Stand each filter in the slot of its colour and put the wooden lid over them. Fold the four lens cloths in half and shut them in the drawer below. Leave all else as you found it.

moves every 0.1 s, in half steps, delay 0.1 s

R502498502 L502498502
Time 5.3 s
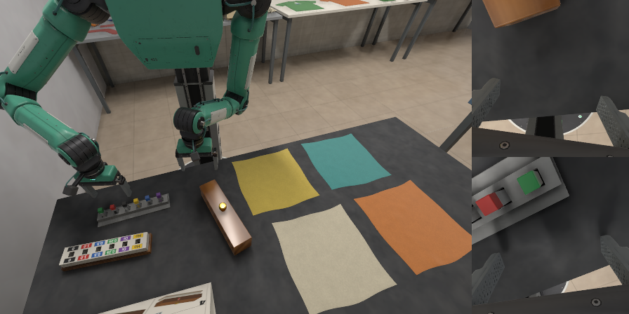C546 R391659355500600500400500498110e318590409 L468653378500600499400500498110e501632459

E509500
E532499
E565497
E599496
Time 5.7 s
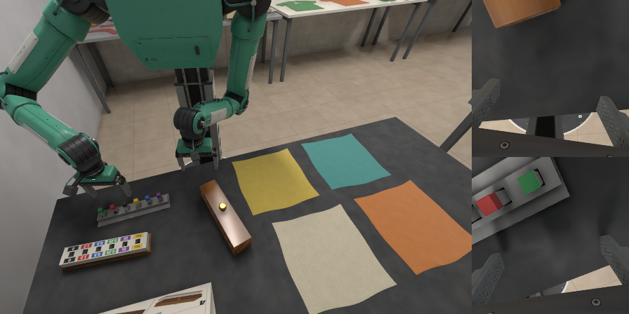C546 R391659355500600500400500498110e318590409 L468653378500600499400500498110e501632459

E625495
E640494
E640494
E625495
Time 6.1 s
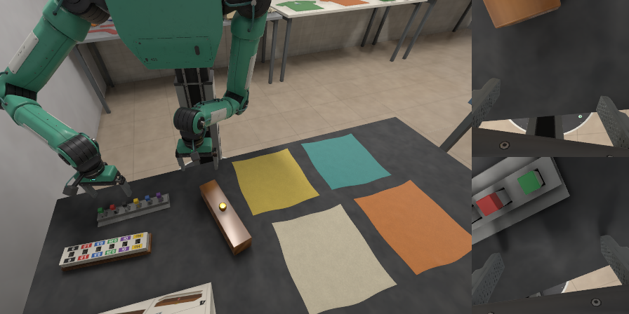C546 R391659355500600500400500498110e318590409 L468653378500600499400500498110e501632459

E597496
E561497
hold
hold
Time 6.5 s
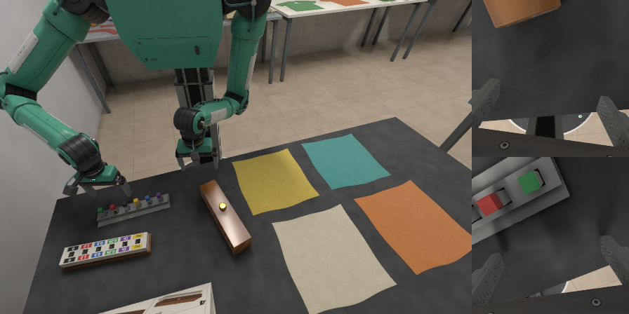C546 R391659355500600500400500498110e318590409 L468653378500600499400500498110e501632459

hold
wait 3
E499500
E486499
E460497
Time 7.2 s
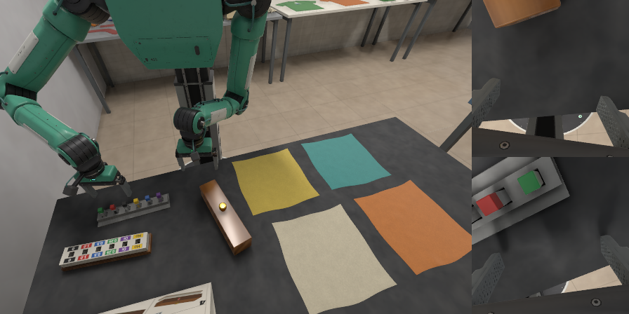C546 R391659355500600500400500498110e318590409 L468653378500600499400500498110e501632459

E426494
E393490
E368488
E355487
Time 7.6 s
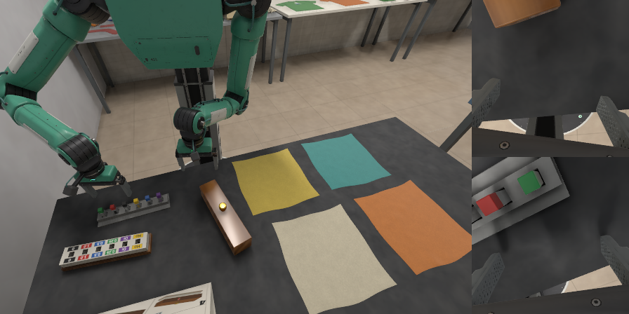C546 R391659355500600500400500498110e318590409 L468653378500600499400500498110e501632459

E355487
E368488
E394490
E429494
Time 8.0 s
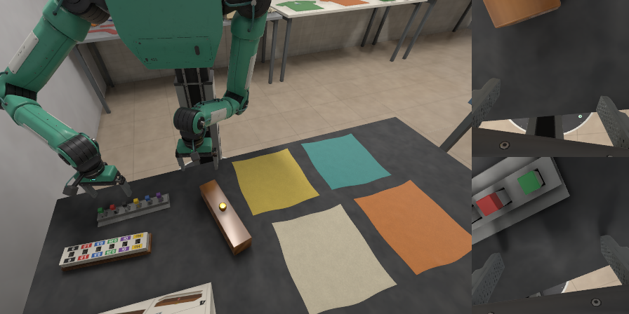C546 R391659355500600500400500498110e318590409 L468653378500600499400500498110e501632459

hold
hold
hold
hold
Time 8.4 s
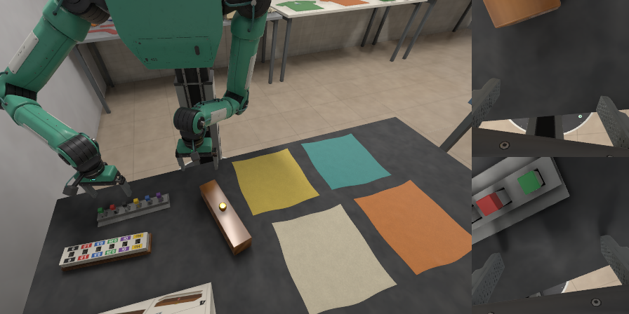C546 R391659355500600500400500498110e318590409 L468653378500600499400500498110e501632459

hold
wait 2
E510494
E535481
E569463
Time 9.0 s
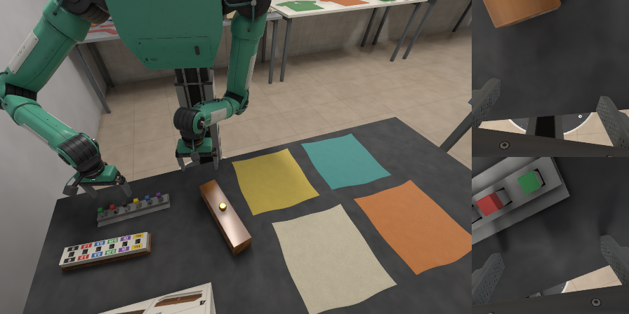C546 R391659355500600500400500498110e318590409 L468653378500600499400500498110e501632459

E600447
E620436
E622435
E606443
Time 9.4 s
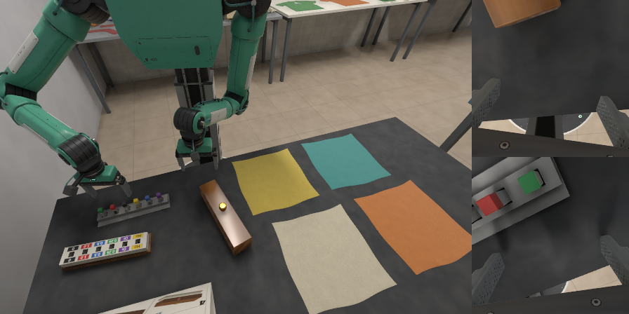C546 R391659355500600500400500498110e318590409 L468653378500600499400500498110e501632459

E574461
hold
hold
hold
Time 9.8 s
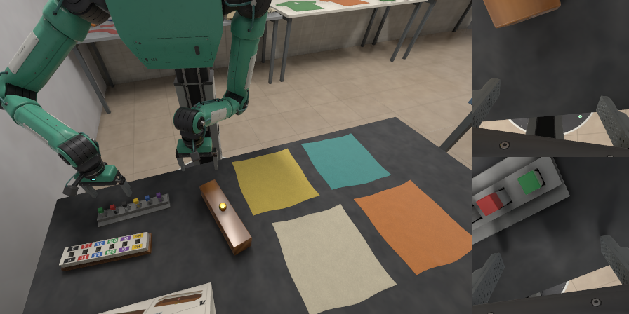C546 R391659355500600500400500498110e318590409 L468653378500600499400500498110e501632459

hold
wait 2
R501494503
R502478501
R503458499
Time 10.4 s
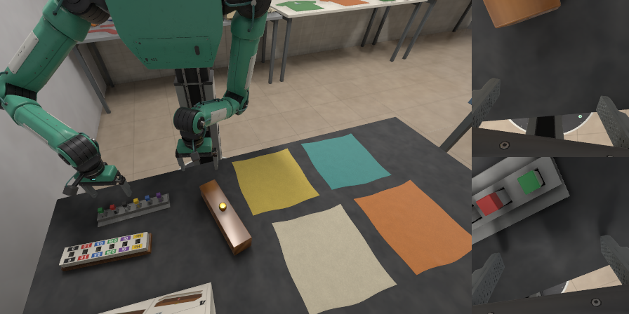C546 R391658355500600500400500498110e317590408 L468653378500600499400500498110e501632459

R505438496
R507428490500496500479
R512432481500486500500
R517444473500476500460
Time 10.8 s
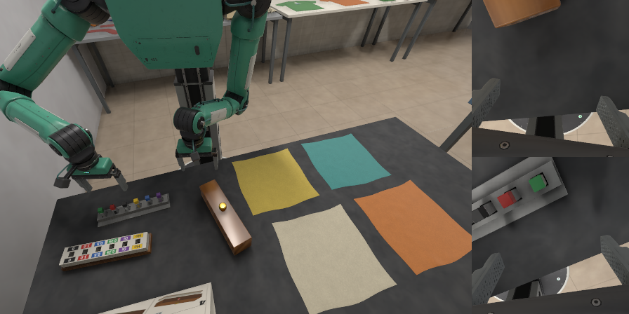C546 R392645353500600500400500496099e317586404 L468653378500600499400500498110e501632459

R520452465500472500480
R520456465500472500490
R519466472500476500500
R512476481500484500500
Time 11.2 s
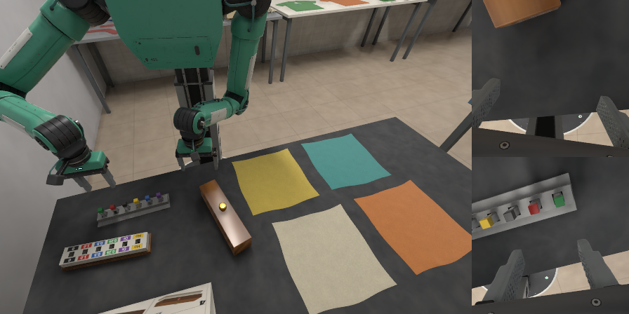C546 R396636346500600500403500476060e320584397 L468653378500600499400500498110e501632459

R506486492499492502500
hold
hold
R502498501
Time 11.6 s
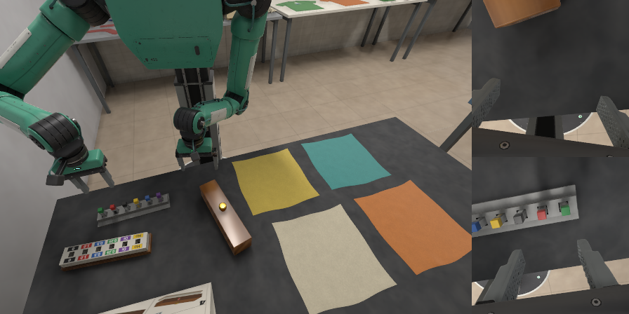C546 R397634344500600500404500471060e321583395 L468653378500600499400500498110e501632459

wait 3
R503496504
hold
hold
R502498501
hold
R500506496500500500491
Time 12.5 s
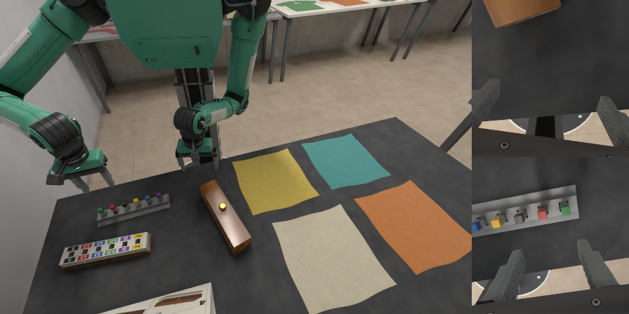C546 R397633344500600500404500471060e321583395 L468653378500600499400500498110e501632459

R496522487
R491540475500500500484
R487556464
R485556463500502500493
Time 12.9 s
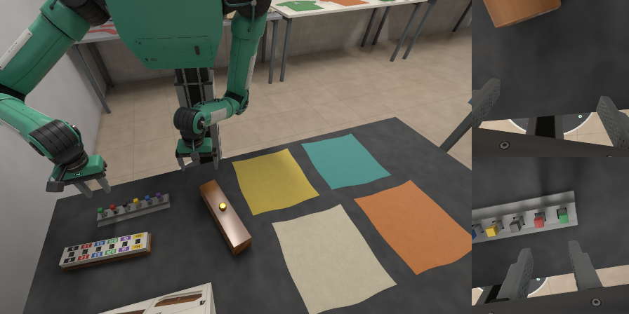C546 R395640340500600500404500471035e322585395 L468653378500600499400500498110e501632459

R490544472e513518500
R495526484
R499510493498500499500
hold
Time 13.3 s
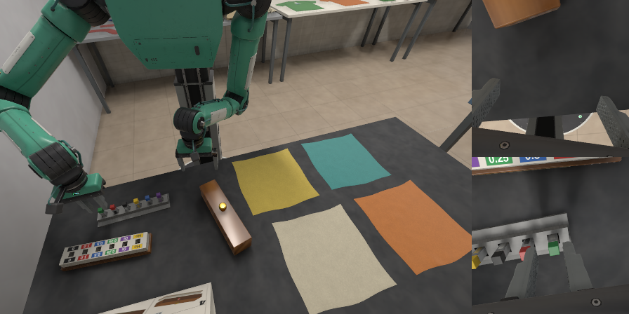C546 R393648334500600500404500472028e324587395 L468653378500600499400500498110e501632459

hold
hold
R500502504
R499508506500498500500
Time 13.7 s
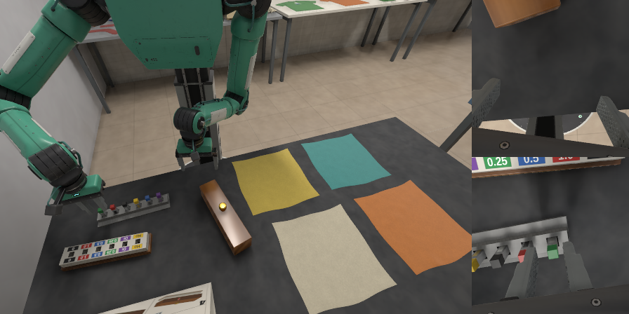C546 R393649334500600500404500472028e324587395 L468653378500600499400500498110e501632459

R498514508
R498518508
R499520506
R501520503
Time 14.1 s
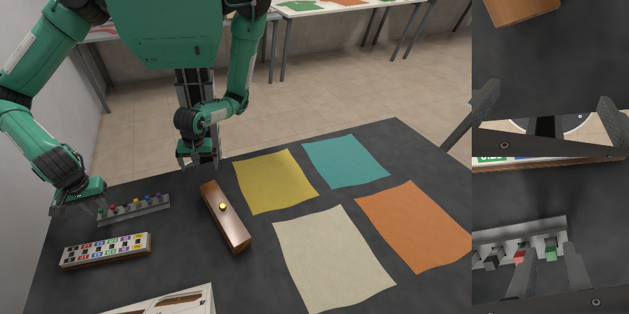C546 R392653335500600500404500471028e323588396 L468653378500600499400500498110e501632459

R502516501
R502510501
R502504501
hold
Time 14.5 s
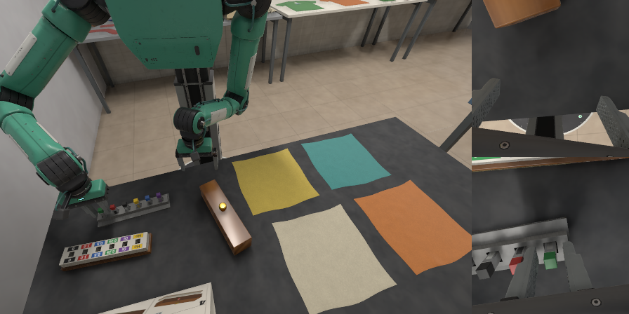C546 R392655335500600500404500471028e324589396 L468653378500600499400500498110e501632459

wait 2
R501498503499500502497
hold
R502498501500500500497
R502498501500500500497
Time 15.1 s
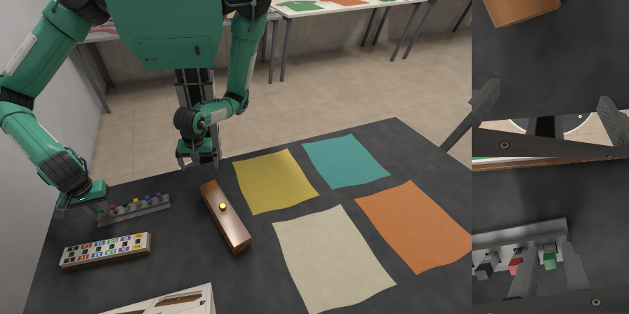C546 R392656335500600500404500471024e324589396 L468653378500600499400500498110e501632459

R502498501500500500497
R503498504500500500497
R503496504500500500497
R501498503500500500497
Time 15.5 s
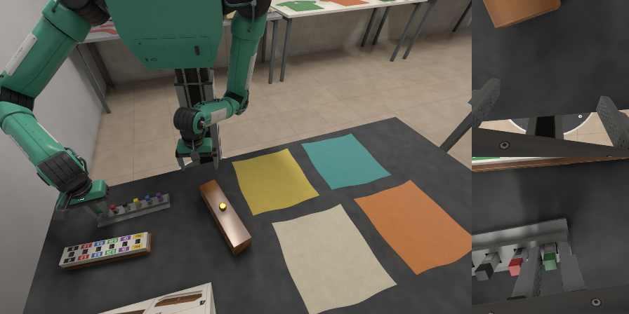C546 R392656335500600500404500471018e324589396 L468653378500600499400500498110e501632459

R502498501500500500497
R502498501500500500497
R502498501500500500497
R502498501500500500497
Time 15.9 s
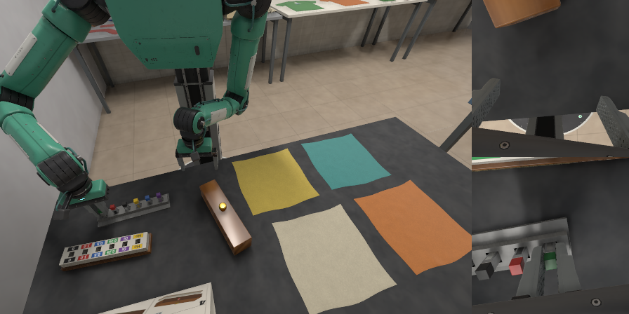C546 R392656335500600500404500471012e324589396 L468653378500600499400500498110e501632459

R502498501500500500497
hold
hold
R501498503
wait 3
R502484501
R502466501
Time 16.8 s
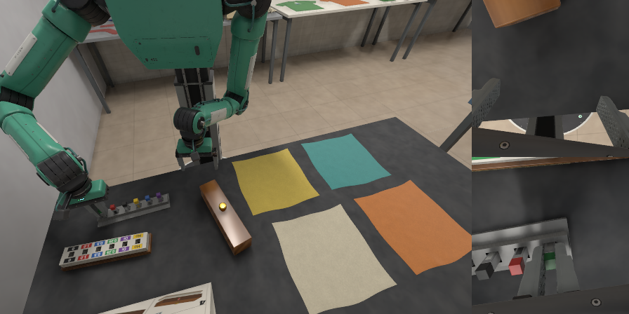C546 R392655335500600500404500471012e324589396 L468653378500600499400500498110e501632459

R502448501
R502440501
R505442496
R511452488
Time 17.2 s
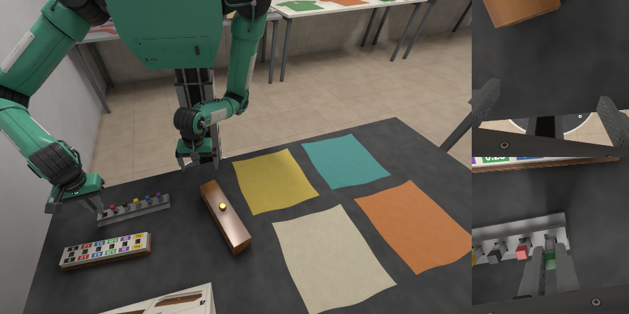C546 R392645335500600500404500471012e322585394 L468653378500600499400500498110e501632459

R523470474501502503500
R531486458499504502500
R537496451500506500500e547516461 L502500501
R536498449500506500500e549514462
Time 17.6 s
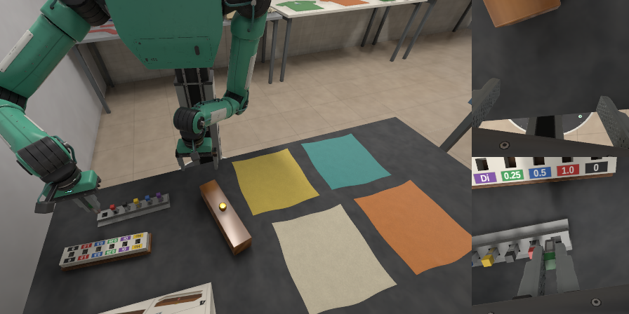C546 R397640328500600500404500473012e329586387 L468653378500600499400500498110e501632459

R537498450500506500500e550510461
R536496449e550504461
R537498450499504502500
R537498450497506501500
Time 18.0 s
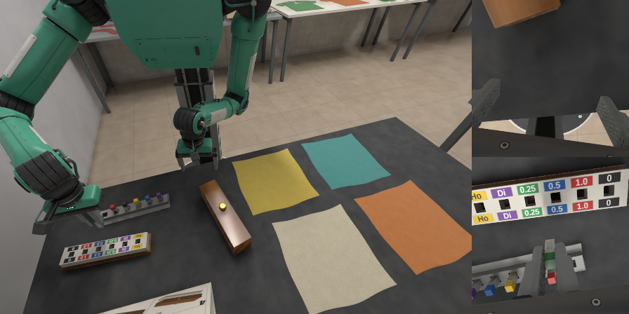C546 R404640317500600501403500476012e339587379 L468653378500600499400500498110e501632459

R534506457497506501500
R526512464
R516520479500502500500
R507522495
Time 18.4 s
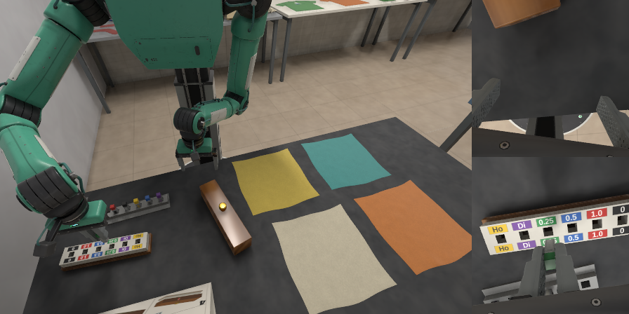C546 R410642307499600500402499480012e347587374 L468653378500600499400500498110e501632459

R501514503
hold
hold
hold
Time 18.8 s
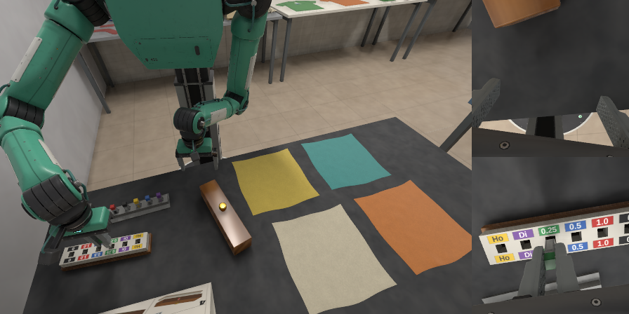C546 R411645307500600500402500480012e347588374 L468653378500600499400500498110e501632459

R503500504
R503504504
R502508505
R499510506498502499500
R500508504
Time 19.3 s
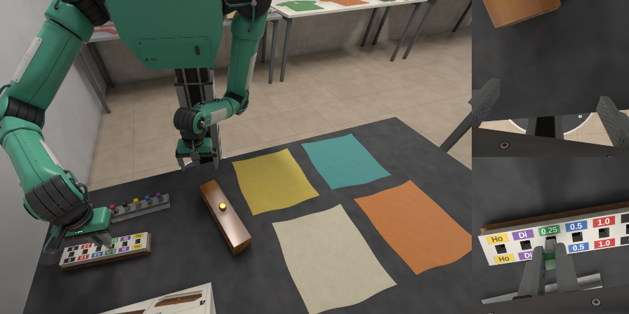C546 R411647308500600500402500480012e347589375 L468653378500600499400500498110e501632459

R501504503
hold
hold
R501498503
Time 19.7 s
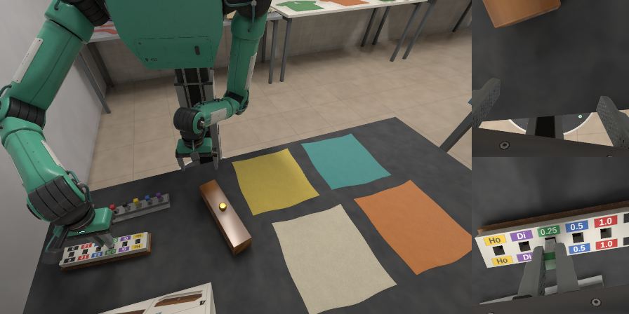C546 R411648308500600500402500481012e347589375 L468653378500600499400500498110e501632459

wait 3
R501500503
R501502503
R501504503
R501504503
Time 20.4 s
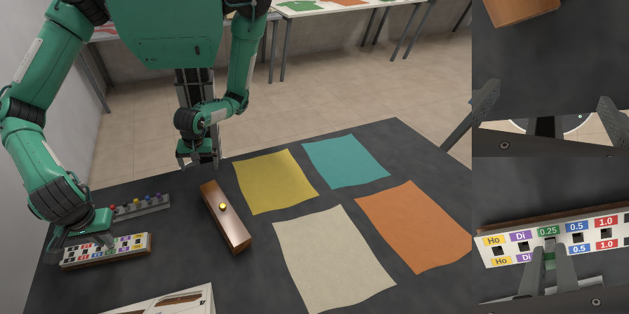C546 R410649308500600500402500481012e347589376 L468653378500600499400500498110e501632459

R501508503
R501510503
R503512504
R503514504
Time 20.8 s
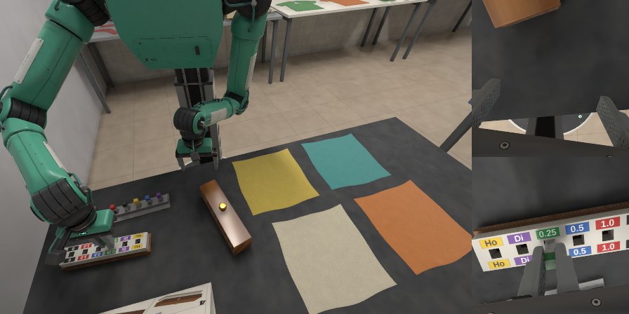C546 R410651308500600499402500481012e347590376 L468653378500600499400500498110e501632459

R501516503
R501514503
R501512503
hold
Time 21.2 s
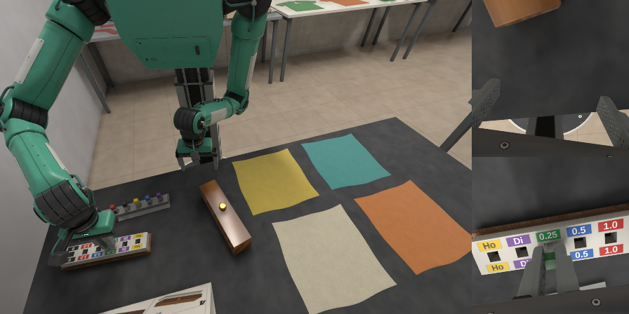C546 R410652308500600499402500481012e348590376 L468653378500600499400500498110e501632459

hold
hold
R501508503502500501495
R501510503
R501510503
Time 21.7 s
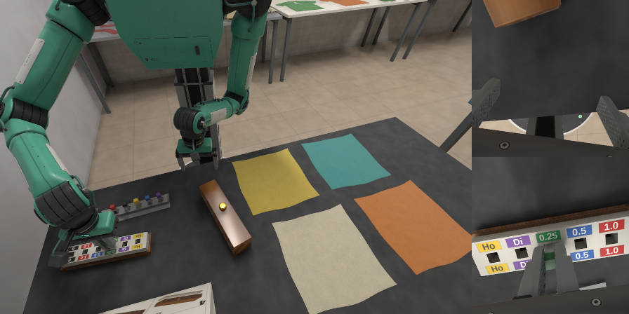C546 R410653308500600500402500481011e348591376 L468653378500600499400500498110e501632459

R501510503
hold
hold
hold
R500510504
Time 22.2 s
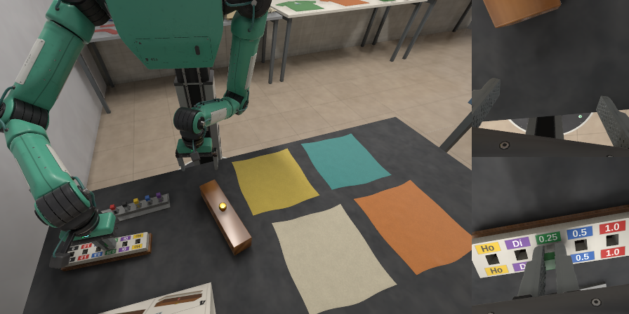C546 R410653308500600500402500481011e348591376 L468653378500600499400500498110e501632459

R500512504
hold
hold
R501512503
R501514503
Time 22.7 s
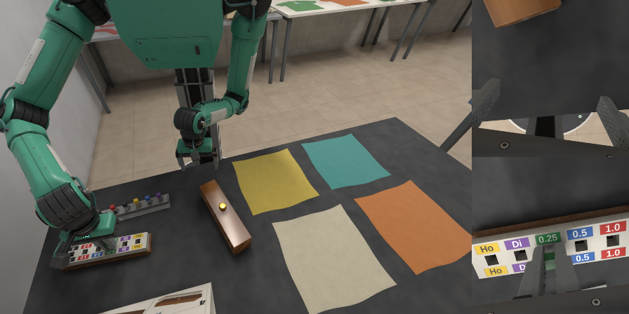C546 R410654308500600500402500481011e348591376 L468653378500600499400500498110e501632459

hold
R501516503
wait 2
R500512504500500500509
R500508504
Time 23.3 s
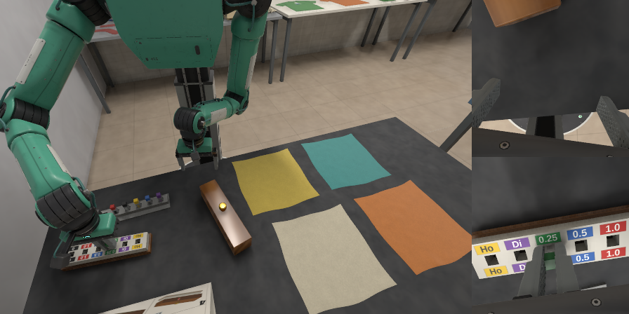C546 R410654308500600500402500481012e349591376 L468653378500600499400500498110e501632459

hold
R501502503498500499509
hold
hold
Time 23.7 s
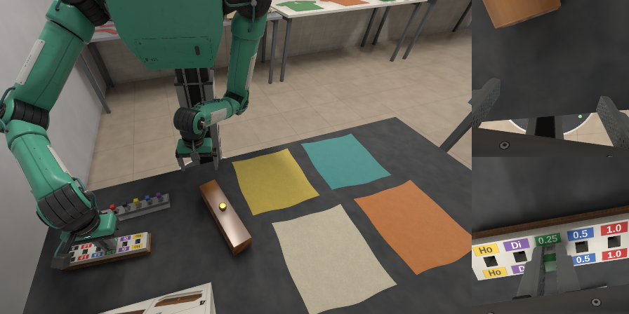C546 R410655308500600500402500481012e348591376 L468653378500600499400500498110e501632459

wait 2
R501496503e506506501
R501492503
R503490504
R503486504
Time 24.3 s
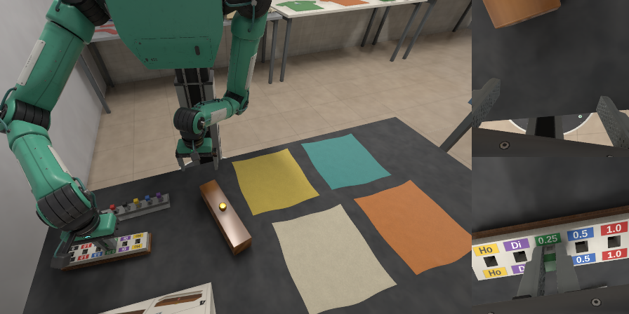C546 R410654308500600500402500481012e348592377 L468653378500600499400500498110e501632459

hold
R502492501
hold
hold
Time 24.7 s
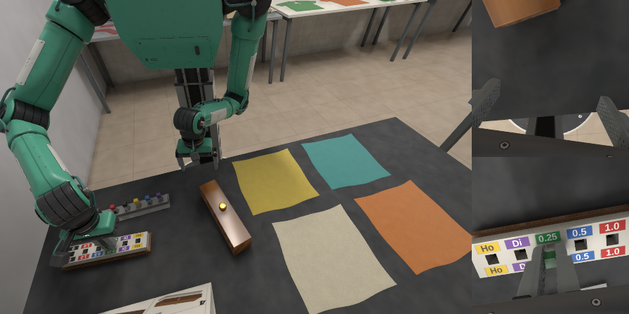C546 R410653308500600500402500481012e348591377 L468653378500600499400500498110e501632459

R502496501500500500514
hold
R501496503
hold
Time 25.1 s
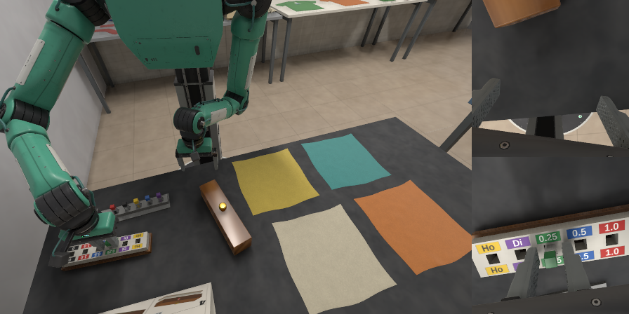C546 R410653308500600500402500481026e348591376 L468653378500600499400500498110e501632459

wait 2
R501482503 L522494505
R503464504 L546490506
R508454511499498502500 L571488510e500498525
R515456523 L587486511e465490538
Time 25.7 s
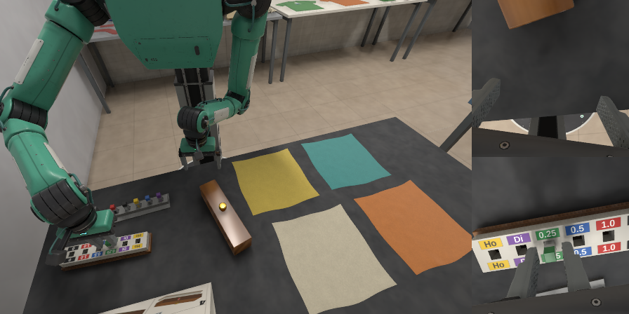C546 R411648309500600500402500481026e347589376 L474652379500600499400500498110e503632462

R525470542500496500500 L569488511e459488531
R530486554 L532492508e478494511
R523498539 L508498502
hold
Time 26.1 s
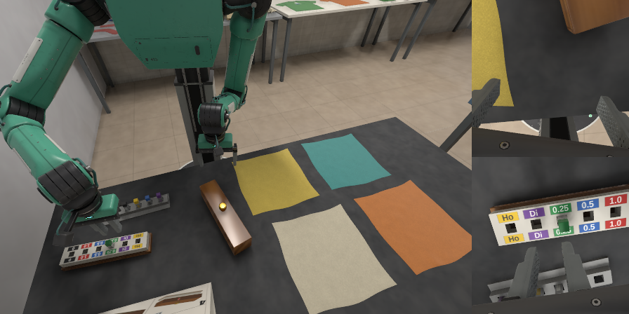C546 R416643317500600499402500479026e345590377 L485650380500600499400500498110e497630466

hold
hold
R503498504500498500500
hold
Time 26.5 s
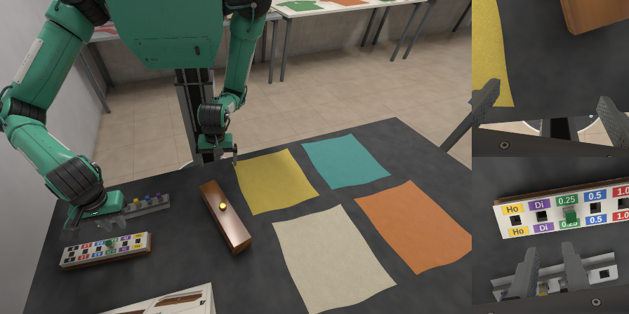C546 R416644318500600500402500479026e346590377 L485650380500600499400500498110e498630466

R501498503 L503498504
L503498504
hold
L501498503
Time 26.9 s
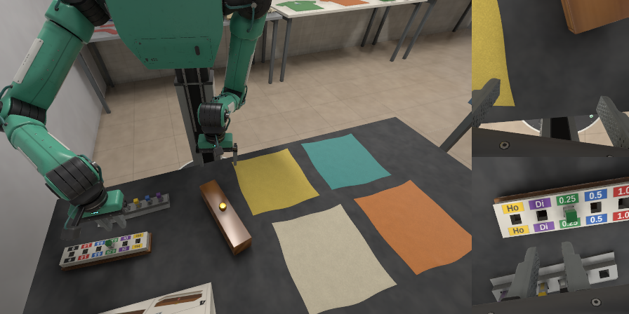C546 R416644318500600500402500478026e345590377 L485650381500600499400500498110e498630467

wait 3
L505502503
L514504503499498502500e514502498
L524506501497496501500e532506499
L532508499e548508498
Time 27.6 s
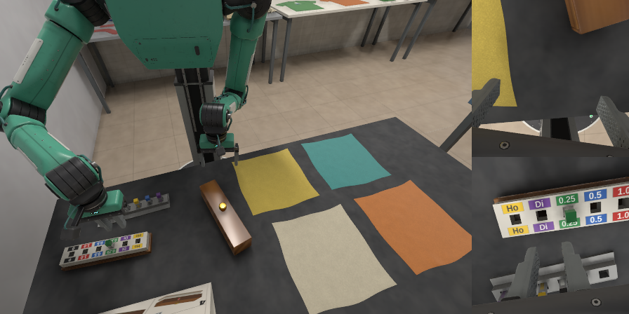C546 R416644318500600500402500478026e345590377 L488650381500600498400499496110e501631467

L540510501498496499500e564506497
L549510501496494498500e578506498
L556510500496492500500e589504499
L561508500497492501500e598500497
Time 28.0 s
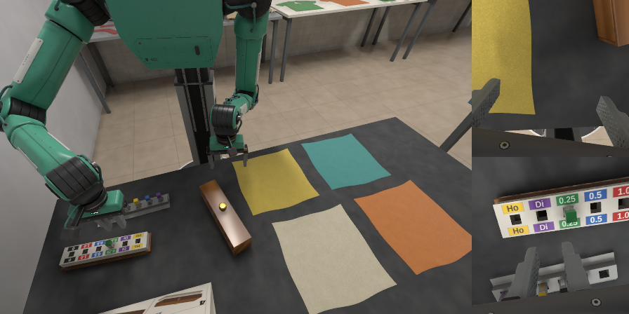C546 R416644318500600500402500478026e345590377 L497653380500600496400500492110e517632467

L565504500497492501500e609492494
L570498500497492501500e614486494
L572494501497490501500e616478493
L571488503500490500500e618470489
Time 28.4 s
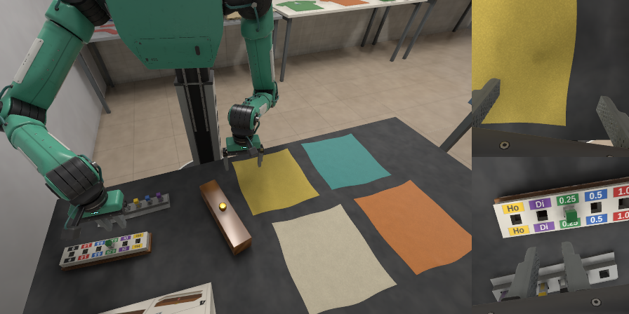C546 R416644318500600500402500478026e345590377 L511653380500600494401499486110e540629466

L571484503500490500500e615462487
L568480504502490501500e612456488
L564476506502490501500e607452486
L558472505502490501500e598448485
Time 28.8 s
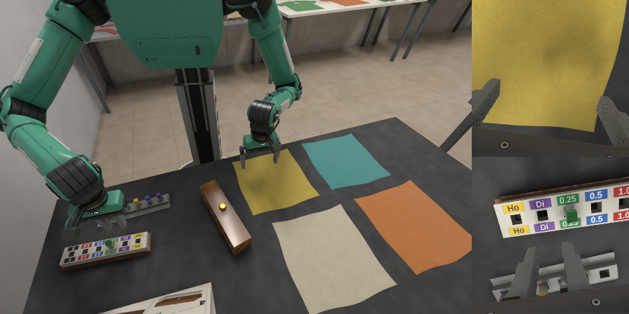C546 R416644318500600500402500478026e345590377 L526649380500600495402499479110e564620464

L551472506504490500500e587446484
L545470508504492500500e578446484
L539472507504492500500e568450486
L532474508503492499500e556454488
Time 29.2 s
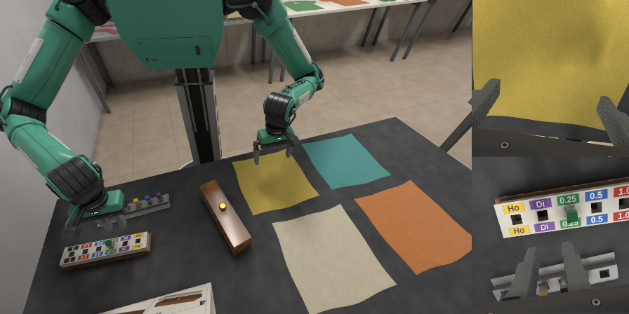C546 R416644318500600500402500478026e345591377 L536643381500600498404499472110e581608461

L524476506503494499500e542460488
L517482507503496499500e531470492
L512488504502496501500e520482492
L505494503e510492494
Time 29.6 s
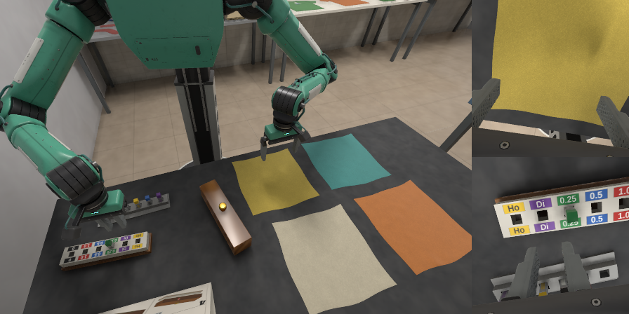C546 R416644318500600500402500478026e345590377 L540639382500600500405500469110e589601460

hold
L499498502
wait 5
L497498501
hold
hold
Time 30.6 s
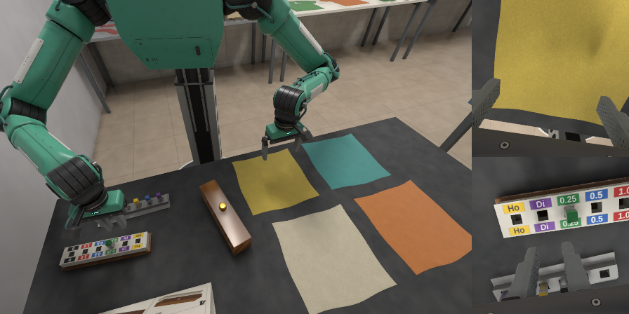C546 R416644318500600500402500478026e345590377 L540639382500600500405500468110e589601460

hold
R508498515
R517498529500498500500
R524498544
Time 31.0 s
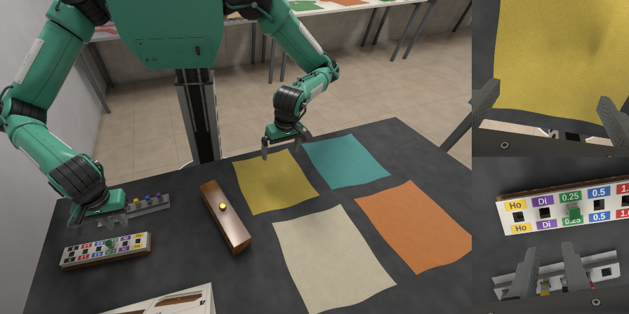C546 R418644320500600500403500478026e345591378 L540639382500600500405500468110e589601460

R530498554500496500500
R534498560500496500500
R536498561500496500500e512520511
R534498560500496500500
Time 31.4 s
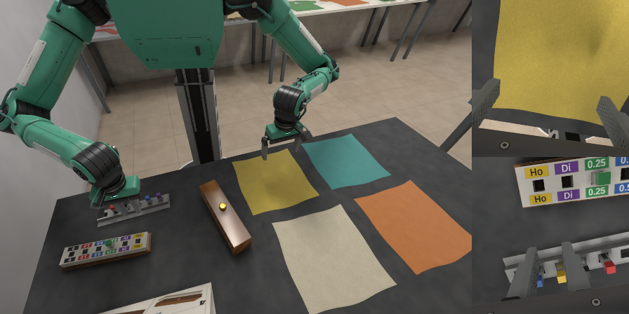C546 R425643332500600500403500475026e346594380 L540639382500600500405500468110e589601460

R533498558500496500500
R533498558502496501500
R533500558501496498500
R529512549501496498500
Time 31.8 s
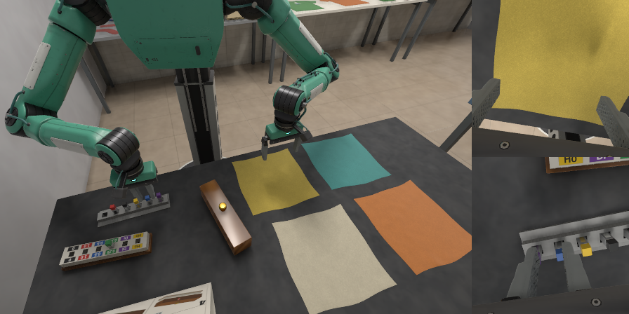C546 R433643344500600500404500472026e349597381 L540639382500600500405500468110e589601460

R521524538
R510528521e510518512
R501526507e505514512
R499516502
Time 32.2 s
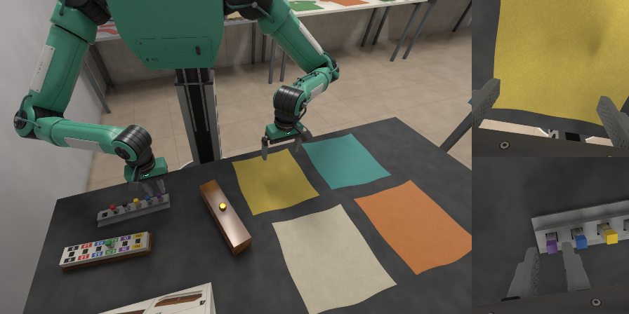C546 R436649349500600500404500471026e351601384 L540639382500600500405500468110e589601460

hold
R497500501
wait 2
R499498502
R498498504
R496498503
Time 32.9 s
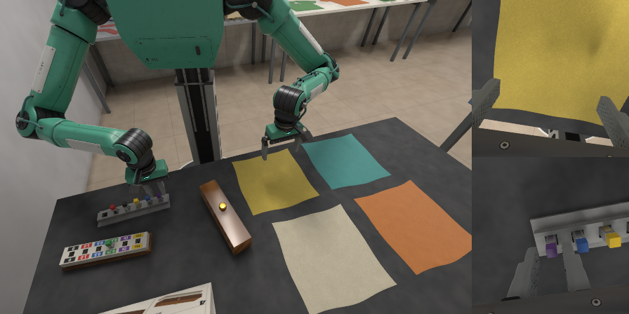C546 R436650349500600500404500471026e351601384 L540639382500600500405500468110e589601460

hold
hold
hold
R499504502
R499512502
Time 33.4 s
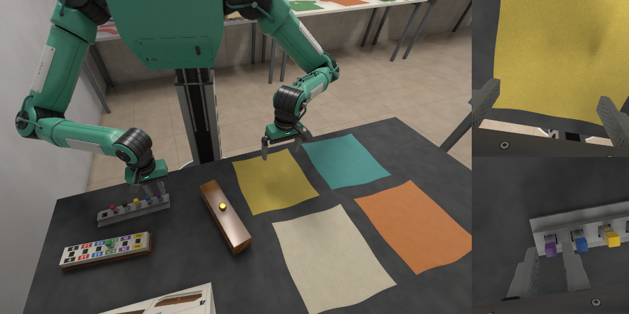C546 R436650349500600500404500471026e350601384 L540639382500600500405500468110e589601460

R499520502
R497522501
R497518501
R499514502
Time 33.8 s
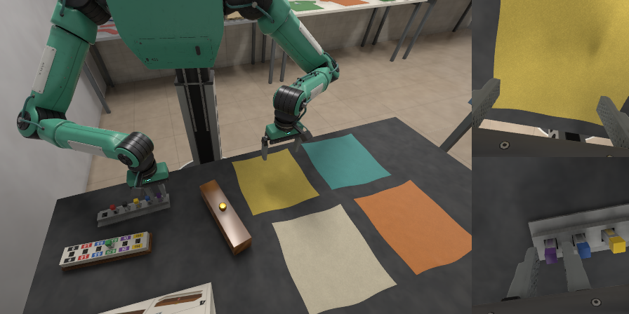C546 R435654349500600500404500471026e351602385 L540639382500600500405500468110e589601460

hold
hold
hold
R498498504500498500493
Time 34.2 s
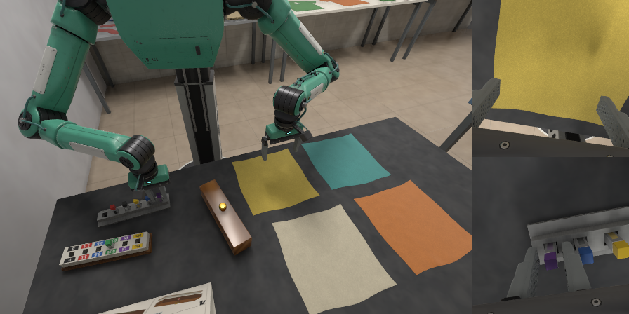C546 R436656349500600500404500471026e351602385 L540639382500600500405500468110e589601460

hold
R497498501500500500493
hold
R499500502498500499495
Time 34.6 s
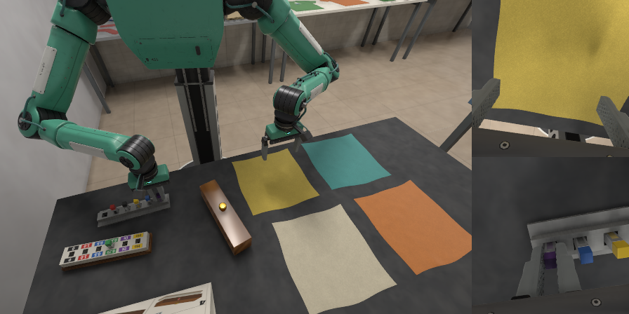C546 R435655349500600500404500471014e351602385 L540639382500600500405500468110e589601460

hold
R498500504500500500500
hold
R497500501500500500496
hold
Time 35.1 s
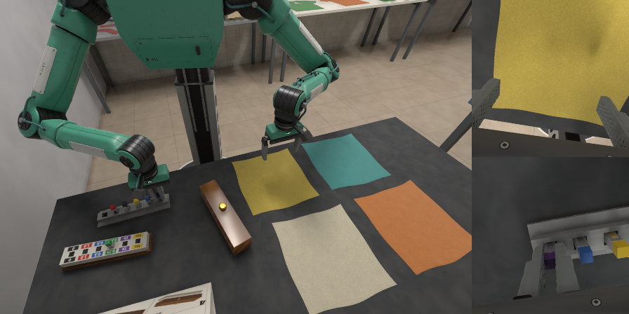C546 R435655349500600500404500471011e350602385 L540639382500600500405500468110e589601460

hold
R499484502
R499466502
R499446502
R497434501e501486485
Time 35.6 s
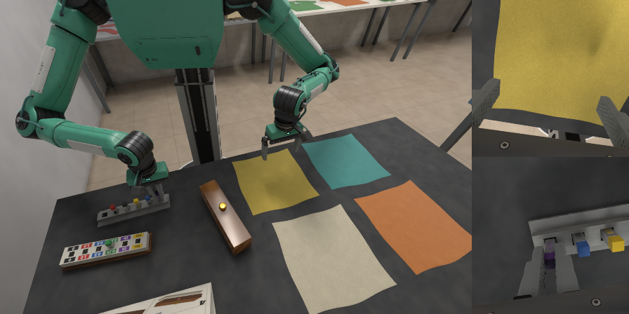C546 R435649349500600500404500470011e350600384 L540639382500600500405500468110e589601460

R495434493e501486485
R492446485
R484466465500504500500
R475486449
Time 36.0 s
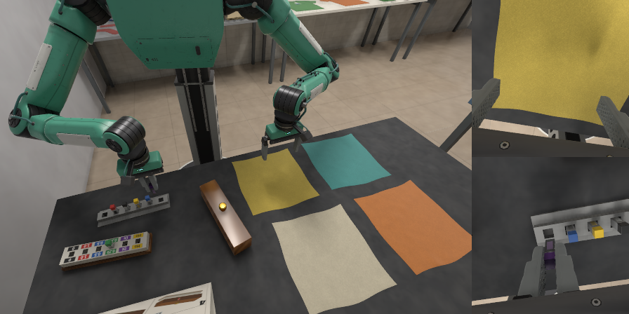C546 R434638345500600500404500472011e349597380 L540639382500600500405500468110e589601460

R471498438500506500500
R472498436500506500500
R472498436
R472498436498504499500e504488488
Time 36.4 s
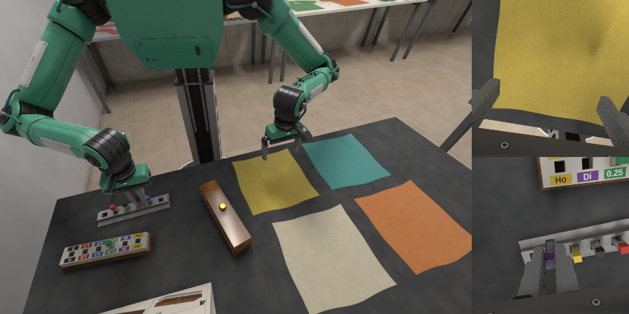C546 R428638331500600501403500475011e348592377 L540639382500600500405500468110e589601460

R472500436498506499500e506490488
R472498436497506501500e508488484
R472498436499504502500
R474502441500504500500
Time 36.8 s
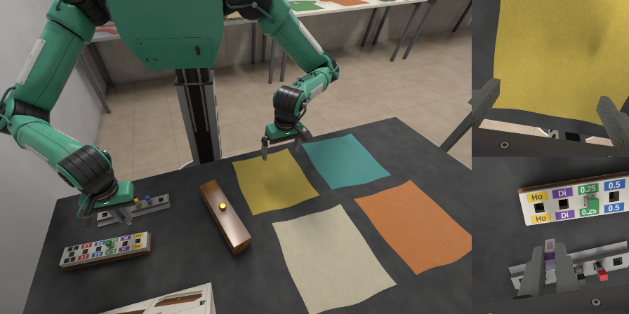C546 R422638317500600500402500479011e350590374 L540639382500600500405500468110e589601460

R479516453498504499500
R486532470
R493536487
R496532498
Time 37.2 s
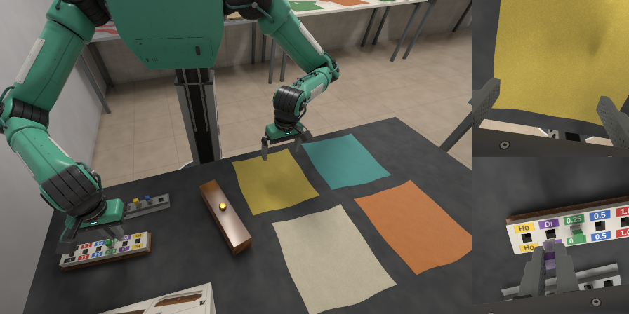C546 R419644310500600500402500480011e351590373 L540639382500600500405500468110e589601460

R498522504500502500500
R498514504
R499506502500500500500
hold
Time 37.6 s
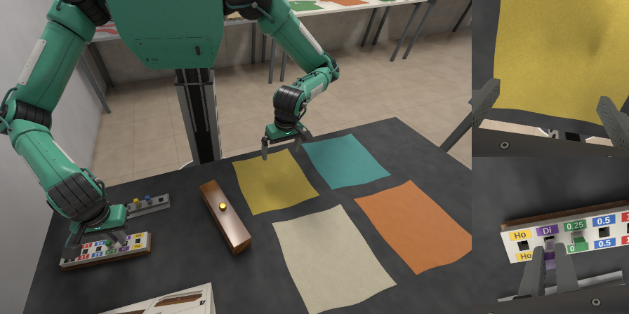C546 R419648310500600500402500481011e352591374 L540639382500600500405500468110e589601460

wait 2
R500498500
R501500498
R502502501
R499506502
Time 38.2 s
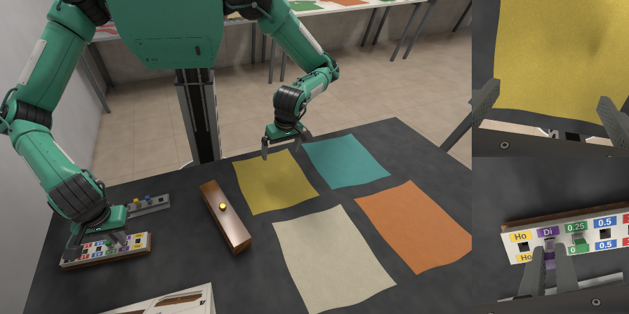C546 R419648310500600500402500481011e352591373 L540639382500600500405500468110e589601460

R499510502
R499512502
R499516502
R499520502
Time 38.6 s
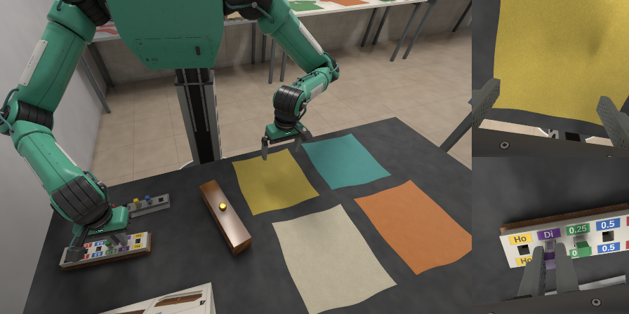C546 R420650310500600500402500481011e353591374 L540639382500600500405500468110e589601460

R497522501e508512506
R496522503
R496520503
R498520504
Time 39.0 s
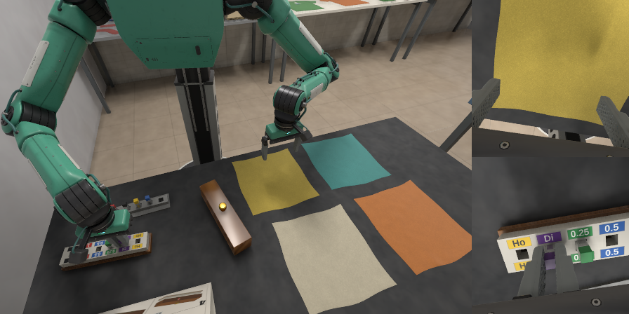C546 R420653310500600500402500481011e354593374 L540639382500600500405500468110e589601460

hold
hold
hold
R496520503
R496522503
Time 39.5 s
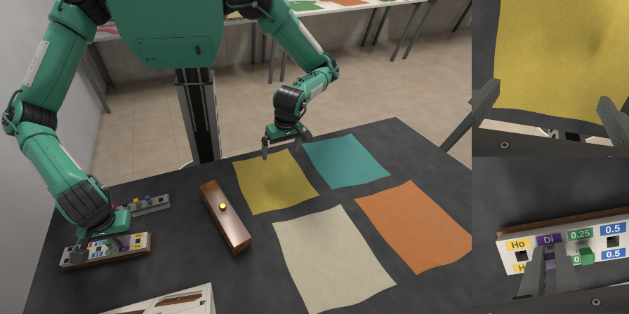C546 R420653310500600500402500481011e354593374 L540639382500600500405500468110e589601459

R496522503
hold
hold
hold
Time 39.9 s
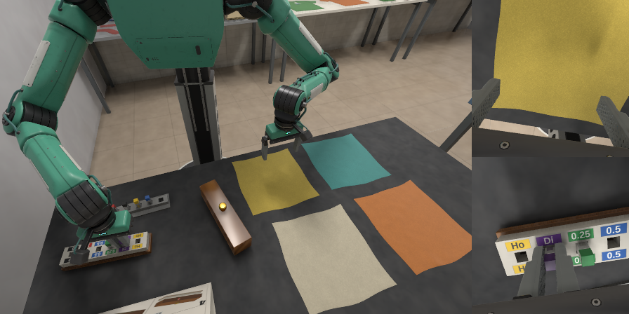C546 R420654310500600500402500481011e354593374 L540639382500600500405500468110e589601459

R496510503
R496502503
R496500503
hold
hold
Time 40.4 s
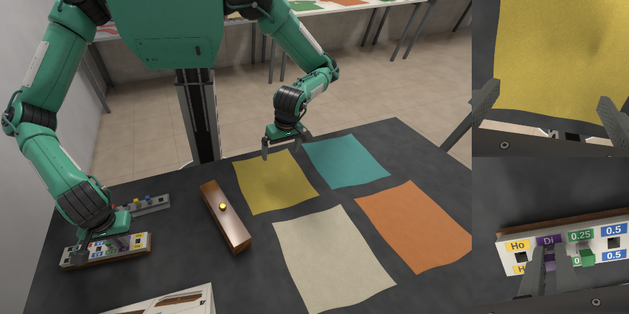C546 R420654310500600500402500481011e354593374 L540639382500600500405500468110e589601460

R496496503500500500509
R496492503
R498488504
R499486502
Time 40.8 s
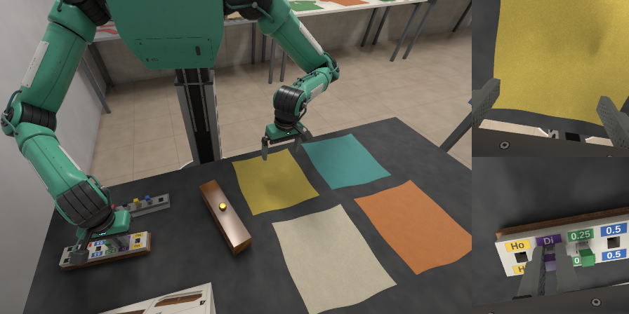C546 R419653310500600500402500481012e353593374 L540639382500600500405500468110e589601460

hold
hold
hold
R499500502
R499502502
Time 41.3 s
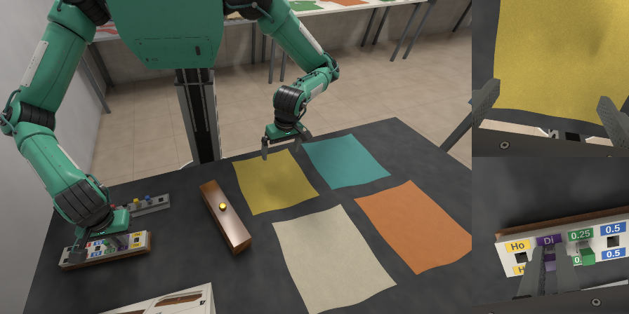C546 R419653310500600500402500481012e353592374 L540639382500600500405500468110e589601460

R499504502
R499504502
hold
hold
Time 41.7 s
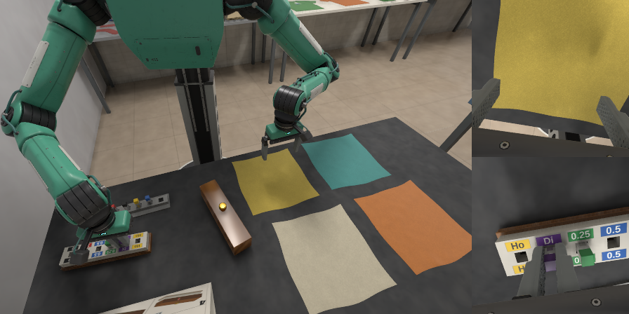C546 R419654310500600500402500481012e353593374 L540639382500600500405500468110e589601460

R499498502500500500514
hold
hold
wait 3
R498484504
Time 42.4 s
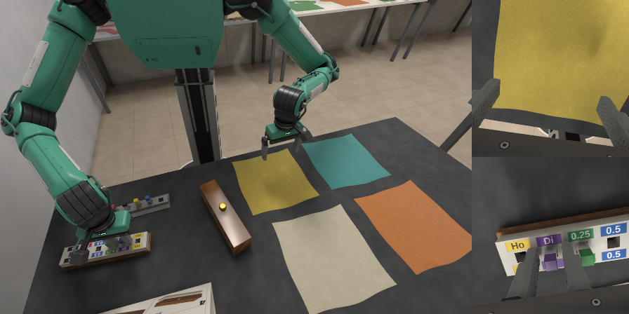C546 R419654310500600500402500481026e353593374 L540639382500600500405500468110e589601460

R498466504
R497452505
R496450516e489492499
R498462535500498500500
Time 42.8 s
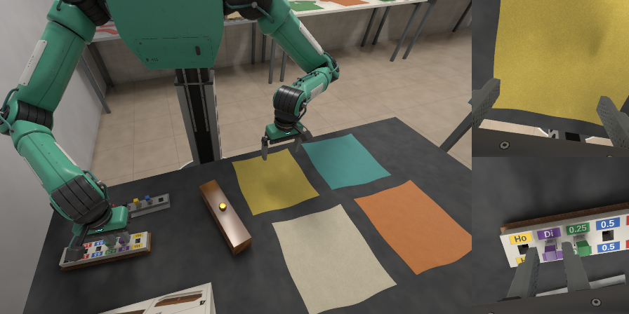C546 R419647310500600500402500481026e351590374 L540639382500600500405500468110e589601460

R496480555500494500500
R495494565500494500500
R495498570500494500500
R495500570500494500500
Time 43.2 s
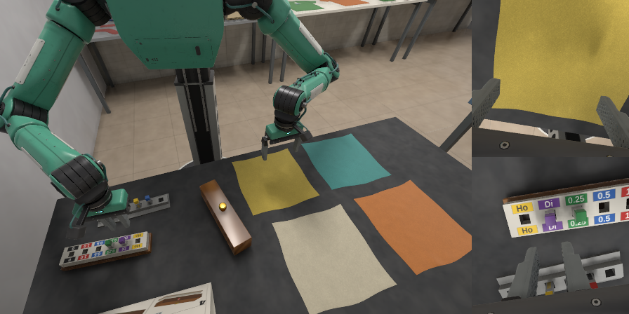C546 R419643322500600500403500477026e345591379 L540639382500600500405500468110e589601460

R497500571500494500500e475512530
R497500571500494500500e477514531
R496500568503494499500
R495512558503494499500
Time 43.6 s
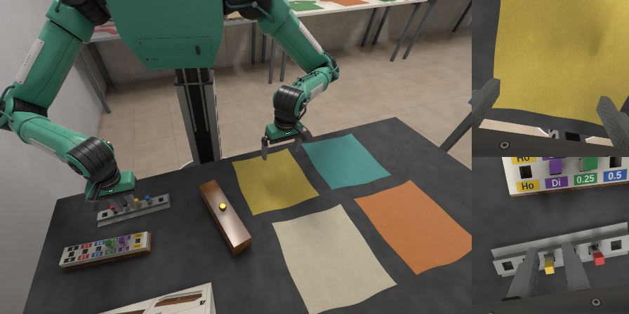C546 R419643336500600499404500473026e339594385 L540639382500600500405500468110e589601460

R498524544500496500500
R498530526
R499528511
R499516502
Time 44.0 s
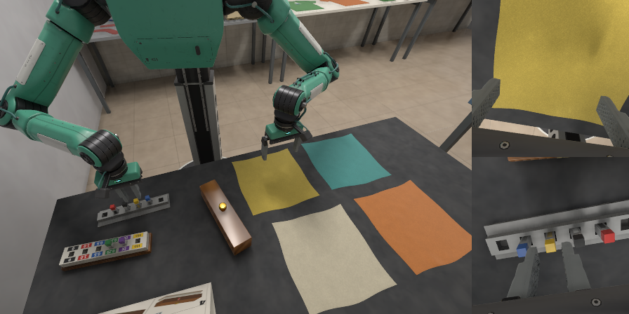C546 R418648344500600500404500471026e337595389 L540639382500600500405500468110e589601460

R500504500
hold
hold
R499504502
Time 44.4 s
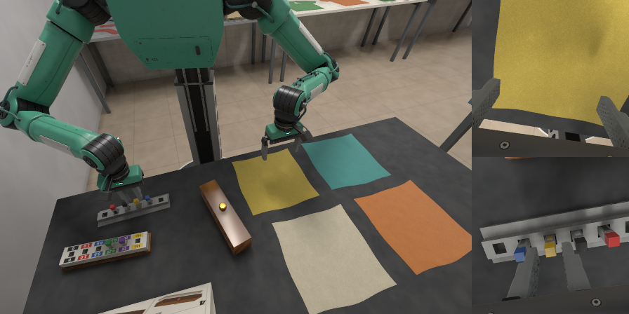C546 R418650344500600500404500471026e337596389 L540639382500600500405500468110e589601460

R499512502
R499520502
R499522502
R499520502
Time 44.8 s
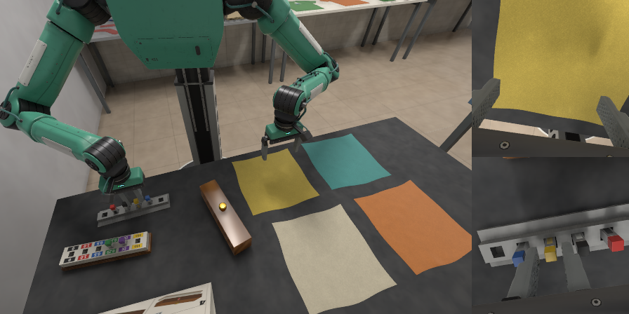C546 R418653343500600500404500471026e338596389 L540639382500600500405500468110e589601460

R499514502
hold
hold
hold
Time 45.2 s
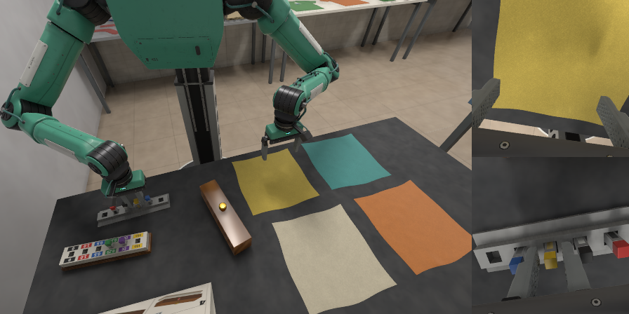C546 R418655344500600500404500471026e338597390 L540639382500600500405500468110e589601460

R499498502500500500493
hold
R499498502500500500493
hold
R499500502500500500496
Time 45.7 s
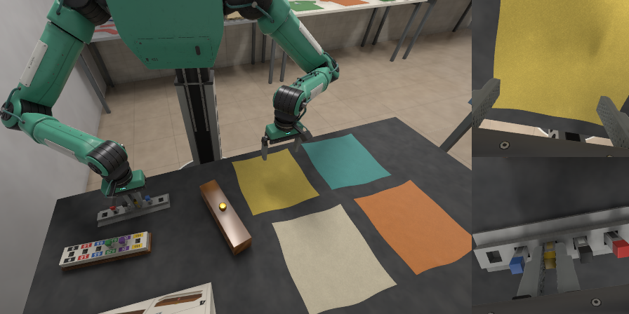C546 R418655344500600500404500471012e338597390 L540639382500600500405500468110e589601460

hold
R499498502500500500496
hold
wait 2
R499484502
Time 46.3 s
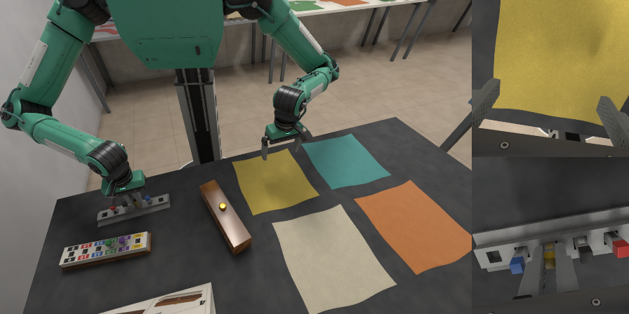C546 R418655344500600500404500471011e338597389 L540639382500600500405500468110e589601460

R499466502e497496496
R498446499e497490492
R499434502
R500434496
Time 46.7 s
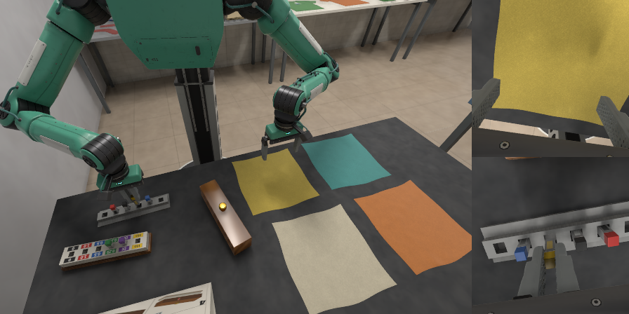C546 R418645343500600500404500471011e337595388 L540639382500600500405500468110e589601460

R505444487
R511464465500502500500
R517484446500506500500
R520496436500508500500
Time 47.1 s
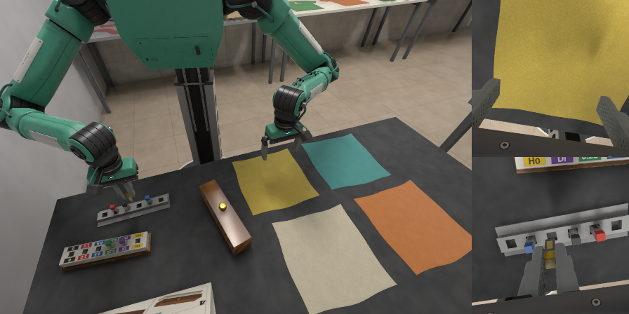C546 R420638336500600500404500473011e341592382 L540639382500600500405500468110e589601460

R522498435500506500500e543500468
R521498434498506499500
R520500436498506499500
R520498436498506499500
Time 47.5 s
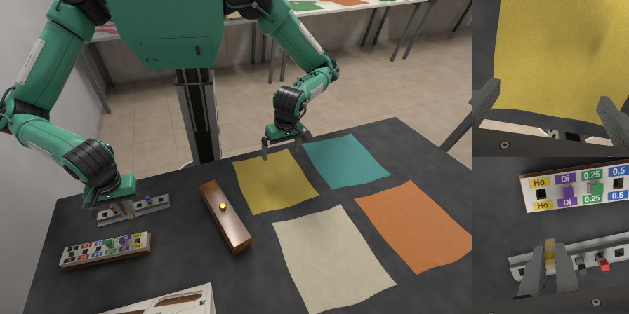C546 R425638322500600500403500477011e350591375 L540639382500600500405500468110e589601460

R520502440500506500500
R514518455
R507536474498502499500
R501540489498502499500e515516506
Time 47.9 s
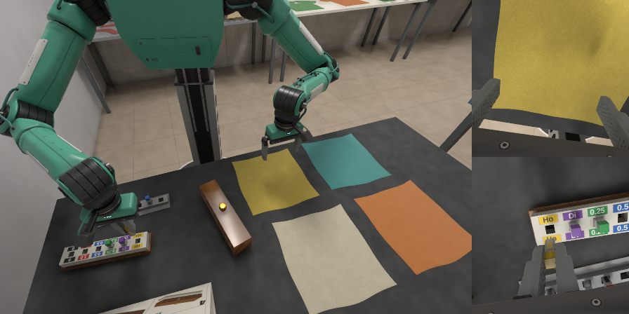C546 R428642312500600501402500480011e357590371 L540639382500600500405500468110e589601460

R499532497e512516506
R499522502
R499514502
R499506502
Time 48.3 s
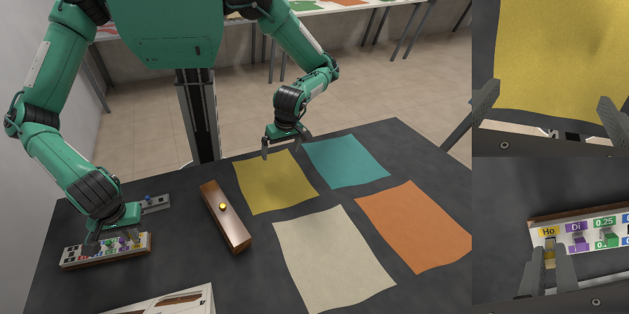C546 R428648311500600500402500481011e358592372 L540639382500600500405500468110e589601460

hold
hold
R497498505500500500490
R496498507
R495500504
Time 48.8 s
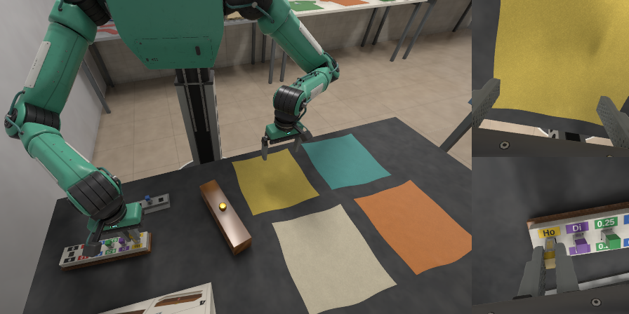C546 R428648312500600500402500481011e358592372 L540639382500600500405500468110e589601460

R496502503
R499504502
R499504502
R499508502
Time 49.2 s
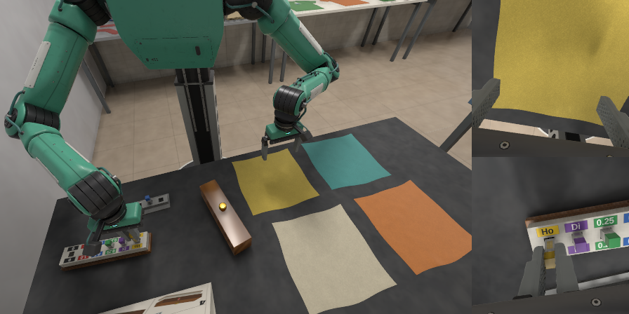C546 R428649312500600500402500481011e358593372 L540639382500600500405500468110e589601460

R499512502
R499516502
R498518504
R496518503
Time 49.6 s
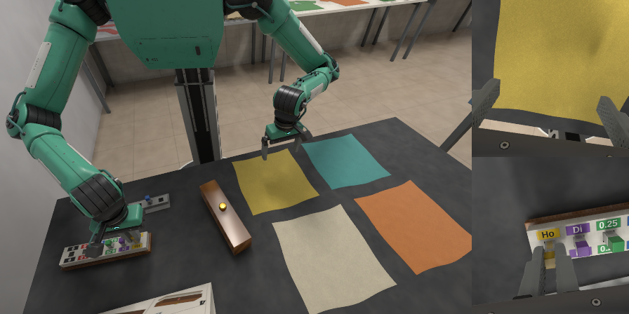C546 R428651312500600500402500481011e358593373 L540639382500600500405500468110e589601460

R496518503
R496520503
R496518503
R496516503
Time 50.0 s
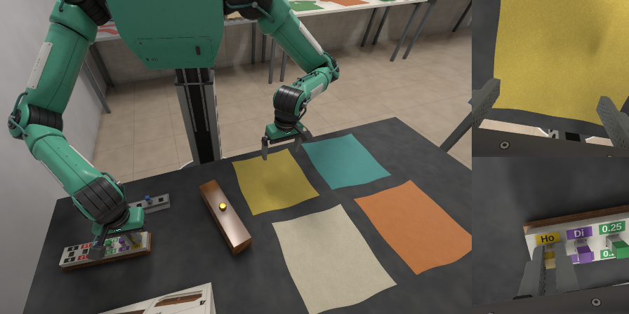C546 R428654312500600500402500481011e359594373 L540639382500600500405500468110e589601460

R496516503500500500500
hold
hold
R496508503500500500504
R498500504500500500515
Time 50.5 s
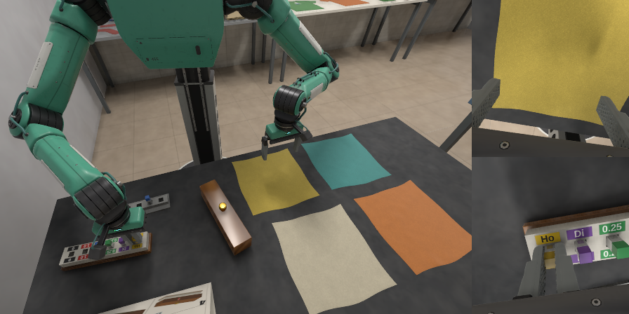C546 R428654312500600500402500481011e359594373 L540639382500600500405500468110e589601459

hold
R499494502
hold
hold
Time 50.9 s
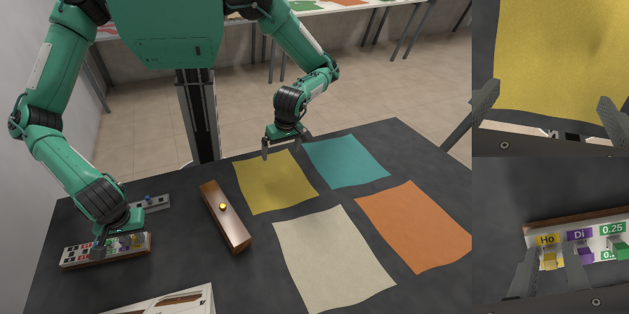C546 R428654312500600500402500481026e358594373 L540639382500600500405500468110e589601460

hold
hold
R499484502
R498466504
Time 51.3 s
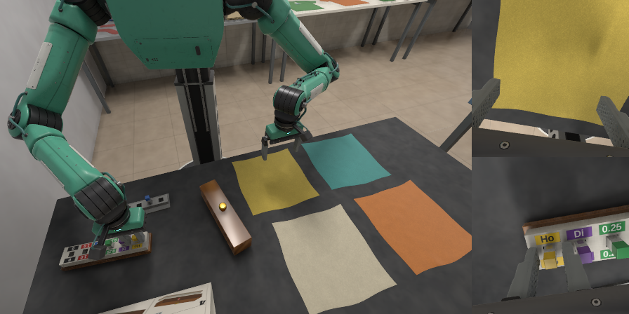C546 R428653312500600500402500481026e358593373 L540639382500600500405500468110e589601460

R494452508e492492498
R490450515
R480464530500498500500
R470484545500494500500
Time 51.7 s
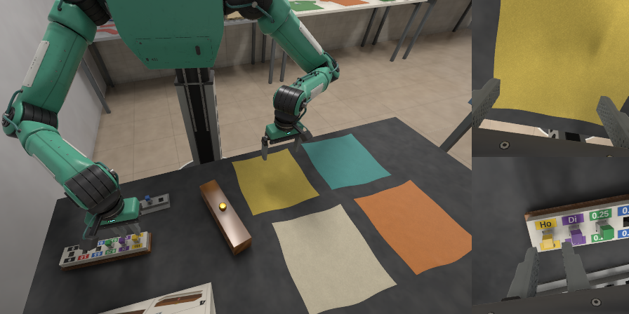C546 R426643315500600500402500480026e354592373 L540639382500600500405500468110e589601460

R464496556500494500500
R462498559500494500500
R460498560500494500500
R460500560501494498500
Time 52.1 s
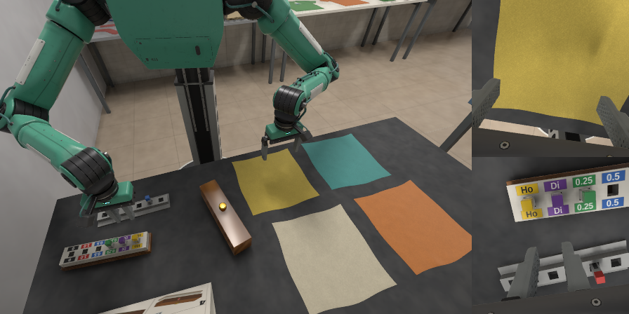C546 R418643327500600499403500476026e343592380 L540639382500600500405500468110e589601460

R462500559503494499500e453504539
R463502558502494501500
R468512549500494500500
R476524537500496500500
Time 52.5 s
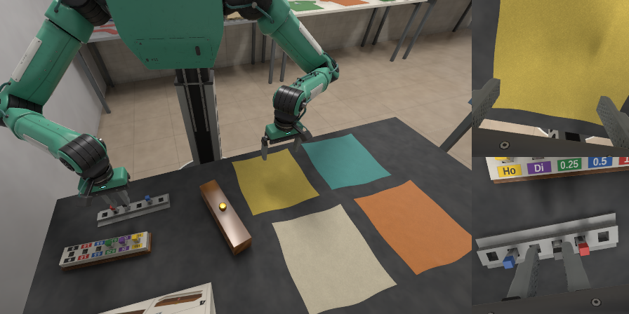C546 R411644338500600500404500471026e333592388 L540639382500600500405500468110e589601460

R486530522
R495528509
R500516500
R500504500
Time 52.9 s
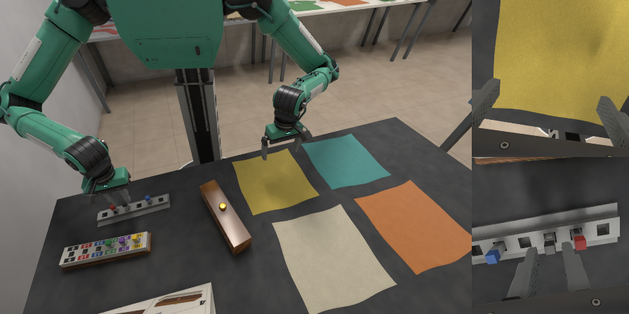C546 R410650341500600500404500471026e332593391 L540639382500600500405500468110e589601459

hold
hold
R499504502
R499512502
R499520502
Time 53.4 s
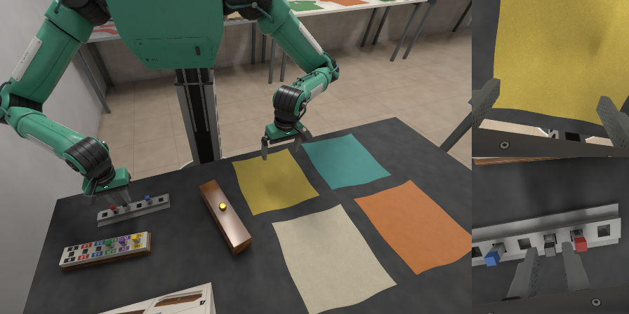C546 R409650341500600500404500471026e332593391 L540639382500600500405500468110e589601460

R499524502
R501520503
R501514503
R500506500
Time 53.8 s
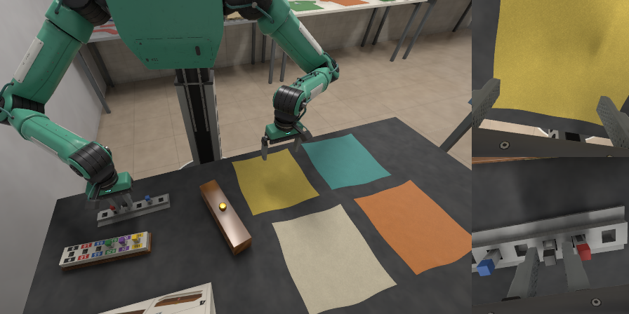C546 R410655341500600500404500471026e333594392 L540639382500600500405500468110e589601460

hold
hold
hold
R499498502500500500493
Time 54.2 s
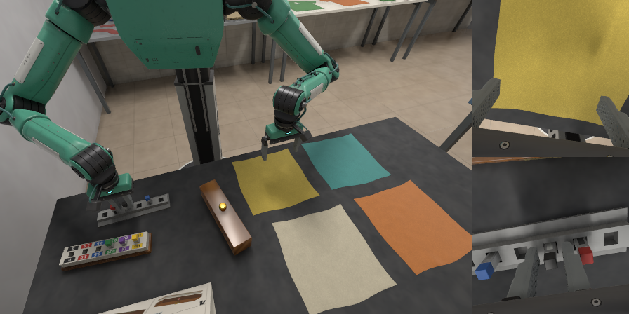C546 R410656341500600500404500471026e333594392 L540639382500600500405500468110e589601460

hold
R499498502500500500493
hold
R499498502500500500496
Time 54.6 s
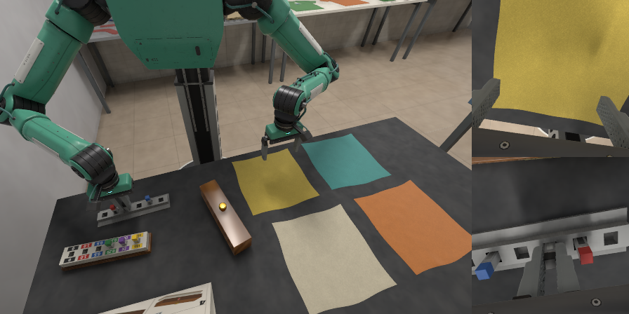C546 R410656341500600500404500471012e333594392 L540639382500600500405500468110e589601460

hold
R499498502500500500496
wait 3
R499484502
R499466502
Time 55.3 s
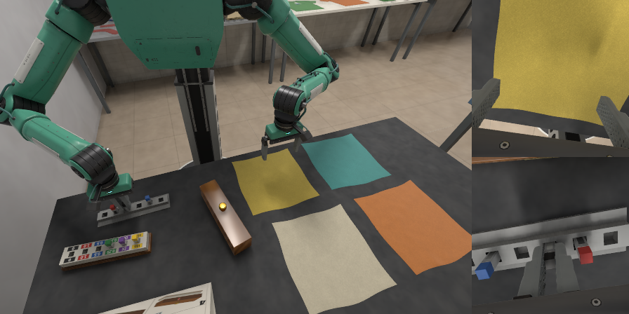C546 R410654341500600500404500471011e333594392 L540639382500600500405500468110e589601460

R499448502e494488495
R499438502e495486493
R496436498e495482488
R491442491e494480486
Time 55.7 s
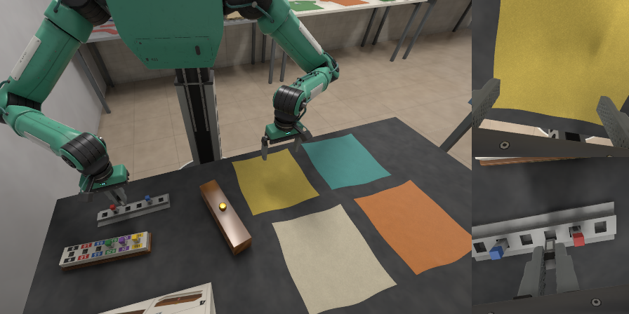C546 R409643340500600500404500471011e331591390 L540639382500600500405500468110e589601460

R481462476500502500500
R470482457500504500500
R464494448500504500500
R462498447500504500500
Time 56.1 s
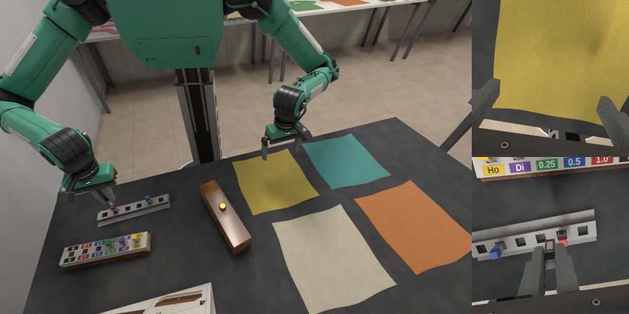C546 R404638333500600500404500473011e330587388 L540639382500600500405500468110e589601460

R462498447498506499500
R461500446
R462498444499504502500
R463498445499504502500
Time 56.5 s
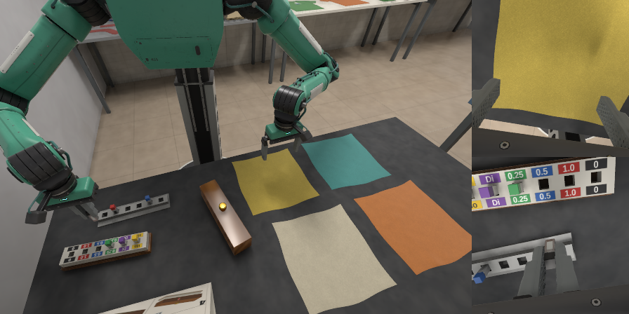C546 R396638321500600500403500476011e330584385 L540639382500600500405500468110e589601460

R463498445500504500500
R462498444498506499500e510496485
R462498447e513496484
R465504450500504500500e515496485
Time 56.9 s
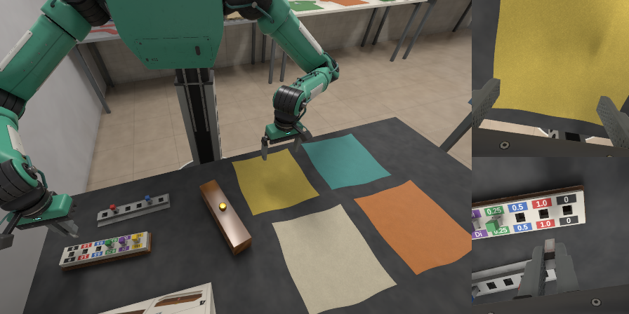C546 R388638309500600500402500479011e331583382 L540639382500600500405500468110e589601460

R474518464
R485538481499502502500
R493540492
R496532498
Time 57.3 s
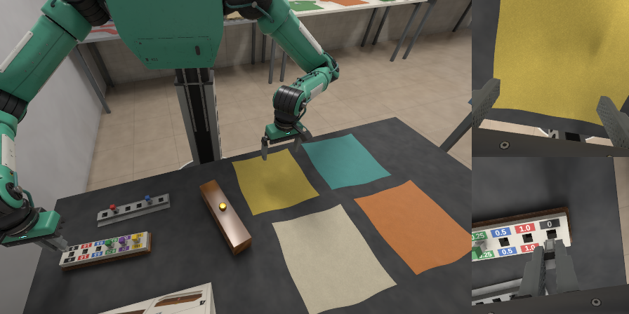C546 R384644303500600500402500481011e334583381 L540639382500600500405500468110e589601460

R499520502
R501514503
hold
hold
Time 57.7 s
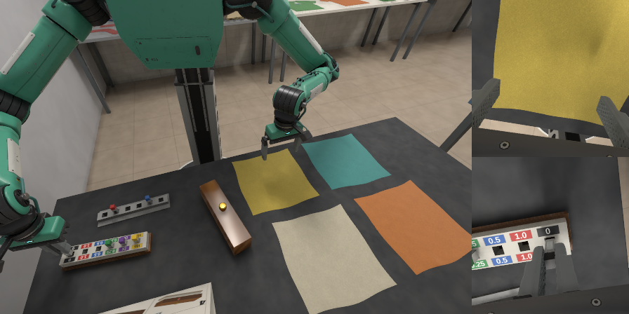C546 R384648303500600500402500481011e335585381 L540639382500600500405500468110e589601460

hold
R500498504498500499490
hold
R499500502
R499502502
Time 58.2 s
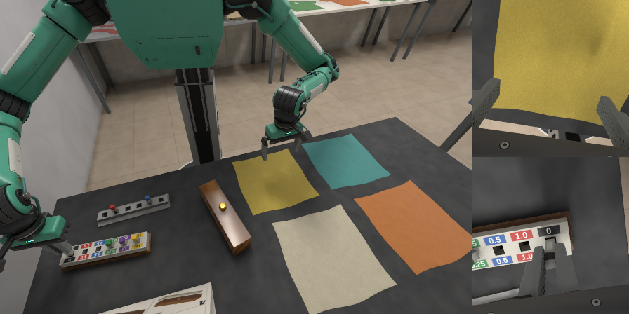C546 R384648303500600499402500481011e334585381 L540639382500600500405500468110e589601460

R499504502
R499506502
R499508502
R501512503
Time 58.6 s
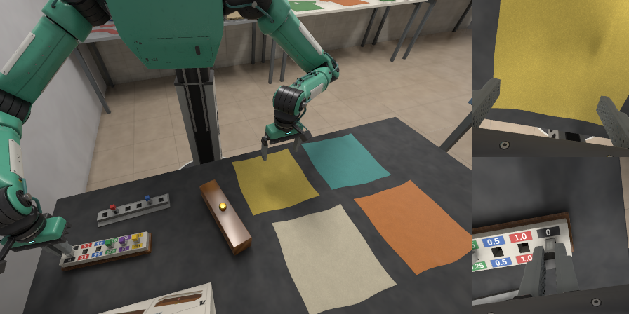C546 R384649303500600499402500481011e335585381 L540639382500600500405500468110e589601460

R501516503
R499518502
R499518502
R497518501
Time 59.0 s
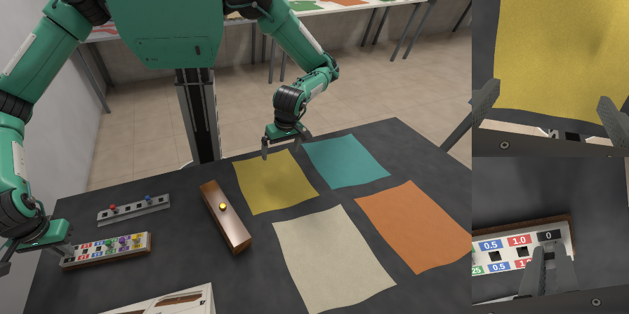C546 R384652303500600499402500481011e335586382 L540639382500600500405500468110e589601460

R497518501
R496516503
R496516503
hold
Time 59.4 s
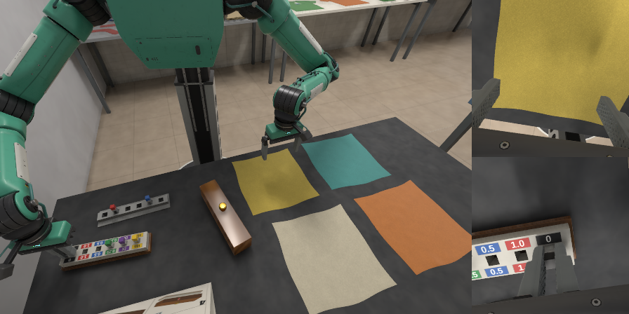C546 R384654303500600499402500481011e336586381 L540639382500600500405500468110e589601460

hold
R498508504501500498504
R498500504501500498515
hold
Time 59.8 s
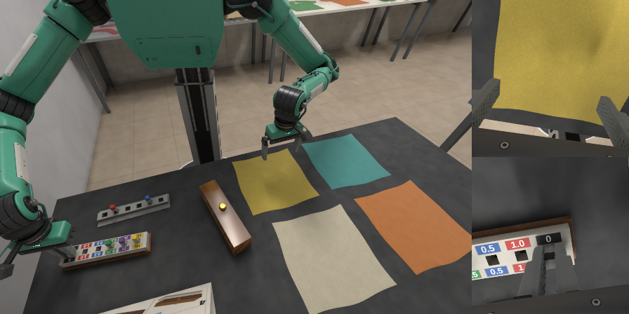C546 R384654303500600500402500481026e336587381 L540639382500600500405500468110e589601460

R499492502
hold
hold
hold
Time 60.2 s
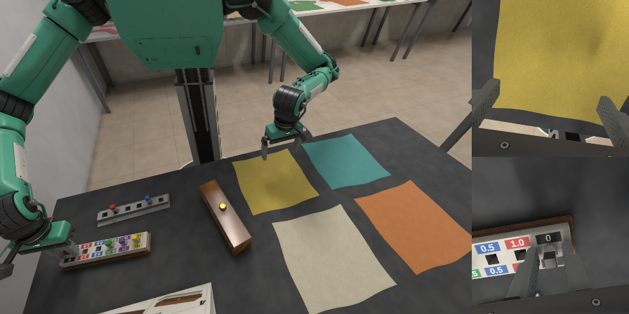C546 R384654303501600500402501481026e335586382 L540639382500600500405500468110e589601460

hold
R500482500
R501464503
R502450510
R509450522e489492503
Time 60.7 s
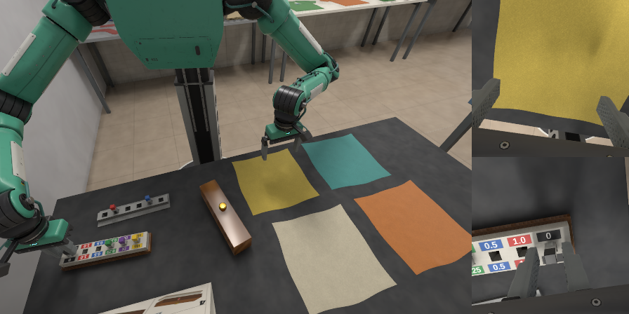C546 R384649303501600500402501481026e334584381 L540639382500600500405500468110e589601460

R517466541500498500500e486502513
R526486559500494500500
R530496568500494500500
R531498570500494500500
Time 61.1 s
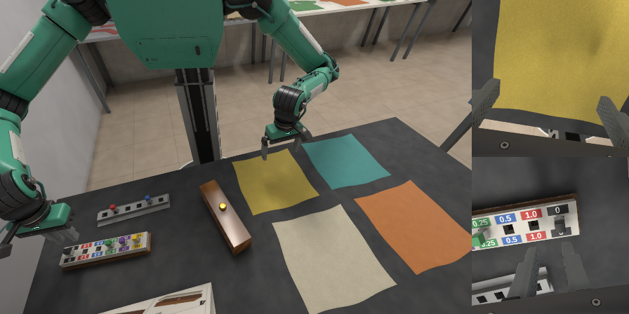C546 R388643312501600499402500478026e330585386 L540639382500600500405500468110e589601460

R531500570502494501500
R532500568502494501500
R532500568500494500500
R532502568500494500500
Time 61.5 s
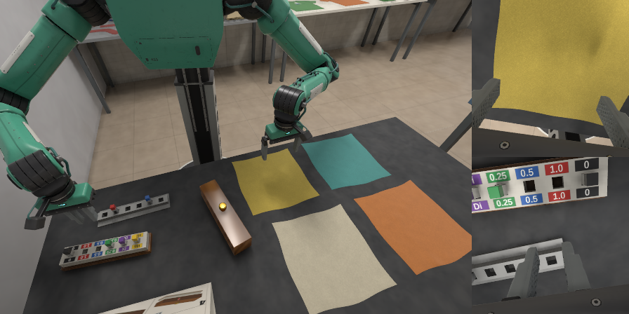C546 R395643327500600500403500474026e327586390 L540639382500600500405500468110e589601460

R527510561501496498500
R520520549501496498500e502520517
R511528526
R504530509
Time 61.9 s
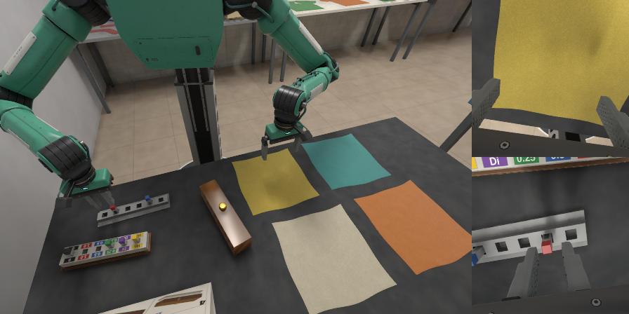C546 R401646338500600500404500471026e327590394 L540639382500600500405500468110e589601460

R499518502
R499506502
hold
hold
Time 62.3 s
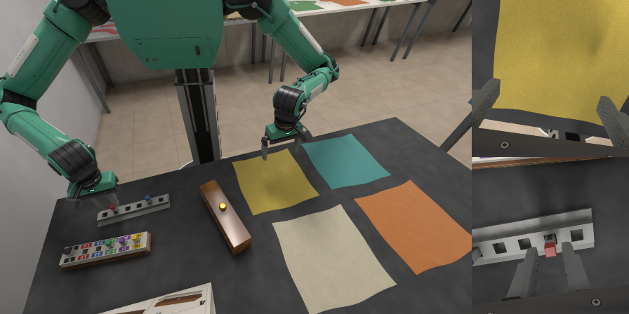C546 R401650338500600500404500471026e327590394 L540639382500600500405500468110e589601460

R499504502
R499512502
R501520503
R502522501
R500520500
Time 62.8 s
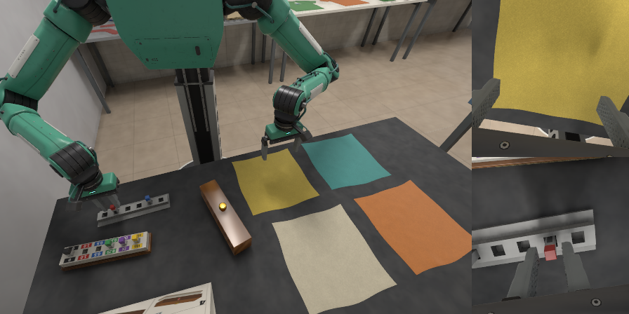C546 R401653338501600500404501471026e328592394 L540639382500600500405500468110e589601460

R497514501
hold
R499500502
hold
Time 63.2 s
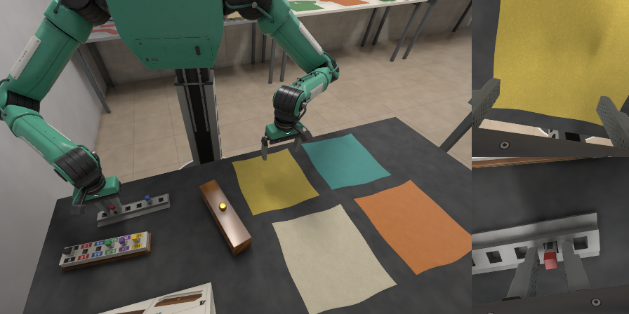C546 R401656338501600500404501471026e328592395 L540639382500600500405500468110e589601460

hold
R499498502500500500493
hold
R499498502500500500493
hold
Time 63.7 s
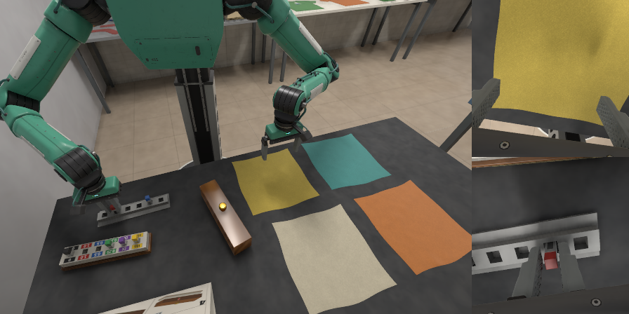C546 R401656338501600500404500471013e328592395 L540639382500600500405500468110e589601460

R499498502500500500496
hold
R499498502500500500496
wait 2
R499484502
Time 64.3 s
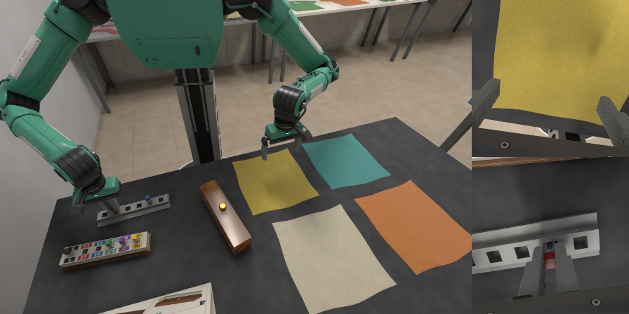C546 R401655338500600500404500471011e328592395 L540639382500600500405500468110e589601460

R499464502
R500444500
R500434500
R498436495
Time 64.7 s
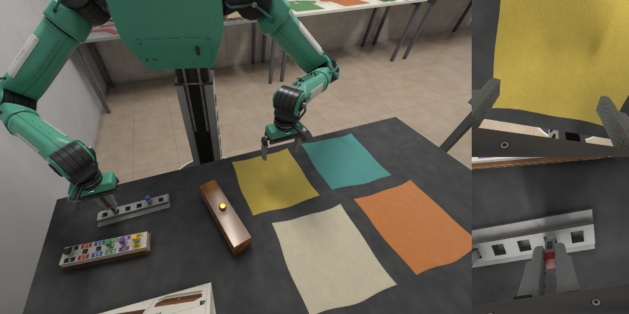C546 R401647338501600500404501471011e326589393 L540639382500600500405500468110e589601460

R494444486
R489466465499504502500e509492482
R486484445500506500500
R485496434500506500500
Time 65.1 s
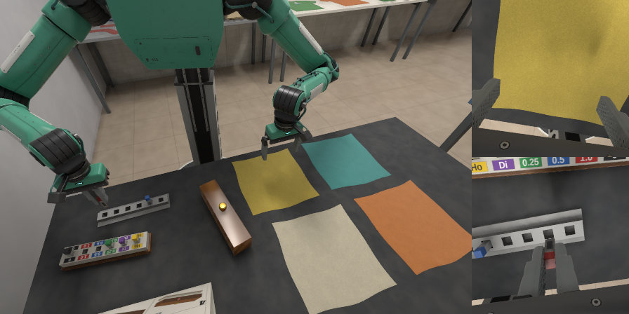C546 R400638333500600500404500472011e327586389 L540639382500600500405500468110e589601460

R484498431500506500500
R483500433499506502500
R483498433499506502500
R483498433498506499500
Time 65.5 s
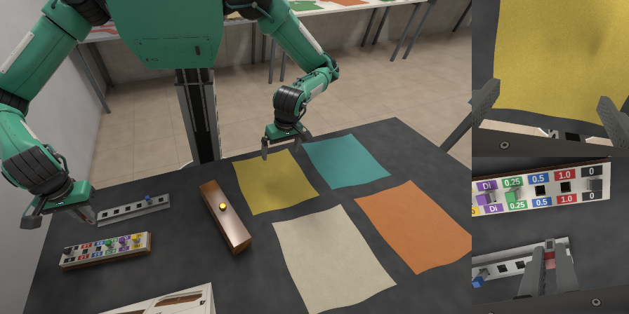C546 R396638318500600501403500477011e332584383 L540639382500600500405500468110e589601460

R484502435498506499500
R486520452499506502500
R492536471e524514492
R497540489
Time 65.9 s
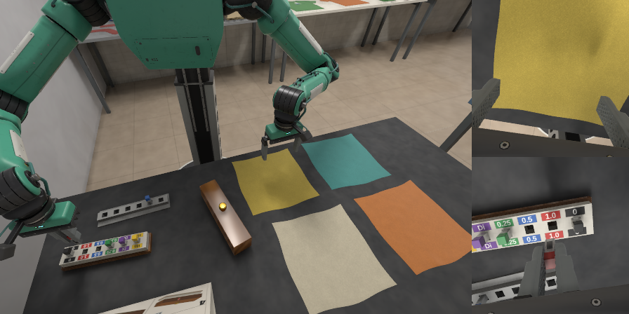C546 R393641306499600501402500481011e337584379 L540639382500600500405500468110e589601460

R498532499498500499500
R499522502
R499514502
hold
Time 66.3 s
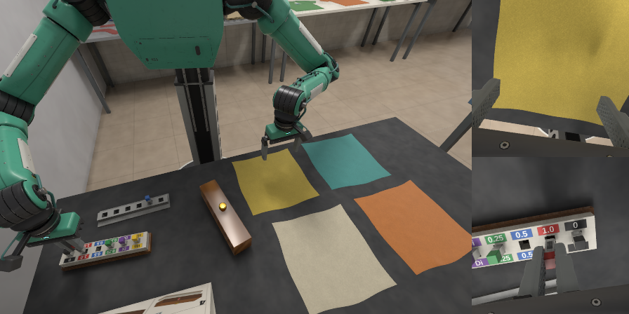C546 R393647305500600500402500481011e338586379 L540639382500600500405500468110e589601460

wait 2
R498498504500500500490
hold
R500500504
R501502503
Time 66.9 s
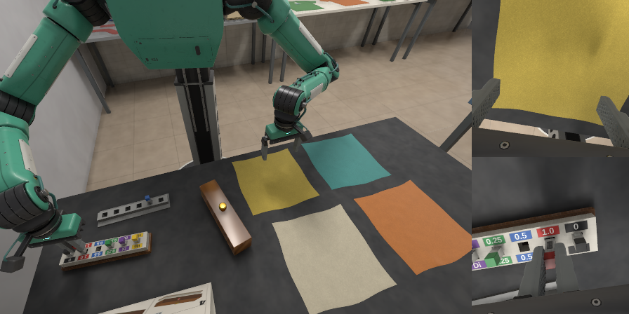C546 R393648305500600500402500481011e338586379 L540639382500600500405500468110e589601460

R499504502
R499506502
R499508502
R499510502
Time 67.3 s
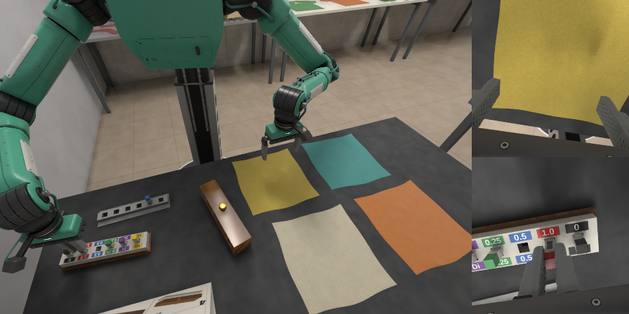C546 R393649305500600500402500481011e338587379 L540639382500600500405500468110e589601460

R499516502
R499520502
R499520502
R498518504
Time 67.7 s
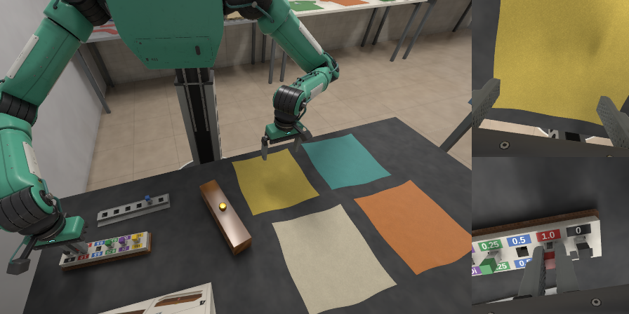C546 R393652305500600500402500481011e339588380 L540639382500600500405500468110e589601460

R498518504
R496518503
hold
hold
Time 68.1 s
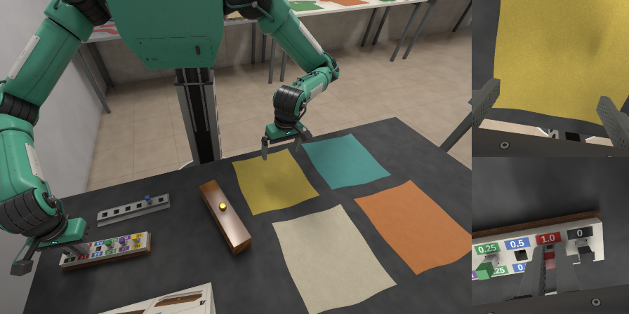C546 R393654305500600500402500481011e340588380 L540639382500600500405500468110e589601460

hold
hold
R499508502500500500504
R499500502500500500515
hold
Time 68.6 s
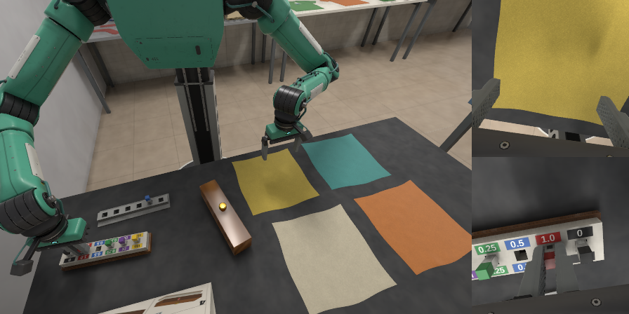C546 R393654305500600500402500481022e340588380 L540639382500600500405500468110e589601459

R499494502
hold
hold
hold
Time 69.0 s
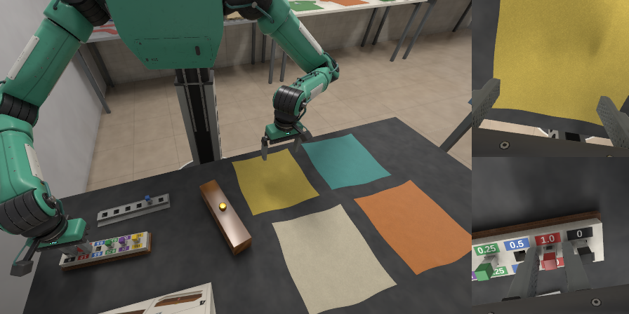C546 R393654305500600500402500481026e339588380 L540639382500600500405500468110e589601460

hold
R499482502
R501464503
R504450509
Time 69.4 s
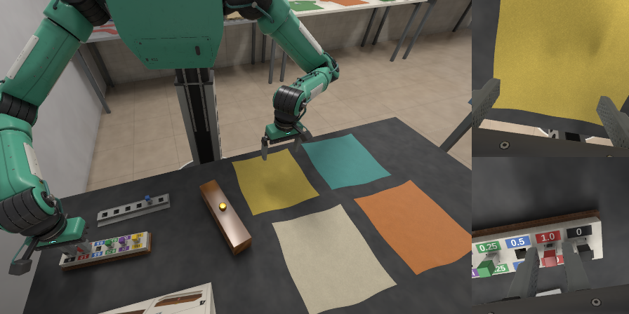C546 R393650305500600500402500481026e338587380 L540639382500600500405500468110e589601460

R510450519e493494501
R524466533500498500500
R539484547500496500500
R545496557500494500500
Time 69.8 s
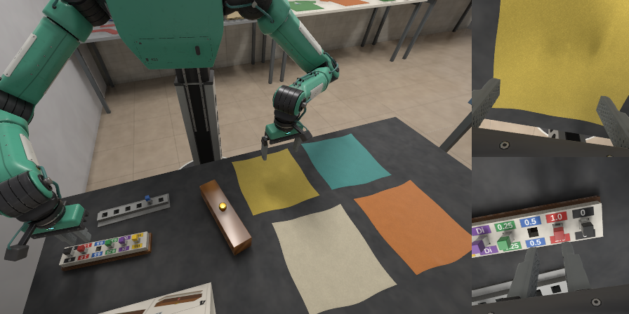C546 R398643311500600500402500480026e337586381 L540639382500600500405500468110e589601460

R546498560
R546500560501496498500
R546500560501496498500
R546500560500496500500
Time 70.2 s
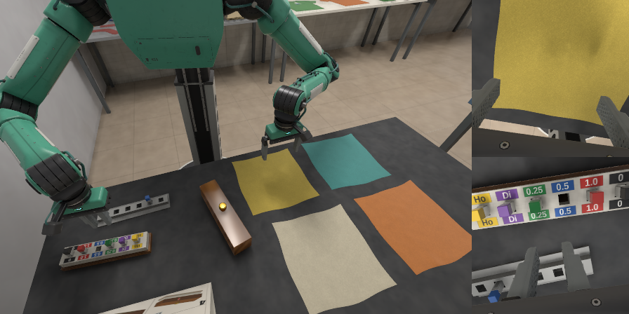C546 R408643323500600500403500476026e337589383 L540639382500600500405500468110e589601460

R546498560500496500500e514520507
R546498560502496501500e517522507
R546498560502496501500
R547498558500496500500
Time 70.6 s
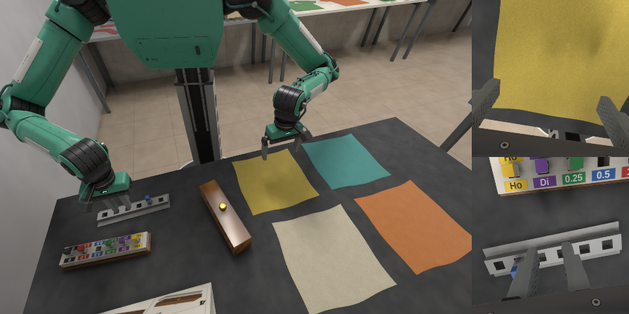C546 R418643335500600500404500474026e340593384 L540639382500600500405500468110e589601460

R545502557500496500500
R537510551501496498500
R529520540501496498500
R516528522
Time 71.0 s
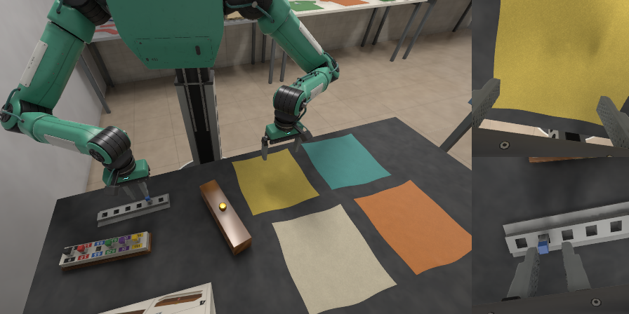C546 R426645345500600500404500471026e343597385 L540639382500600500405500468110e589601460

R506530510
R499520502
hold
hold
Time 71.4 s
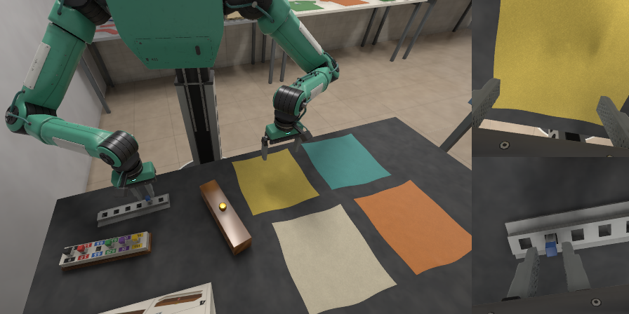C546 R427650346500600500404500471026e344598386 L540639382500600500405500468110e589601460

hold
R499504502
R499512502
R499518502
R497522501e504512509
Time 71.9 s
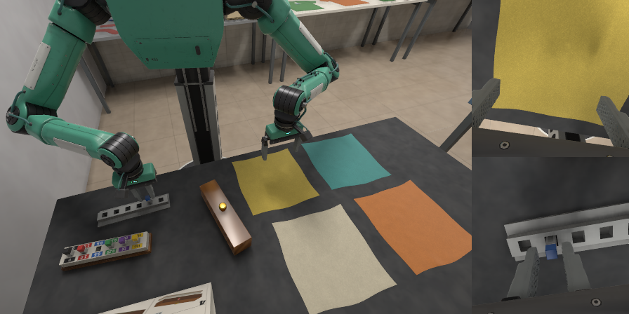C546 R427652346500600500404500471026e344599387 L540639382500600500405500468110e589601460

R499520502
R498514504
hold
hold
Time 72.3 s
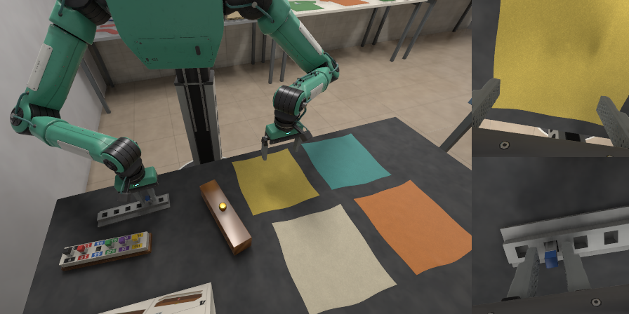C546 R427655346500600500404500471026e344600388 L540639382500600500405500468110e589601460

hold
R500500500500500500493
hold
R499498502500500500493
hold
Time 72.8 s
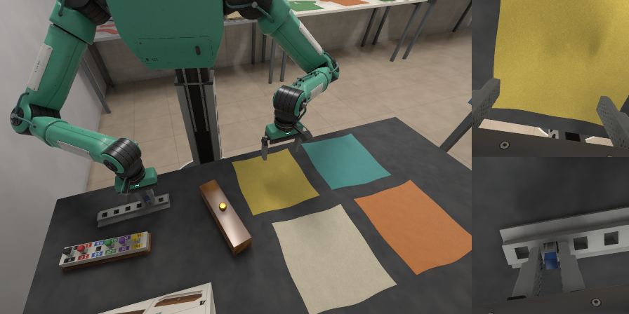C546 R427656346500600500404500471013e344600388 L540639382500600500405500468110e589601460

R499498502498500499495
hold
hold
hold
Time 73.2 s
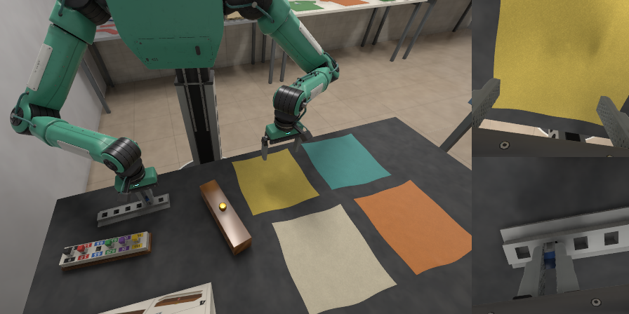C546 R427655346500600500404500471011e344600388 L540639382500600500405500468110e589601460

R497500501500500500496
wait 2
R499484502
R498466504
R499446502
R497436501
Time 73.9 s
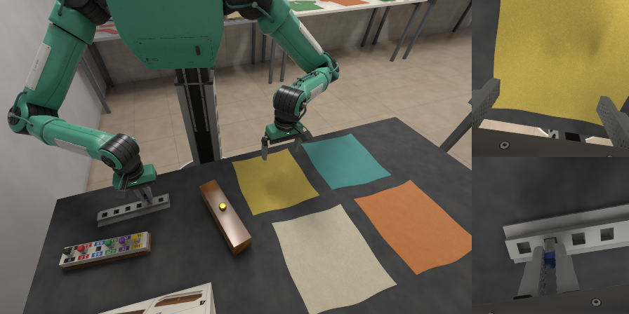C546 R427649346500600500404500471011e343598386 L540639382500600500405500468110e589601460

R496434498
R491444491e499484484
R481464472502502501500e498486487
R469484455502504501500e494486490
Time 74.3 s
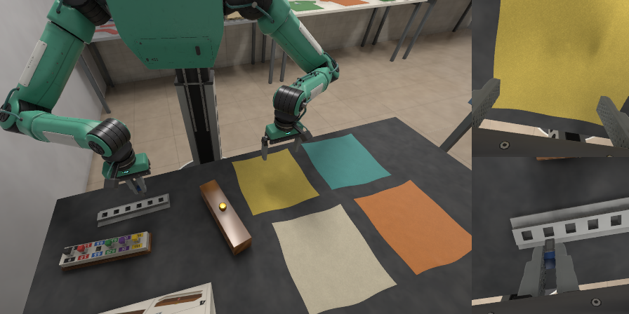C546 R425638343500600500404500471011e342594383 L540639382500600500405500468110e589601460

R463496445499506502500
R462498442
R462498444498504499500
R462498444498504499500
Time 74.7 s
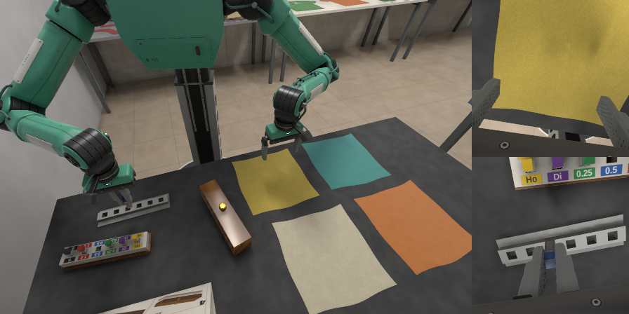C546 R417638331500600500403500474011e340591381 L540639382500600500405500468110e589601460

R462498442500506500500
R462498442500506500500
R462500442
R462498442498504499500e506490489
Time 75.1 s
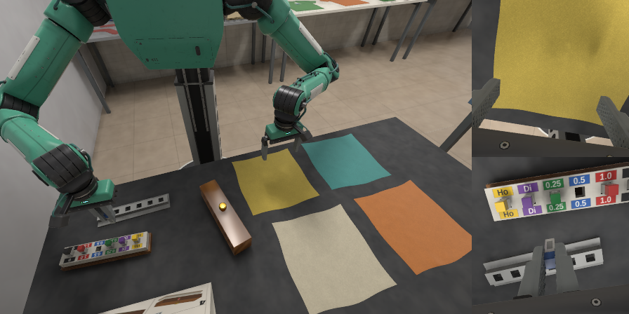C546 R409638318500600500403500478011e339587379 L540639382500600500405500468110e589601460

R463498445
R466502448499504502500
R475520462499504502500
R485538477
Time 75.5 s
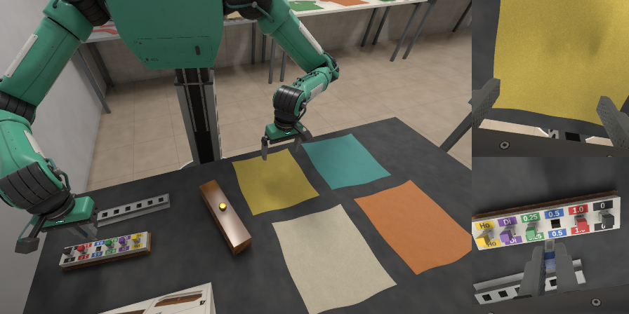C546 R402639308500600500402500481011e341586377 L540639382500600500405500468110e589601460

R493540492
R496532500
R498522504
R499514502
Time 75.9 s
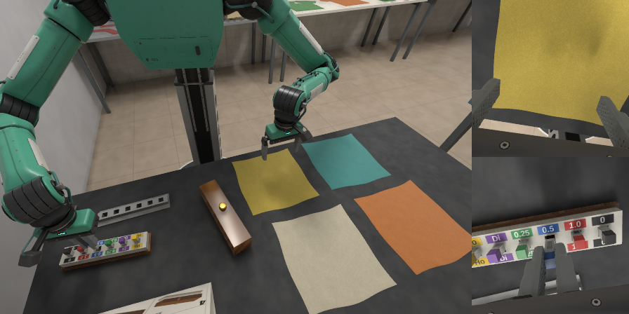C546 R401647307500600500402500481011e342588377 L540639382500600500405500468110e589601460

hold
hold
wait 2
R501500503
hold
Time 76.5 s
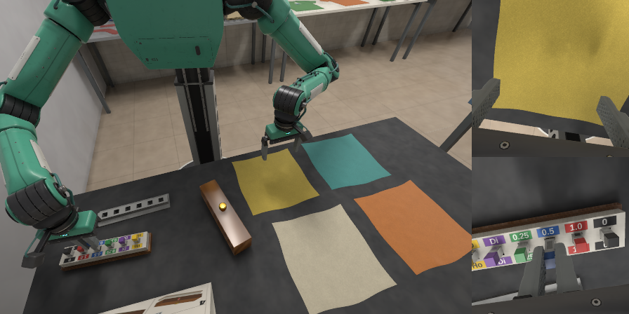C546 R401648306500600500402500481011e342588377 L540639382500600500405500468110e589601460

R499502502
R499502502
R499506502
R499508502
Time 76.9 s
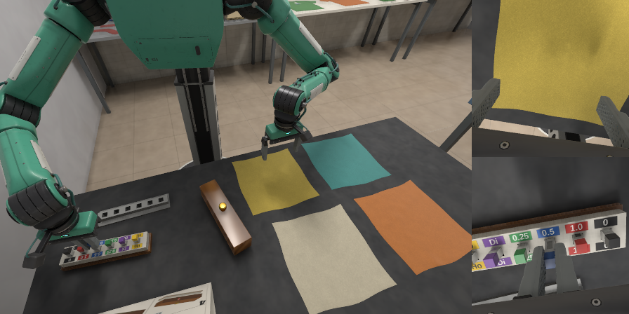C546 R402649306500600500402500481011e343588377 L540639382500600500405500468110e589601460

R499512502
R499516502
R499520502
R498520504
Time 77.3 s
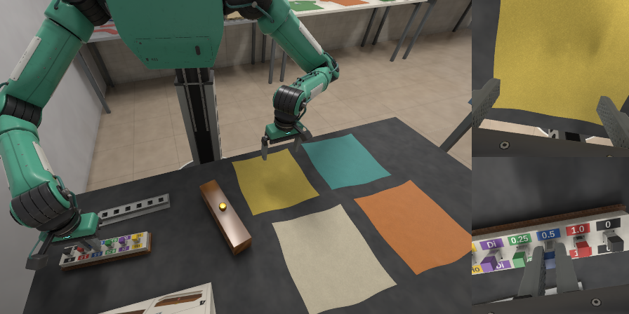C546 R402651306500600500402499481011e343589378 L540639382500600500405500468110e589601460

R498522504
R498522504
R496520503
R496516503
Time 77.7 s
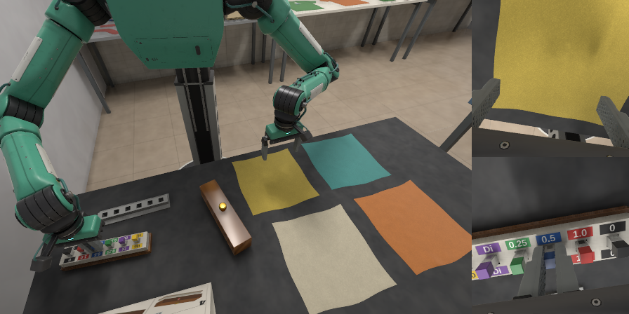C546 R402653306500600500402500481011e344589378 L540639382500600500405500468110e589601460

Re505512507
hold
hold
R498508504
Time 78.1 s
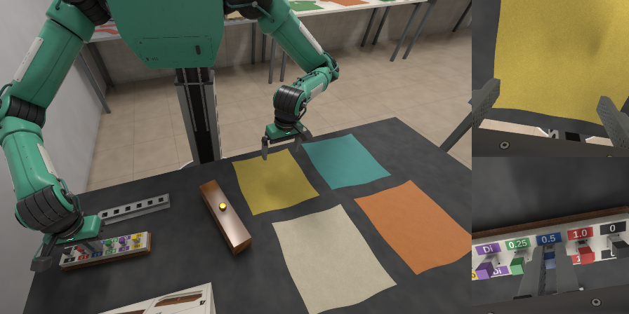C546 R402653306500600500402500481011e344590378 L540639382500600500405500468110e589601460

R498500504500500500515
hold
hold
R499496502
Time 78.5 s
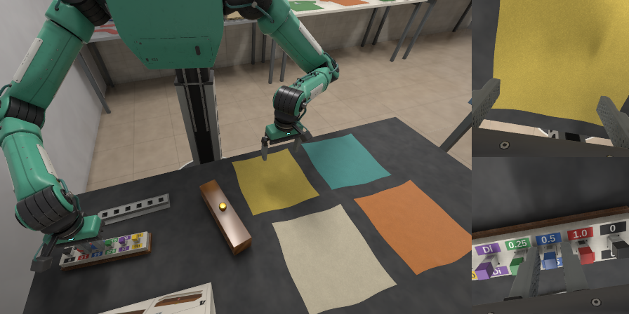C546 R402654306500600500402500481026e344590378 L540639382500600500405500468110e589601460

hold
hold
hold
R499480502
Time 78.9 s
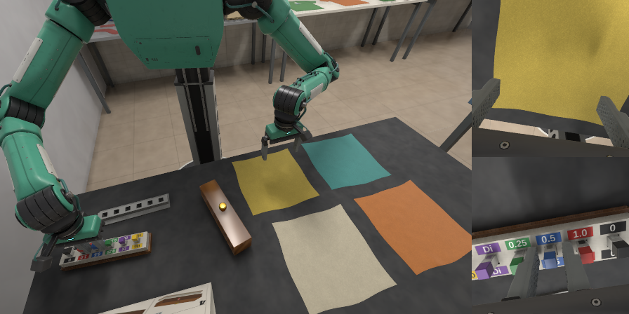C546 R402654306500600500402500481026e344590378 L540639382500600500405500468110e589601460

R501460503500502500505
R510440507500506500500
R520434513500512500509
R535436518500518500500
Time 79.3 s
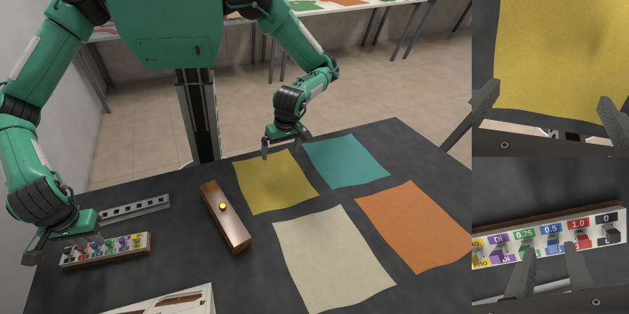C546 R404643308500600500401500485040e342587377 L540639382500600500405500468110e589601460

R548444520500522500500
R562464523500526500500e536514487
R568484524500530500500
R575496525501532498500
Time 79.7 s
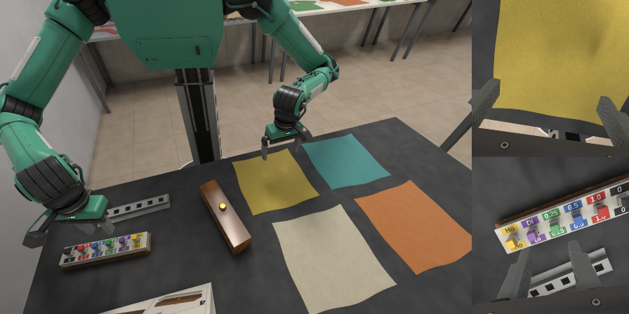C546 R416635312500600500400500504040e348589374 L540639382500600500405500468110e589601460

R577496524500530500503
R577498526500530500500
R575498525500530500500e560524493
R575498525500532500500e558518492
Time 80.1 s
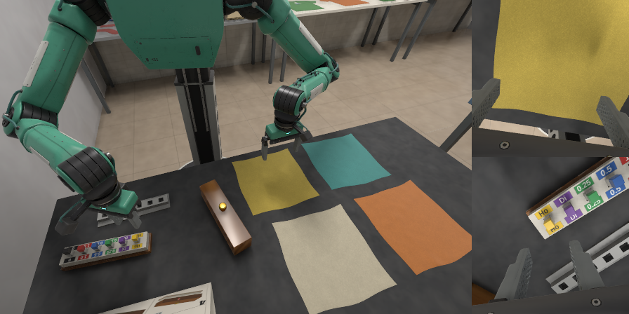C546 R433635316500600500404500527043e360593372 L540639382500600500405500468110e589601460

R577498526500532500500e552502482
R577498526498530499500e552498482
R577500526498530499500e558506487
R575498525500530500500e556496484
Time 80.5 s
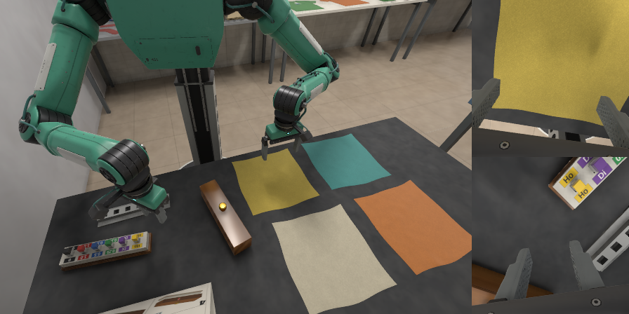C546 R449635321499600499412500548043e371594369 L540639382500600500405500468110e589601460

R576498524501532498503e557494482
R576498524501532498500
R577500526500530500500e565500493
R575496525498530499500e565498496
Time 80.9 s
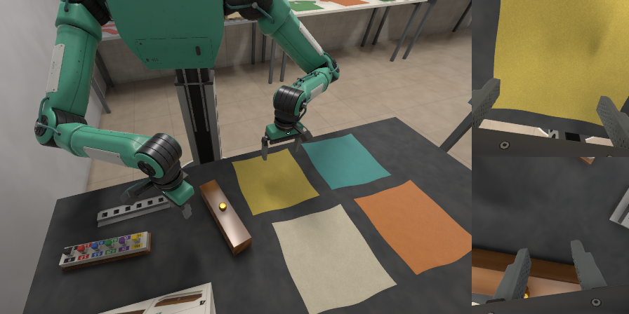C546 R466635326499600500425499567046e384594366 L540639382500600500405500468110e589601460

R575496525498530499500e564494495
R577498526500530500500e566496498
R575500525500530500500e570496500
R567508523500528500500e557490498
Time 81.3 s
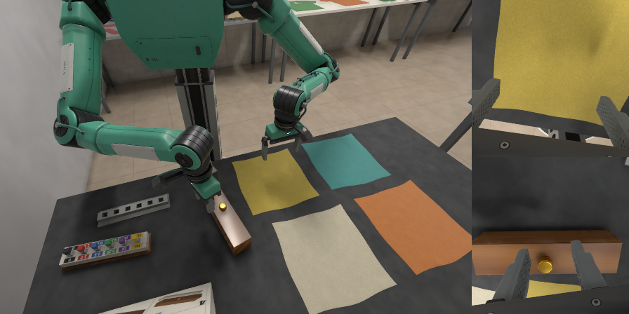C546 R483635331499600500442499582046e398593366 L540639382500600500405500468110e589601460

R555516520498524499500e544488498
R530524511
R509528505501504498500
R497520501
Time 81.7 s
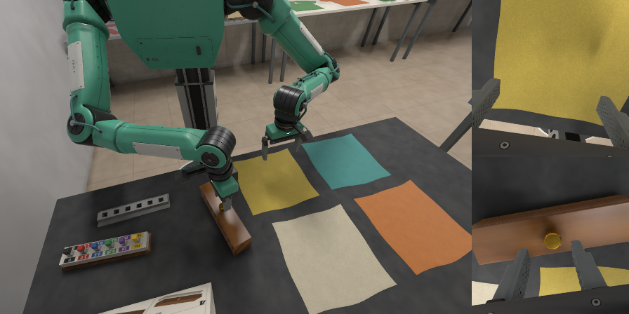C546 R490640333499600500452500588046e404592366 L540639382500600500405500468110e589601460

hold
hold
R498498504
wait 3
R496498503
hold
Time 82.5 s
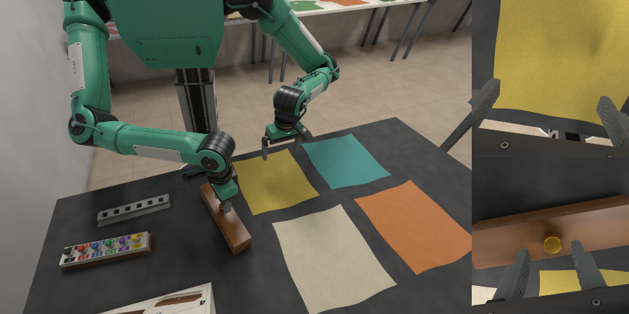C546 R490641333500600500452499587046e404593366 L540639382500600500405500468110e589601460

hold
hold
R499504502
R496512503498500499497
R496520503
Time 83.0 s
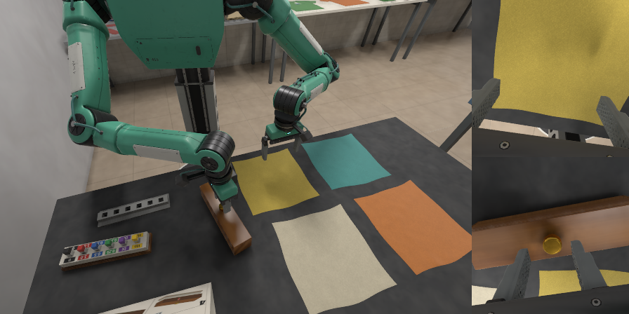C546 R490642333500600500451500587046e404593367 L540639382500600500405500468110e589601460

R496524503
R496526503
R496524503500500500497
R497520501
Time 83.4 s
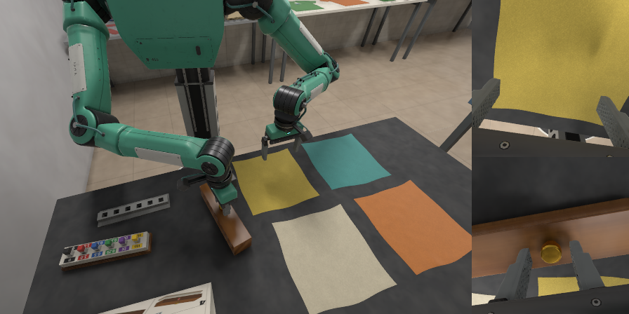C546 R490648334500600500452500587040e404595368 L540639382500600500405500468110e589601460

R497514501
hold
hold
R496500503500500500460
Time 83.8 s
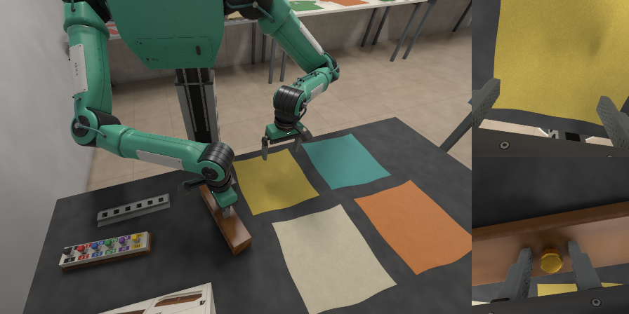C546 R490650334500600500451500587040e404595368 L540639382500600500405500468110e589601460

hold
hold
R499500502
hold
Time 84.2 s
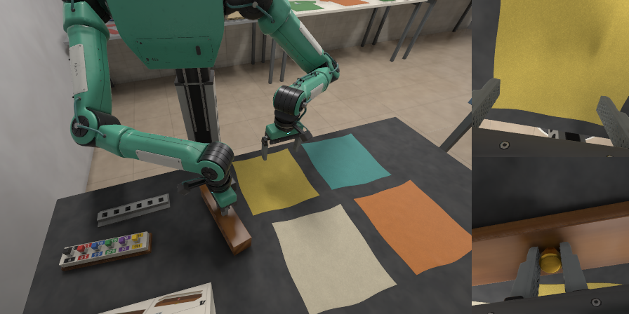C546 R489650334500600500452500587023e403595368 L540639382500600500405500468110e589601460

hold
R499484502
R499468502
R496448500500498500500e498488490
R489434499e493486487
R479432496500496500500
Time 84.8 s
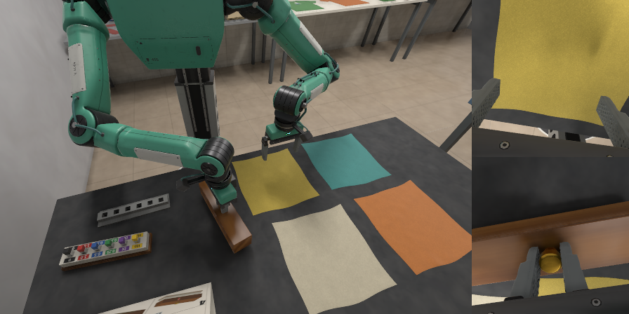C546 R489643334500600500451500587023e402593366 L540639382500600500405500468110e589601460

R470438493500492500500
R462444491500488500500
R458452490500486500500
R452468489500482500500
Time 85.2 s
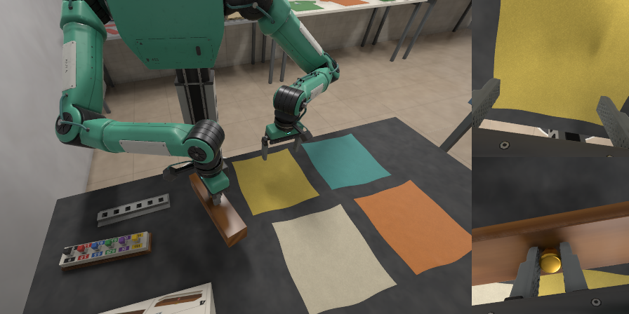C546 R483630332500600500445500584023e396589362 L540639382500600500405500468110e589601459

R447484486500478500500
R441494483500474500500
R439498482500474500500e451494499
R439498482500474500500
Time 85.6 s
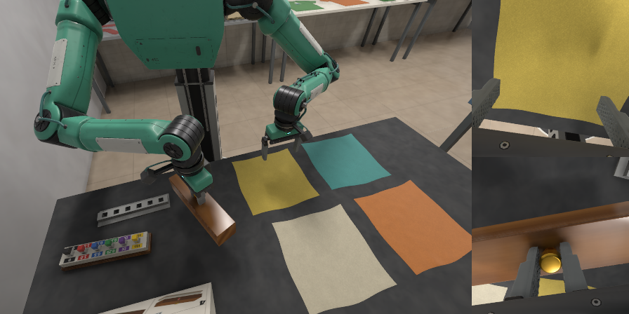C546 R472627328500600500432500573023e385586361 L540639382500600500405500468110e589601460

R439498484500474500500
R439498482500474500500
R439498482500474500500
R439498482500474500500
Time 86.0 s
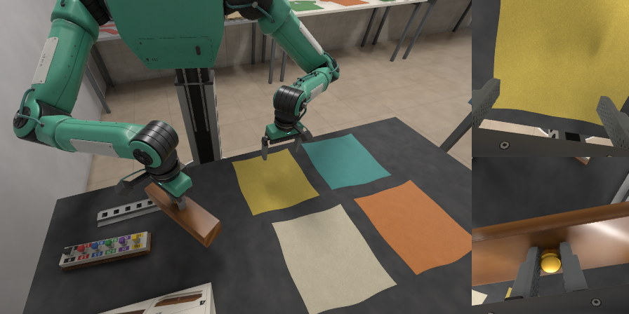C546 R459628324500600500419500559023e373584361 L540639382500600500405500468110e589601460

R439498484500474500500
R439498484500474500500e456492506
R439498482500474500500
R439498482500474500500
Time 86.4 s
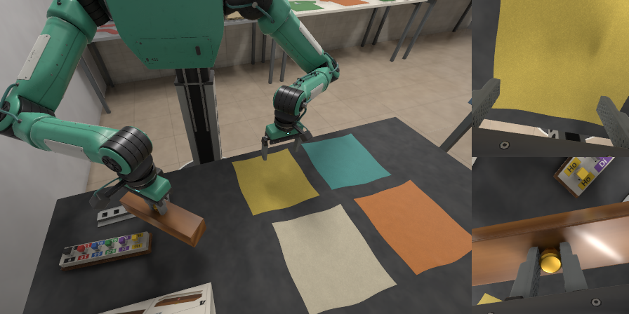C546 R446628320500600500409500542023e363582363 L540639382500600500405500468110e589601460

R439496482500474500500
R439496484500474500500
R439498484500474500500
R441498483500476500500
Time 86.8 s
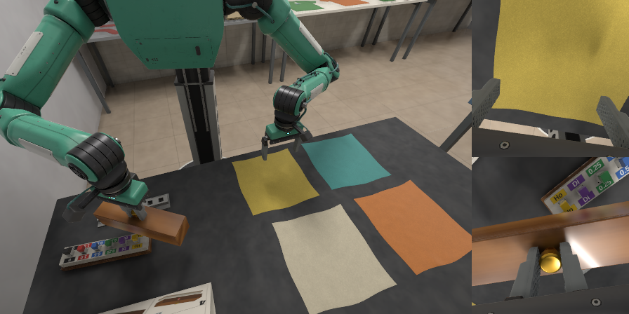C546 R434627316500600500403500523023e353578364 L540639382500600500405500468110e589601460

R441498483500476500500
R441498483500474500500
R439498482500474500500
R439496482500474500500
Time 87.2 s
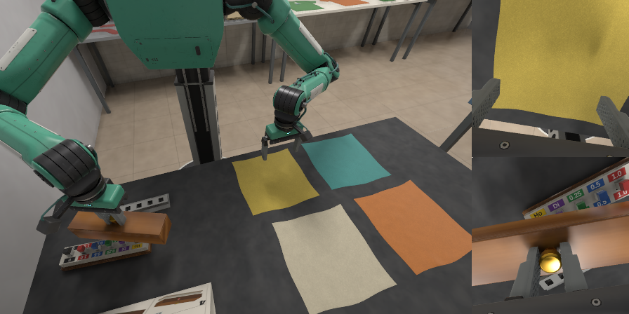C546 R421628312500600500400500504023e345574367 L540639382500600500405500468110e589601460

R439498482500474500500
R440500485500474500500
R445502485499476502500
R466510491499484502500
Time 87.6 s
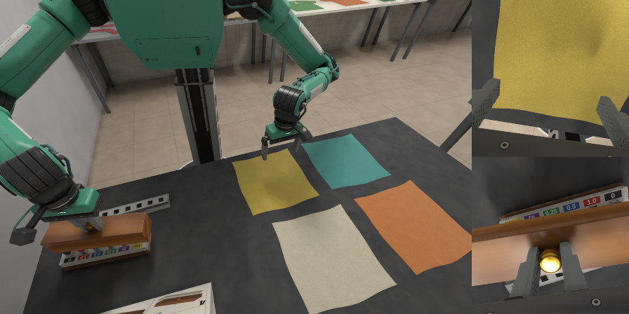C546 R409628308500600500401500485023e338571369 L540639382500600500405500468110e589601460

R486518497e499510506
R497514501e504514505
hold
hold
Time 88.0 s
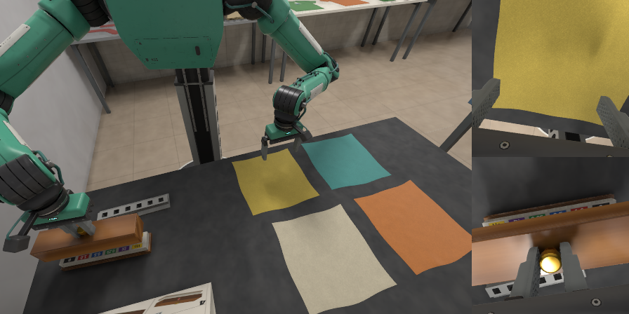C546 R406631307500600500402500480023e338573370 L540639382500600500405500468110e589601460

hold
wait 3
R502496501
hold
R501498503
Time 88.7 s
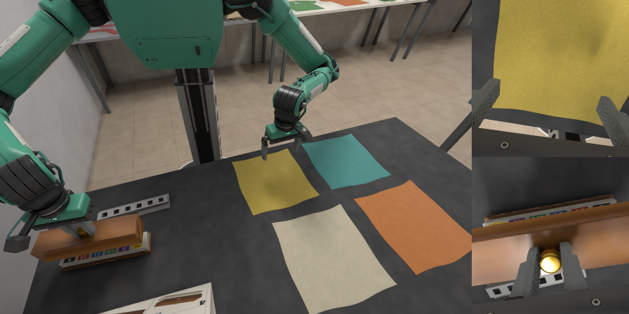C546 R406631307500600500402500480023e338573370 L540639382500600500405500468110e589601460

hold
hold
R499504502
R499512502
R498520504
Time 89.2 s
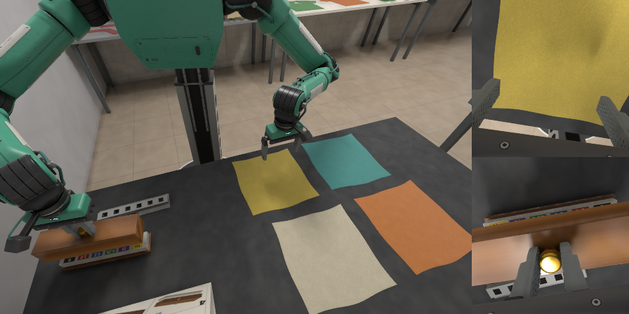C546 R406632307500600500402500481023e339573370 L540639382500600500405500468110e589601460

R498524504
R498528504499500497500
R499528502
R496522503
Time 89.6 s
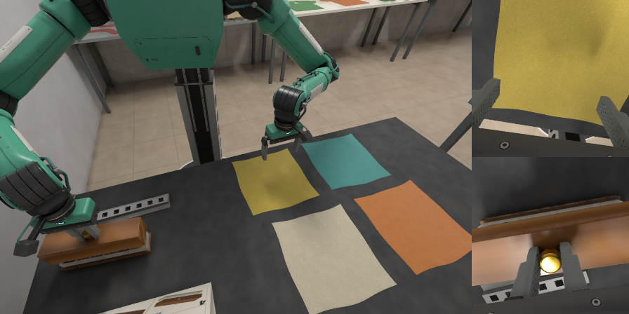C546 R406638308501600500402501481023e339575371 L540639382500600500405500468110e589601460

R499512502
R499504502
hold
hold
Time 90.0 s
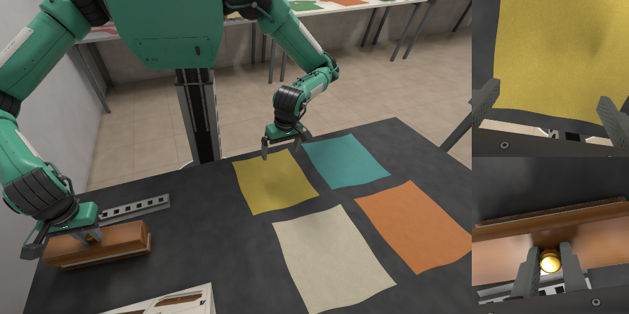C546 R406640308501600500402501480023e339576372 L540639382500600500405500468110e589601460

R499500502
R499502502
R499504502499500502500
R499504502
R499504502
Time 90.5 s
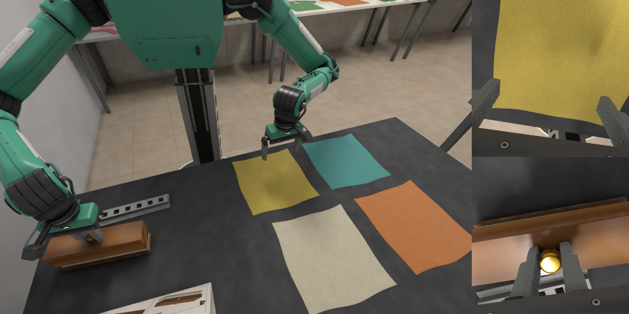C546 R406641308500600500402500480023e339577372 L540639382500600500405500468110e589601460

R499504502
R499504502
R499504502
hold
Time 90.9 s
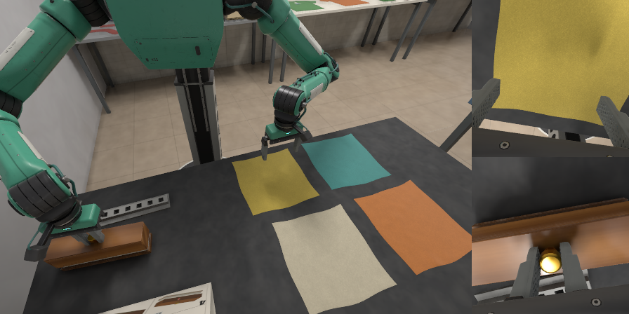C546 R406643307500600500402500480023e340577372 L540639382500600500405500468110e589601460

hold
hold
R498504504
R499508502
R499510502
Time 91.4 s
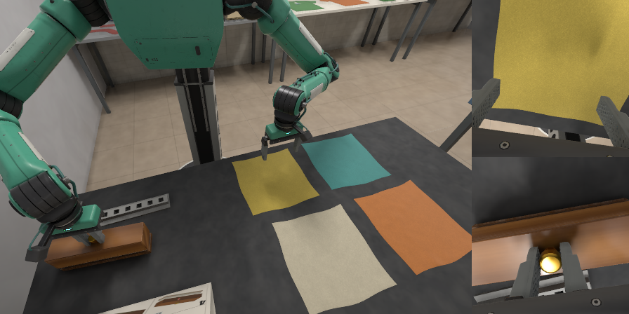C546 R406644308500600500402500480023e340578372 L540639382500600500405500468110e589601460

R501508503
R501508503
R499508502
R499506502
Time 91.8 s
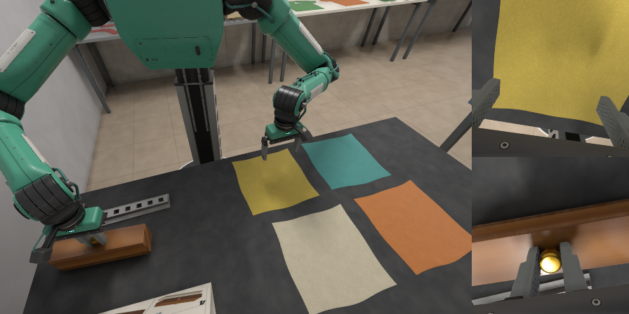C546 R406646308500600500402500480023e340578372 L540639382500600500405500468110e589601460

R499508502
hold
hold
R499512502
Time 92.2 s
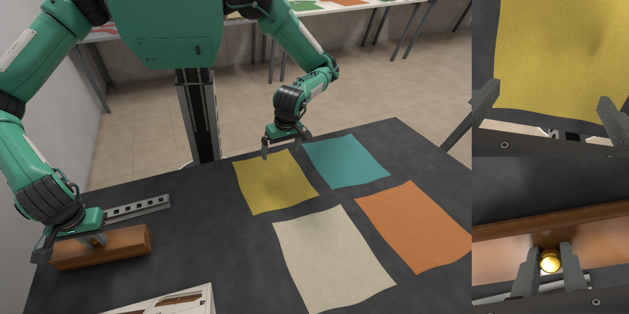C546 R406646308500600500402500480023e341578372 L540639382500600500405500468110e589601460

R499516502
R496520503
R496524503
R496526503
hold
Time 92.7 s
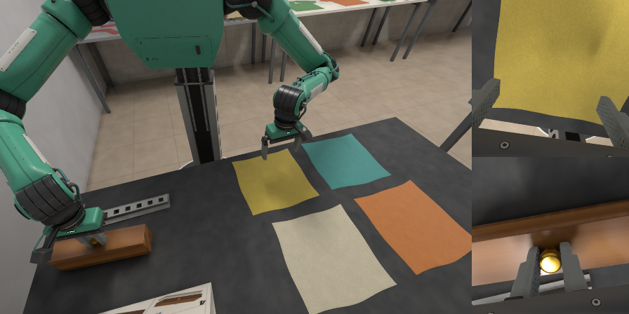C546 R406646308500600499402500480023e341578372 L540639382500600500405500468110e589601459

hold
R498514504
R499502502
R499496502
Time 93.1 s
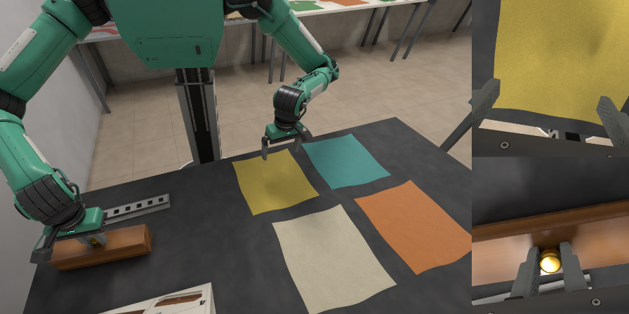C546 R406646307500600500402500480023e341578372 L540639382500600500405500468110e589601459

R499492502
hold
R500492504
hold
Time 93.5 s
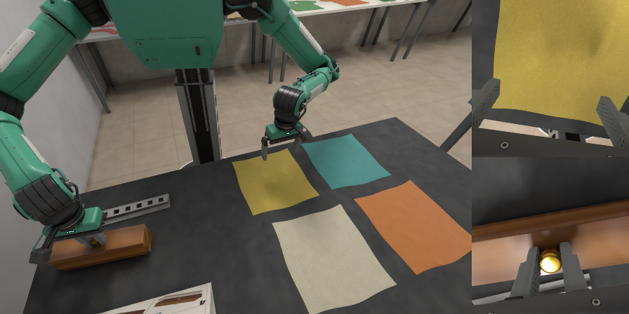C546 R406645308500600500402500480023e340578372 L540639382500600500405500468110e589601460

hold
R497492501
R499486502
R499482502
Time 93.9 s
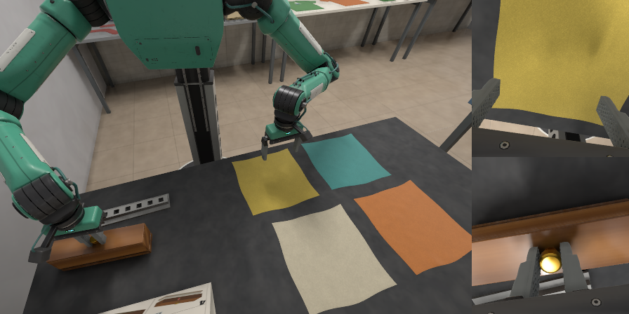C546 R406644307500600500402500480023e340577372 L540639382500600500405500468110e589601460

R499482502
R499482502
R499486502
R499490502
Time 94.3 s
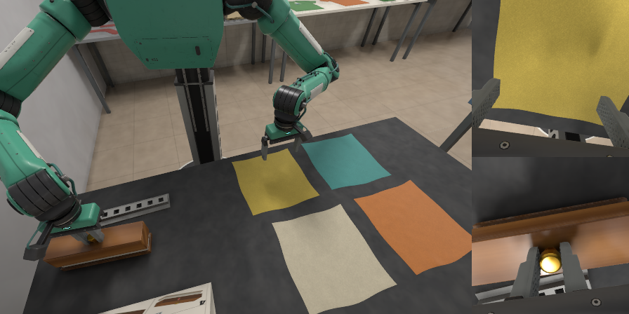C546 R406641308500600500402500480023e339576371 L540639382500600500405500468110e589601460

hold
R499500502
R499502502
R499504502
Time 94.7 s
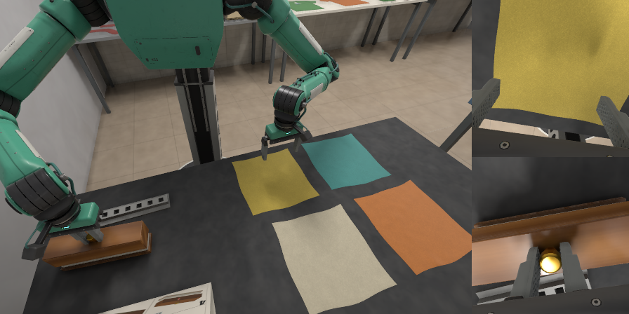C546 R406641308500600500402500480023e339576371 L540639382500600500405500468110e589601460

R499506502
R499510502
R499512502
R498510504
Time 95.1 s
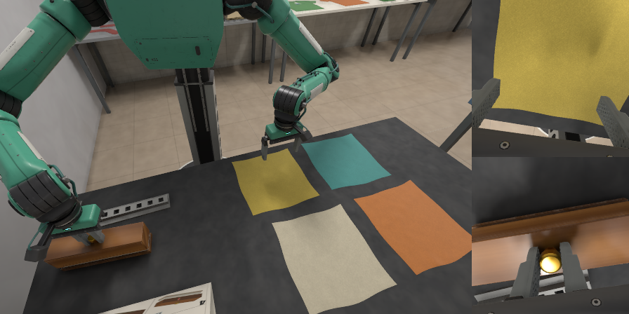C546 R406643307500600500402500480023e340577372 L540639382500600500405500468110e589601460

R498508504
R499504502
hold
hold
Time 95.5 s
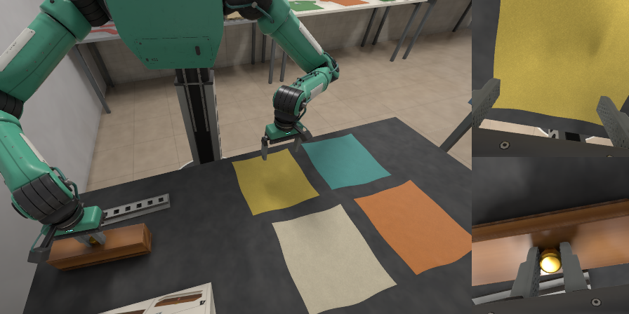C546 R406645307500600500402500480023e340577372 L540639382500600500405500468110e589601460

hold
R501502503
R501504503
R499504502
hold
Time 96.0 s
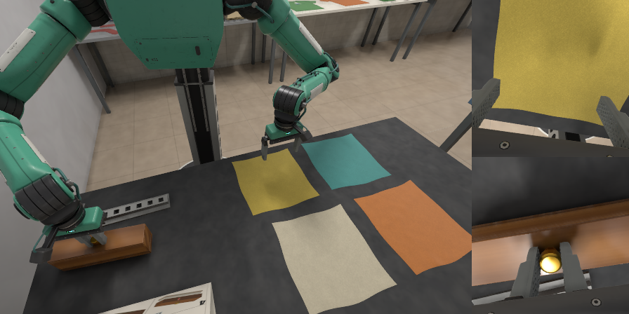C546 R406646307500600500402500480023e340578372 L540639382500600500405500468110e589601460

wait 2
R498504504
R498510504
R498516504
R498522504
R498526504
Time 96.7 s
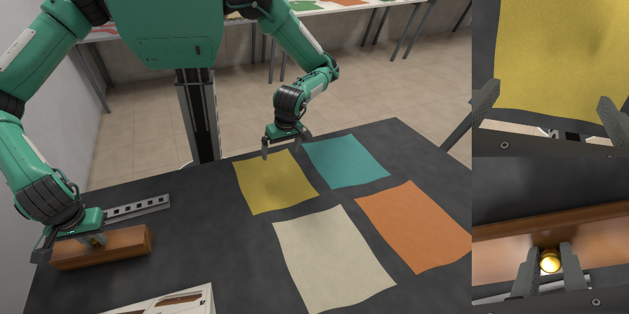C546 R406646307500600499402500480023e341578372 L540639382500600500405500468110e589601460

R496528503
hold
hold
R498514504
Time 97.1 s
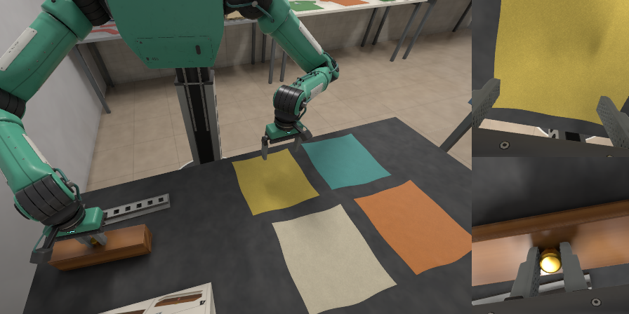C546 R406646307500600499402500480023e341578372 L540639382500600500405500468110e589601459

R498502504500500500528
R498500504
hold
hold
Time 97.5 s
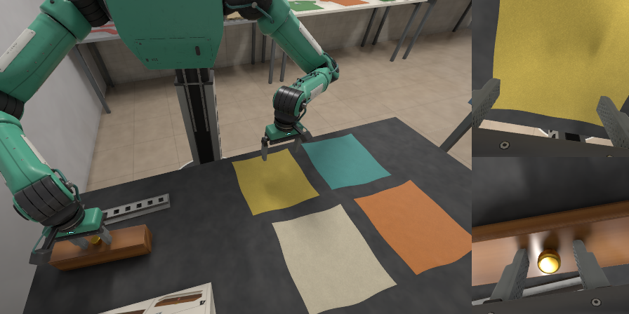C546 R406646307500600499402500480050e340578372 L540639382500600500405500468110e589601460

hold
hold
R499500502
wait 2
R499480502
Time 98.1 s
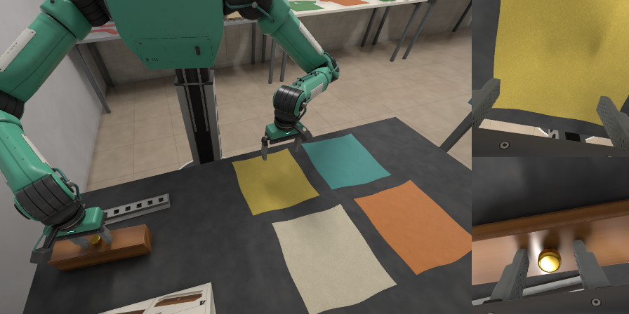C546 R406646308500600499402500480051e340578372 L540639382500600500405500468110e589601460

R498458504
R499440506500504500500e489484499
R499438515502510501500e488486501
R499452529500520500500
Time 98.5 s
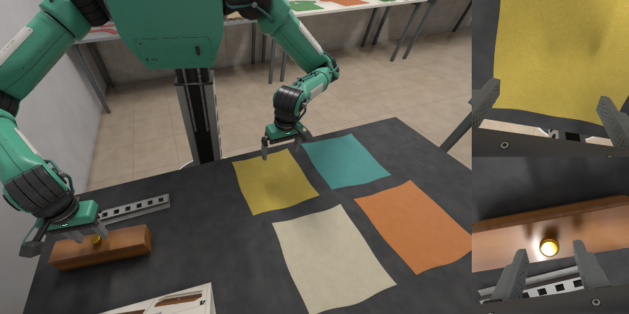C546 R406636309500600500401500484051e338575372 L540639382500600500405500468110e589601460

R499472540500530500500
R497486548500536500500
R497486548500538500500
R499488549501538498500
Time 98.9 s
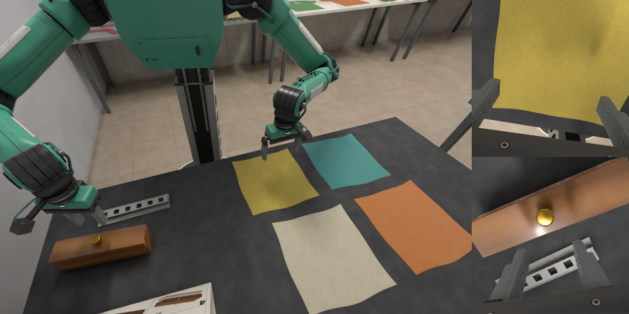C546 R406631318500600499400500508051e333575375 L540639382500600500405500468110e589601460

R499490549501536498500
R499490549502536501500
R497488548502536501500
R499488549500536500500
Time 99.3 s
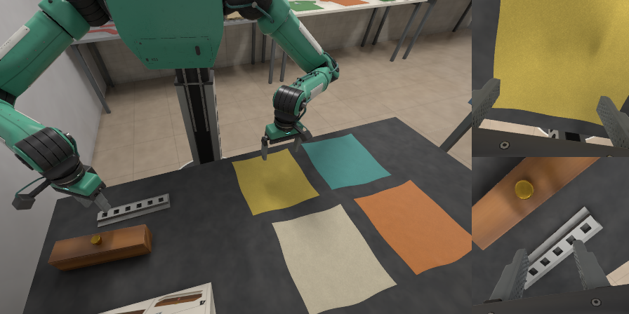C546 R406629328500600500406500534051e329576380 L540639382500600500405500468110e589601460

R498488551500536500500
R498488551500536500500
R499488549500536500500
R498490546500536500500
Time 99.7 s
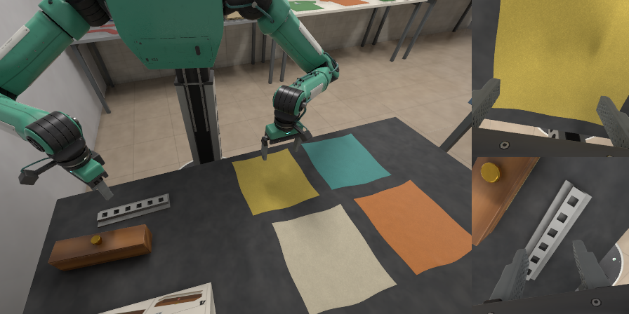C546 R406627338500600499419500558051e326578384 L540639382500600500405500468110e589601460

R498490546500536500500
R500490538501528498500
R499494529501520498500
R499496515
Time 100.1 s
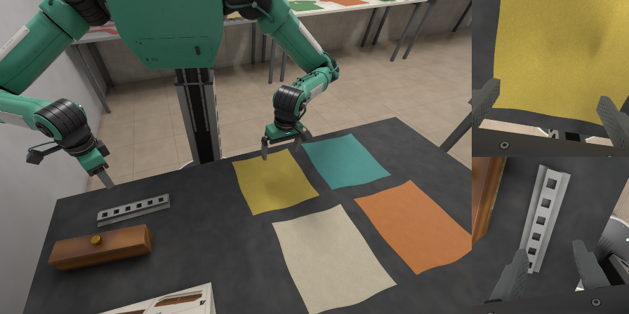C546 R406625346500600500433501574051e324579387 L540639382500600500405500468110e589601460

R499498506502504501500
hold
R499498502500500500500
R499498502 E499500
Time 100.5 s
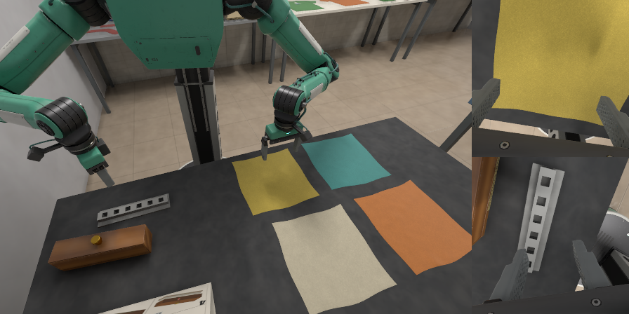C546 R406625346500600500434500575051e324579387 L540639382500600500405500468110e589601460

E488499
E467499
E440498
E411498
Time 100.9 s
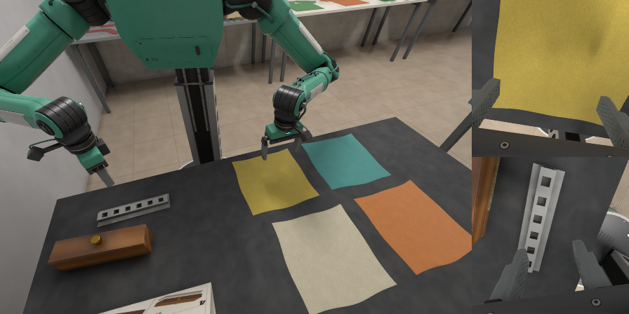C546 R406625346500600500434500575051e324579388 L540639382500600500405500468110e589601460

E384497
E360496
E343496
E331496
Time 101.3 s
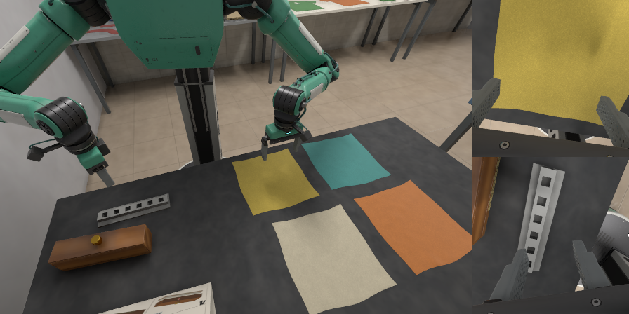C546 R406625346500600500434500575051e324579388 L540639382500600500405500468110e589601460

E326496
E328495
E336495
E350496
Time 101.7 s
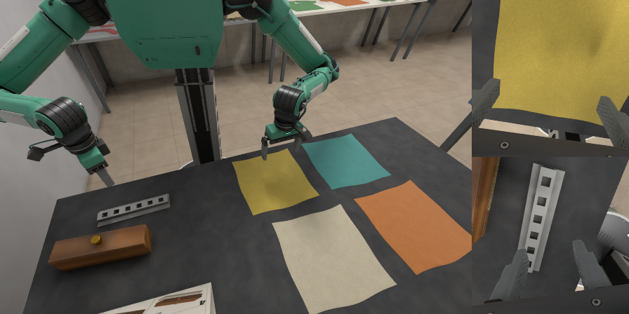C546 R406625346500600500434500575051e324579388 L540639382500600500405500468110e589601460

E371497
E396497
E425498
E456499
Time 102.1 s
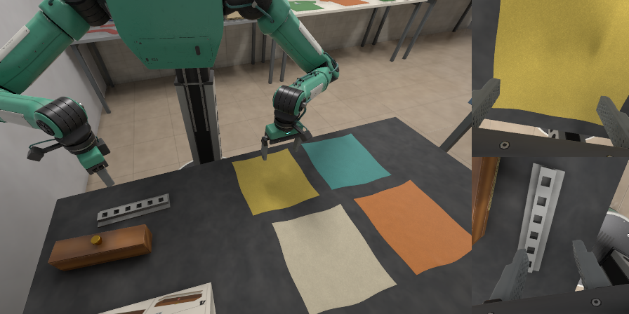C546 R406625346500600500434500575051e324579388 L540639382500600500405500468110e589601460

hold
hold
hold
hold
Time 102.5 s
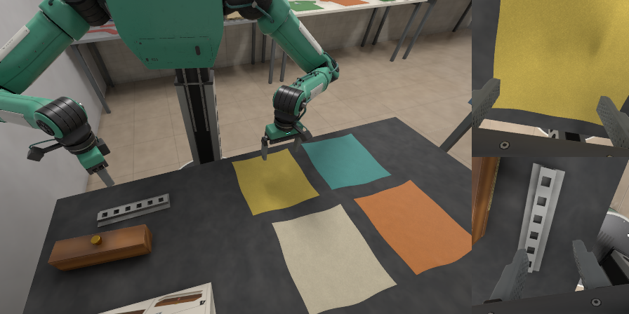C546 R406625346500600500434500575051e324579388 L540639382500600500405500468110e589601460

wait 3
B499501496
B497503489
B495506480
B492508473
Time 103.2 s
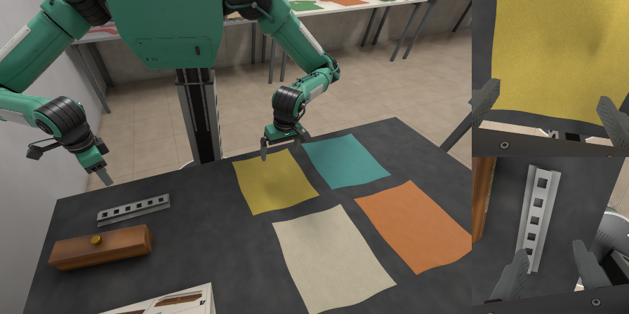C546 R403625349500600500436500577051e322579393 L538639380500600500404500471110e590601457

B490511465
B489513458
B487515450
B485517444
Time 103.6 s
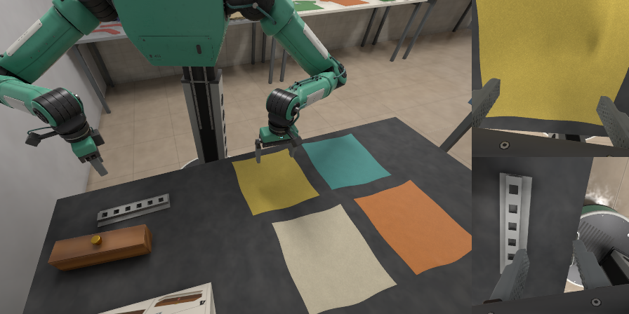C546 R395625360500600500446500584051e320579414 L533639375500600500401500483110e593601445

B484519438
L500498504 B483521433
B481522427
B480523424
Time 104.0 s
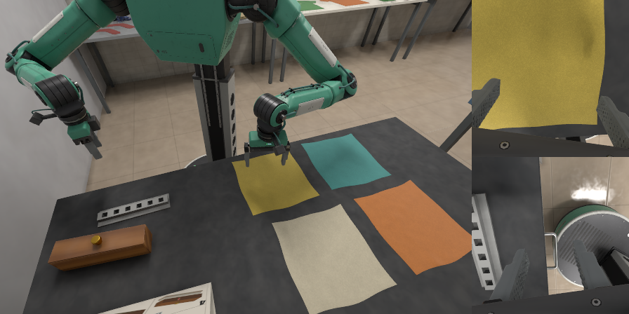C546 R384625381500600500463500593051e321579448 L523639369500600500400500502110e595601425

B480524420
B480525418
B479526416
B478527415
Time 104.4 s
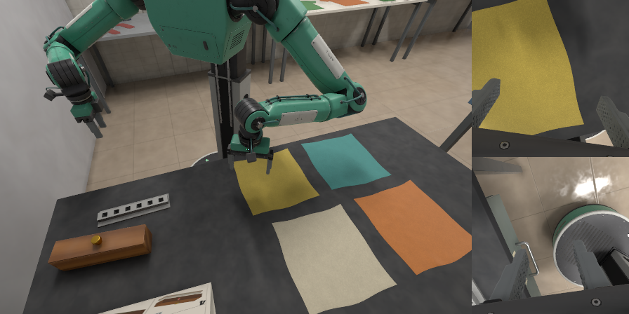C546 R377625408500600500487500599051e332579488 L508639363500600500404500526110e592601401

B478527415
B478526415
B479526416
B479525418
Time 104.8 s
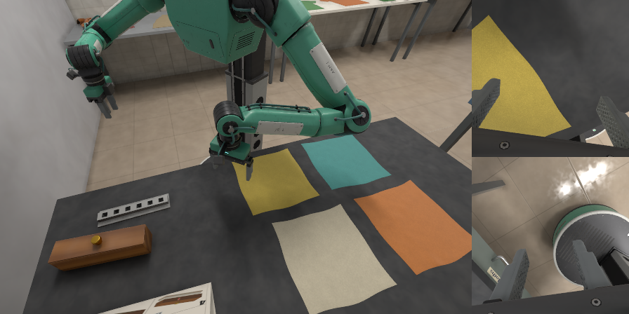C546 R377625438500600500512500599051e353579527 L493639362500600500413500550110e583601377

B480524422
B481523425
B482522430
B483520435
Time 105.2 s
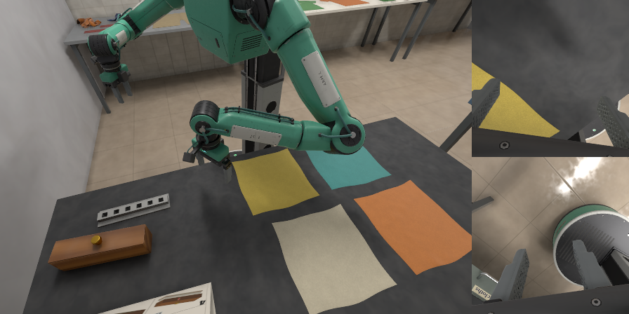C546 R383625463500600500533500594051e379579555 L479639363500600500426500568110e571601358

B485518440
B486516446
B488514453
B489512461
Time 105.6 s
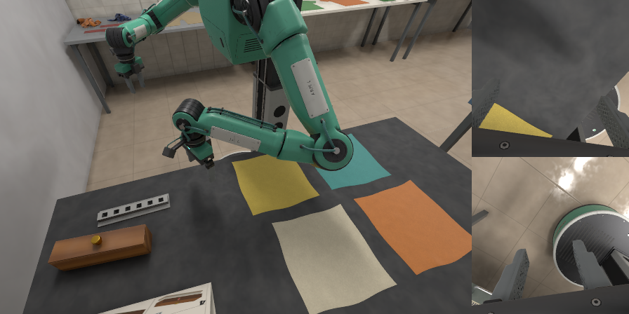C546 R390625481500600500548500588051e401579572 L469639366500600500438500579110e559601347

B492509468
B493507476
B496505484
B498502492
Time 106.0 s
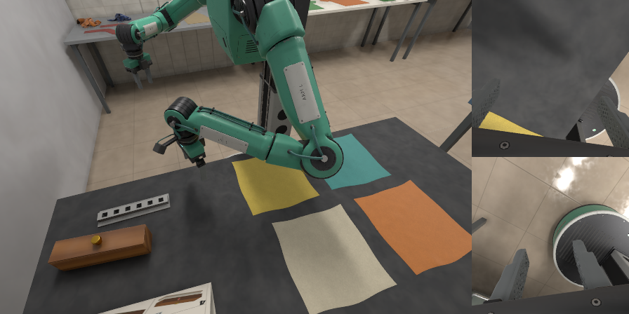C546 R395625488500600500555500584051e413579578 L465639368500600500444500583110e553601342

hold
hold
hold
hold
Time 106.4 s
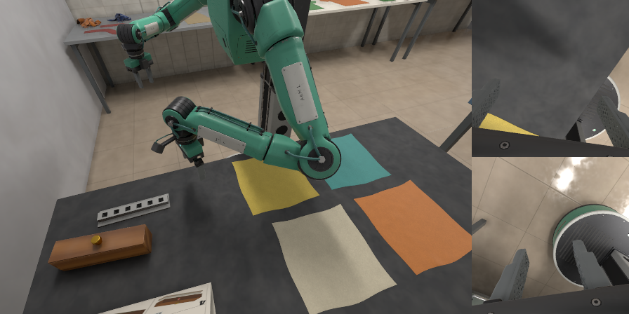C546 R395625489500600500555500584051e413579579 L465639369500600500445500583110e552601342

hold
E508502
E527506
E554512
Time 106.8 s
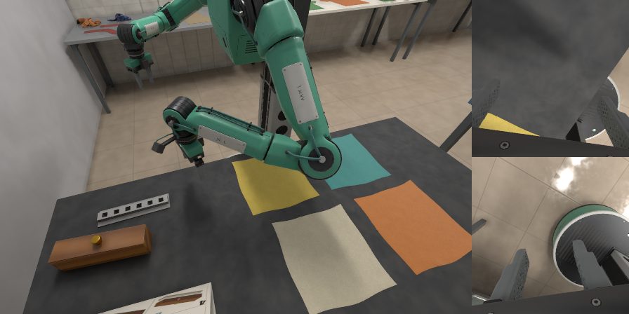C546 R395625489500600500555500584051e413579579 L465639369500600500445500583110e553601342

E585519
E613526
E637532
E655536
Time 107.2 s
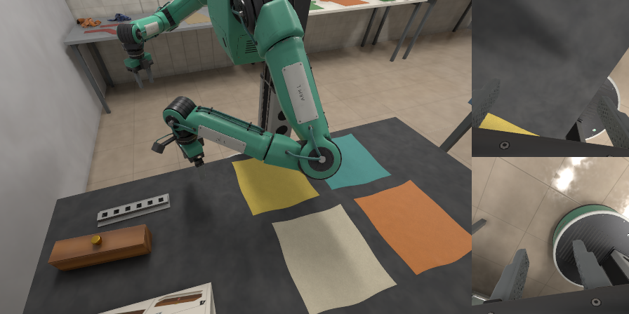C546 R395625489500600500555500584051e413579579 L465639369500600500445500583110e553601342

E666538
E669538
E664537
E653535
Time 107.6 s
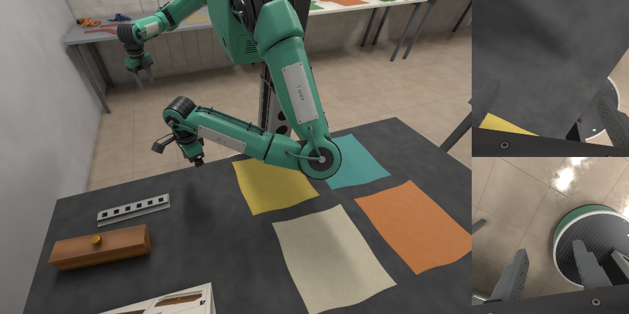C546 R395625489500600500555500584051e413579579 L465639369500600500445500583110e553601342

E634531
E609525
E579518
E546510
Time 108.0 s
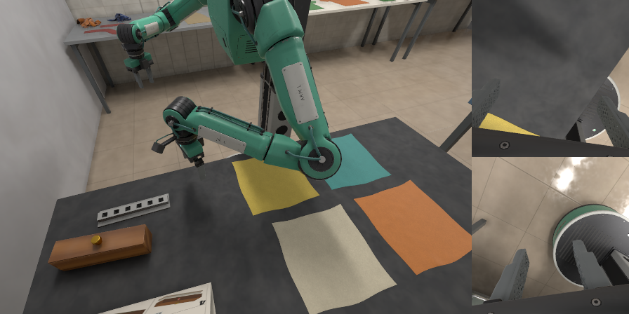C546 R395625489500600500555500584051e413579579 L465639369500600500445500583110e553601342

hold
hold
hold
hold
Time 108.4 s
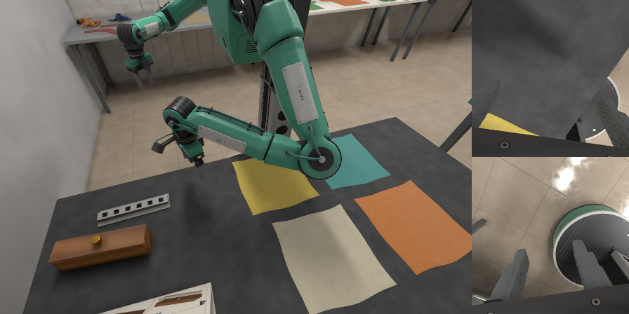C546 R395625489500600500555500584051e413579579 L465639369500600500445500583110e553601342

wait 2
R504504493500506496500
R509510482499514490497
R512518472497522486500
R513522466496528484500
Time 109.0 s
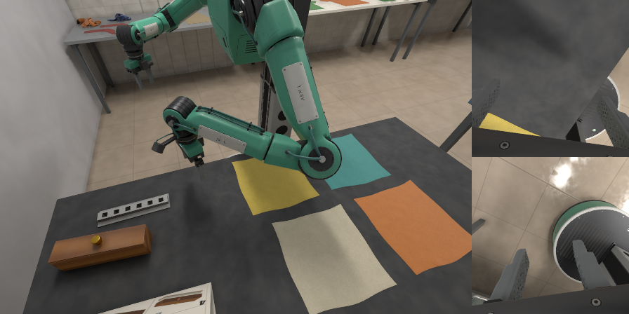C546 R396627486505600499560498580048e413582576 L465639369500600500445500583110e553601342

R516524463498532480500
R516522463498532480500
R516522463497530482500
R516522463497530482500
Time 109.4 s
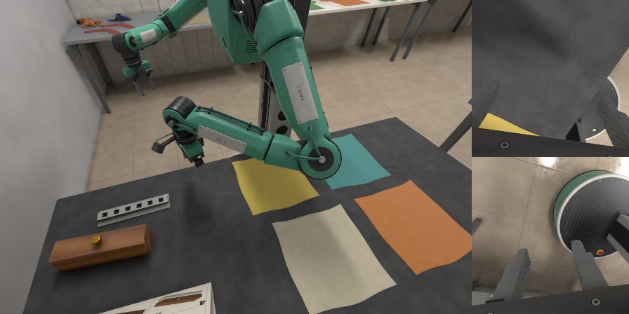C546 R399632478518598495576489564048e413588569 L465639369500600500445500583110e553601342

R514522462497530482500
R514522462497530482497
R514522462497530482497
R514522462498530480500
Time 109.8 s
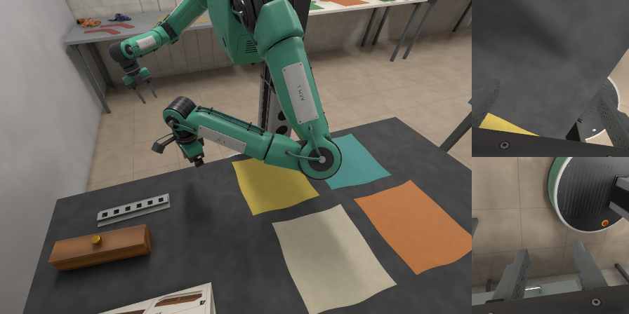C546 R401637470530595488586479546045e415593563 L465639369500600500445500583110e553601342

R514522462498530480500
R512520461497530482500
R512522461497532482500
R514522462495532481500
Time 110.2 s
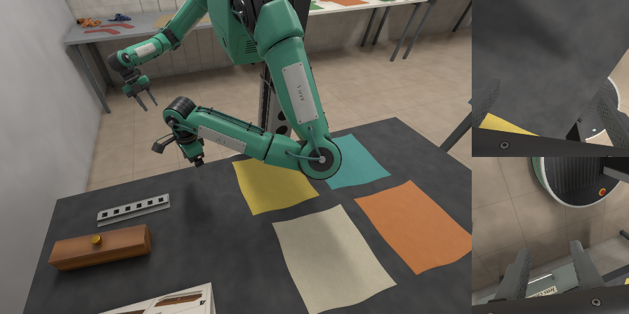C546 R404642461539589478591467527045e418599558 L465639369500600500445500583110e553601342

R512520461495530481500
R512520461497530482497
R511520462497530482497
R512522461497532482500
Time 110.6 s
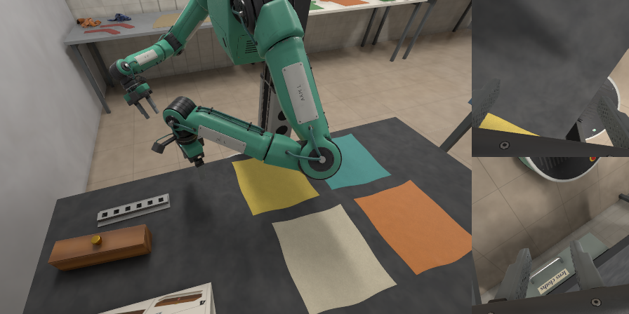C546 R406647452545583467589454507042e422605554 L465639369500600500445500583110e553601342

R509522461498532480500
R510520460498530480500e529530475
R509520461497530482500
R510522460497530482500
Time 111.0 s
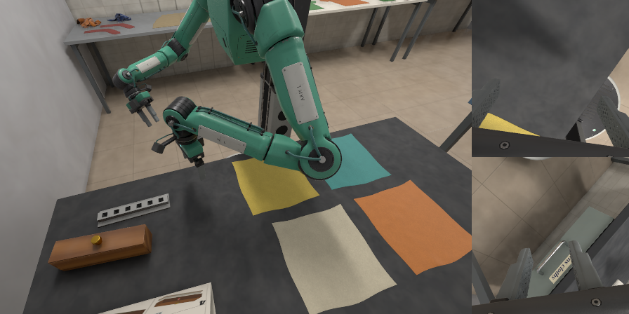C546 R408652444548575455580442488042e427611549 L465639369500600500445500583110e553601342

R509520461497532482500
R509520461497532482497
R509522461497530482500
R509520461497530482500
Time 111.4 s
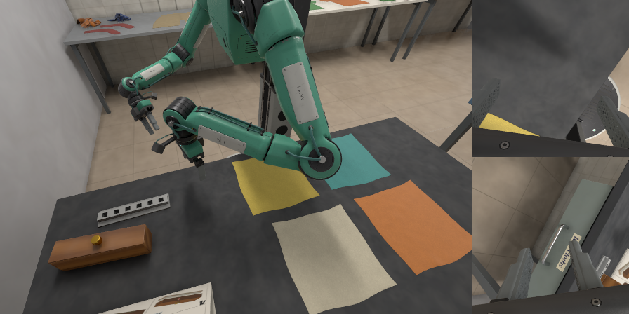C546 R409657435546568442567431472039e433616545 L465639369500600500445500583110e553601342

R507520462497530482500
R508520460496532479500
R507520462498532480500
R509522461497530482500
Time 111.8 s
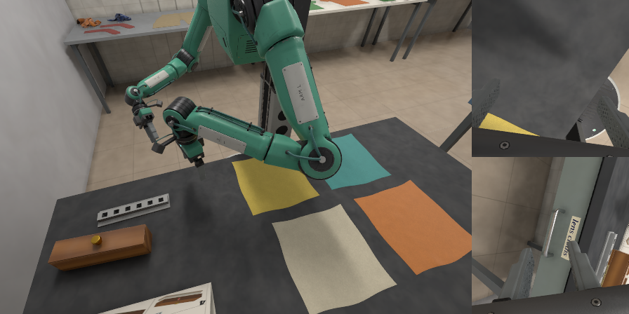C546 R411661426541560431548422461039e440620541 L465639369500600500445500583110e553601342

R507520462497530482500
R507520462497532482497
R506524459497532482500
R509528459497528482500
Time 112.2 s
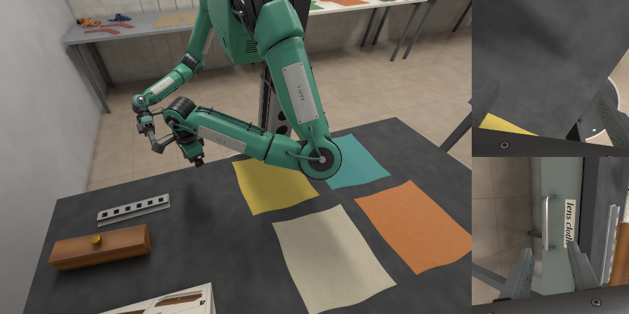C546 R412666418532553422527416454036e447624536 L465639369500600500445500583110e553601342

R513534452498520487500
R514544446499510495500
R518552439
R520554440500502500500
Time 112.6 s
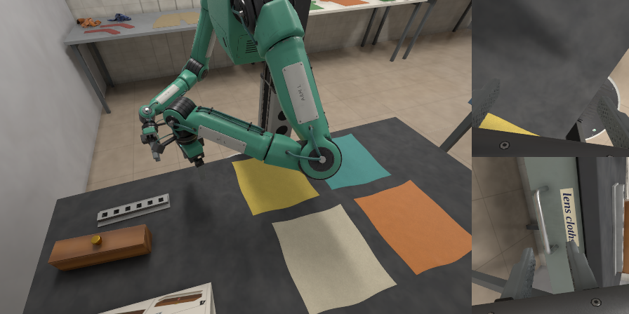C546 R415675407527550417515413453036e451626525 L465639369500600500445500583110e552601342

R518542450
R513530466
R507514485
R504504498
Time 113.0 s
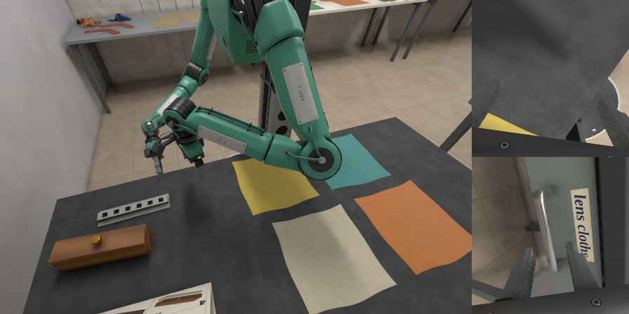C546 R418684397526550417514413452036e452626515 L465639368500600500445500583110e552601342

hold
hold
R502502492
R505508484
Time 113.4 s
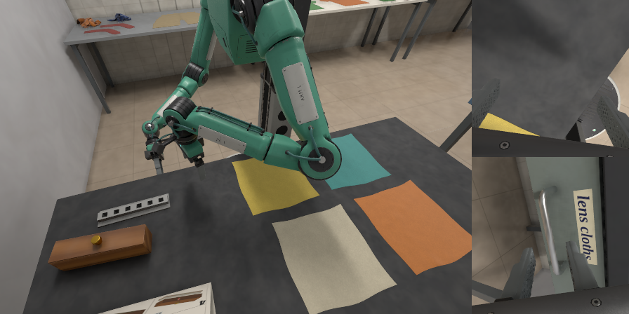C546 R418684397526550417515413452036e452626514 L465639369500600500445500583110e552601342

R508514475
R511518470
R512518465
R511518467
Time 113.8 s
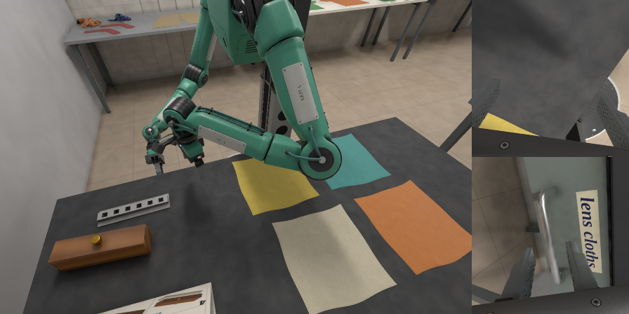C546 R420688391526550417515413452036e452624506 L465639368500600500445500583110e552601342

R509514473
R509510482
R504504493
hold
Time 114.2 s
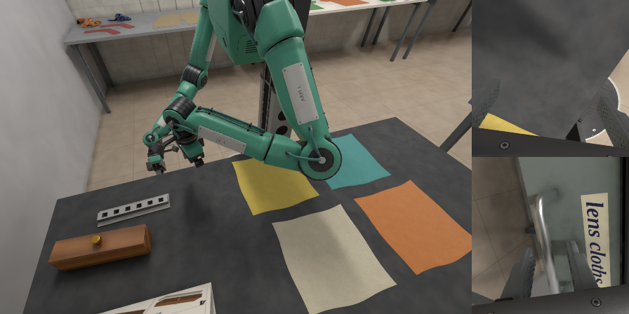C546 R421691385526550417514413452036e453622500 L465639368500600500445500583110e552601342

hold
hold
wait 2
R502498501499500502464
hold
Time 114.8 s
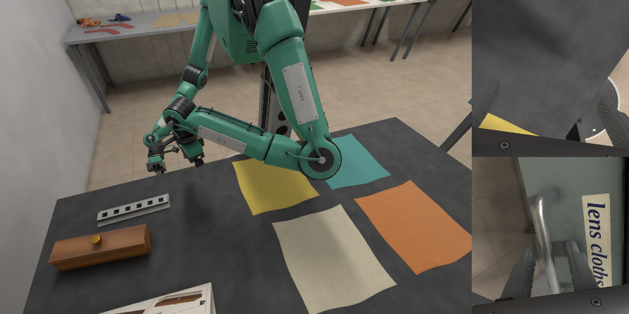C546 R421691385526550417515413452034e453622500 L465639368500600500445500583110e552601342

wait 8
R498498503
hold
hold
R496498507
R496498511
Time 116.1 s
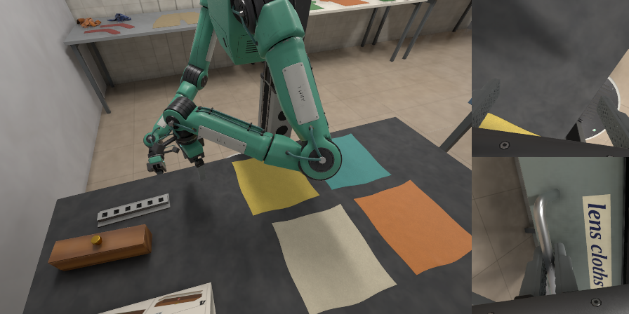C546 R421691385526550417515413452010e453622500 L465639368500600500445500583110e552601342

R495498516
R492498521e503506511
R489498530
R487498537
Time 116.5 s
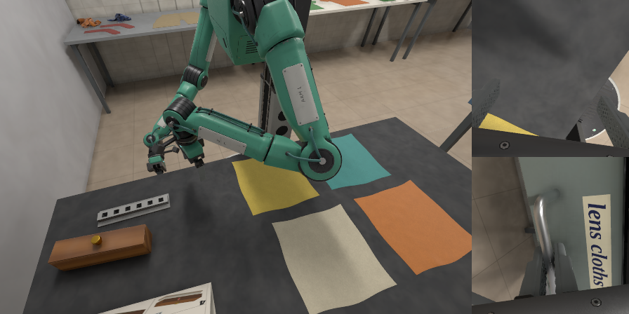C546 R421691386526550417515413453010e453623502 L465639368500600500444500583110e552601342

R485498545
R484498549
R482498557
R480498560
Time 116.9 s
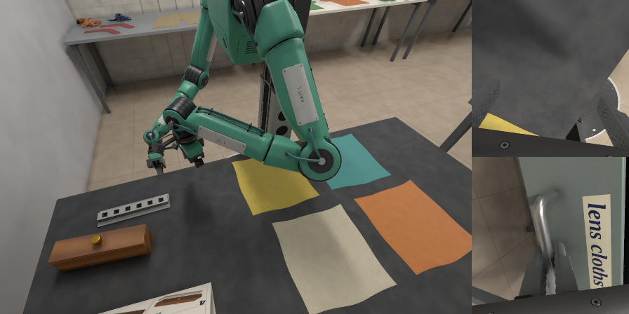C546 R419691393526550417515413453010e453625509 L465639368500600500445500583110e552601342

R480498565
R477498568
R477498568
R477498568
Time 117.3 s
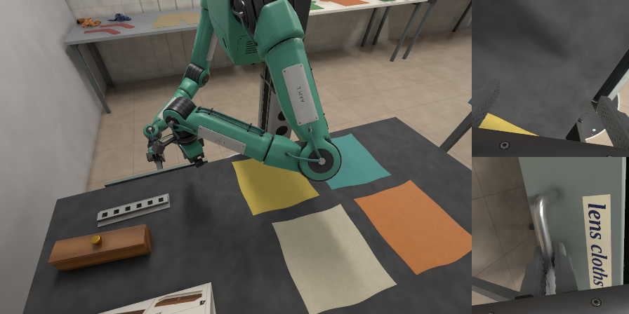C546 R416691403526550417515413453010e453627518 L465639368500600500445500583110e552601342

R477498568
R477498568
R477498568e500502542
R476498570
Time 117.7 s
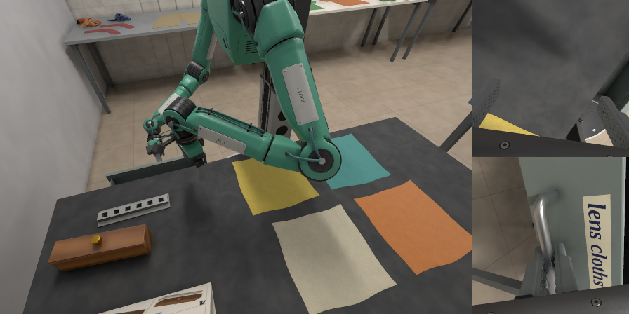C546 R412691415526550417515413453010e453627527 L465639368500600500445500583110e552601342

R476498570
R476500570
R479500566
R480500565
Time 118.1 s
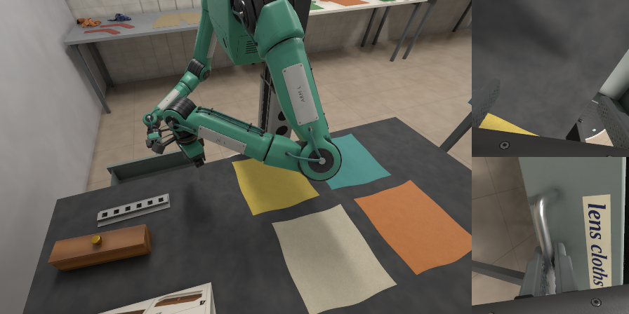C546 R408691426526550417515413453010e453627535 L465639368500600500445500583110e552601342

R481500559
R483500551
R487500541
R490500532
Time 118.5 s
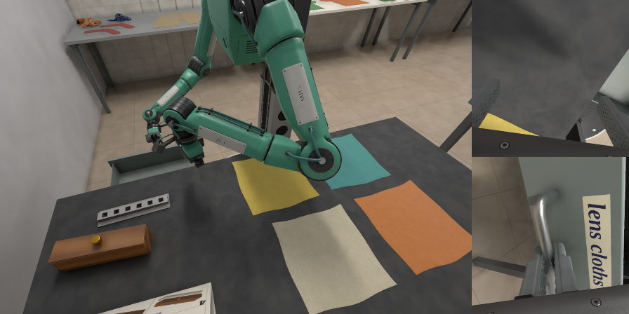C546 R406691434526549417515413453010e453627540 L465639368500600500445500583110e552601342

R493500524
hold
hold
R495500520
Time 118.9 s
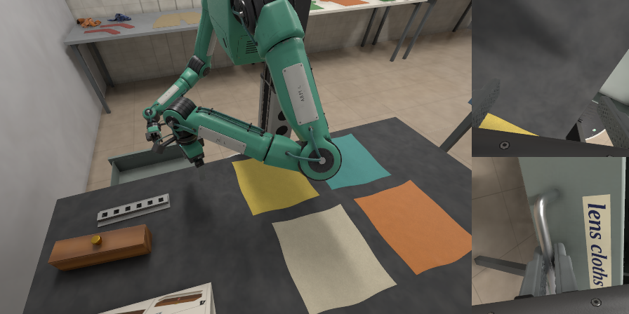C546 R405691436526549417515413453010e452627540 L465639368500600500445500583110e552601342

R493500524
R492500525
R493500524
hold
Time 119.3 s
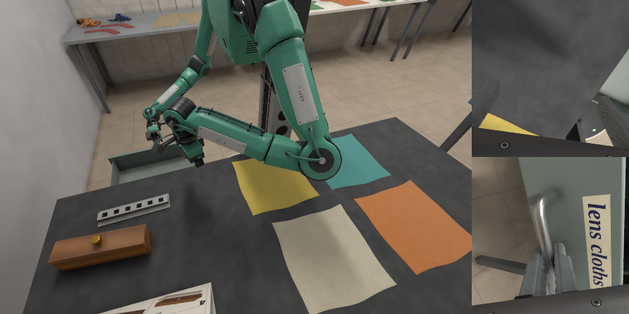C546 R405691438526549417515413453010e452626541 L465639368500600500445500583110e552601342

R494500517
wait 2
R490500532
R485500545
R487500541
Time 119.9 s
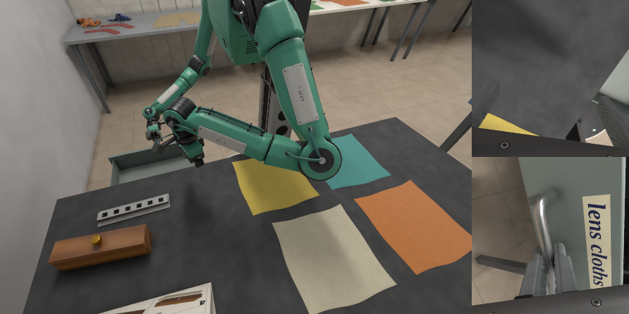C546 R404691440526549417515413453010e452626544 L465639368500600500445500583110e552601342

hold
hold
hold
R491500530
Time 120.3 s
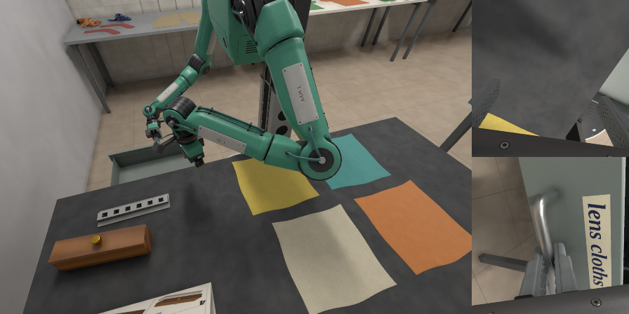C546 R403691442526549417515413453010e452626544 L465639368500600500445500583110e552601342

R487500541
R488500539
hold
hold
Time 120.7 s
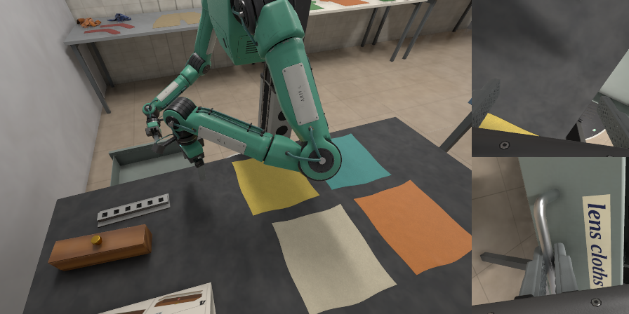C546 R402691446526549417515413453010e452625547 L465639368500600500445500583110e552601342

hold
R490500532
R486500543
R487500541
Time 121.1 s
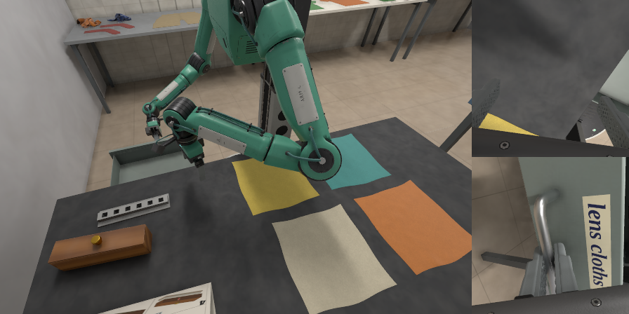C546 R401691449526549417515413453010e452625548 L465639368500600500445500583110e552601342

hold
hold
hold
R491500530e500498507
R486500543
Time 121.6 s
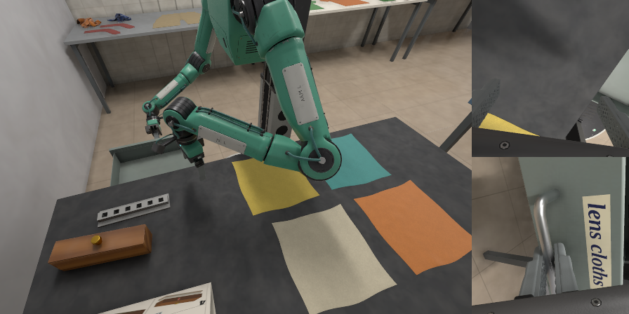C546 R401691450526549417515413453010e452625549 L465639368500600500445500583110e552601342

R487500541
hold
hold
hold
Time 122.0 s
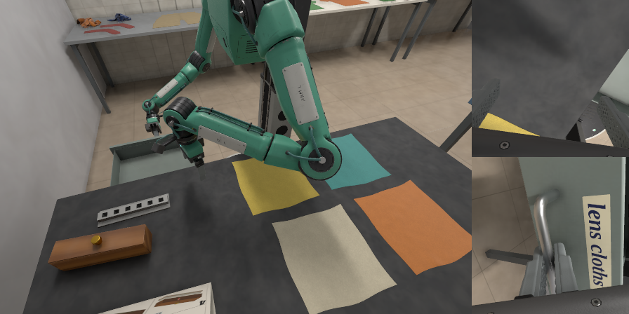C546 R400691454526549417515413453010e452624551 L465639368500600500445500583110e552601342

R491500530
R486500543
R487500541
hold
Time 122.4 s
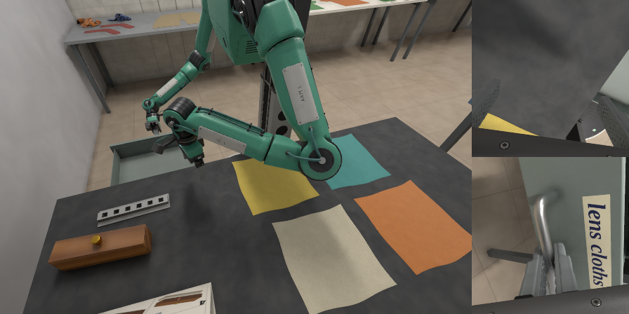C546 R398691458526549417515413453010e452624553 L465639368500600500445500583110e552601342

hold
hold
R491502530
R486502543
R487502541
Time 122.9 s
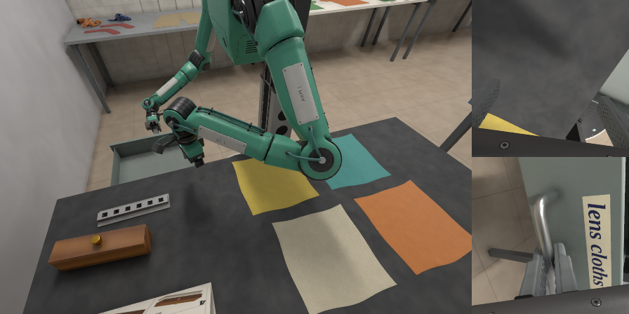C546 R398691460526549417515413453010e452623554 L465639368500600500445500583110e552601342

hold
hold
R488502535
R484502549
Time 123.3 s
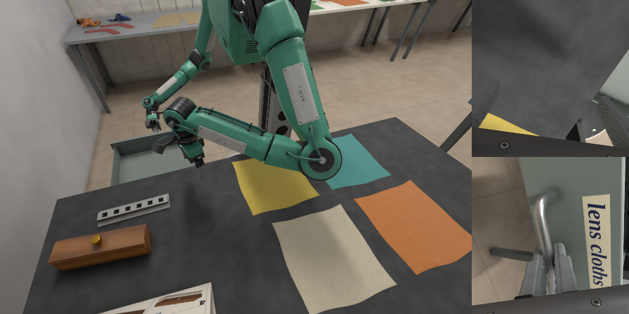C546 R397691461526549417515413453010e452623554 L465639368500600500445500583110e552601342

R482502552
hold
hold
hold
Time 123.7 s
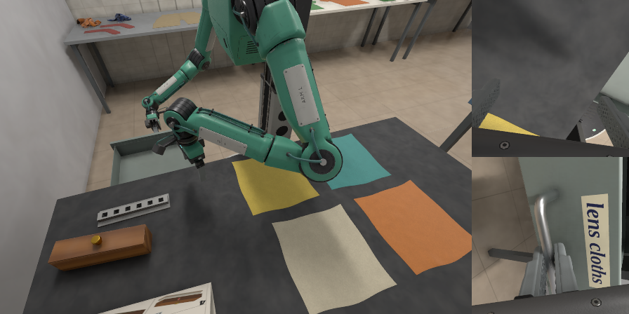C546 R397690462527548416515412454010e451623555 L465639368500600501444499583110e552601342

R489506533
R493506519
R498506508
R501506498503502502526
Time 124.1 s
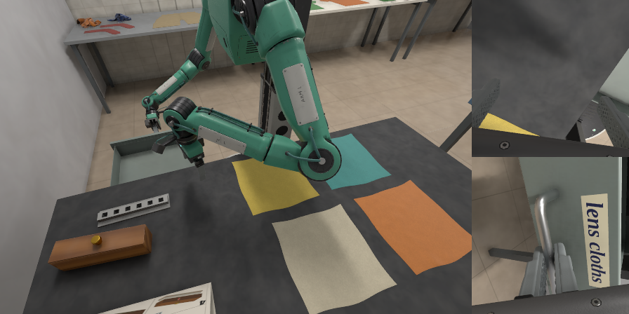C546 R397690462527549417515413454010e451623555 L465639369500600500445500583110e552601342

R501506498
hold
R503498499502500501500
R503498499
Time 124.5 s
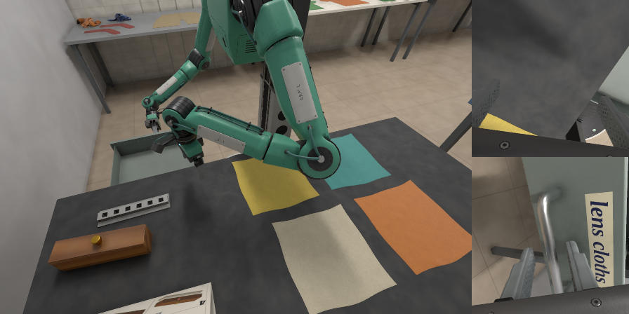C546 R397691462526550417515413452036e451623555 L464639369500600500445500583110e552601342

hold
hold
hold
R496488519 L497498510500506500500e488498493
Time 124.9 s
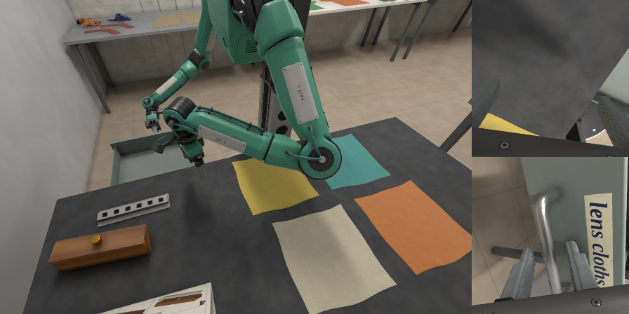C546 R397691462526550417515414452036e451623555 L465639369500600500445500583110e552601342

R490476536 L492496521500514500495e478492482
R484464553 L486496531500522500500e465486472
R483456560502500501507 L484496537500528500493e458486472
R485450552512500503500 L483496539500530500500e455500485
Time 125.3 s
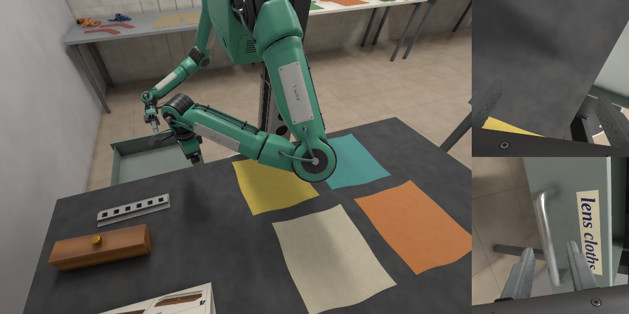C546 R394684471525551418516414451042e451620563 L462638374500600500457500590101e546598337

R493446535525500508507 L482494541500530500497
R497444524532500510500e483468551 L482494541502530501500
R499444518532502510500e481468540 L481494540502530501497e456508499
R502452513528510503500e488476532 L483496539500530500500e453506497
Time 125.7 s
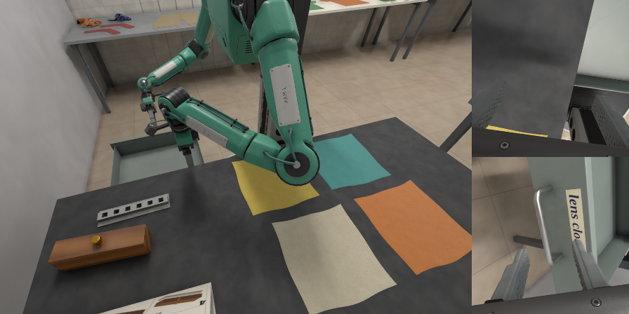C546 R393673477521568430520427435049e449613575 L458638383500600500478500598095e537601337

R508460510521520496500 L482496538500530500497e449504495
R514468508516526493500 L482496541502530501500e452506499
R515472507516528493503 L482494541502528501497e450502498
R516474505515530490500 L483496539500528500500e450506502
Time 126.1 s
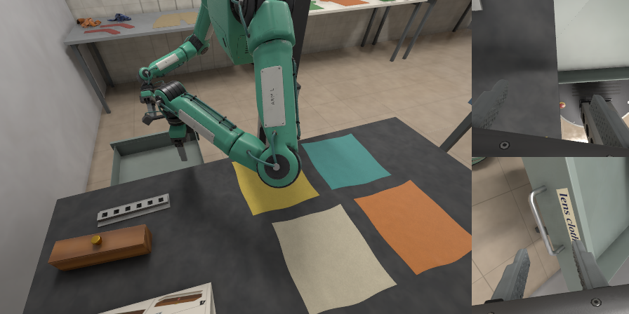C546 R394666479512577438505437423052e450611581 L454637391500600500500500600089e527602336

R516474505515532490500 L482496538500530500497e448502501
R516474508515532490500 L482496541500530500500e444494496
R516474508516530493500 L483494539500530500496e442490495
R516476508516530493500 L483496539502530501500e447496503
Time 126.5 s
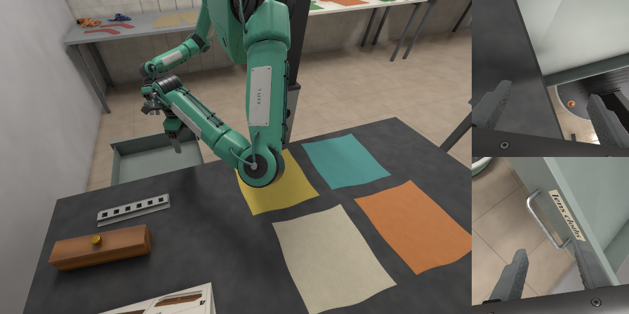C546 R398660480504583445483446418052e452610583 L450636399500600500522500598082e515601336

R517474506515530490500 L482496538502530501497e448498506
R517472506515530490500 L482496538500530500500e447500510
R516472508516530493500 L482496538500530500497e444498511
R518474509516530493500 L483496539500528500500e446498512
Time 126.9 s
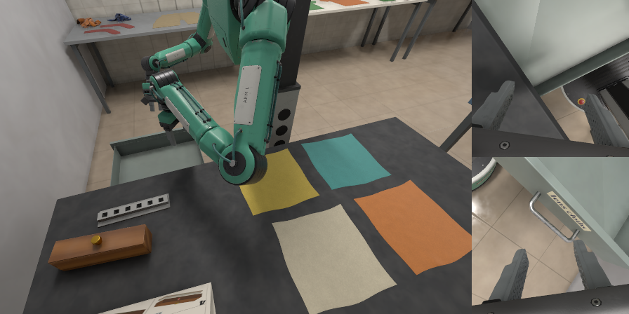C546 R401655481497589454462457418052e454610583 L446636407500600500543500590076e504601338

R519474507515530490503 L483494539500528500497e444494511
R519474507515530490500 L483494539502530501500e448494513
R518474509517530491500 L482496541502530501497e446490512
R518472509517530491500 L483496539500530500500e447490515
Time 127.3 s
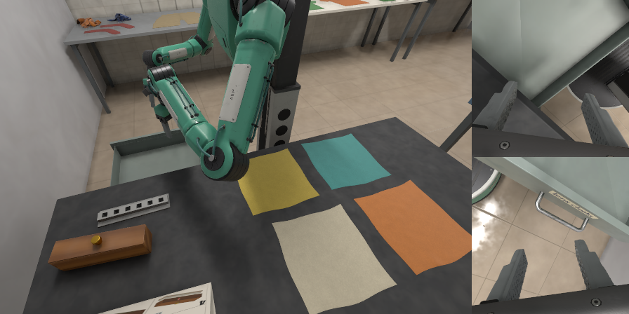C546 R404650483494594466442469425055e454613581 L442635416500600500561500579070e493599340

R519472507514530492500 L482494538500530500497e446488516
R519474507514530492500 L483496539500530500500e449490518
R521474508517530491500 L483496539500530500496
R521472508517530491500e476502478 L483496539500530500500
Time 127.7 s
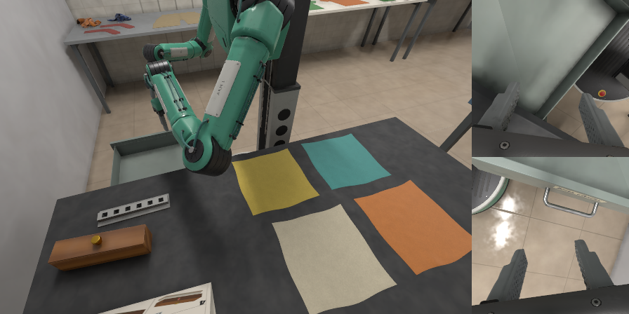C546 R408644484494597477425481437055e453615576 L438635424500600500577500564063e482598345

R521472508517530491500e463492487 L482496538500528500497e453490520
R520472510516530493500e460488490 L482496538500528500500e451486519
R519472507514530492500e461486488 L482494538500530500497
R521472508515530490500e460486485 L483496539503530499500
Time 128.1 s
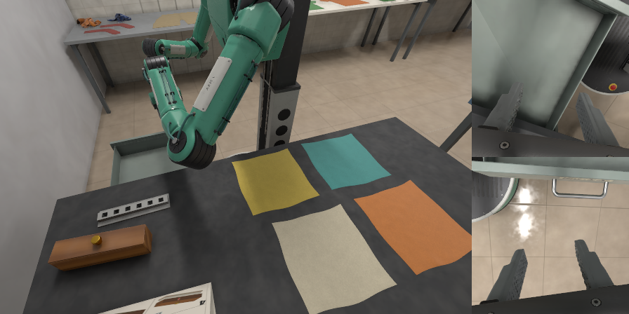C546 R412639486495599490411491454055e446613574 L434634432500600499589500546057e472596350

R521472508515528490500e461486483 L484496537503528499500
R517478506513524494500e469490486 L489496530500522500500
R512484503509516496500e476492490 L492496521499516502500
R508490502504508498500 L497498512
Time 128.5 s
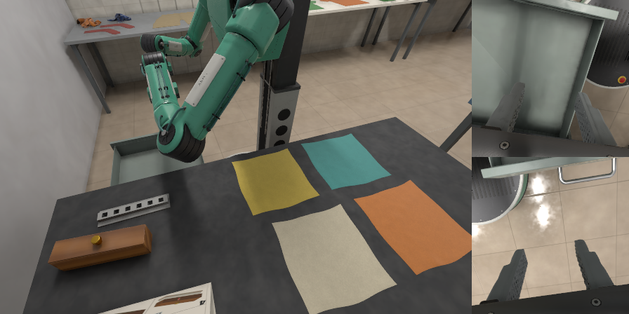C546 R415634487499600499405499470055e439611571 L431634439500600500595500530057e466595355

L501498503500504500500
hold
hold
hold
hold
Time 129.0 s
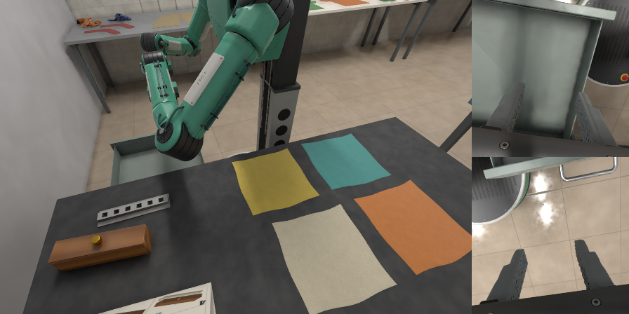C546 R415634488500600500404500471055e439610571 L431634439500600500596500528057e466595355

R504500498
L501498498
R504500498
hold
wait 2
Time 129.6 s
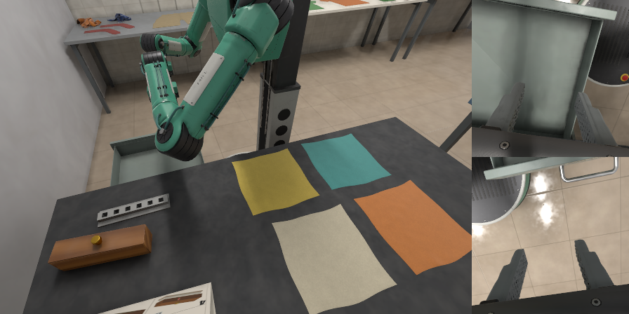C546 R416634487500600500404500471055e439611571 L431634439500600500596500528057e466595355

B500500501
B500500506
B500500513
B500500520
B500500527
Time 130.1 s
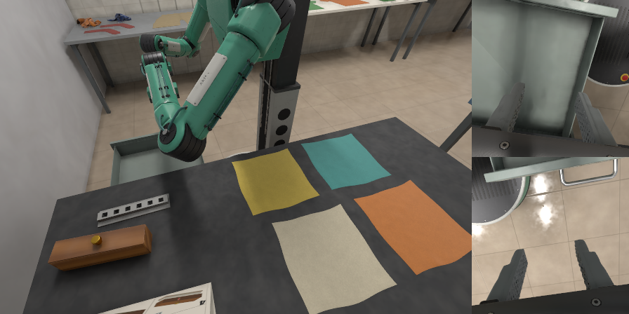C546 R415634484500600499405500468055e436611568 L432634436500600500595500531057e470595353

B500500534
B500500540
B500500546
B500500552
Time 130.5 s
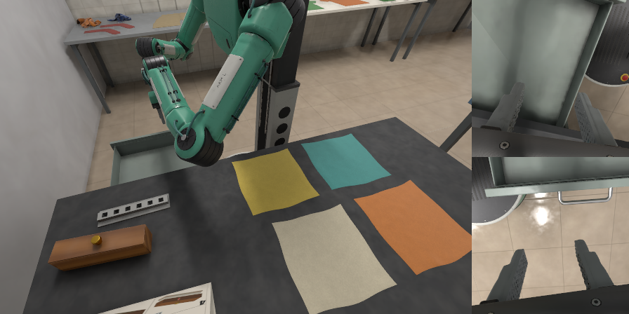C546 R415634471500600499410500457055e426611558 L437634426500600500591500542057e484595348

B500500558
B500500563
B500500568
B500500571
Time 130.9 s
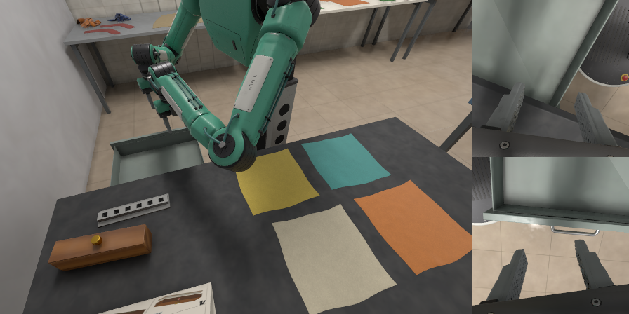C546 R417634452500600500419500441055e412611539 L447634411500600500582500558057e508595343

B500500575
B500499579
B500499582
B500500583
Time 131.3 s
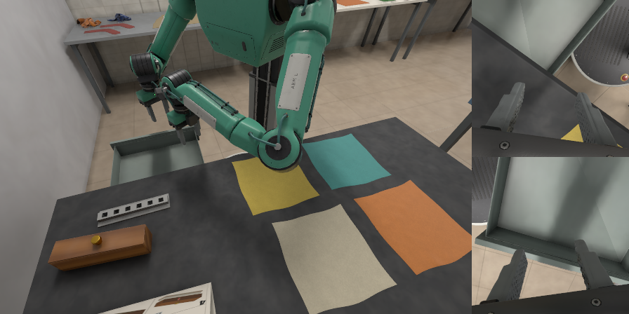C546 R425634429500600500434500424055e400611512 L463634396500600500566500575057e538595344

B500500585
B500500587
B500500587
B500500587
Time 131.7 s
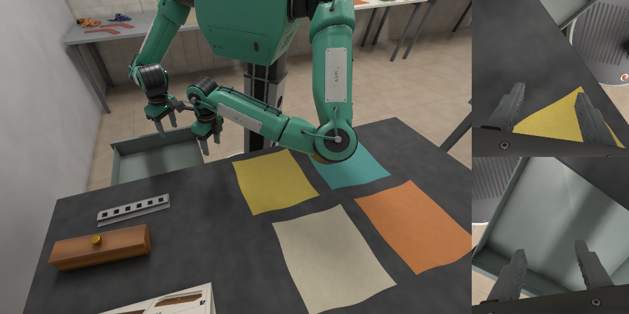C546 R440634406500600500456500410055e395611480 L485634383500600500545500589057e570595352

B500500586
B500500585
B500500583
B500500581
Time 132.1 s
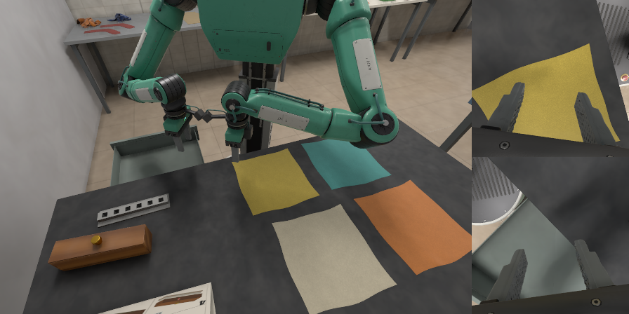C546 R460634388500600500479500402055e397611448 L509634377500600500521500598057e599595368

B500500578
B500499574
B500499570
B500500566
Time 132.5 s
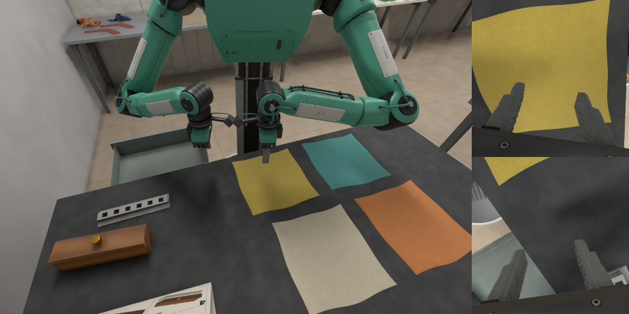C546 R480634376500600500502500400055e406611422 L531634377500600500499500600057e621595388

B500500561
B500500556
B500500550
B500500544
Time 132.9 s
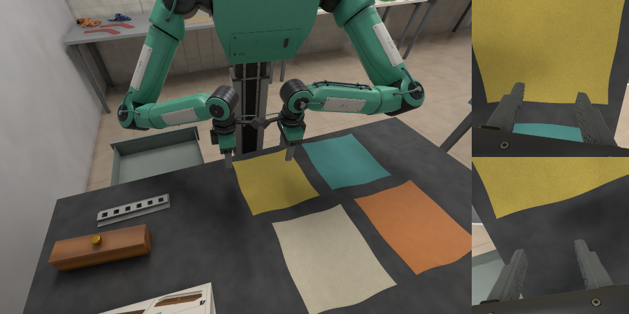C546 R497634370500600500518500402055e417611403 L547634380500600500483500598057e634595406

B500500538
B500500532
B500500525
B500500518
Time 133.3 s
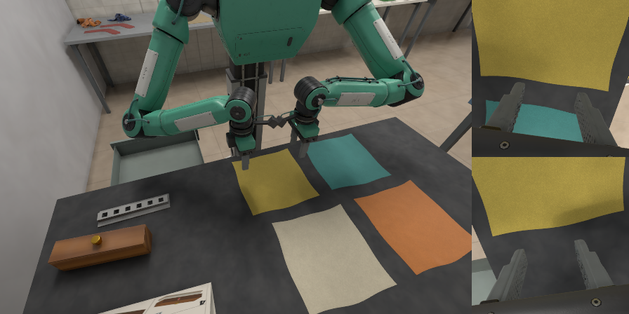C546 R507634369500600500528500404055e424611393 L556634383500600500473500596057e640595417

B500500511
hold
hold
hold
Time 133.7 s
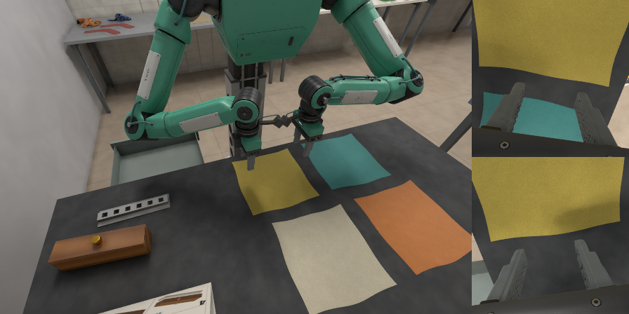C546 R509634368500600500530500405055e426611391 L558634383500600500471500596057e641595419

E495498
E483492
E475488
E478489
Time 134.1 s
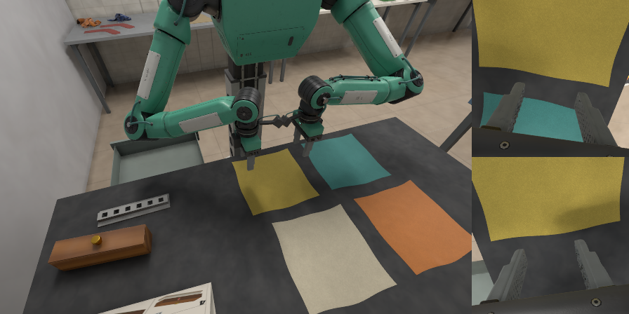C546 R509634368501600500530500404055e426611391 L558634383500600500471500596057e641595419

hold
hold
hold
hold
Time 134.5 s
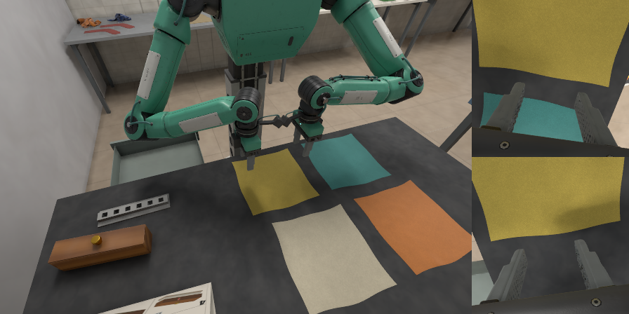C546 R509634368501600500530500404055e425611391 L558634383500600500471500596057e641595419

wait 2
R499510502e491490491 L499510502
R499524502e483480485 L500524500500500500497
R498538499e483486494 L500540500
R498548499 L500548500
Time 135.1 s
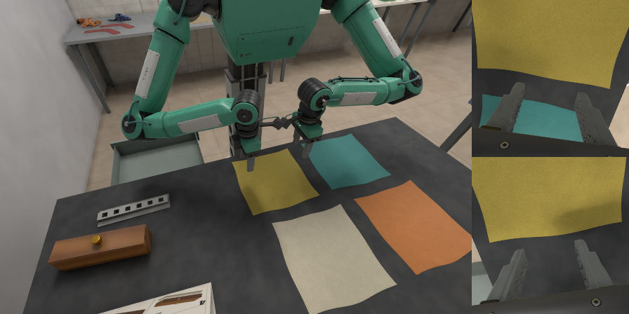C546 R509637368500600500530500404055e423608390 L558637383500600500471500596054e641596420

R497552501 L499552502
R497552501 L500552500
R498550499 L500552500497498501500
R498552499 L500552500
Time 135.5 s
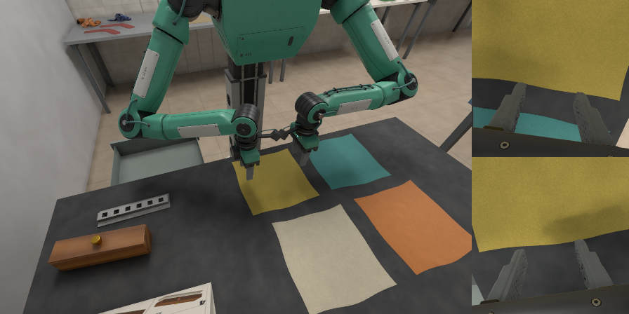C546 R509649368500600500530500405055e421609393 L557648383500600500471500596054e640599424

R499552502 L500552500
R500550500 L499550502500500500500
R500538500 L499540502
R499528502 L499528502
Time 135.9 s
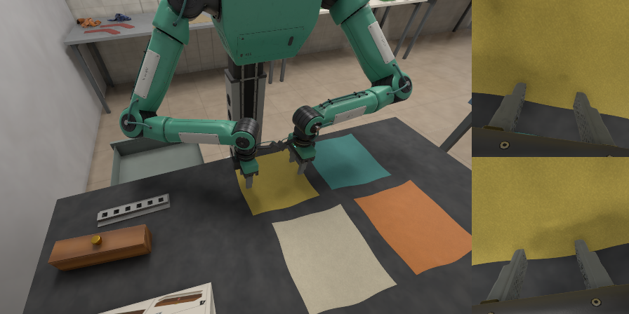C546 R508660367500600500530500405055e421611396 L557660382500600500470500595054e639602426

R501518503 L499518502
R501514503 L501514503
R501510503 L501510503
R502508501 L501514503
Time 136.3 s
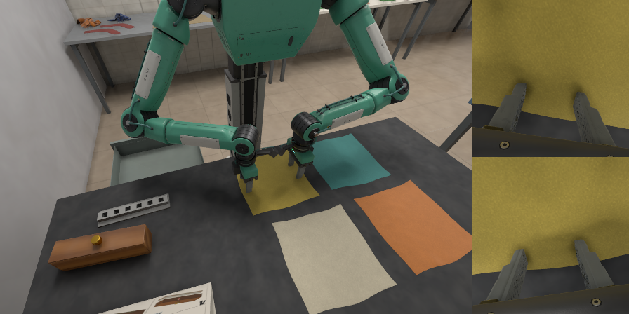C546 R508664367500600500530500405055e421611397 L557663382500600500470500595054e638603427

R502506501500500500497
hold
R502506501500500500500
hold
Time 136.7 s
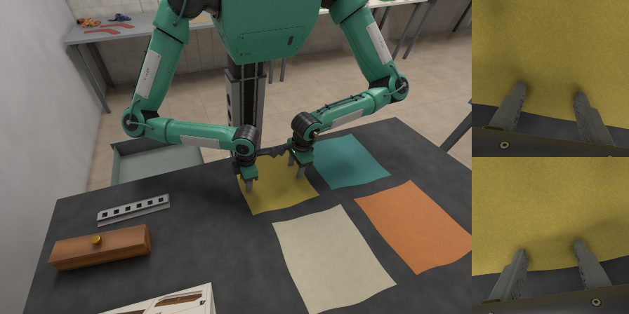C546 R508664367500600500530500405052e421612397 L557663382500600500470500595054e638603427

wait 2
L501508503
R500502500500500500494 L501504503500500500490
L501502503500500500490
R501502503
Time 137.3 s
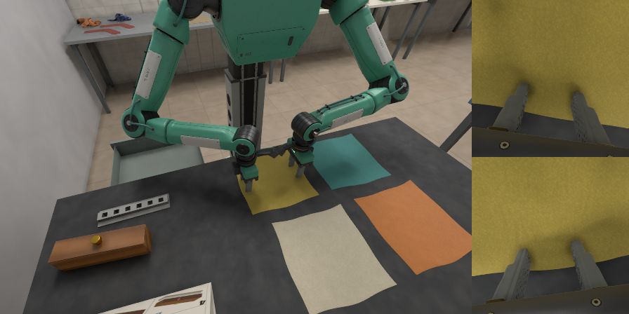C546 R508664367500600500530500405046e421612397 L557663382500600500470500595045e638603427

L501502503500500500503
hold
hold
R499498502 L501498503
hold
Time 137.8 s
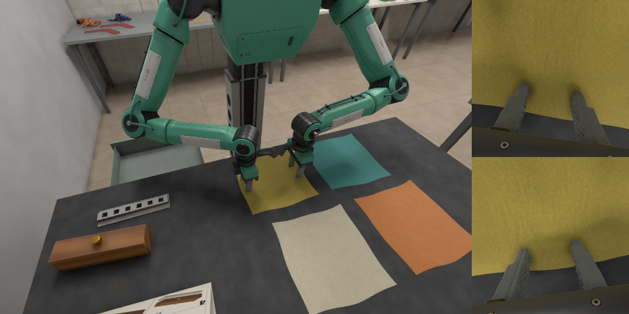C546 R508664367500600500530500405046e421612397 L557663382500600500470500595048e639603427

hold
hold
hold
R502502501500500500494 L499502502500500500491
R502502501500500500490 L500504500500500500488
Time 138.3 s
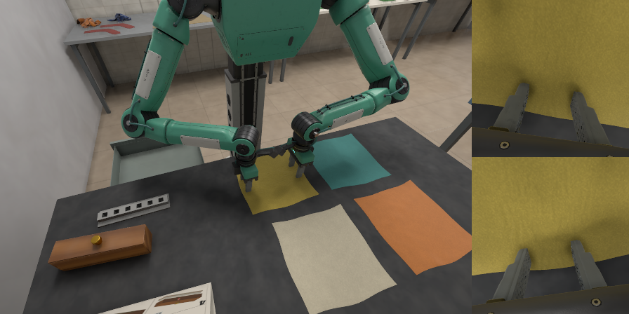C546 R508664367500600500530500405041e421612397 L557663382500600500470500595039e638603427

R501502503
R501502503500500500497
hold
R499502502500500500494 L499502502500500500490
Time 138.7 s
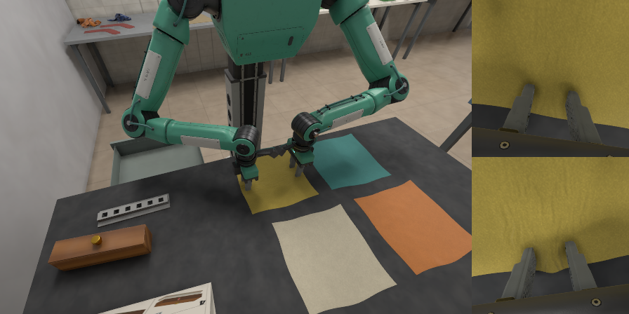C546 R509664367500600500530500405034e421612397 L557663382500600500470500595036e638603427

L499502502500500500490
R499502502500500500494 L501502503500500500496
hold
R499502502500500500493 L501502503500500500493
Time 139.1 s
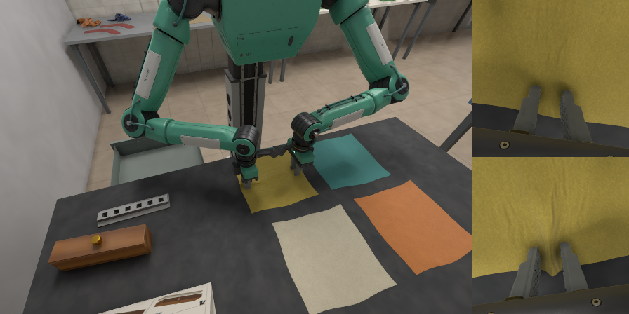C546 R509664367500600500530500405023e421612397 L557663382500600500470500595023e638603427

hold
R501502503500500500496 L499502502500500500495
hold
R499502502500500500495 L501502503500500500496
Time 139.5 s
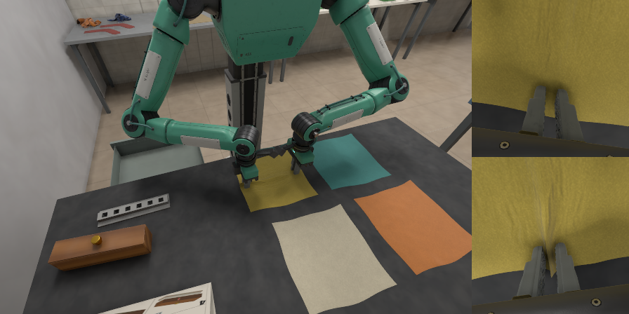C546 R509664367500600500530500405012e421612397 L557663382500600500470500595012e638603427

hold
R499502502500500500495 L501502503500500500495
hold
hold
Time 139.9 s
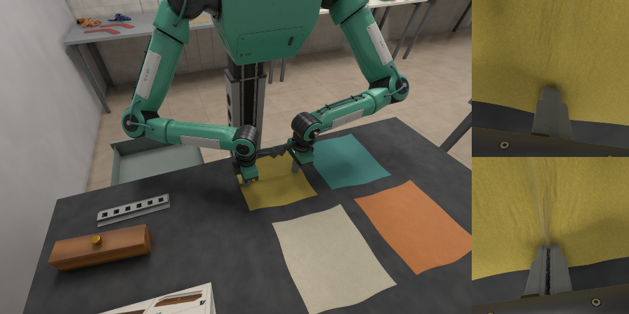C546 R509664367500600500530500405002e421612397 L557663382500600500470500595000e638603427

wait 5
L499496502
L496488503500500500540
L496488503500500500540
L497492501500500500540
L499496502500500500528
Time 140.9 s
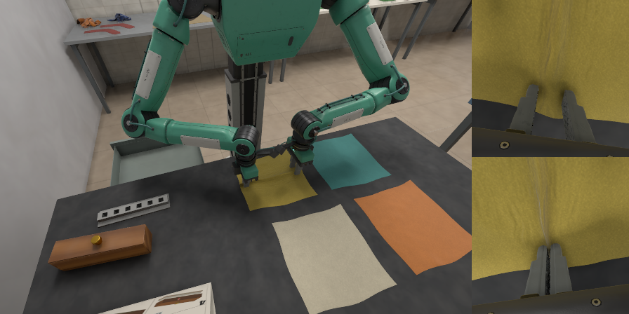C546 R509664367500600500530500405002e421612397 L557661382500600500470500595046e638603426

hold
L501506503
L502512501
L500514500
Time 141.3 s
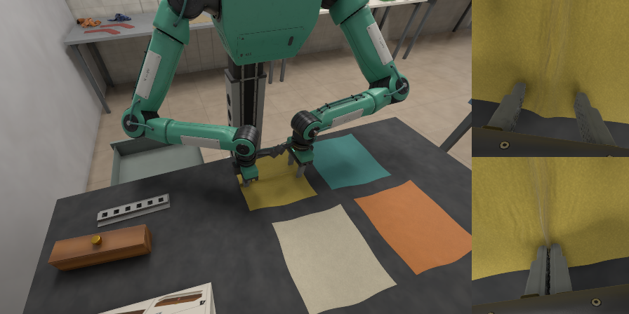C546 R509664367500600500530500405002e421612397 L557662382500600500470500595056e638603427

L499510502
hold
hold
L499506502500500500495
hold
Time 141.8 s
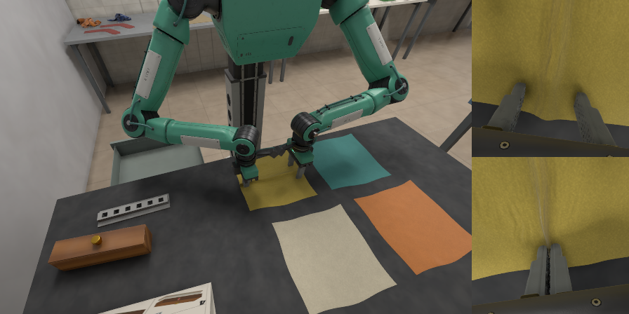C546 R508664367500600500530500405002e421612397 L557663382500600500470500595056e638603427

hold
hold
L499506502500500500495
hold
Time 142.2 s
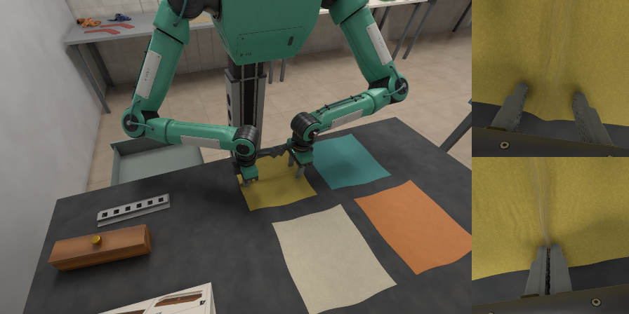C546 R508664367500600500530500405002e421612397 L557663382500600500470500595047e638603426

hold
hold
L499506502500500500495
hold
hold
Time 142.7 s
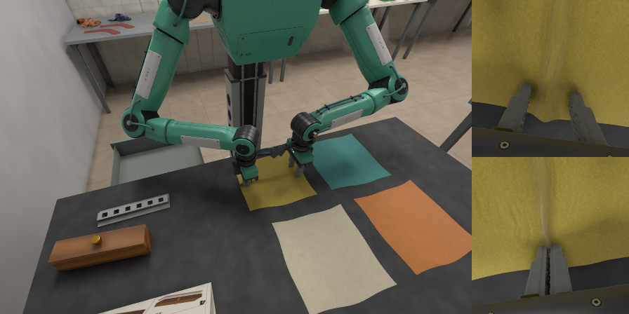C546 R509664367500600500530500405002e421612397 L557663382500600500470500595043e638603426

hold
hold
R499498502 L499498502
hold
L500500500
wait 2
R502500501 L501502503500500500496
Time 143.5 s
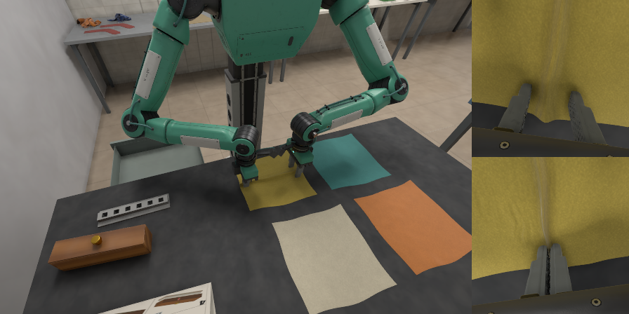C546 R508664367500600500530500405002e421612397 L557663382500600500470500595042e638603426

L501504503500500500490
hold
L501504503500500500497
hold
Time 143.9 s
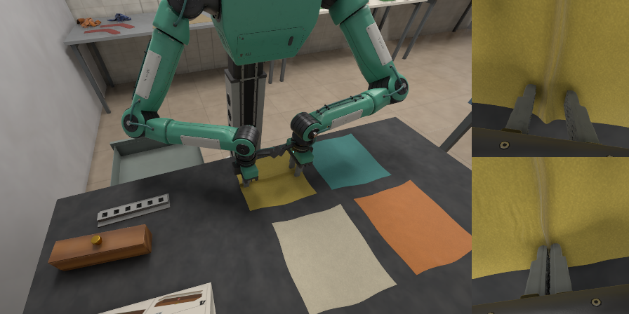C546 R508664367500600500530500405002e421612397 L557663382500600500470500595030e638603426

L501504503500500500493
hold
L501504503500500500494
hold
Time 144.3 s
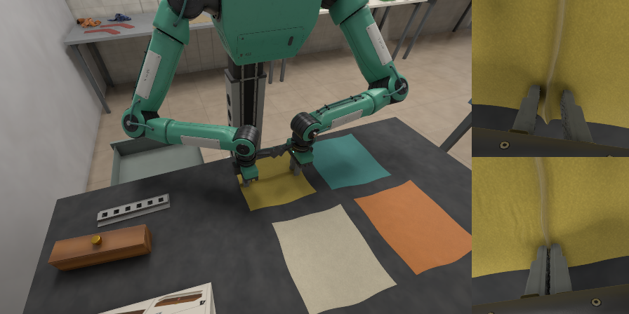C546 R508664367500600500530500405002e421612397 L557663382500600500470500595019e638603427

L501504503500500500493
hold
L501504503500500500495
hold
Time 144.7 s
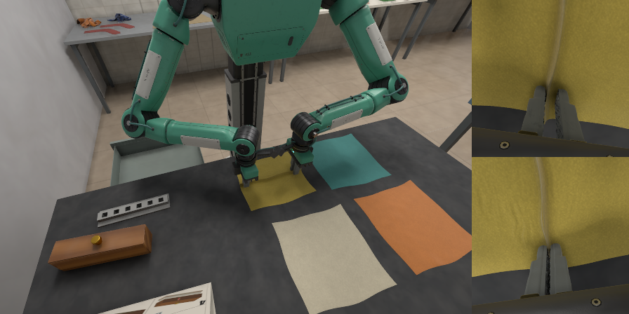C546 R509664367500600500530500405002e421612397 L557663382500600500470500595005e638603427

L501504503500500500495
hold
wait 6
R499488502 L501492503
R499476502 L501480503
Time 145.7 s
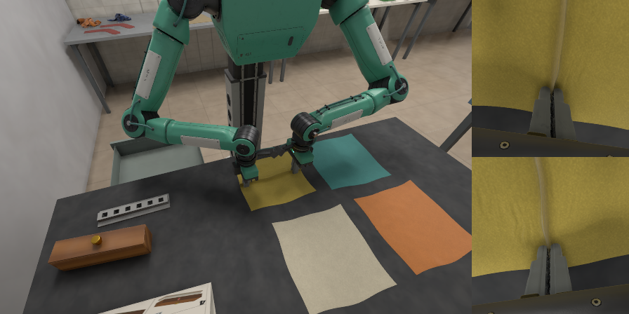C546 R508664367500600500530500405002e421612397 L557663382500600500470500595002e638603427

R499464502 L499466502
R499458502 L501458503
R499452502 L501452503
R499452502 L502452501
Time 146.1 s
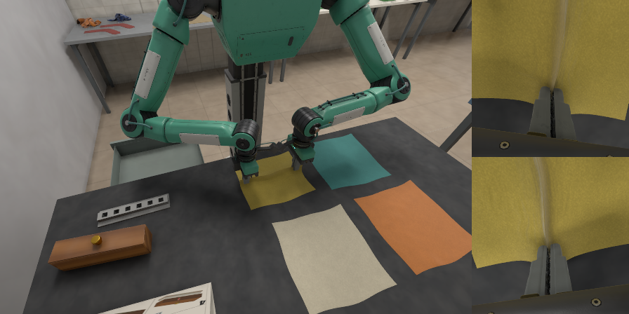C546 R508656367500600500530500405002e421610395 L557656382500600500470500595002e639601425

R501452503 L500452500
R500452500 L500452500
R501454498 L500452500
R502454496 L503454495
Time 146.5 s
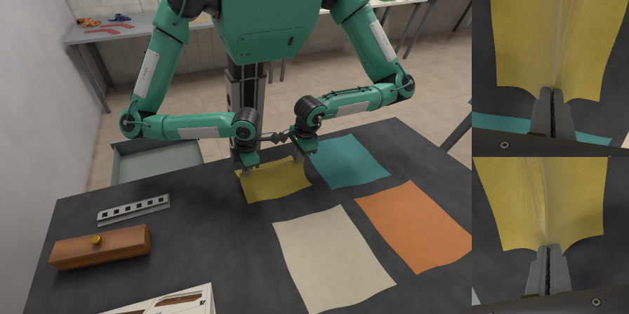C546 R508646367500600500530500405002e422609392 L557646382500600500470500595002e640599422

R504456491 L504456491
R504456487e507480463 L504458487
R506458483e503468453 L506458483
R507460481e507472459 L507460481
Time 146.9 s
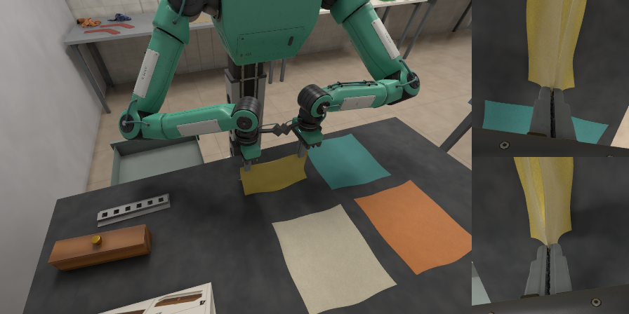C546 R509637365500600500530500404002e423605385 L558636379500600500470500595002e640595419

R505468485e508480470 L505468485e503474479
R504476491e505484476 L504478491e508474479
R502488496e501488485 L504488497
hold
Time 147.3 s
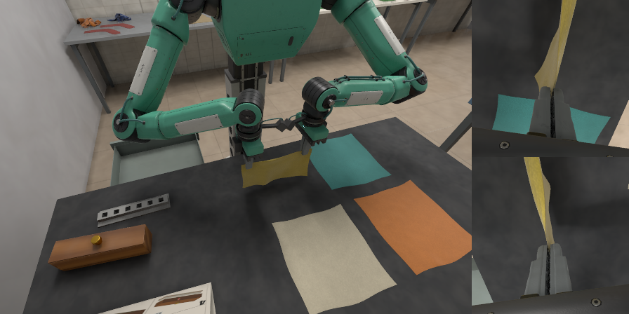C546 R510631361500600500529500404002e424602380 L559631376500600500470500595002e641591415

R501498503
hold
hold
hold
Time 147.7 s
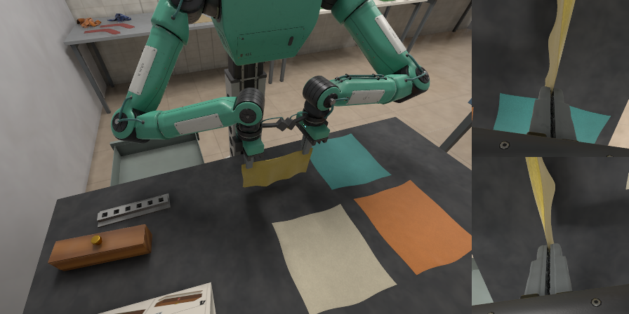C546 R510631361500600500530500404002e424601380 L559630376500600500470500595002e641591415

hold
hold
hold
hold
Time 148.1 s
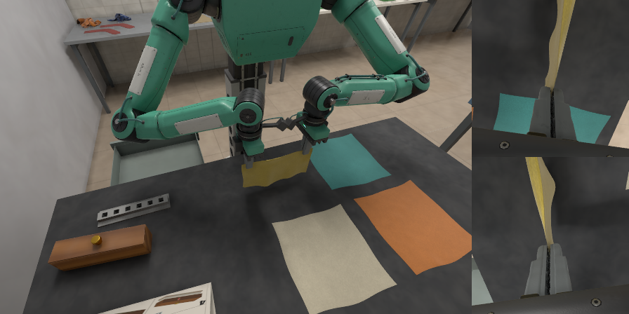C546 R510631361500600500530500404002e424601380 L559630376500600500470500595002e641591415

hold
hold
hold
hold
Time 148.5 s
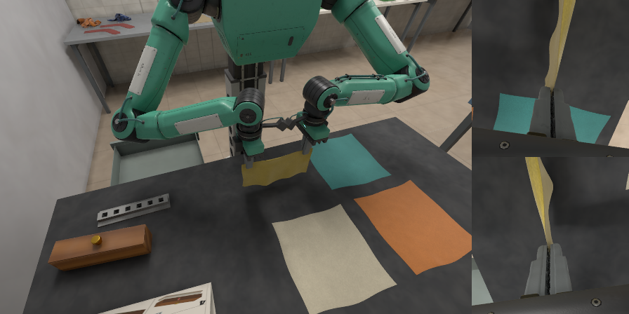C546 R510631361500600500530500404002e424601380 L559630376500600500470500595002e641591415

hold
hold
hold
hold
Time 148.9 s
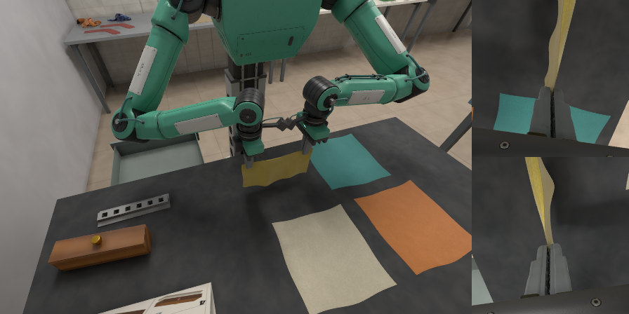C546 R510631361500600500530500404002e424602380 L559630376500600500470500595002e641591415

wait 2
B500500498
B500500493
B500500486
B500500478
B500500471
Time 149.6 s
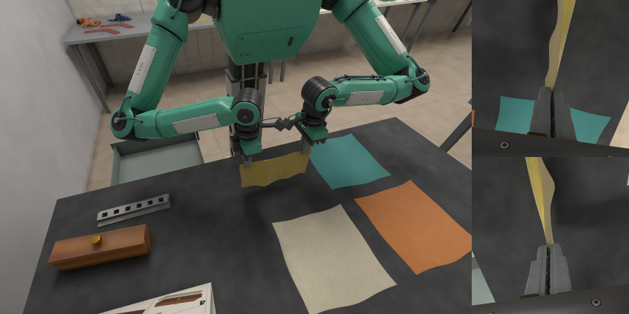C546 R507631362500600500527500404002e420602384 L556630375500600500473500596002e639591411

B500500465
B501500459
B501500453
B500500447
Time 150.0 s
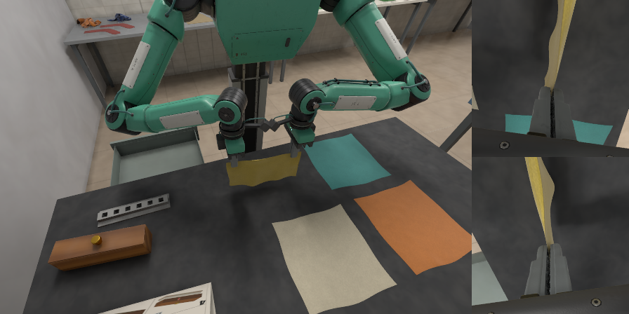C546 R495631364500600500516500401002e410601396 L545630372500600500483500599002e631591397

B500500441
B500499436
B501499431
B501500428
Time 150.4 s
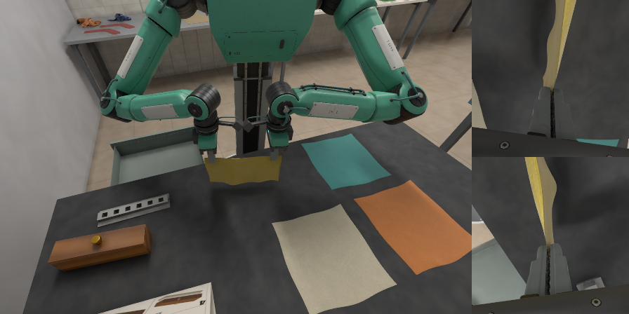C546 R476631370500600500499500400002e398601418 L526630369500600500501500600002e614591378

B501500423
B500500420
B500500418
B500500416
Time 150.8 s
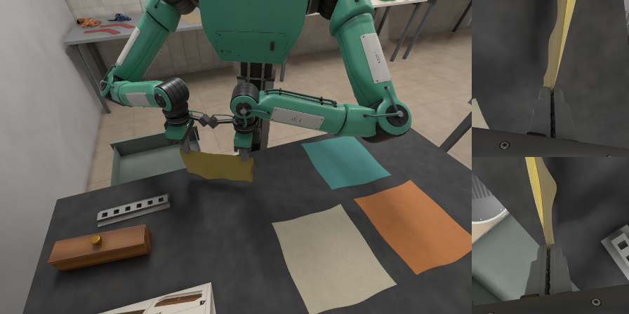C546 R453631383500600500476500403002e388601448 L502630370500600500524500597002e590591359

B501499414
B501499413
B501500413
B500500414
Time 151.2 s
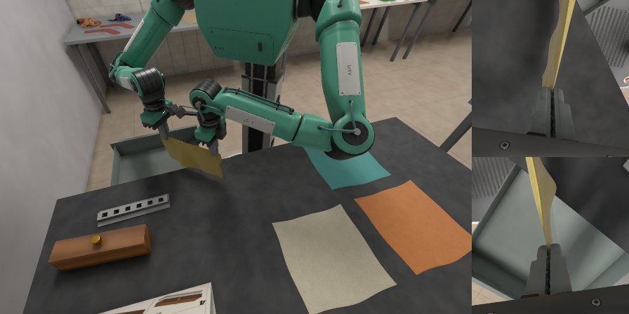C546 R432631403500600500452500412002e386601482 L476630378500600500548500588002e558591345

B500500414
B500500415
B501500417
B501500420
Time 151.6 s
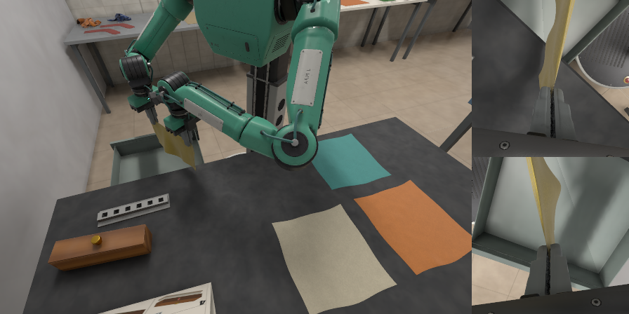C546 R417631427500600500432500427002e392601516 L454630393500600500568500573002e525591340

B501500424
B500499426
B500499430
B500500435
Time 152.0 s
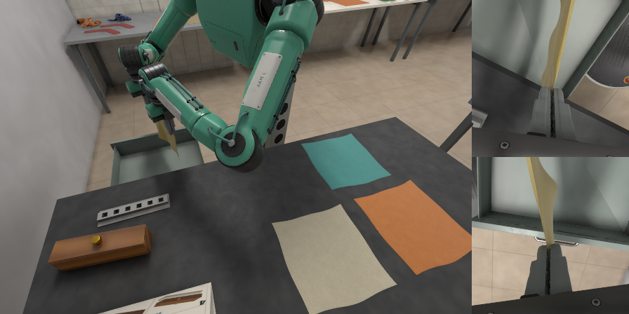C546 R409631452500600500417500444002e404601543 L437630410500600500583500556002e495591343

B501500440
B501500445
B500500451
B500500457
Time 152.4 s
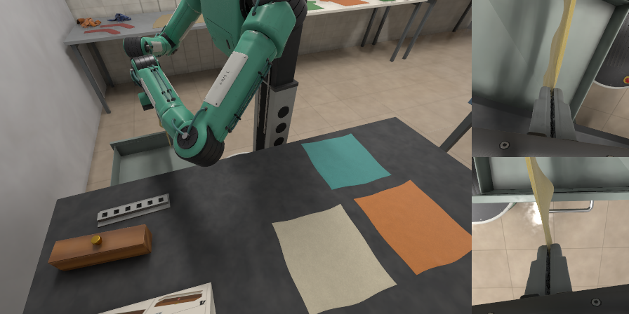C546 R407631471500600500409500459002e417602561 L427630425500600500591500541002e474591348

B500500463
L503498499 B500500470
B500500476
B501500484
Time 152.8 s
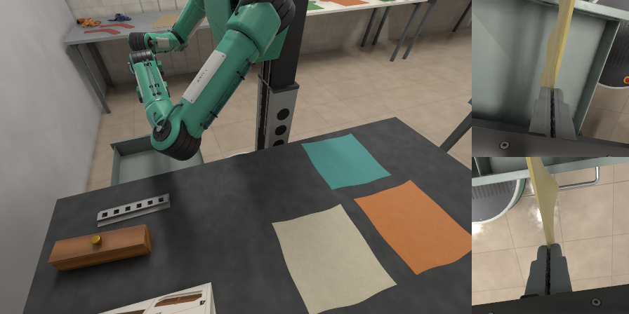C546 R407631483500600500405500469002e425602570 L423630435500600500595500531002e462591353

B501500490
hold
hold
hold
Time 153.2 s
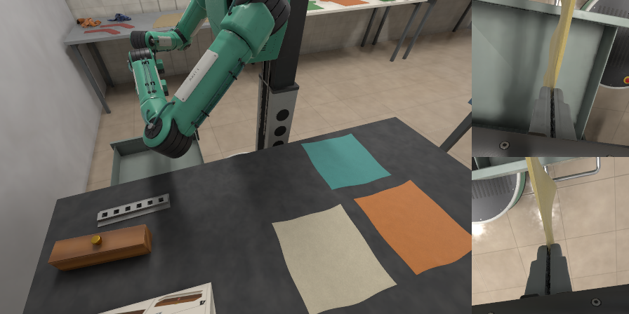C546 R407631486500600500404500471002e427602572 L421630437500600500596500529002e460591354

hold
R495498487 L495500487
R488500470 L488500470
R480500453 L480500453
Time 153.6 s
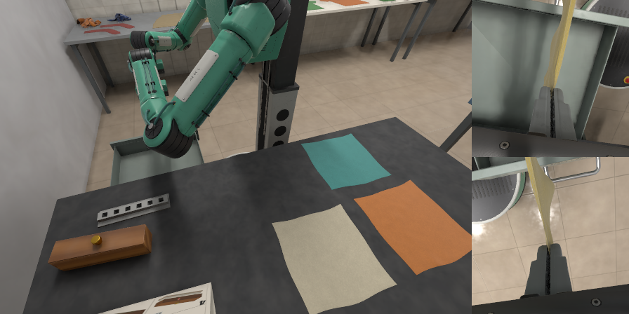C546 R406631484500600500404500471002e425602569 L421631436500600500596500529002e461590352

R476500444 L478500443
R476500440e468498441 L476500438
R476500440e457482446 L476500438
R473500441e459482447 L476500440
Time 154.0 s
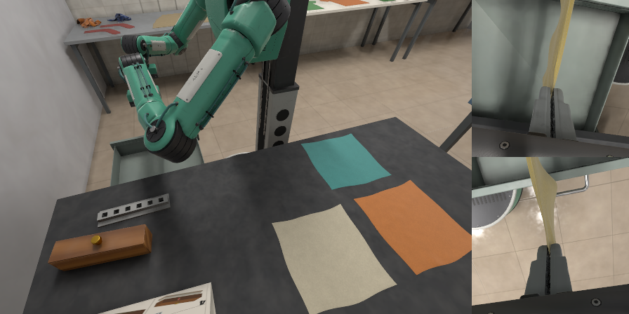C546 R401631472500600500404500471002e419602557 L415631424500600500596500529002e465586345

R473498441 L475500441
R473498441500498500500 L473500441
R475500441 L476500440
R476500440 L476500440
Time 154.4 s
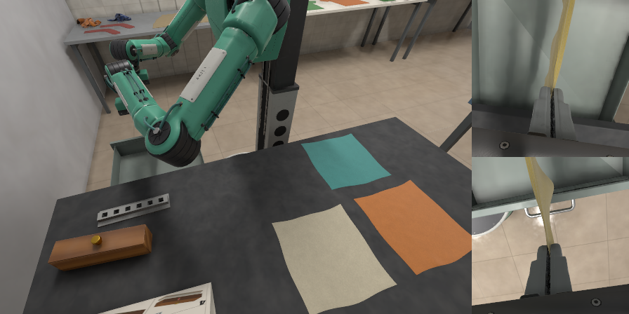C546 R394632459501600500404501470002e413600545 L409631411500600500596500529002e469583339

R475500441 L476500440
R473500441 L474500439498498499500
R472500442499500502500 L475502441
R470504446 L472504447
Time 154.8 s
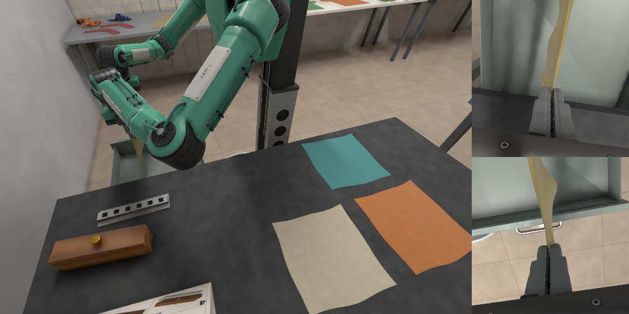C546 R389632446501600501405501470002e410599532 L403631398500600500595500530002e472579335

R470510452 L470508452
R466518460 L466516460
R463524467 L464524468
R458530476 L460532477
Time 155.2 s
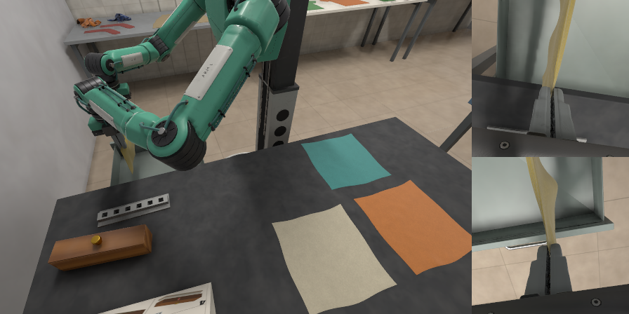C546 R381635436500600501405501470002e408596522 L396634388500600500595500530002e472579334

R458536482 L458538482
R456540486 L456540486
R457542488 L457542488
R463546489 L465546490
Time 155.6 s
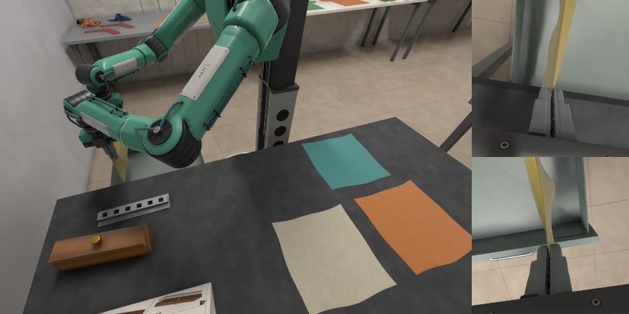C546 R372644432500600501405501470002e408595516 L387643384500600500595500530002e467581339

R473550492 L474550494
R484556497 L486556498
R494558499 L496558500
R499548502 L501548503
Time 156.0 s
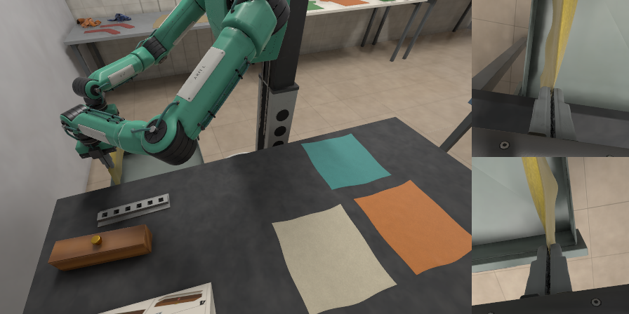C546 R366655430500600501405501470002e409596512 L382655382500600500595500530002e465585344

R501532503 L501532503
R504516502 L502514501
R504504502
hold
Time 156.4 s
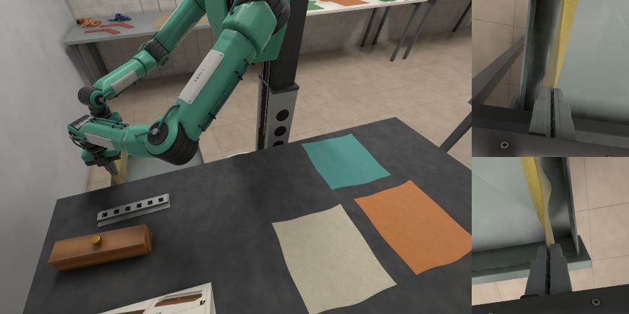C546 R366662430500600500405500470002e411597512 L382661382500600500595500530002e465587345

hold
hold
hold
R501498503 L501498503
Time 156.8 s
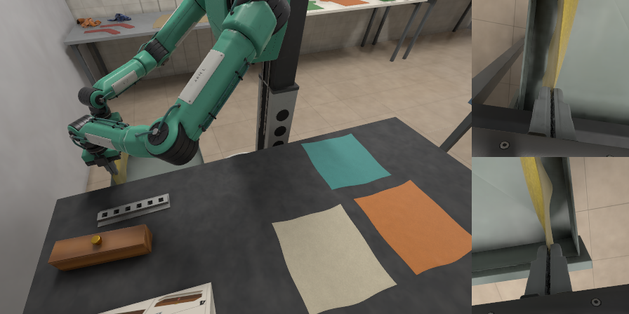C546 R366662430500600500405500470002e411597512 L382661382500600500595500530002e465587345

R500496504 L500496504
hold
hold
hold
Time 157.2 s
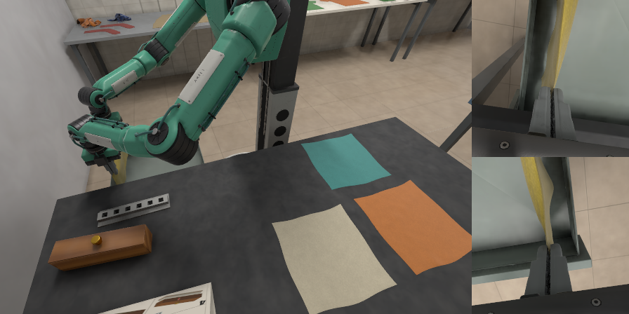C546 R366661431500600500405500470002e410597512 L381661382500600500595500530002e465587345

hold
E500503
E500510
E500513
hold
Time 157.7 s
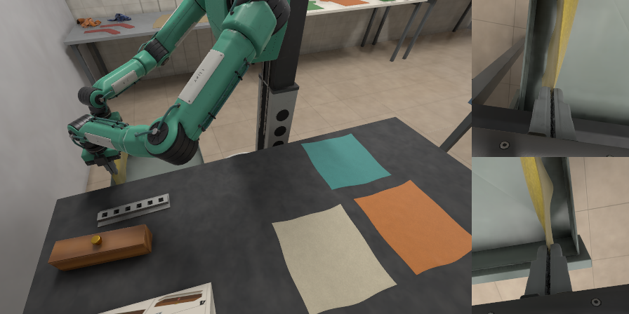C546 R366661431500600500405500470002e410597512 L381661382500600500595500530002e465587345

hold
hold
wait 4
R503510504 L502510501
R503520504 L504520502500502500500
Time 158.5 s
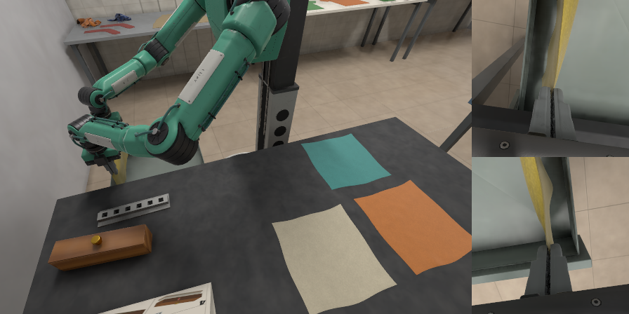C546 R366662431500600500405500470002e411597512 L381661382500600500595500530002e465587346

R505522504 L505522503
R509516504 L509516504
R517514506499500502500 L516512508
R523512508497500505500 L523512508498500504500e510502494
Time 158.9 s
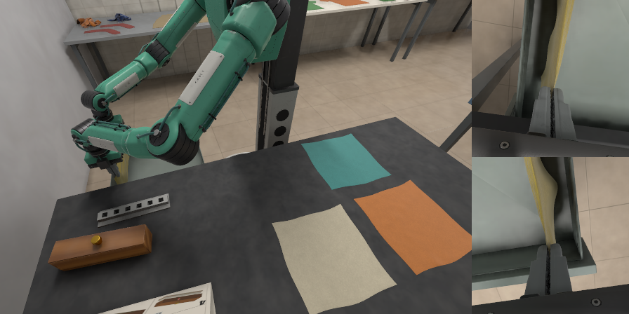C546 R368666431500600500405500470002e412599512 L383665383500600500596500529002e466589346

R524512509497500507500 L526512510499500506500
R528514511497500507500 L528514511498500508500
R530516512497500507500 L531516510498500510500
R532522511496500509500 L531520510498500510500
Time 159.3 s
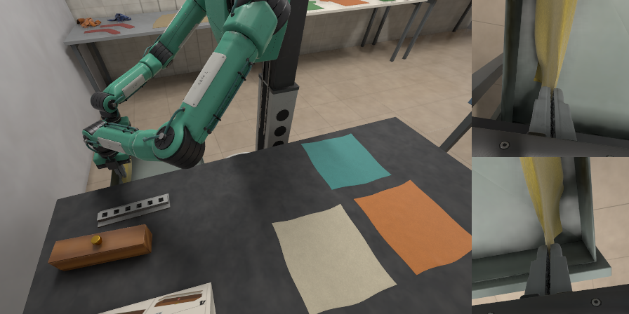C546 R373669433495600498405495470002e415603518 L388669385495600499595505530002e471590343

R532524513498500510500 L532524511498500510500
R532526511498502510500 L532526513496500509500
R532526511496502509500 L534528512496500509500
R534530512497500507500 L532528511498500510500
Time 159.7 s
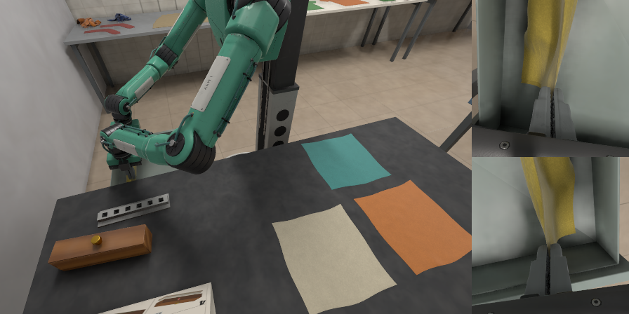C546 R379675435488599496405487471002e419608524 L394674387488599496595512530002e477593342

R532530511498500508500 L532528511498500508500
R532532511498500510500 L534530512498500508500
R530530512496500509500 L532530511498500510500
R530528512496500509500 L532528511496500509500
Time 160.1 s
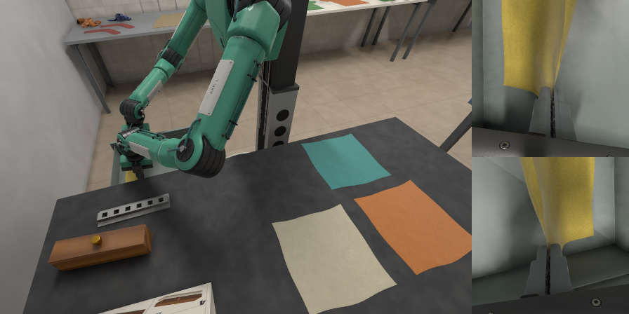C546 R386682437482598494406481471002e424612528 L401681389482598495594519529002e484597341

R529526509498500510500 L528524511496500509500
R526524510498500510500 L526524510498500510500
R523520508 L521520508
R519516507 L519516507
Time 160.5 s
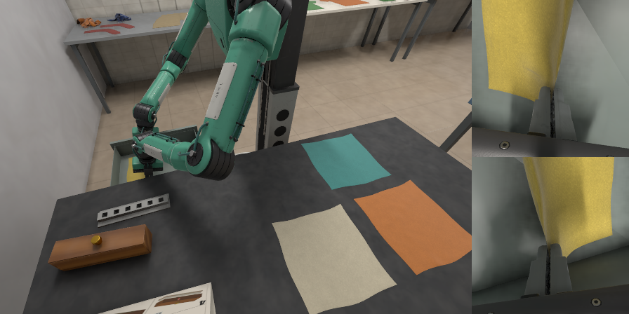C546 R392688439475597492408474471002e428615531 L407687391476597493592525529002e488600341

R513512506 L514512504
R511508505 L511508505
hold
R504500502
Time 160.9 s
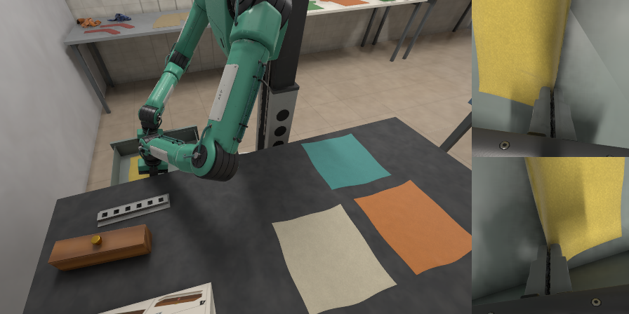C546 R394690440475597492408474471002e429616531 L409689391475597493592526529002e489600341

L502498501
hold
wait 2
R504498502500500500510 L504498502500500500510
R505498503500500500516 L505498503500500500516
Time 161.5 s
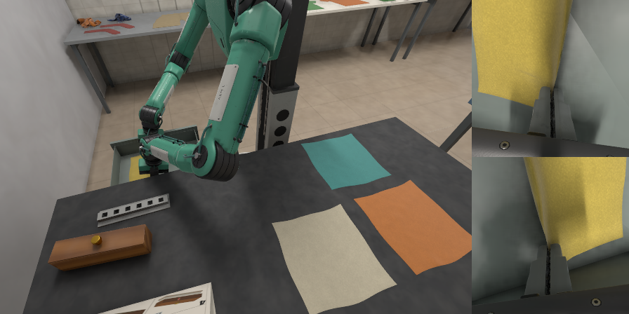C546 R394690440475597492408474471006e429616531 L409689391475597493592526529006e490600341

R509496504 L507496503
R511496505500500500512 L511496505497500501512
R513496506 L514494504
R513494506500500500510 L515494505500500500510
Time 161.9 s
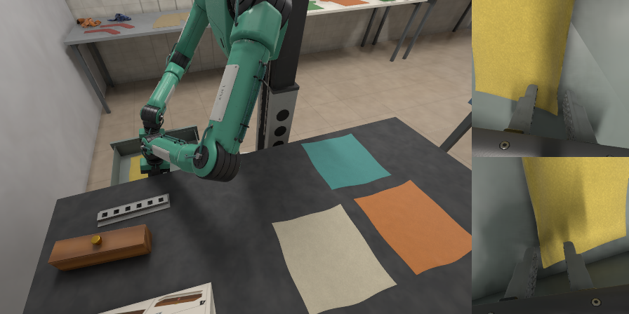C546 R396690440476597492408474471030e430616532 L411689392475597492592526529030e491601341

R514492507 L515492505
R515490505499500502508 L515492505500500500508
R517486506 L516486508
R519482507500500500506 L518480509500500500506
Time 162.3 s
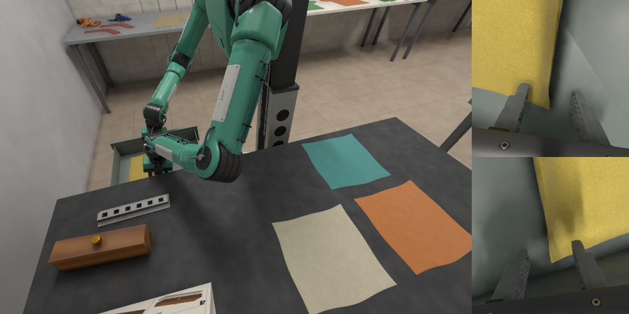C546 R399688441475596492408474471048e431617535 L414687393475597492592526529048e493600340

R518472509 L517470506
R514464507 L515464505
R509474504 L510474502
hold
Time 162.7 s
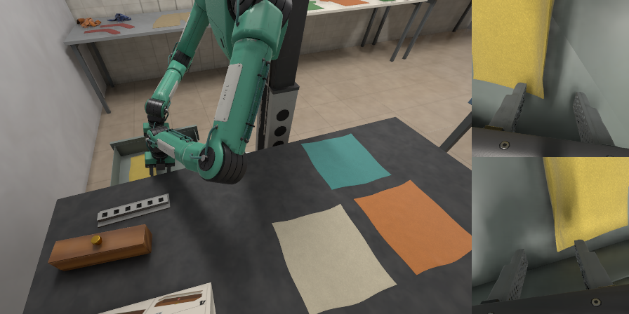C546 R402682442475597492408474471054e431616537 L417681394475597492592526529054e494598337

R502498501 L502498501
hold
L501498503
hold
R504488502499500497500 L502488501501500498500
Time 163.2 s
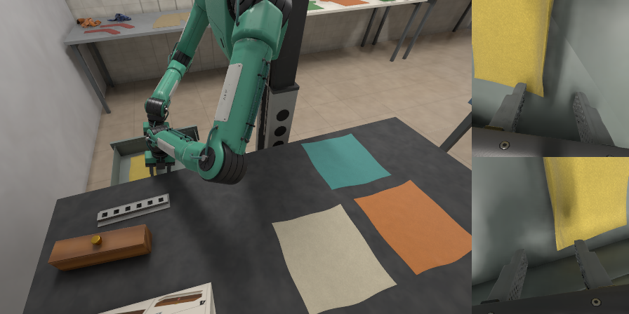C546 R402682442475597492408474471054e431617537 L417681394475597492592526529054e494598337

R504470502502500492500 L504470502502500492500
R503448504504500486500 L504448502504500486500
R503430504507500481500 L504430502507500481500e473466483
R505420504508500477500 L503420504506500478500
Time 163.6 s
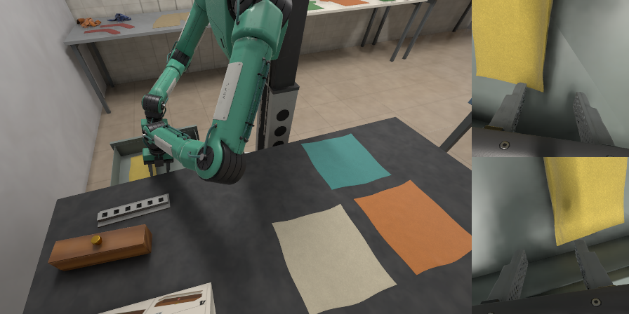C546 R403675442482598494406481471054e428614536 L418674394482598495594519529054e492594334

R506418507508500477500 L503418508507500477500
R504422515507500481500e470476497 L501422516506500478500
R500426529505500485500 L499426526505500485500
R495434542502500490500 L494434541502500490500
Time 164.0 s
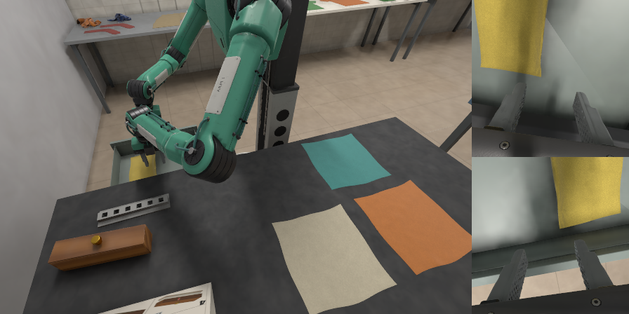C546 R403658444497600499405497470054e422610536 L418657396497600499595503530054e485588333

R491442556 L490442553
R488444563 L489444561500502500500
R489446566500502500500 L489448566
R489446566 L486448566
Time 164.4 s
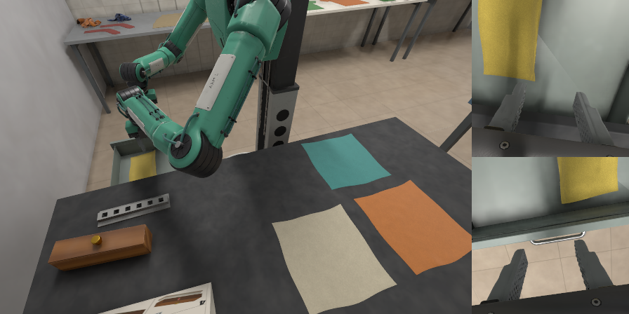C546 R401645456500600499404500470054e419606547 L416645407500600500596500529054e476589338

R489448566 L487448565
R490454557 L489454557
R493466543 L493466543
R497480525 L496478527
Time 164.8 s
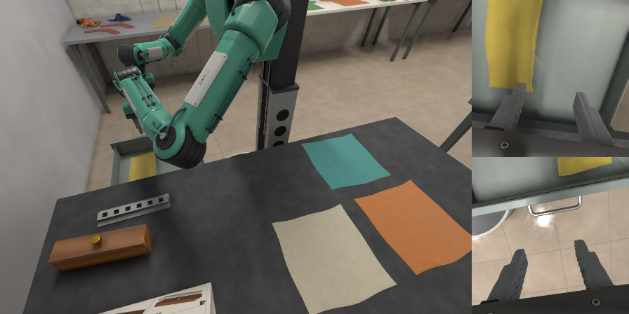C546 R399635468500600499404500471054e419602557 L414635420500600500596500529054e467589345

R499490511 L499490511500502500500
hold
hold
hold
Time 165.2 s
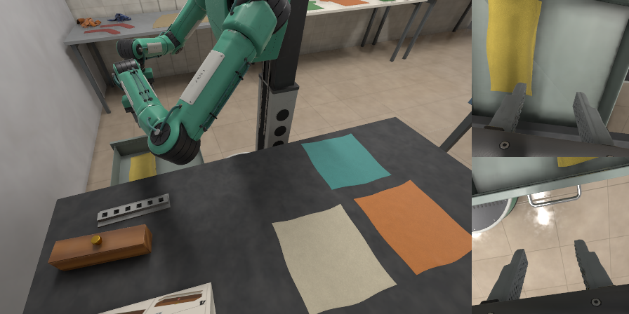C546 R398634471500600500404500471054e419601558 L413634422500600500596500528054e466589346

hold
hold
R503500499 L503500499
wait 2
R503498499
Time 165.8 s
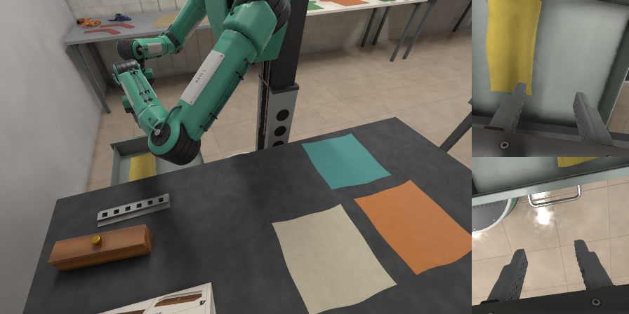C546 R399634470500600500404500471054e419601558 L413634422500600500596500528054e466589346

hold
hold
B500500503
B500500509
B500500516
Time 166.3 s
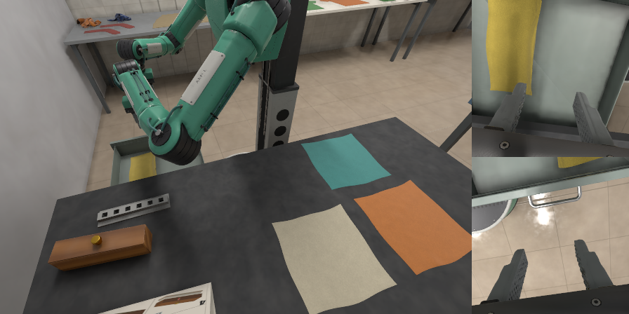C546 R399634469500600500405500470054e418601557 L414634421500600500596500529054e467589346

B500500523
B500500530
B501500537
B501500544
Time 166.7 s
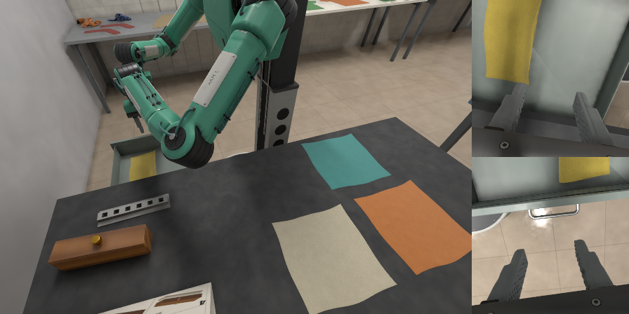C546 R399634459500600500407500462054e411601548 L418634412500600500593500537054e478589342

B500501549
B500501555
B500500560
B501500565
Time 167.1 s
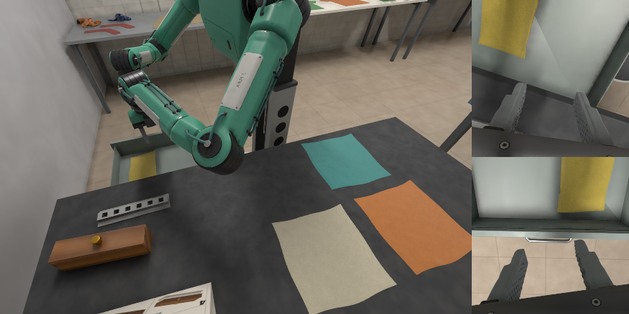C546 R403634439500600500415500448054e400601529 L429634396500600500586500551054e500589336

B501500569
B501501574
B500501577
B500501581
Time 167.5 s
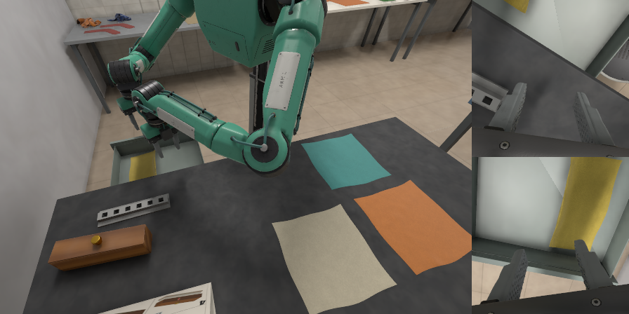C546 R413634415500600500428500431054e391601502 L447634378500600500573500568054e529589335

B500500583
B501500584
B501500585
B501501587
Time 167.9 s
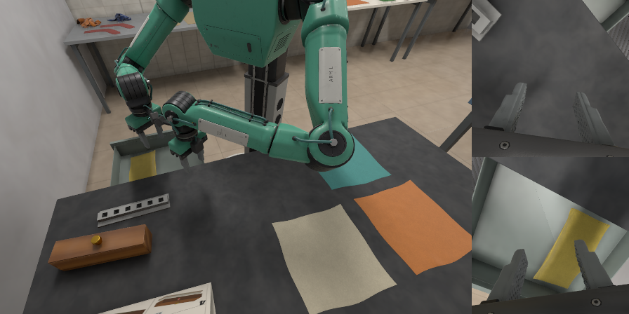C546 R430634390500600500447500415054e388601469 L473634363500600500554500584054e563589341

B501501587
B501501587
B500500586
B500500584
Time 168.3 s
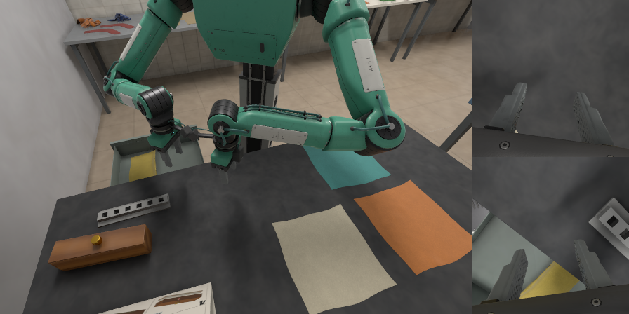C546 R455634369500600500470500405054e393601435 L503634354500600500531500595054e595589356

B500500583
B501501580
B501501576
B501501573
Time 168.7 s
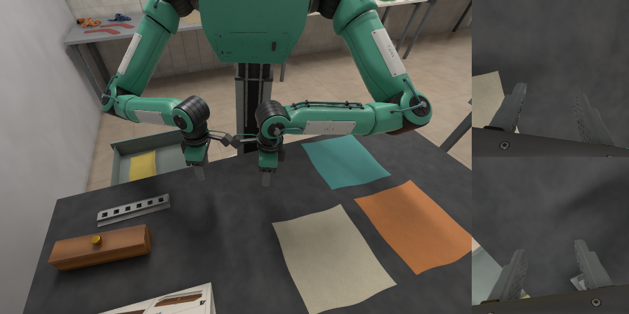C546 R481634357500600500494500400054e406601406 L531634353500600500508500600054e620589376

B500500569
B500500564
B500500560
B501500554
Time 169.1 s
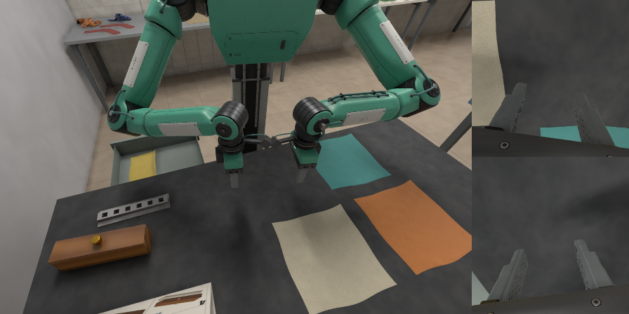C546 R504634351500600500513500401054e421601385 L554634358500600500488500599054e637589397

B501500548
B500500543
B500501536
B500500530
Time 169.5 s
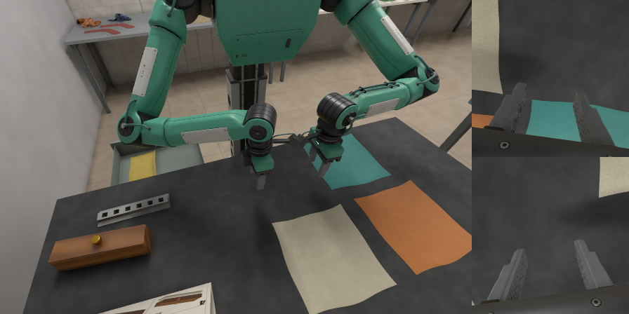C546 R519634350500600500526500403054e433601373 L568634363500600500475500597054e646589413

B500500522
B500500516
R497498501500502500500 B501500509
R499498502
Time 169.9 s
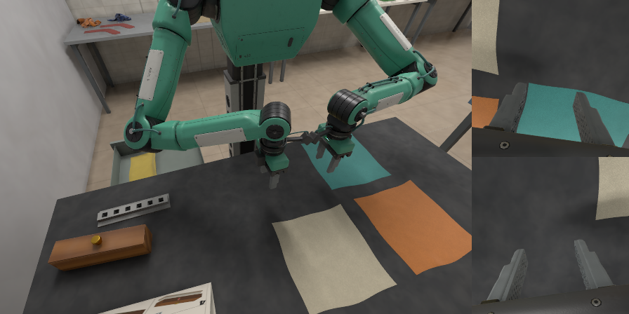C546 R526634350500600500530500405054e438601368 L574634365500600500470500596054e648589419

R499498502500500500500
hold
hold
hold
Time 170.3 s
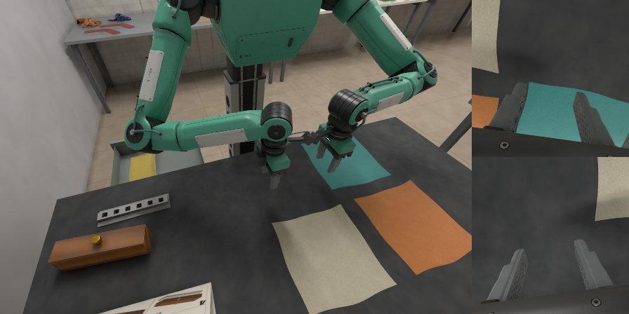C546 R526634350500600500530500405054e438601368 L574634365500600500470500596054e648589419

hold
R506500483 L506500483
R513502464 L513502464
R521502444 L520504443
R524504429500500500503 L526504430500500500503
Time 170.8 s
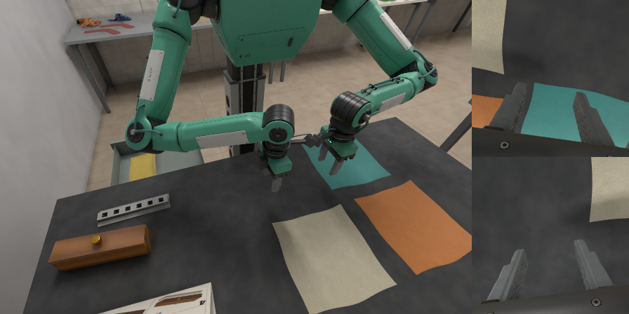C546 R527634345500600500530500405054e441600366 L576634360500600500470500596054e647588417

R527504424 L528504422
R527502424 L527504424
R527502424 L527504424
R528502422 L527504424
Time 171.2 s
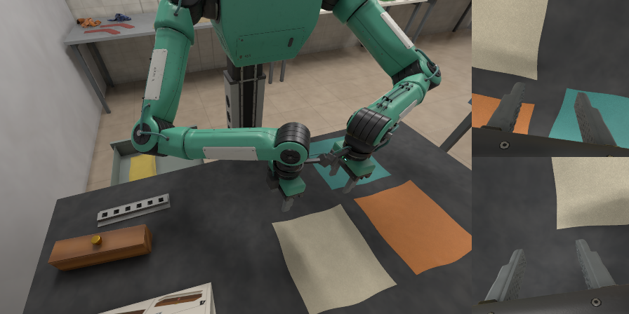C546 R533635328500600501530501405057e449596360 L581635343500600501470499596057e644585410

R528504425 L527504424
R527504424497500501503 L527502424498500499503
R527504424 L528502425
R526502426 L528502427
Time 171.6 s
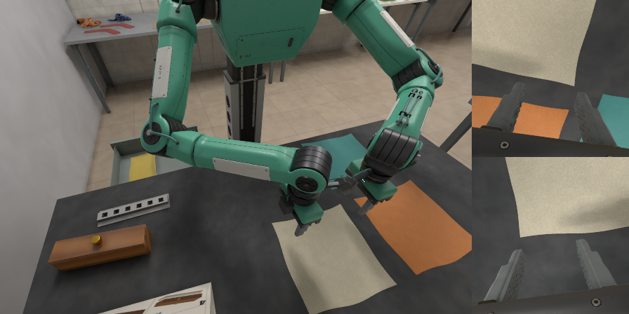C546 R539637311499600501530501405060e460591355 L587637326500600501470499596060e638581403

R522502442 L520504441
R515500461 L513502460
R506498483 L506500483
L502496496
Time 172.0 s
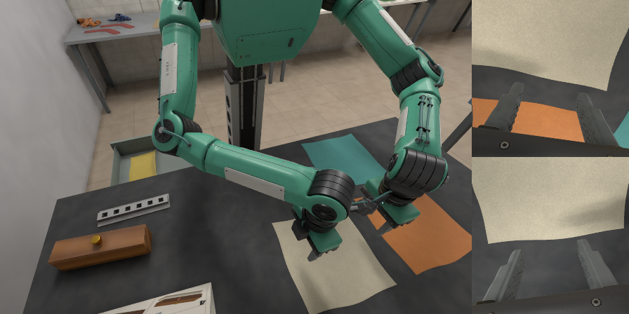C546 R543638300499600500530501405060e466588352 L591638315500600500470500596060e633579398

hold
hold
R497512501500502500500 L498510499
R496526500500504500500 L496524498500502500500
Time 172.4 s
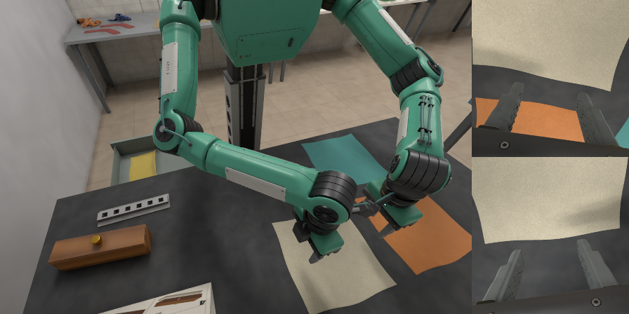C546 R543637300500600500530500405060e466588352 L591638315500600500470500596060e633579398

R494542504500504500500 L496538498500504500500
R492550503500504500500 L496544496500504500500
R492554503500506500500 L496548496500504500500
R492554503 L495548497500506500500
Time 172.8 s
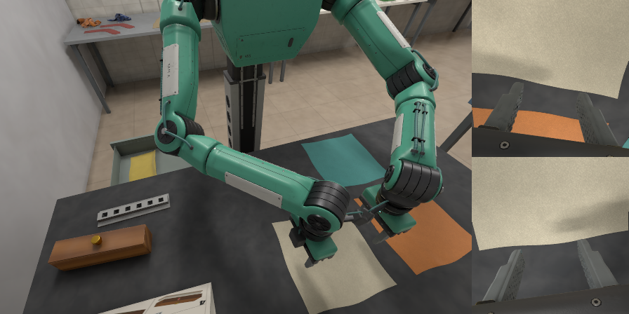C546 R541647300499600500527501404060e467591355 L590646313500600500473500596060e629582398

R494554504498504499500 L498550499
R496552503 L498548499
R499542502 L497538501
R499530502 L499526502
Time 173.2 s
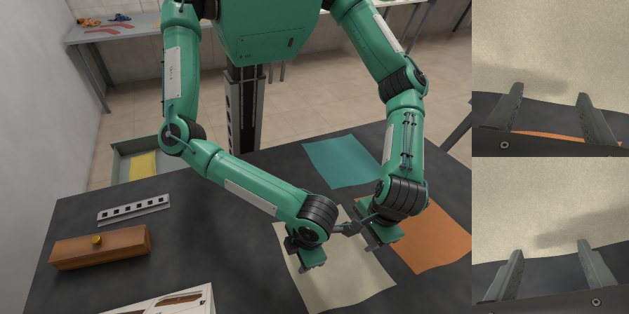C546 R540659300500600500525500403060e468595357 L590657312500600500475499597060e624586398

R499518502 L499514502e491498496
R499514502 L499506502
R501510503 L501502503
R501506503
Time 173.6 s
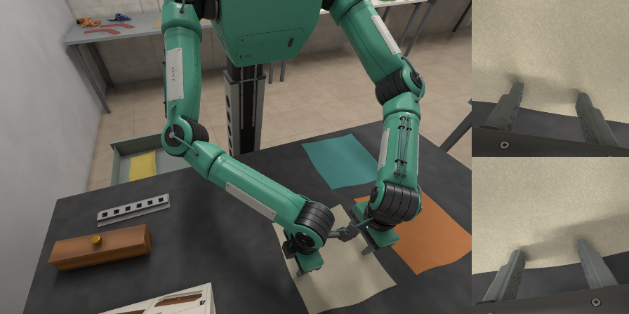C546 R540663300500600500525500403060e469596358 L590660312500600500475500597060e624586397

R499502502
hold
hold
hold
R499502502500500500494
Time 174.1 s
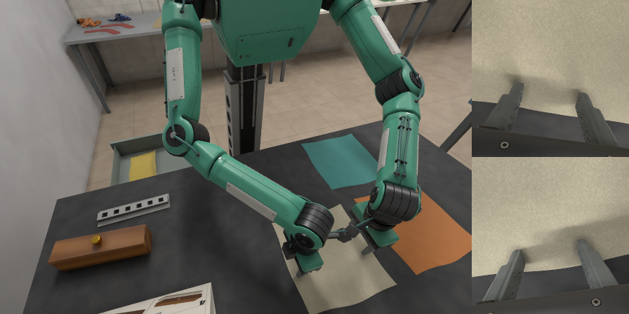C546 R540664300500600500525500403060e469596358 L590661313500600500475500597060e624586397

R499502502500500500490
hold
R499502502500500500495
hold
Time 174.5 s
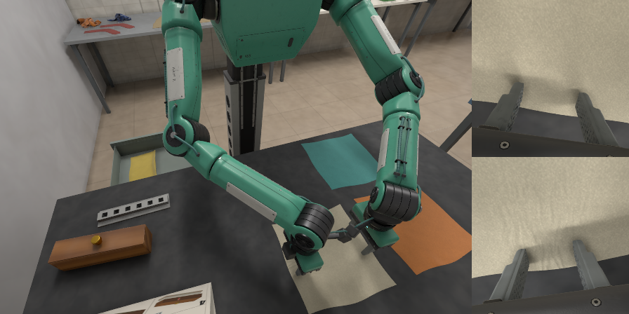C546 R540664300500600500525500403046e469595358 L590661313500600500475500597060e624586397

R498502504500500500495
hold
hold
R498502504500500500492
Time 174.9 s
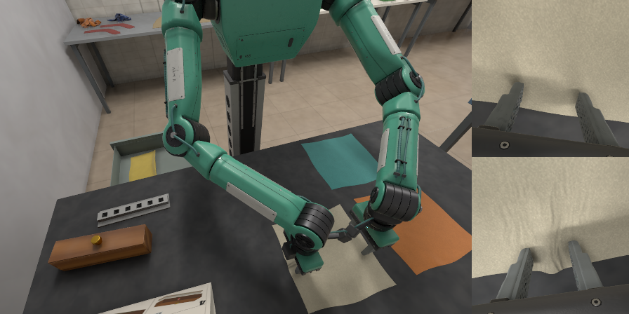C546 R540664300500600500525500403041e469595358 L590661313500600500475500597060e624586397

hold
R499502502500500500495
hold
hold
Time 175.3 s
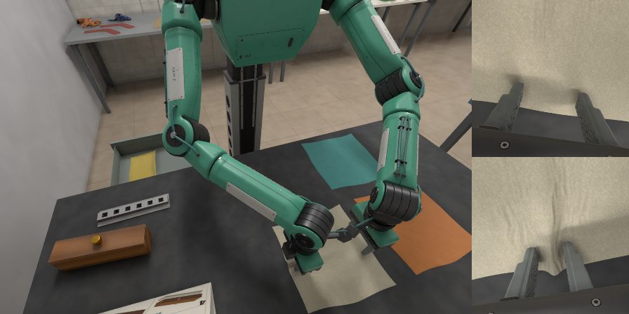C546 R540664300500600500525500403029e469595358 L590660313500600500475500597060e624586397

R499502502501500498493
hold
R498502504500500500500
R498502504500500500494
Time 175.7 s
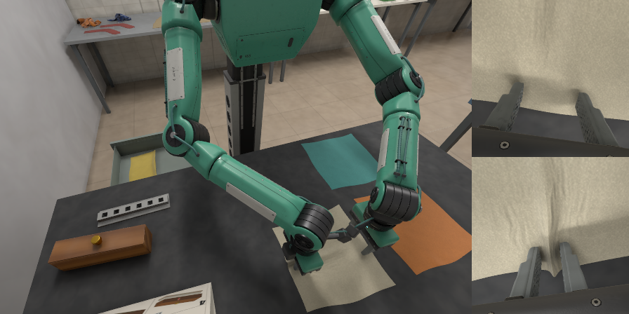C546 R540664300500600500525500403022e469596358 L590661313500600500475500597060e624586397

hold
R499502502500500500495 L499498502
hold
hold
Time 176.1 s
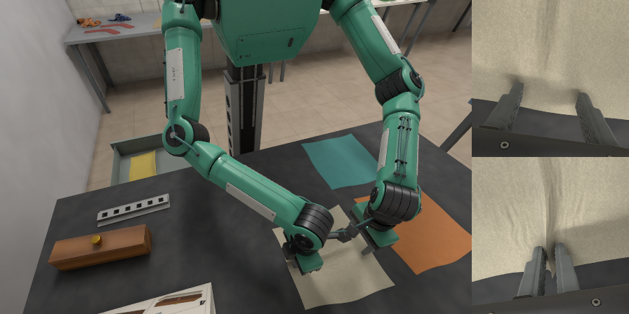C546 R540664300500600500525500403012e469595358 L590661313500600500475500597060e624586397

R498502504500500500496
hold
hold
R498502504500502500495
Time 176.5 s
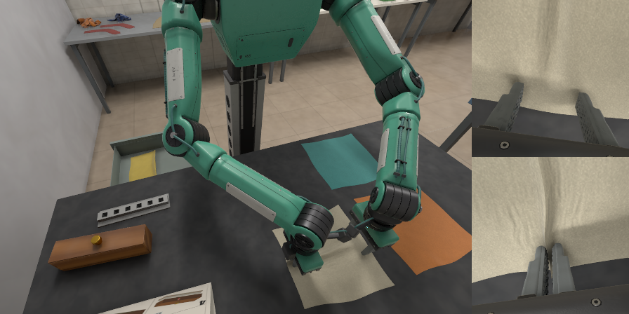C546 R540664300500600500525500403006e469596358 L590661312500600500475500597060e624586397

hold
hold
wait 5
L499506502
L499512502
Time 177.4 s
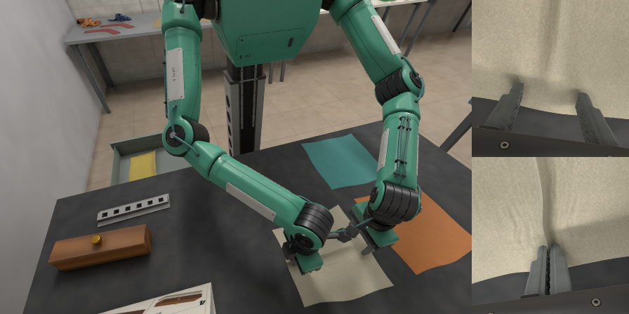C546 R540664300500600500525500403002e469596358 L590661312500600500475500597060e623586397

L499514502
L501508503
L501508503
R499502502
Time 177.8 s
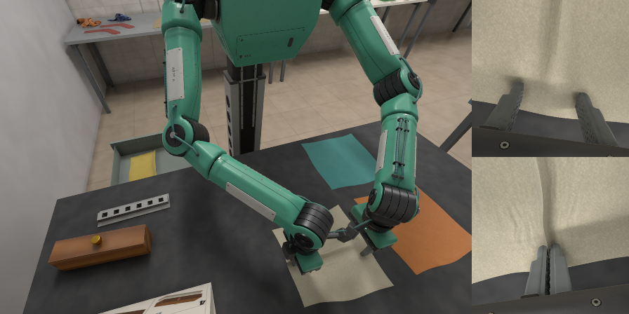C546 R540664300500600500525499403002e469596358 L590662312500600500475500597059e623586397

hold
hold
L501506503502500501495
L501504503502500501490
L500504504
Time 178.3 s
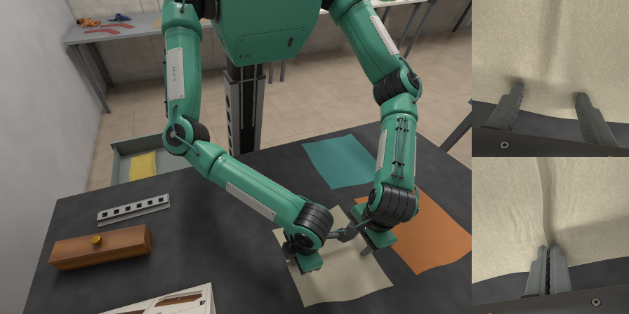C546 R540664300500600500525500403002e469596358 L590662312500600499475501597050e623586397

hold
L499504506501500498496
hold
L499504506502500501500
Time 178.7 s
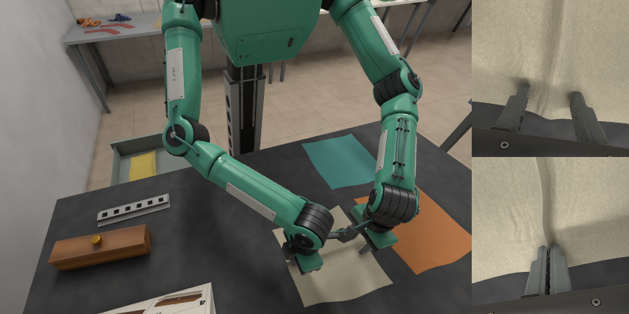C546 R540664300500600500525500403002e469596358 L590662312501600499475501597046e623586397

L500504504502500501495
hold
L500504504502500501492
hold
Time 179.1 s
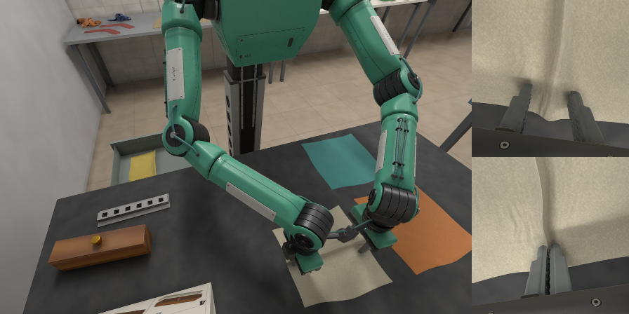C546 R540664300500600500525500403002e469596358 L590662312500600499475501597034e623586397

hold
L499504506500500500495
hold
hold
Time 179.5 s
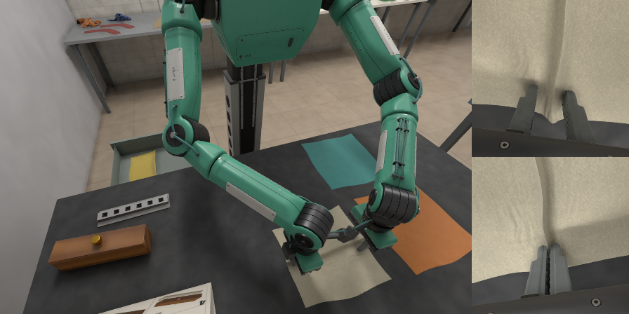C546 R540664300500600500525500403002e469596358 L590662312500600499475501597028e623586397

L500504504503500499493
hold
hold
hold
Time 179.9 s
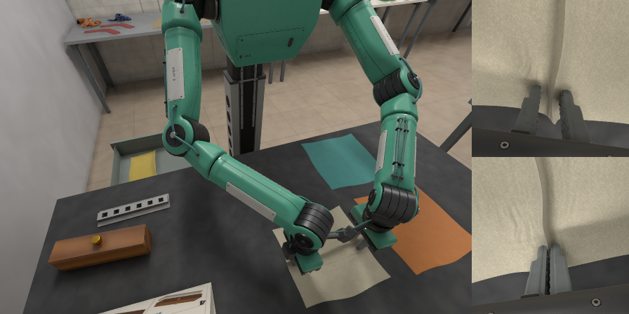C546 R540664300500600500525500403002e469596358 L590662312500600500475500597022e622586397

L502504505500500500494
hold
hold
hold
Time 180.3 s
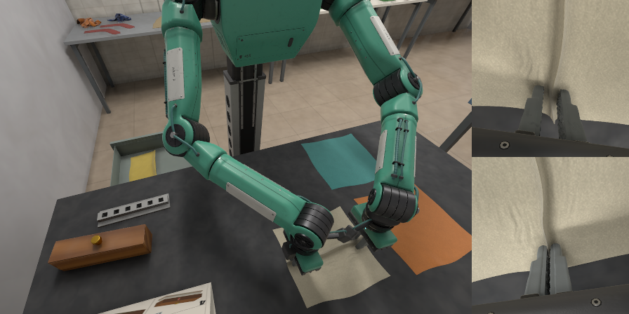C546 R540664300500600500525500403002e469596358 L590662312500600499475501597016e623586397

L500504504502500501495
hold
hold
hold
L502504505501500498496
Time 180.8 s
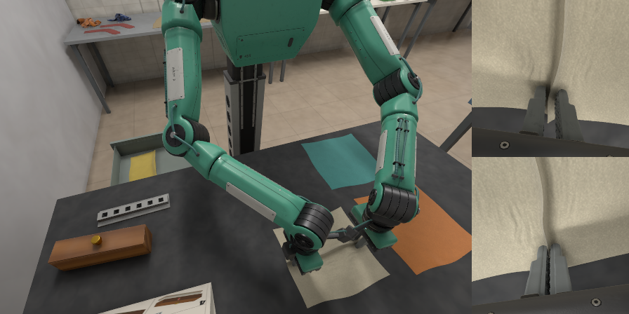C546 R540664300500600500525500403002e469596358 L590662312500600499475500597011e623586397

hold
hold
L500504504502500501503
L500504504502500501495
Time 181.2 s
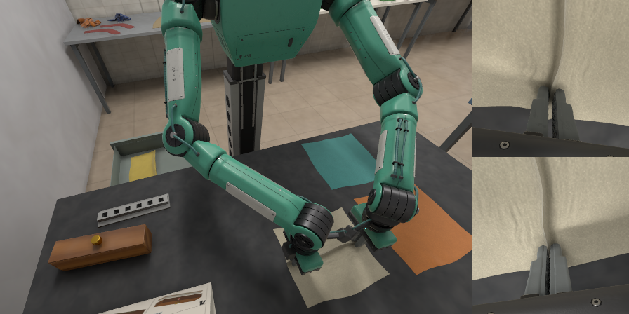C546 R540664300500600500525500403002e469596358 L590662312500600500475500597006e623586397

hold
hold
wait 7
R499496502 L501498503
R499490502 L501490503
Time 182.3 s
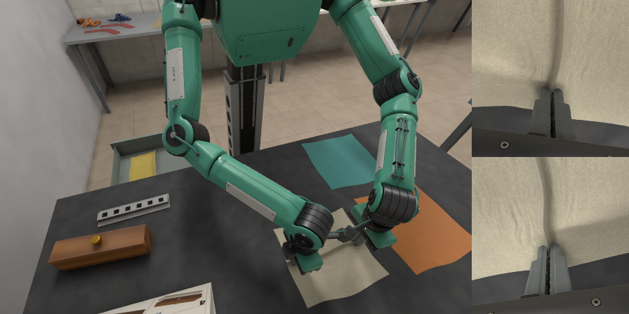C546 R540664300500600500525500403002e469596358 L590662312500600500475500597002e623586397

R499480502 L501480503
R498470504 L501470503
R498462504 L501462503
R499458502 L499458502
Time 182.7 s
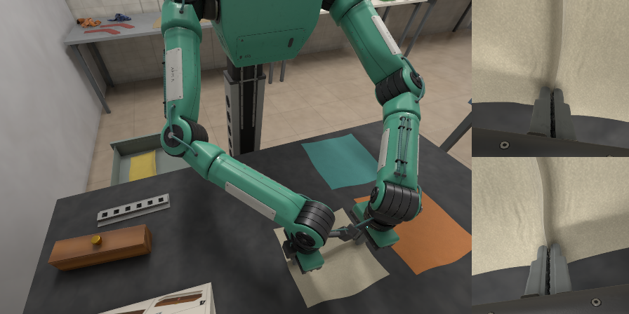C546 R540660300500600500525500403002e467594357 L590658312500600500475500597002e625585397

R500454500 L499456502
R499452502 L501452503
R499448502 L501450503
R498446504 L499446502
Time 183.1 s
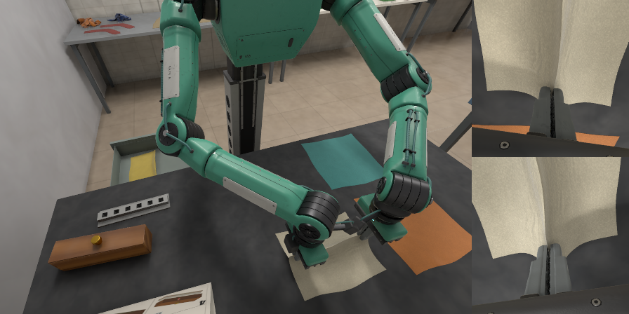C546 R540650300500600500525500403002e465592355 L590649312500600500475500597002e628582397

R499446502 L499446502
R499448502 L501448503
R499452502 L501452503e509476491
R499460506 L499458506
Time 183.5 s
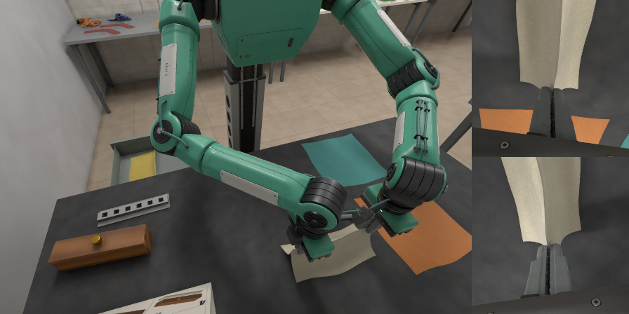C546 R540639300500600500524500403002e464589353 L590638312500600500475500597002e631578396

R496466521500498500500 L497466523500498500500
R494472539 L493472541
R489482557 L490484560
R489492568502498501500e478524518 L488494570500498500500
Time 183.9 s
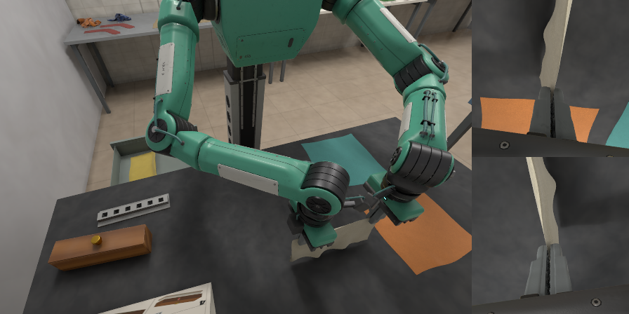C546 R539633305501600500525499403002e459589353 L589631318500600500475500597002e637578400

R489500572502498501500 L488500574
R489500571 L489500575
R488498570500498500500 L488500574502498501500
R487498572 L488500574
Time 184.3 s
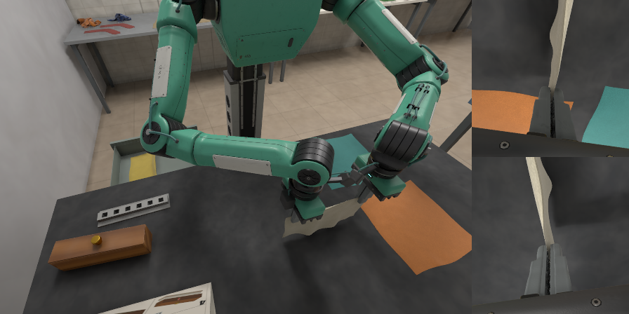C546 R537632320500600500526500404002e453595358 L587631333500600500474500596002e644582408

R487498572500498500500 L488500574500498500500
R489500571 L489500572500498500500
R488500570502498501500 L488500574
R489500571 L488498574503498499500
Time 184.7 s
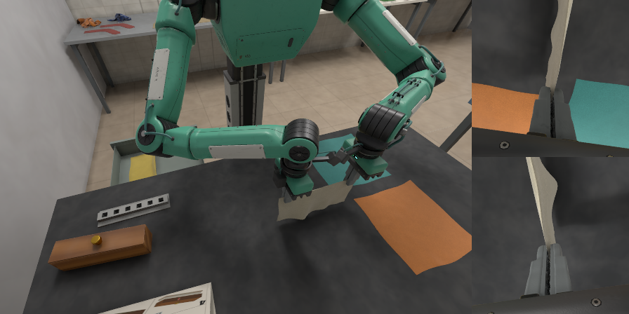C546 R535632334500600500528499404002e448598362 L584632349500600499472500596002e649585416

R489498572500498500500 L488498574
R488498570500498500500 L488498570500498500500e519504529
R489500555 L489500557
R493498537 L494500539500498500500
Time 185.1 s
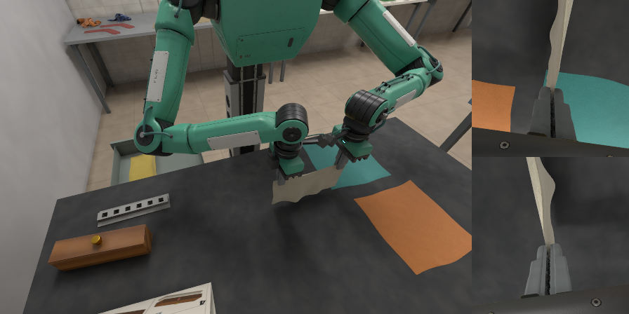C546 R533632349500600500529500404002e445602366 L582632364500600500471500596002e653586423

R497500519 L496500521
hold
R499498502
R499498502500498500500
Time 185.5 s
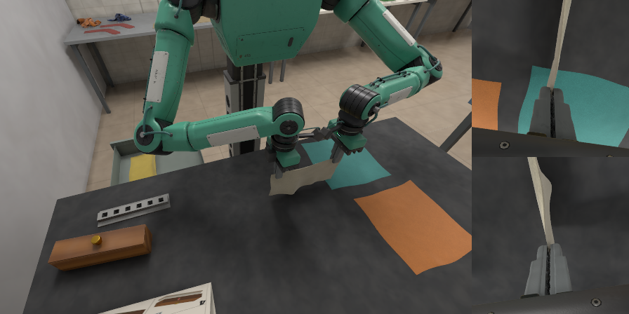C546 R532633352500600500529500404002e445602367 L581632367500600500470500595002e654587424

hold
hold
hold
hold
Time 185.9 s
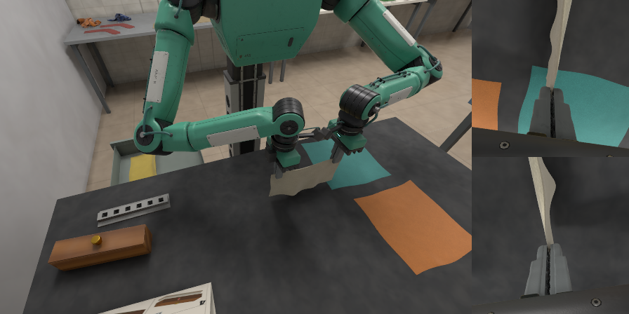C546 R533633352500600500530500405002e445602367 L581632367500600500470500596002e654586424

hold
hold
hold
hold
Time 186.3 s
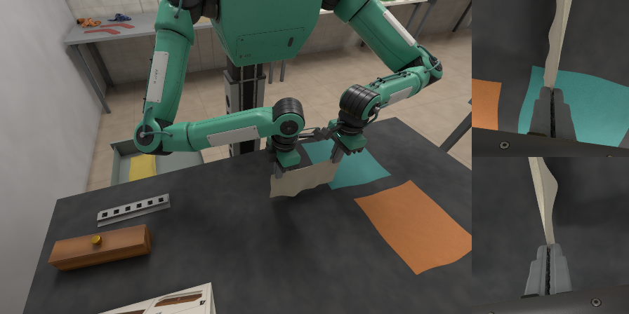C546 R533633352500600500530500405002e445602367 L581632367500600500470500596002e654586424

hold
hold
hold
hold
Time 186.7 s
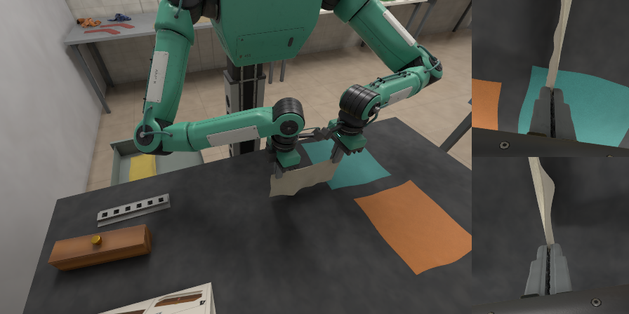C546 R533633352500600500530500405002e445602367 L581632367500600500470500596002e654586424

B500500498
B500500493
B499501487
B498502480
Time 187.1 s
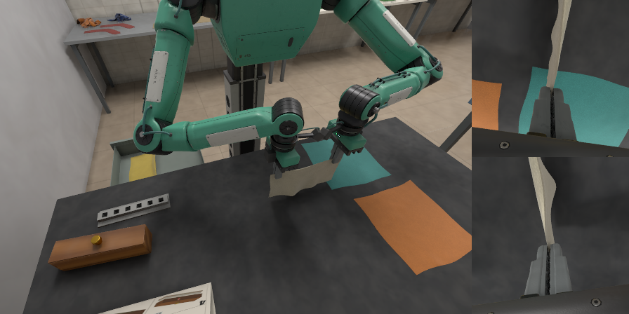C546 R531633352500600500528500404002e443602369 L580632366500600500472500596002e653586421

B498502472
B498502465
R497498501 B497503459
B497503453
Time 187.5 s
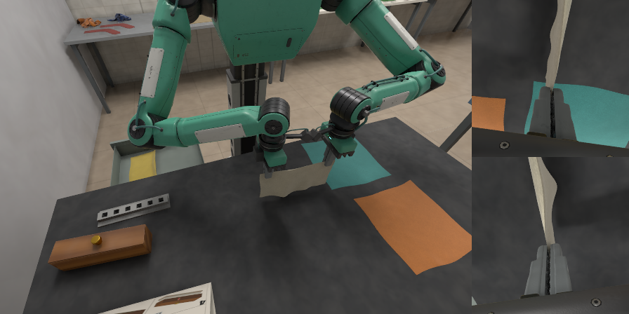C546 R521632353500600500520500402002e434602378 L571632363500600500480500598002e648586410

B497504447
B496504441
B495504436
B495505432
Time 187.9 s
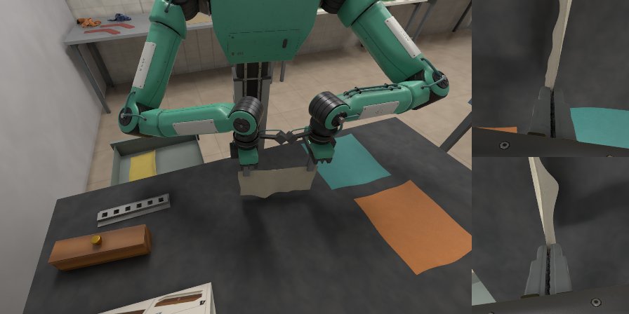C546 R503632356500600500504500400002e420602396 L554632358500600500496500600002e637587391

B495505428
B495505424
B495506421
B495506418
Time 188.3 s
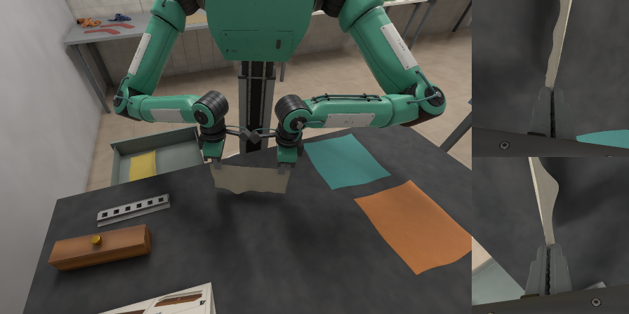C546 R480632365500600500482500402002e408602423 L530632356500600500518500598002e618587370

B495506416
B494506414
B494506414
B494506413
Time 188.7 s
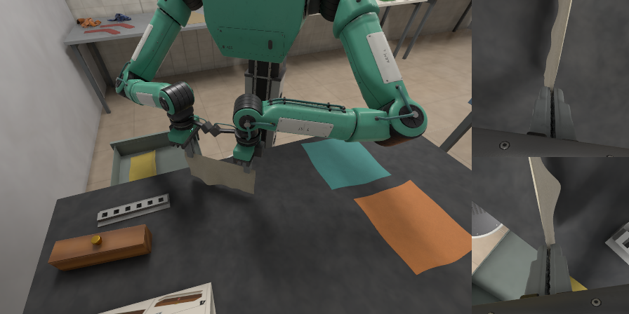C546 R457633381501600500459500409002e401602455 L503632360500600500542500591002e591587352

B495506413
B495506414
B495506415
B494506418
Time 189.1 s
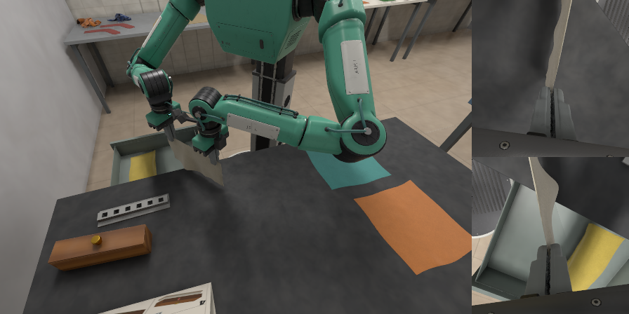C546 R438632403501600500437500422002e403602489 L477632371500600500563500577002e561587341

B494506419
L504498502 B495506423
B495505427
B496505431
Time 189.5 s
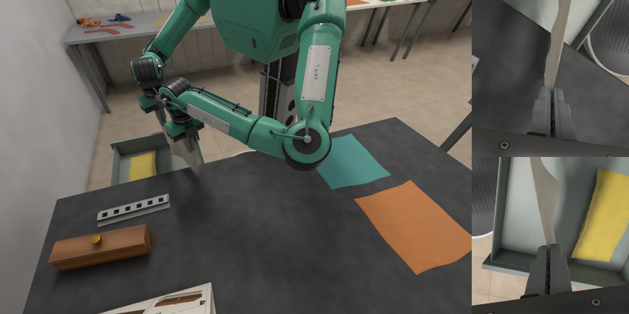C546 R426632427500600500421500439002e411602518 L457632386500600500579500561002e532587337

B496505434
B496504439
B496503446
B497503452
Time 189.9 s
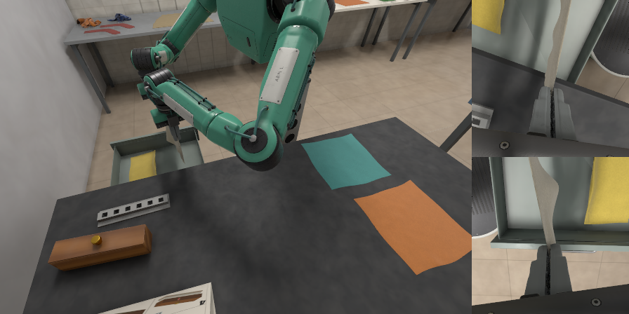C546 R421632447500600500411500455002e423602539 L444632402500600500589500545002e509587340

B497503457
B497503463
B498502470
B499502477
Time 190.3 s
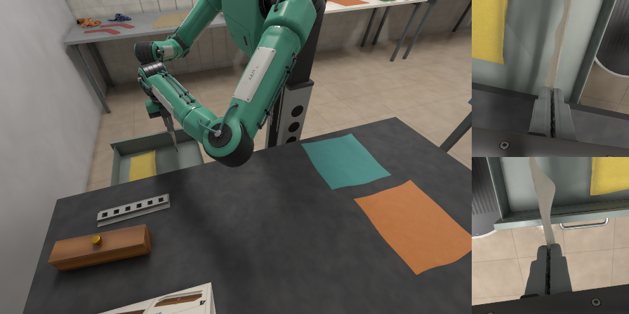C546 R420632461500600499406500466002e432602550 L437632413500600500594500534002e495587343

B499501484
B499501491
hold
hold
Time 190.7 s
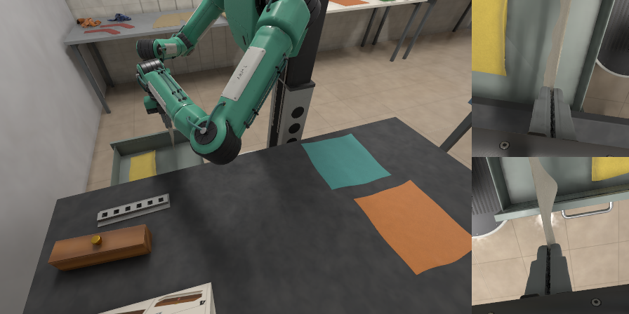C546 R419632466500600500405500470002e435602554 L435632417500600500596500530002e491587344

hold
hold
hold
R502498501 L502498501
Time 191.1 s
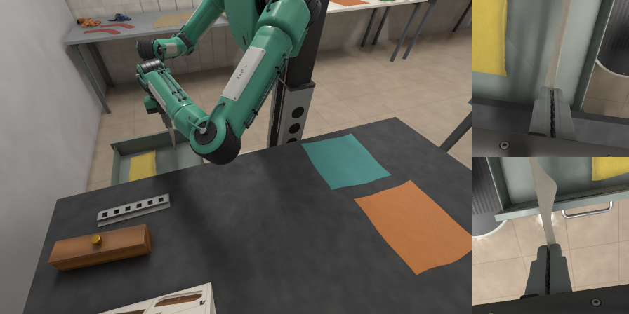C546 R419632466500600500405500470002e434602553 L435632417500600500595500530002e491587344

R504498500 L504498500
R516502495 L515502492
R529508486 L530506484
R546512476 L546510476
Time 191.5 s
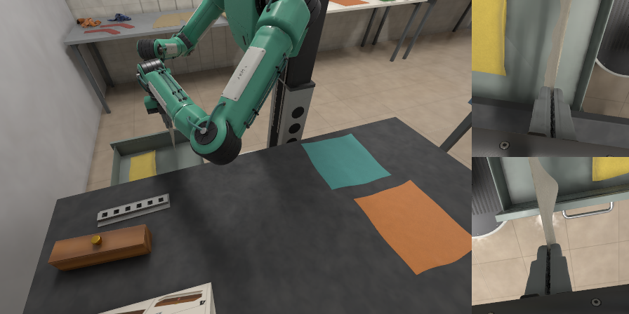C546 R421633465500600500405500470002e435603552 L436632416500600500595500530002e494587342

R554514471 L553514470
R558514468 L556516468
R555516469 L556516468
R551520474 L554518471
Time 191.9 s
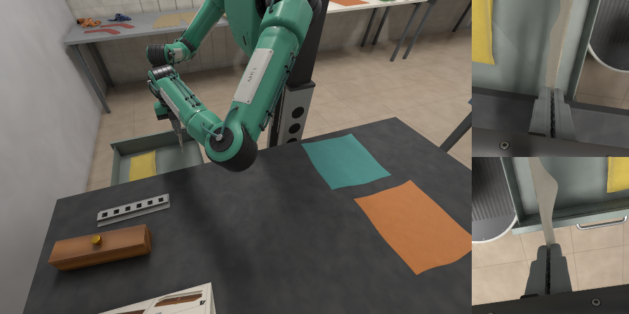C546 R432636458500600500405500470002e439608546 L447635410500600500595500530002e505586336

R546528478 L547526477
R535538488 L536538486
R522548495 L523548494
R513560500 L514558498
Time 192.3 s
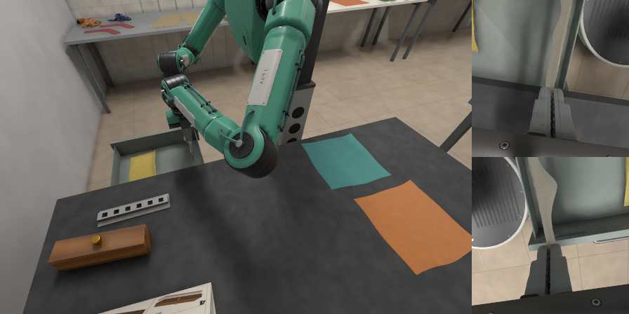C546 R441643454500600500405500470002e443612543 L456642405500600500595500530002e514586333

R507564504 L510562503
R504566504 L505564503
R501562503 L504562502
R499548502 L502548501
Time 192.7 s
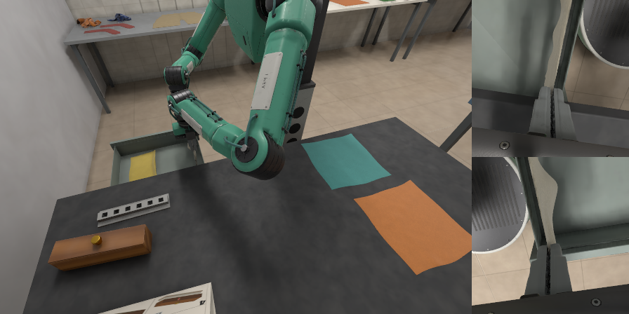C546 R442657454500600500405500470002e447614545 L457656405500600500595500530002e516591335

R501534503 L501532503
R500516504 L501514503
hold
L502498501
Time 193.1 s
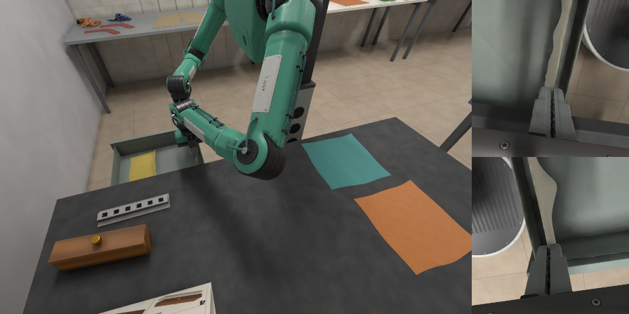C546 R442663454500600500405500470002e448615546 L457662405500600500595500530002e517592336

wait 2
R501508503 L502508501
R501518503 L502516501
R497520501 L498520499
R494516499 L495516497
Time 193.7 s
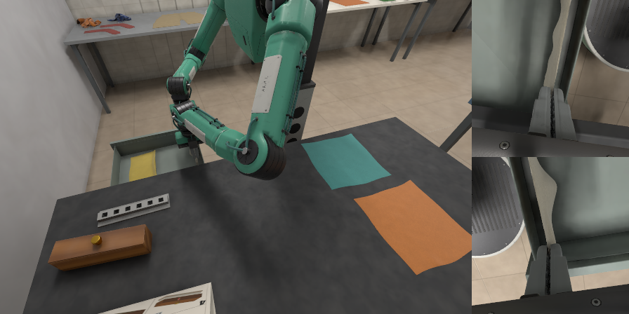C546 R442666454500600500405500470002e449616546 L457665405500600500595500530002e517593336

R488514496 L488514496501500498500
R482512496502500496500 L482512496502500496500
R476512495503500495500 L477512493501500494500
R474514494504500493500 L475514492502500492500
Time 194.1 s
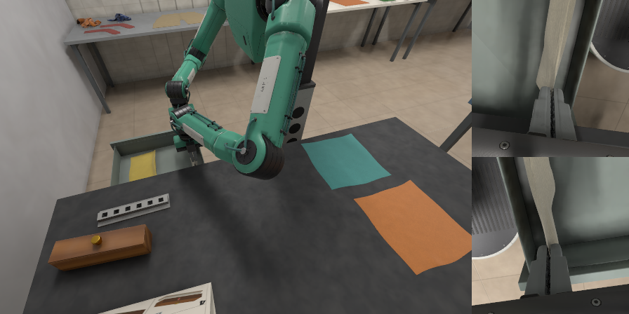C546 R439669453502600501405502470002e448615544 L454668404502600501595498530002e514594338

R472518493502502492500 L473516491502500492500
R470520492503500490500 L472520493502502492500
R472522493503500490500 L472522493502502492500
R470524492504500493500 L471524490503500490500
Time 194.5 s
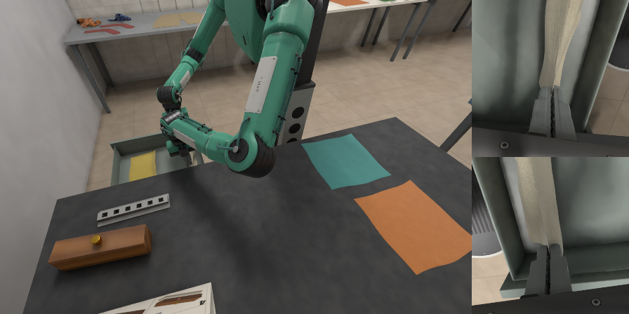C546 R433673451509600503405509470002e446615539 L448672402508600503595491529002e510595341

R470526492504500493500 L471526490503500490500
R471526490502500492500 L471528490502500492500
R470528492502500492500 L470528492502500492500
R470528492502500492500 L472528493502500492500
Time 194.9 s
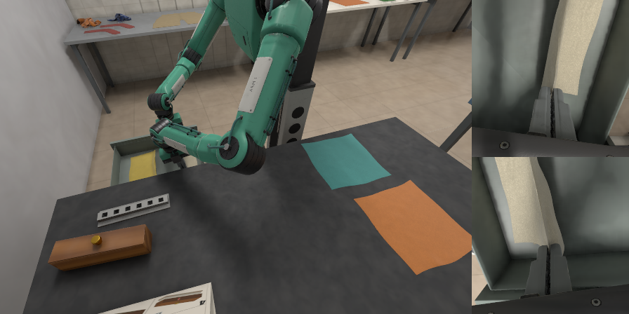C546 R426679449515599505406516470002e444614533 L441678400515599505594484529002e504597345

R470528492503500490500 L473528491502500492500
R474528494503500490500 L475528492502500492500
R477526493504500493500 L475526492502500492500
R477522493503500495500 L477522493502500492500
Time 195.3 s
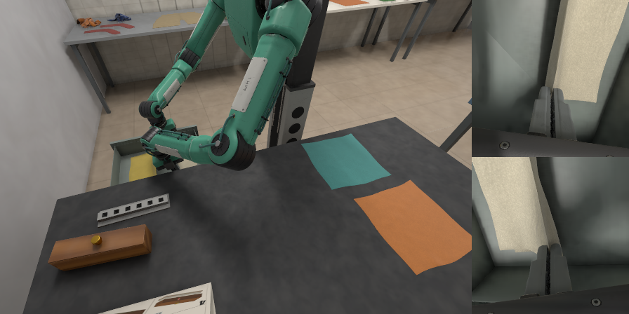C546 R420686447522597507407523471002e443612526 L435685398522597507593477529002e498599351

R480518495502500496500 L480518495
R486514497 L486514497501500498500
R489508499 L490508497
R492506498 L492504498
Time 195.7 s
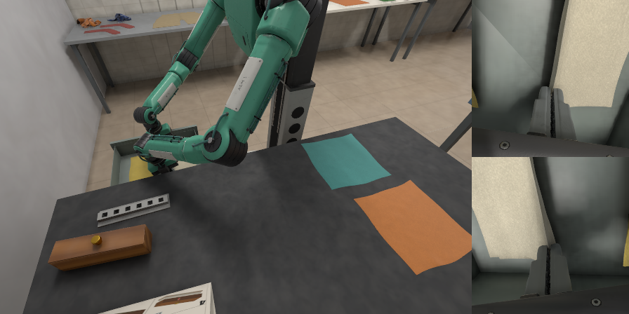C546 R416690446524597508408526471002e442611522 L431689397525597508592474529002e495600355

L496502498
hold
hold
R501498503
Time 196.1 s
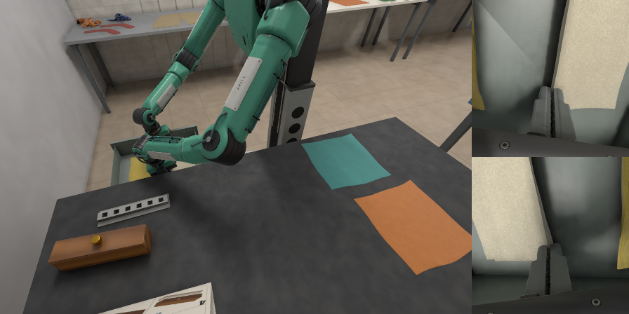C546 R415690445524597508408525471002e442611521 L430689396524597508592474529002e494600355

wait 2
R499498502
hold
R501496503
hold
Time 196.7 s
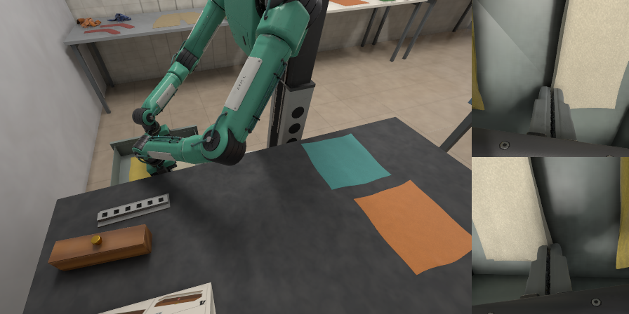C546 R415690445524597508408525471002e442611521 L430689396525597508592474529002e494600355

R501498503
hold
R499498502500500500510 L500498500500500500510
R499498502500500500507 L500498500500500500507
R496498500500500500512 L496498500500500500514
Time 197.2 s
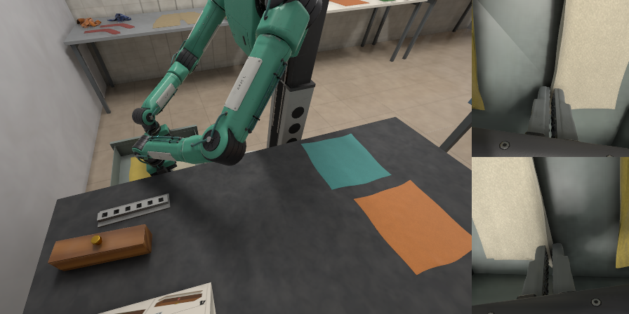C546 R415690446524597508408525471008e442611521 L430689396525597508592474529008e494600355

R492496498 L491496500
R490496497500500500521 L489496499500500500522
R490494497 L488494496
R490492497500500500510 L488492496500500500510
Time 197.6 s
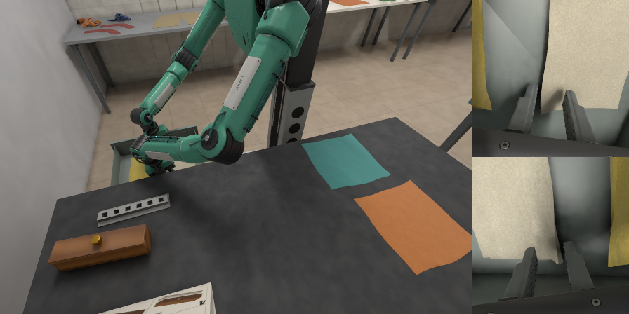C546 R413690445524597508408526471030e441610519 L428689396525597508592474529030e493600356

R487492498 L488490496
R486490497500500500508 L486488497499500502508
R484484496 L484484496
R485474495500500500506 L484476496500500500506
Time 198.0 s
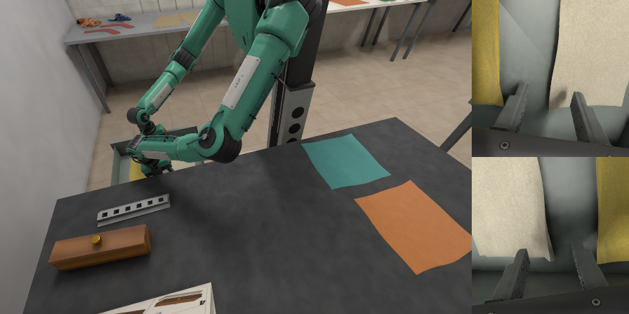C546 R409688444525597508408526471048e439608517 L425687395524597508592475529048e491599356

R487464496 L486464497e482482496
R488466496 L489466499
L495482497
R501496503
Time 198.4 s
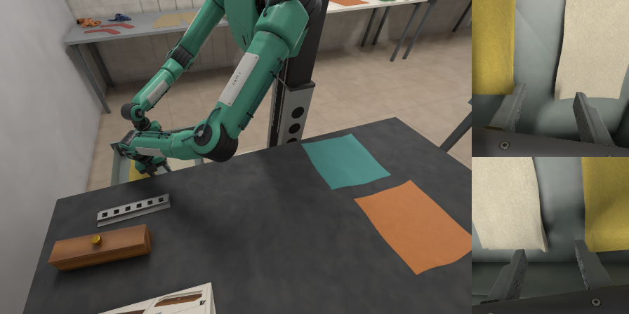C546 R407682443525597508408526471054e437606517 L422681394524597508592474529054e489596355

L502498501
hold
hold
R504480502497500505500 L504480502497500505500
R504460502495500511500 L504460502495500511500
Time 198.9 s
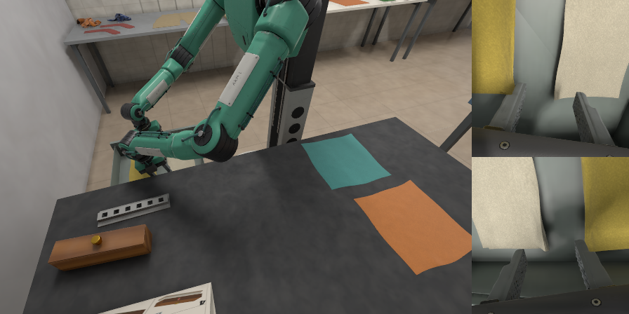C546 R407681443523597508408525471054e437606519 L422680394523597508593476529054e490596354

R504438504494500517500 L504438502494500517500
R506424505495500520500 L504424504495500520500
R508418506494500521500 L506418505494500521500
R509422509494500521500 L509422509494500521500
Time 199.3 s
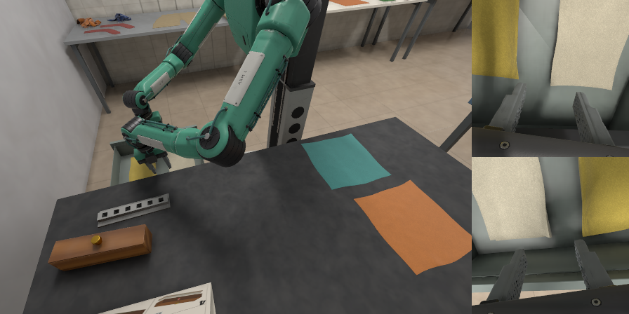C546 R408666444510599503405510470054e435606529 L423666395510599503595490530054e495591345

R513428518494500517500 L513428518494500517500
R520434528496500512500 L519434529496500512500
R527442540497500505500 L526442542499500506500
R533446550 L532448552499500502500
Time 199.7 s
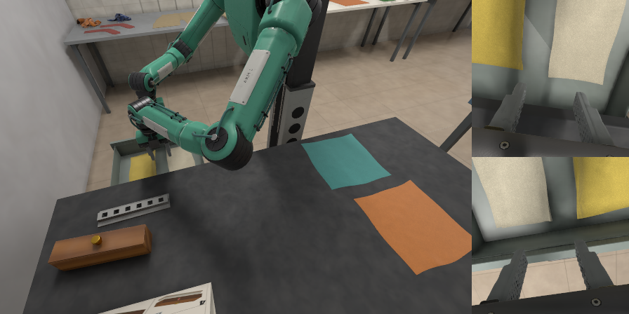C546 R412652449500600500405500470054e434605538 L427652400500600500595500530054e498588341

R536450558 L535452555
R537452561 L537452561e483498507
R538454559 L537452561500500500500
R537454556 L536454558
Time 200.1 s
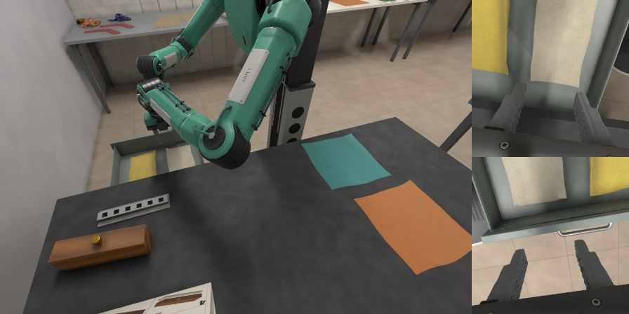C546 R419642461500600500405500470054e435604550 L435642412499600500595501530054e496588342

R531464546 L529464546
R522476533 L520476532
R510486516 L512486517
hold
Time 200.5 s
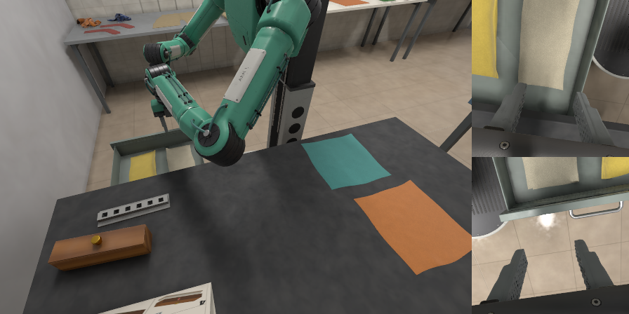C546 R424636468500600500405500470054e436603557 L439636419500600500595500530054e493588344

hold
hold
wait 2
R504500500
hold
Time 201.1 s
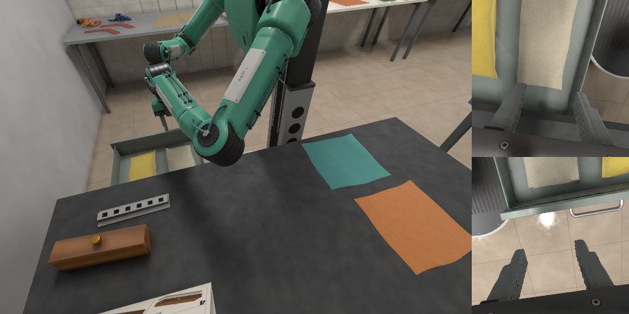C546 R424636468500600500405500470054e436603557 L439636419500600500595500530054e493588344

hold
hold
B500500501
B499501506
B497501513
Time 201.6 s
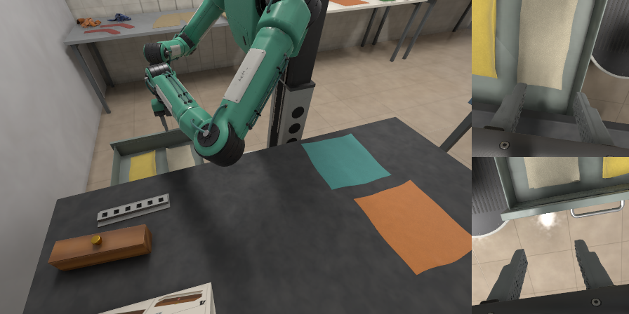C546 R424636467500600500405500469054e436603556 L439636419500600500595500530054e494588344

B495502520
B494502527
B493503534
B491503541
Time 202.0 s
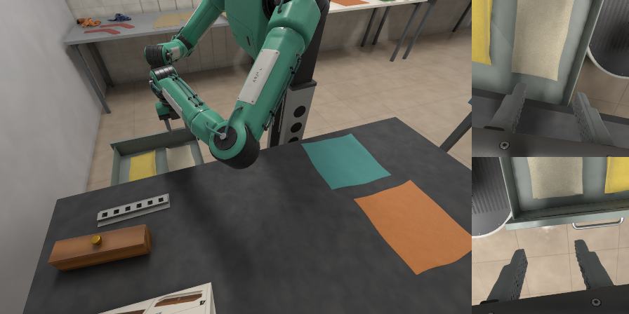C546 R428636458500600500407500462054e433603548 L447636411500600500593500537054e507588341

B490504547
B489504553
B487505558
B486505564
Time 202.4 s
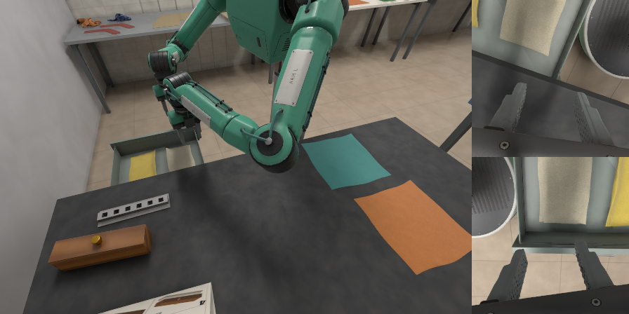C546 R437636441500600500414500449054e428603531 L463636398500600500586500551054e533588338

B485506568
B484506572
B483506576
B482506580
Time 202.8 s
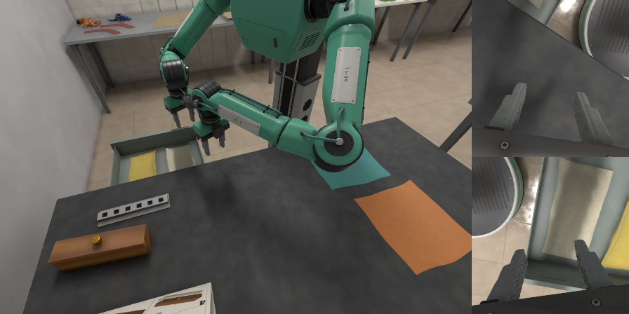C546 R454636421500600500427500432054e427603506 L489636384500600500573500568054e570588339

B482506582
B482506584
B481506586
B481507587
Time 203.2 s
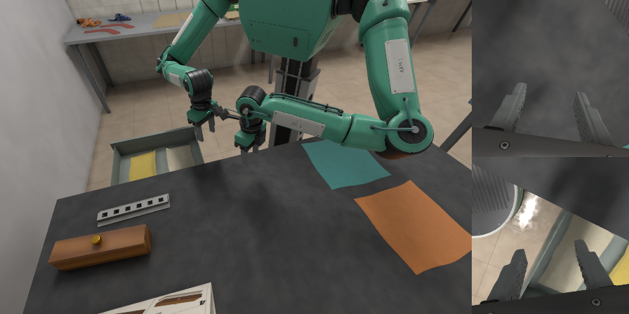C546 R479636402500600500446500416054e431603478 L522636374500600500554500584054e611588352

B481507587
B481507587
R501498502 B480506586
B481506584
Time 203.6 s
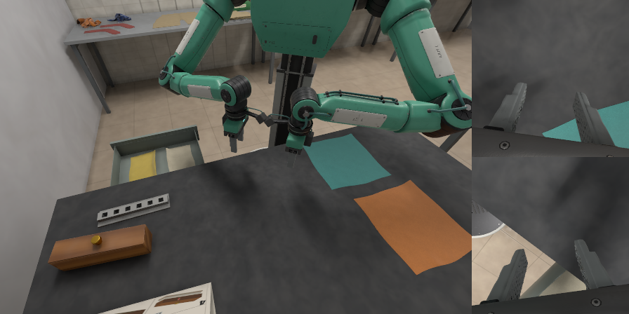C546 R509636389500600500469500405054e444603451 L557636373500600500531500595054e649588374

B482506582
B483506581
B483506578
B484506573
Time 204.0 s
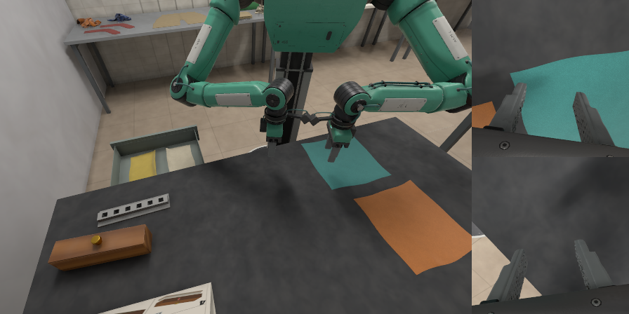C546 R539636385500600500492500400054e460603429 L589636381500600500508500600054e679588403

B485506568
B486505564
B487504559
B488504554
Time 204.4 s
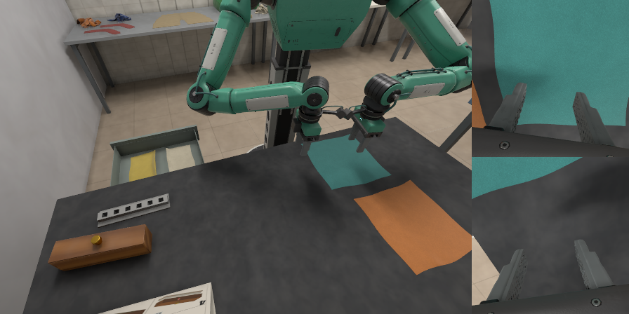C546 R563636387500600500512500401054e478603415 L613636392500600500489500599054e697588431

B489504548
B491504542
B493503535
B494503529
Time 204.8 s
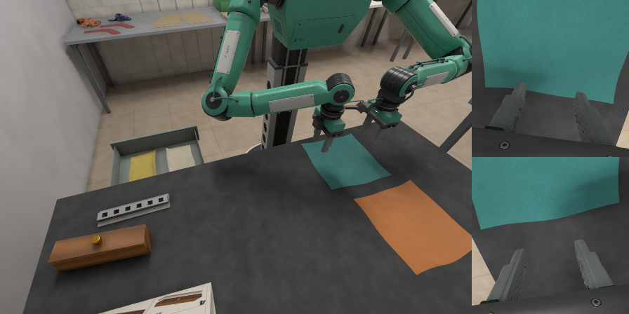C546 R578636390500600500524500403054e490603408 L628636402500600500476500597054e705588452

B495502522
B497501515
B498500507
hold
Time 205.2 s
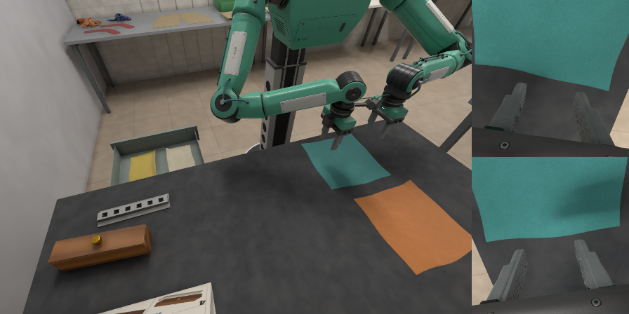C546 R584636392500600500529500404054e495603405 L633636407500600500472500596054e708588460

hold
hold
hold
R499512502 L499510502
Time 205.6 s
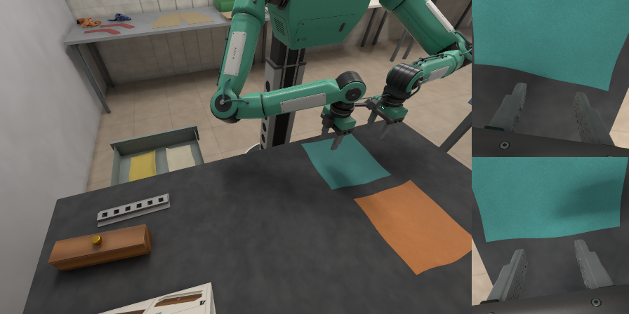C546 R584636392500600500529500404054e495603405 L632636406500600500472500596054e708588459

R496526503500502500503 L498524499500502500504
R495542502500504500500 L499540497500504500500
R496552500500504500500 L498548495500504500503
R495558502500504500500 L497552496500504500500
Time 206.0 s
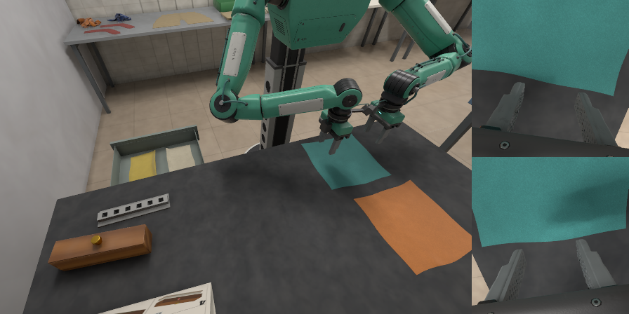C546 R583645392500600500527500404057e494605408 L632644406500600500473500596060e707591460

R495558502498506499500 L497552496500504500500
R496558503 L499554497500504500500
R499556502500502500503 L498550499
R500544500500500500500 L499540502
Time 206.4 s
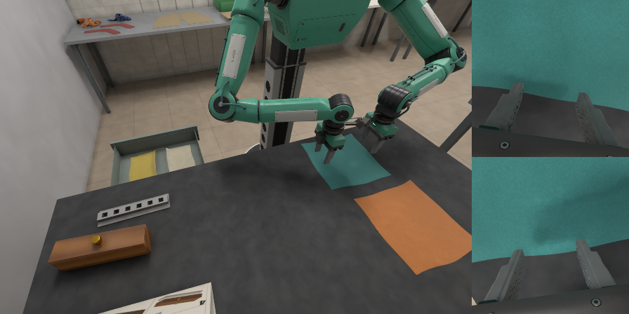C546 R582657392500600500524500403059e493608412 L632656405500600501476499597060e704594462

R501532503 L501528503
R499520502 L500516500
R499514502 L499508502
R499510502 L499504502
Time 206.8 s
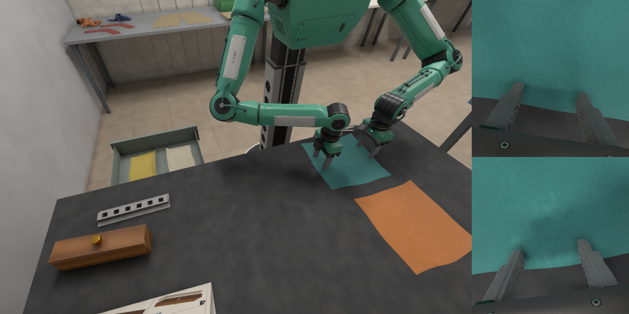C546 R582663392500600500524500403060e493609414 L632660405500600500476500597060e703596462

R499508502
hold
R499502502500500500497
hold
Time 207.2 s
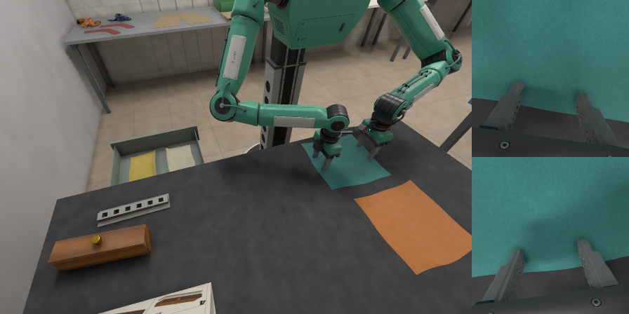C546 R582664392500600500524500403058e493609414 L632660405500600500476500597060e703596463

hold
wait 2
R499502502500500500497
hold
hold
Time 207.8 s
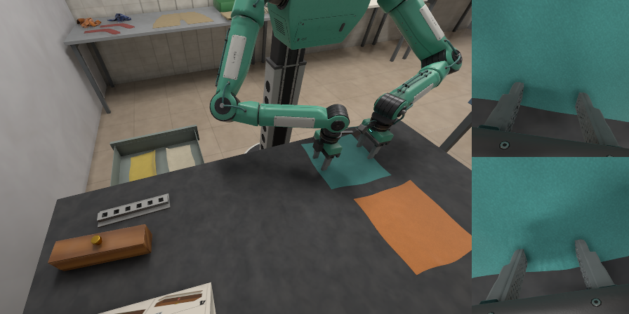C546 R582664392500600500524500403055e493609414 L632660405500600500476500597060e703596463

hold
R499502502500500500495
hold
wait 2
R499502502500500500495
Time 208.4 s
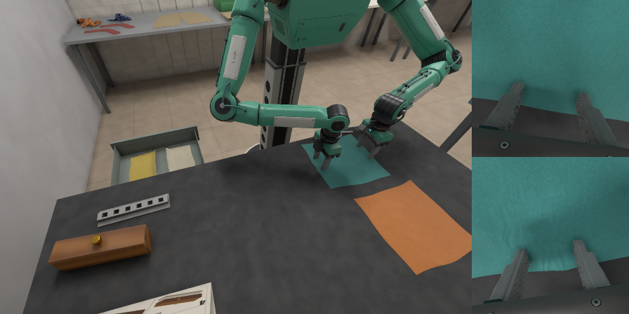C546 R582664392500600500524500403051e493609414 L632660405500600500476500597060e703596463

hold
hold
hold
R499502502501500498494
hold
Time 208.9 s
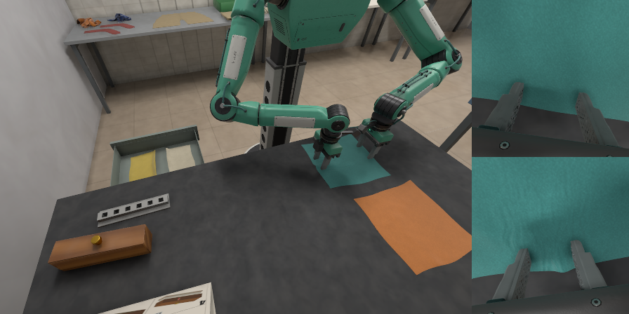C546 R582664392500600500524500403041e493609414 L632660405500600500476500597060e703596463

hold
hold
R498502504500500500494
hold
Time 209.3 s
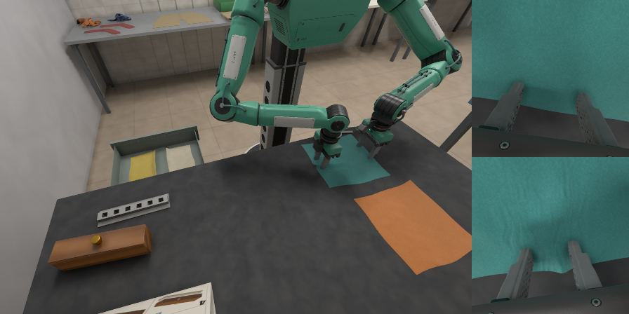C546 R583664392500600500524500403035e493609414 L632660405500600500476500597060e703596463

hold
hold
R498502504500500500493
hold
hold
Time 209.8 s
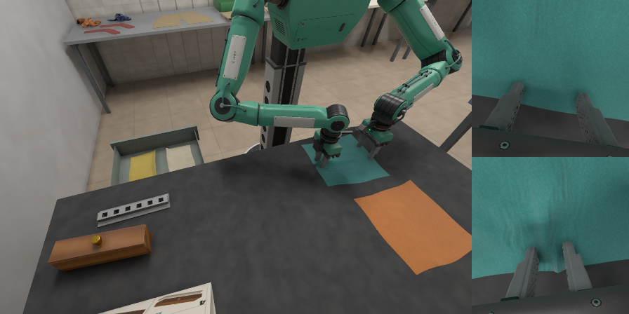C546 R582664392500600499524499403028e493609414 L632660405500600500476500597060e703596463

hold
R499502502502500501494
hold
hold
hold
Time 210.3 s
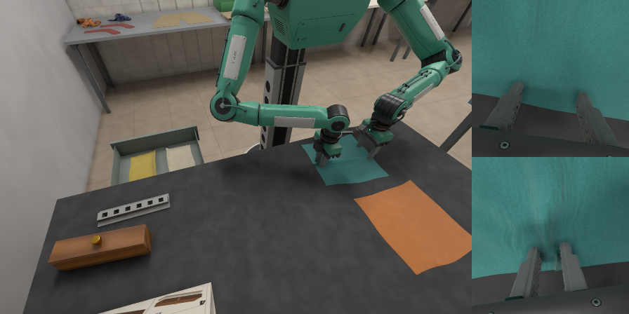C546 R583664392500600500525500403022e493609414 L632660405500600500476500597060e703596463

R498502504500502500494
hold
R498502504500500500500
hold
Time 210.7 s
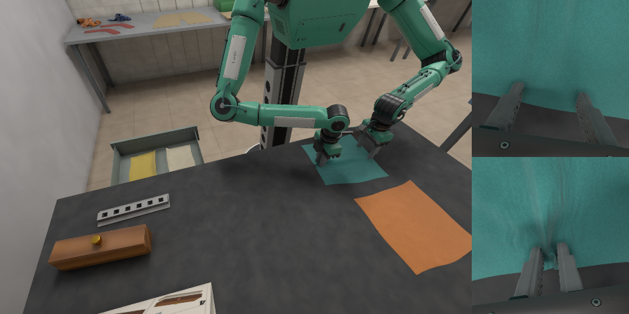C546 R583664392500600500524500403016e493609414 L632660405500600500476500597060e703596463

R498502504500500500495
hold
hold
hold
R499502502500500500496
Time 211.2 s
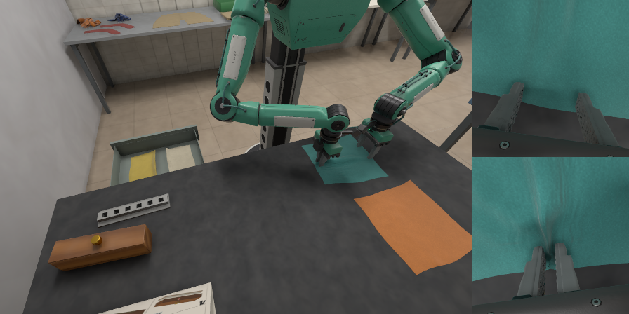C546 R583664392500600500524500403012e493609414 L632660405500600500476500597060e703596463

hold
hold
hold
R497502501500500500495
hold
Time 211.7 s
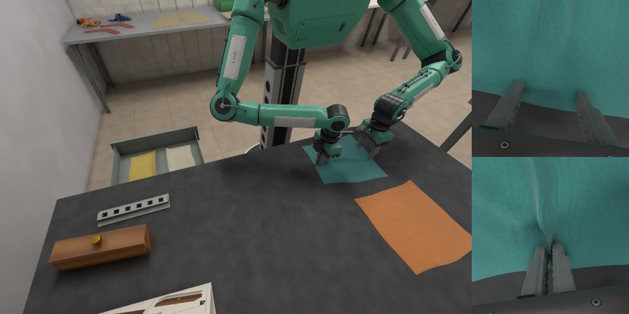C546 R583664392500600500524500403002e493609414 L632660405500600500476500597060e703596463

hold
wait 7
L499506502
L499514502
L499514502
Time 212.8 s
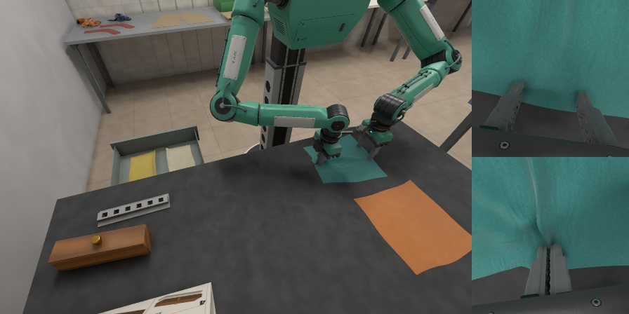C546 R583664392500600500524500403002e493609414 L632662405500600500476500597060e703596463

L499510502
hold
hold
L499506502500500500495
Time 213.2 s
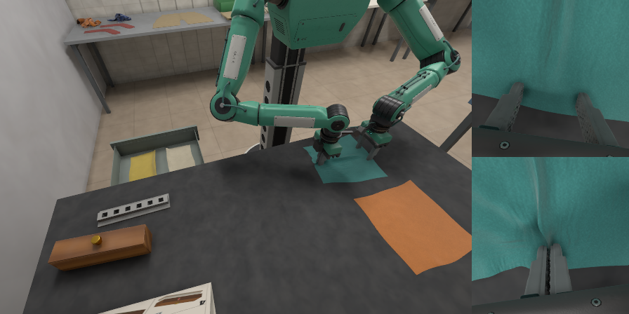C546 R583664392500600500524500403002e493609414 L632663405500600500476500597060e703597463

L499504502
hold
hold
L499504502500500500496
hold
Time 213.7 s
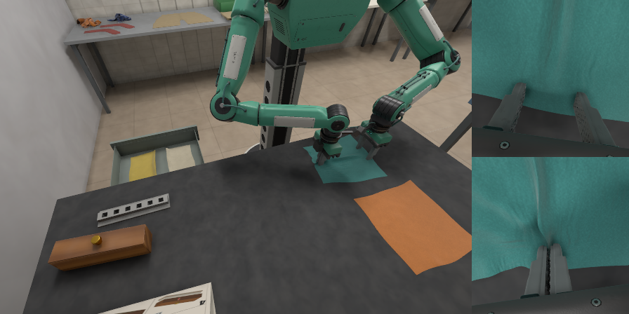C546 R583664392500600500524500403002e493609414 L632663405500600500476500597052e703597463

L499504502500500500493
hold
L499504502500500500495
hold
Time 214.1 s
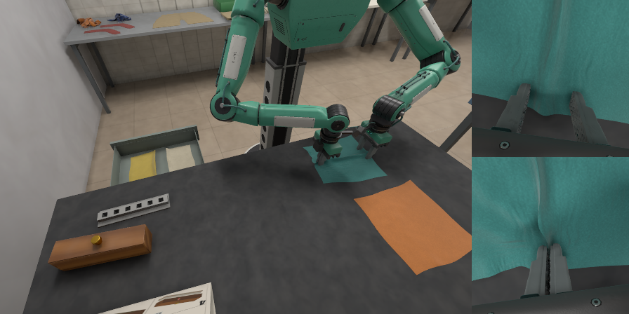C546 R583664392500600500524500403002e493609414 L632663405500600499476500597041e703597463

L499504502500500500493
hold
L501504503500500500493
hold
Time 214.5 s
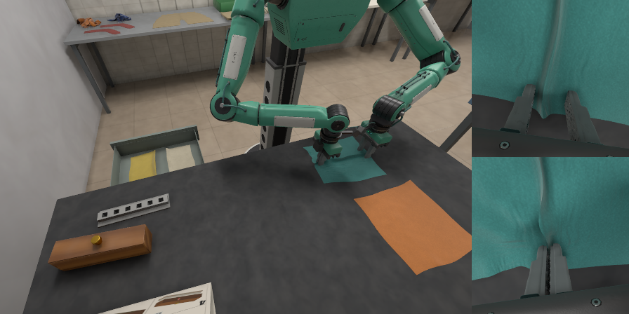C546 R583664392500600500524500403002e493609414 L632663404500600499476501597028e703597463

hold
L501504503501500498494
hold
hold
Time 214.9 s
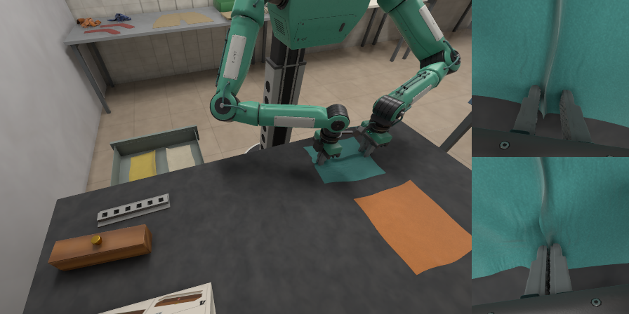C546 R583664392500600500524500403002e493609414 L632663405500600500476500597023e703597463

L499504502500500500493
hold
L501504503502500501495
hold
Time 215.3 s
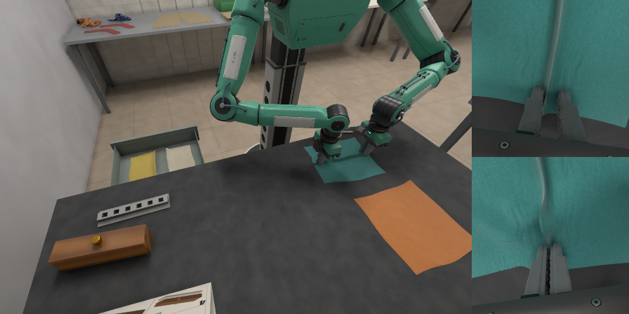C546 R583664392500600500524500403002e493609414 L632663404500600500476500597012e703597463

hold
L500504504500500500496
hold
hold
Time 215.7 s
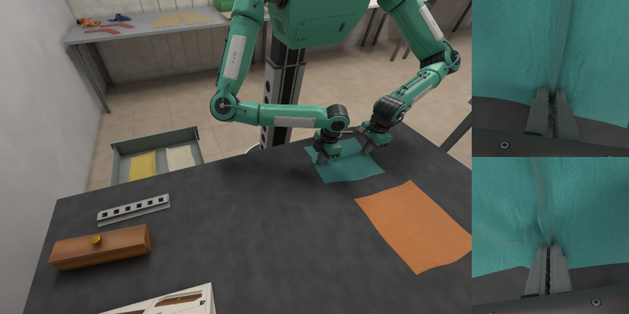C546 R583664392500600500524500403002e493609414 L632663404500600500476500597006e703597463

L500504504501500498495
hold
hold
hold
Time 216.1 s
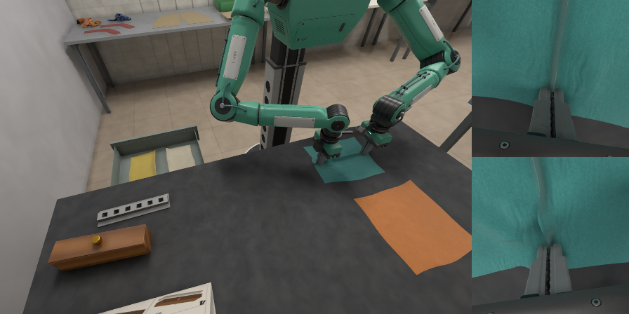C546 R583664392500600500524500403002e493609414 L632663404500600499476501597002e703597463

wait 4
R499496502 L500498504
R499490502 L500490504
R499480502 L498480504
R497472501 L499472502
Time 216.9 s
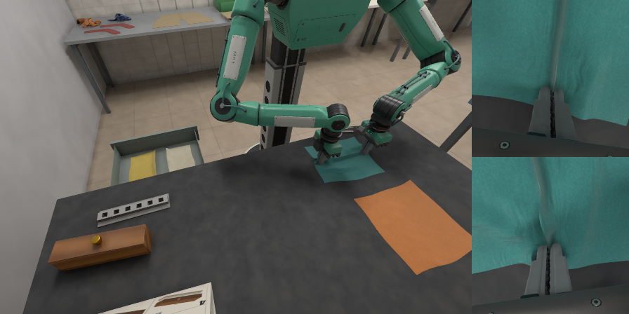C546 R582662392500600500524500403002e493609414 L632661405500600500476500597002e703596463

R499464502 L499464502
R499458502 L500458500
R499454502 L500454500
R499452502 L500452500
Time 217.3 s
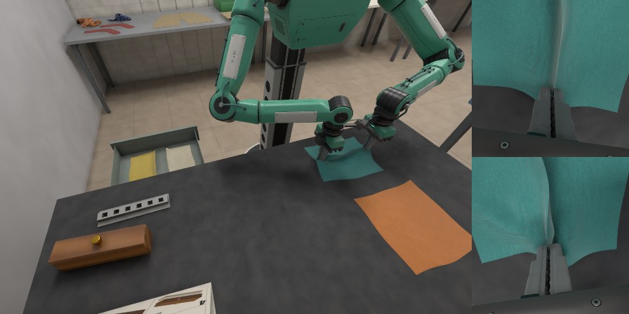C546 R582654392500600500524500403002e493608412 L632653404500600500476500597002e705594462

R499450502 L499450502
R499448502 L499448502
R499448502e505484480 L499448502
R499448502 L501450503
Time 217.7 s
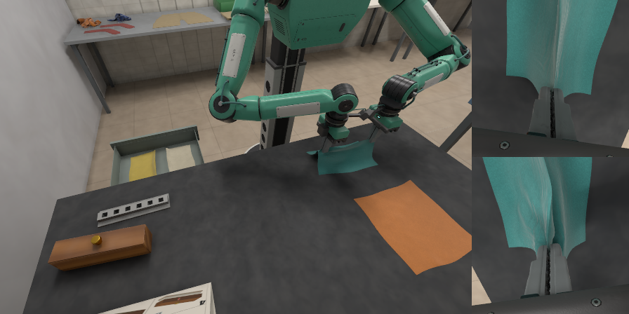C546 R582643392500600500524500403002e493605409 L632642405500600500476500597002e706590460

R499456502 L500458500
R500462500 L500466500
R504468491500498500500 L502468496
R509470482500496500500 L503468493500496500500
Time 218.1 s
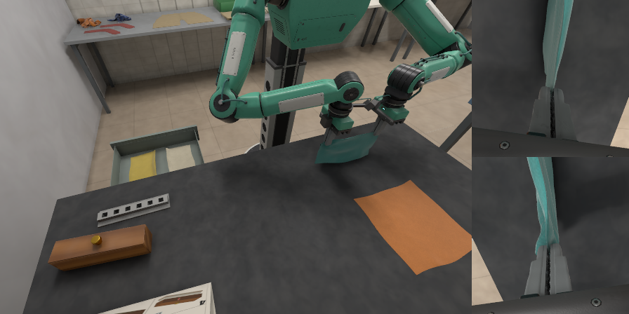C546 R583635391500600500525500403002e494603406 L632634404500600500476500597002e707588458

R511480477500494500500 L506478487500494500500
R510492478500494500500 L508492484500494500500
R505498485
L501500498
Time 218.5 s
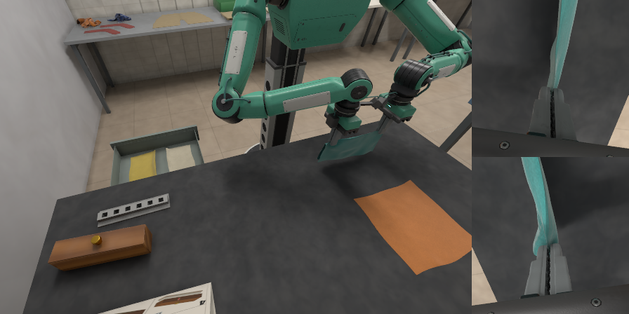C546 R585632387500600500528500404002e497601403 L634632401500600500472500596002e707587456

hold
hold
hold
hold
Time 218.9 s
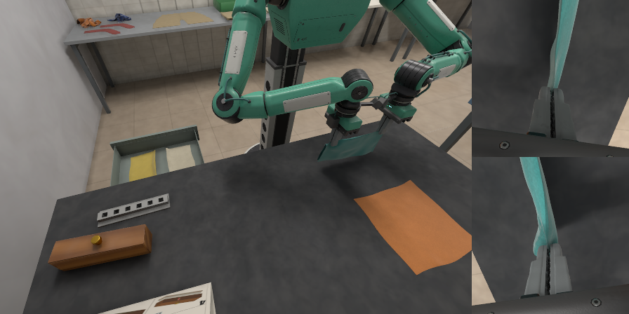C546 R585632387500600500528500404002e497601403 L634632401500600500472500596002e707587457

hold
hold
hold
hold
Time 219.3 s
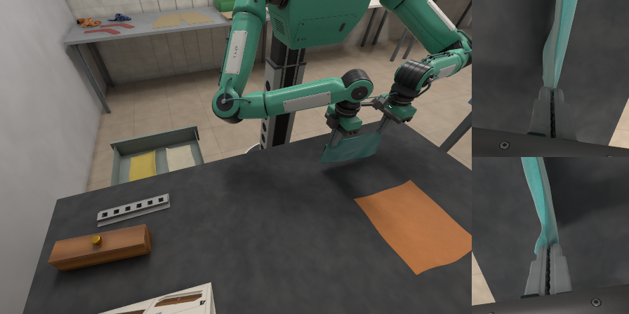C546 R585632387500600500528500404002e497601403 L634632401500600500472500596002e707587457

hold
hold
B500500499
B501499495
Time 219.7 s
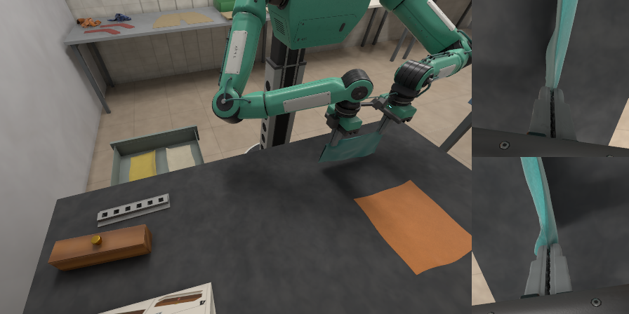C546 R585632387500600500528500404002e497601403 L634632401500600500472500596002e707587457

B503498489
B506497481
B508496474
B509495467
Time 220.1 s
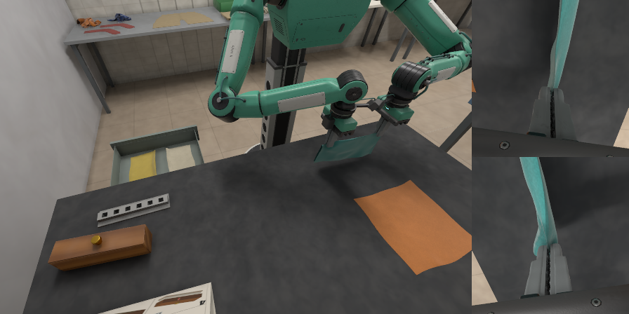C546 R578632384500600500523500403002e491601405 L628632396500600500477500597002e704587448

B511493461
B513492455
B514491449
B515490442
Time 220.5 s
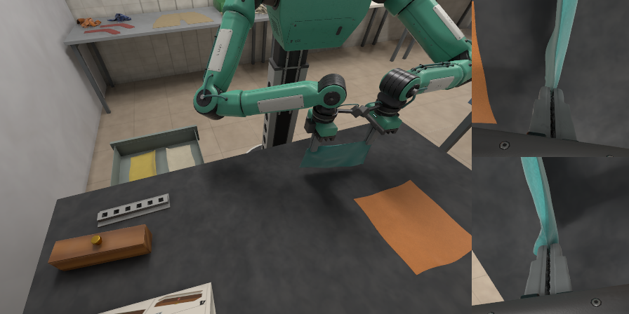C546 R560632379500600500510500401002e477601411 L611632384500600500490500599002e693587425

B517489438
B519489433
B519488429
B520487425
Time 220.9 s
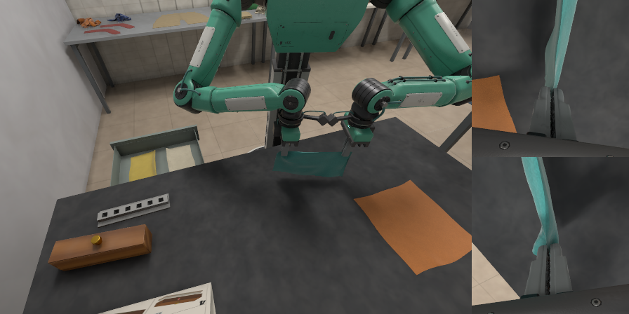C546 R533632376500600500491500400002e457601423 L584632371500600500509500600002e672587395

B521486422
B522486418
B523485416
B523485415
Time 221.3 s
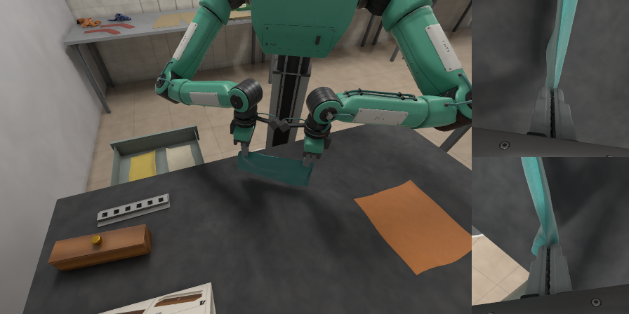C546 R499632379500600500467500406002e437601443 L548632363500600500533500594002e640587365

B523484414
B523484413
B524484413
B523485415
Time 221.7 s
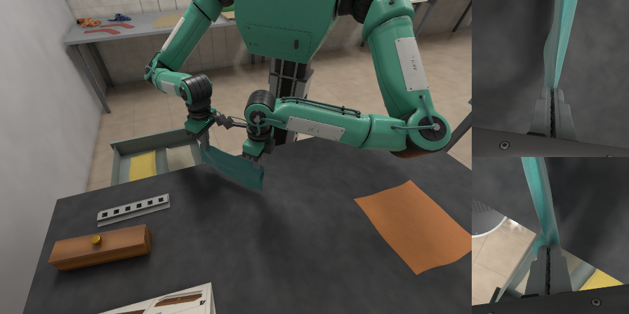C546 R465632391500600500444500417002e421601469 L508632363500600500556500583002e597587343

B523485415
B522486417
B522486419
B521486423
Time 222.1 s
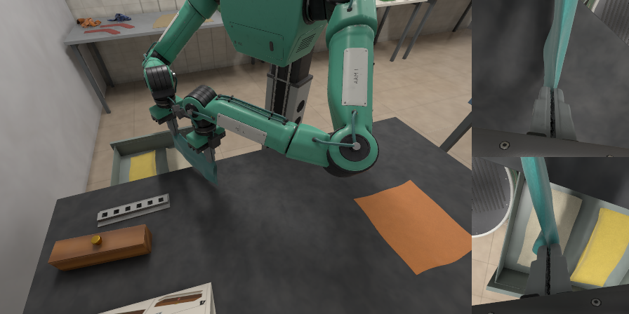C546 R437632411500600500426500433002e413601497 L471632373500600500574500567002e553587331

B520487427
B519488430
B518489434
B516490440
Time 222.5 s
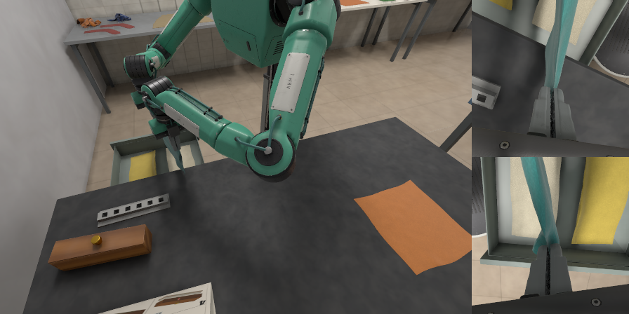C546 R416632433500600500413500450002e411601522 L442632389500600500587500550002e514587331

B515491446
B513492451
B512493457
B510494464
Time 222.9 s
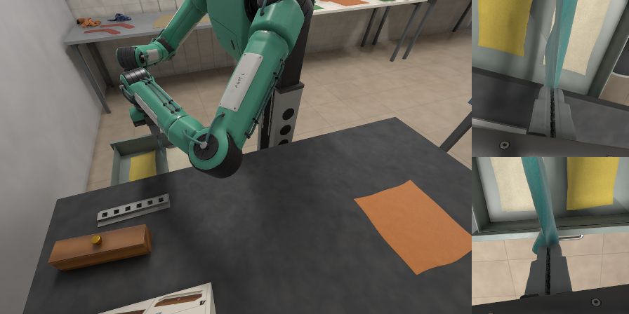C546 R405632450500600500407500463002e414601539 L425632403500600500593500537002e487587335

B509495470
B506496477
B504497484
B502498491
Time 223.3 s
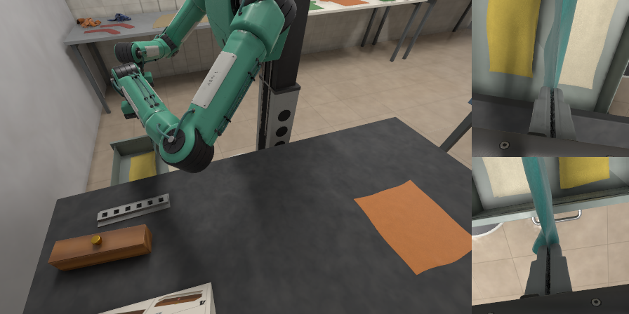C546 R401633460500600500405500470002e415601548 L417632411500600500595500530002e474587339

hold
hold
hold
hold
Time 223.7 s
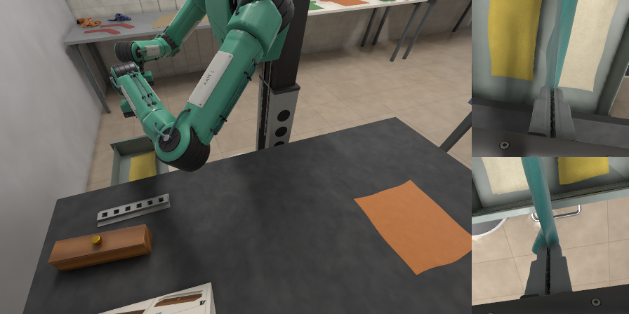C546 R401632460500600500404500470002e416601549 L416632412500600500596500529002e473587339

R492500489 L492498489
R483500476 L483500476
R473500460 L472500462
R466500452 L466502452
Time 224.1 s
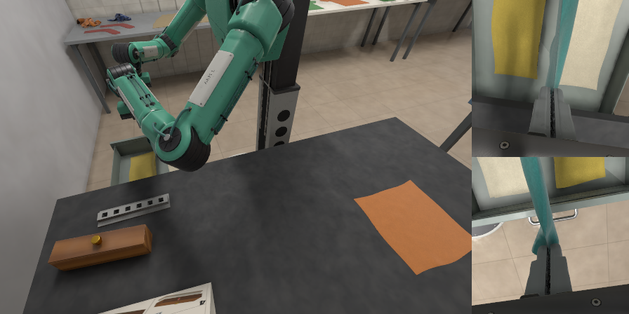C546 R397633456500600500404500471002e414600544 L413632407500600500596500529002e473585338

R463500448 L461500447
R463500448 L461500447
R463500448 L462500450
R462500450 L462504450
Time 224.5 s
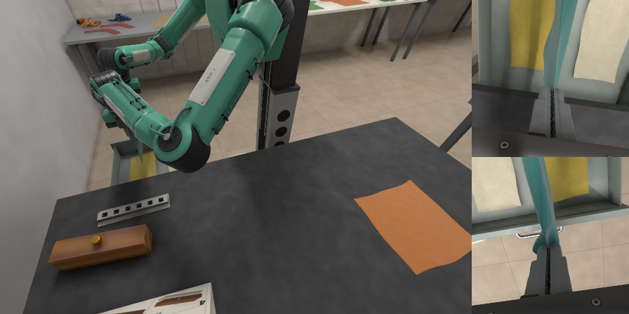C546 R389633445500600500404500470002e410598532 L404632396500600500596500529002e474582335

R462504454 L462506454
R461510458 L461510458
R459518466 L457516465
R456522471 L456524471
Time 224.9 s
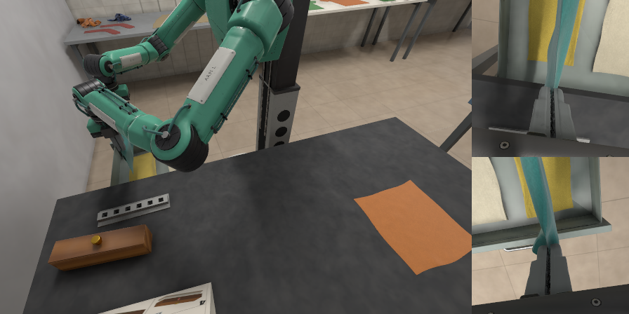C546 R380636435500600500404500471002e408596522 L395635386500600500596500530002e472581335

R455530478 L457530479500500500500
R455534482 L456534485
R454538484 L455538487
R455540487 L457540488
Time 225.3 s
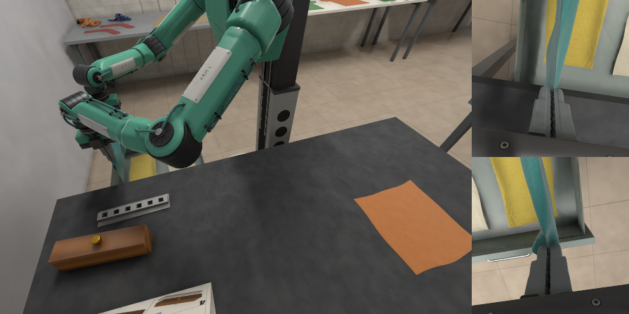C546 R370643431500600500404500471002e407594516 L385643382501600501596499530002e468582340

R465544489 L465544489
R474548494 L474550494
R486554497 L487556498
R496556500 L496556500
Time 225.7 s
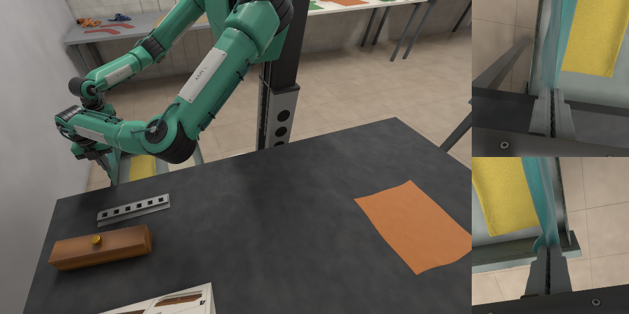C546 R364654429500600500404500470002e408594511 L379654380500600500595500530002e464585345

R502548501 L500546500
R502532501 L502532501
R501516503 L504516502
hold
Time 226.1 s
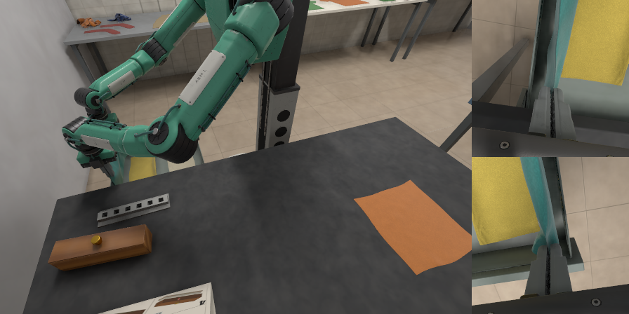C546 R364662429500600500404500470002e410596509 L379662380500600500595500530002e464588347

hold
hold
hold
hold
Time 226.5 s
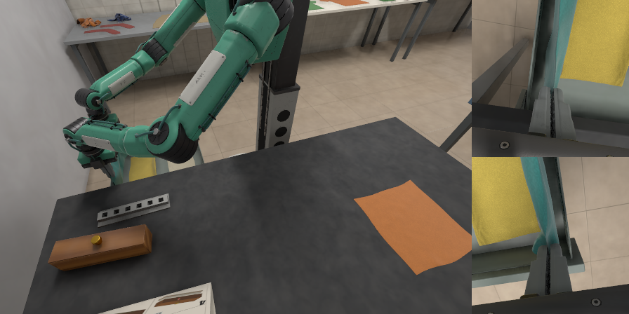C546 R364662429500600500404500470002e410596509 L379662380500600500595500530002e464588347

R501496503 L501496503
hold
hold
R501498503
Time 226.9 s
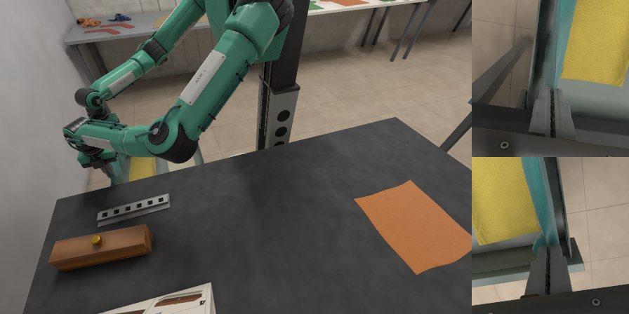C546 R363662429500600500404500470002e410596509 L379661380500600500595500530002e464588347

hold
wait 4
R502506501499500502500 L501506503499500502500
R502514501498500504500 L501514503498500504500
R505518503497500505500 L504518504496500507500
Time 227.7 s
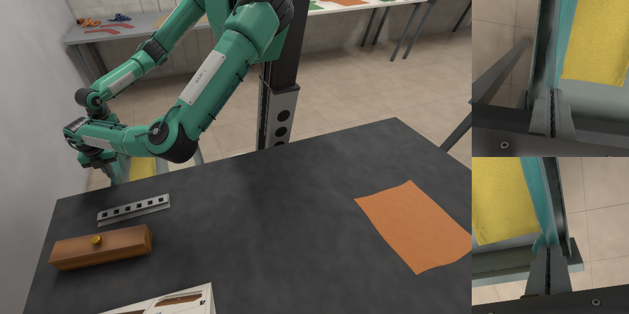C546 R363663429499600500404499470002e410596509 L379663381499600500595501530002e465589348

R509516504496500507500 L507514504497500510500
R514514507497500510500 L513512504497500510500
R519510507497500510500 L520510505497502510500
R524508510497500510500 L525510508497502510500e518504487
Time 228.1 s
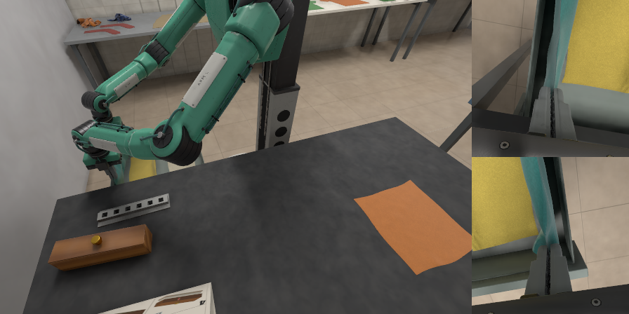C546 R365667430493600498405493470002e412599513 L380666381493600498595507530002e469591346

R529510510496500509500 L528510512498500508500
R529510510496500509500 L530510511498500508500
R530512511497500510500 L530510511497500510500
R530514511497500510500 L530512511497500510500
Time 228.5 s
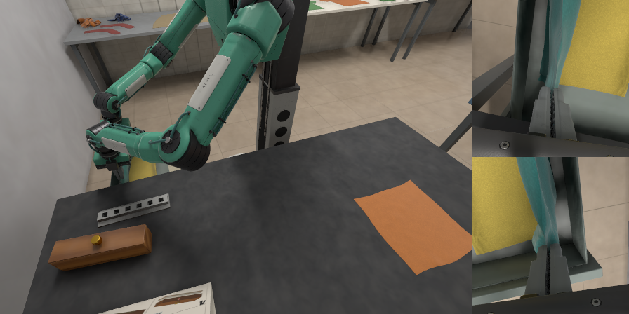C546 R371669432487599496406486470002e415603519 L386668383487599496595514529002e474592342

R530516511496500507500 L530516511496500507500
R526516511497500505500 L527516509496500507500
R522516509497500505500 L523516507497500505500
R515510505 L515510505
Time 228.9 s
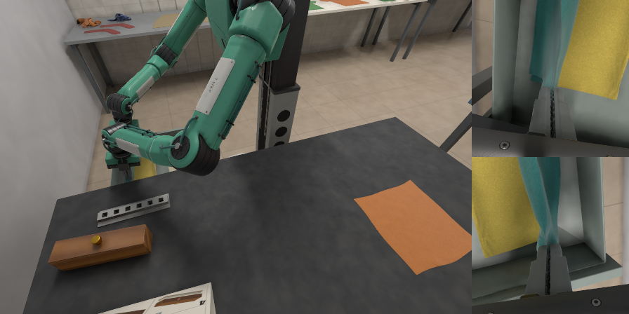C546 R377673433481598494406480471002e418607524 L392672385481598494594520529002e479594341

hold
hold
hold
R504498502 L503498504
R511506505501500503500 L511506505501500503500
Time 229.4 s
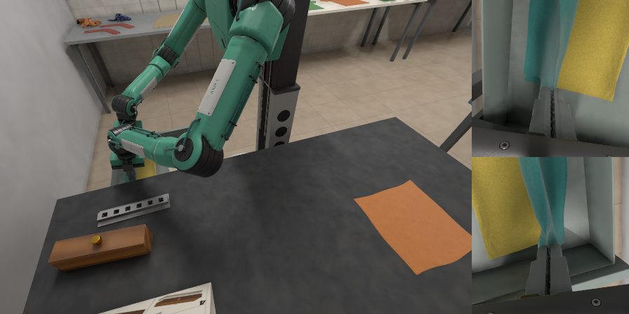C546 R378674434480598493407479471002e418607524 L393673385481598494594520529002e480595341

R519516507500500504500 L521514508500500504500
R525522508497500505500 L527522509497500505500
R529524510497500505500 L527524509497500505500
R530528512 L529528510497500505500
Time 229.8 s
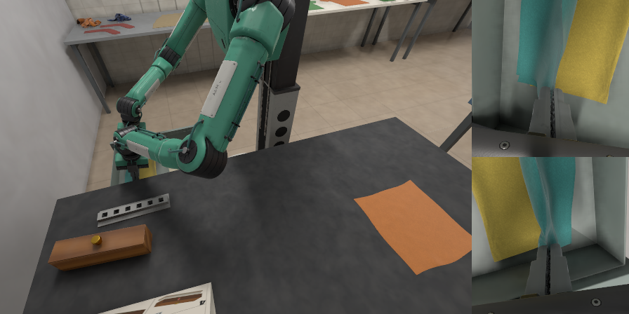C546 R382678435477597493407476471002e421610527 L397677386478597493593523529002e484597341

R529528510498500504500 L530528511
R529528510 L530528511498500504500
R529528510 L529526510
R527524509 L527522509
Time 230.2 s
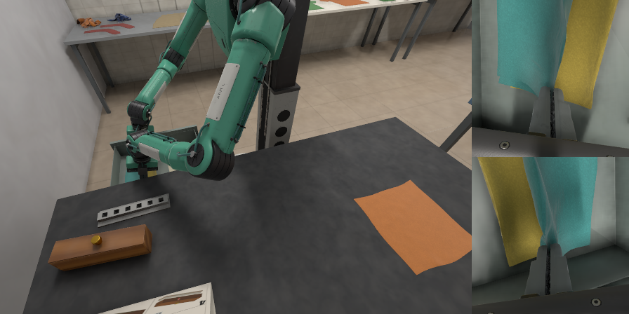C546 R388684437476597492408474471002e425613529 L403683388475597492592526529002e488600341

R524520510 L522520509
R521514508 L519514507
R515510505 L517510506
R513506504 L513506504
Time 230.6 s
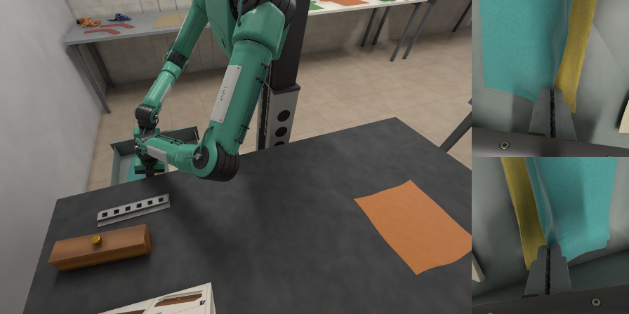C546 R392688438476597492408474471002e428614530 L407687389475597492592526529002e491602342

R511504505 L511502505
L507500504
hold
hold
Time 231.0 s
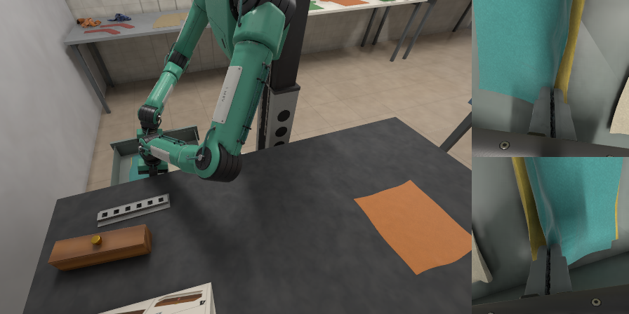C546 R394689439476597492408474471002e428615531 L409688390475597492592526529002e491602342

hold
R504498502500502500510 L502498501500500500510
R505498503500502500516 L504498502500500500516
R508496502 L507496504
R511496505499500502512 L513496506500500500512
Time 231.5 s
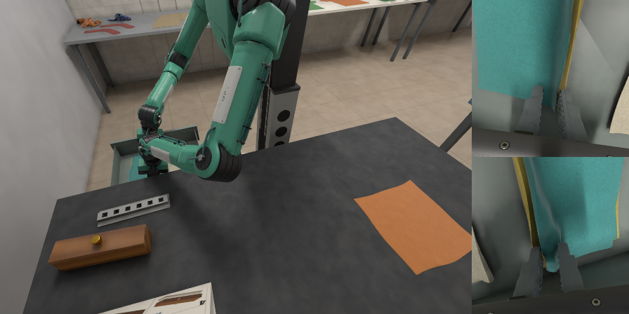C546 R394689439476597492408475472018e429615531 L409688390475597492592526529018e492602341

R513496506 L515494505
R514494507500500500510 L515494505500500500510
R515492505 L513494504
R516492504500500500508 L515492505500500500508
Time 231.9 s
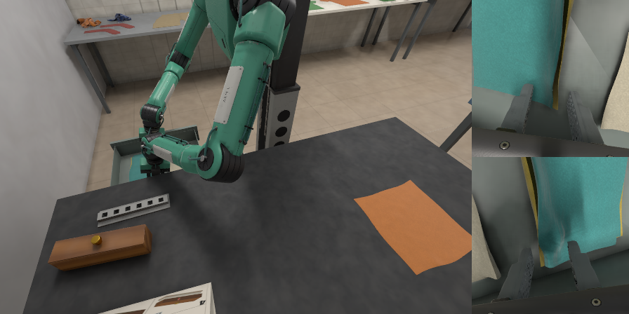C546 R397688440475597492408474472040e430616533 L412687391475597492592526529040e493602341

R517488506 L517486506
R519480507500498500506 L519480507500500500506
R519470507 L517470506
R517464506500500500500 L515464505
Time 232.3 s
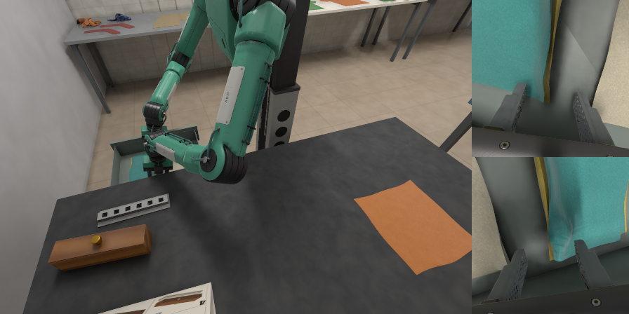C546 R400685441475597492408474471054e430616535 L416684392475597492592526529054e496601339

R509474504 L510472503
R504490502
hold
hold
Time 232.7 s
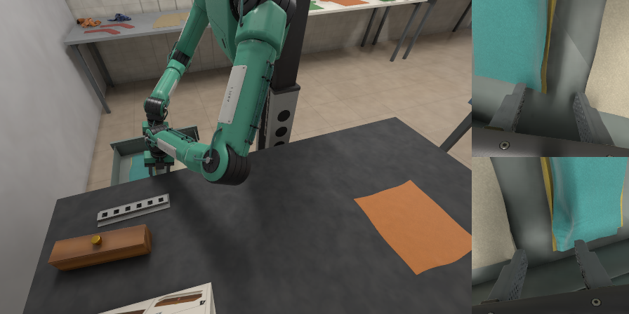C546 R402681441475597492408474471054e430616536 L417680392475597492592526529054e496600337

hold
R504480502503500495500 L504480502503500495500
R505458503504500488500e479486496 L504460502504500488500
R504436502504500482500 L504436502504500482500
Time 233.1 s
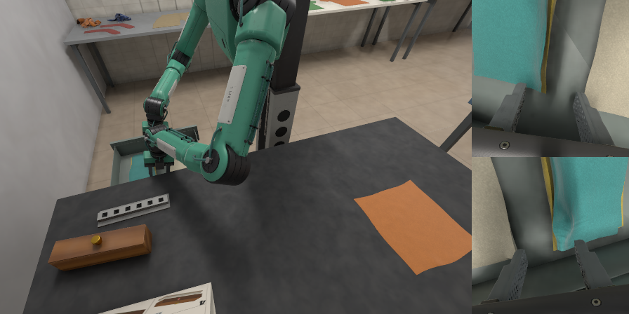C546 R402678441478597493407477471054e428614536 L417678393478597493593523529054e495598336

R504424504506500479500 L505424503506500479500e470466483
R507418508507500477500 L506418505507500477500
R507418513509500478500 L505420512507500477500
R503422521506498483500 L502422523506500483500
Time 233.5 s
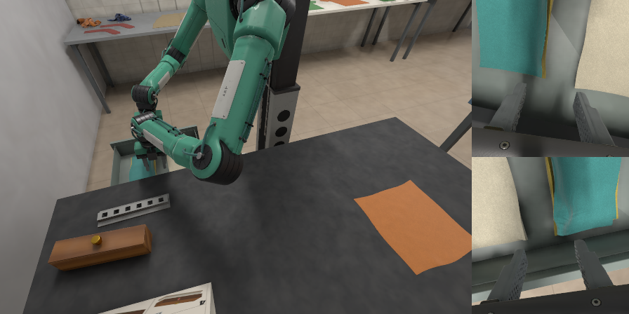C546 R403663442493600497405493471054e422610534 L418662393493600498595507530054e489592333

R498426530503498490500 L497426532503500490500
R494432544503500495500 L496432545
R492434552 L492434552
R490436555 L490436555
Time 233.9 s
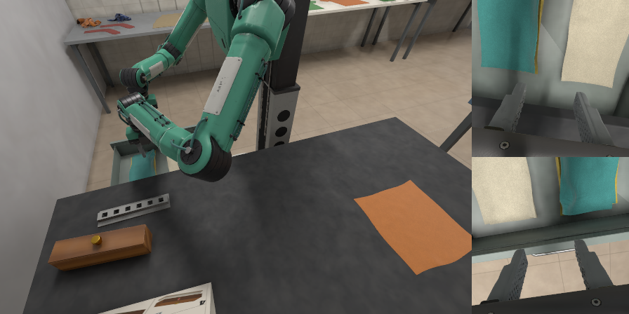C546 R402648449500600500405500470054e419606540 L418647401500600500596500529054e482590335

R491438554 L491440554
R494452544 L493452546
R496466531500500500500 L496466531
R499482515 L499482515500498500500
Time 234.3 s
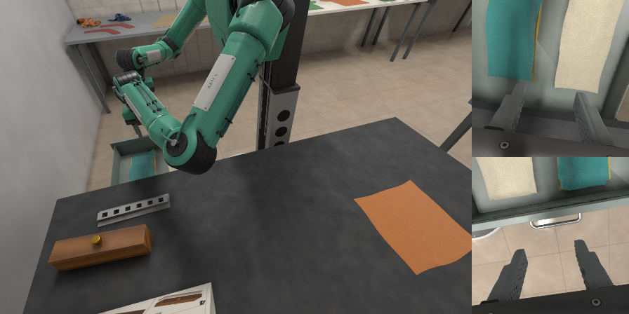C546 R401636459500600500405500470054e417602548 L416636411500600500596500529054e474589340

hold
hold
hold
R502498501
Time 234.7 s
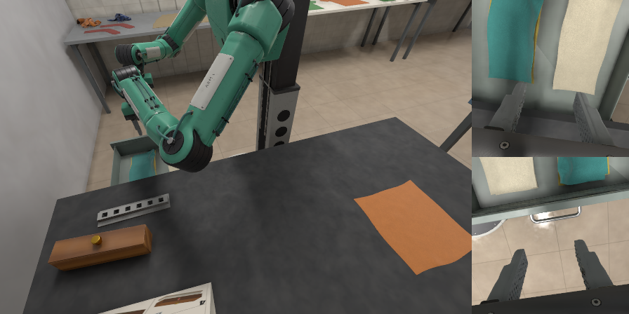C546 R400635460500600500405500470054e417602548 L416635412500600500595500530054e474589341

hold
L502500501
hold
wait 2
R500512491500500500493
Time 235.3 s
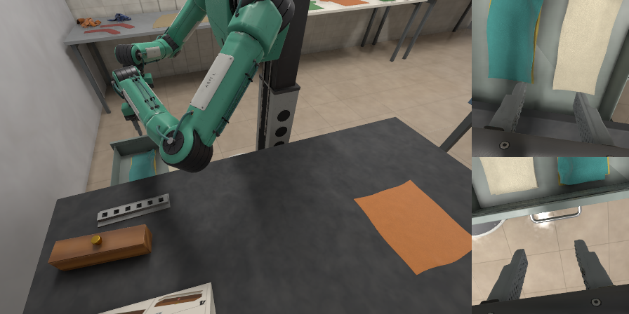C546 R400635460500600500405500470054e417602548 L416635412500600500595500530054e474589341

R496528480500500500482
R493544470
R490552462499500502488
R492556458
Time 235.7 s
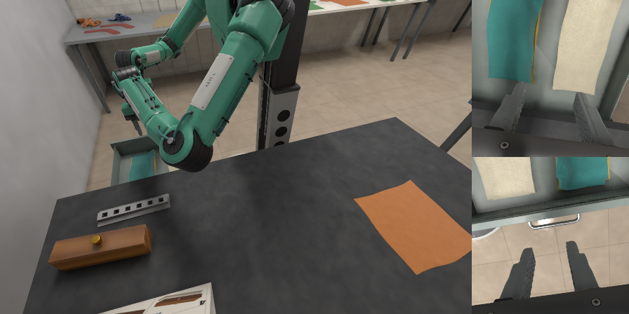C546 R399642456500600500405500470026e418604543 L416635412500600500595500530054e474589341

R491558460500500500488
R491558460
R491558460499500502488
R491560464
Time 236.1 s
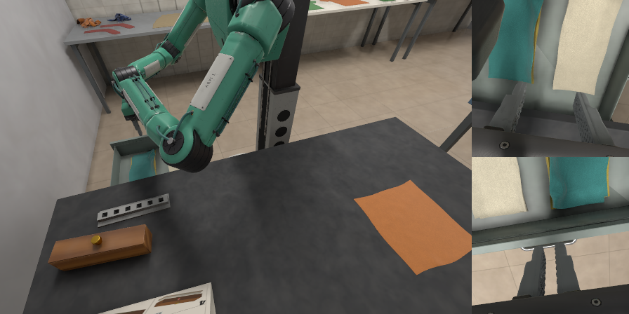C546 R396655447501600500405501470001e419607535 L416635412500600500595500530054e474589341

R493560470
R495562479
R497566487
R501568494
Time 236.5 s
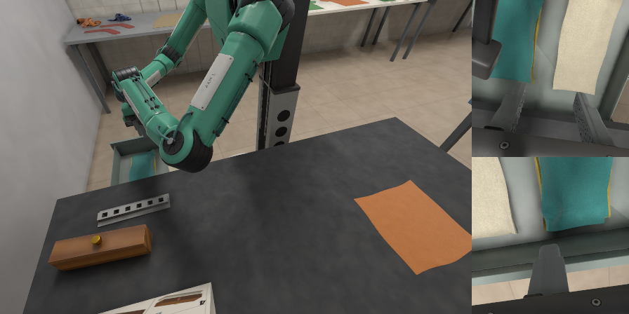C546 R395668441500600500405500470000e422610529 L416635412500600500595500530054e474589341

R501568498
R500554500
R502540501
R502530501
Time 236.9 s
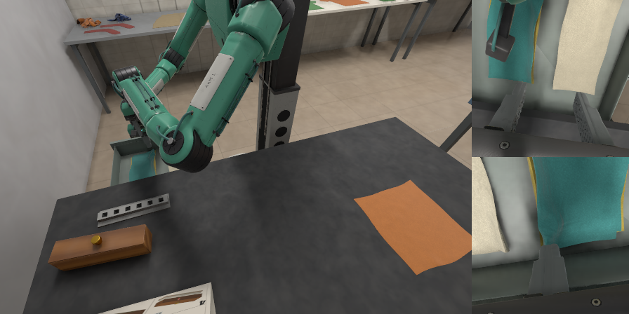C546 R395682440500600500405500470000e425612526 L416635412500600500595500530054e474589341

R501530503
R502528501
R504528502
R504522502
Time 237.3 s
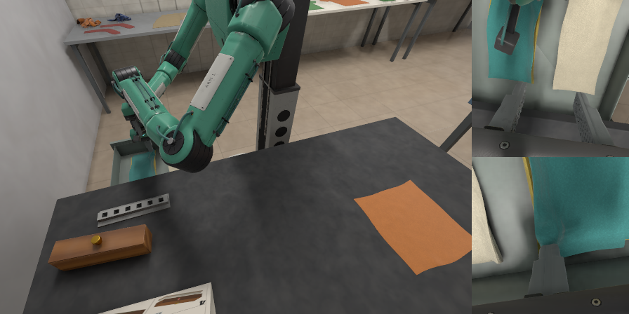C546 R395688440500600500405500470000e426613525 L416635412500600500595500530054e474589341

R504518502
R504514502
R502510501
R500504500
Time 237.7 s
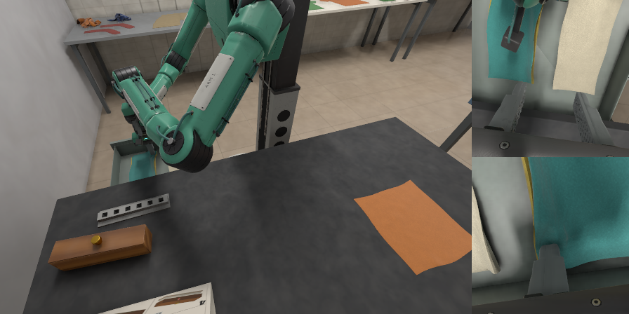C546 R395693440500600500405500470000e427614524 L416635412500600500595500530054e474589341

R500502500
R501500503
hold
hold
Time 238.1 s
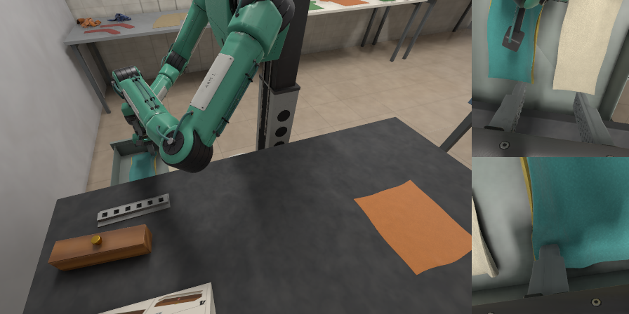C546 R395693440500600500405500470000e427614524 L416635412500600500595500530054e474589341

hold
R502482501
R502462501500500500510
R502440501 L502498501
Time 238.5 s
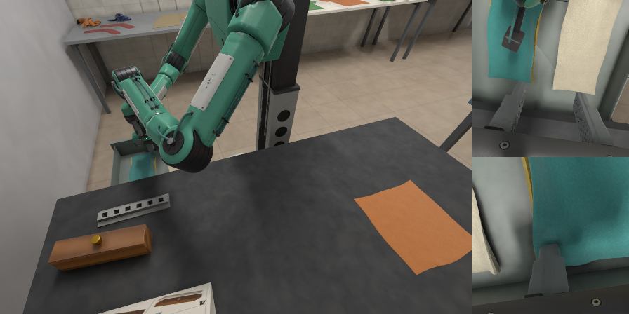C546 R395690440500600500405500470006e427614525 L416635412500600500595500530054e474589341

R504430502500500500515
R503424504e477482515
R502424505500500500510
R504426509
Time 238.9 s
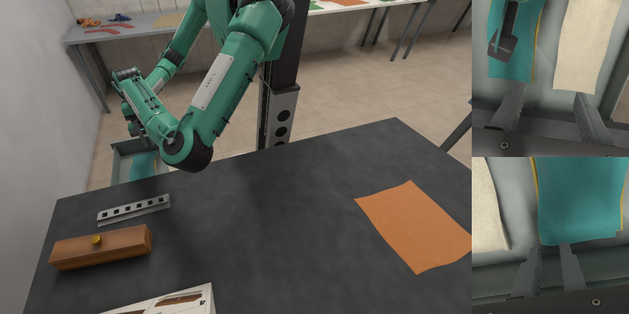C546 R395674441499600500405499470031e422610529 L416635412500600500595500530054e474589340

R506428514501500498505
R506430523
R508432529500500500505
R511436537500500500500
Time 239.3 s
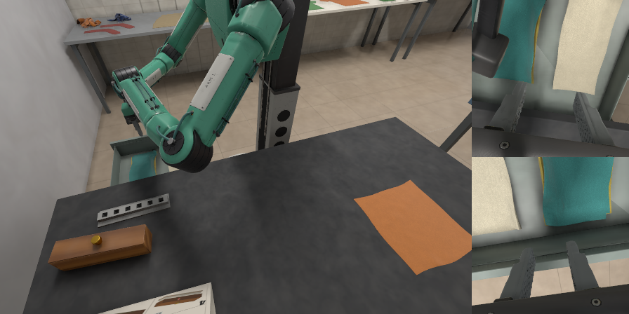C546 R397660445500600500405500470041e420608535 L416635412500600500595500530054e474589340

R512436539500500500505
R511436541
R511436541501500498506
R511436541
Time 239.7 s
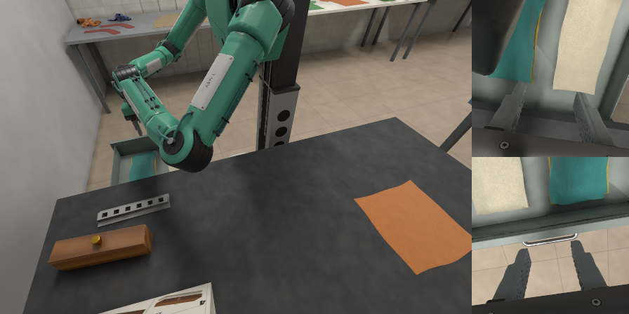C546 R399646453500600500405500470052e418605543 L416635412500600500595500530054e474589340

R511438541
R508450533
R507466521
R504482511
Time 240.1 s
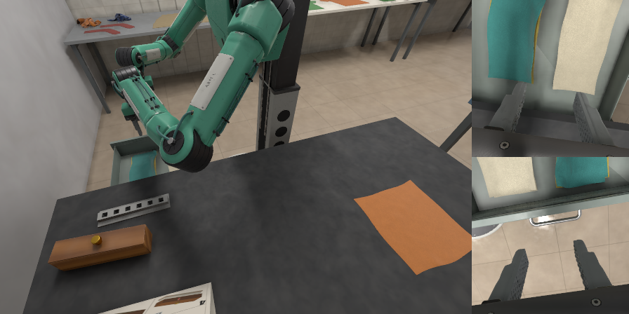C546 R400635460500600500405500470052e417602548 L416635412500600500595500530054e474589340

R503494504500500500503
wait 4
R502498501
hold
R503498499
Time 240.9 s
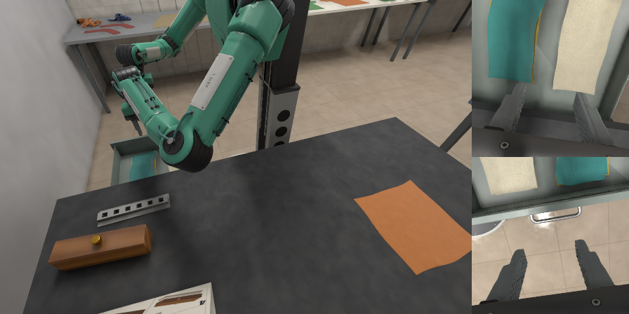C546 R400635460500600500405500470055e417602548 L416635412500600500595500530054e474589340

hold
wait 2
B500500501
B499501506
B497503512
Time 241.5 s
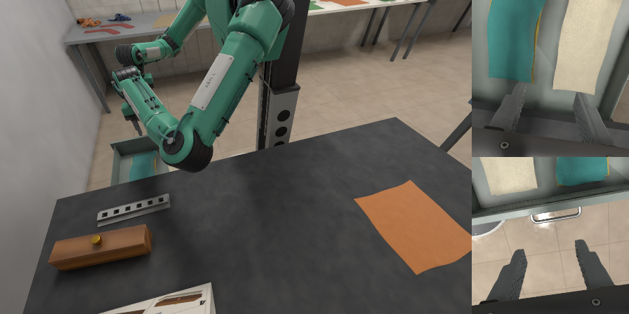C546 R400635460500600500405500470055e416602548 L416635412500600500595500530054e475589340

B494505520
B493507527
B491508533
B490509539
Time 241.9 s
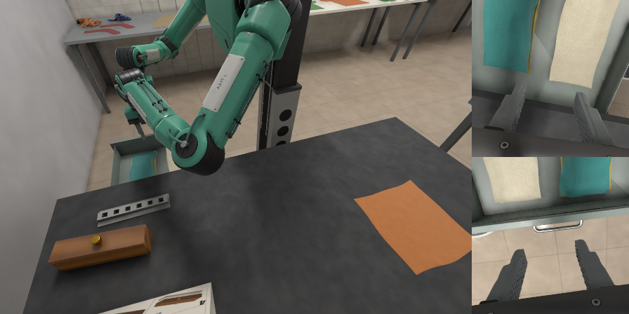C546 R405635451500600500407500464055e415602538 L423635404500600500593500537054e488589335

B488511546
B486512552
B485513557
B483514562
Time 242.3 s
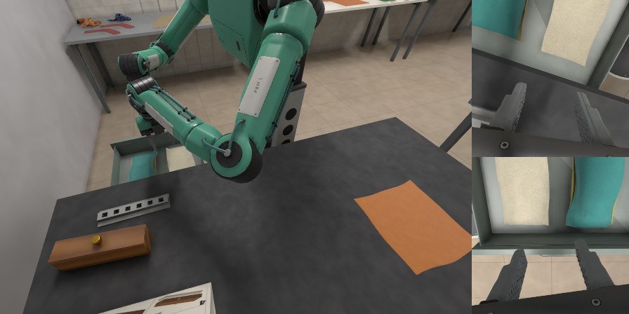C546 R415635432500600500413500451055e413602519 L440635388500600500587500549054e516589329

B482516566
B481517571
B480517575
B479518579
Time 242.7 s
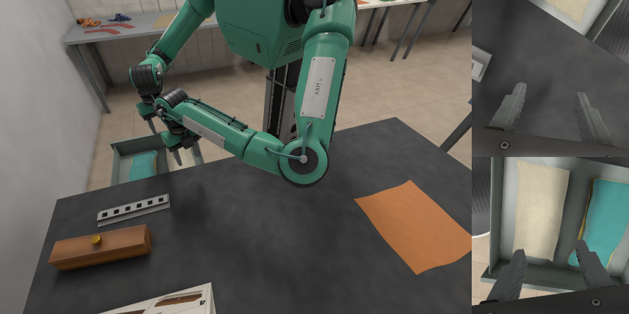C546 R435635408500600500424500435055e415602492 L468635370500600500576500566054e555589327

B478518581
B477519583
B476519586
B477519586
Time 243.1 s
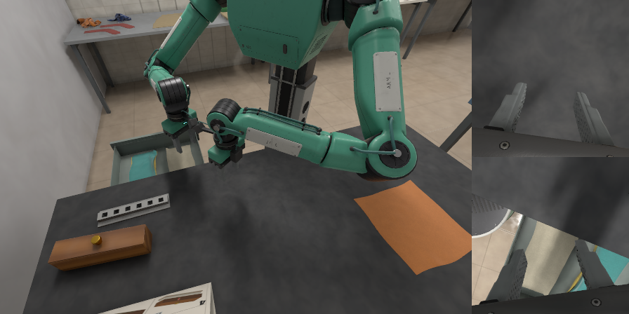C546 R464635385500600500442500418055e426602461 L505635356500600500558500582054e601589336

B477519587
B476520587
B476520586
B477519585
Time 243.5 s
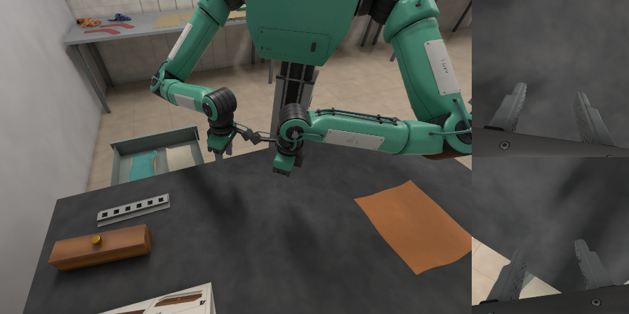C546 R500635369500600500465500406055e444602433 L547635351500600500535500594054e645589357

B477519584
B478519582
B479518579
B479517576
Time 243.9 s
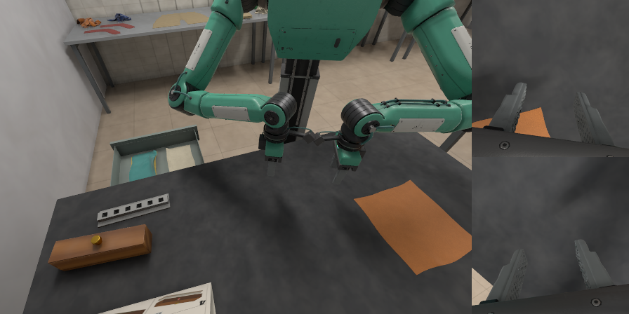C546 R538635363500600500489500401055e467602411 L588635357500600500511500599054e681589385

B480516573
B482515568
B483514563
B484514558
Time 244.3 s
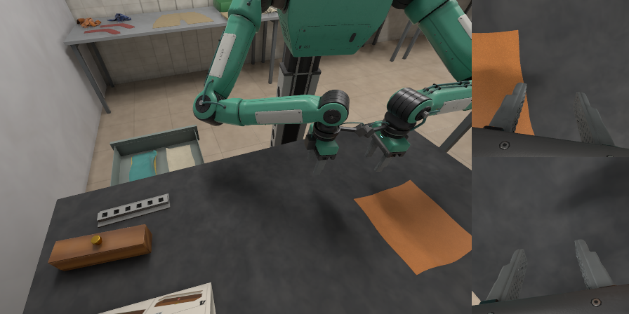C546 R570635365500600500510500400055e490602398 L620635370500600500490500599054e704589416

B486513553
B488511547
B489509541
B491508535
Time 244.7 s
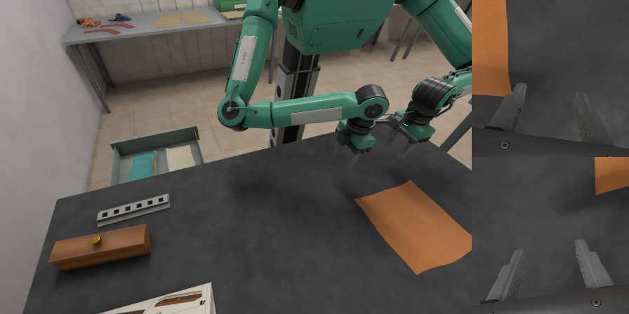C546 R593635371500600500525500403055e507602391 L642635383500600500475500597054e717589440

B493507529
B495506522
B496504515
B498502508
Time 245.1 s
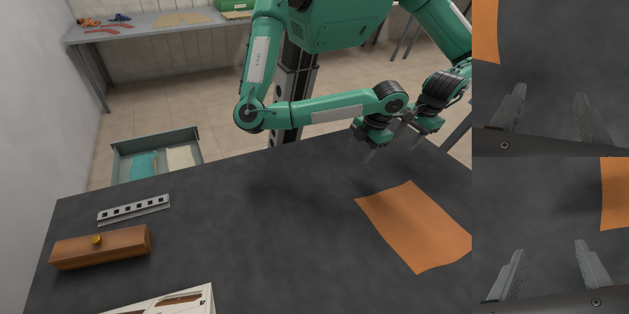C546 R604635375500600500532500405055e516602389 L652635391500600500467500595054e722589452

hold
hold
hold
hold
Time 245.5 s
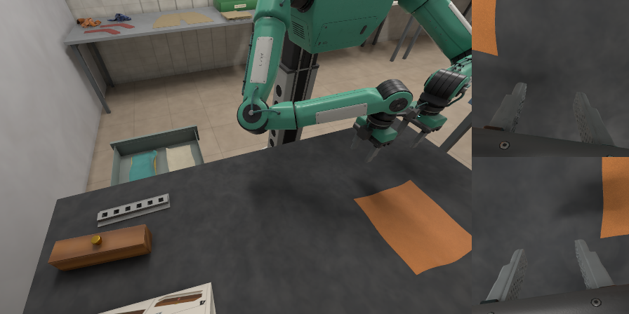C546 R605635376500600500533500406055e517602389 L653635392500600500467500594054e722589453

hold
R504498484 L504500484
R507500461 L507500461
R513502439500502500500 L514502437500502500500
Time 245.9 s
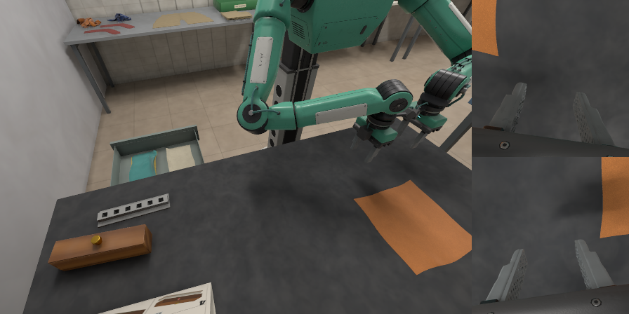C546 R606635373500600500533500406055e518601388 L654635390500600500467500594054e721589451

R516504424 L517502423500502500503
R519502419 L520502417500502500500
R517500418498502499503 L517502418
R519500419 L517502418498502499500
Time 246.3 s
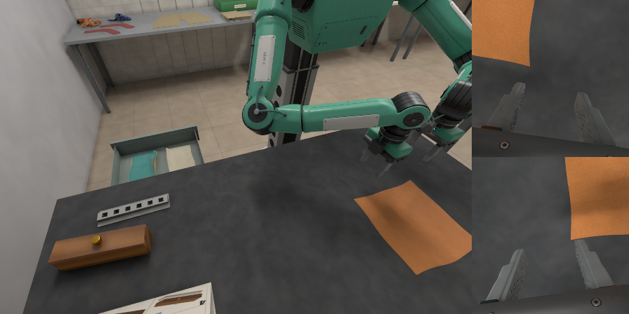C546 R609636357500600501532501405055e523597383 L657636373500600500468500595057e717586443

R519502419498502499500 L517502418
R519502419 L519502419500502500500
R519502419500502500500 L519502419500502500503
R517502418 L520500417
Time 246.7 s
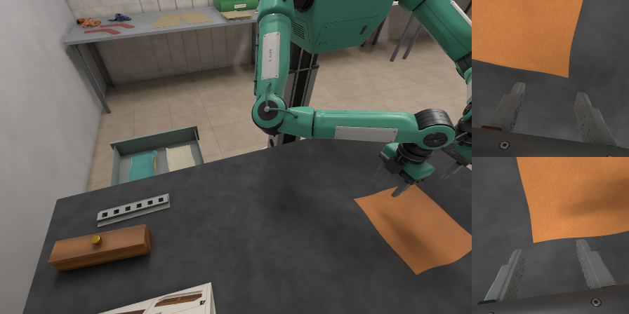C546 R613637339500600501531500405058e531592378 L661637356500600501469499595057e709583433

R517500423497502501500 L519500419498502499500
R513500439 L514500437
R509498457 L509498457
R506498480 L506498480
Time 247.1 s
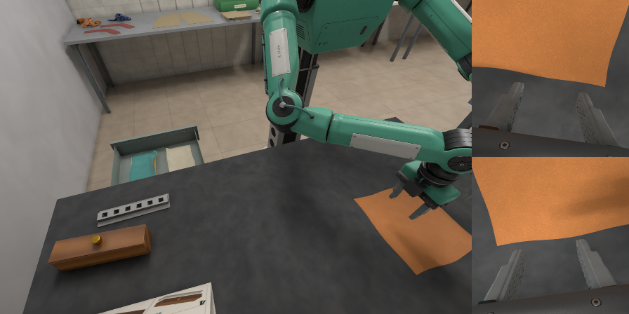C546 R616638324499600500530501405058e539587374 L664637340500600501470499595060e702579425

hold
hold
hold
hold
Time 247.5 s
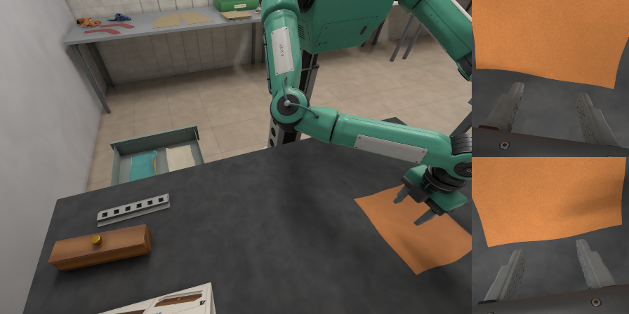C546 R617637323500600500530500405058e540587374 L665637338500600500470500595060e701579424

hold
hold
L501498503
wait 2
R499498502
hold
R497504501 L499504502
R497516501 L498516504
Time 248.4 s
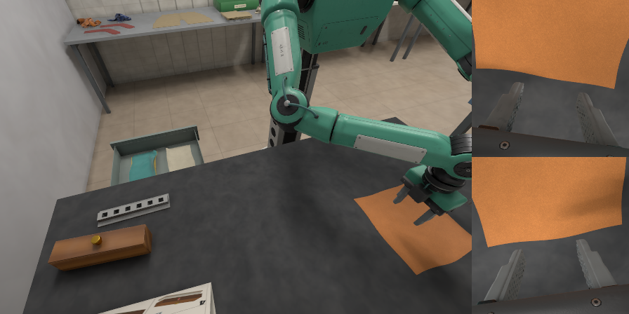C546 R617638322500600500530500405058e540587374 L665638338500600500470500595060e701579424

R495532502500500500497 L496530503500500500497
R495546502 L497540501
R493554501501500498497 L496546500
R494554499 L495550502
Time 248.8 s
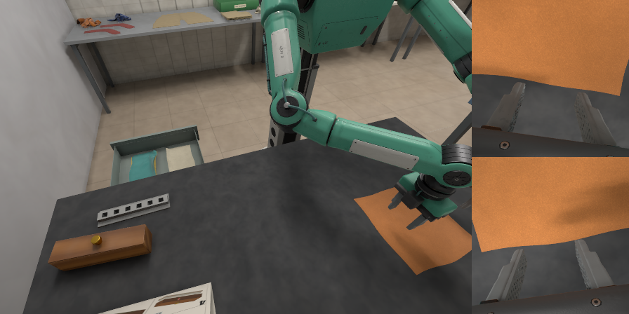C546 R615647322500600500530500405052e540590376 L665646338500600500470500595057e698582425

R496554500 L496550503
R499554502 L499550502
R499548502 L499544502500498500497
R498536504 L498532504
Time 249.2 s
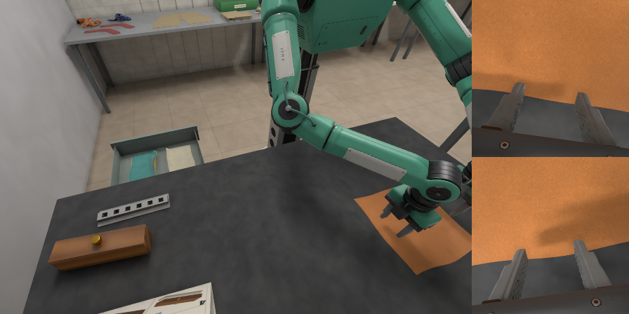C546 R615659322500600501530500405052e542593378 L664657338500600501470499595054e694586425

R498524504 L499518502
R501514503 L499510502
R499510502 L499504502
R499508502 L500502504
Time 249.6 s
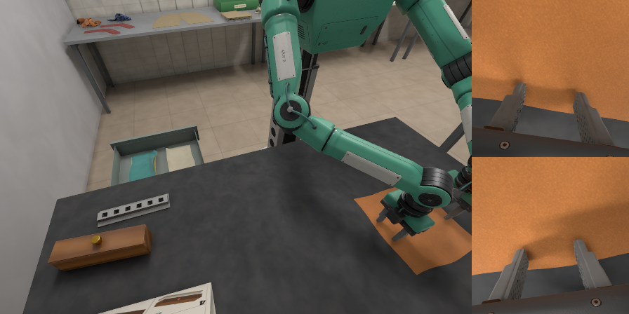C546 R615663322500600500530500405052e543594379 L664660338500600501469499595054e693587425

R501506503
hold
R501500503500498500500
hold
hold
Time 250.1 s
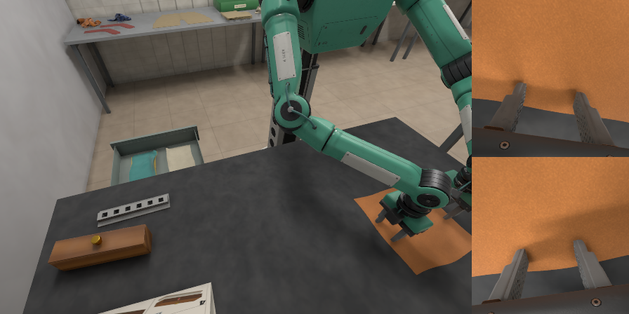C546 R614664322500600500530500405052e543594379 L664660338500600500469500595054e693587425

R501502503500500500493 L499498502
hold
hold
hold
R501502503500500500495
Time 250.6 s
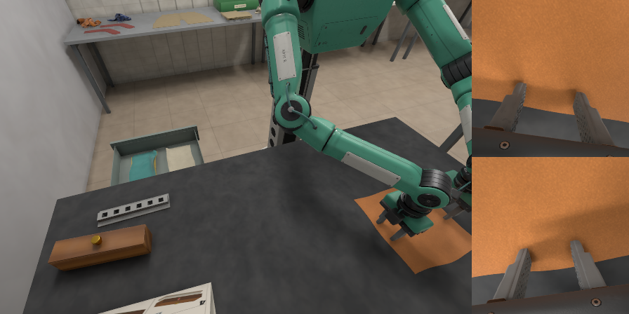C546 R615664322500600500530500405045e543594379 L664660338500600500469500595054e693587425

hold
hold
hold
R499502502501500498493
hold
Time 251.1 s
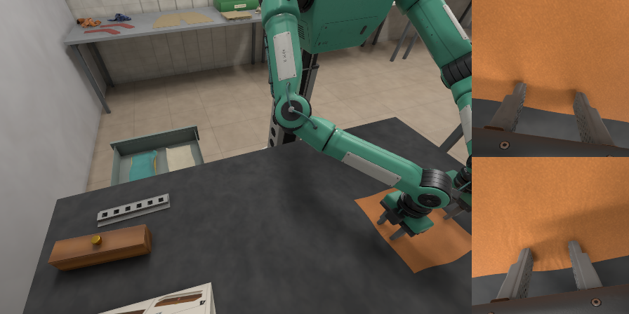C546 R615664322500600500530500405034e543594379 L664660338500600500469500595054e693587425

hold
hold
R498502504500500500494
hold
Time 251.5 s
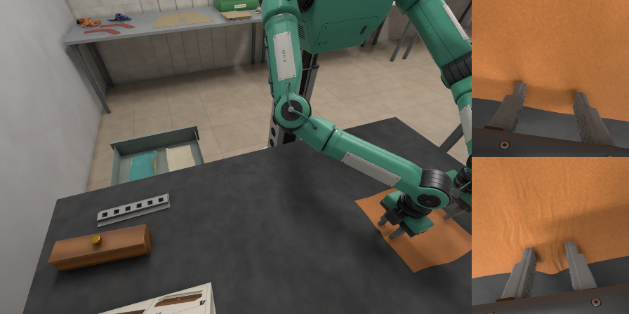C546 R615664322500600500530500405028e543594379 L664660338500600500469500595054e693587425

hold
hold
R499502502500500500494
hold
hold
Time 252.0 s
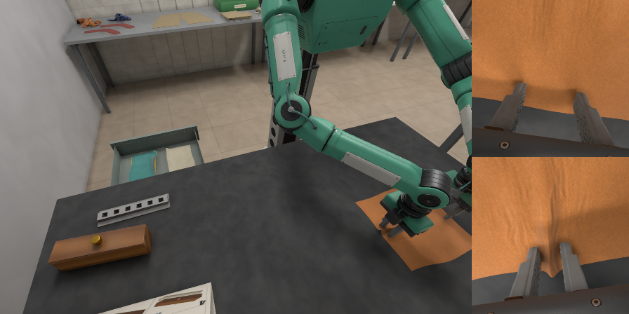C546 R615664322500600500530500405023e543594379 L664660338500600500469500595054e693587425

hold
R498502504500500500493
hold
hold
hold
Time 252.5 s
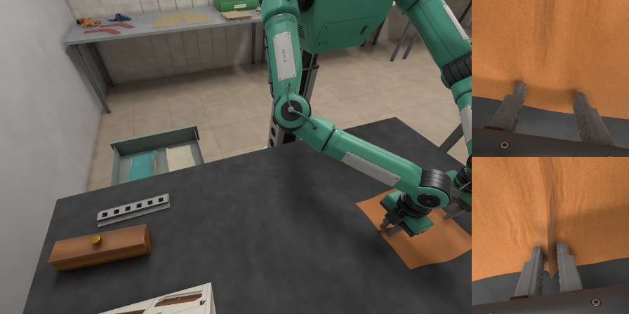C546 R615664322500600500530500405016e543594379 L664660338500600500469500595054e693587425

R499502502500500500496
hold
hold
hold
R499502502500500500495
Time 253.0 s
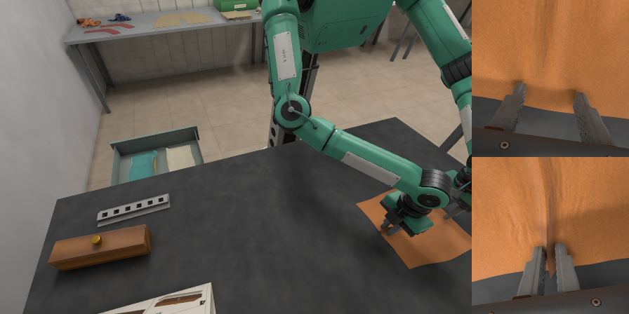C546 R615664322500600500530500405012e543594379 L664660338500600500469500595054e693587425

hold
R498502504500500500503
hold
R498502504500500500495
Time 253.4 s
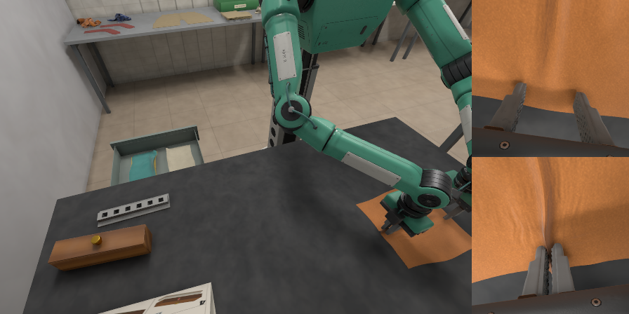C546 R615664322500600500530500405006e543594379 L664660338500600500469500595054e693587425

hold
hold
R499502502
hold
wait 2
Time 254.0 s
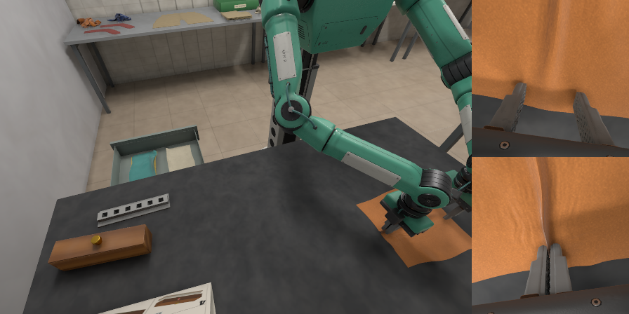C546 R615664322500600500530500405002e543594379 L664660338500600500469500595054e693587425

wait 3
L499504502
L499510502
L501512503
L501508503
L501504503e497494494
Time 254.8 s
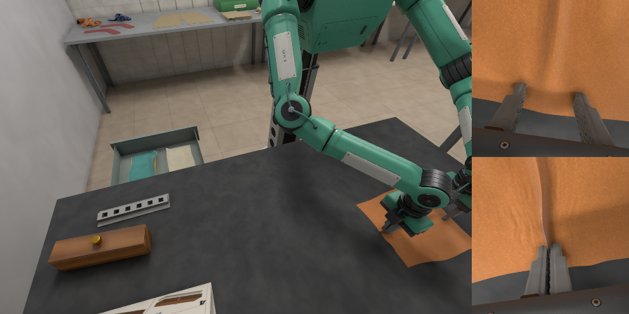C546 R615664322500600500530500405002e543594379 L664662338500600500469500595054e692587425

hold
L502504501500500500500
hold
L501504503500500500490
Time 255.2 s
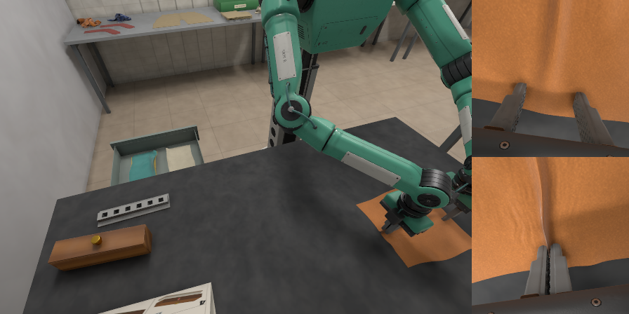C546 R615664322500600500530500405002e543594379 L664662338500600500469500595053e692587424

L501502503500500500490
hold
L501502503502500501503
L501502503502500501497
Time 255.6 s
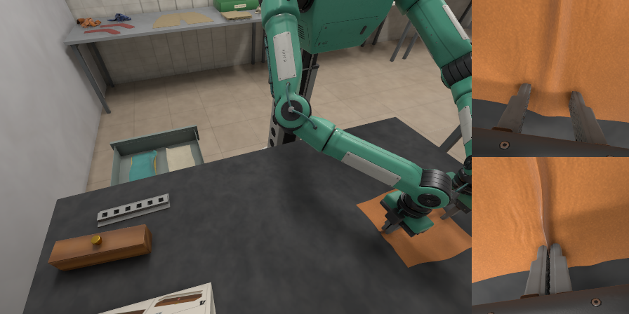C546 R615664322500600500530500405002e543594379 L664662338500600499469501595046e692587424

hold
hold
hold
L500502504500500500493
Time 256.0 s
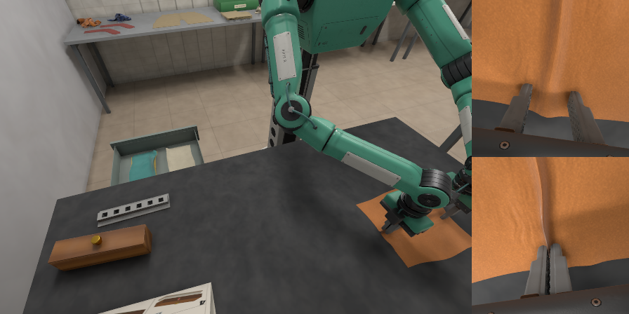C546 R615664322500600500530500405002e543594379 L664662338500600500469500595041e692587424

hold
hold
hold
L500502504502500501494
hold
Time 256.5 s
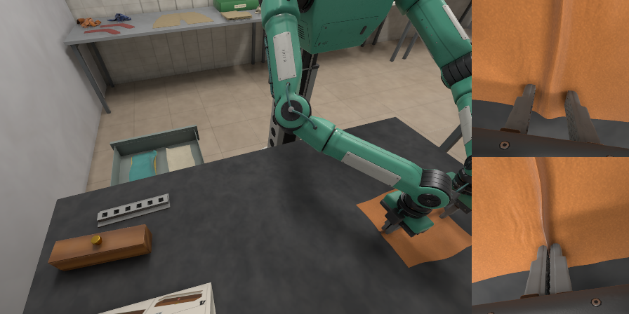C546 R615664322500600500530500405002e543594379 L664662338500600499470501595029e693587425

hold
hold
L498502504501500498493
hold
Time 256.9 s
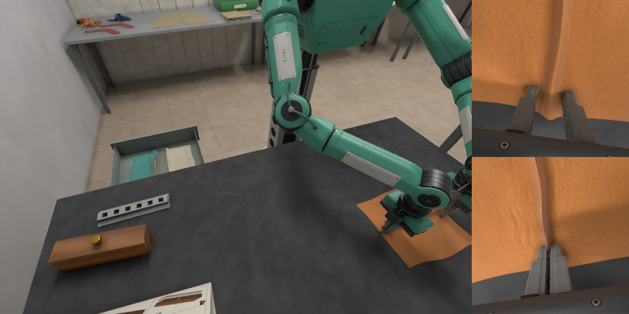C546 R615664322500600500530500405002e543594379 L664662338500600500470501595022e692587424

hold
hold
L500502504502500501495
hold
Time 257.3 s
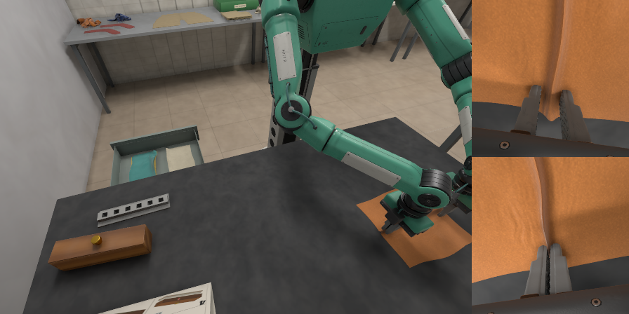C546 R615664322500600500530500405002e543594379 L664662338501600500470500595017e692587424

hold
hold
L500502504500500500494
hold
hold
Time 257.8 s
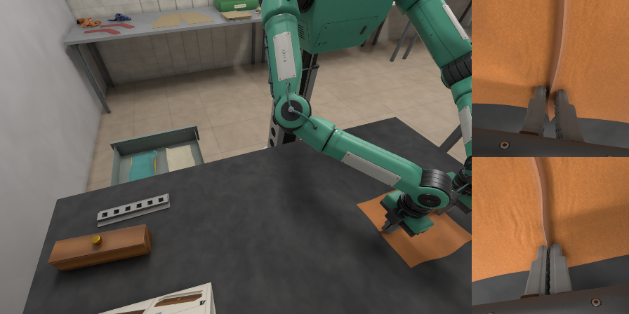C546 R615664322500600500530500405002e543594379 L664662338500600500470501595011e692587424

hold
L500502504502500501496
hold
L498502504500500500503
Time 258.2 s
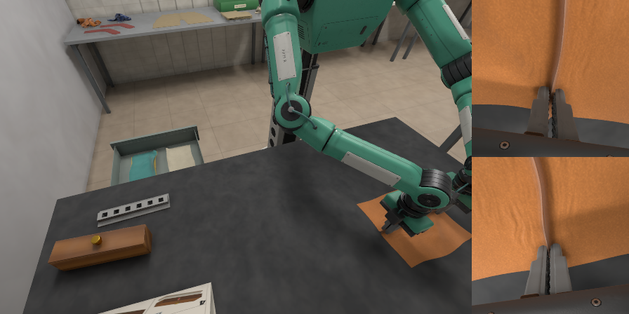C546 R615664322500600500530500405002e543594379 L664662338500600500470500595005e692587424

hold
L500502504500500500495
hold
hold
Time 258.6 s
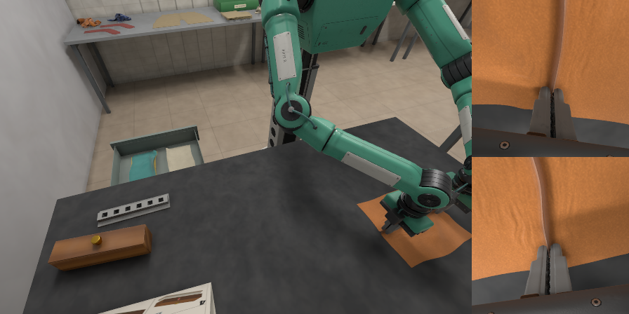C546 R615664322500600500530500405002e543594379 L664662338500600500470501595002e693587425

hold
L499502502
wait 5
R499496502 L501496503
R499490502 L501490503
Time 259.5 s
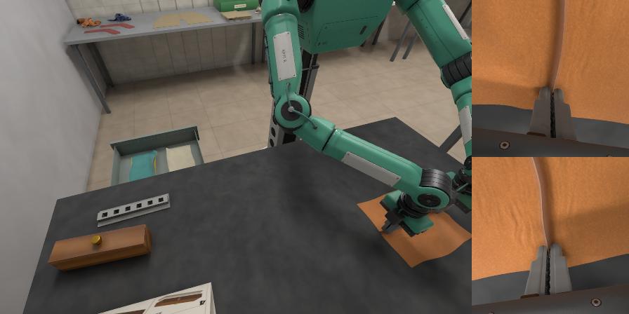C546 R615664322500600500530500405002e543594379 L664662338500600500470500595002e693587424

R499480502 L499480502
R498470504 L498470504
R498462504 L500462504
R499456502 L501458503
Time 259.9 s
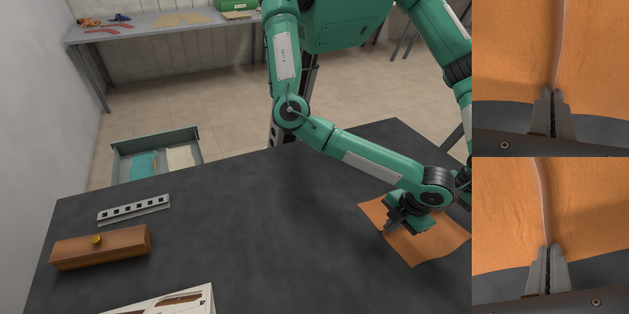C546 R615660322500600500530500405002e541593378 L664658338500600500470500595002e695585425

R499454502 L500454500
R499452502 L500452500
R499450502 L499448502
R499446502 L501446503
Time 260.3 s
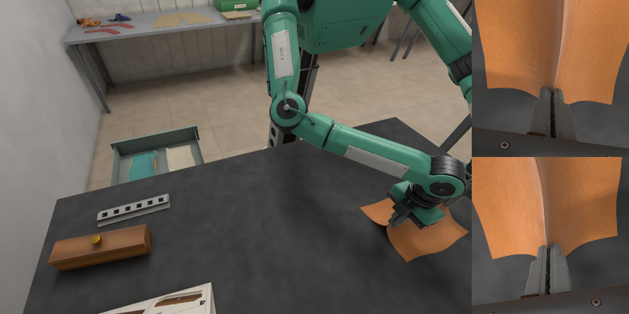C546 R615650322500600500530500405002e539590376 L664649338500600500470500595002e698582424

R500446504 L501446503
R498448504 L501448503
R499452502 L499452502
R500458504 L499458506
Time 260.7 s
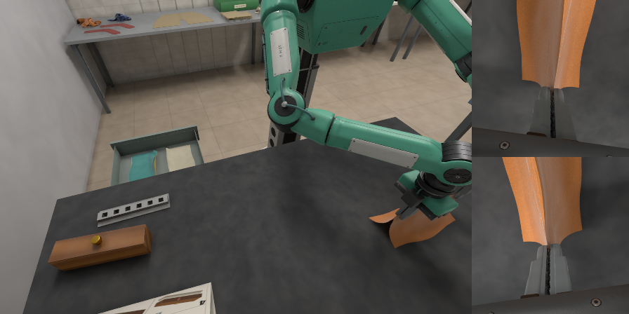C546 R615639322500600500530500405002e537587374 L664638338500600500470500595002e701579424

R496466520 L497466523500498500500
R492472541500498500500 L493474542
R488484560 L488484560e531506526
R485494569e474526518 L487494570
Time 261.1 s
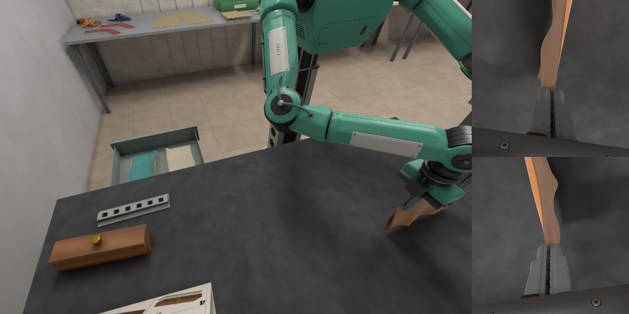C546 R614633327500600500531499405002e533588375 L663631343500600499469501595002e707579428

R486498572 L487500575
R486500572 L485500574502498501500
R486498572502498501500 L485498574
R484498571 L485500574
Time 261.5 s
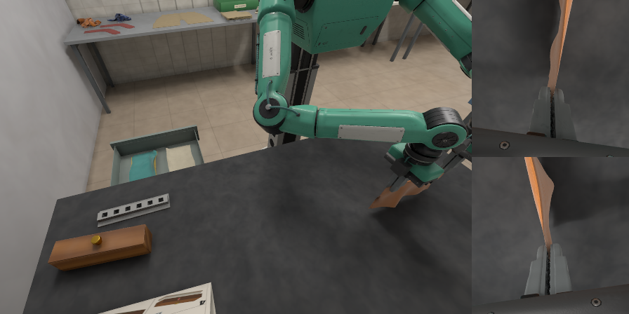C546 R611632342500600500531500405002e526593379 L660631359500600500468501595002e714583436

R485498574 L488500573
R485500574 L487500575
R486500572 L487498575500498500500
R484500571500498500500 L485500574
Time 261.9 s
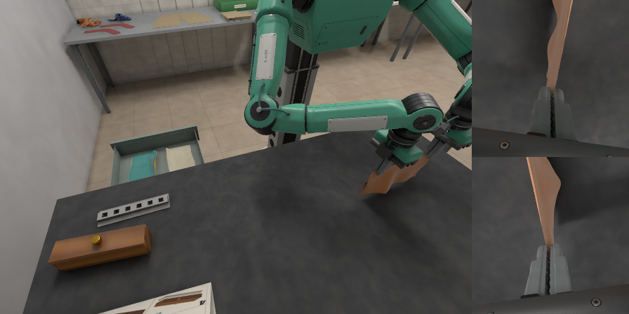C546 R608632357500600500532500405002e521597383 L657631374500600500468500595002e719586445

R484498571 L486500572
R485498569 L487500570
R488498555 L490498556
R491500538 L493498539
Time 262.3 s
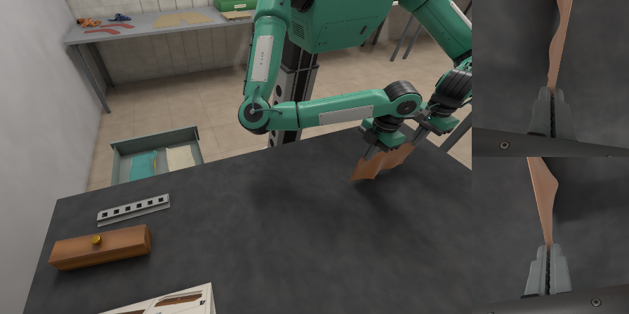C546 R606632372501600500533500405002e517601387 L655632389500600499468501595002e722588452

R494500520 L498498521
hold
L501500503500498500500
hold
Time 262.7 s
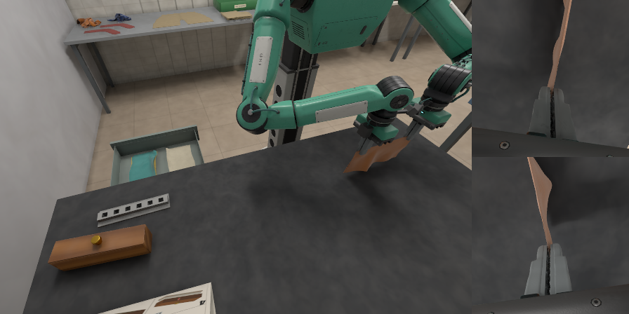C546 R605632375501600500533500405002e516601388 L654632393500600500468500595002e723589453

hold
hold
hold
L500498500
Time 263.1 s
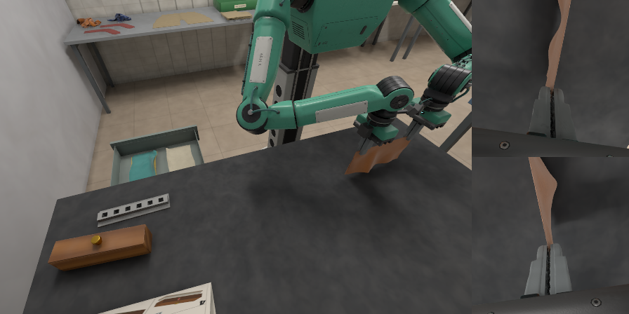C546 R605632375501600500533500405002e516601388 L654632393500600500467500594002e723589453

hold
hold
hold
hold
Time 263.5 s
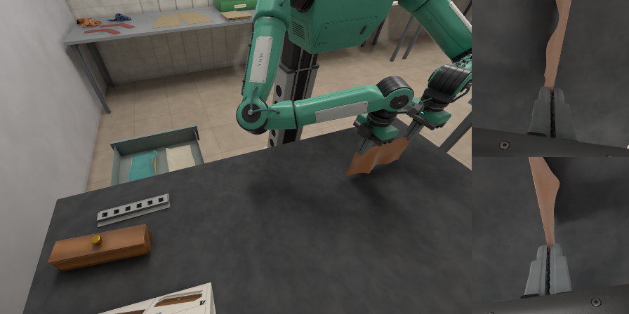C546 R605632375501600500533500405002e516601388 L654632392500600500467500594002e723589453

hold
hold
hold
hold
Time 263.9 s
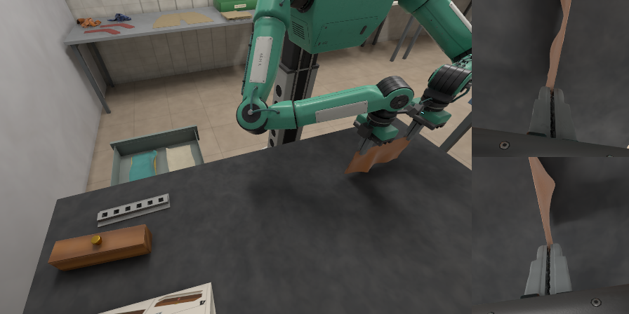C546 R605632375501600500533500405002e516601388 L654632392500600500467500594002e723589453

B501499496
B502498490
B503497483
B504496476
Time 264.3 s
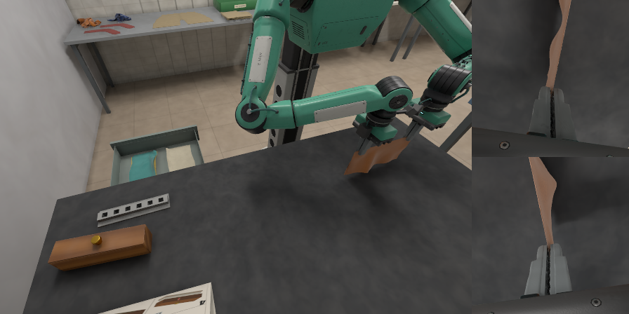C546 R602632375500600500531500405002e513601389 L652632391500600500469500595002e721589449

B506494469
B507493462
B508491456
B509490449
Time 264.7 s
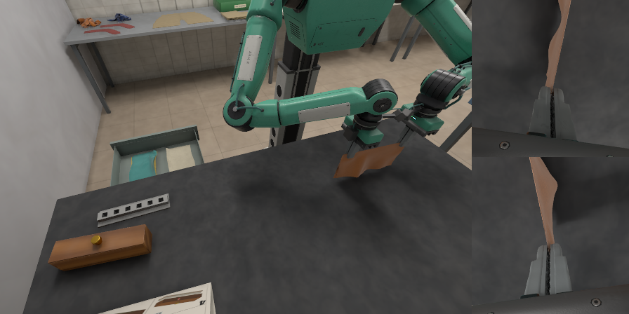C546 R589632371500600500521500402002e500601395 L640632382500600500478500598002e714589431

R497498501 B510489444
B511489439
B511487435
B512486430
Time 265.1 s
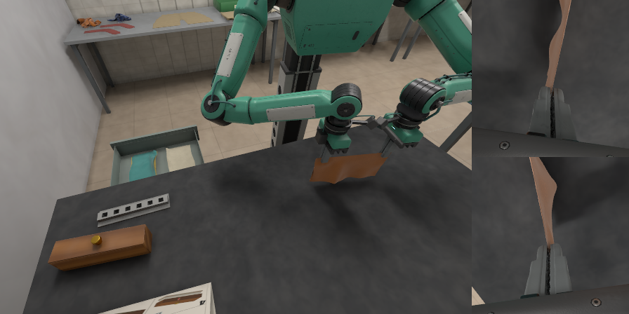C546 R565632367500600500505500400002e480601406 L616632369500600500495500600002e697589405

B513485426
B514485421
B514484419
B514484417
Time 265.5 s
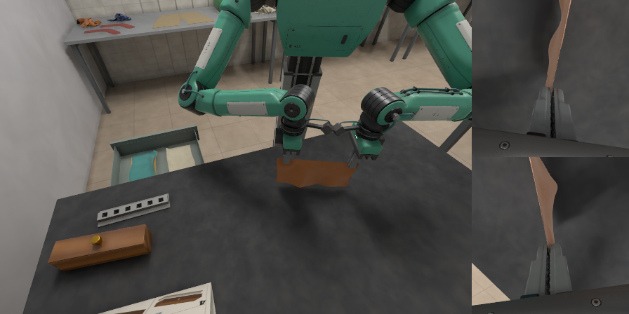C546 R532632368500600500482500402002e458601426 L583632359500600500517500599002e669589375

B514483416
B515483413
B515483414
B515483413
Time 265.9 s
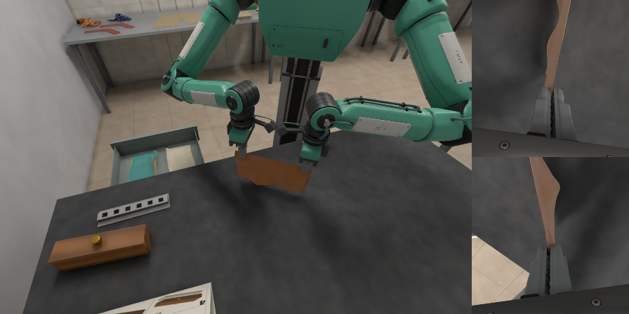C546 R497632379500600500458500409002e440601453 L544632358500600500541500591002e631589351

B515483414
B515483414
B514484417
B514484418
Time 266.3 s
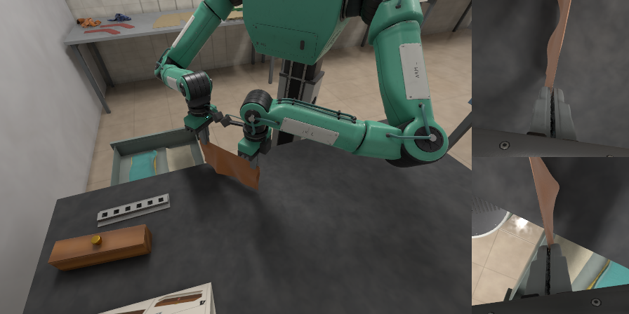C546 R466632398500600500437500422002e429601484 L506632365500600500563500578002e589589337

B514485421
B513485424
B512486429
B512487433
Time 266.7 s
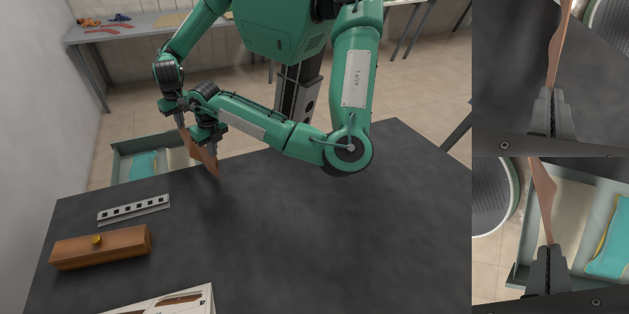C546 R442632421500600500421500439002e426601513 L474632380500600500579500562002e549589334

B511488437
B510489443
B509490449
B508491454
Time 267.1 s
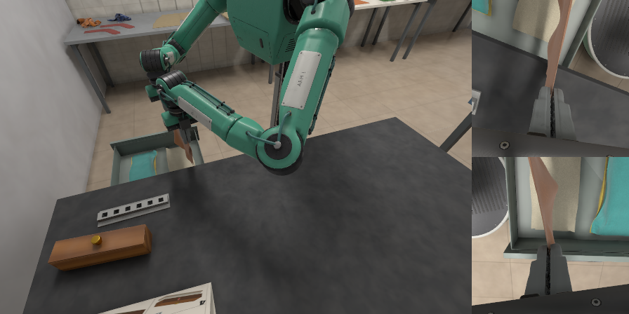C546 R428632443500600499411500454002e428601535 L452632397500600500589500546002e519589338

B507492460
B506494467
B505495474
B504496480
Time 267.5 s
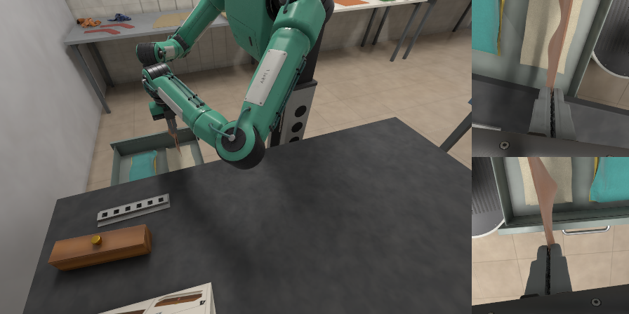C546 R421632458500600499407500464002e431601548 L440632410500600500593500536002e501589343

B502498488
B501499495
hold
hold
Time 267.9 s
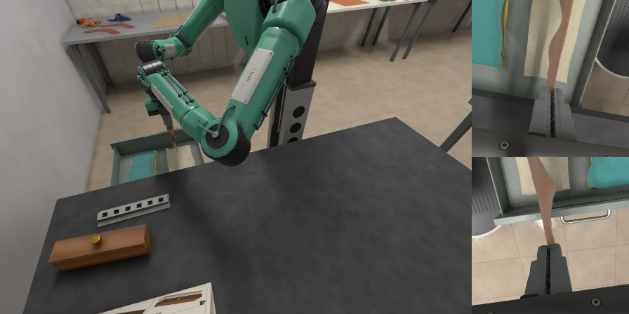C546 R419632462500600499406500467002e432601551 L436632414500600500594500533002e497589344

hold
hold
R502498501 L502498501
R508500498 L508500498
R522504494 L520504493
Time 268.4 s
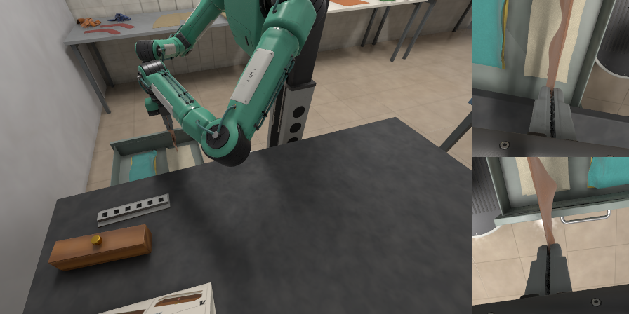C546 R420633462500600500406500467002e432601550 L437632413500600500594500533002e498589344

R536508488500502500500 L535510485500502500500
R549512481 L548512478500504500500
R557514479500502500500 L553514474
R558516477502504501500 L555518473500504500500
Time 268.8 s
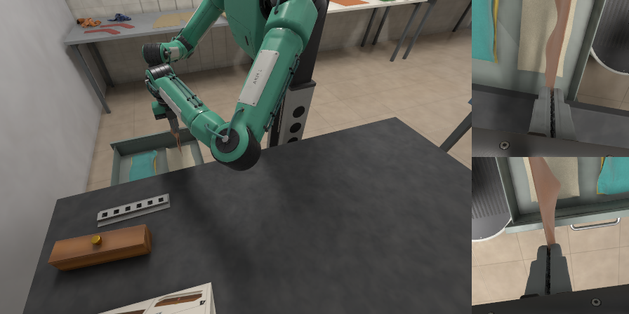C546 R429635458500600499405500468002e435605547 L445634409499600500595500532002e506589339

R554518479 L552520476
R551522482500502500500 L547526480498502499500
R542532489500502500500 L539534487499502497500
R530544496 L528544495
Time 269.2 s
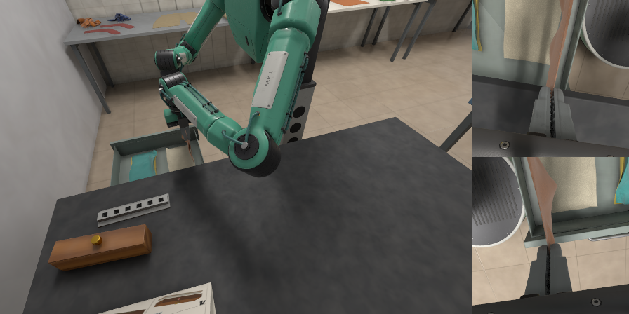C546 R439640454500600500405500470002e439610543 L455640405500600500595500530002e516589335

R521554500 L516552500
R512558502 L512556504
R509562505 L507558504
R505562503 L505558503
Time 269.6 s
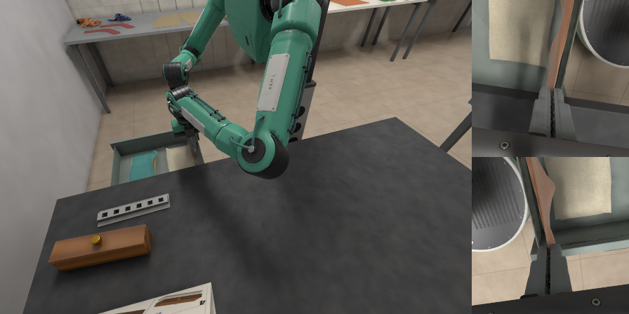C546 R442653454500600500405500470002e444613545 L457652405501600500595499530002e519592336

R504554502 L504552502
R502540501 L504540502
R501522503 L502522501
R501508503 L502508501
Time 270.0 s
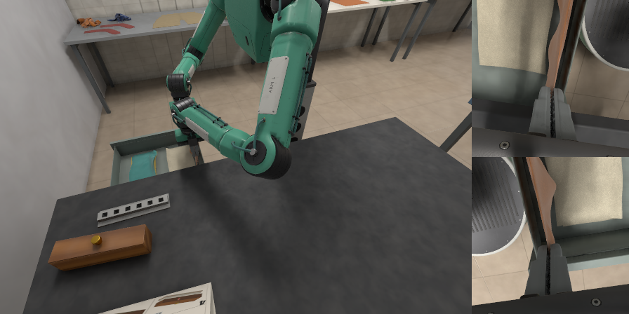C546 R443662454500600500405500470002e446614546 L458661405500600500595500530002e521595338

hold
hold
hold
hold
L501498503
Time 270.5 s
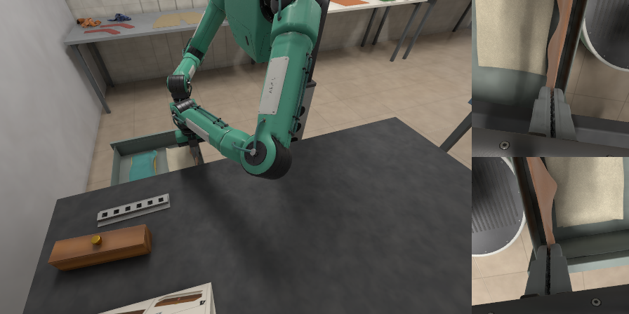C546 R443662454500600500405500470002e446614546 L458661405500600500595500530002e521595338

hold
R502500501
hold
hold
hold
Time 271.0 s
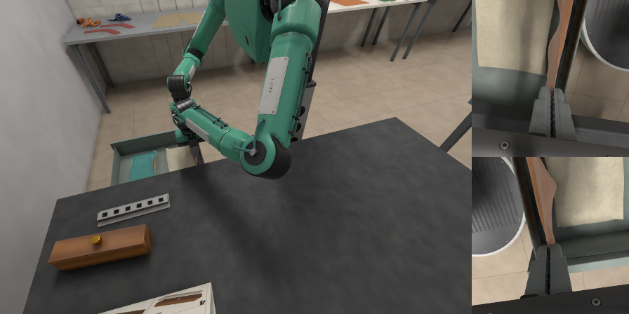C546 R443662454500600500405500470002e447615546 L458661405500600500595500530002e521595338

hold
R502506501 L501506503
R500514500 L501514503499502502500
R497518501 L497518501
R494516499 L494516499
R488514498499500497500 L487514495501500498500
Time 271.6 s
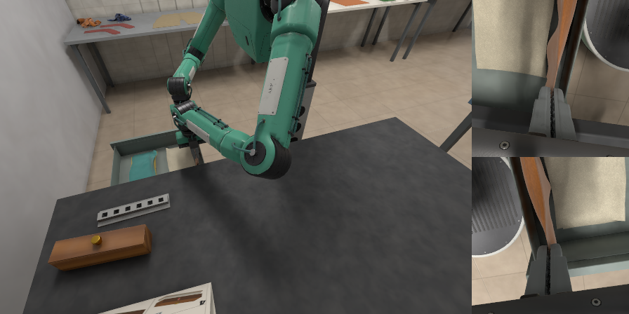C546 R442665454500600500405500470002e447615546 L457664405500600500596500529002e520596339

R482512495 L482512495502500496500
R476512494501502494500 L476512494501500494500
R474514493502502492500 L476514494502500492500
R473516492502500492500 L473518492502500492500
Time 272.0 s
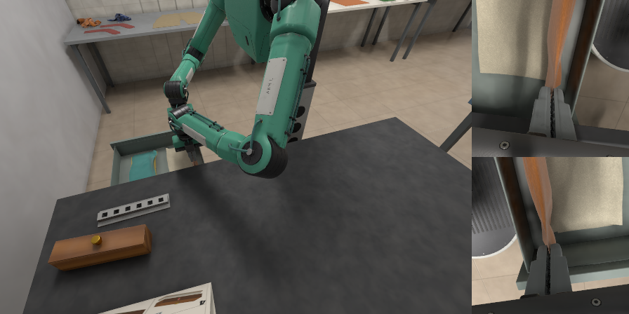C546 R438669452504600501404504471002e446615543 L453668404503600501595497530002e517597341

R473520492502500492500 L471520491502500492500
R471522491502500492500 L471522491502500492500
R471524491503500490500 L471524491503500490500
R471526491503500490500 L473526492503500490500
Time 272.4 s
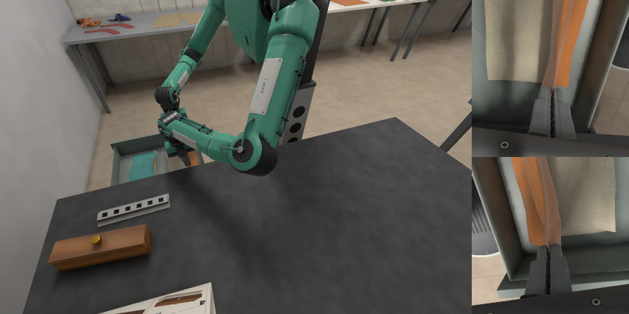C546 R431673450510599503405510470002e444614539 L447673401510599503595490530002e511598344

R471528491502500492500 L471528491502500492500
R471528491502500492500 L470528493502500492500
R470530493502500492500 L470528493502500492500
R471530491502500492500 L473528492502500492500
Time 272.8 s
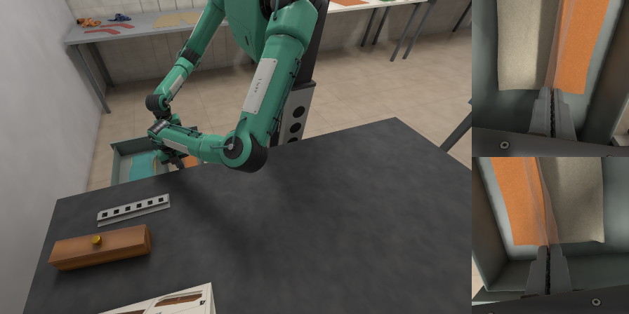C546 R425680448517598505406518471002e442613533 L440679399517598505594482529002e505600349

R473528492504500493500 L474528493502500492500
R475524491502500492500 L474526493502500492500
R476522494502500492500 L476524494502500492500
R480518496 L481518494
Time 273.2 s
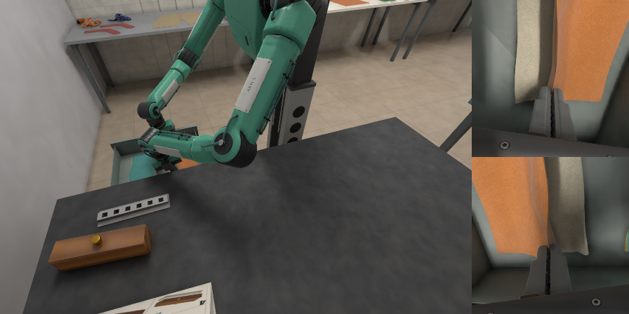C546 R419686446523597507407524471002e441612525 L434685398523597507593476529002e499601355

R484514496 L486512497501500498500
R490508497 L490508497
R492504498 L493506496
R496502500 L496502498
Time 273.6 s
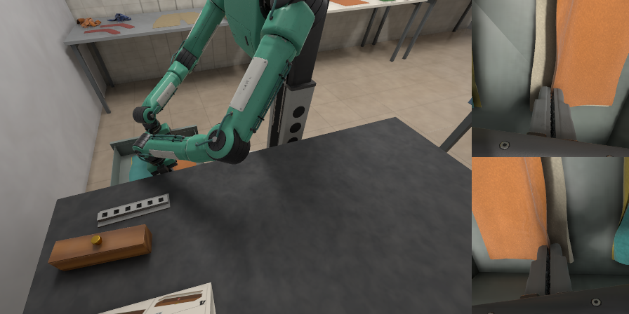C546 R416689445524597507408525471002e440611522 L431688397525597508592474529002e497602358

hold
hold
hold
R499498502501500498510 L500498500500500500510
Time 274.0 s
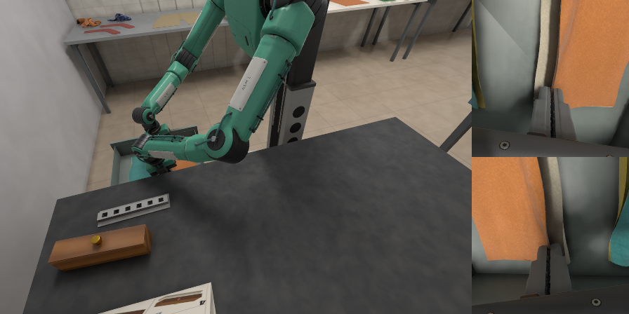C546 R415689445524597507408525471002e440611522 L430688396524597508592474529002e497602358

R497498501501500498516 L497498501500500500516
R495496497 L494498499
R493496496499500502512 L492496498500500500512
R488494496 L489494499
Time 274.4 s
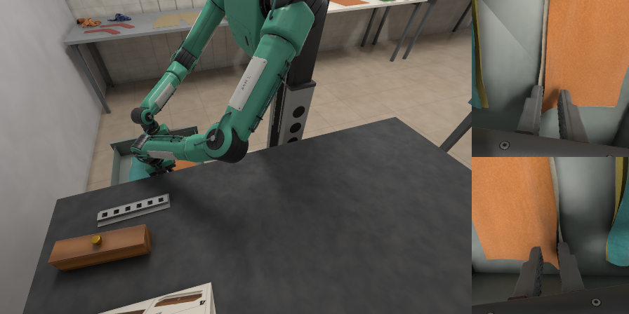C546 R414689445525597507408526471030e440610521 L429688396525597508592474529030e496601358

R488494498500500500510 L488494498500500500510
R488492498 L488492498
R488492496500500500508 L487490495500500500508
R487486495 L487486495
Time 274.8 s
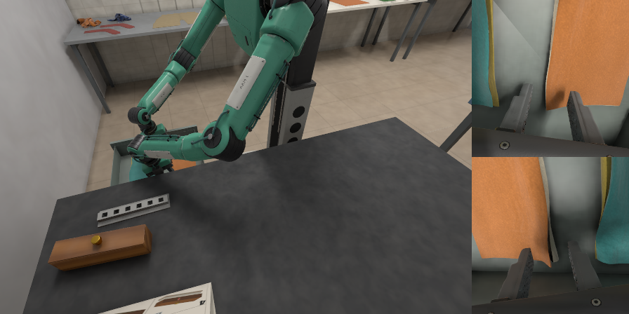C546 R411688444525597507408526471048e439609519 L426687395525597508592474529048e494601359

R484480496500500500506 L484480496500500500506
R483470498 L484470496
R488464498 L486464497
R493474501 L492472498
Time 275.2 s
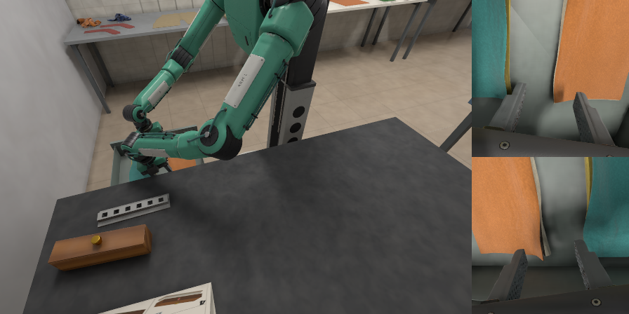C546 R407683443525597508408526471054e436607518 L423682394525597508592474529054e492598359

hold
R502496501
hold
R502494501499500502500 L502496501499500502500
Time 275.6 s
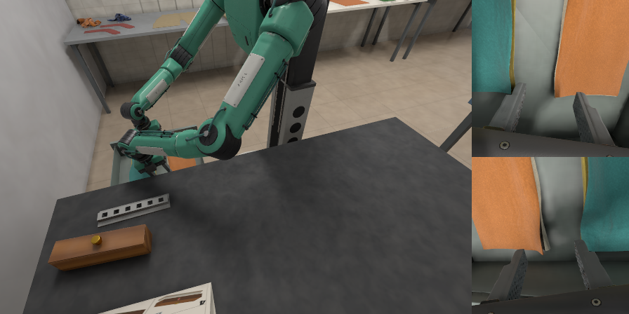C546 R407681443525597508408526471054e436607519 L422680394525597508592474529054e491598358

R502482501499500506500 L502480501497500505500
R504464502497500510500 L504460502496500512500e511484472
R504444502494500515500 L504436502494500519500
R503430504494500519500 L504420500492500523500
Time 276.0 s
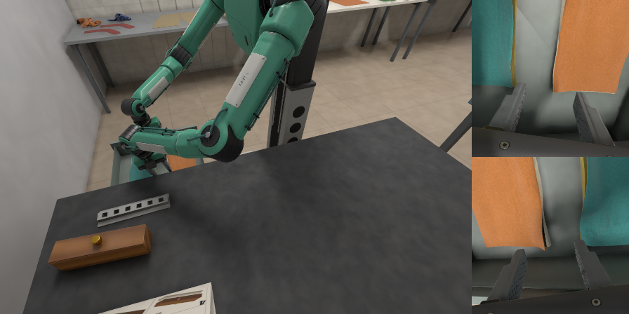C546 R407675443518598505406519471054e435606524 L422673394517598505594482529054e495595352

R502426505493500521500 L505414498494500524500
R500430509493500521497 L513418498494500524500
R495440518491500516500 L528428495496500516500
R491450529488500509494 L544438490496500507500
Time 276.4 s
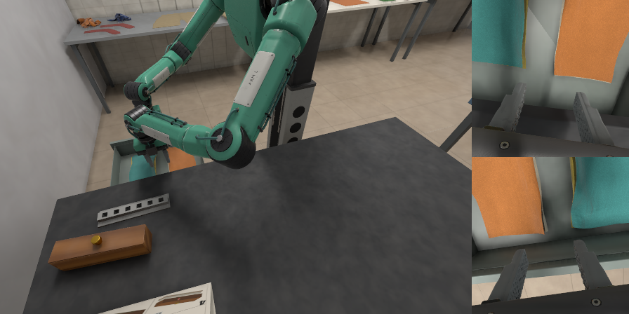C546 R407660444503600500405503470051e433605533 L426656393501600501596499530054e502590342

R485466544483500502500 L557448483
R481476556480500496495 L567452482500500500500
R477484563479500493500 L572454480
R476486565479500493495 L574454481
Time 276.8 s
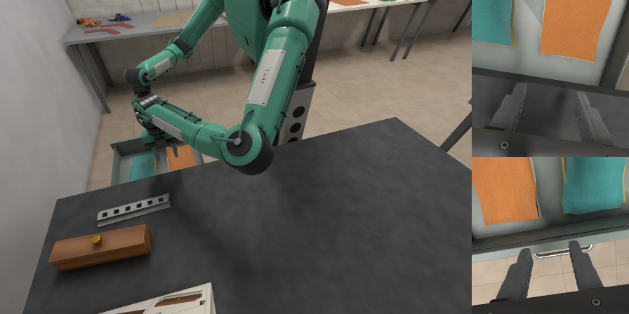C546 R403654455504599486405500470042e434604549 L439646389499600500596501530054e513585333

R475490566479500493500 L575456479
R474490568479500493496 L573456478
R474488568479500493500 L573456478
R475488566479500493500 L572458480
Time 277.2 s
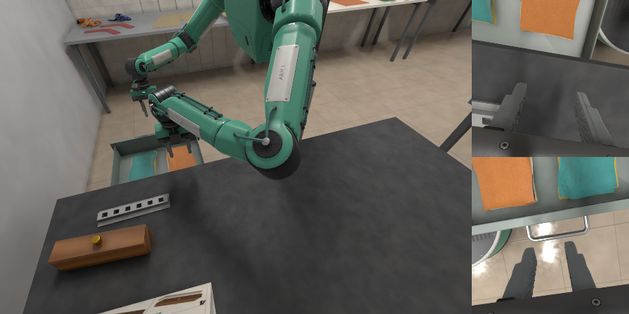C546 R397652469509595471405500470033e438601566 L454636384500600500596500530054e526578326

R481490551483500493500 L559466484
R487494536488500496500 L540476490
R493496517 L519488494
R498498508498500499497
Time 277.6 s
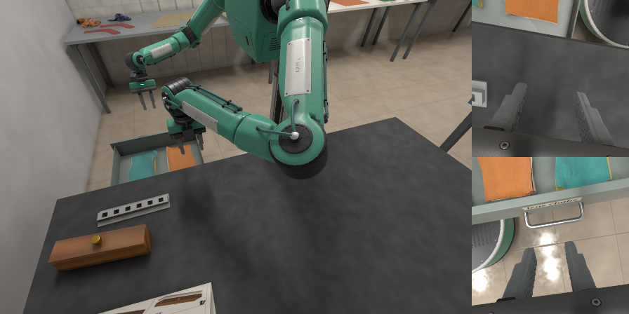C546 R394651477511592463405500470033e441599574 L463631382500600500596500530054e534573322

R502498501500500500500 L502498501
hold
hold
hold
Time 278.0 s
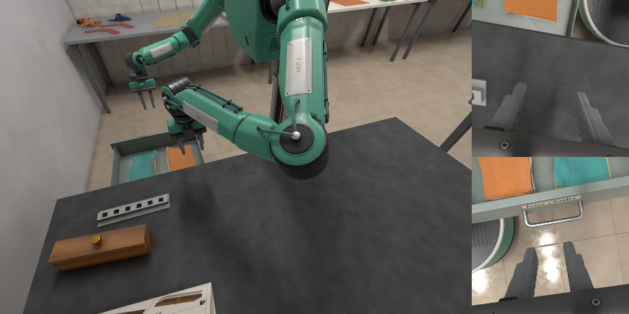C546 R394651478511592463405500470030e441599574 L463631382500600500596500529054e534573322

R502502483504500502497
R502506462510500503491
R505510441516500504500
R504512429519500506494
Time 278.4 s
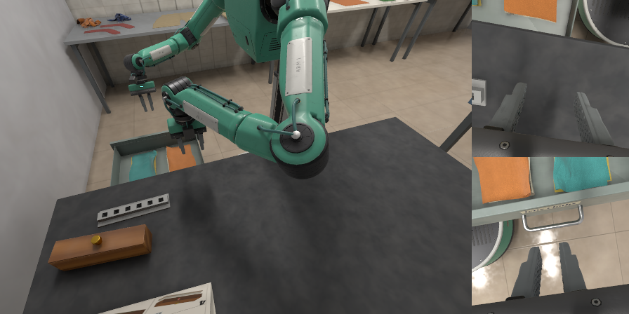C546 R394652471510594468405500470021e438601566 L463631382500600500596500529054e534573322

R505514423520500509500
R505512423520500509495
R504512425521500507500
R503512424521500507497
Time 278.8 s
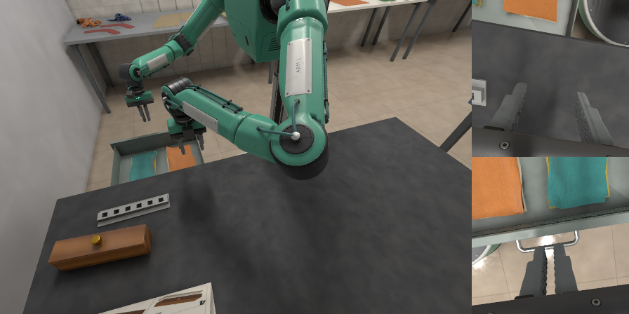C546 R395656454505598483405500470009e432602547 L463631382500600500596500529054e534573322

R503514424520500509500
R503516427519500508495
R504520429515500506500
R503528431512500504500
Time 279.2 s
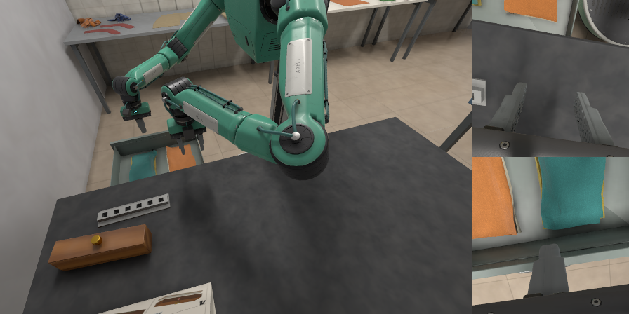C546 R395660438501600497405500470000e429601526 L463631382500600500596500529054e534573322

R500536432
R501544435
R499548438
R499552443499500502500
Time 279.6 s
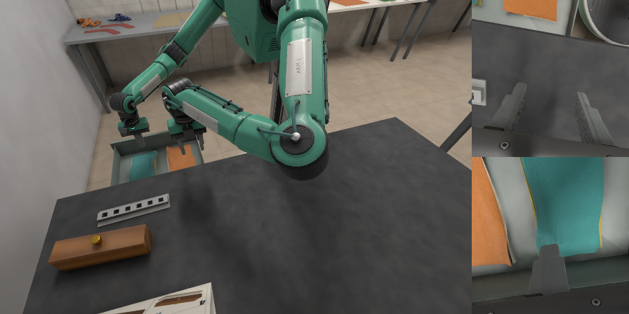C546 R395669423500600500405500470000e432600507 L463631382500600500596500529054e534573322

R500558459
R501566478
R501558494
R502542501
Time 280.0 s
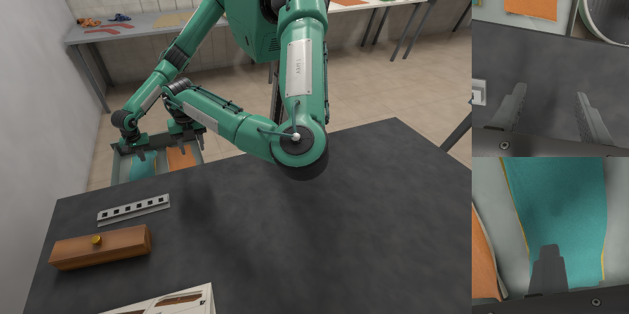C546 R394682417500600500405500470000e437599495 L463631381500600500596500529054e534573322

R504532502
R505526503
R509522505
R513516505
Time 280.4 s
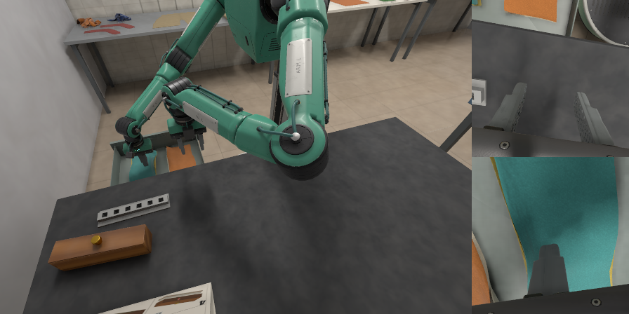C546 R395689417500600500405500470000e439600493 L463631382500600500596500529054e534573322

R517512507
R519510508
R520508509
R522506510
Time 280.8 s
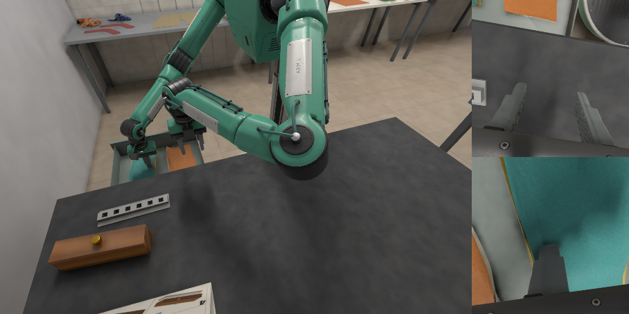C546 R399692418500600500405500470000e440603495 L463631382500600500596500529054e534573322

R520504509
R519504508
R517502507
R514502508
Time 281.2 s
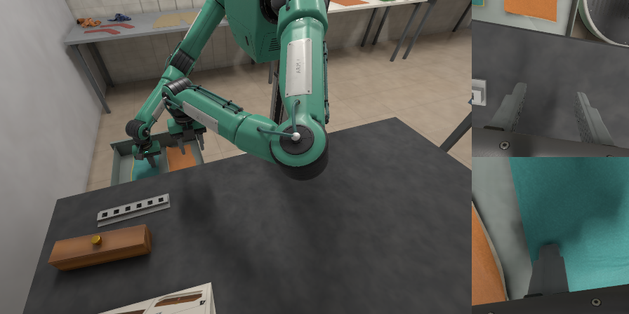C546 R403693420500600500405500470000e441605498 L463631382500600500596500529054e534573322

R509500505
R504500505
hold
hold
hold
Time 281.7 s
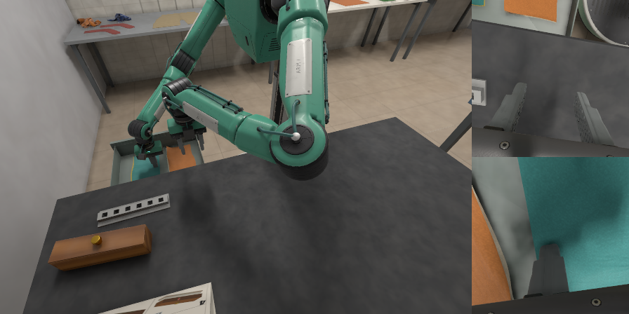C546 R404693420500600500405500470000e441605499 L463631382500600500596500529054e534573322

R504478502
R504458502
R503436506
R504424509
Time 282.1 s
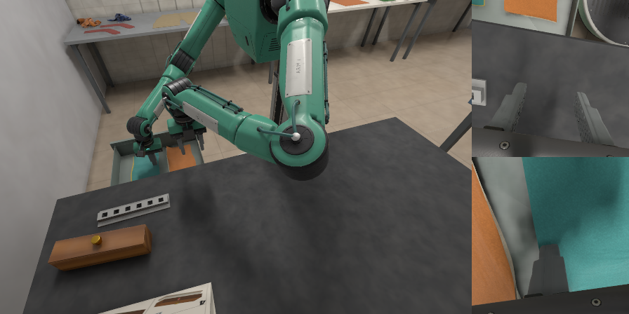C546 R404686420500600500405500470000e439605503 L463631382500600500596500529054e534573322

R501416512
R501416512
R500422516
R499430522
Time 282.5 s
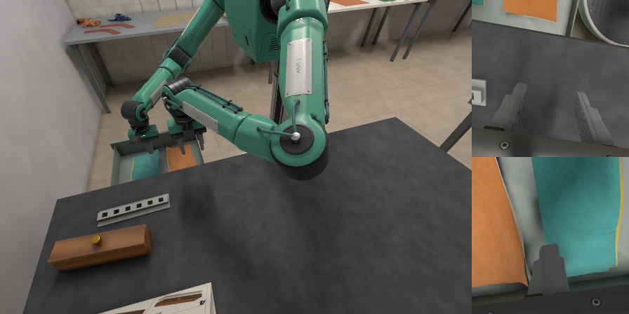C546 R404669423499600500405499470000e434603510 L463631382500600500596500529054e534573322

R495442534495500497500
R493456546488500496500
R490476561485500494500
R488488569483500493500
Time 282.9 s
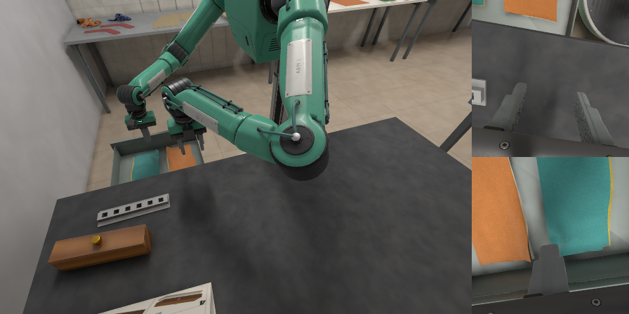C546 R403659431501600493405499470000e431603523 L463631382500600500596500529054e534573322

R487496575481500492500
R486498576481500494500
R485498578481500494500
R485498578481500494500
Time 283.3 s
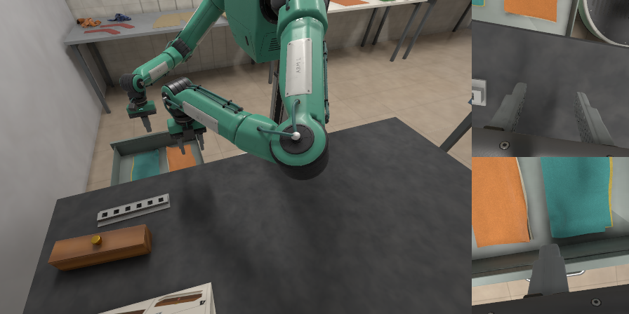C546 R400658447506598479405499470000e434605544 L463631382500600500596500529054e534573322

R485498578481500492500
R485498578481500492500
R483498577481500494500
R485498574482500495500
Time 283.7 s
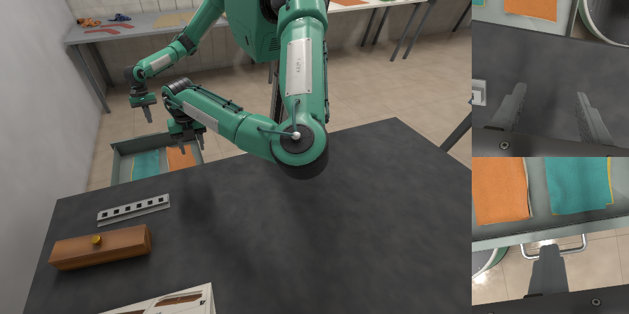C546 R396658463511593466405500470000e439604561 L463631382500600500596500529054e534573322

R487498561485500494500
R492498544488500496500
R497498521
R501498507
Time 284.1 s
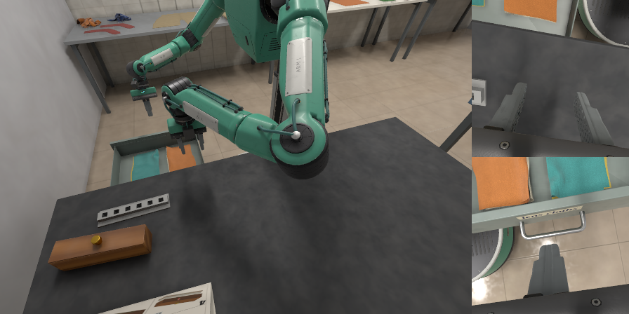C546 R394658473513590458405500470000e442602571 L463631382500600500596500529054e534573322

hold
hold
R504508497494500499500
R504516493487500495500
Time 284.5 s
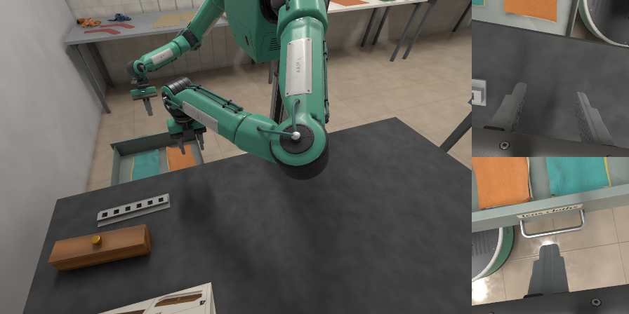C546 R394658473513589457404500470000e442602571 L463631382500600500596500529054e534573322

R505526491479500493500
R505532491473500492500
R505536491471500491500
R505534487471502491500
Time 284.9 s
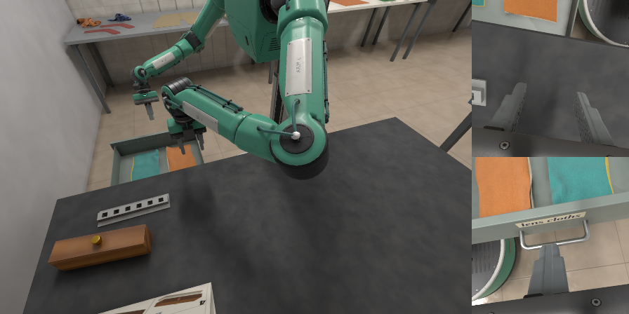C546 R395665471518579442405500470000e447607570 L463631382500600500596500529054e534573322

R508536481476502494500
R510538478482500495500
R512542470490500497500
R511544467
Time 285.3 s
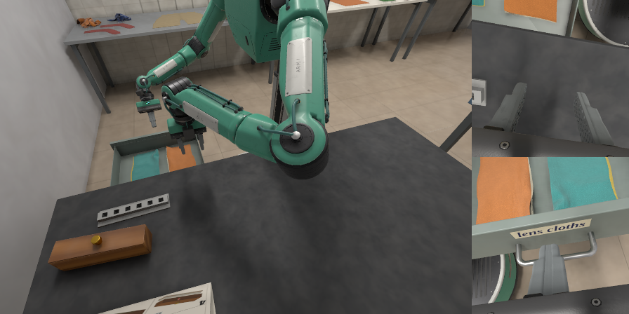C546 R396674466521570432404500471000e451612564 L463631382500600500596500529054e534573322

R511538472500500500500
R509524480
R506512489
hold
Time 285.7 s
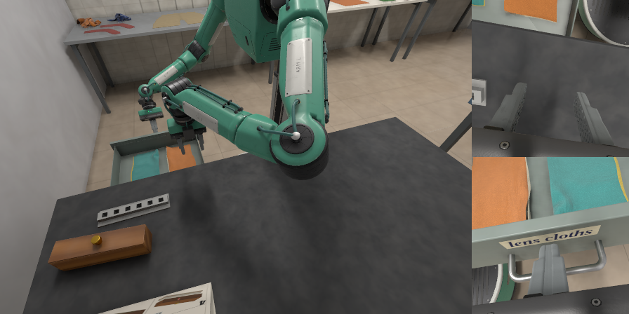C546 R398680461521570432404500470000e451614559 L463631382500600500596500529054e534573322

hold
hold
R503498495
R506496485
R507496479
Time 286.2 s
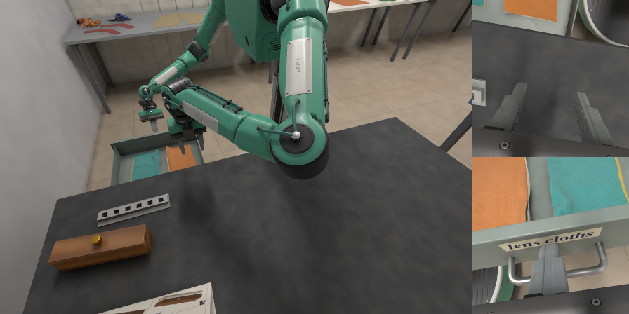C546 R398680460521570432404500471000e451614558 L463631382500600500596500529054e534573322

R507498479
R511498467
R515498456497500501500
R520498447
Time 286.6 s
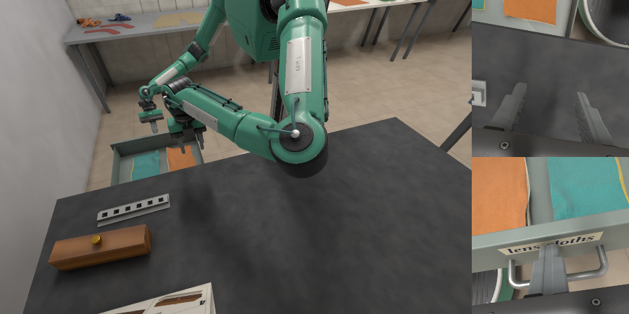C546 R399680456521570432404500471000e451615556 L463631382500600500596500529054e533573322

R520498442
R523496437
R523496433
R524496431
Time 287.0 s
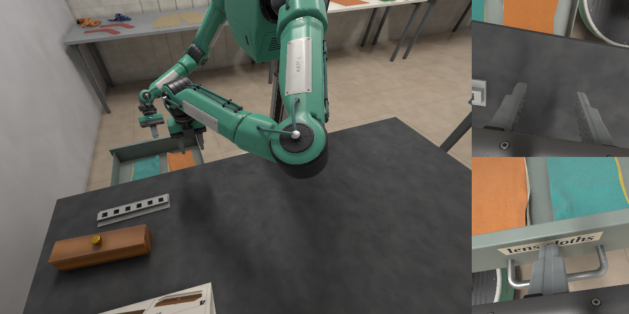C546 R402680446521570432404500471000e450616550 L463631382500600500596500529054e534573322

R525496429
R526496427
R526496427
R526496427
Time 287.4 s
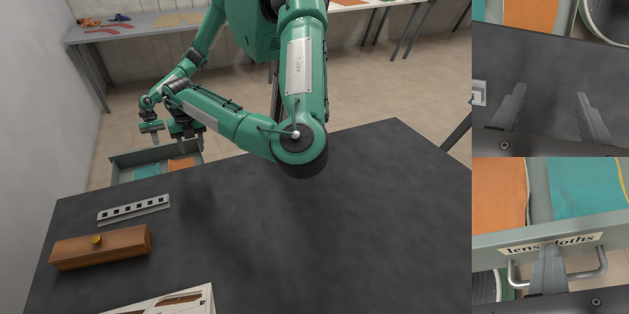C546 R406680434521570432404500471000e450617542 L463631382500600500596500529054e534573322

R526496427
R526496427
R526496427
R525494429e507504440
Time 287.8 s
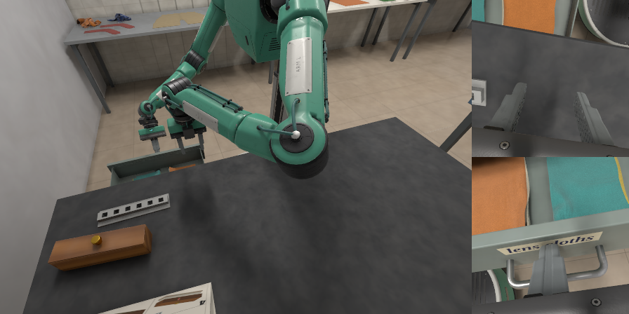C546 R410680421521570432404500471000e450618532 L463631382500600500596500529054e534573322

R525494429
R526494427
R526494427
R525494429
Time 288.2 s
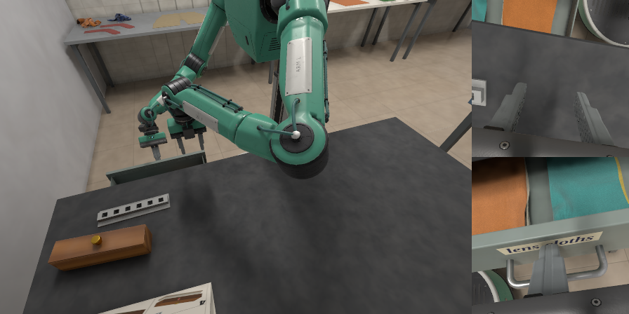C546 R414680409521570432404500471000e451618522 L463631382500600500596500529054e534573322

R525494434
R523494437
R523494437
R522494439
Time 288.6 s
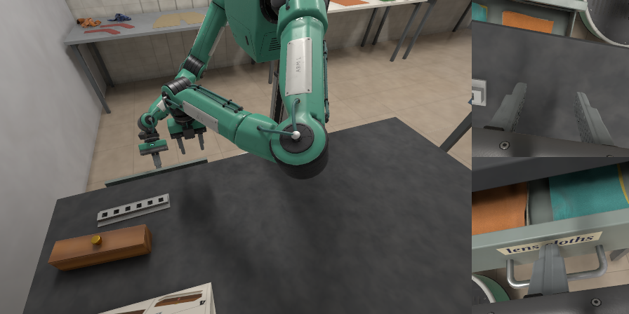C546 R417681398521570432404500471000e451617512 L463631382500600500596500529054e534573322

R522492443
R519492449
R518492450
R517492457
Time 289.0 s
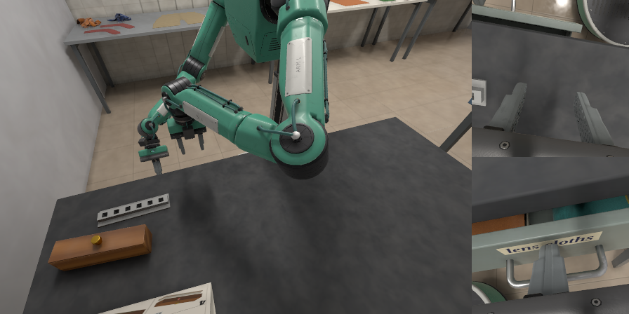C546 R420681389521571432404500471000e452615504 L463631382500600500596500529054e534573322

R514492462
R513492468
R511492472
R509492480
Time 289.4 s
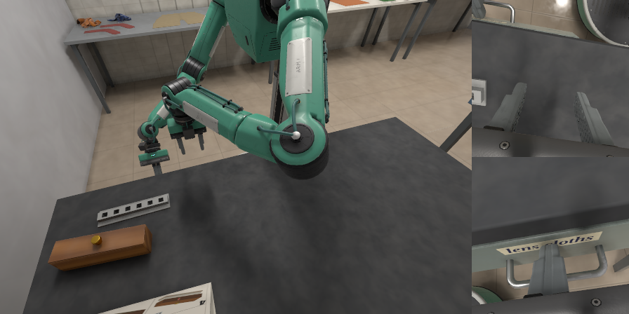C546 R422681384521571432404500471000e453614499 L463631382500600500596500529054e534573322

hold
hold
R507492483
R510492478
R510492473
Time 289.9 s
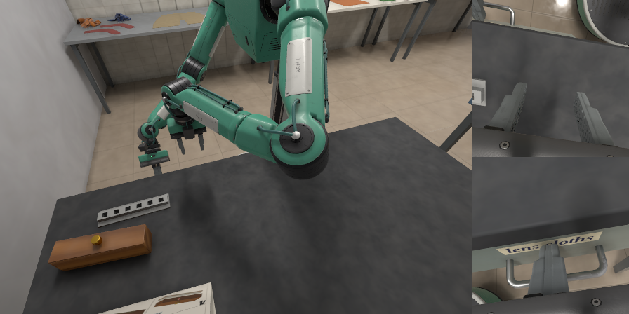C546 R422681383521571432404500470000e453613498 L463631382500600500596500529054e534573322

R511492472
hold
hold
R511492472496500500500
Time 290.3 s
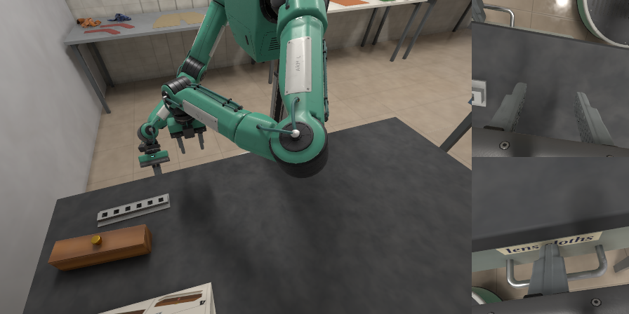C546 R422681383521571433404500470000e453613497 L463631382500600500596500529054e533573322

hold
R511492476 L501500498500500500504
R506490489
R500486509 L503500499502500501509
R492478536
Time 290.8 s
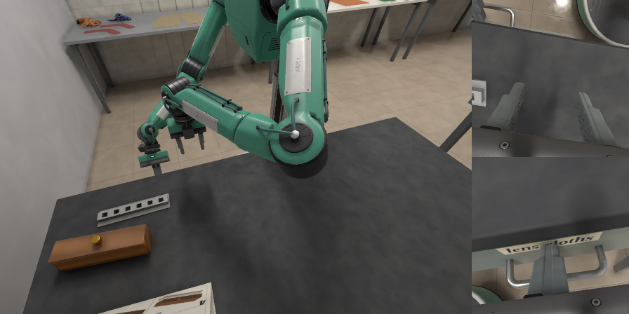C546 R422680383521571433405500470000e452613499 L463631382500600500596500530066e534573322

R487478566498500499519 L504498502499500502507
R485476581505500503500 L502496505
R489470583513500505529 L499496506498500499508
R495464577518500505500e483502566 L501498503
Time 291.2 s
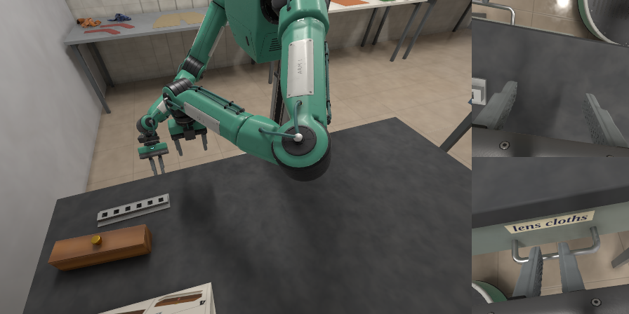C546 R419675396520572434405499470030e449616515 L463631382499600500596501530082e534573322

R497462576518500505521 L502500501500500500508
R498462574518500505500
R497462576519500506521 L502498501500500500509
R497460576519500506500
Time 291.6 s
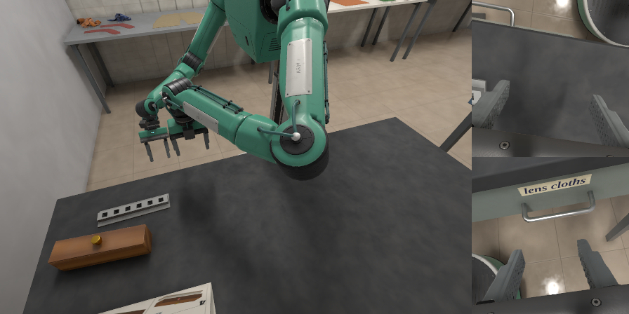C546 R419668412517581444404500471071e446615529 L463631382500600500596500529098e534573322

R497460576519498506521 L501498503500500500507
R497460576519498506500
R498462574519500506509 L501498503500500500504
R499470561516500504500
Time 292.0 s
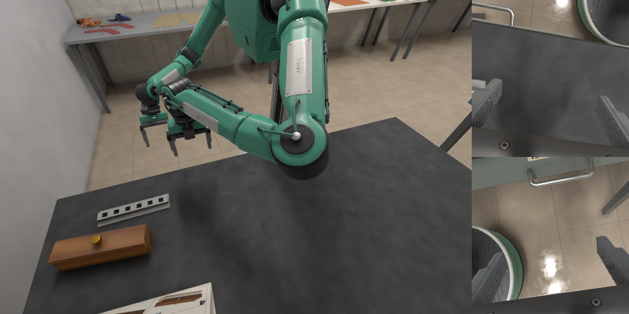C546 R418659428513589457404499470109e442612540 L463631382500600500596500529110e534573322

R498478542511500501500
R499488522
hold
hold
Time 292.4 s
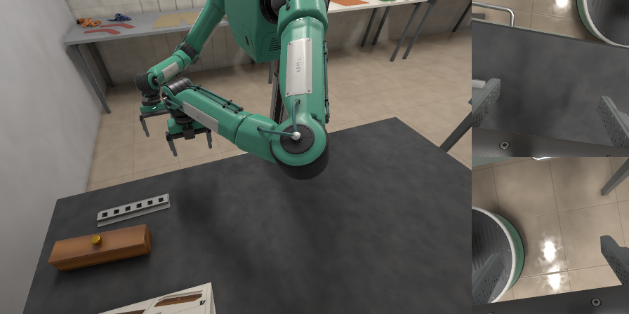C546 R418656435511592462404500471110e441610544 L463631382500600500596500529110e534573322

hold
hold
hold
hold
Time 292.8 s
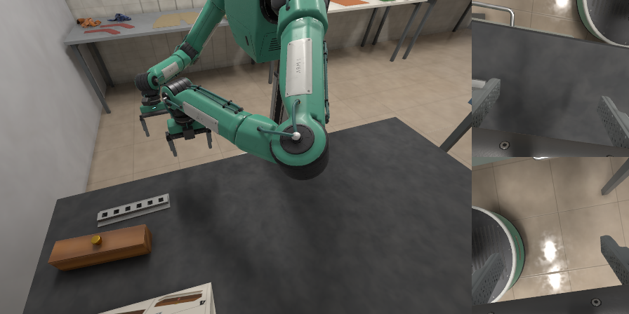C546 R418656435512592462404500471110e441611543 L463631382500600500596500529110e534573322

hold
hold
hold
hold
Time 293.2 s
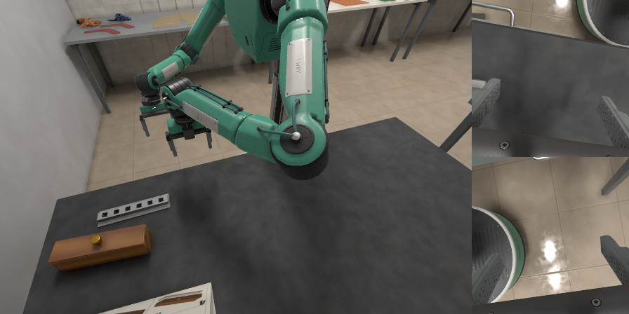C546 R418656435512592462404500471110e441611543 L463631382500600500596500529110e534573322

done
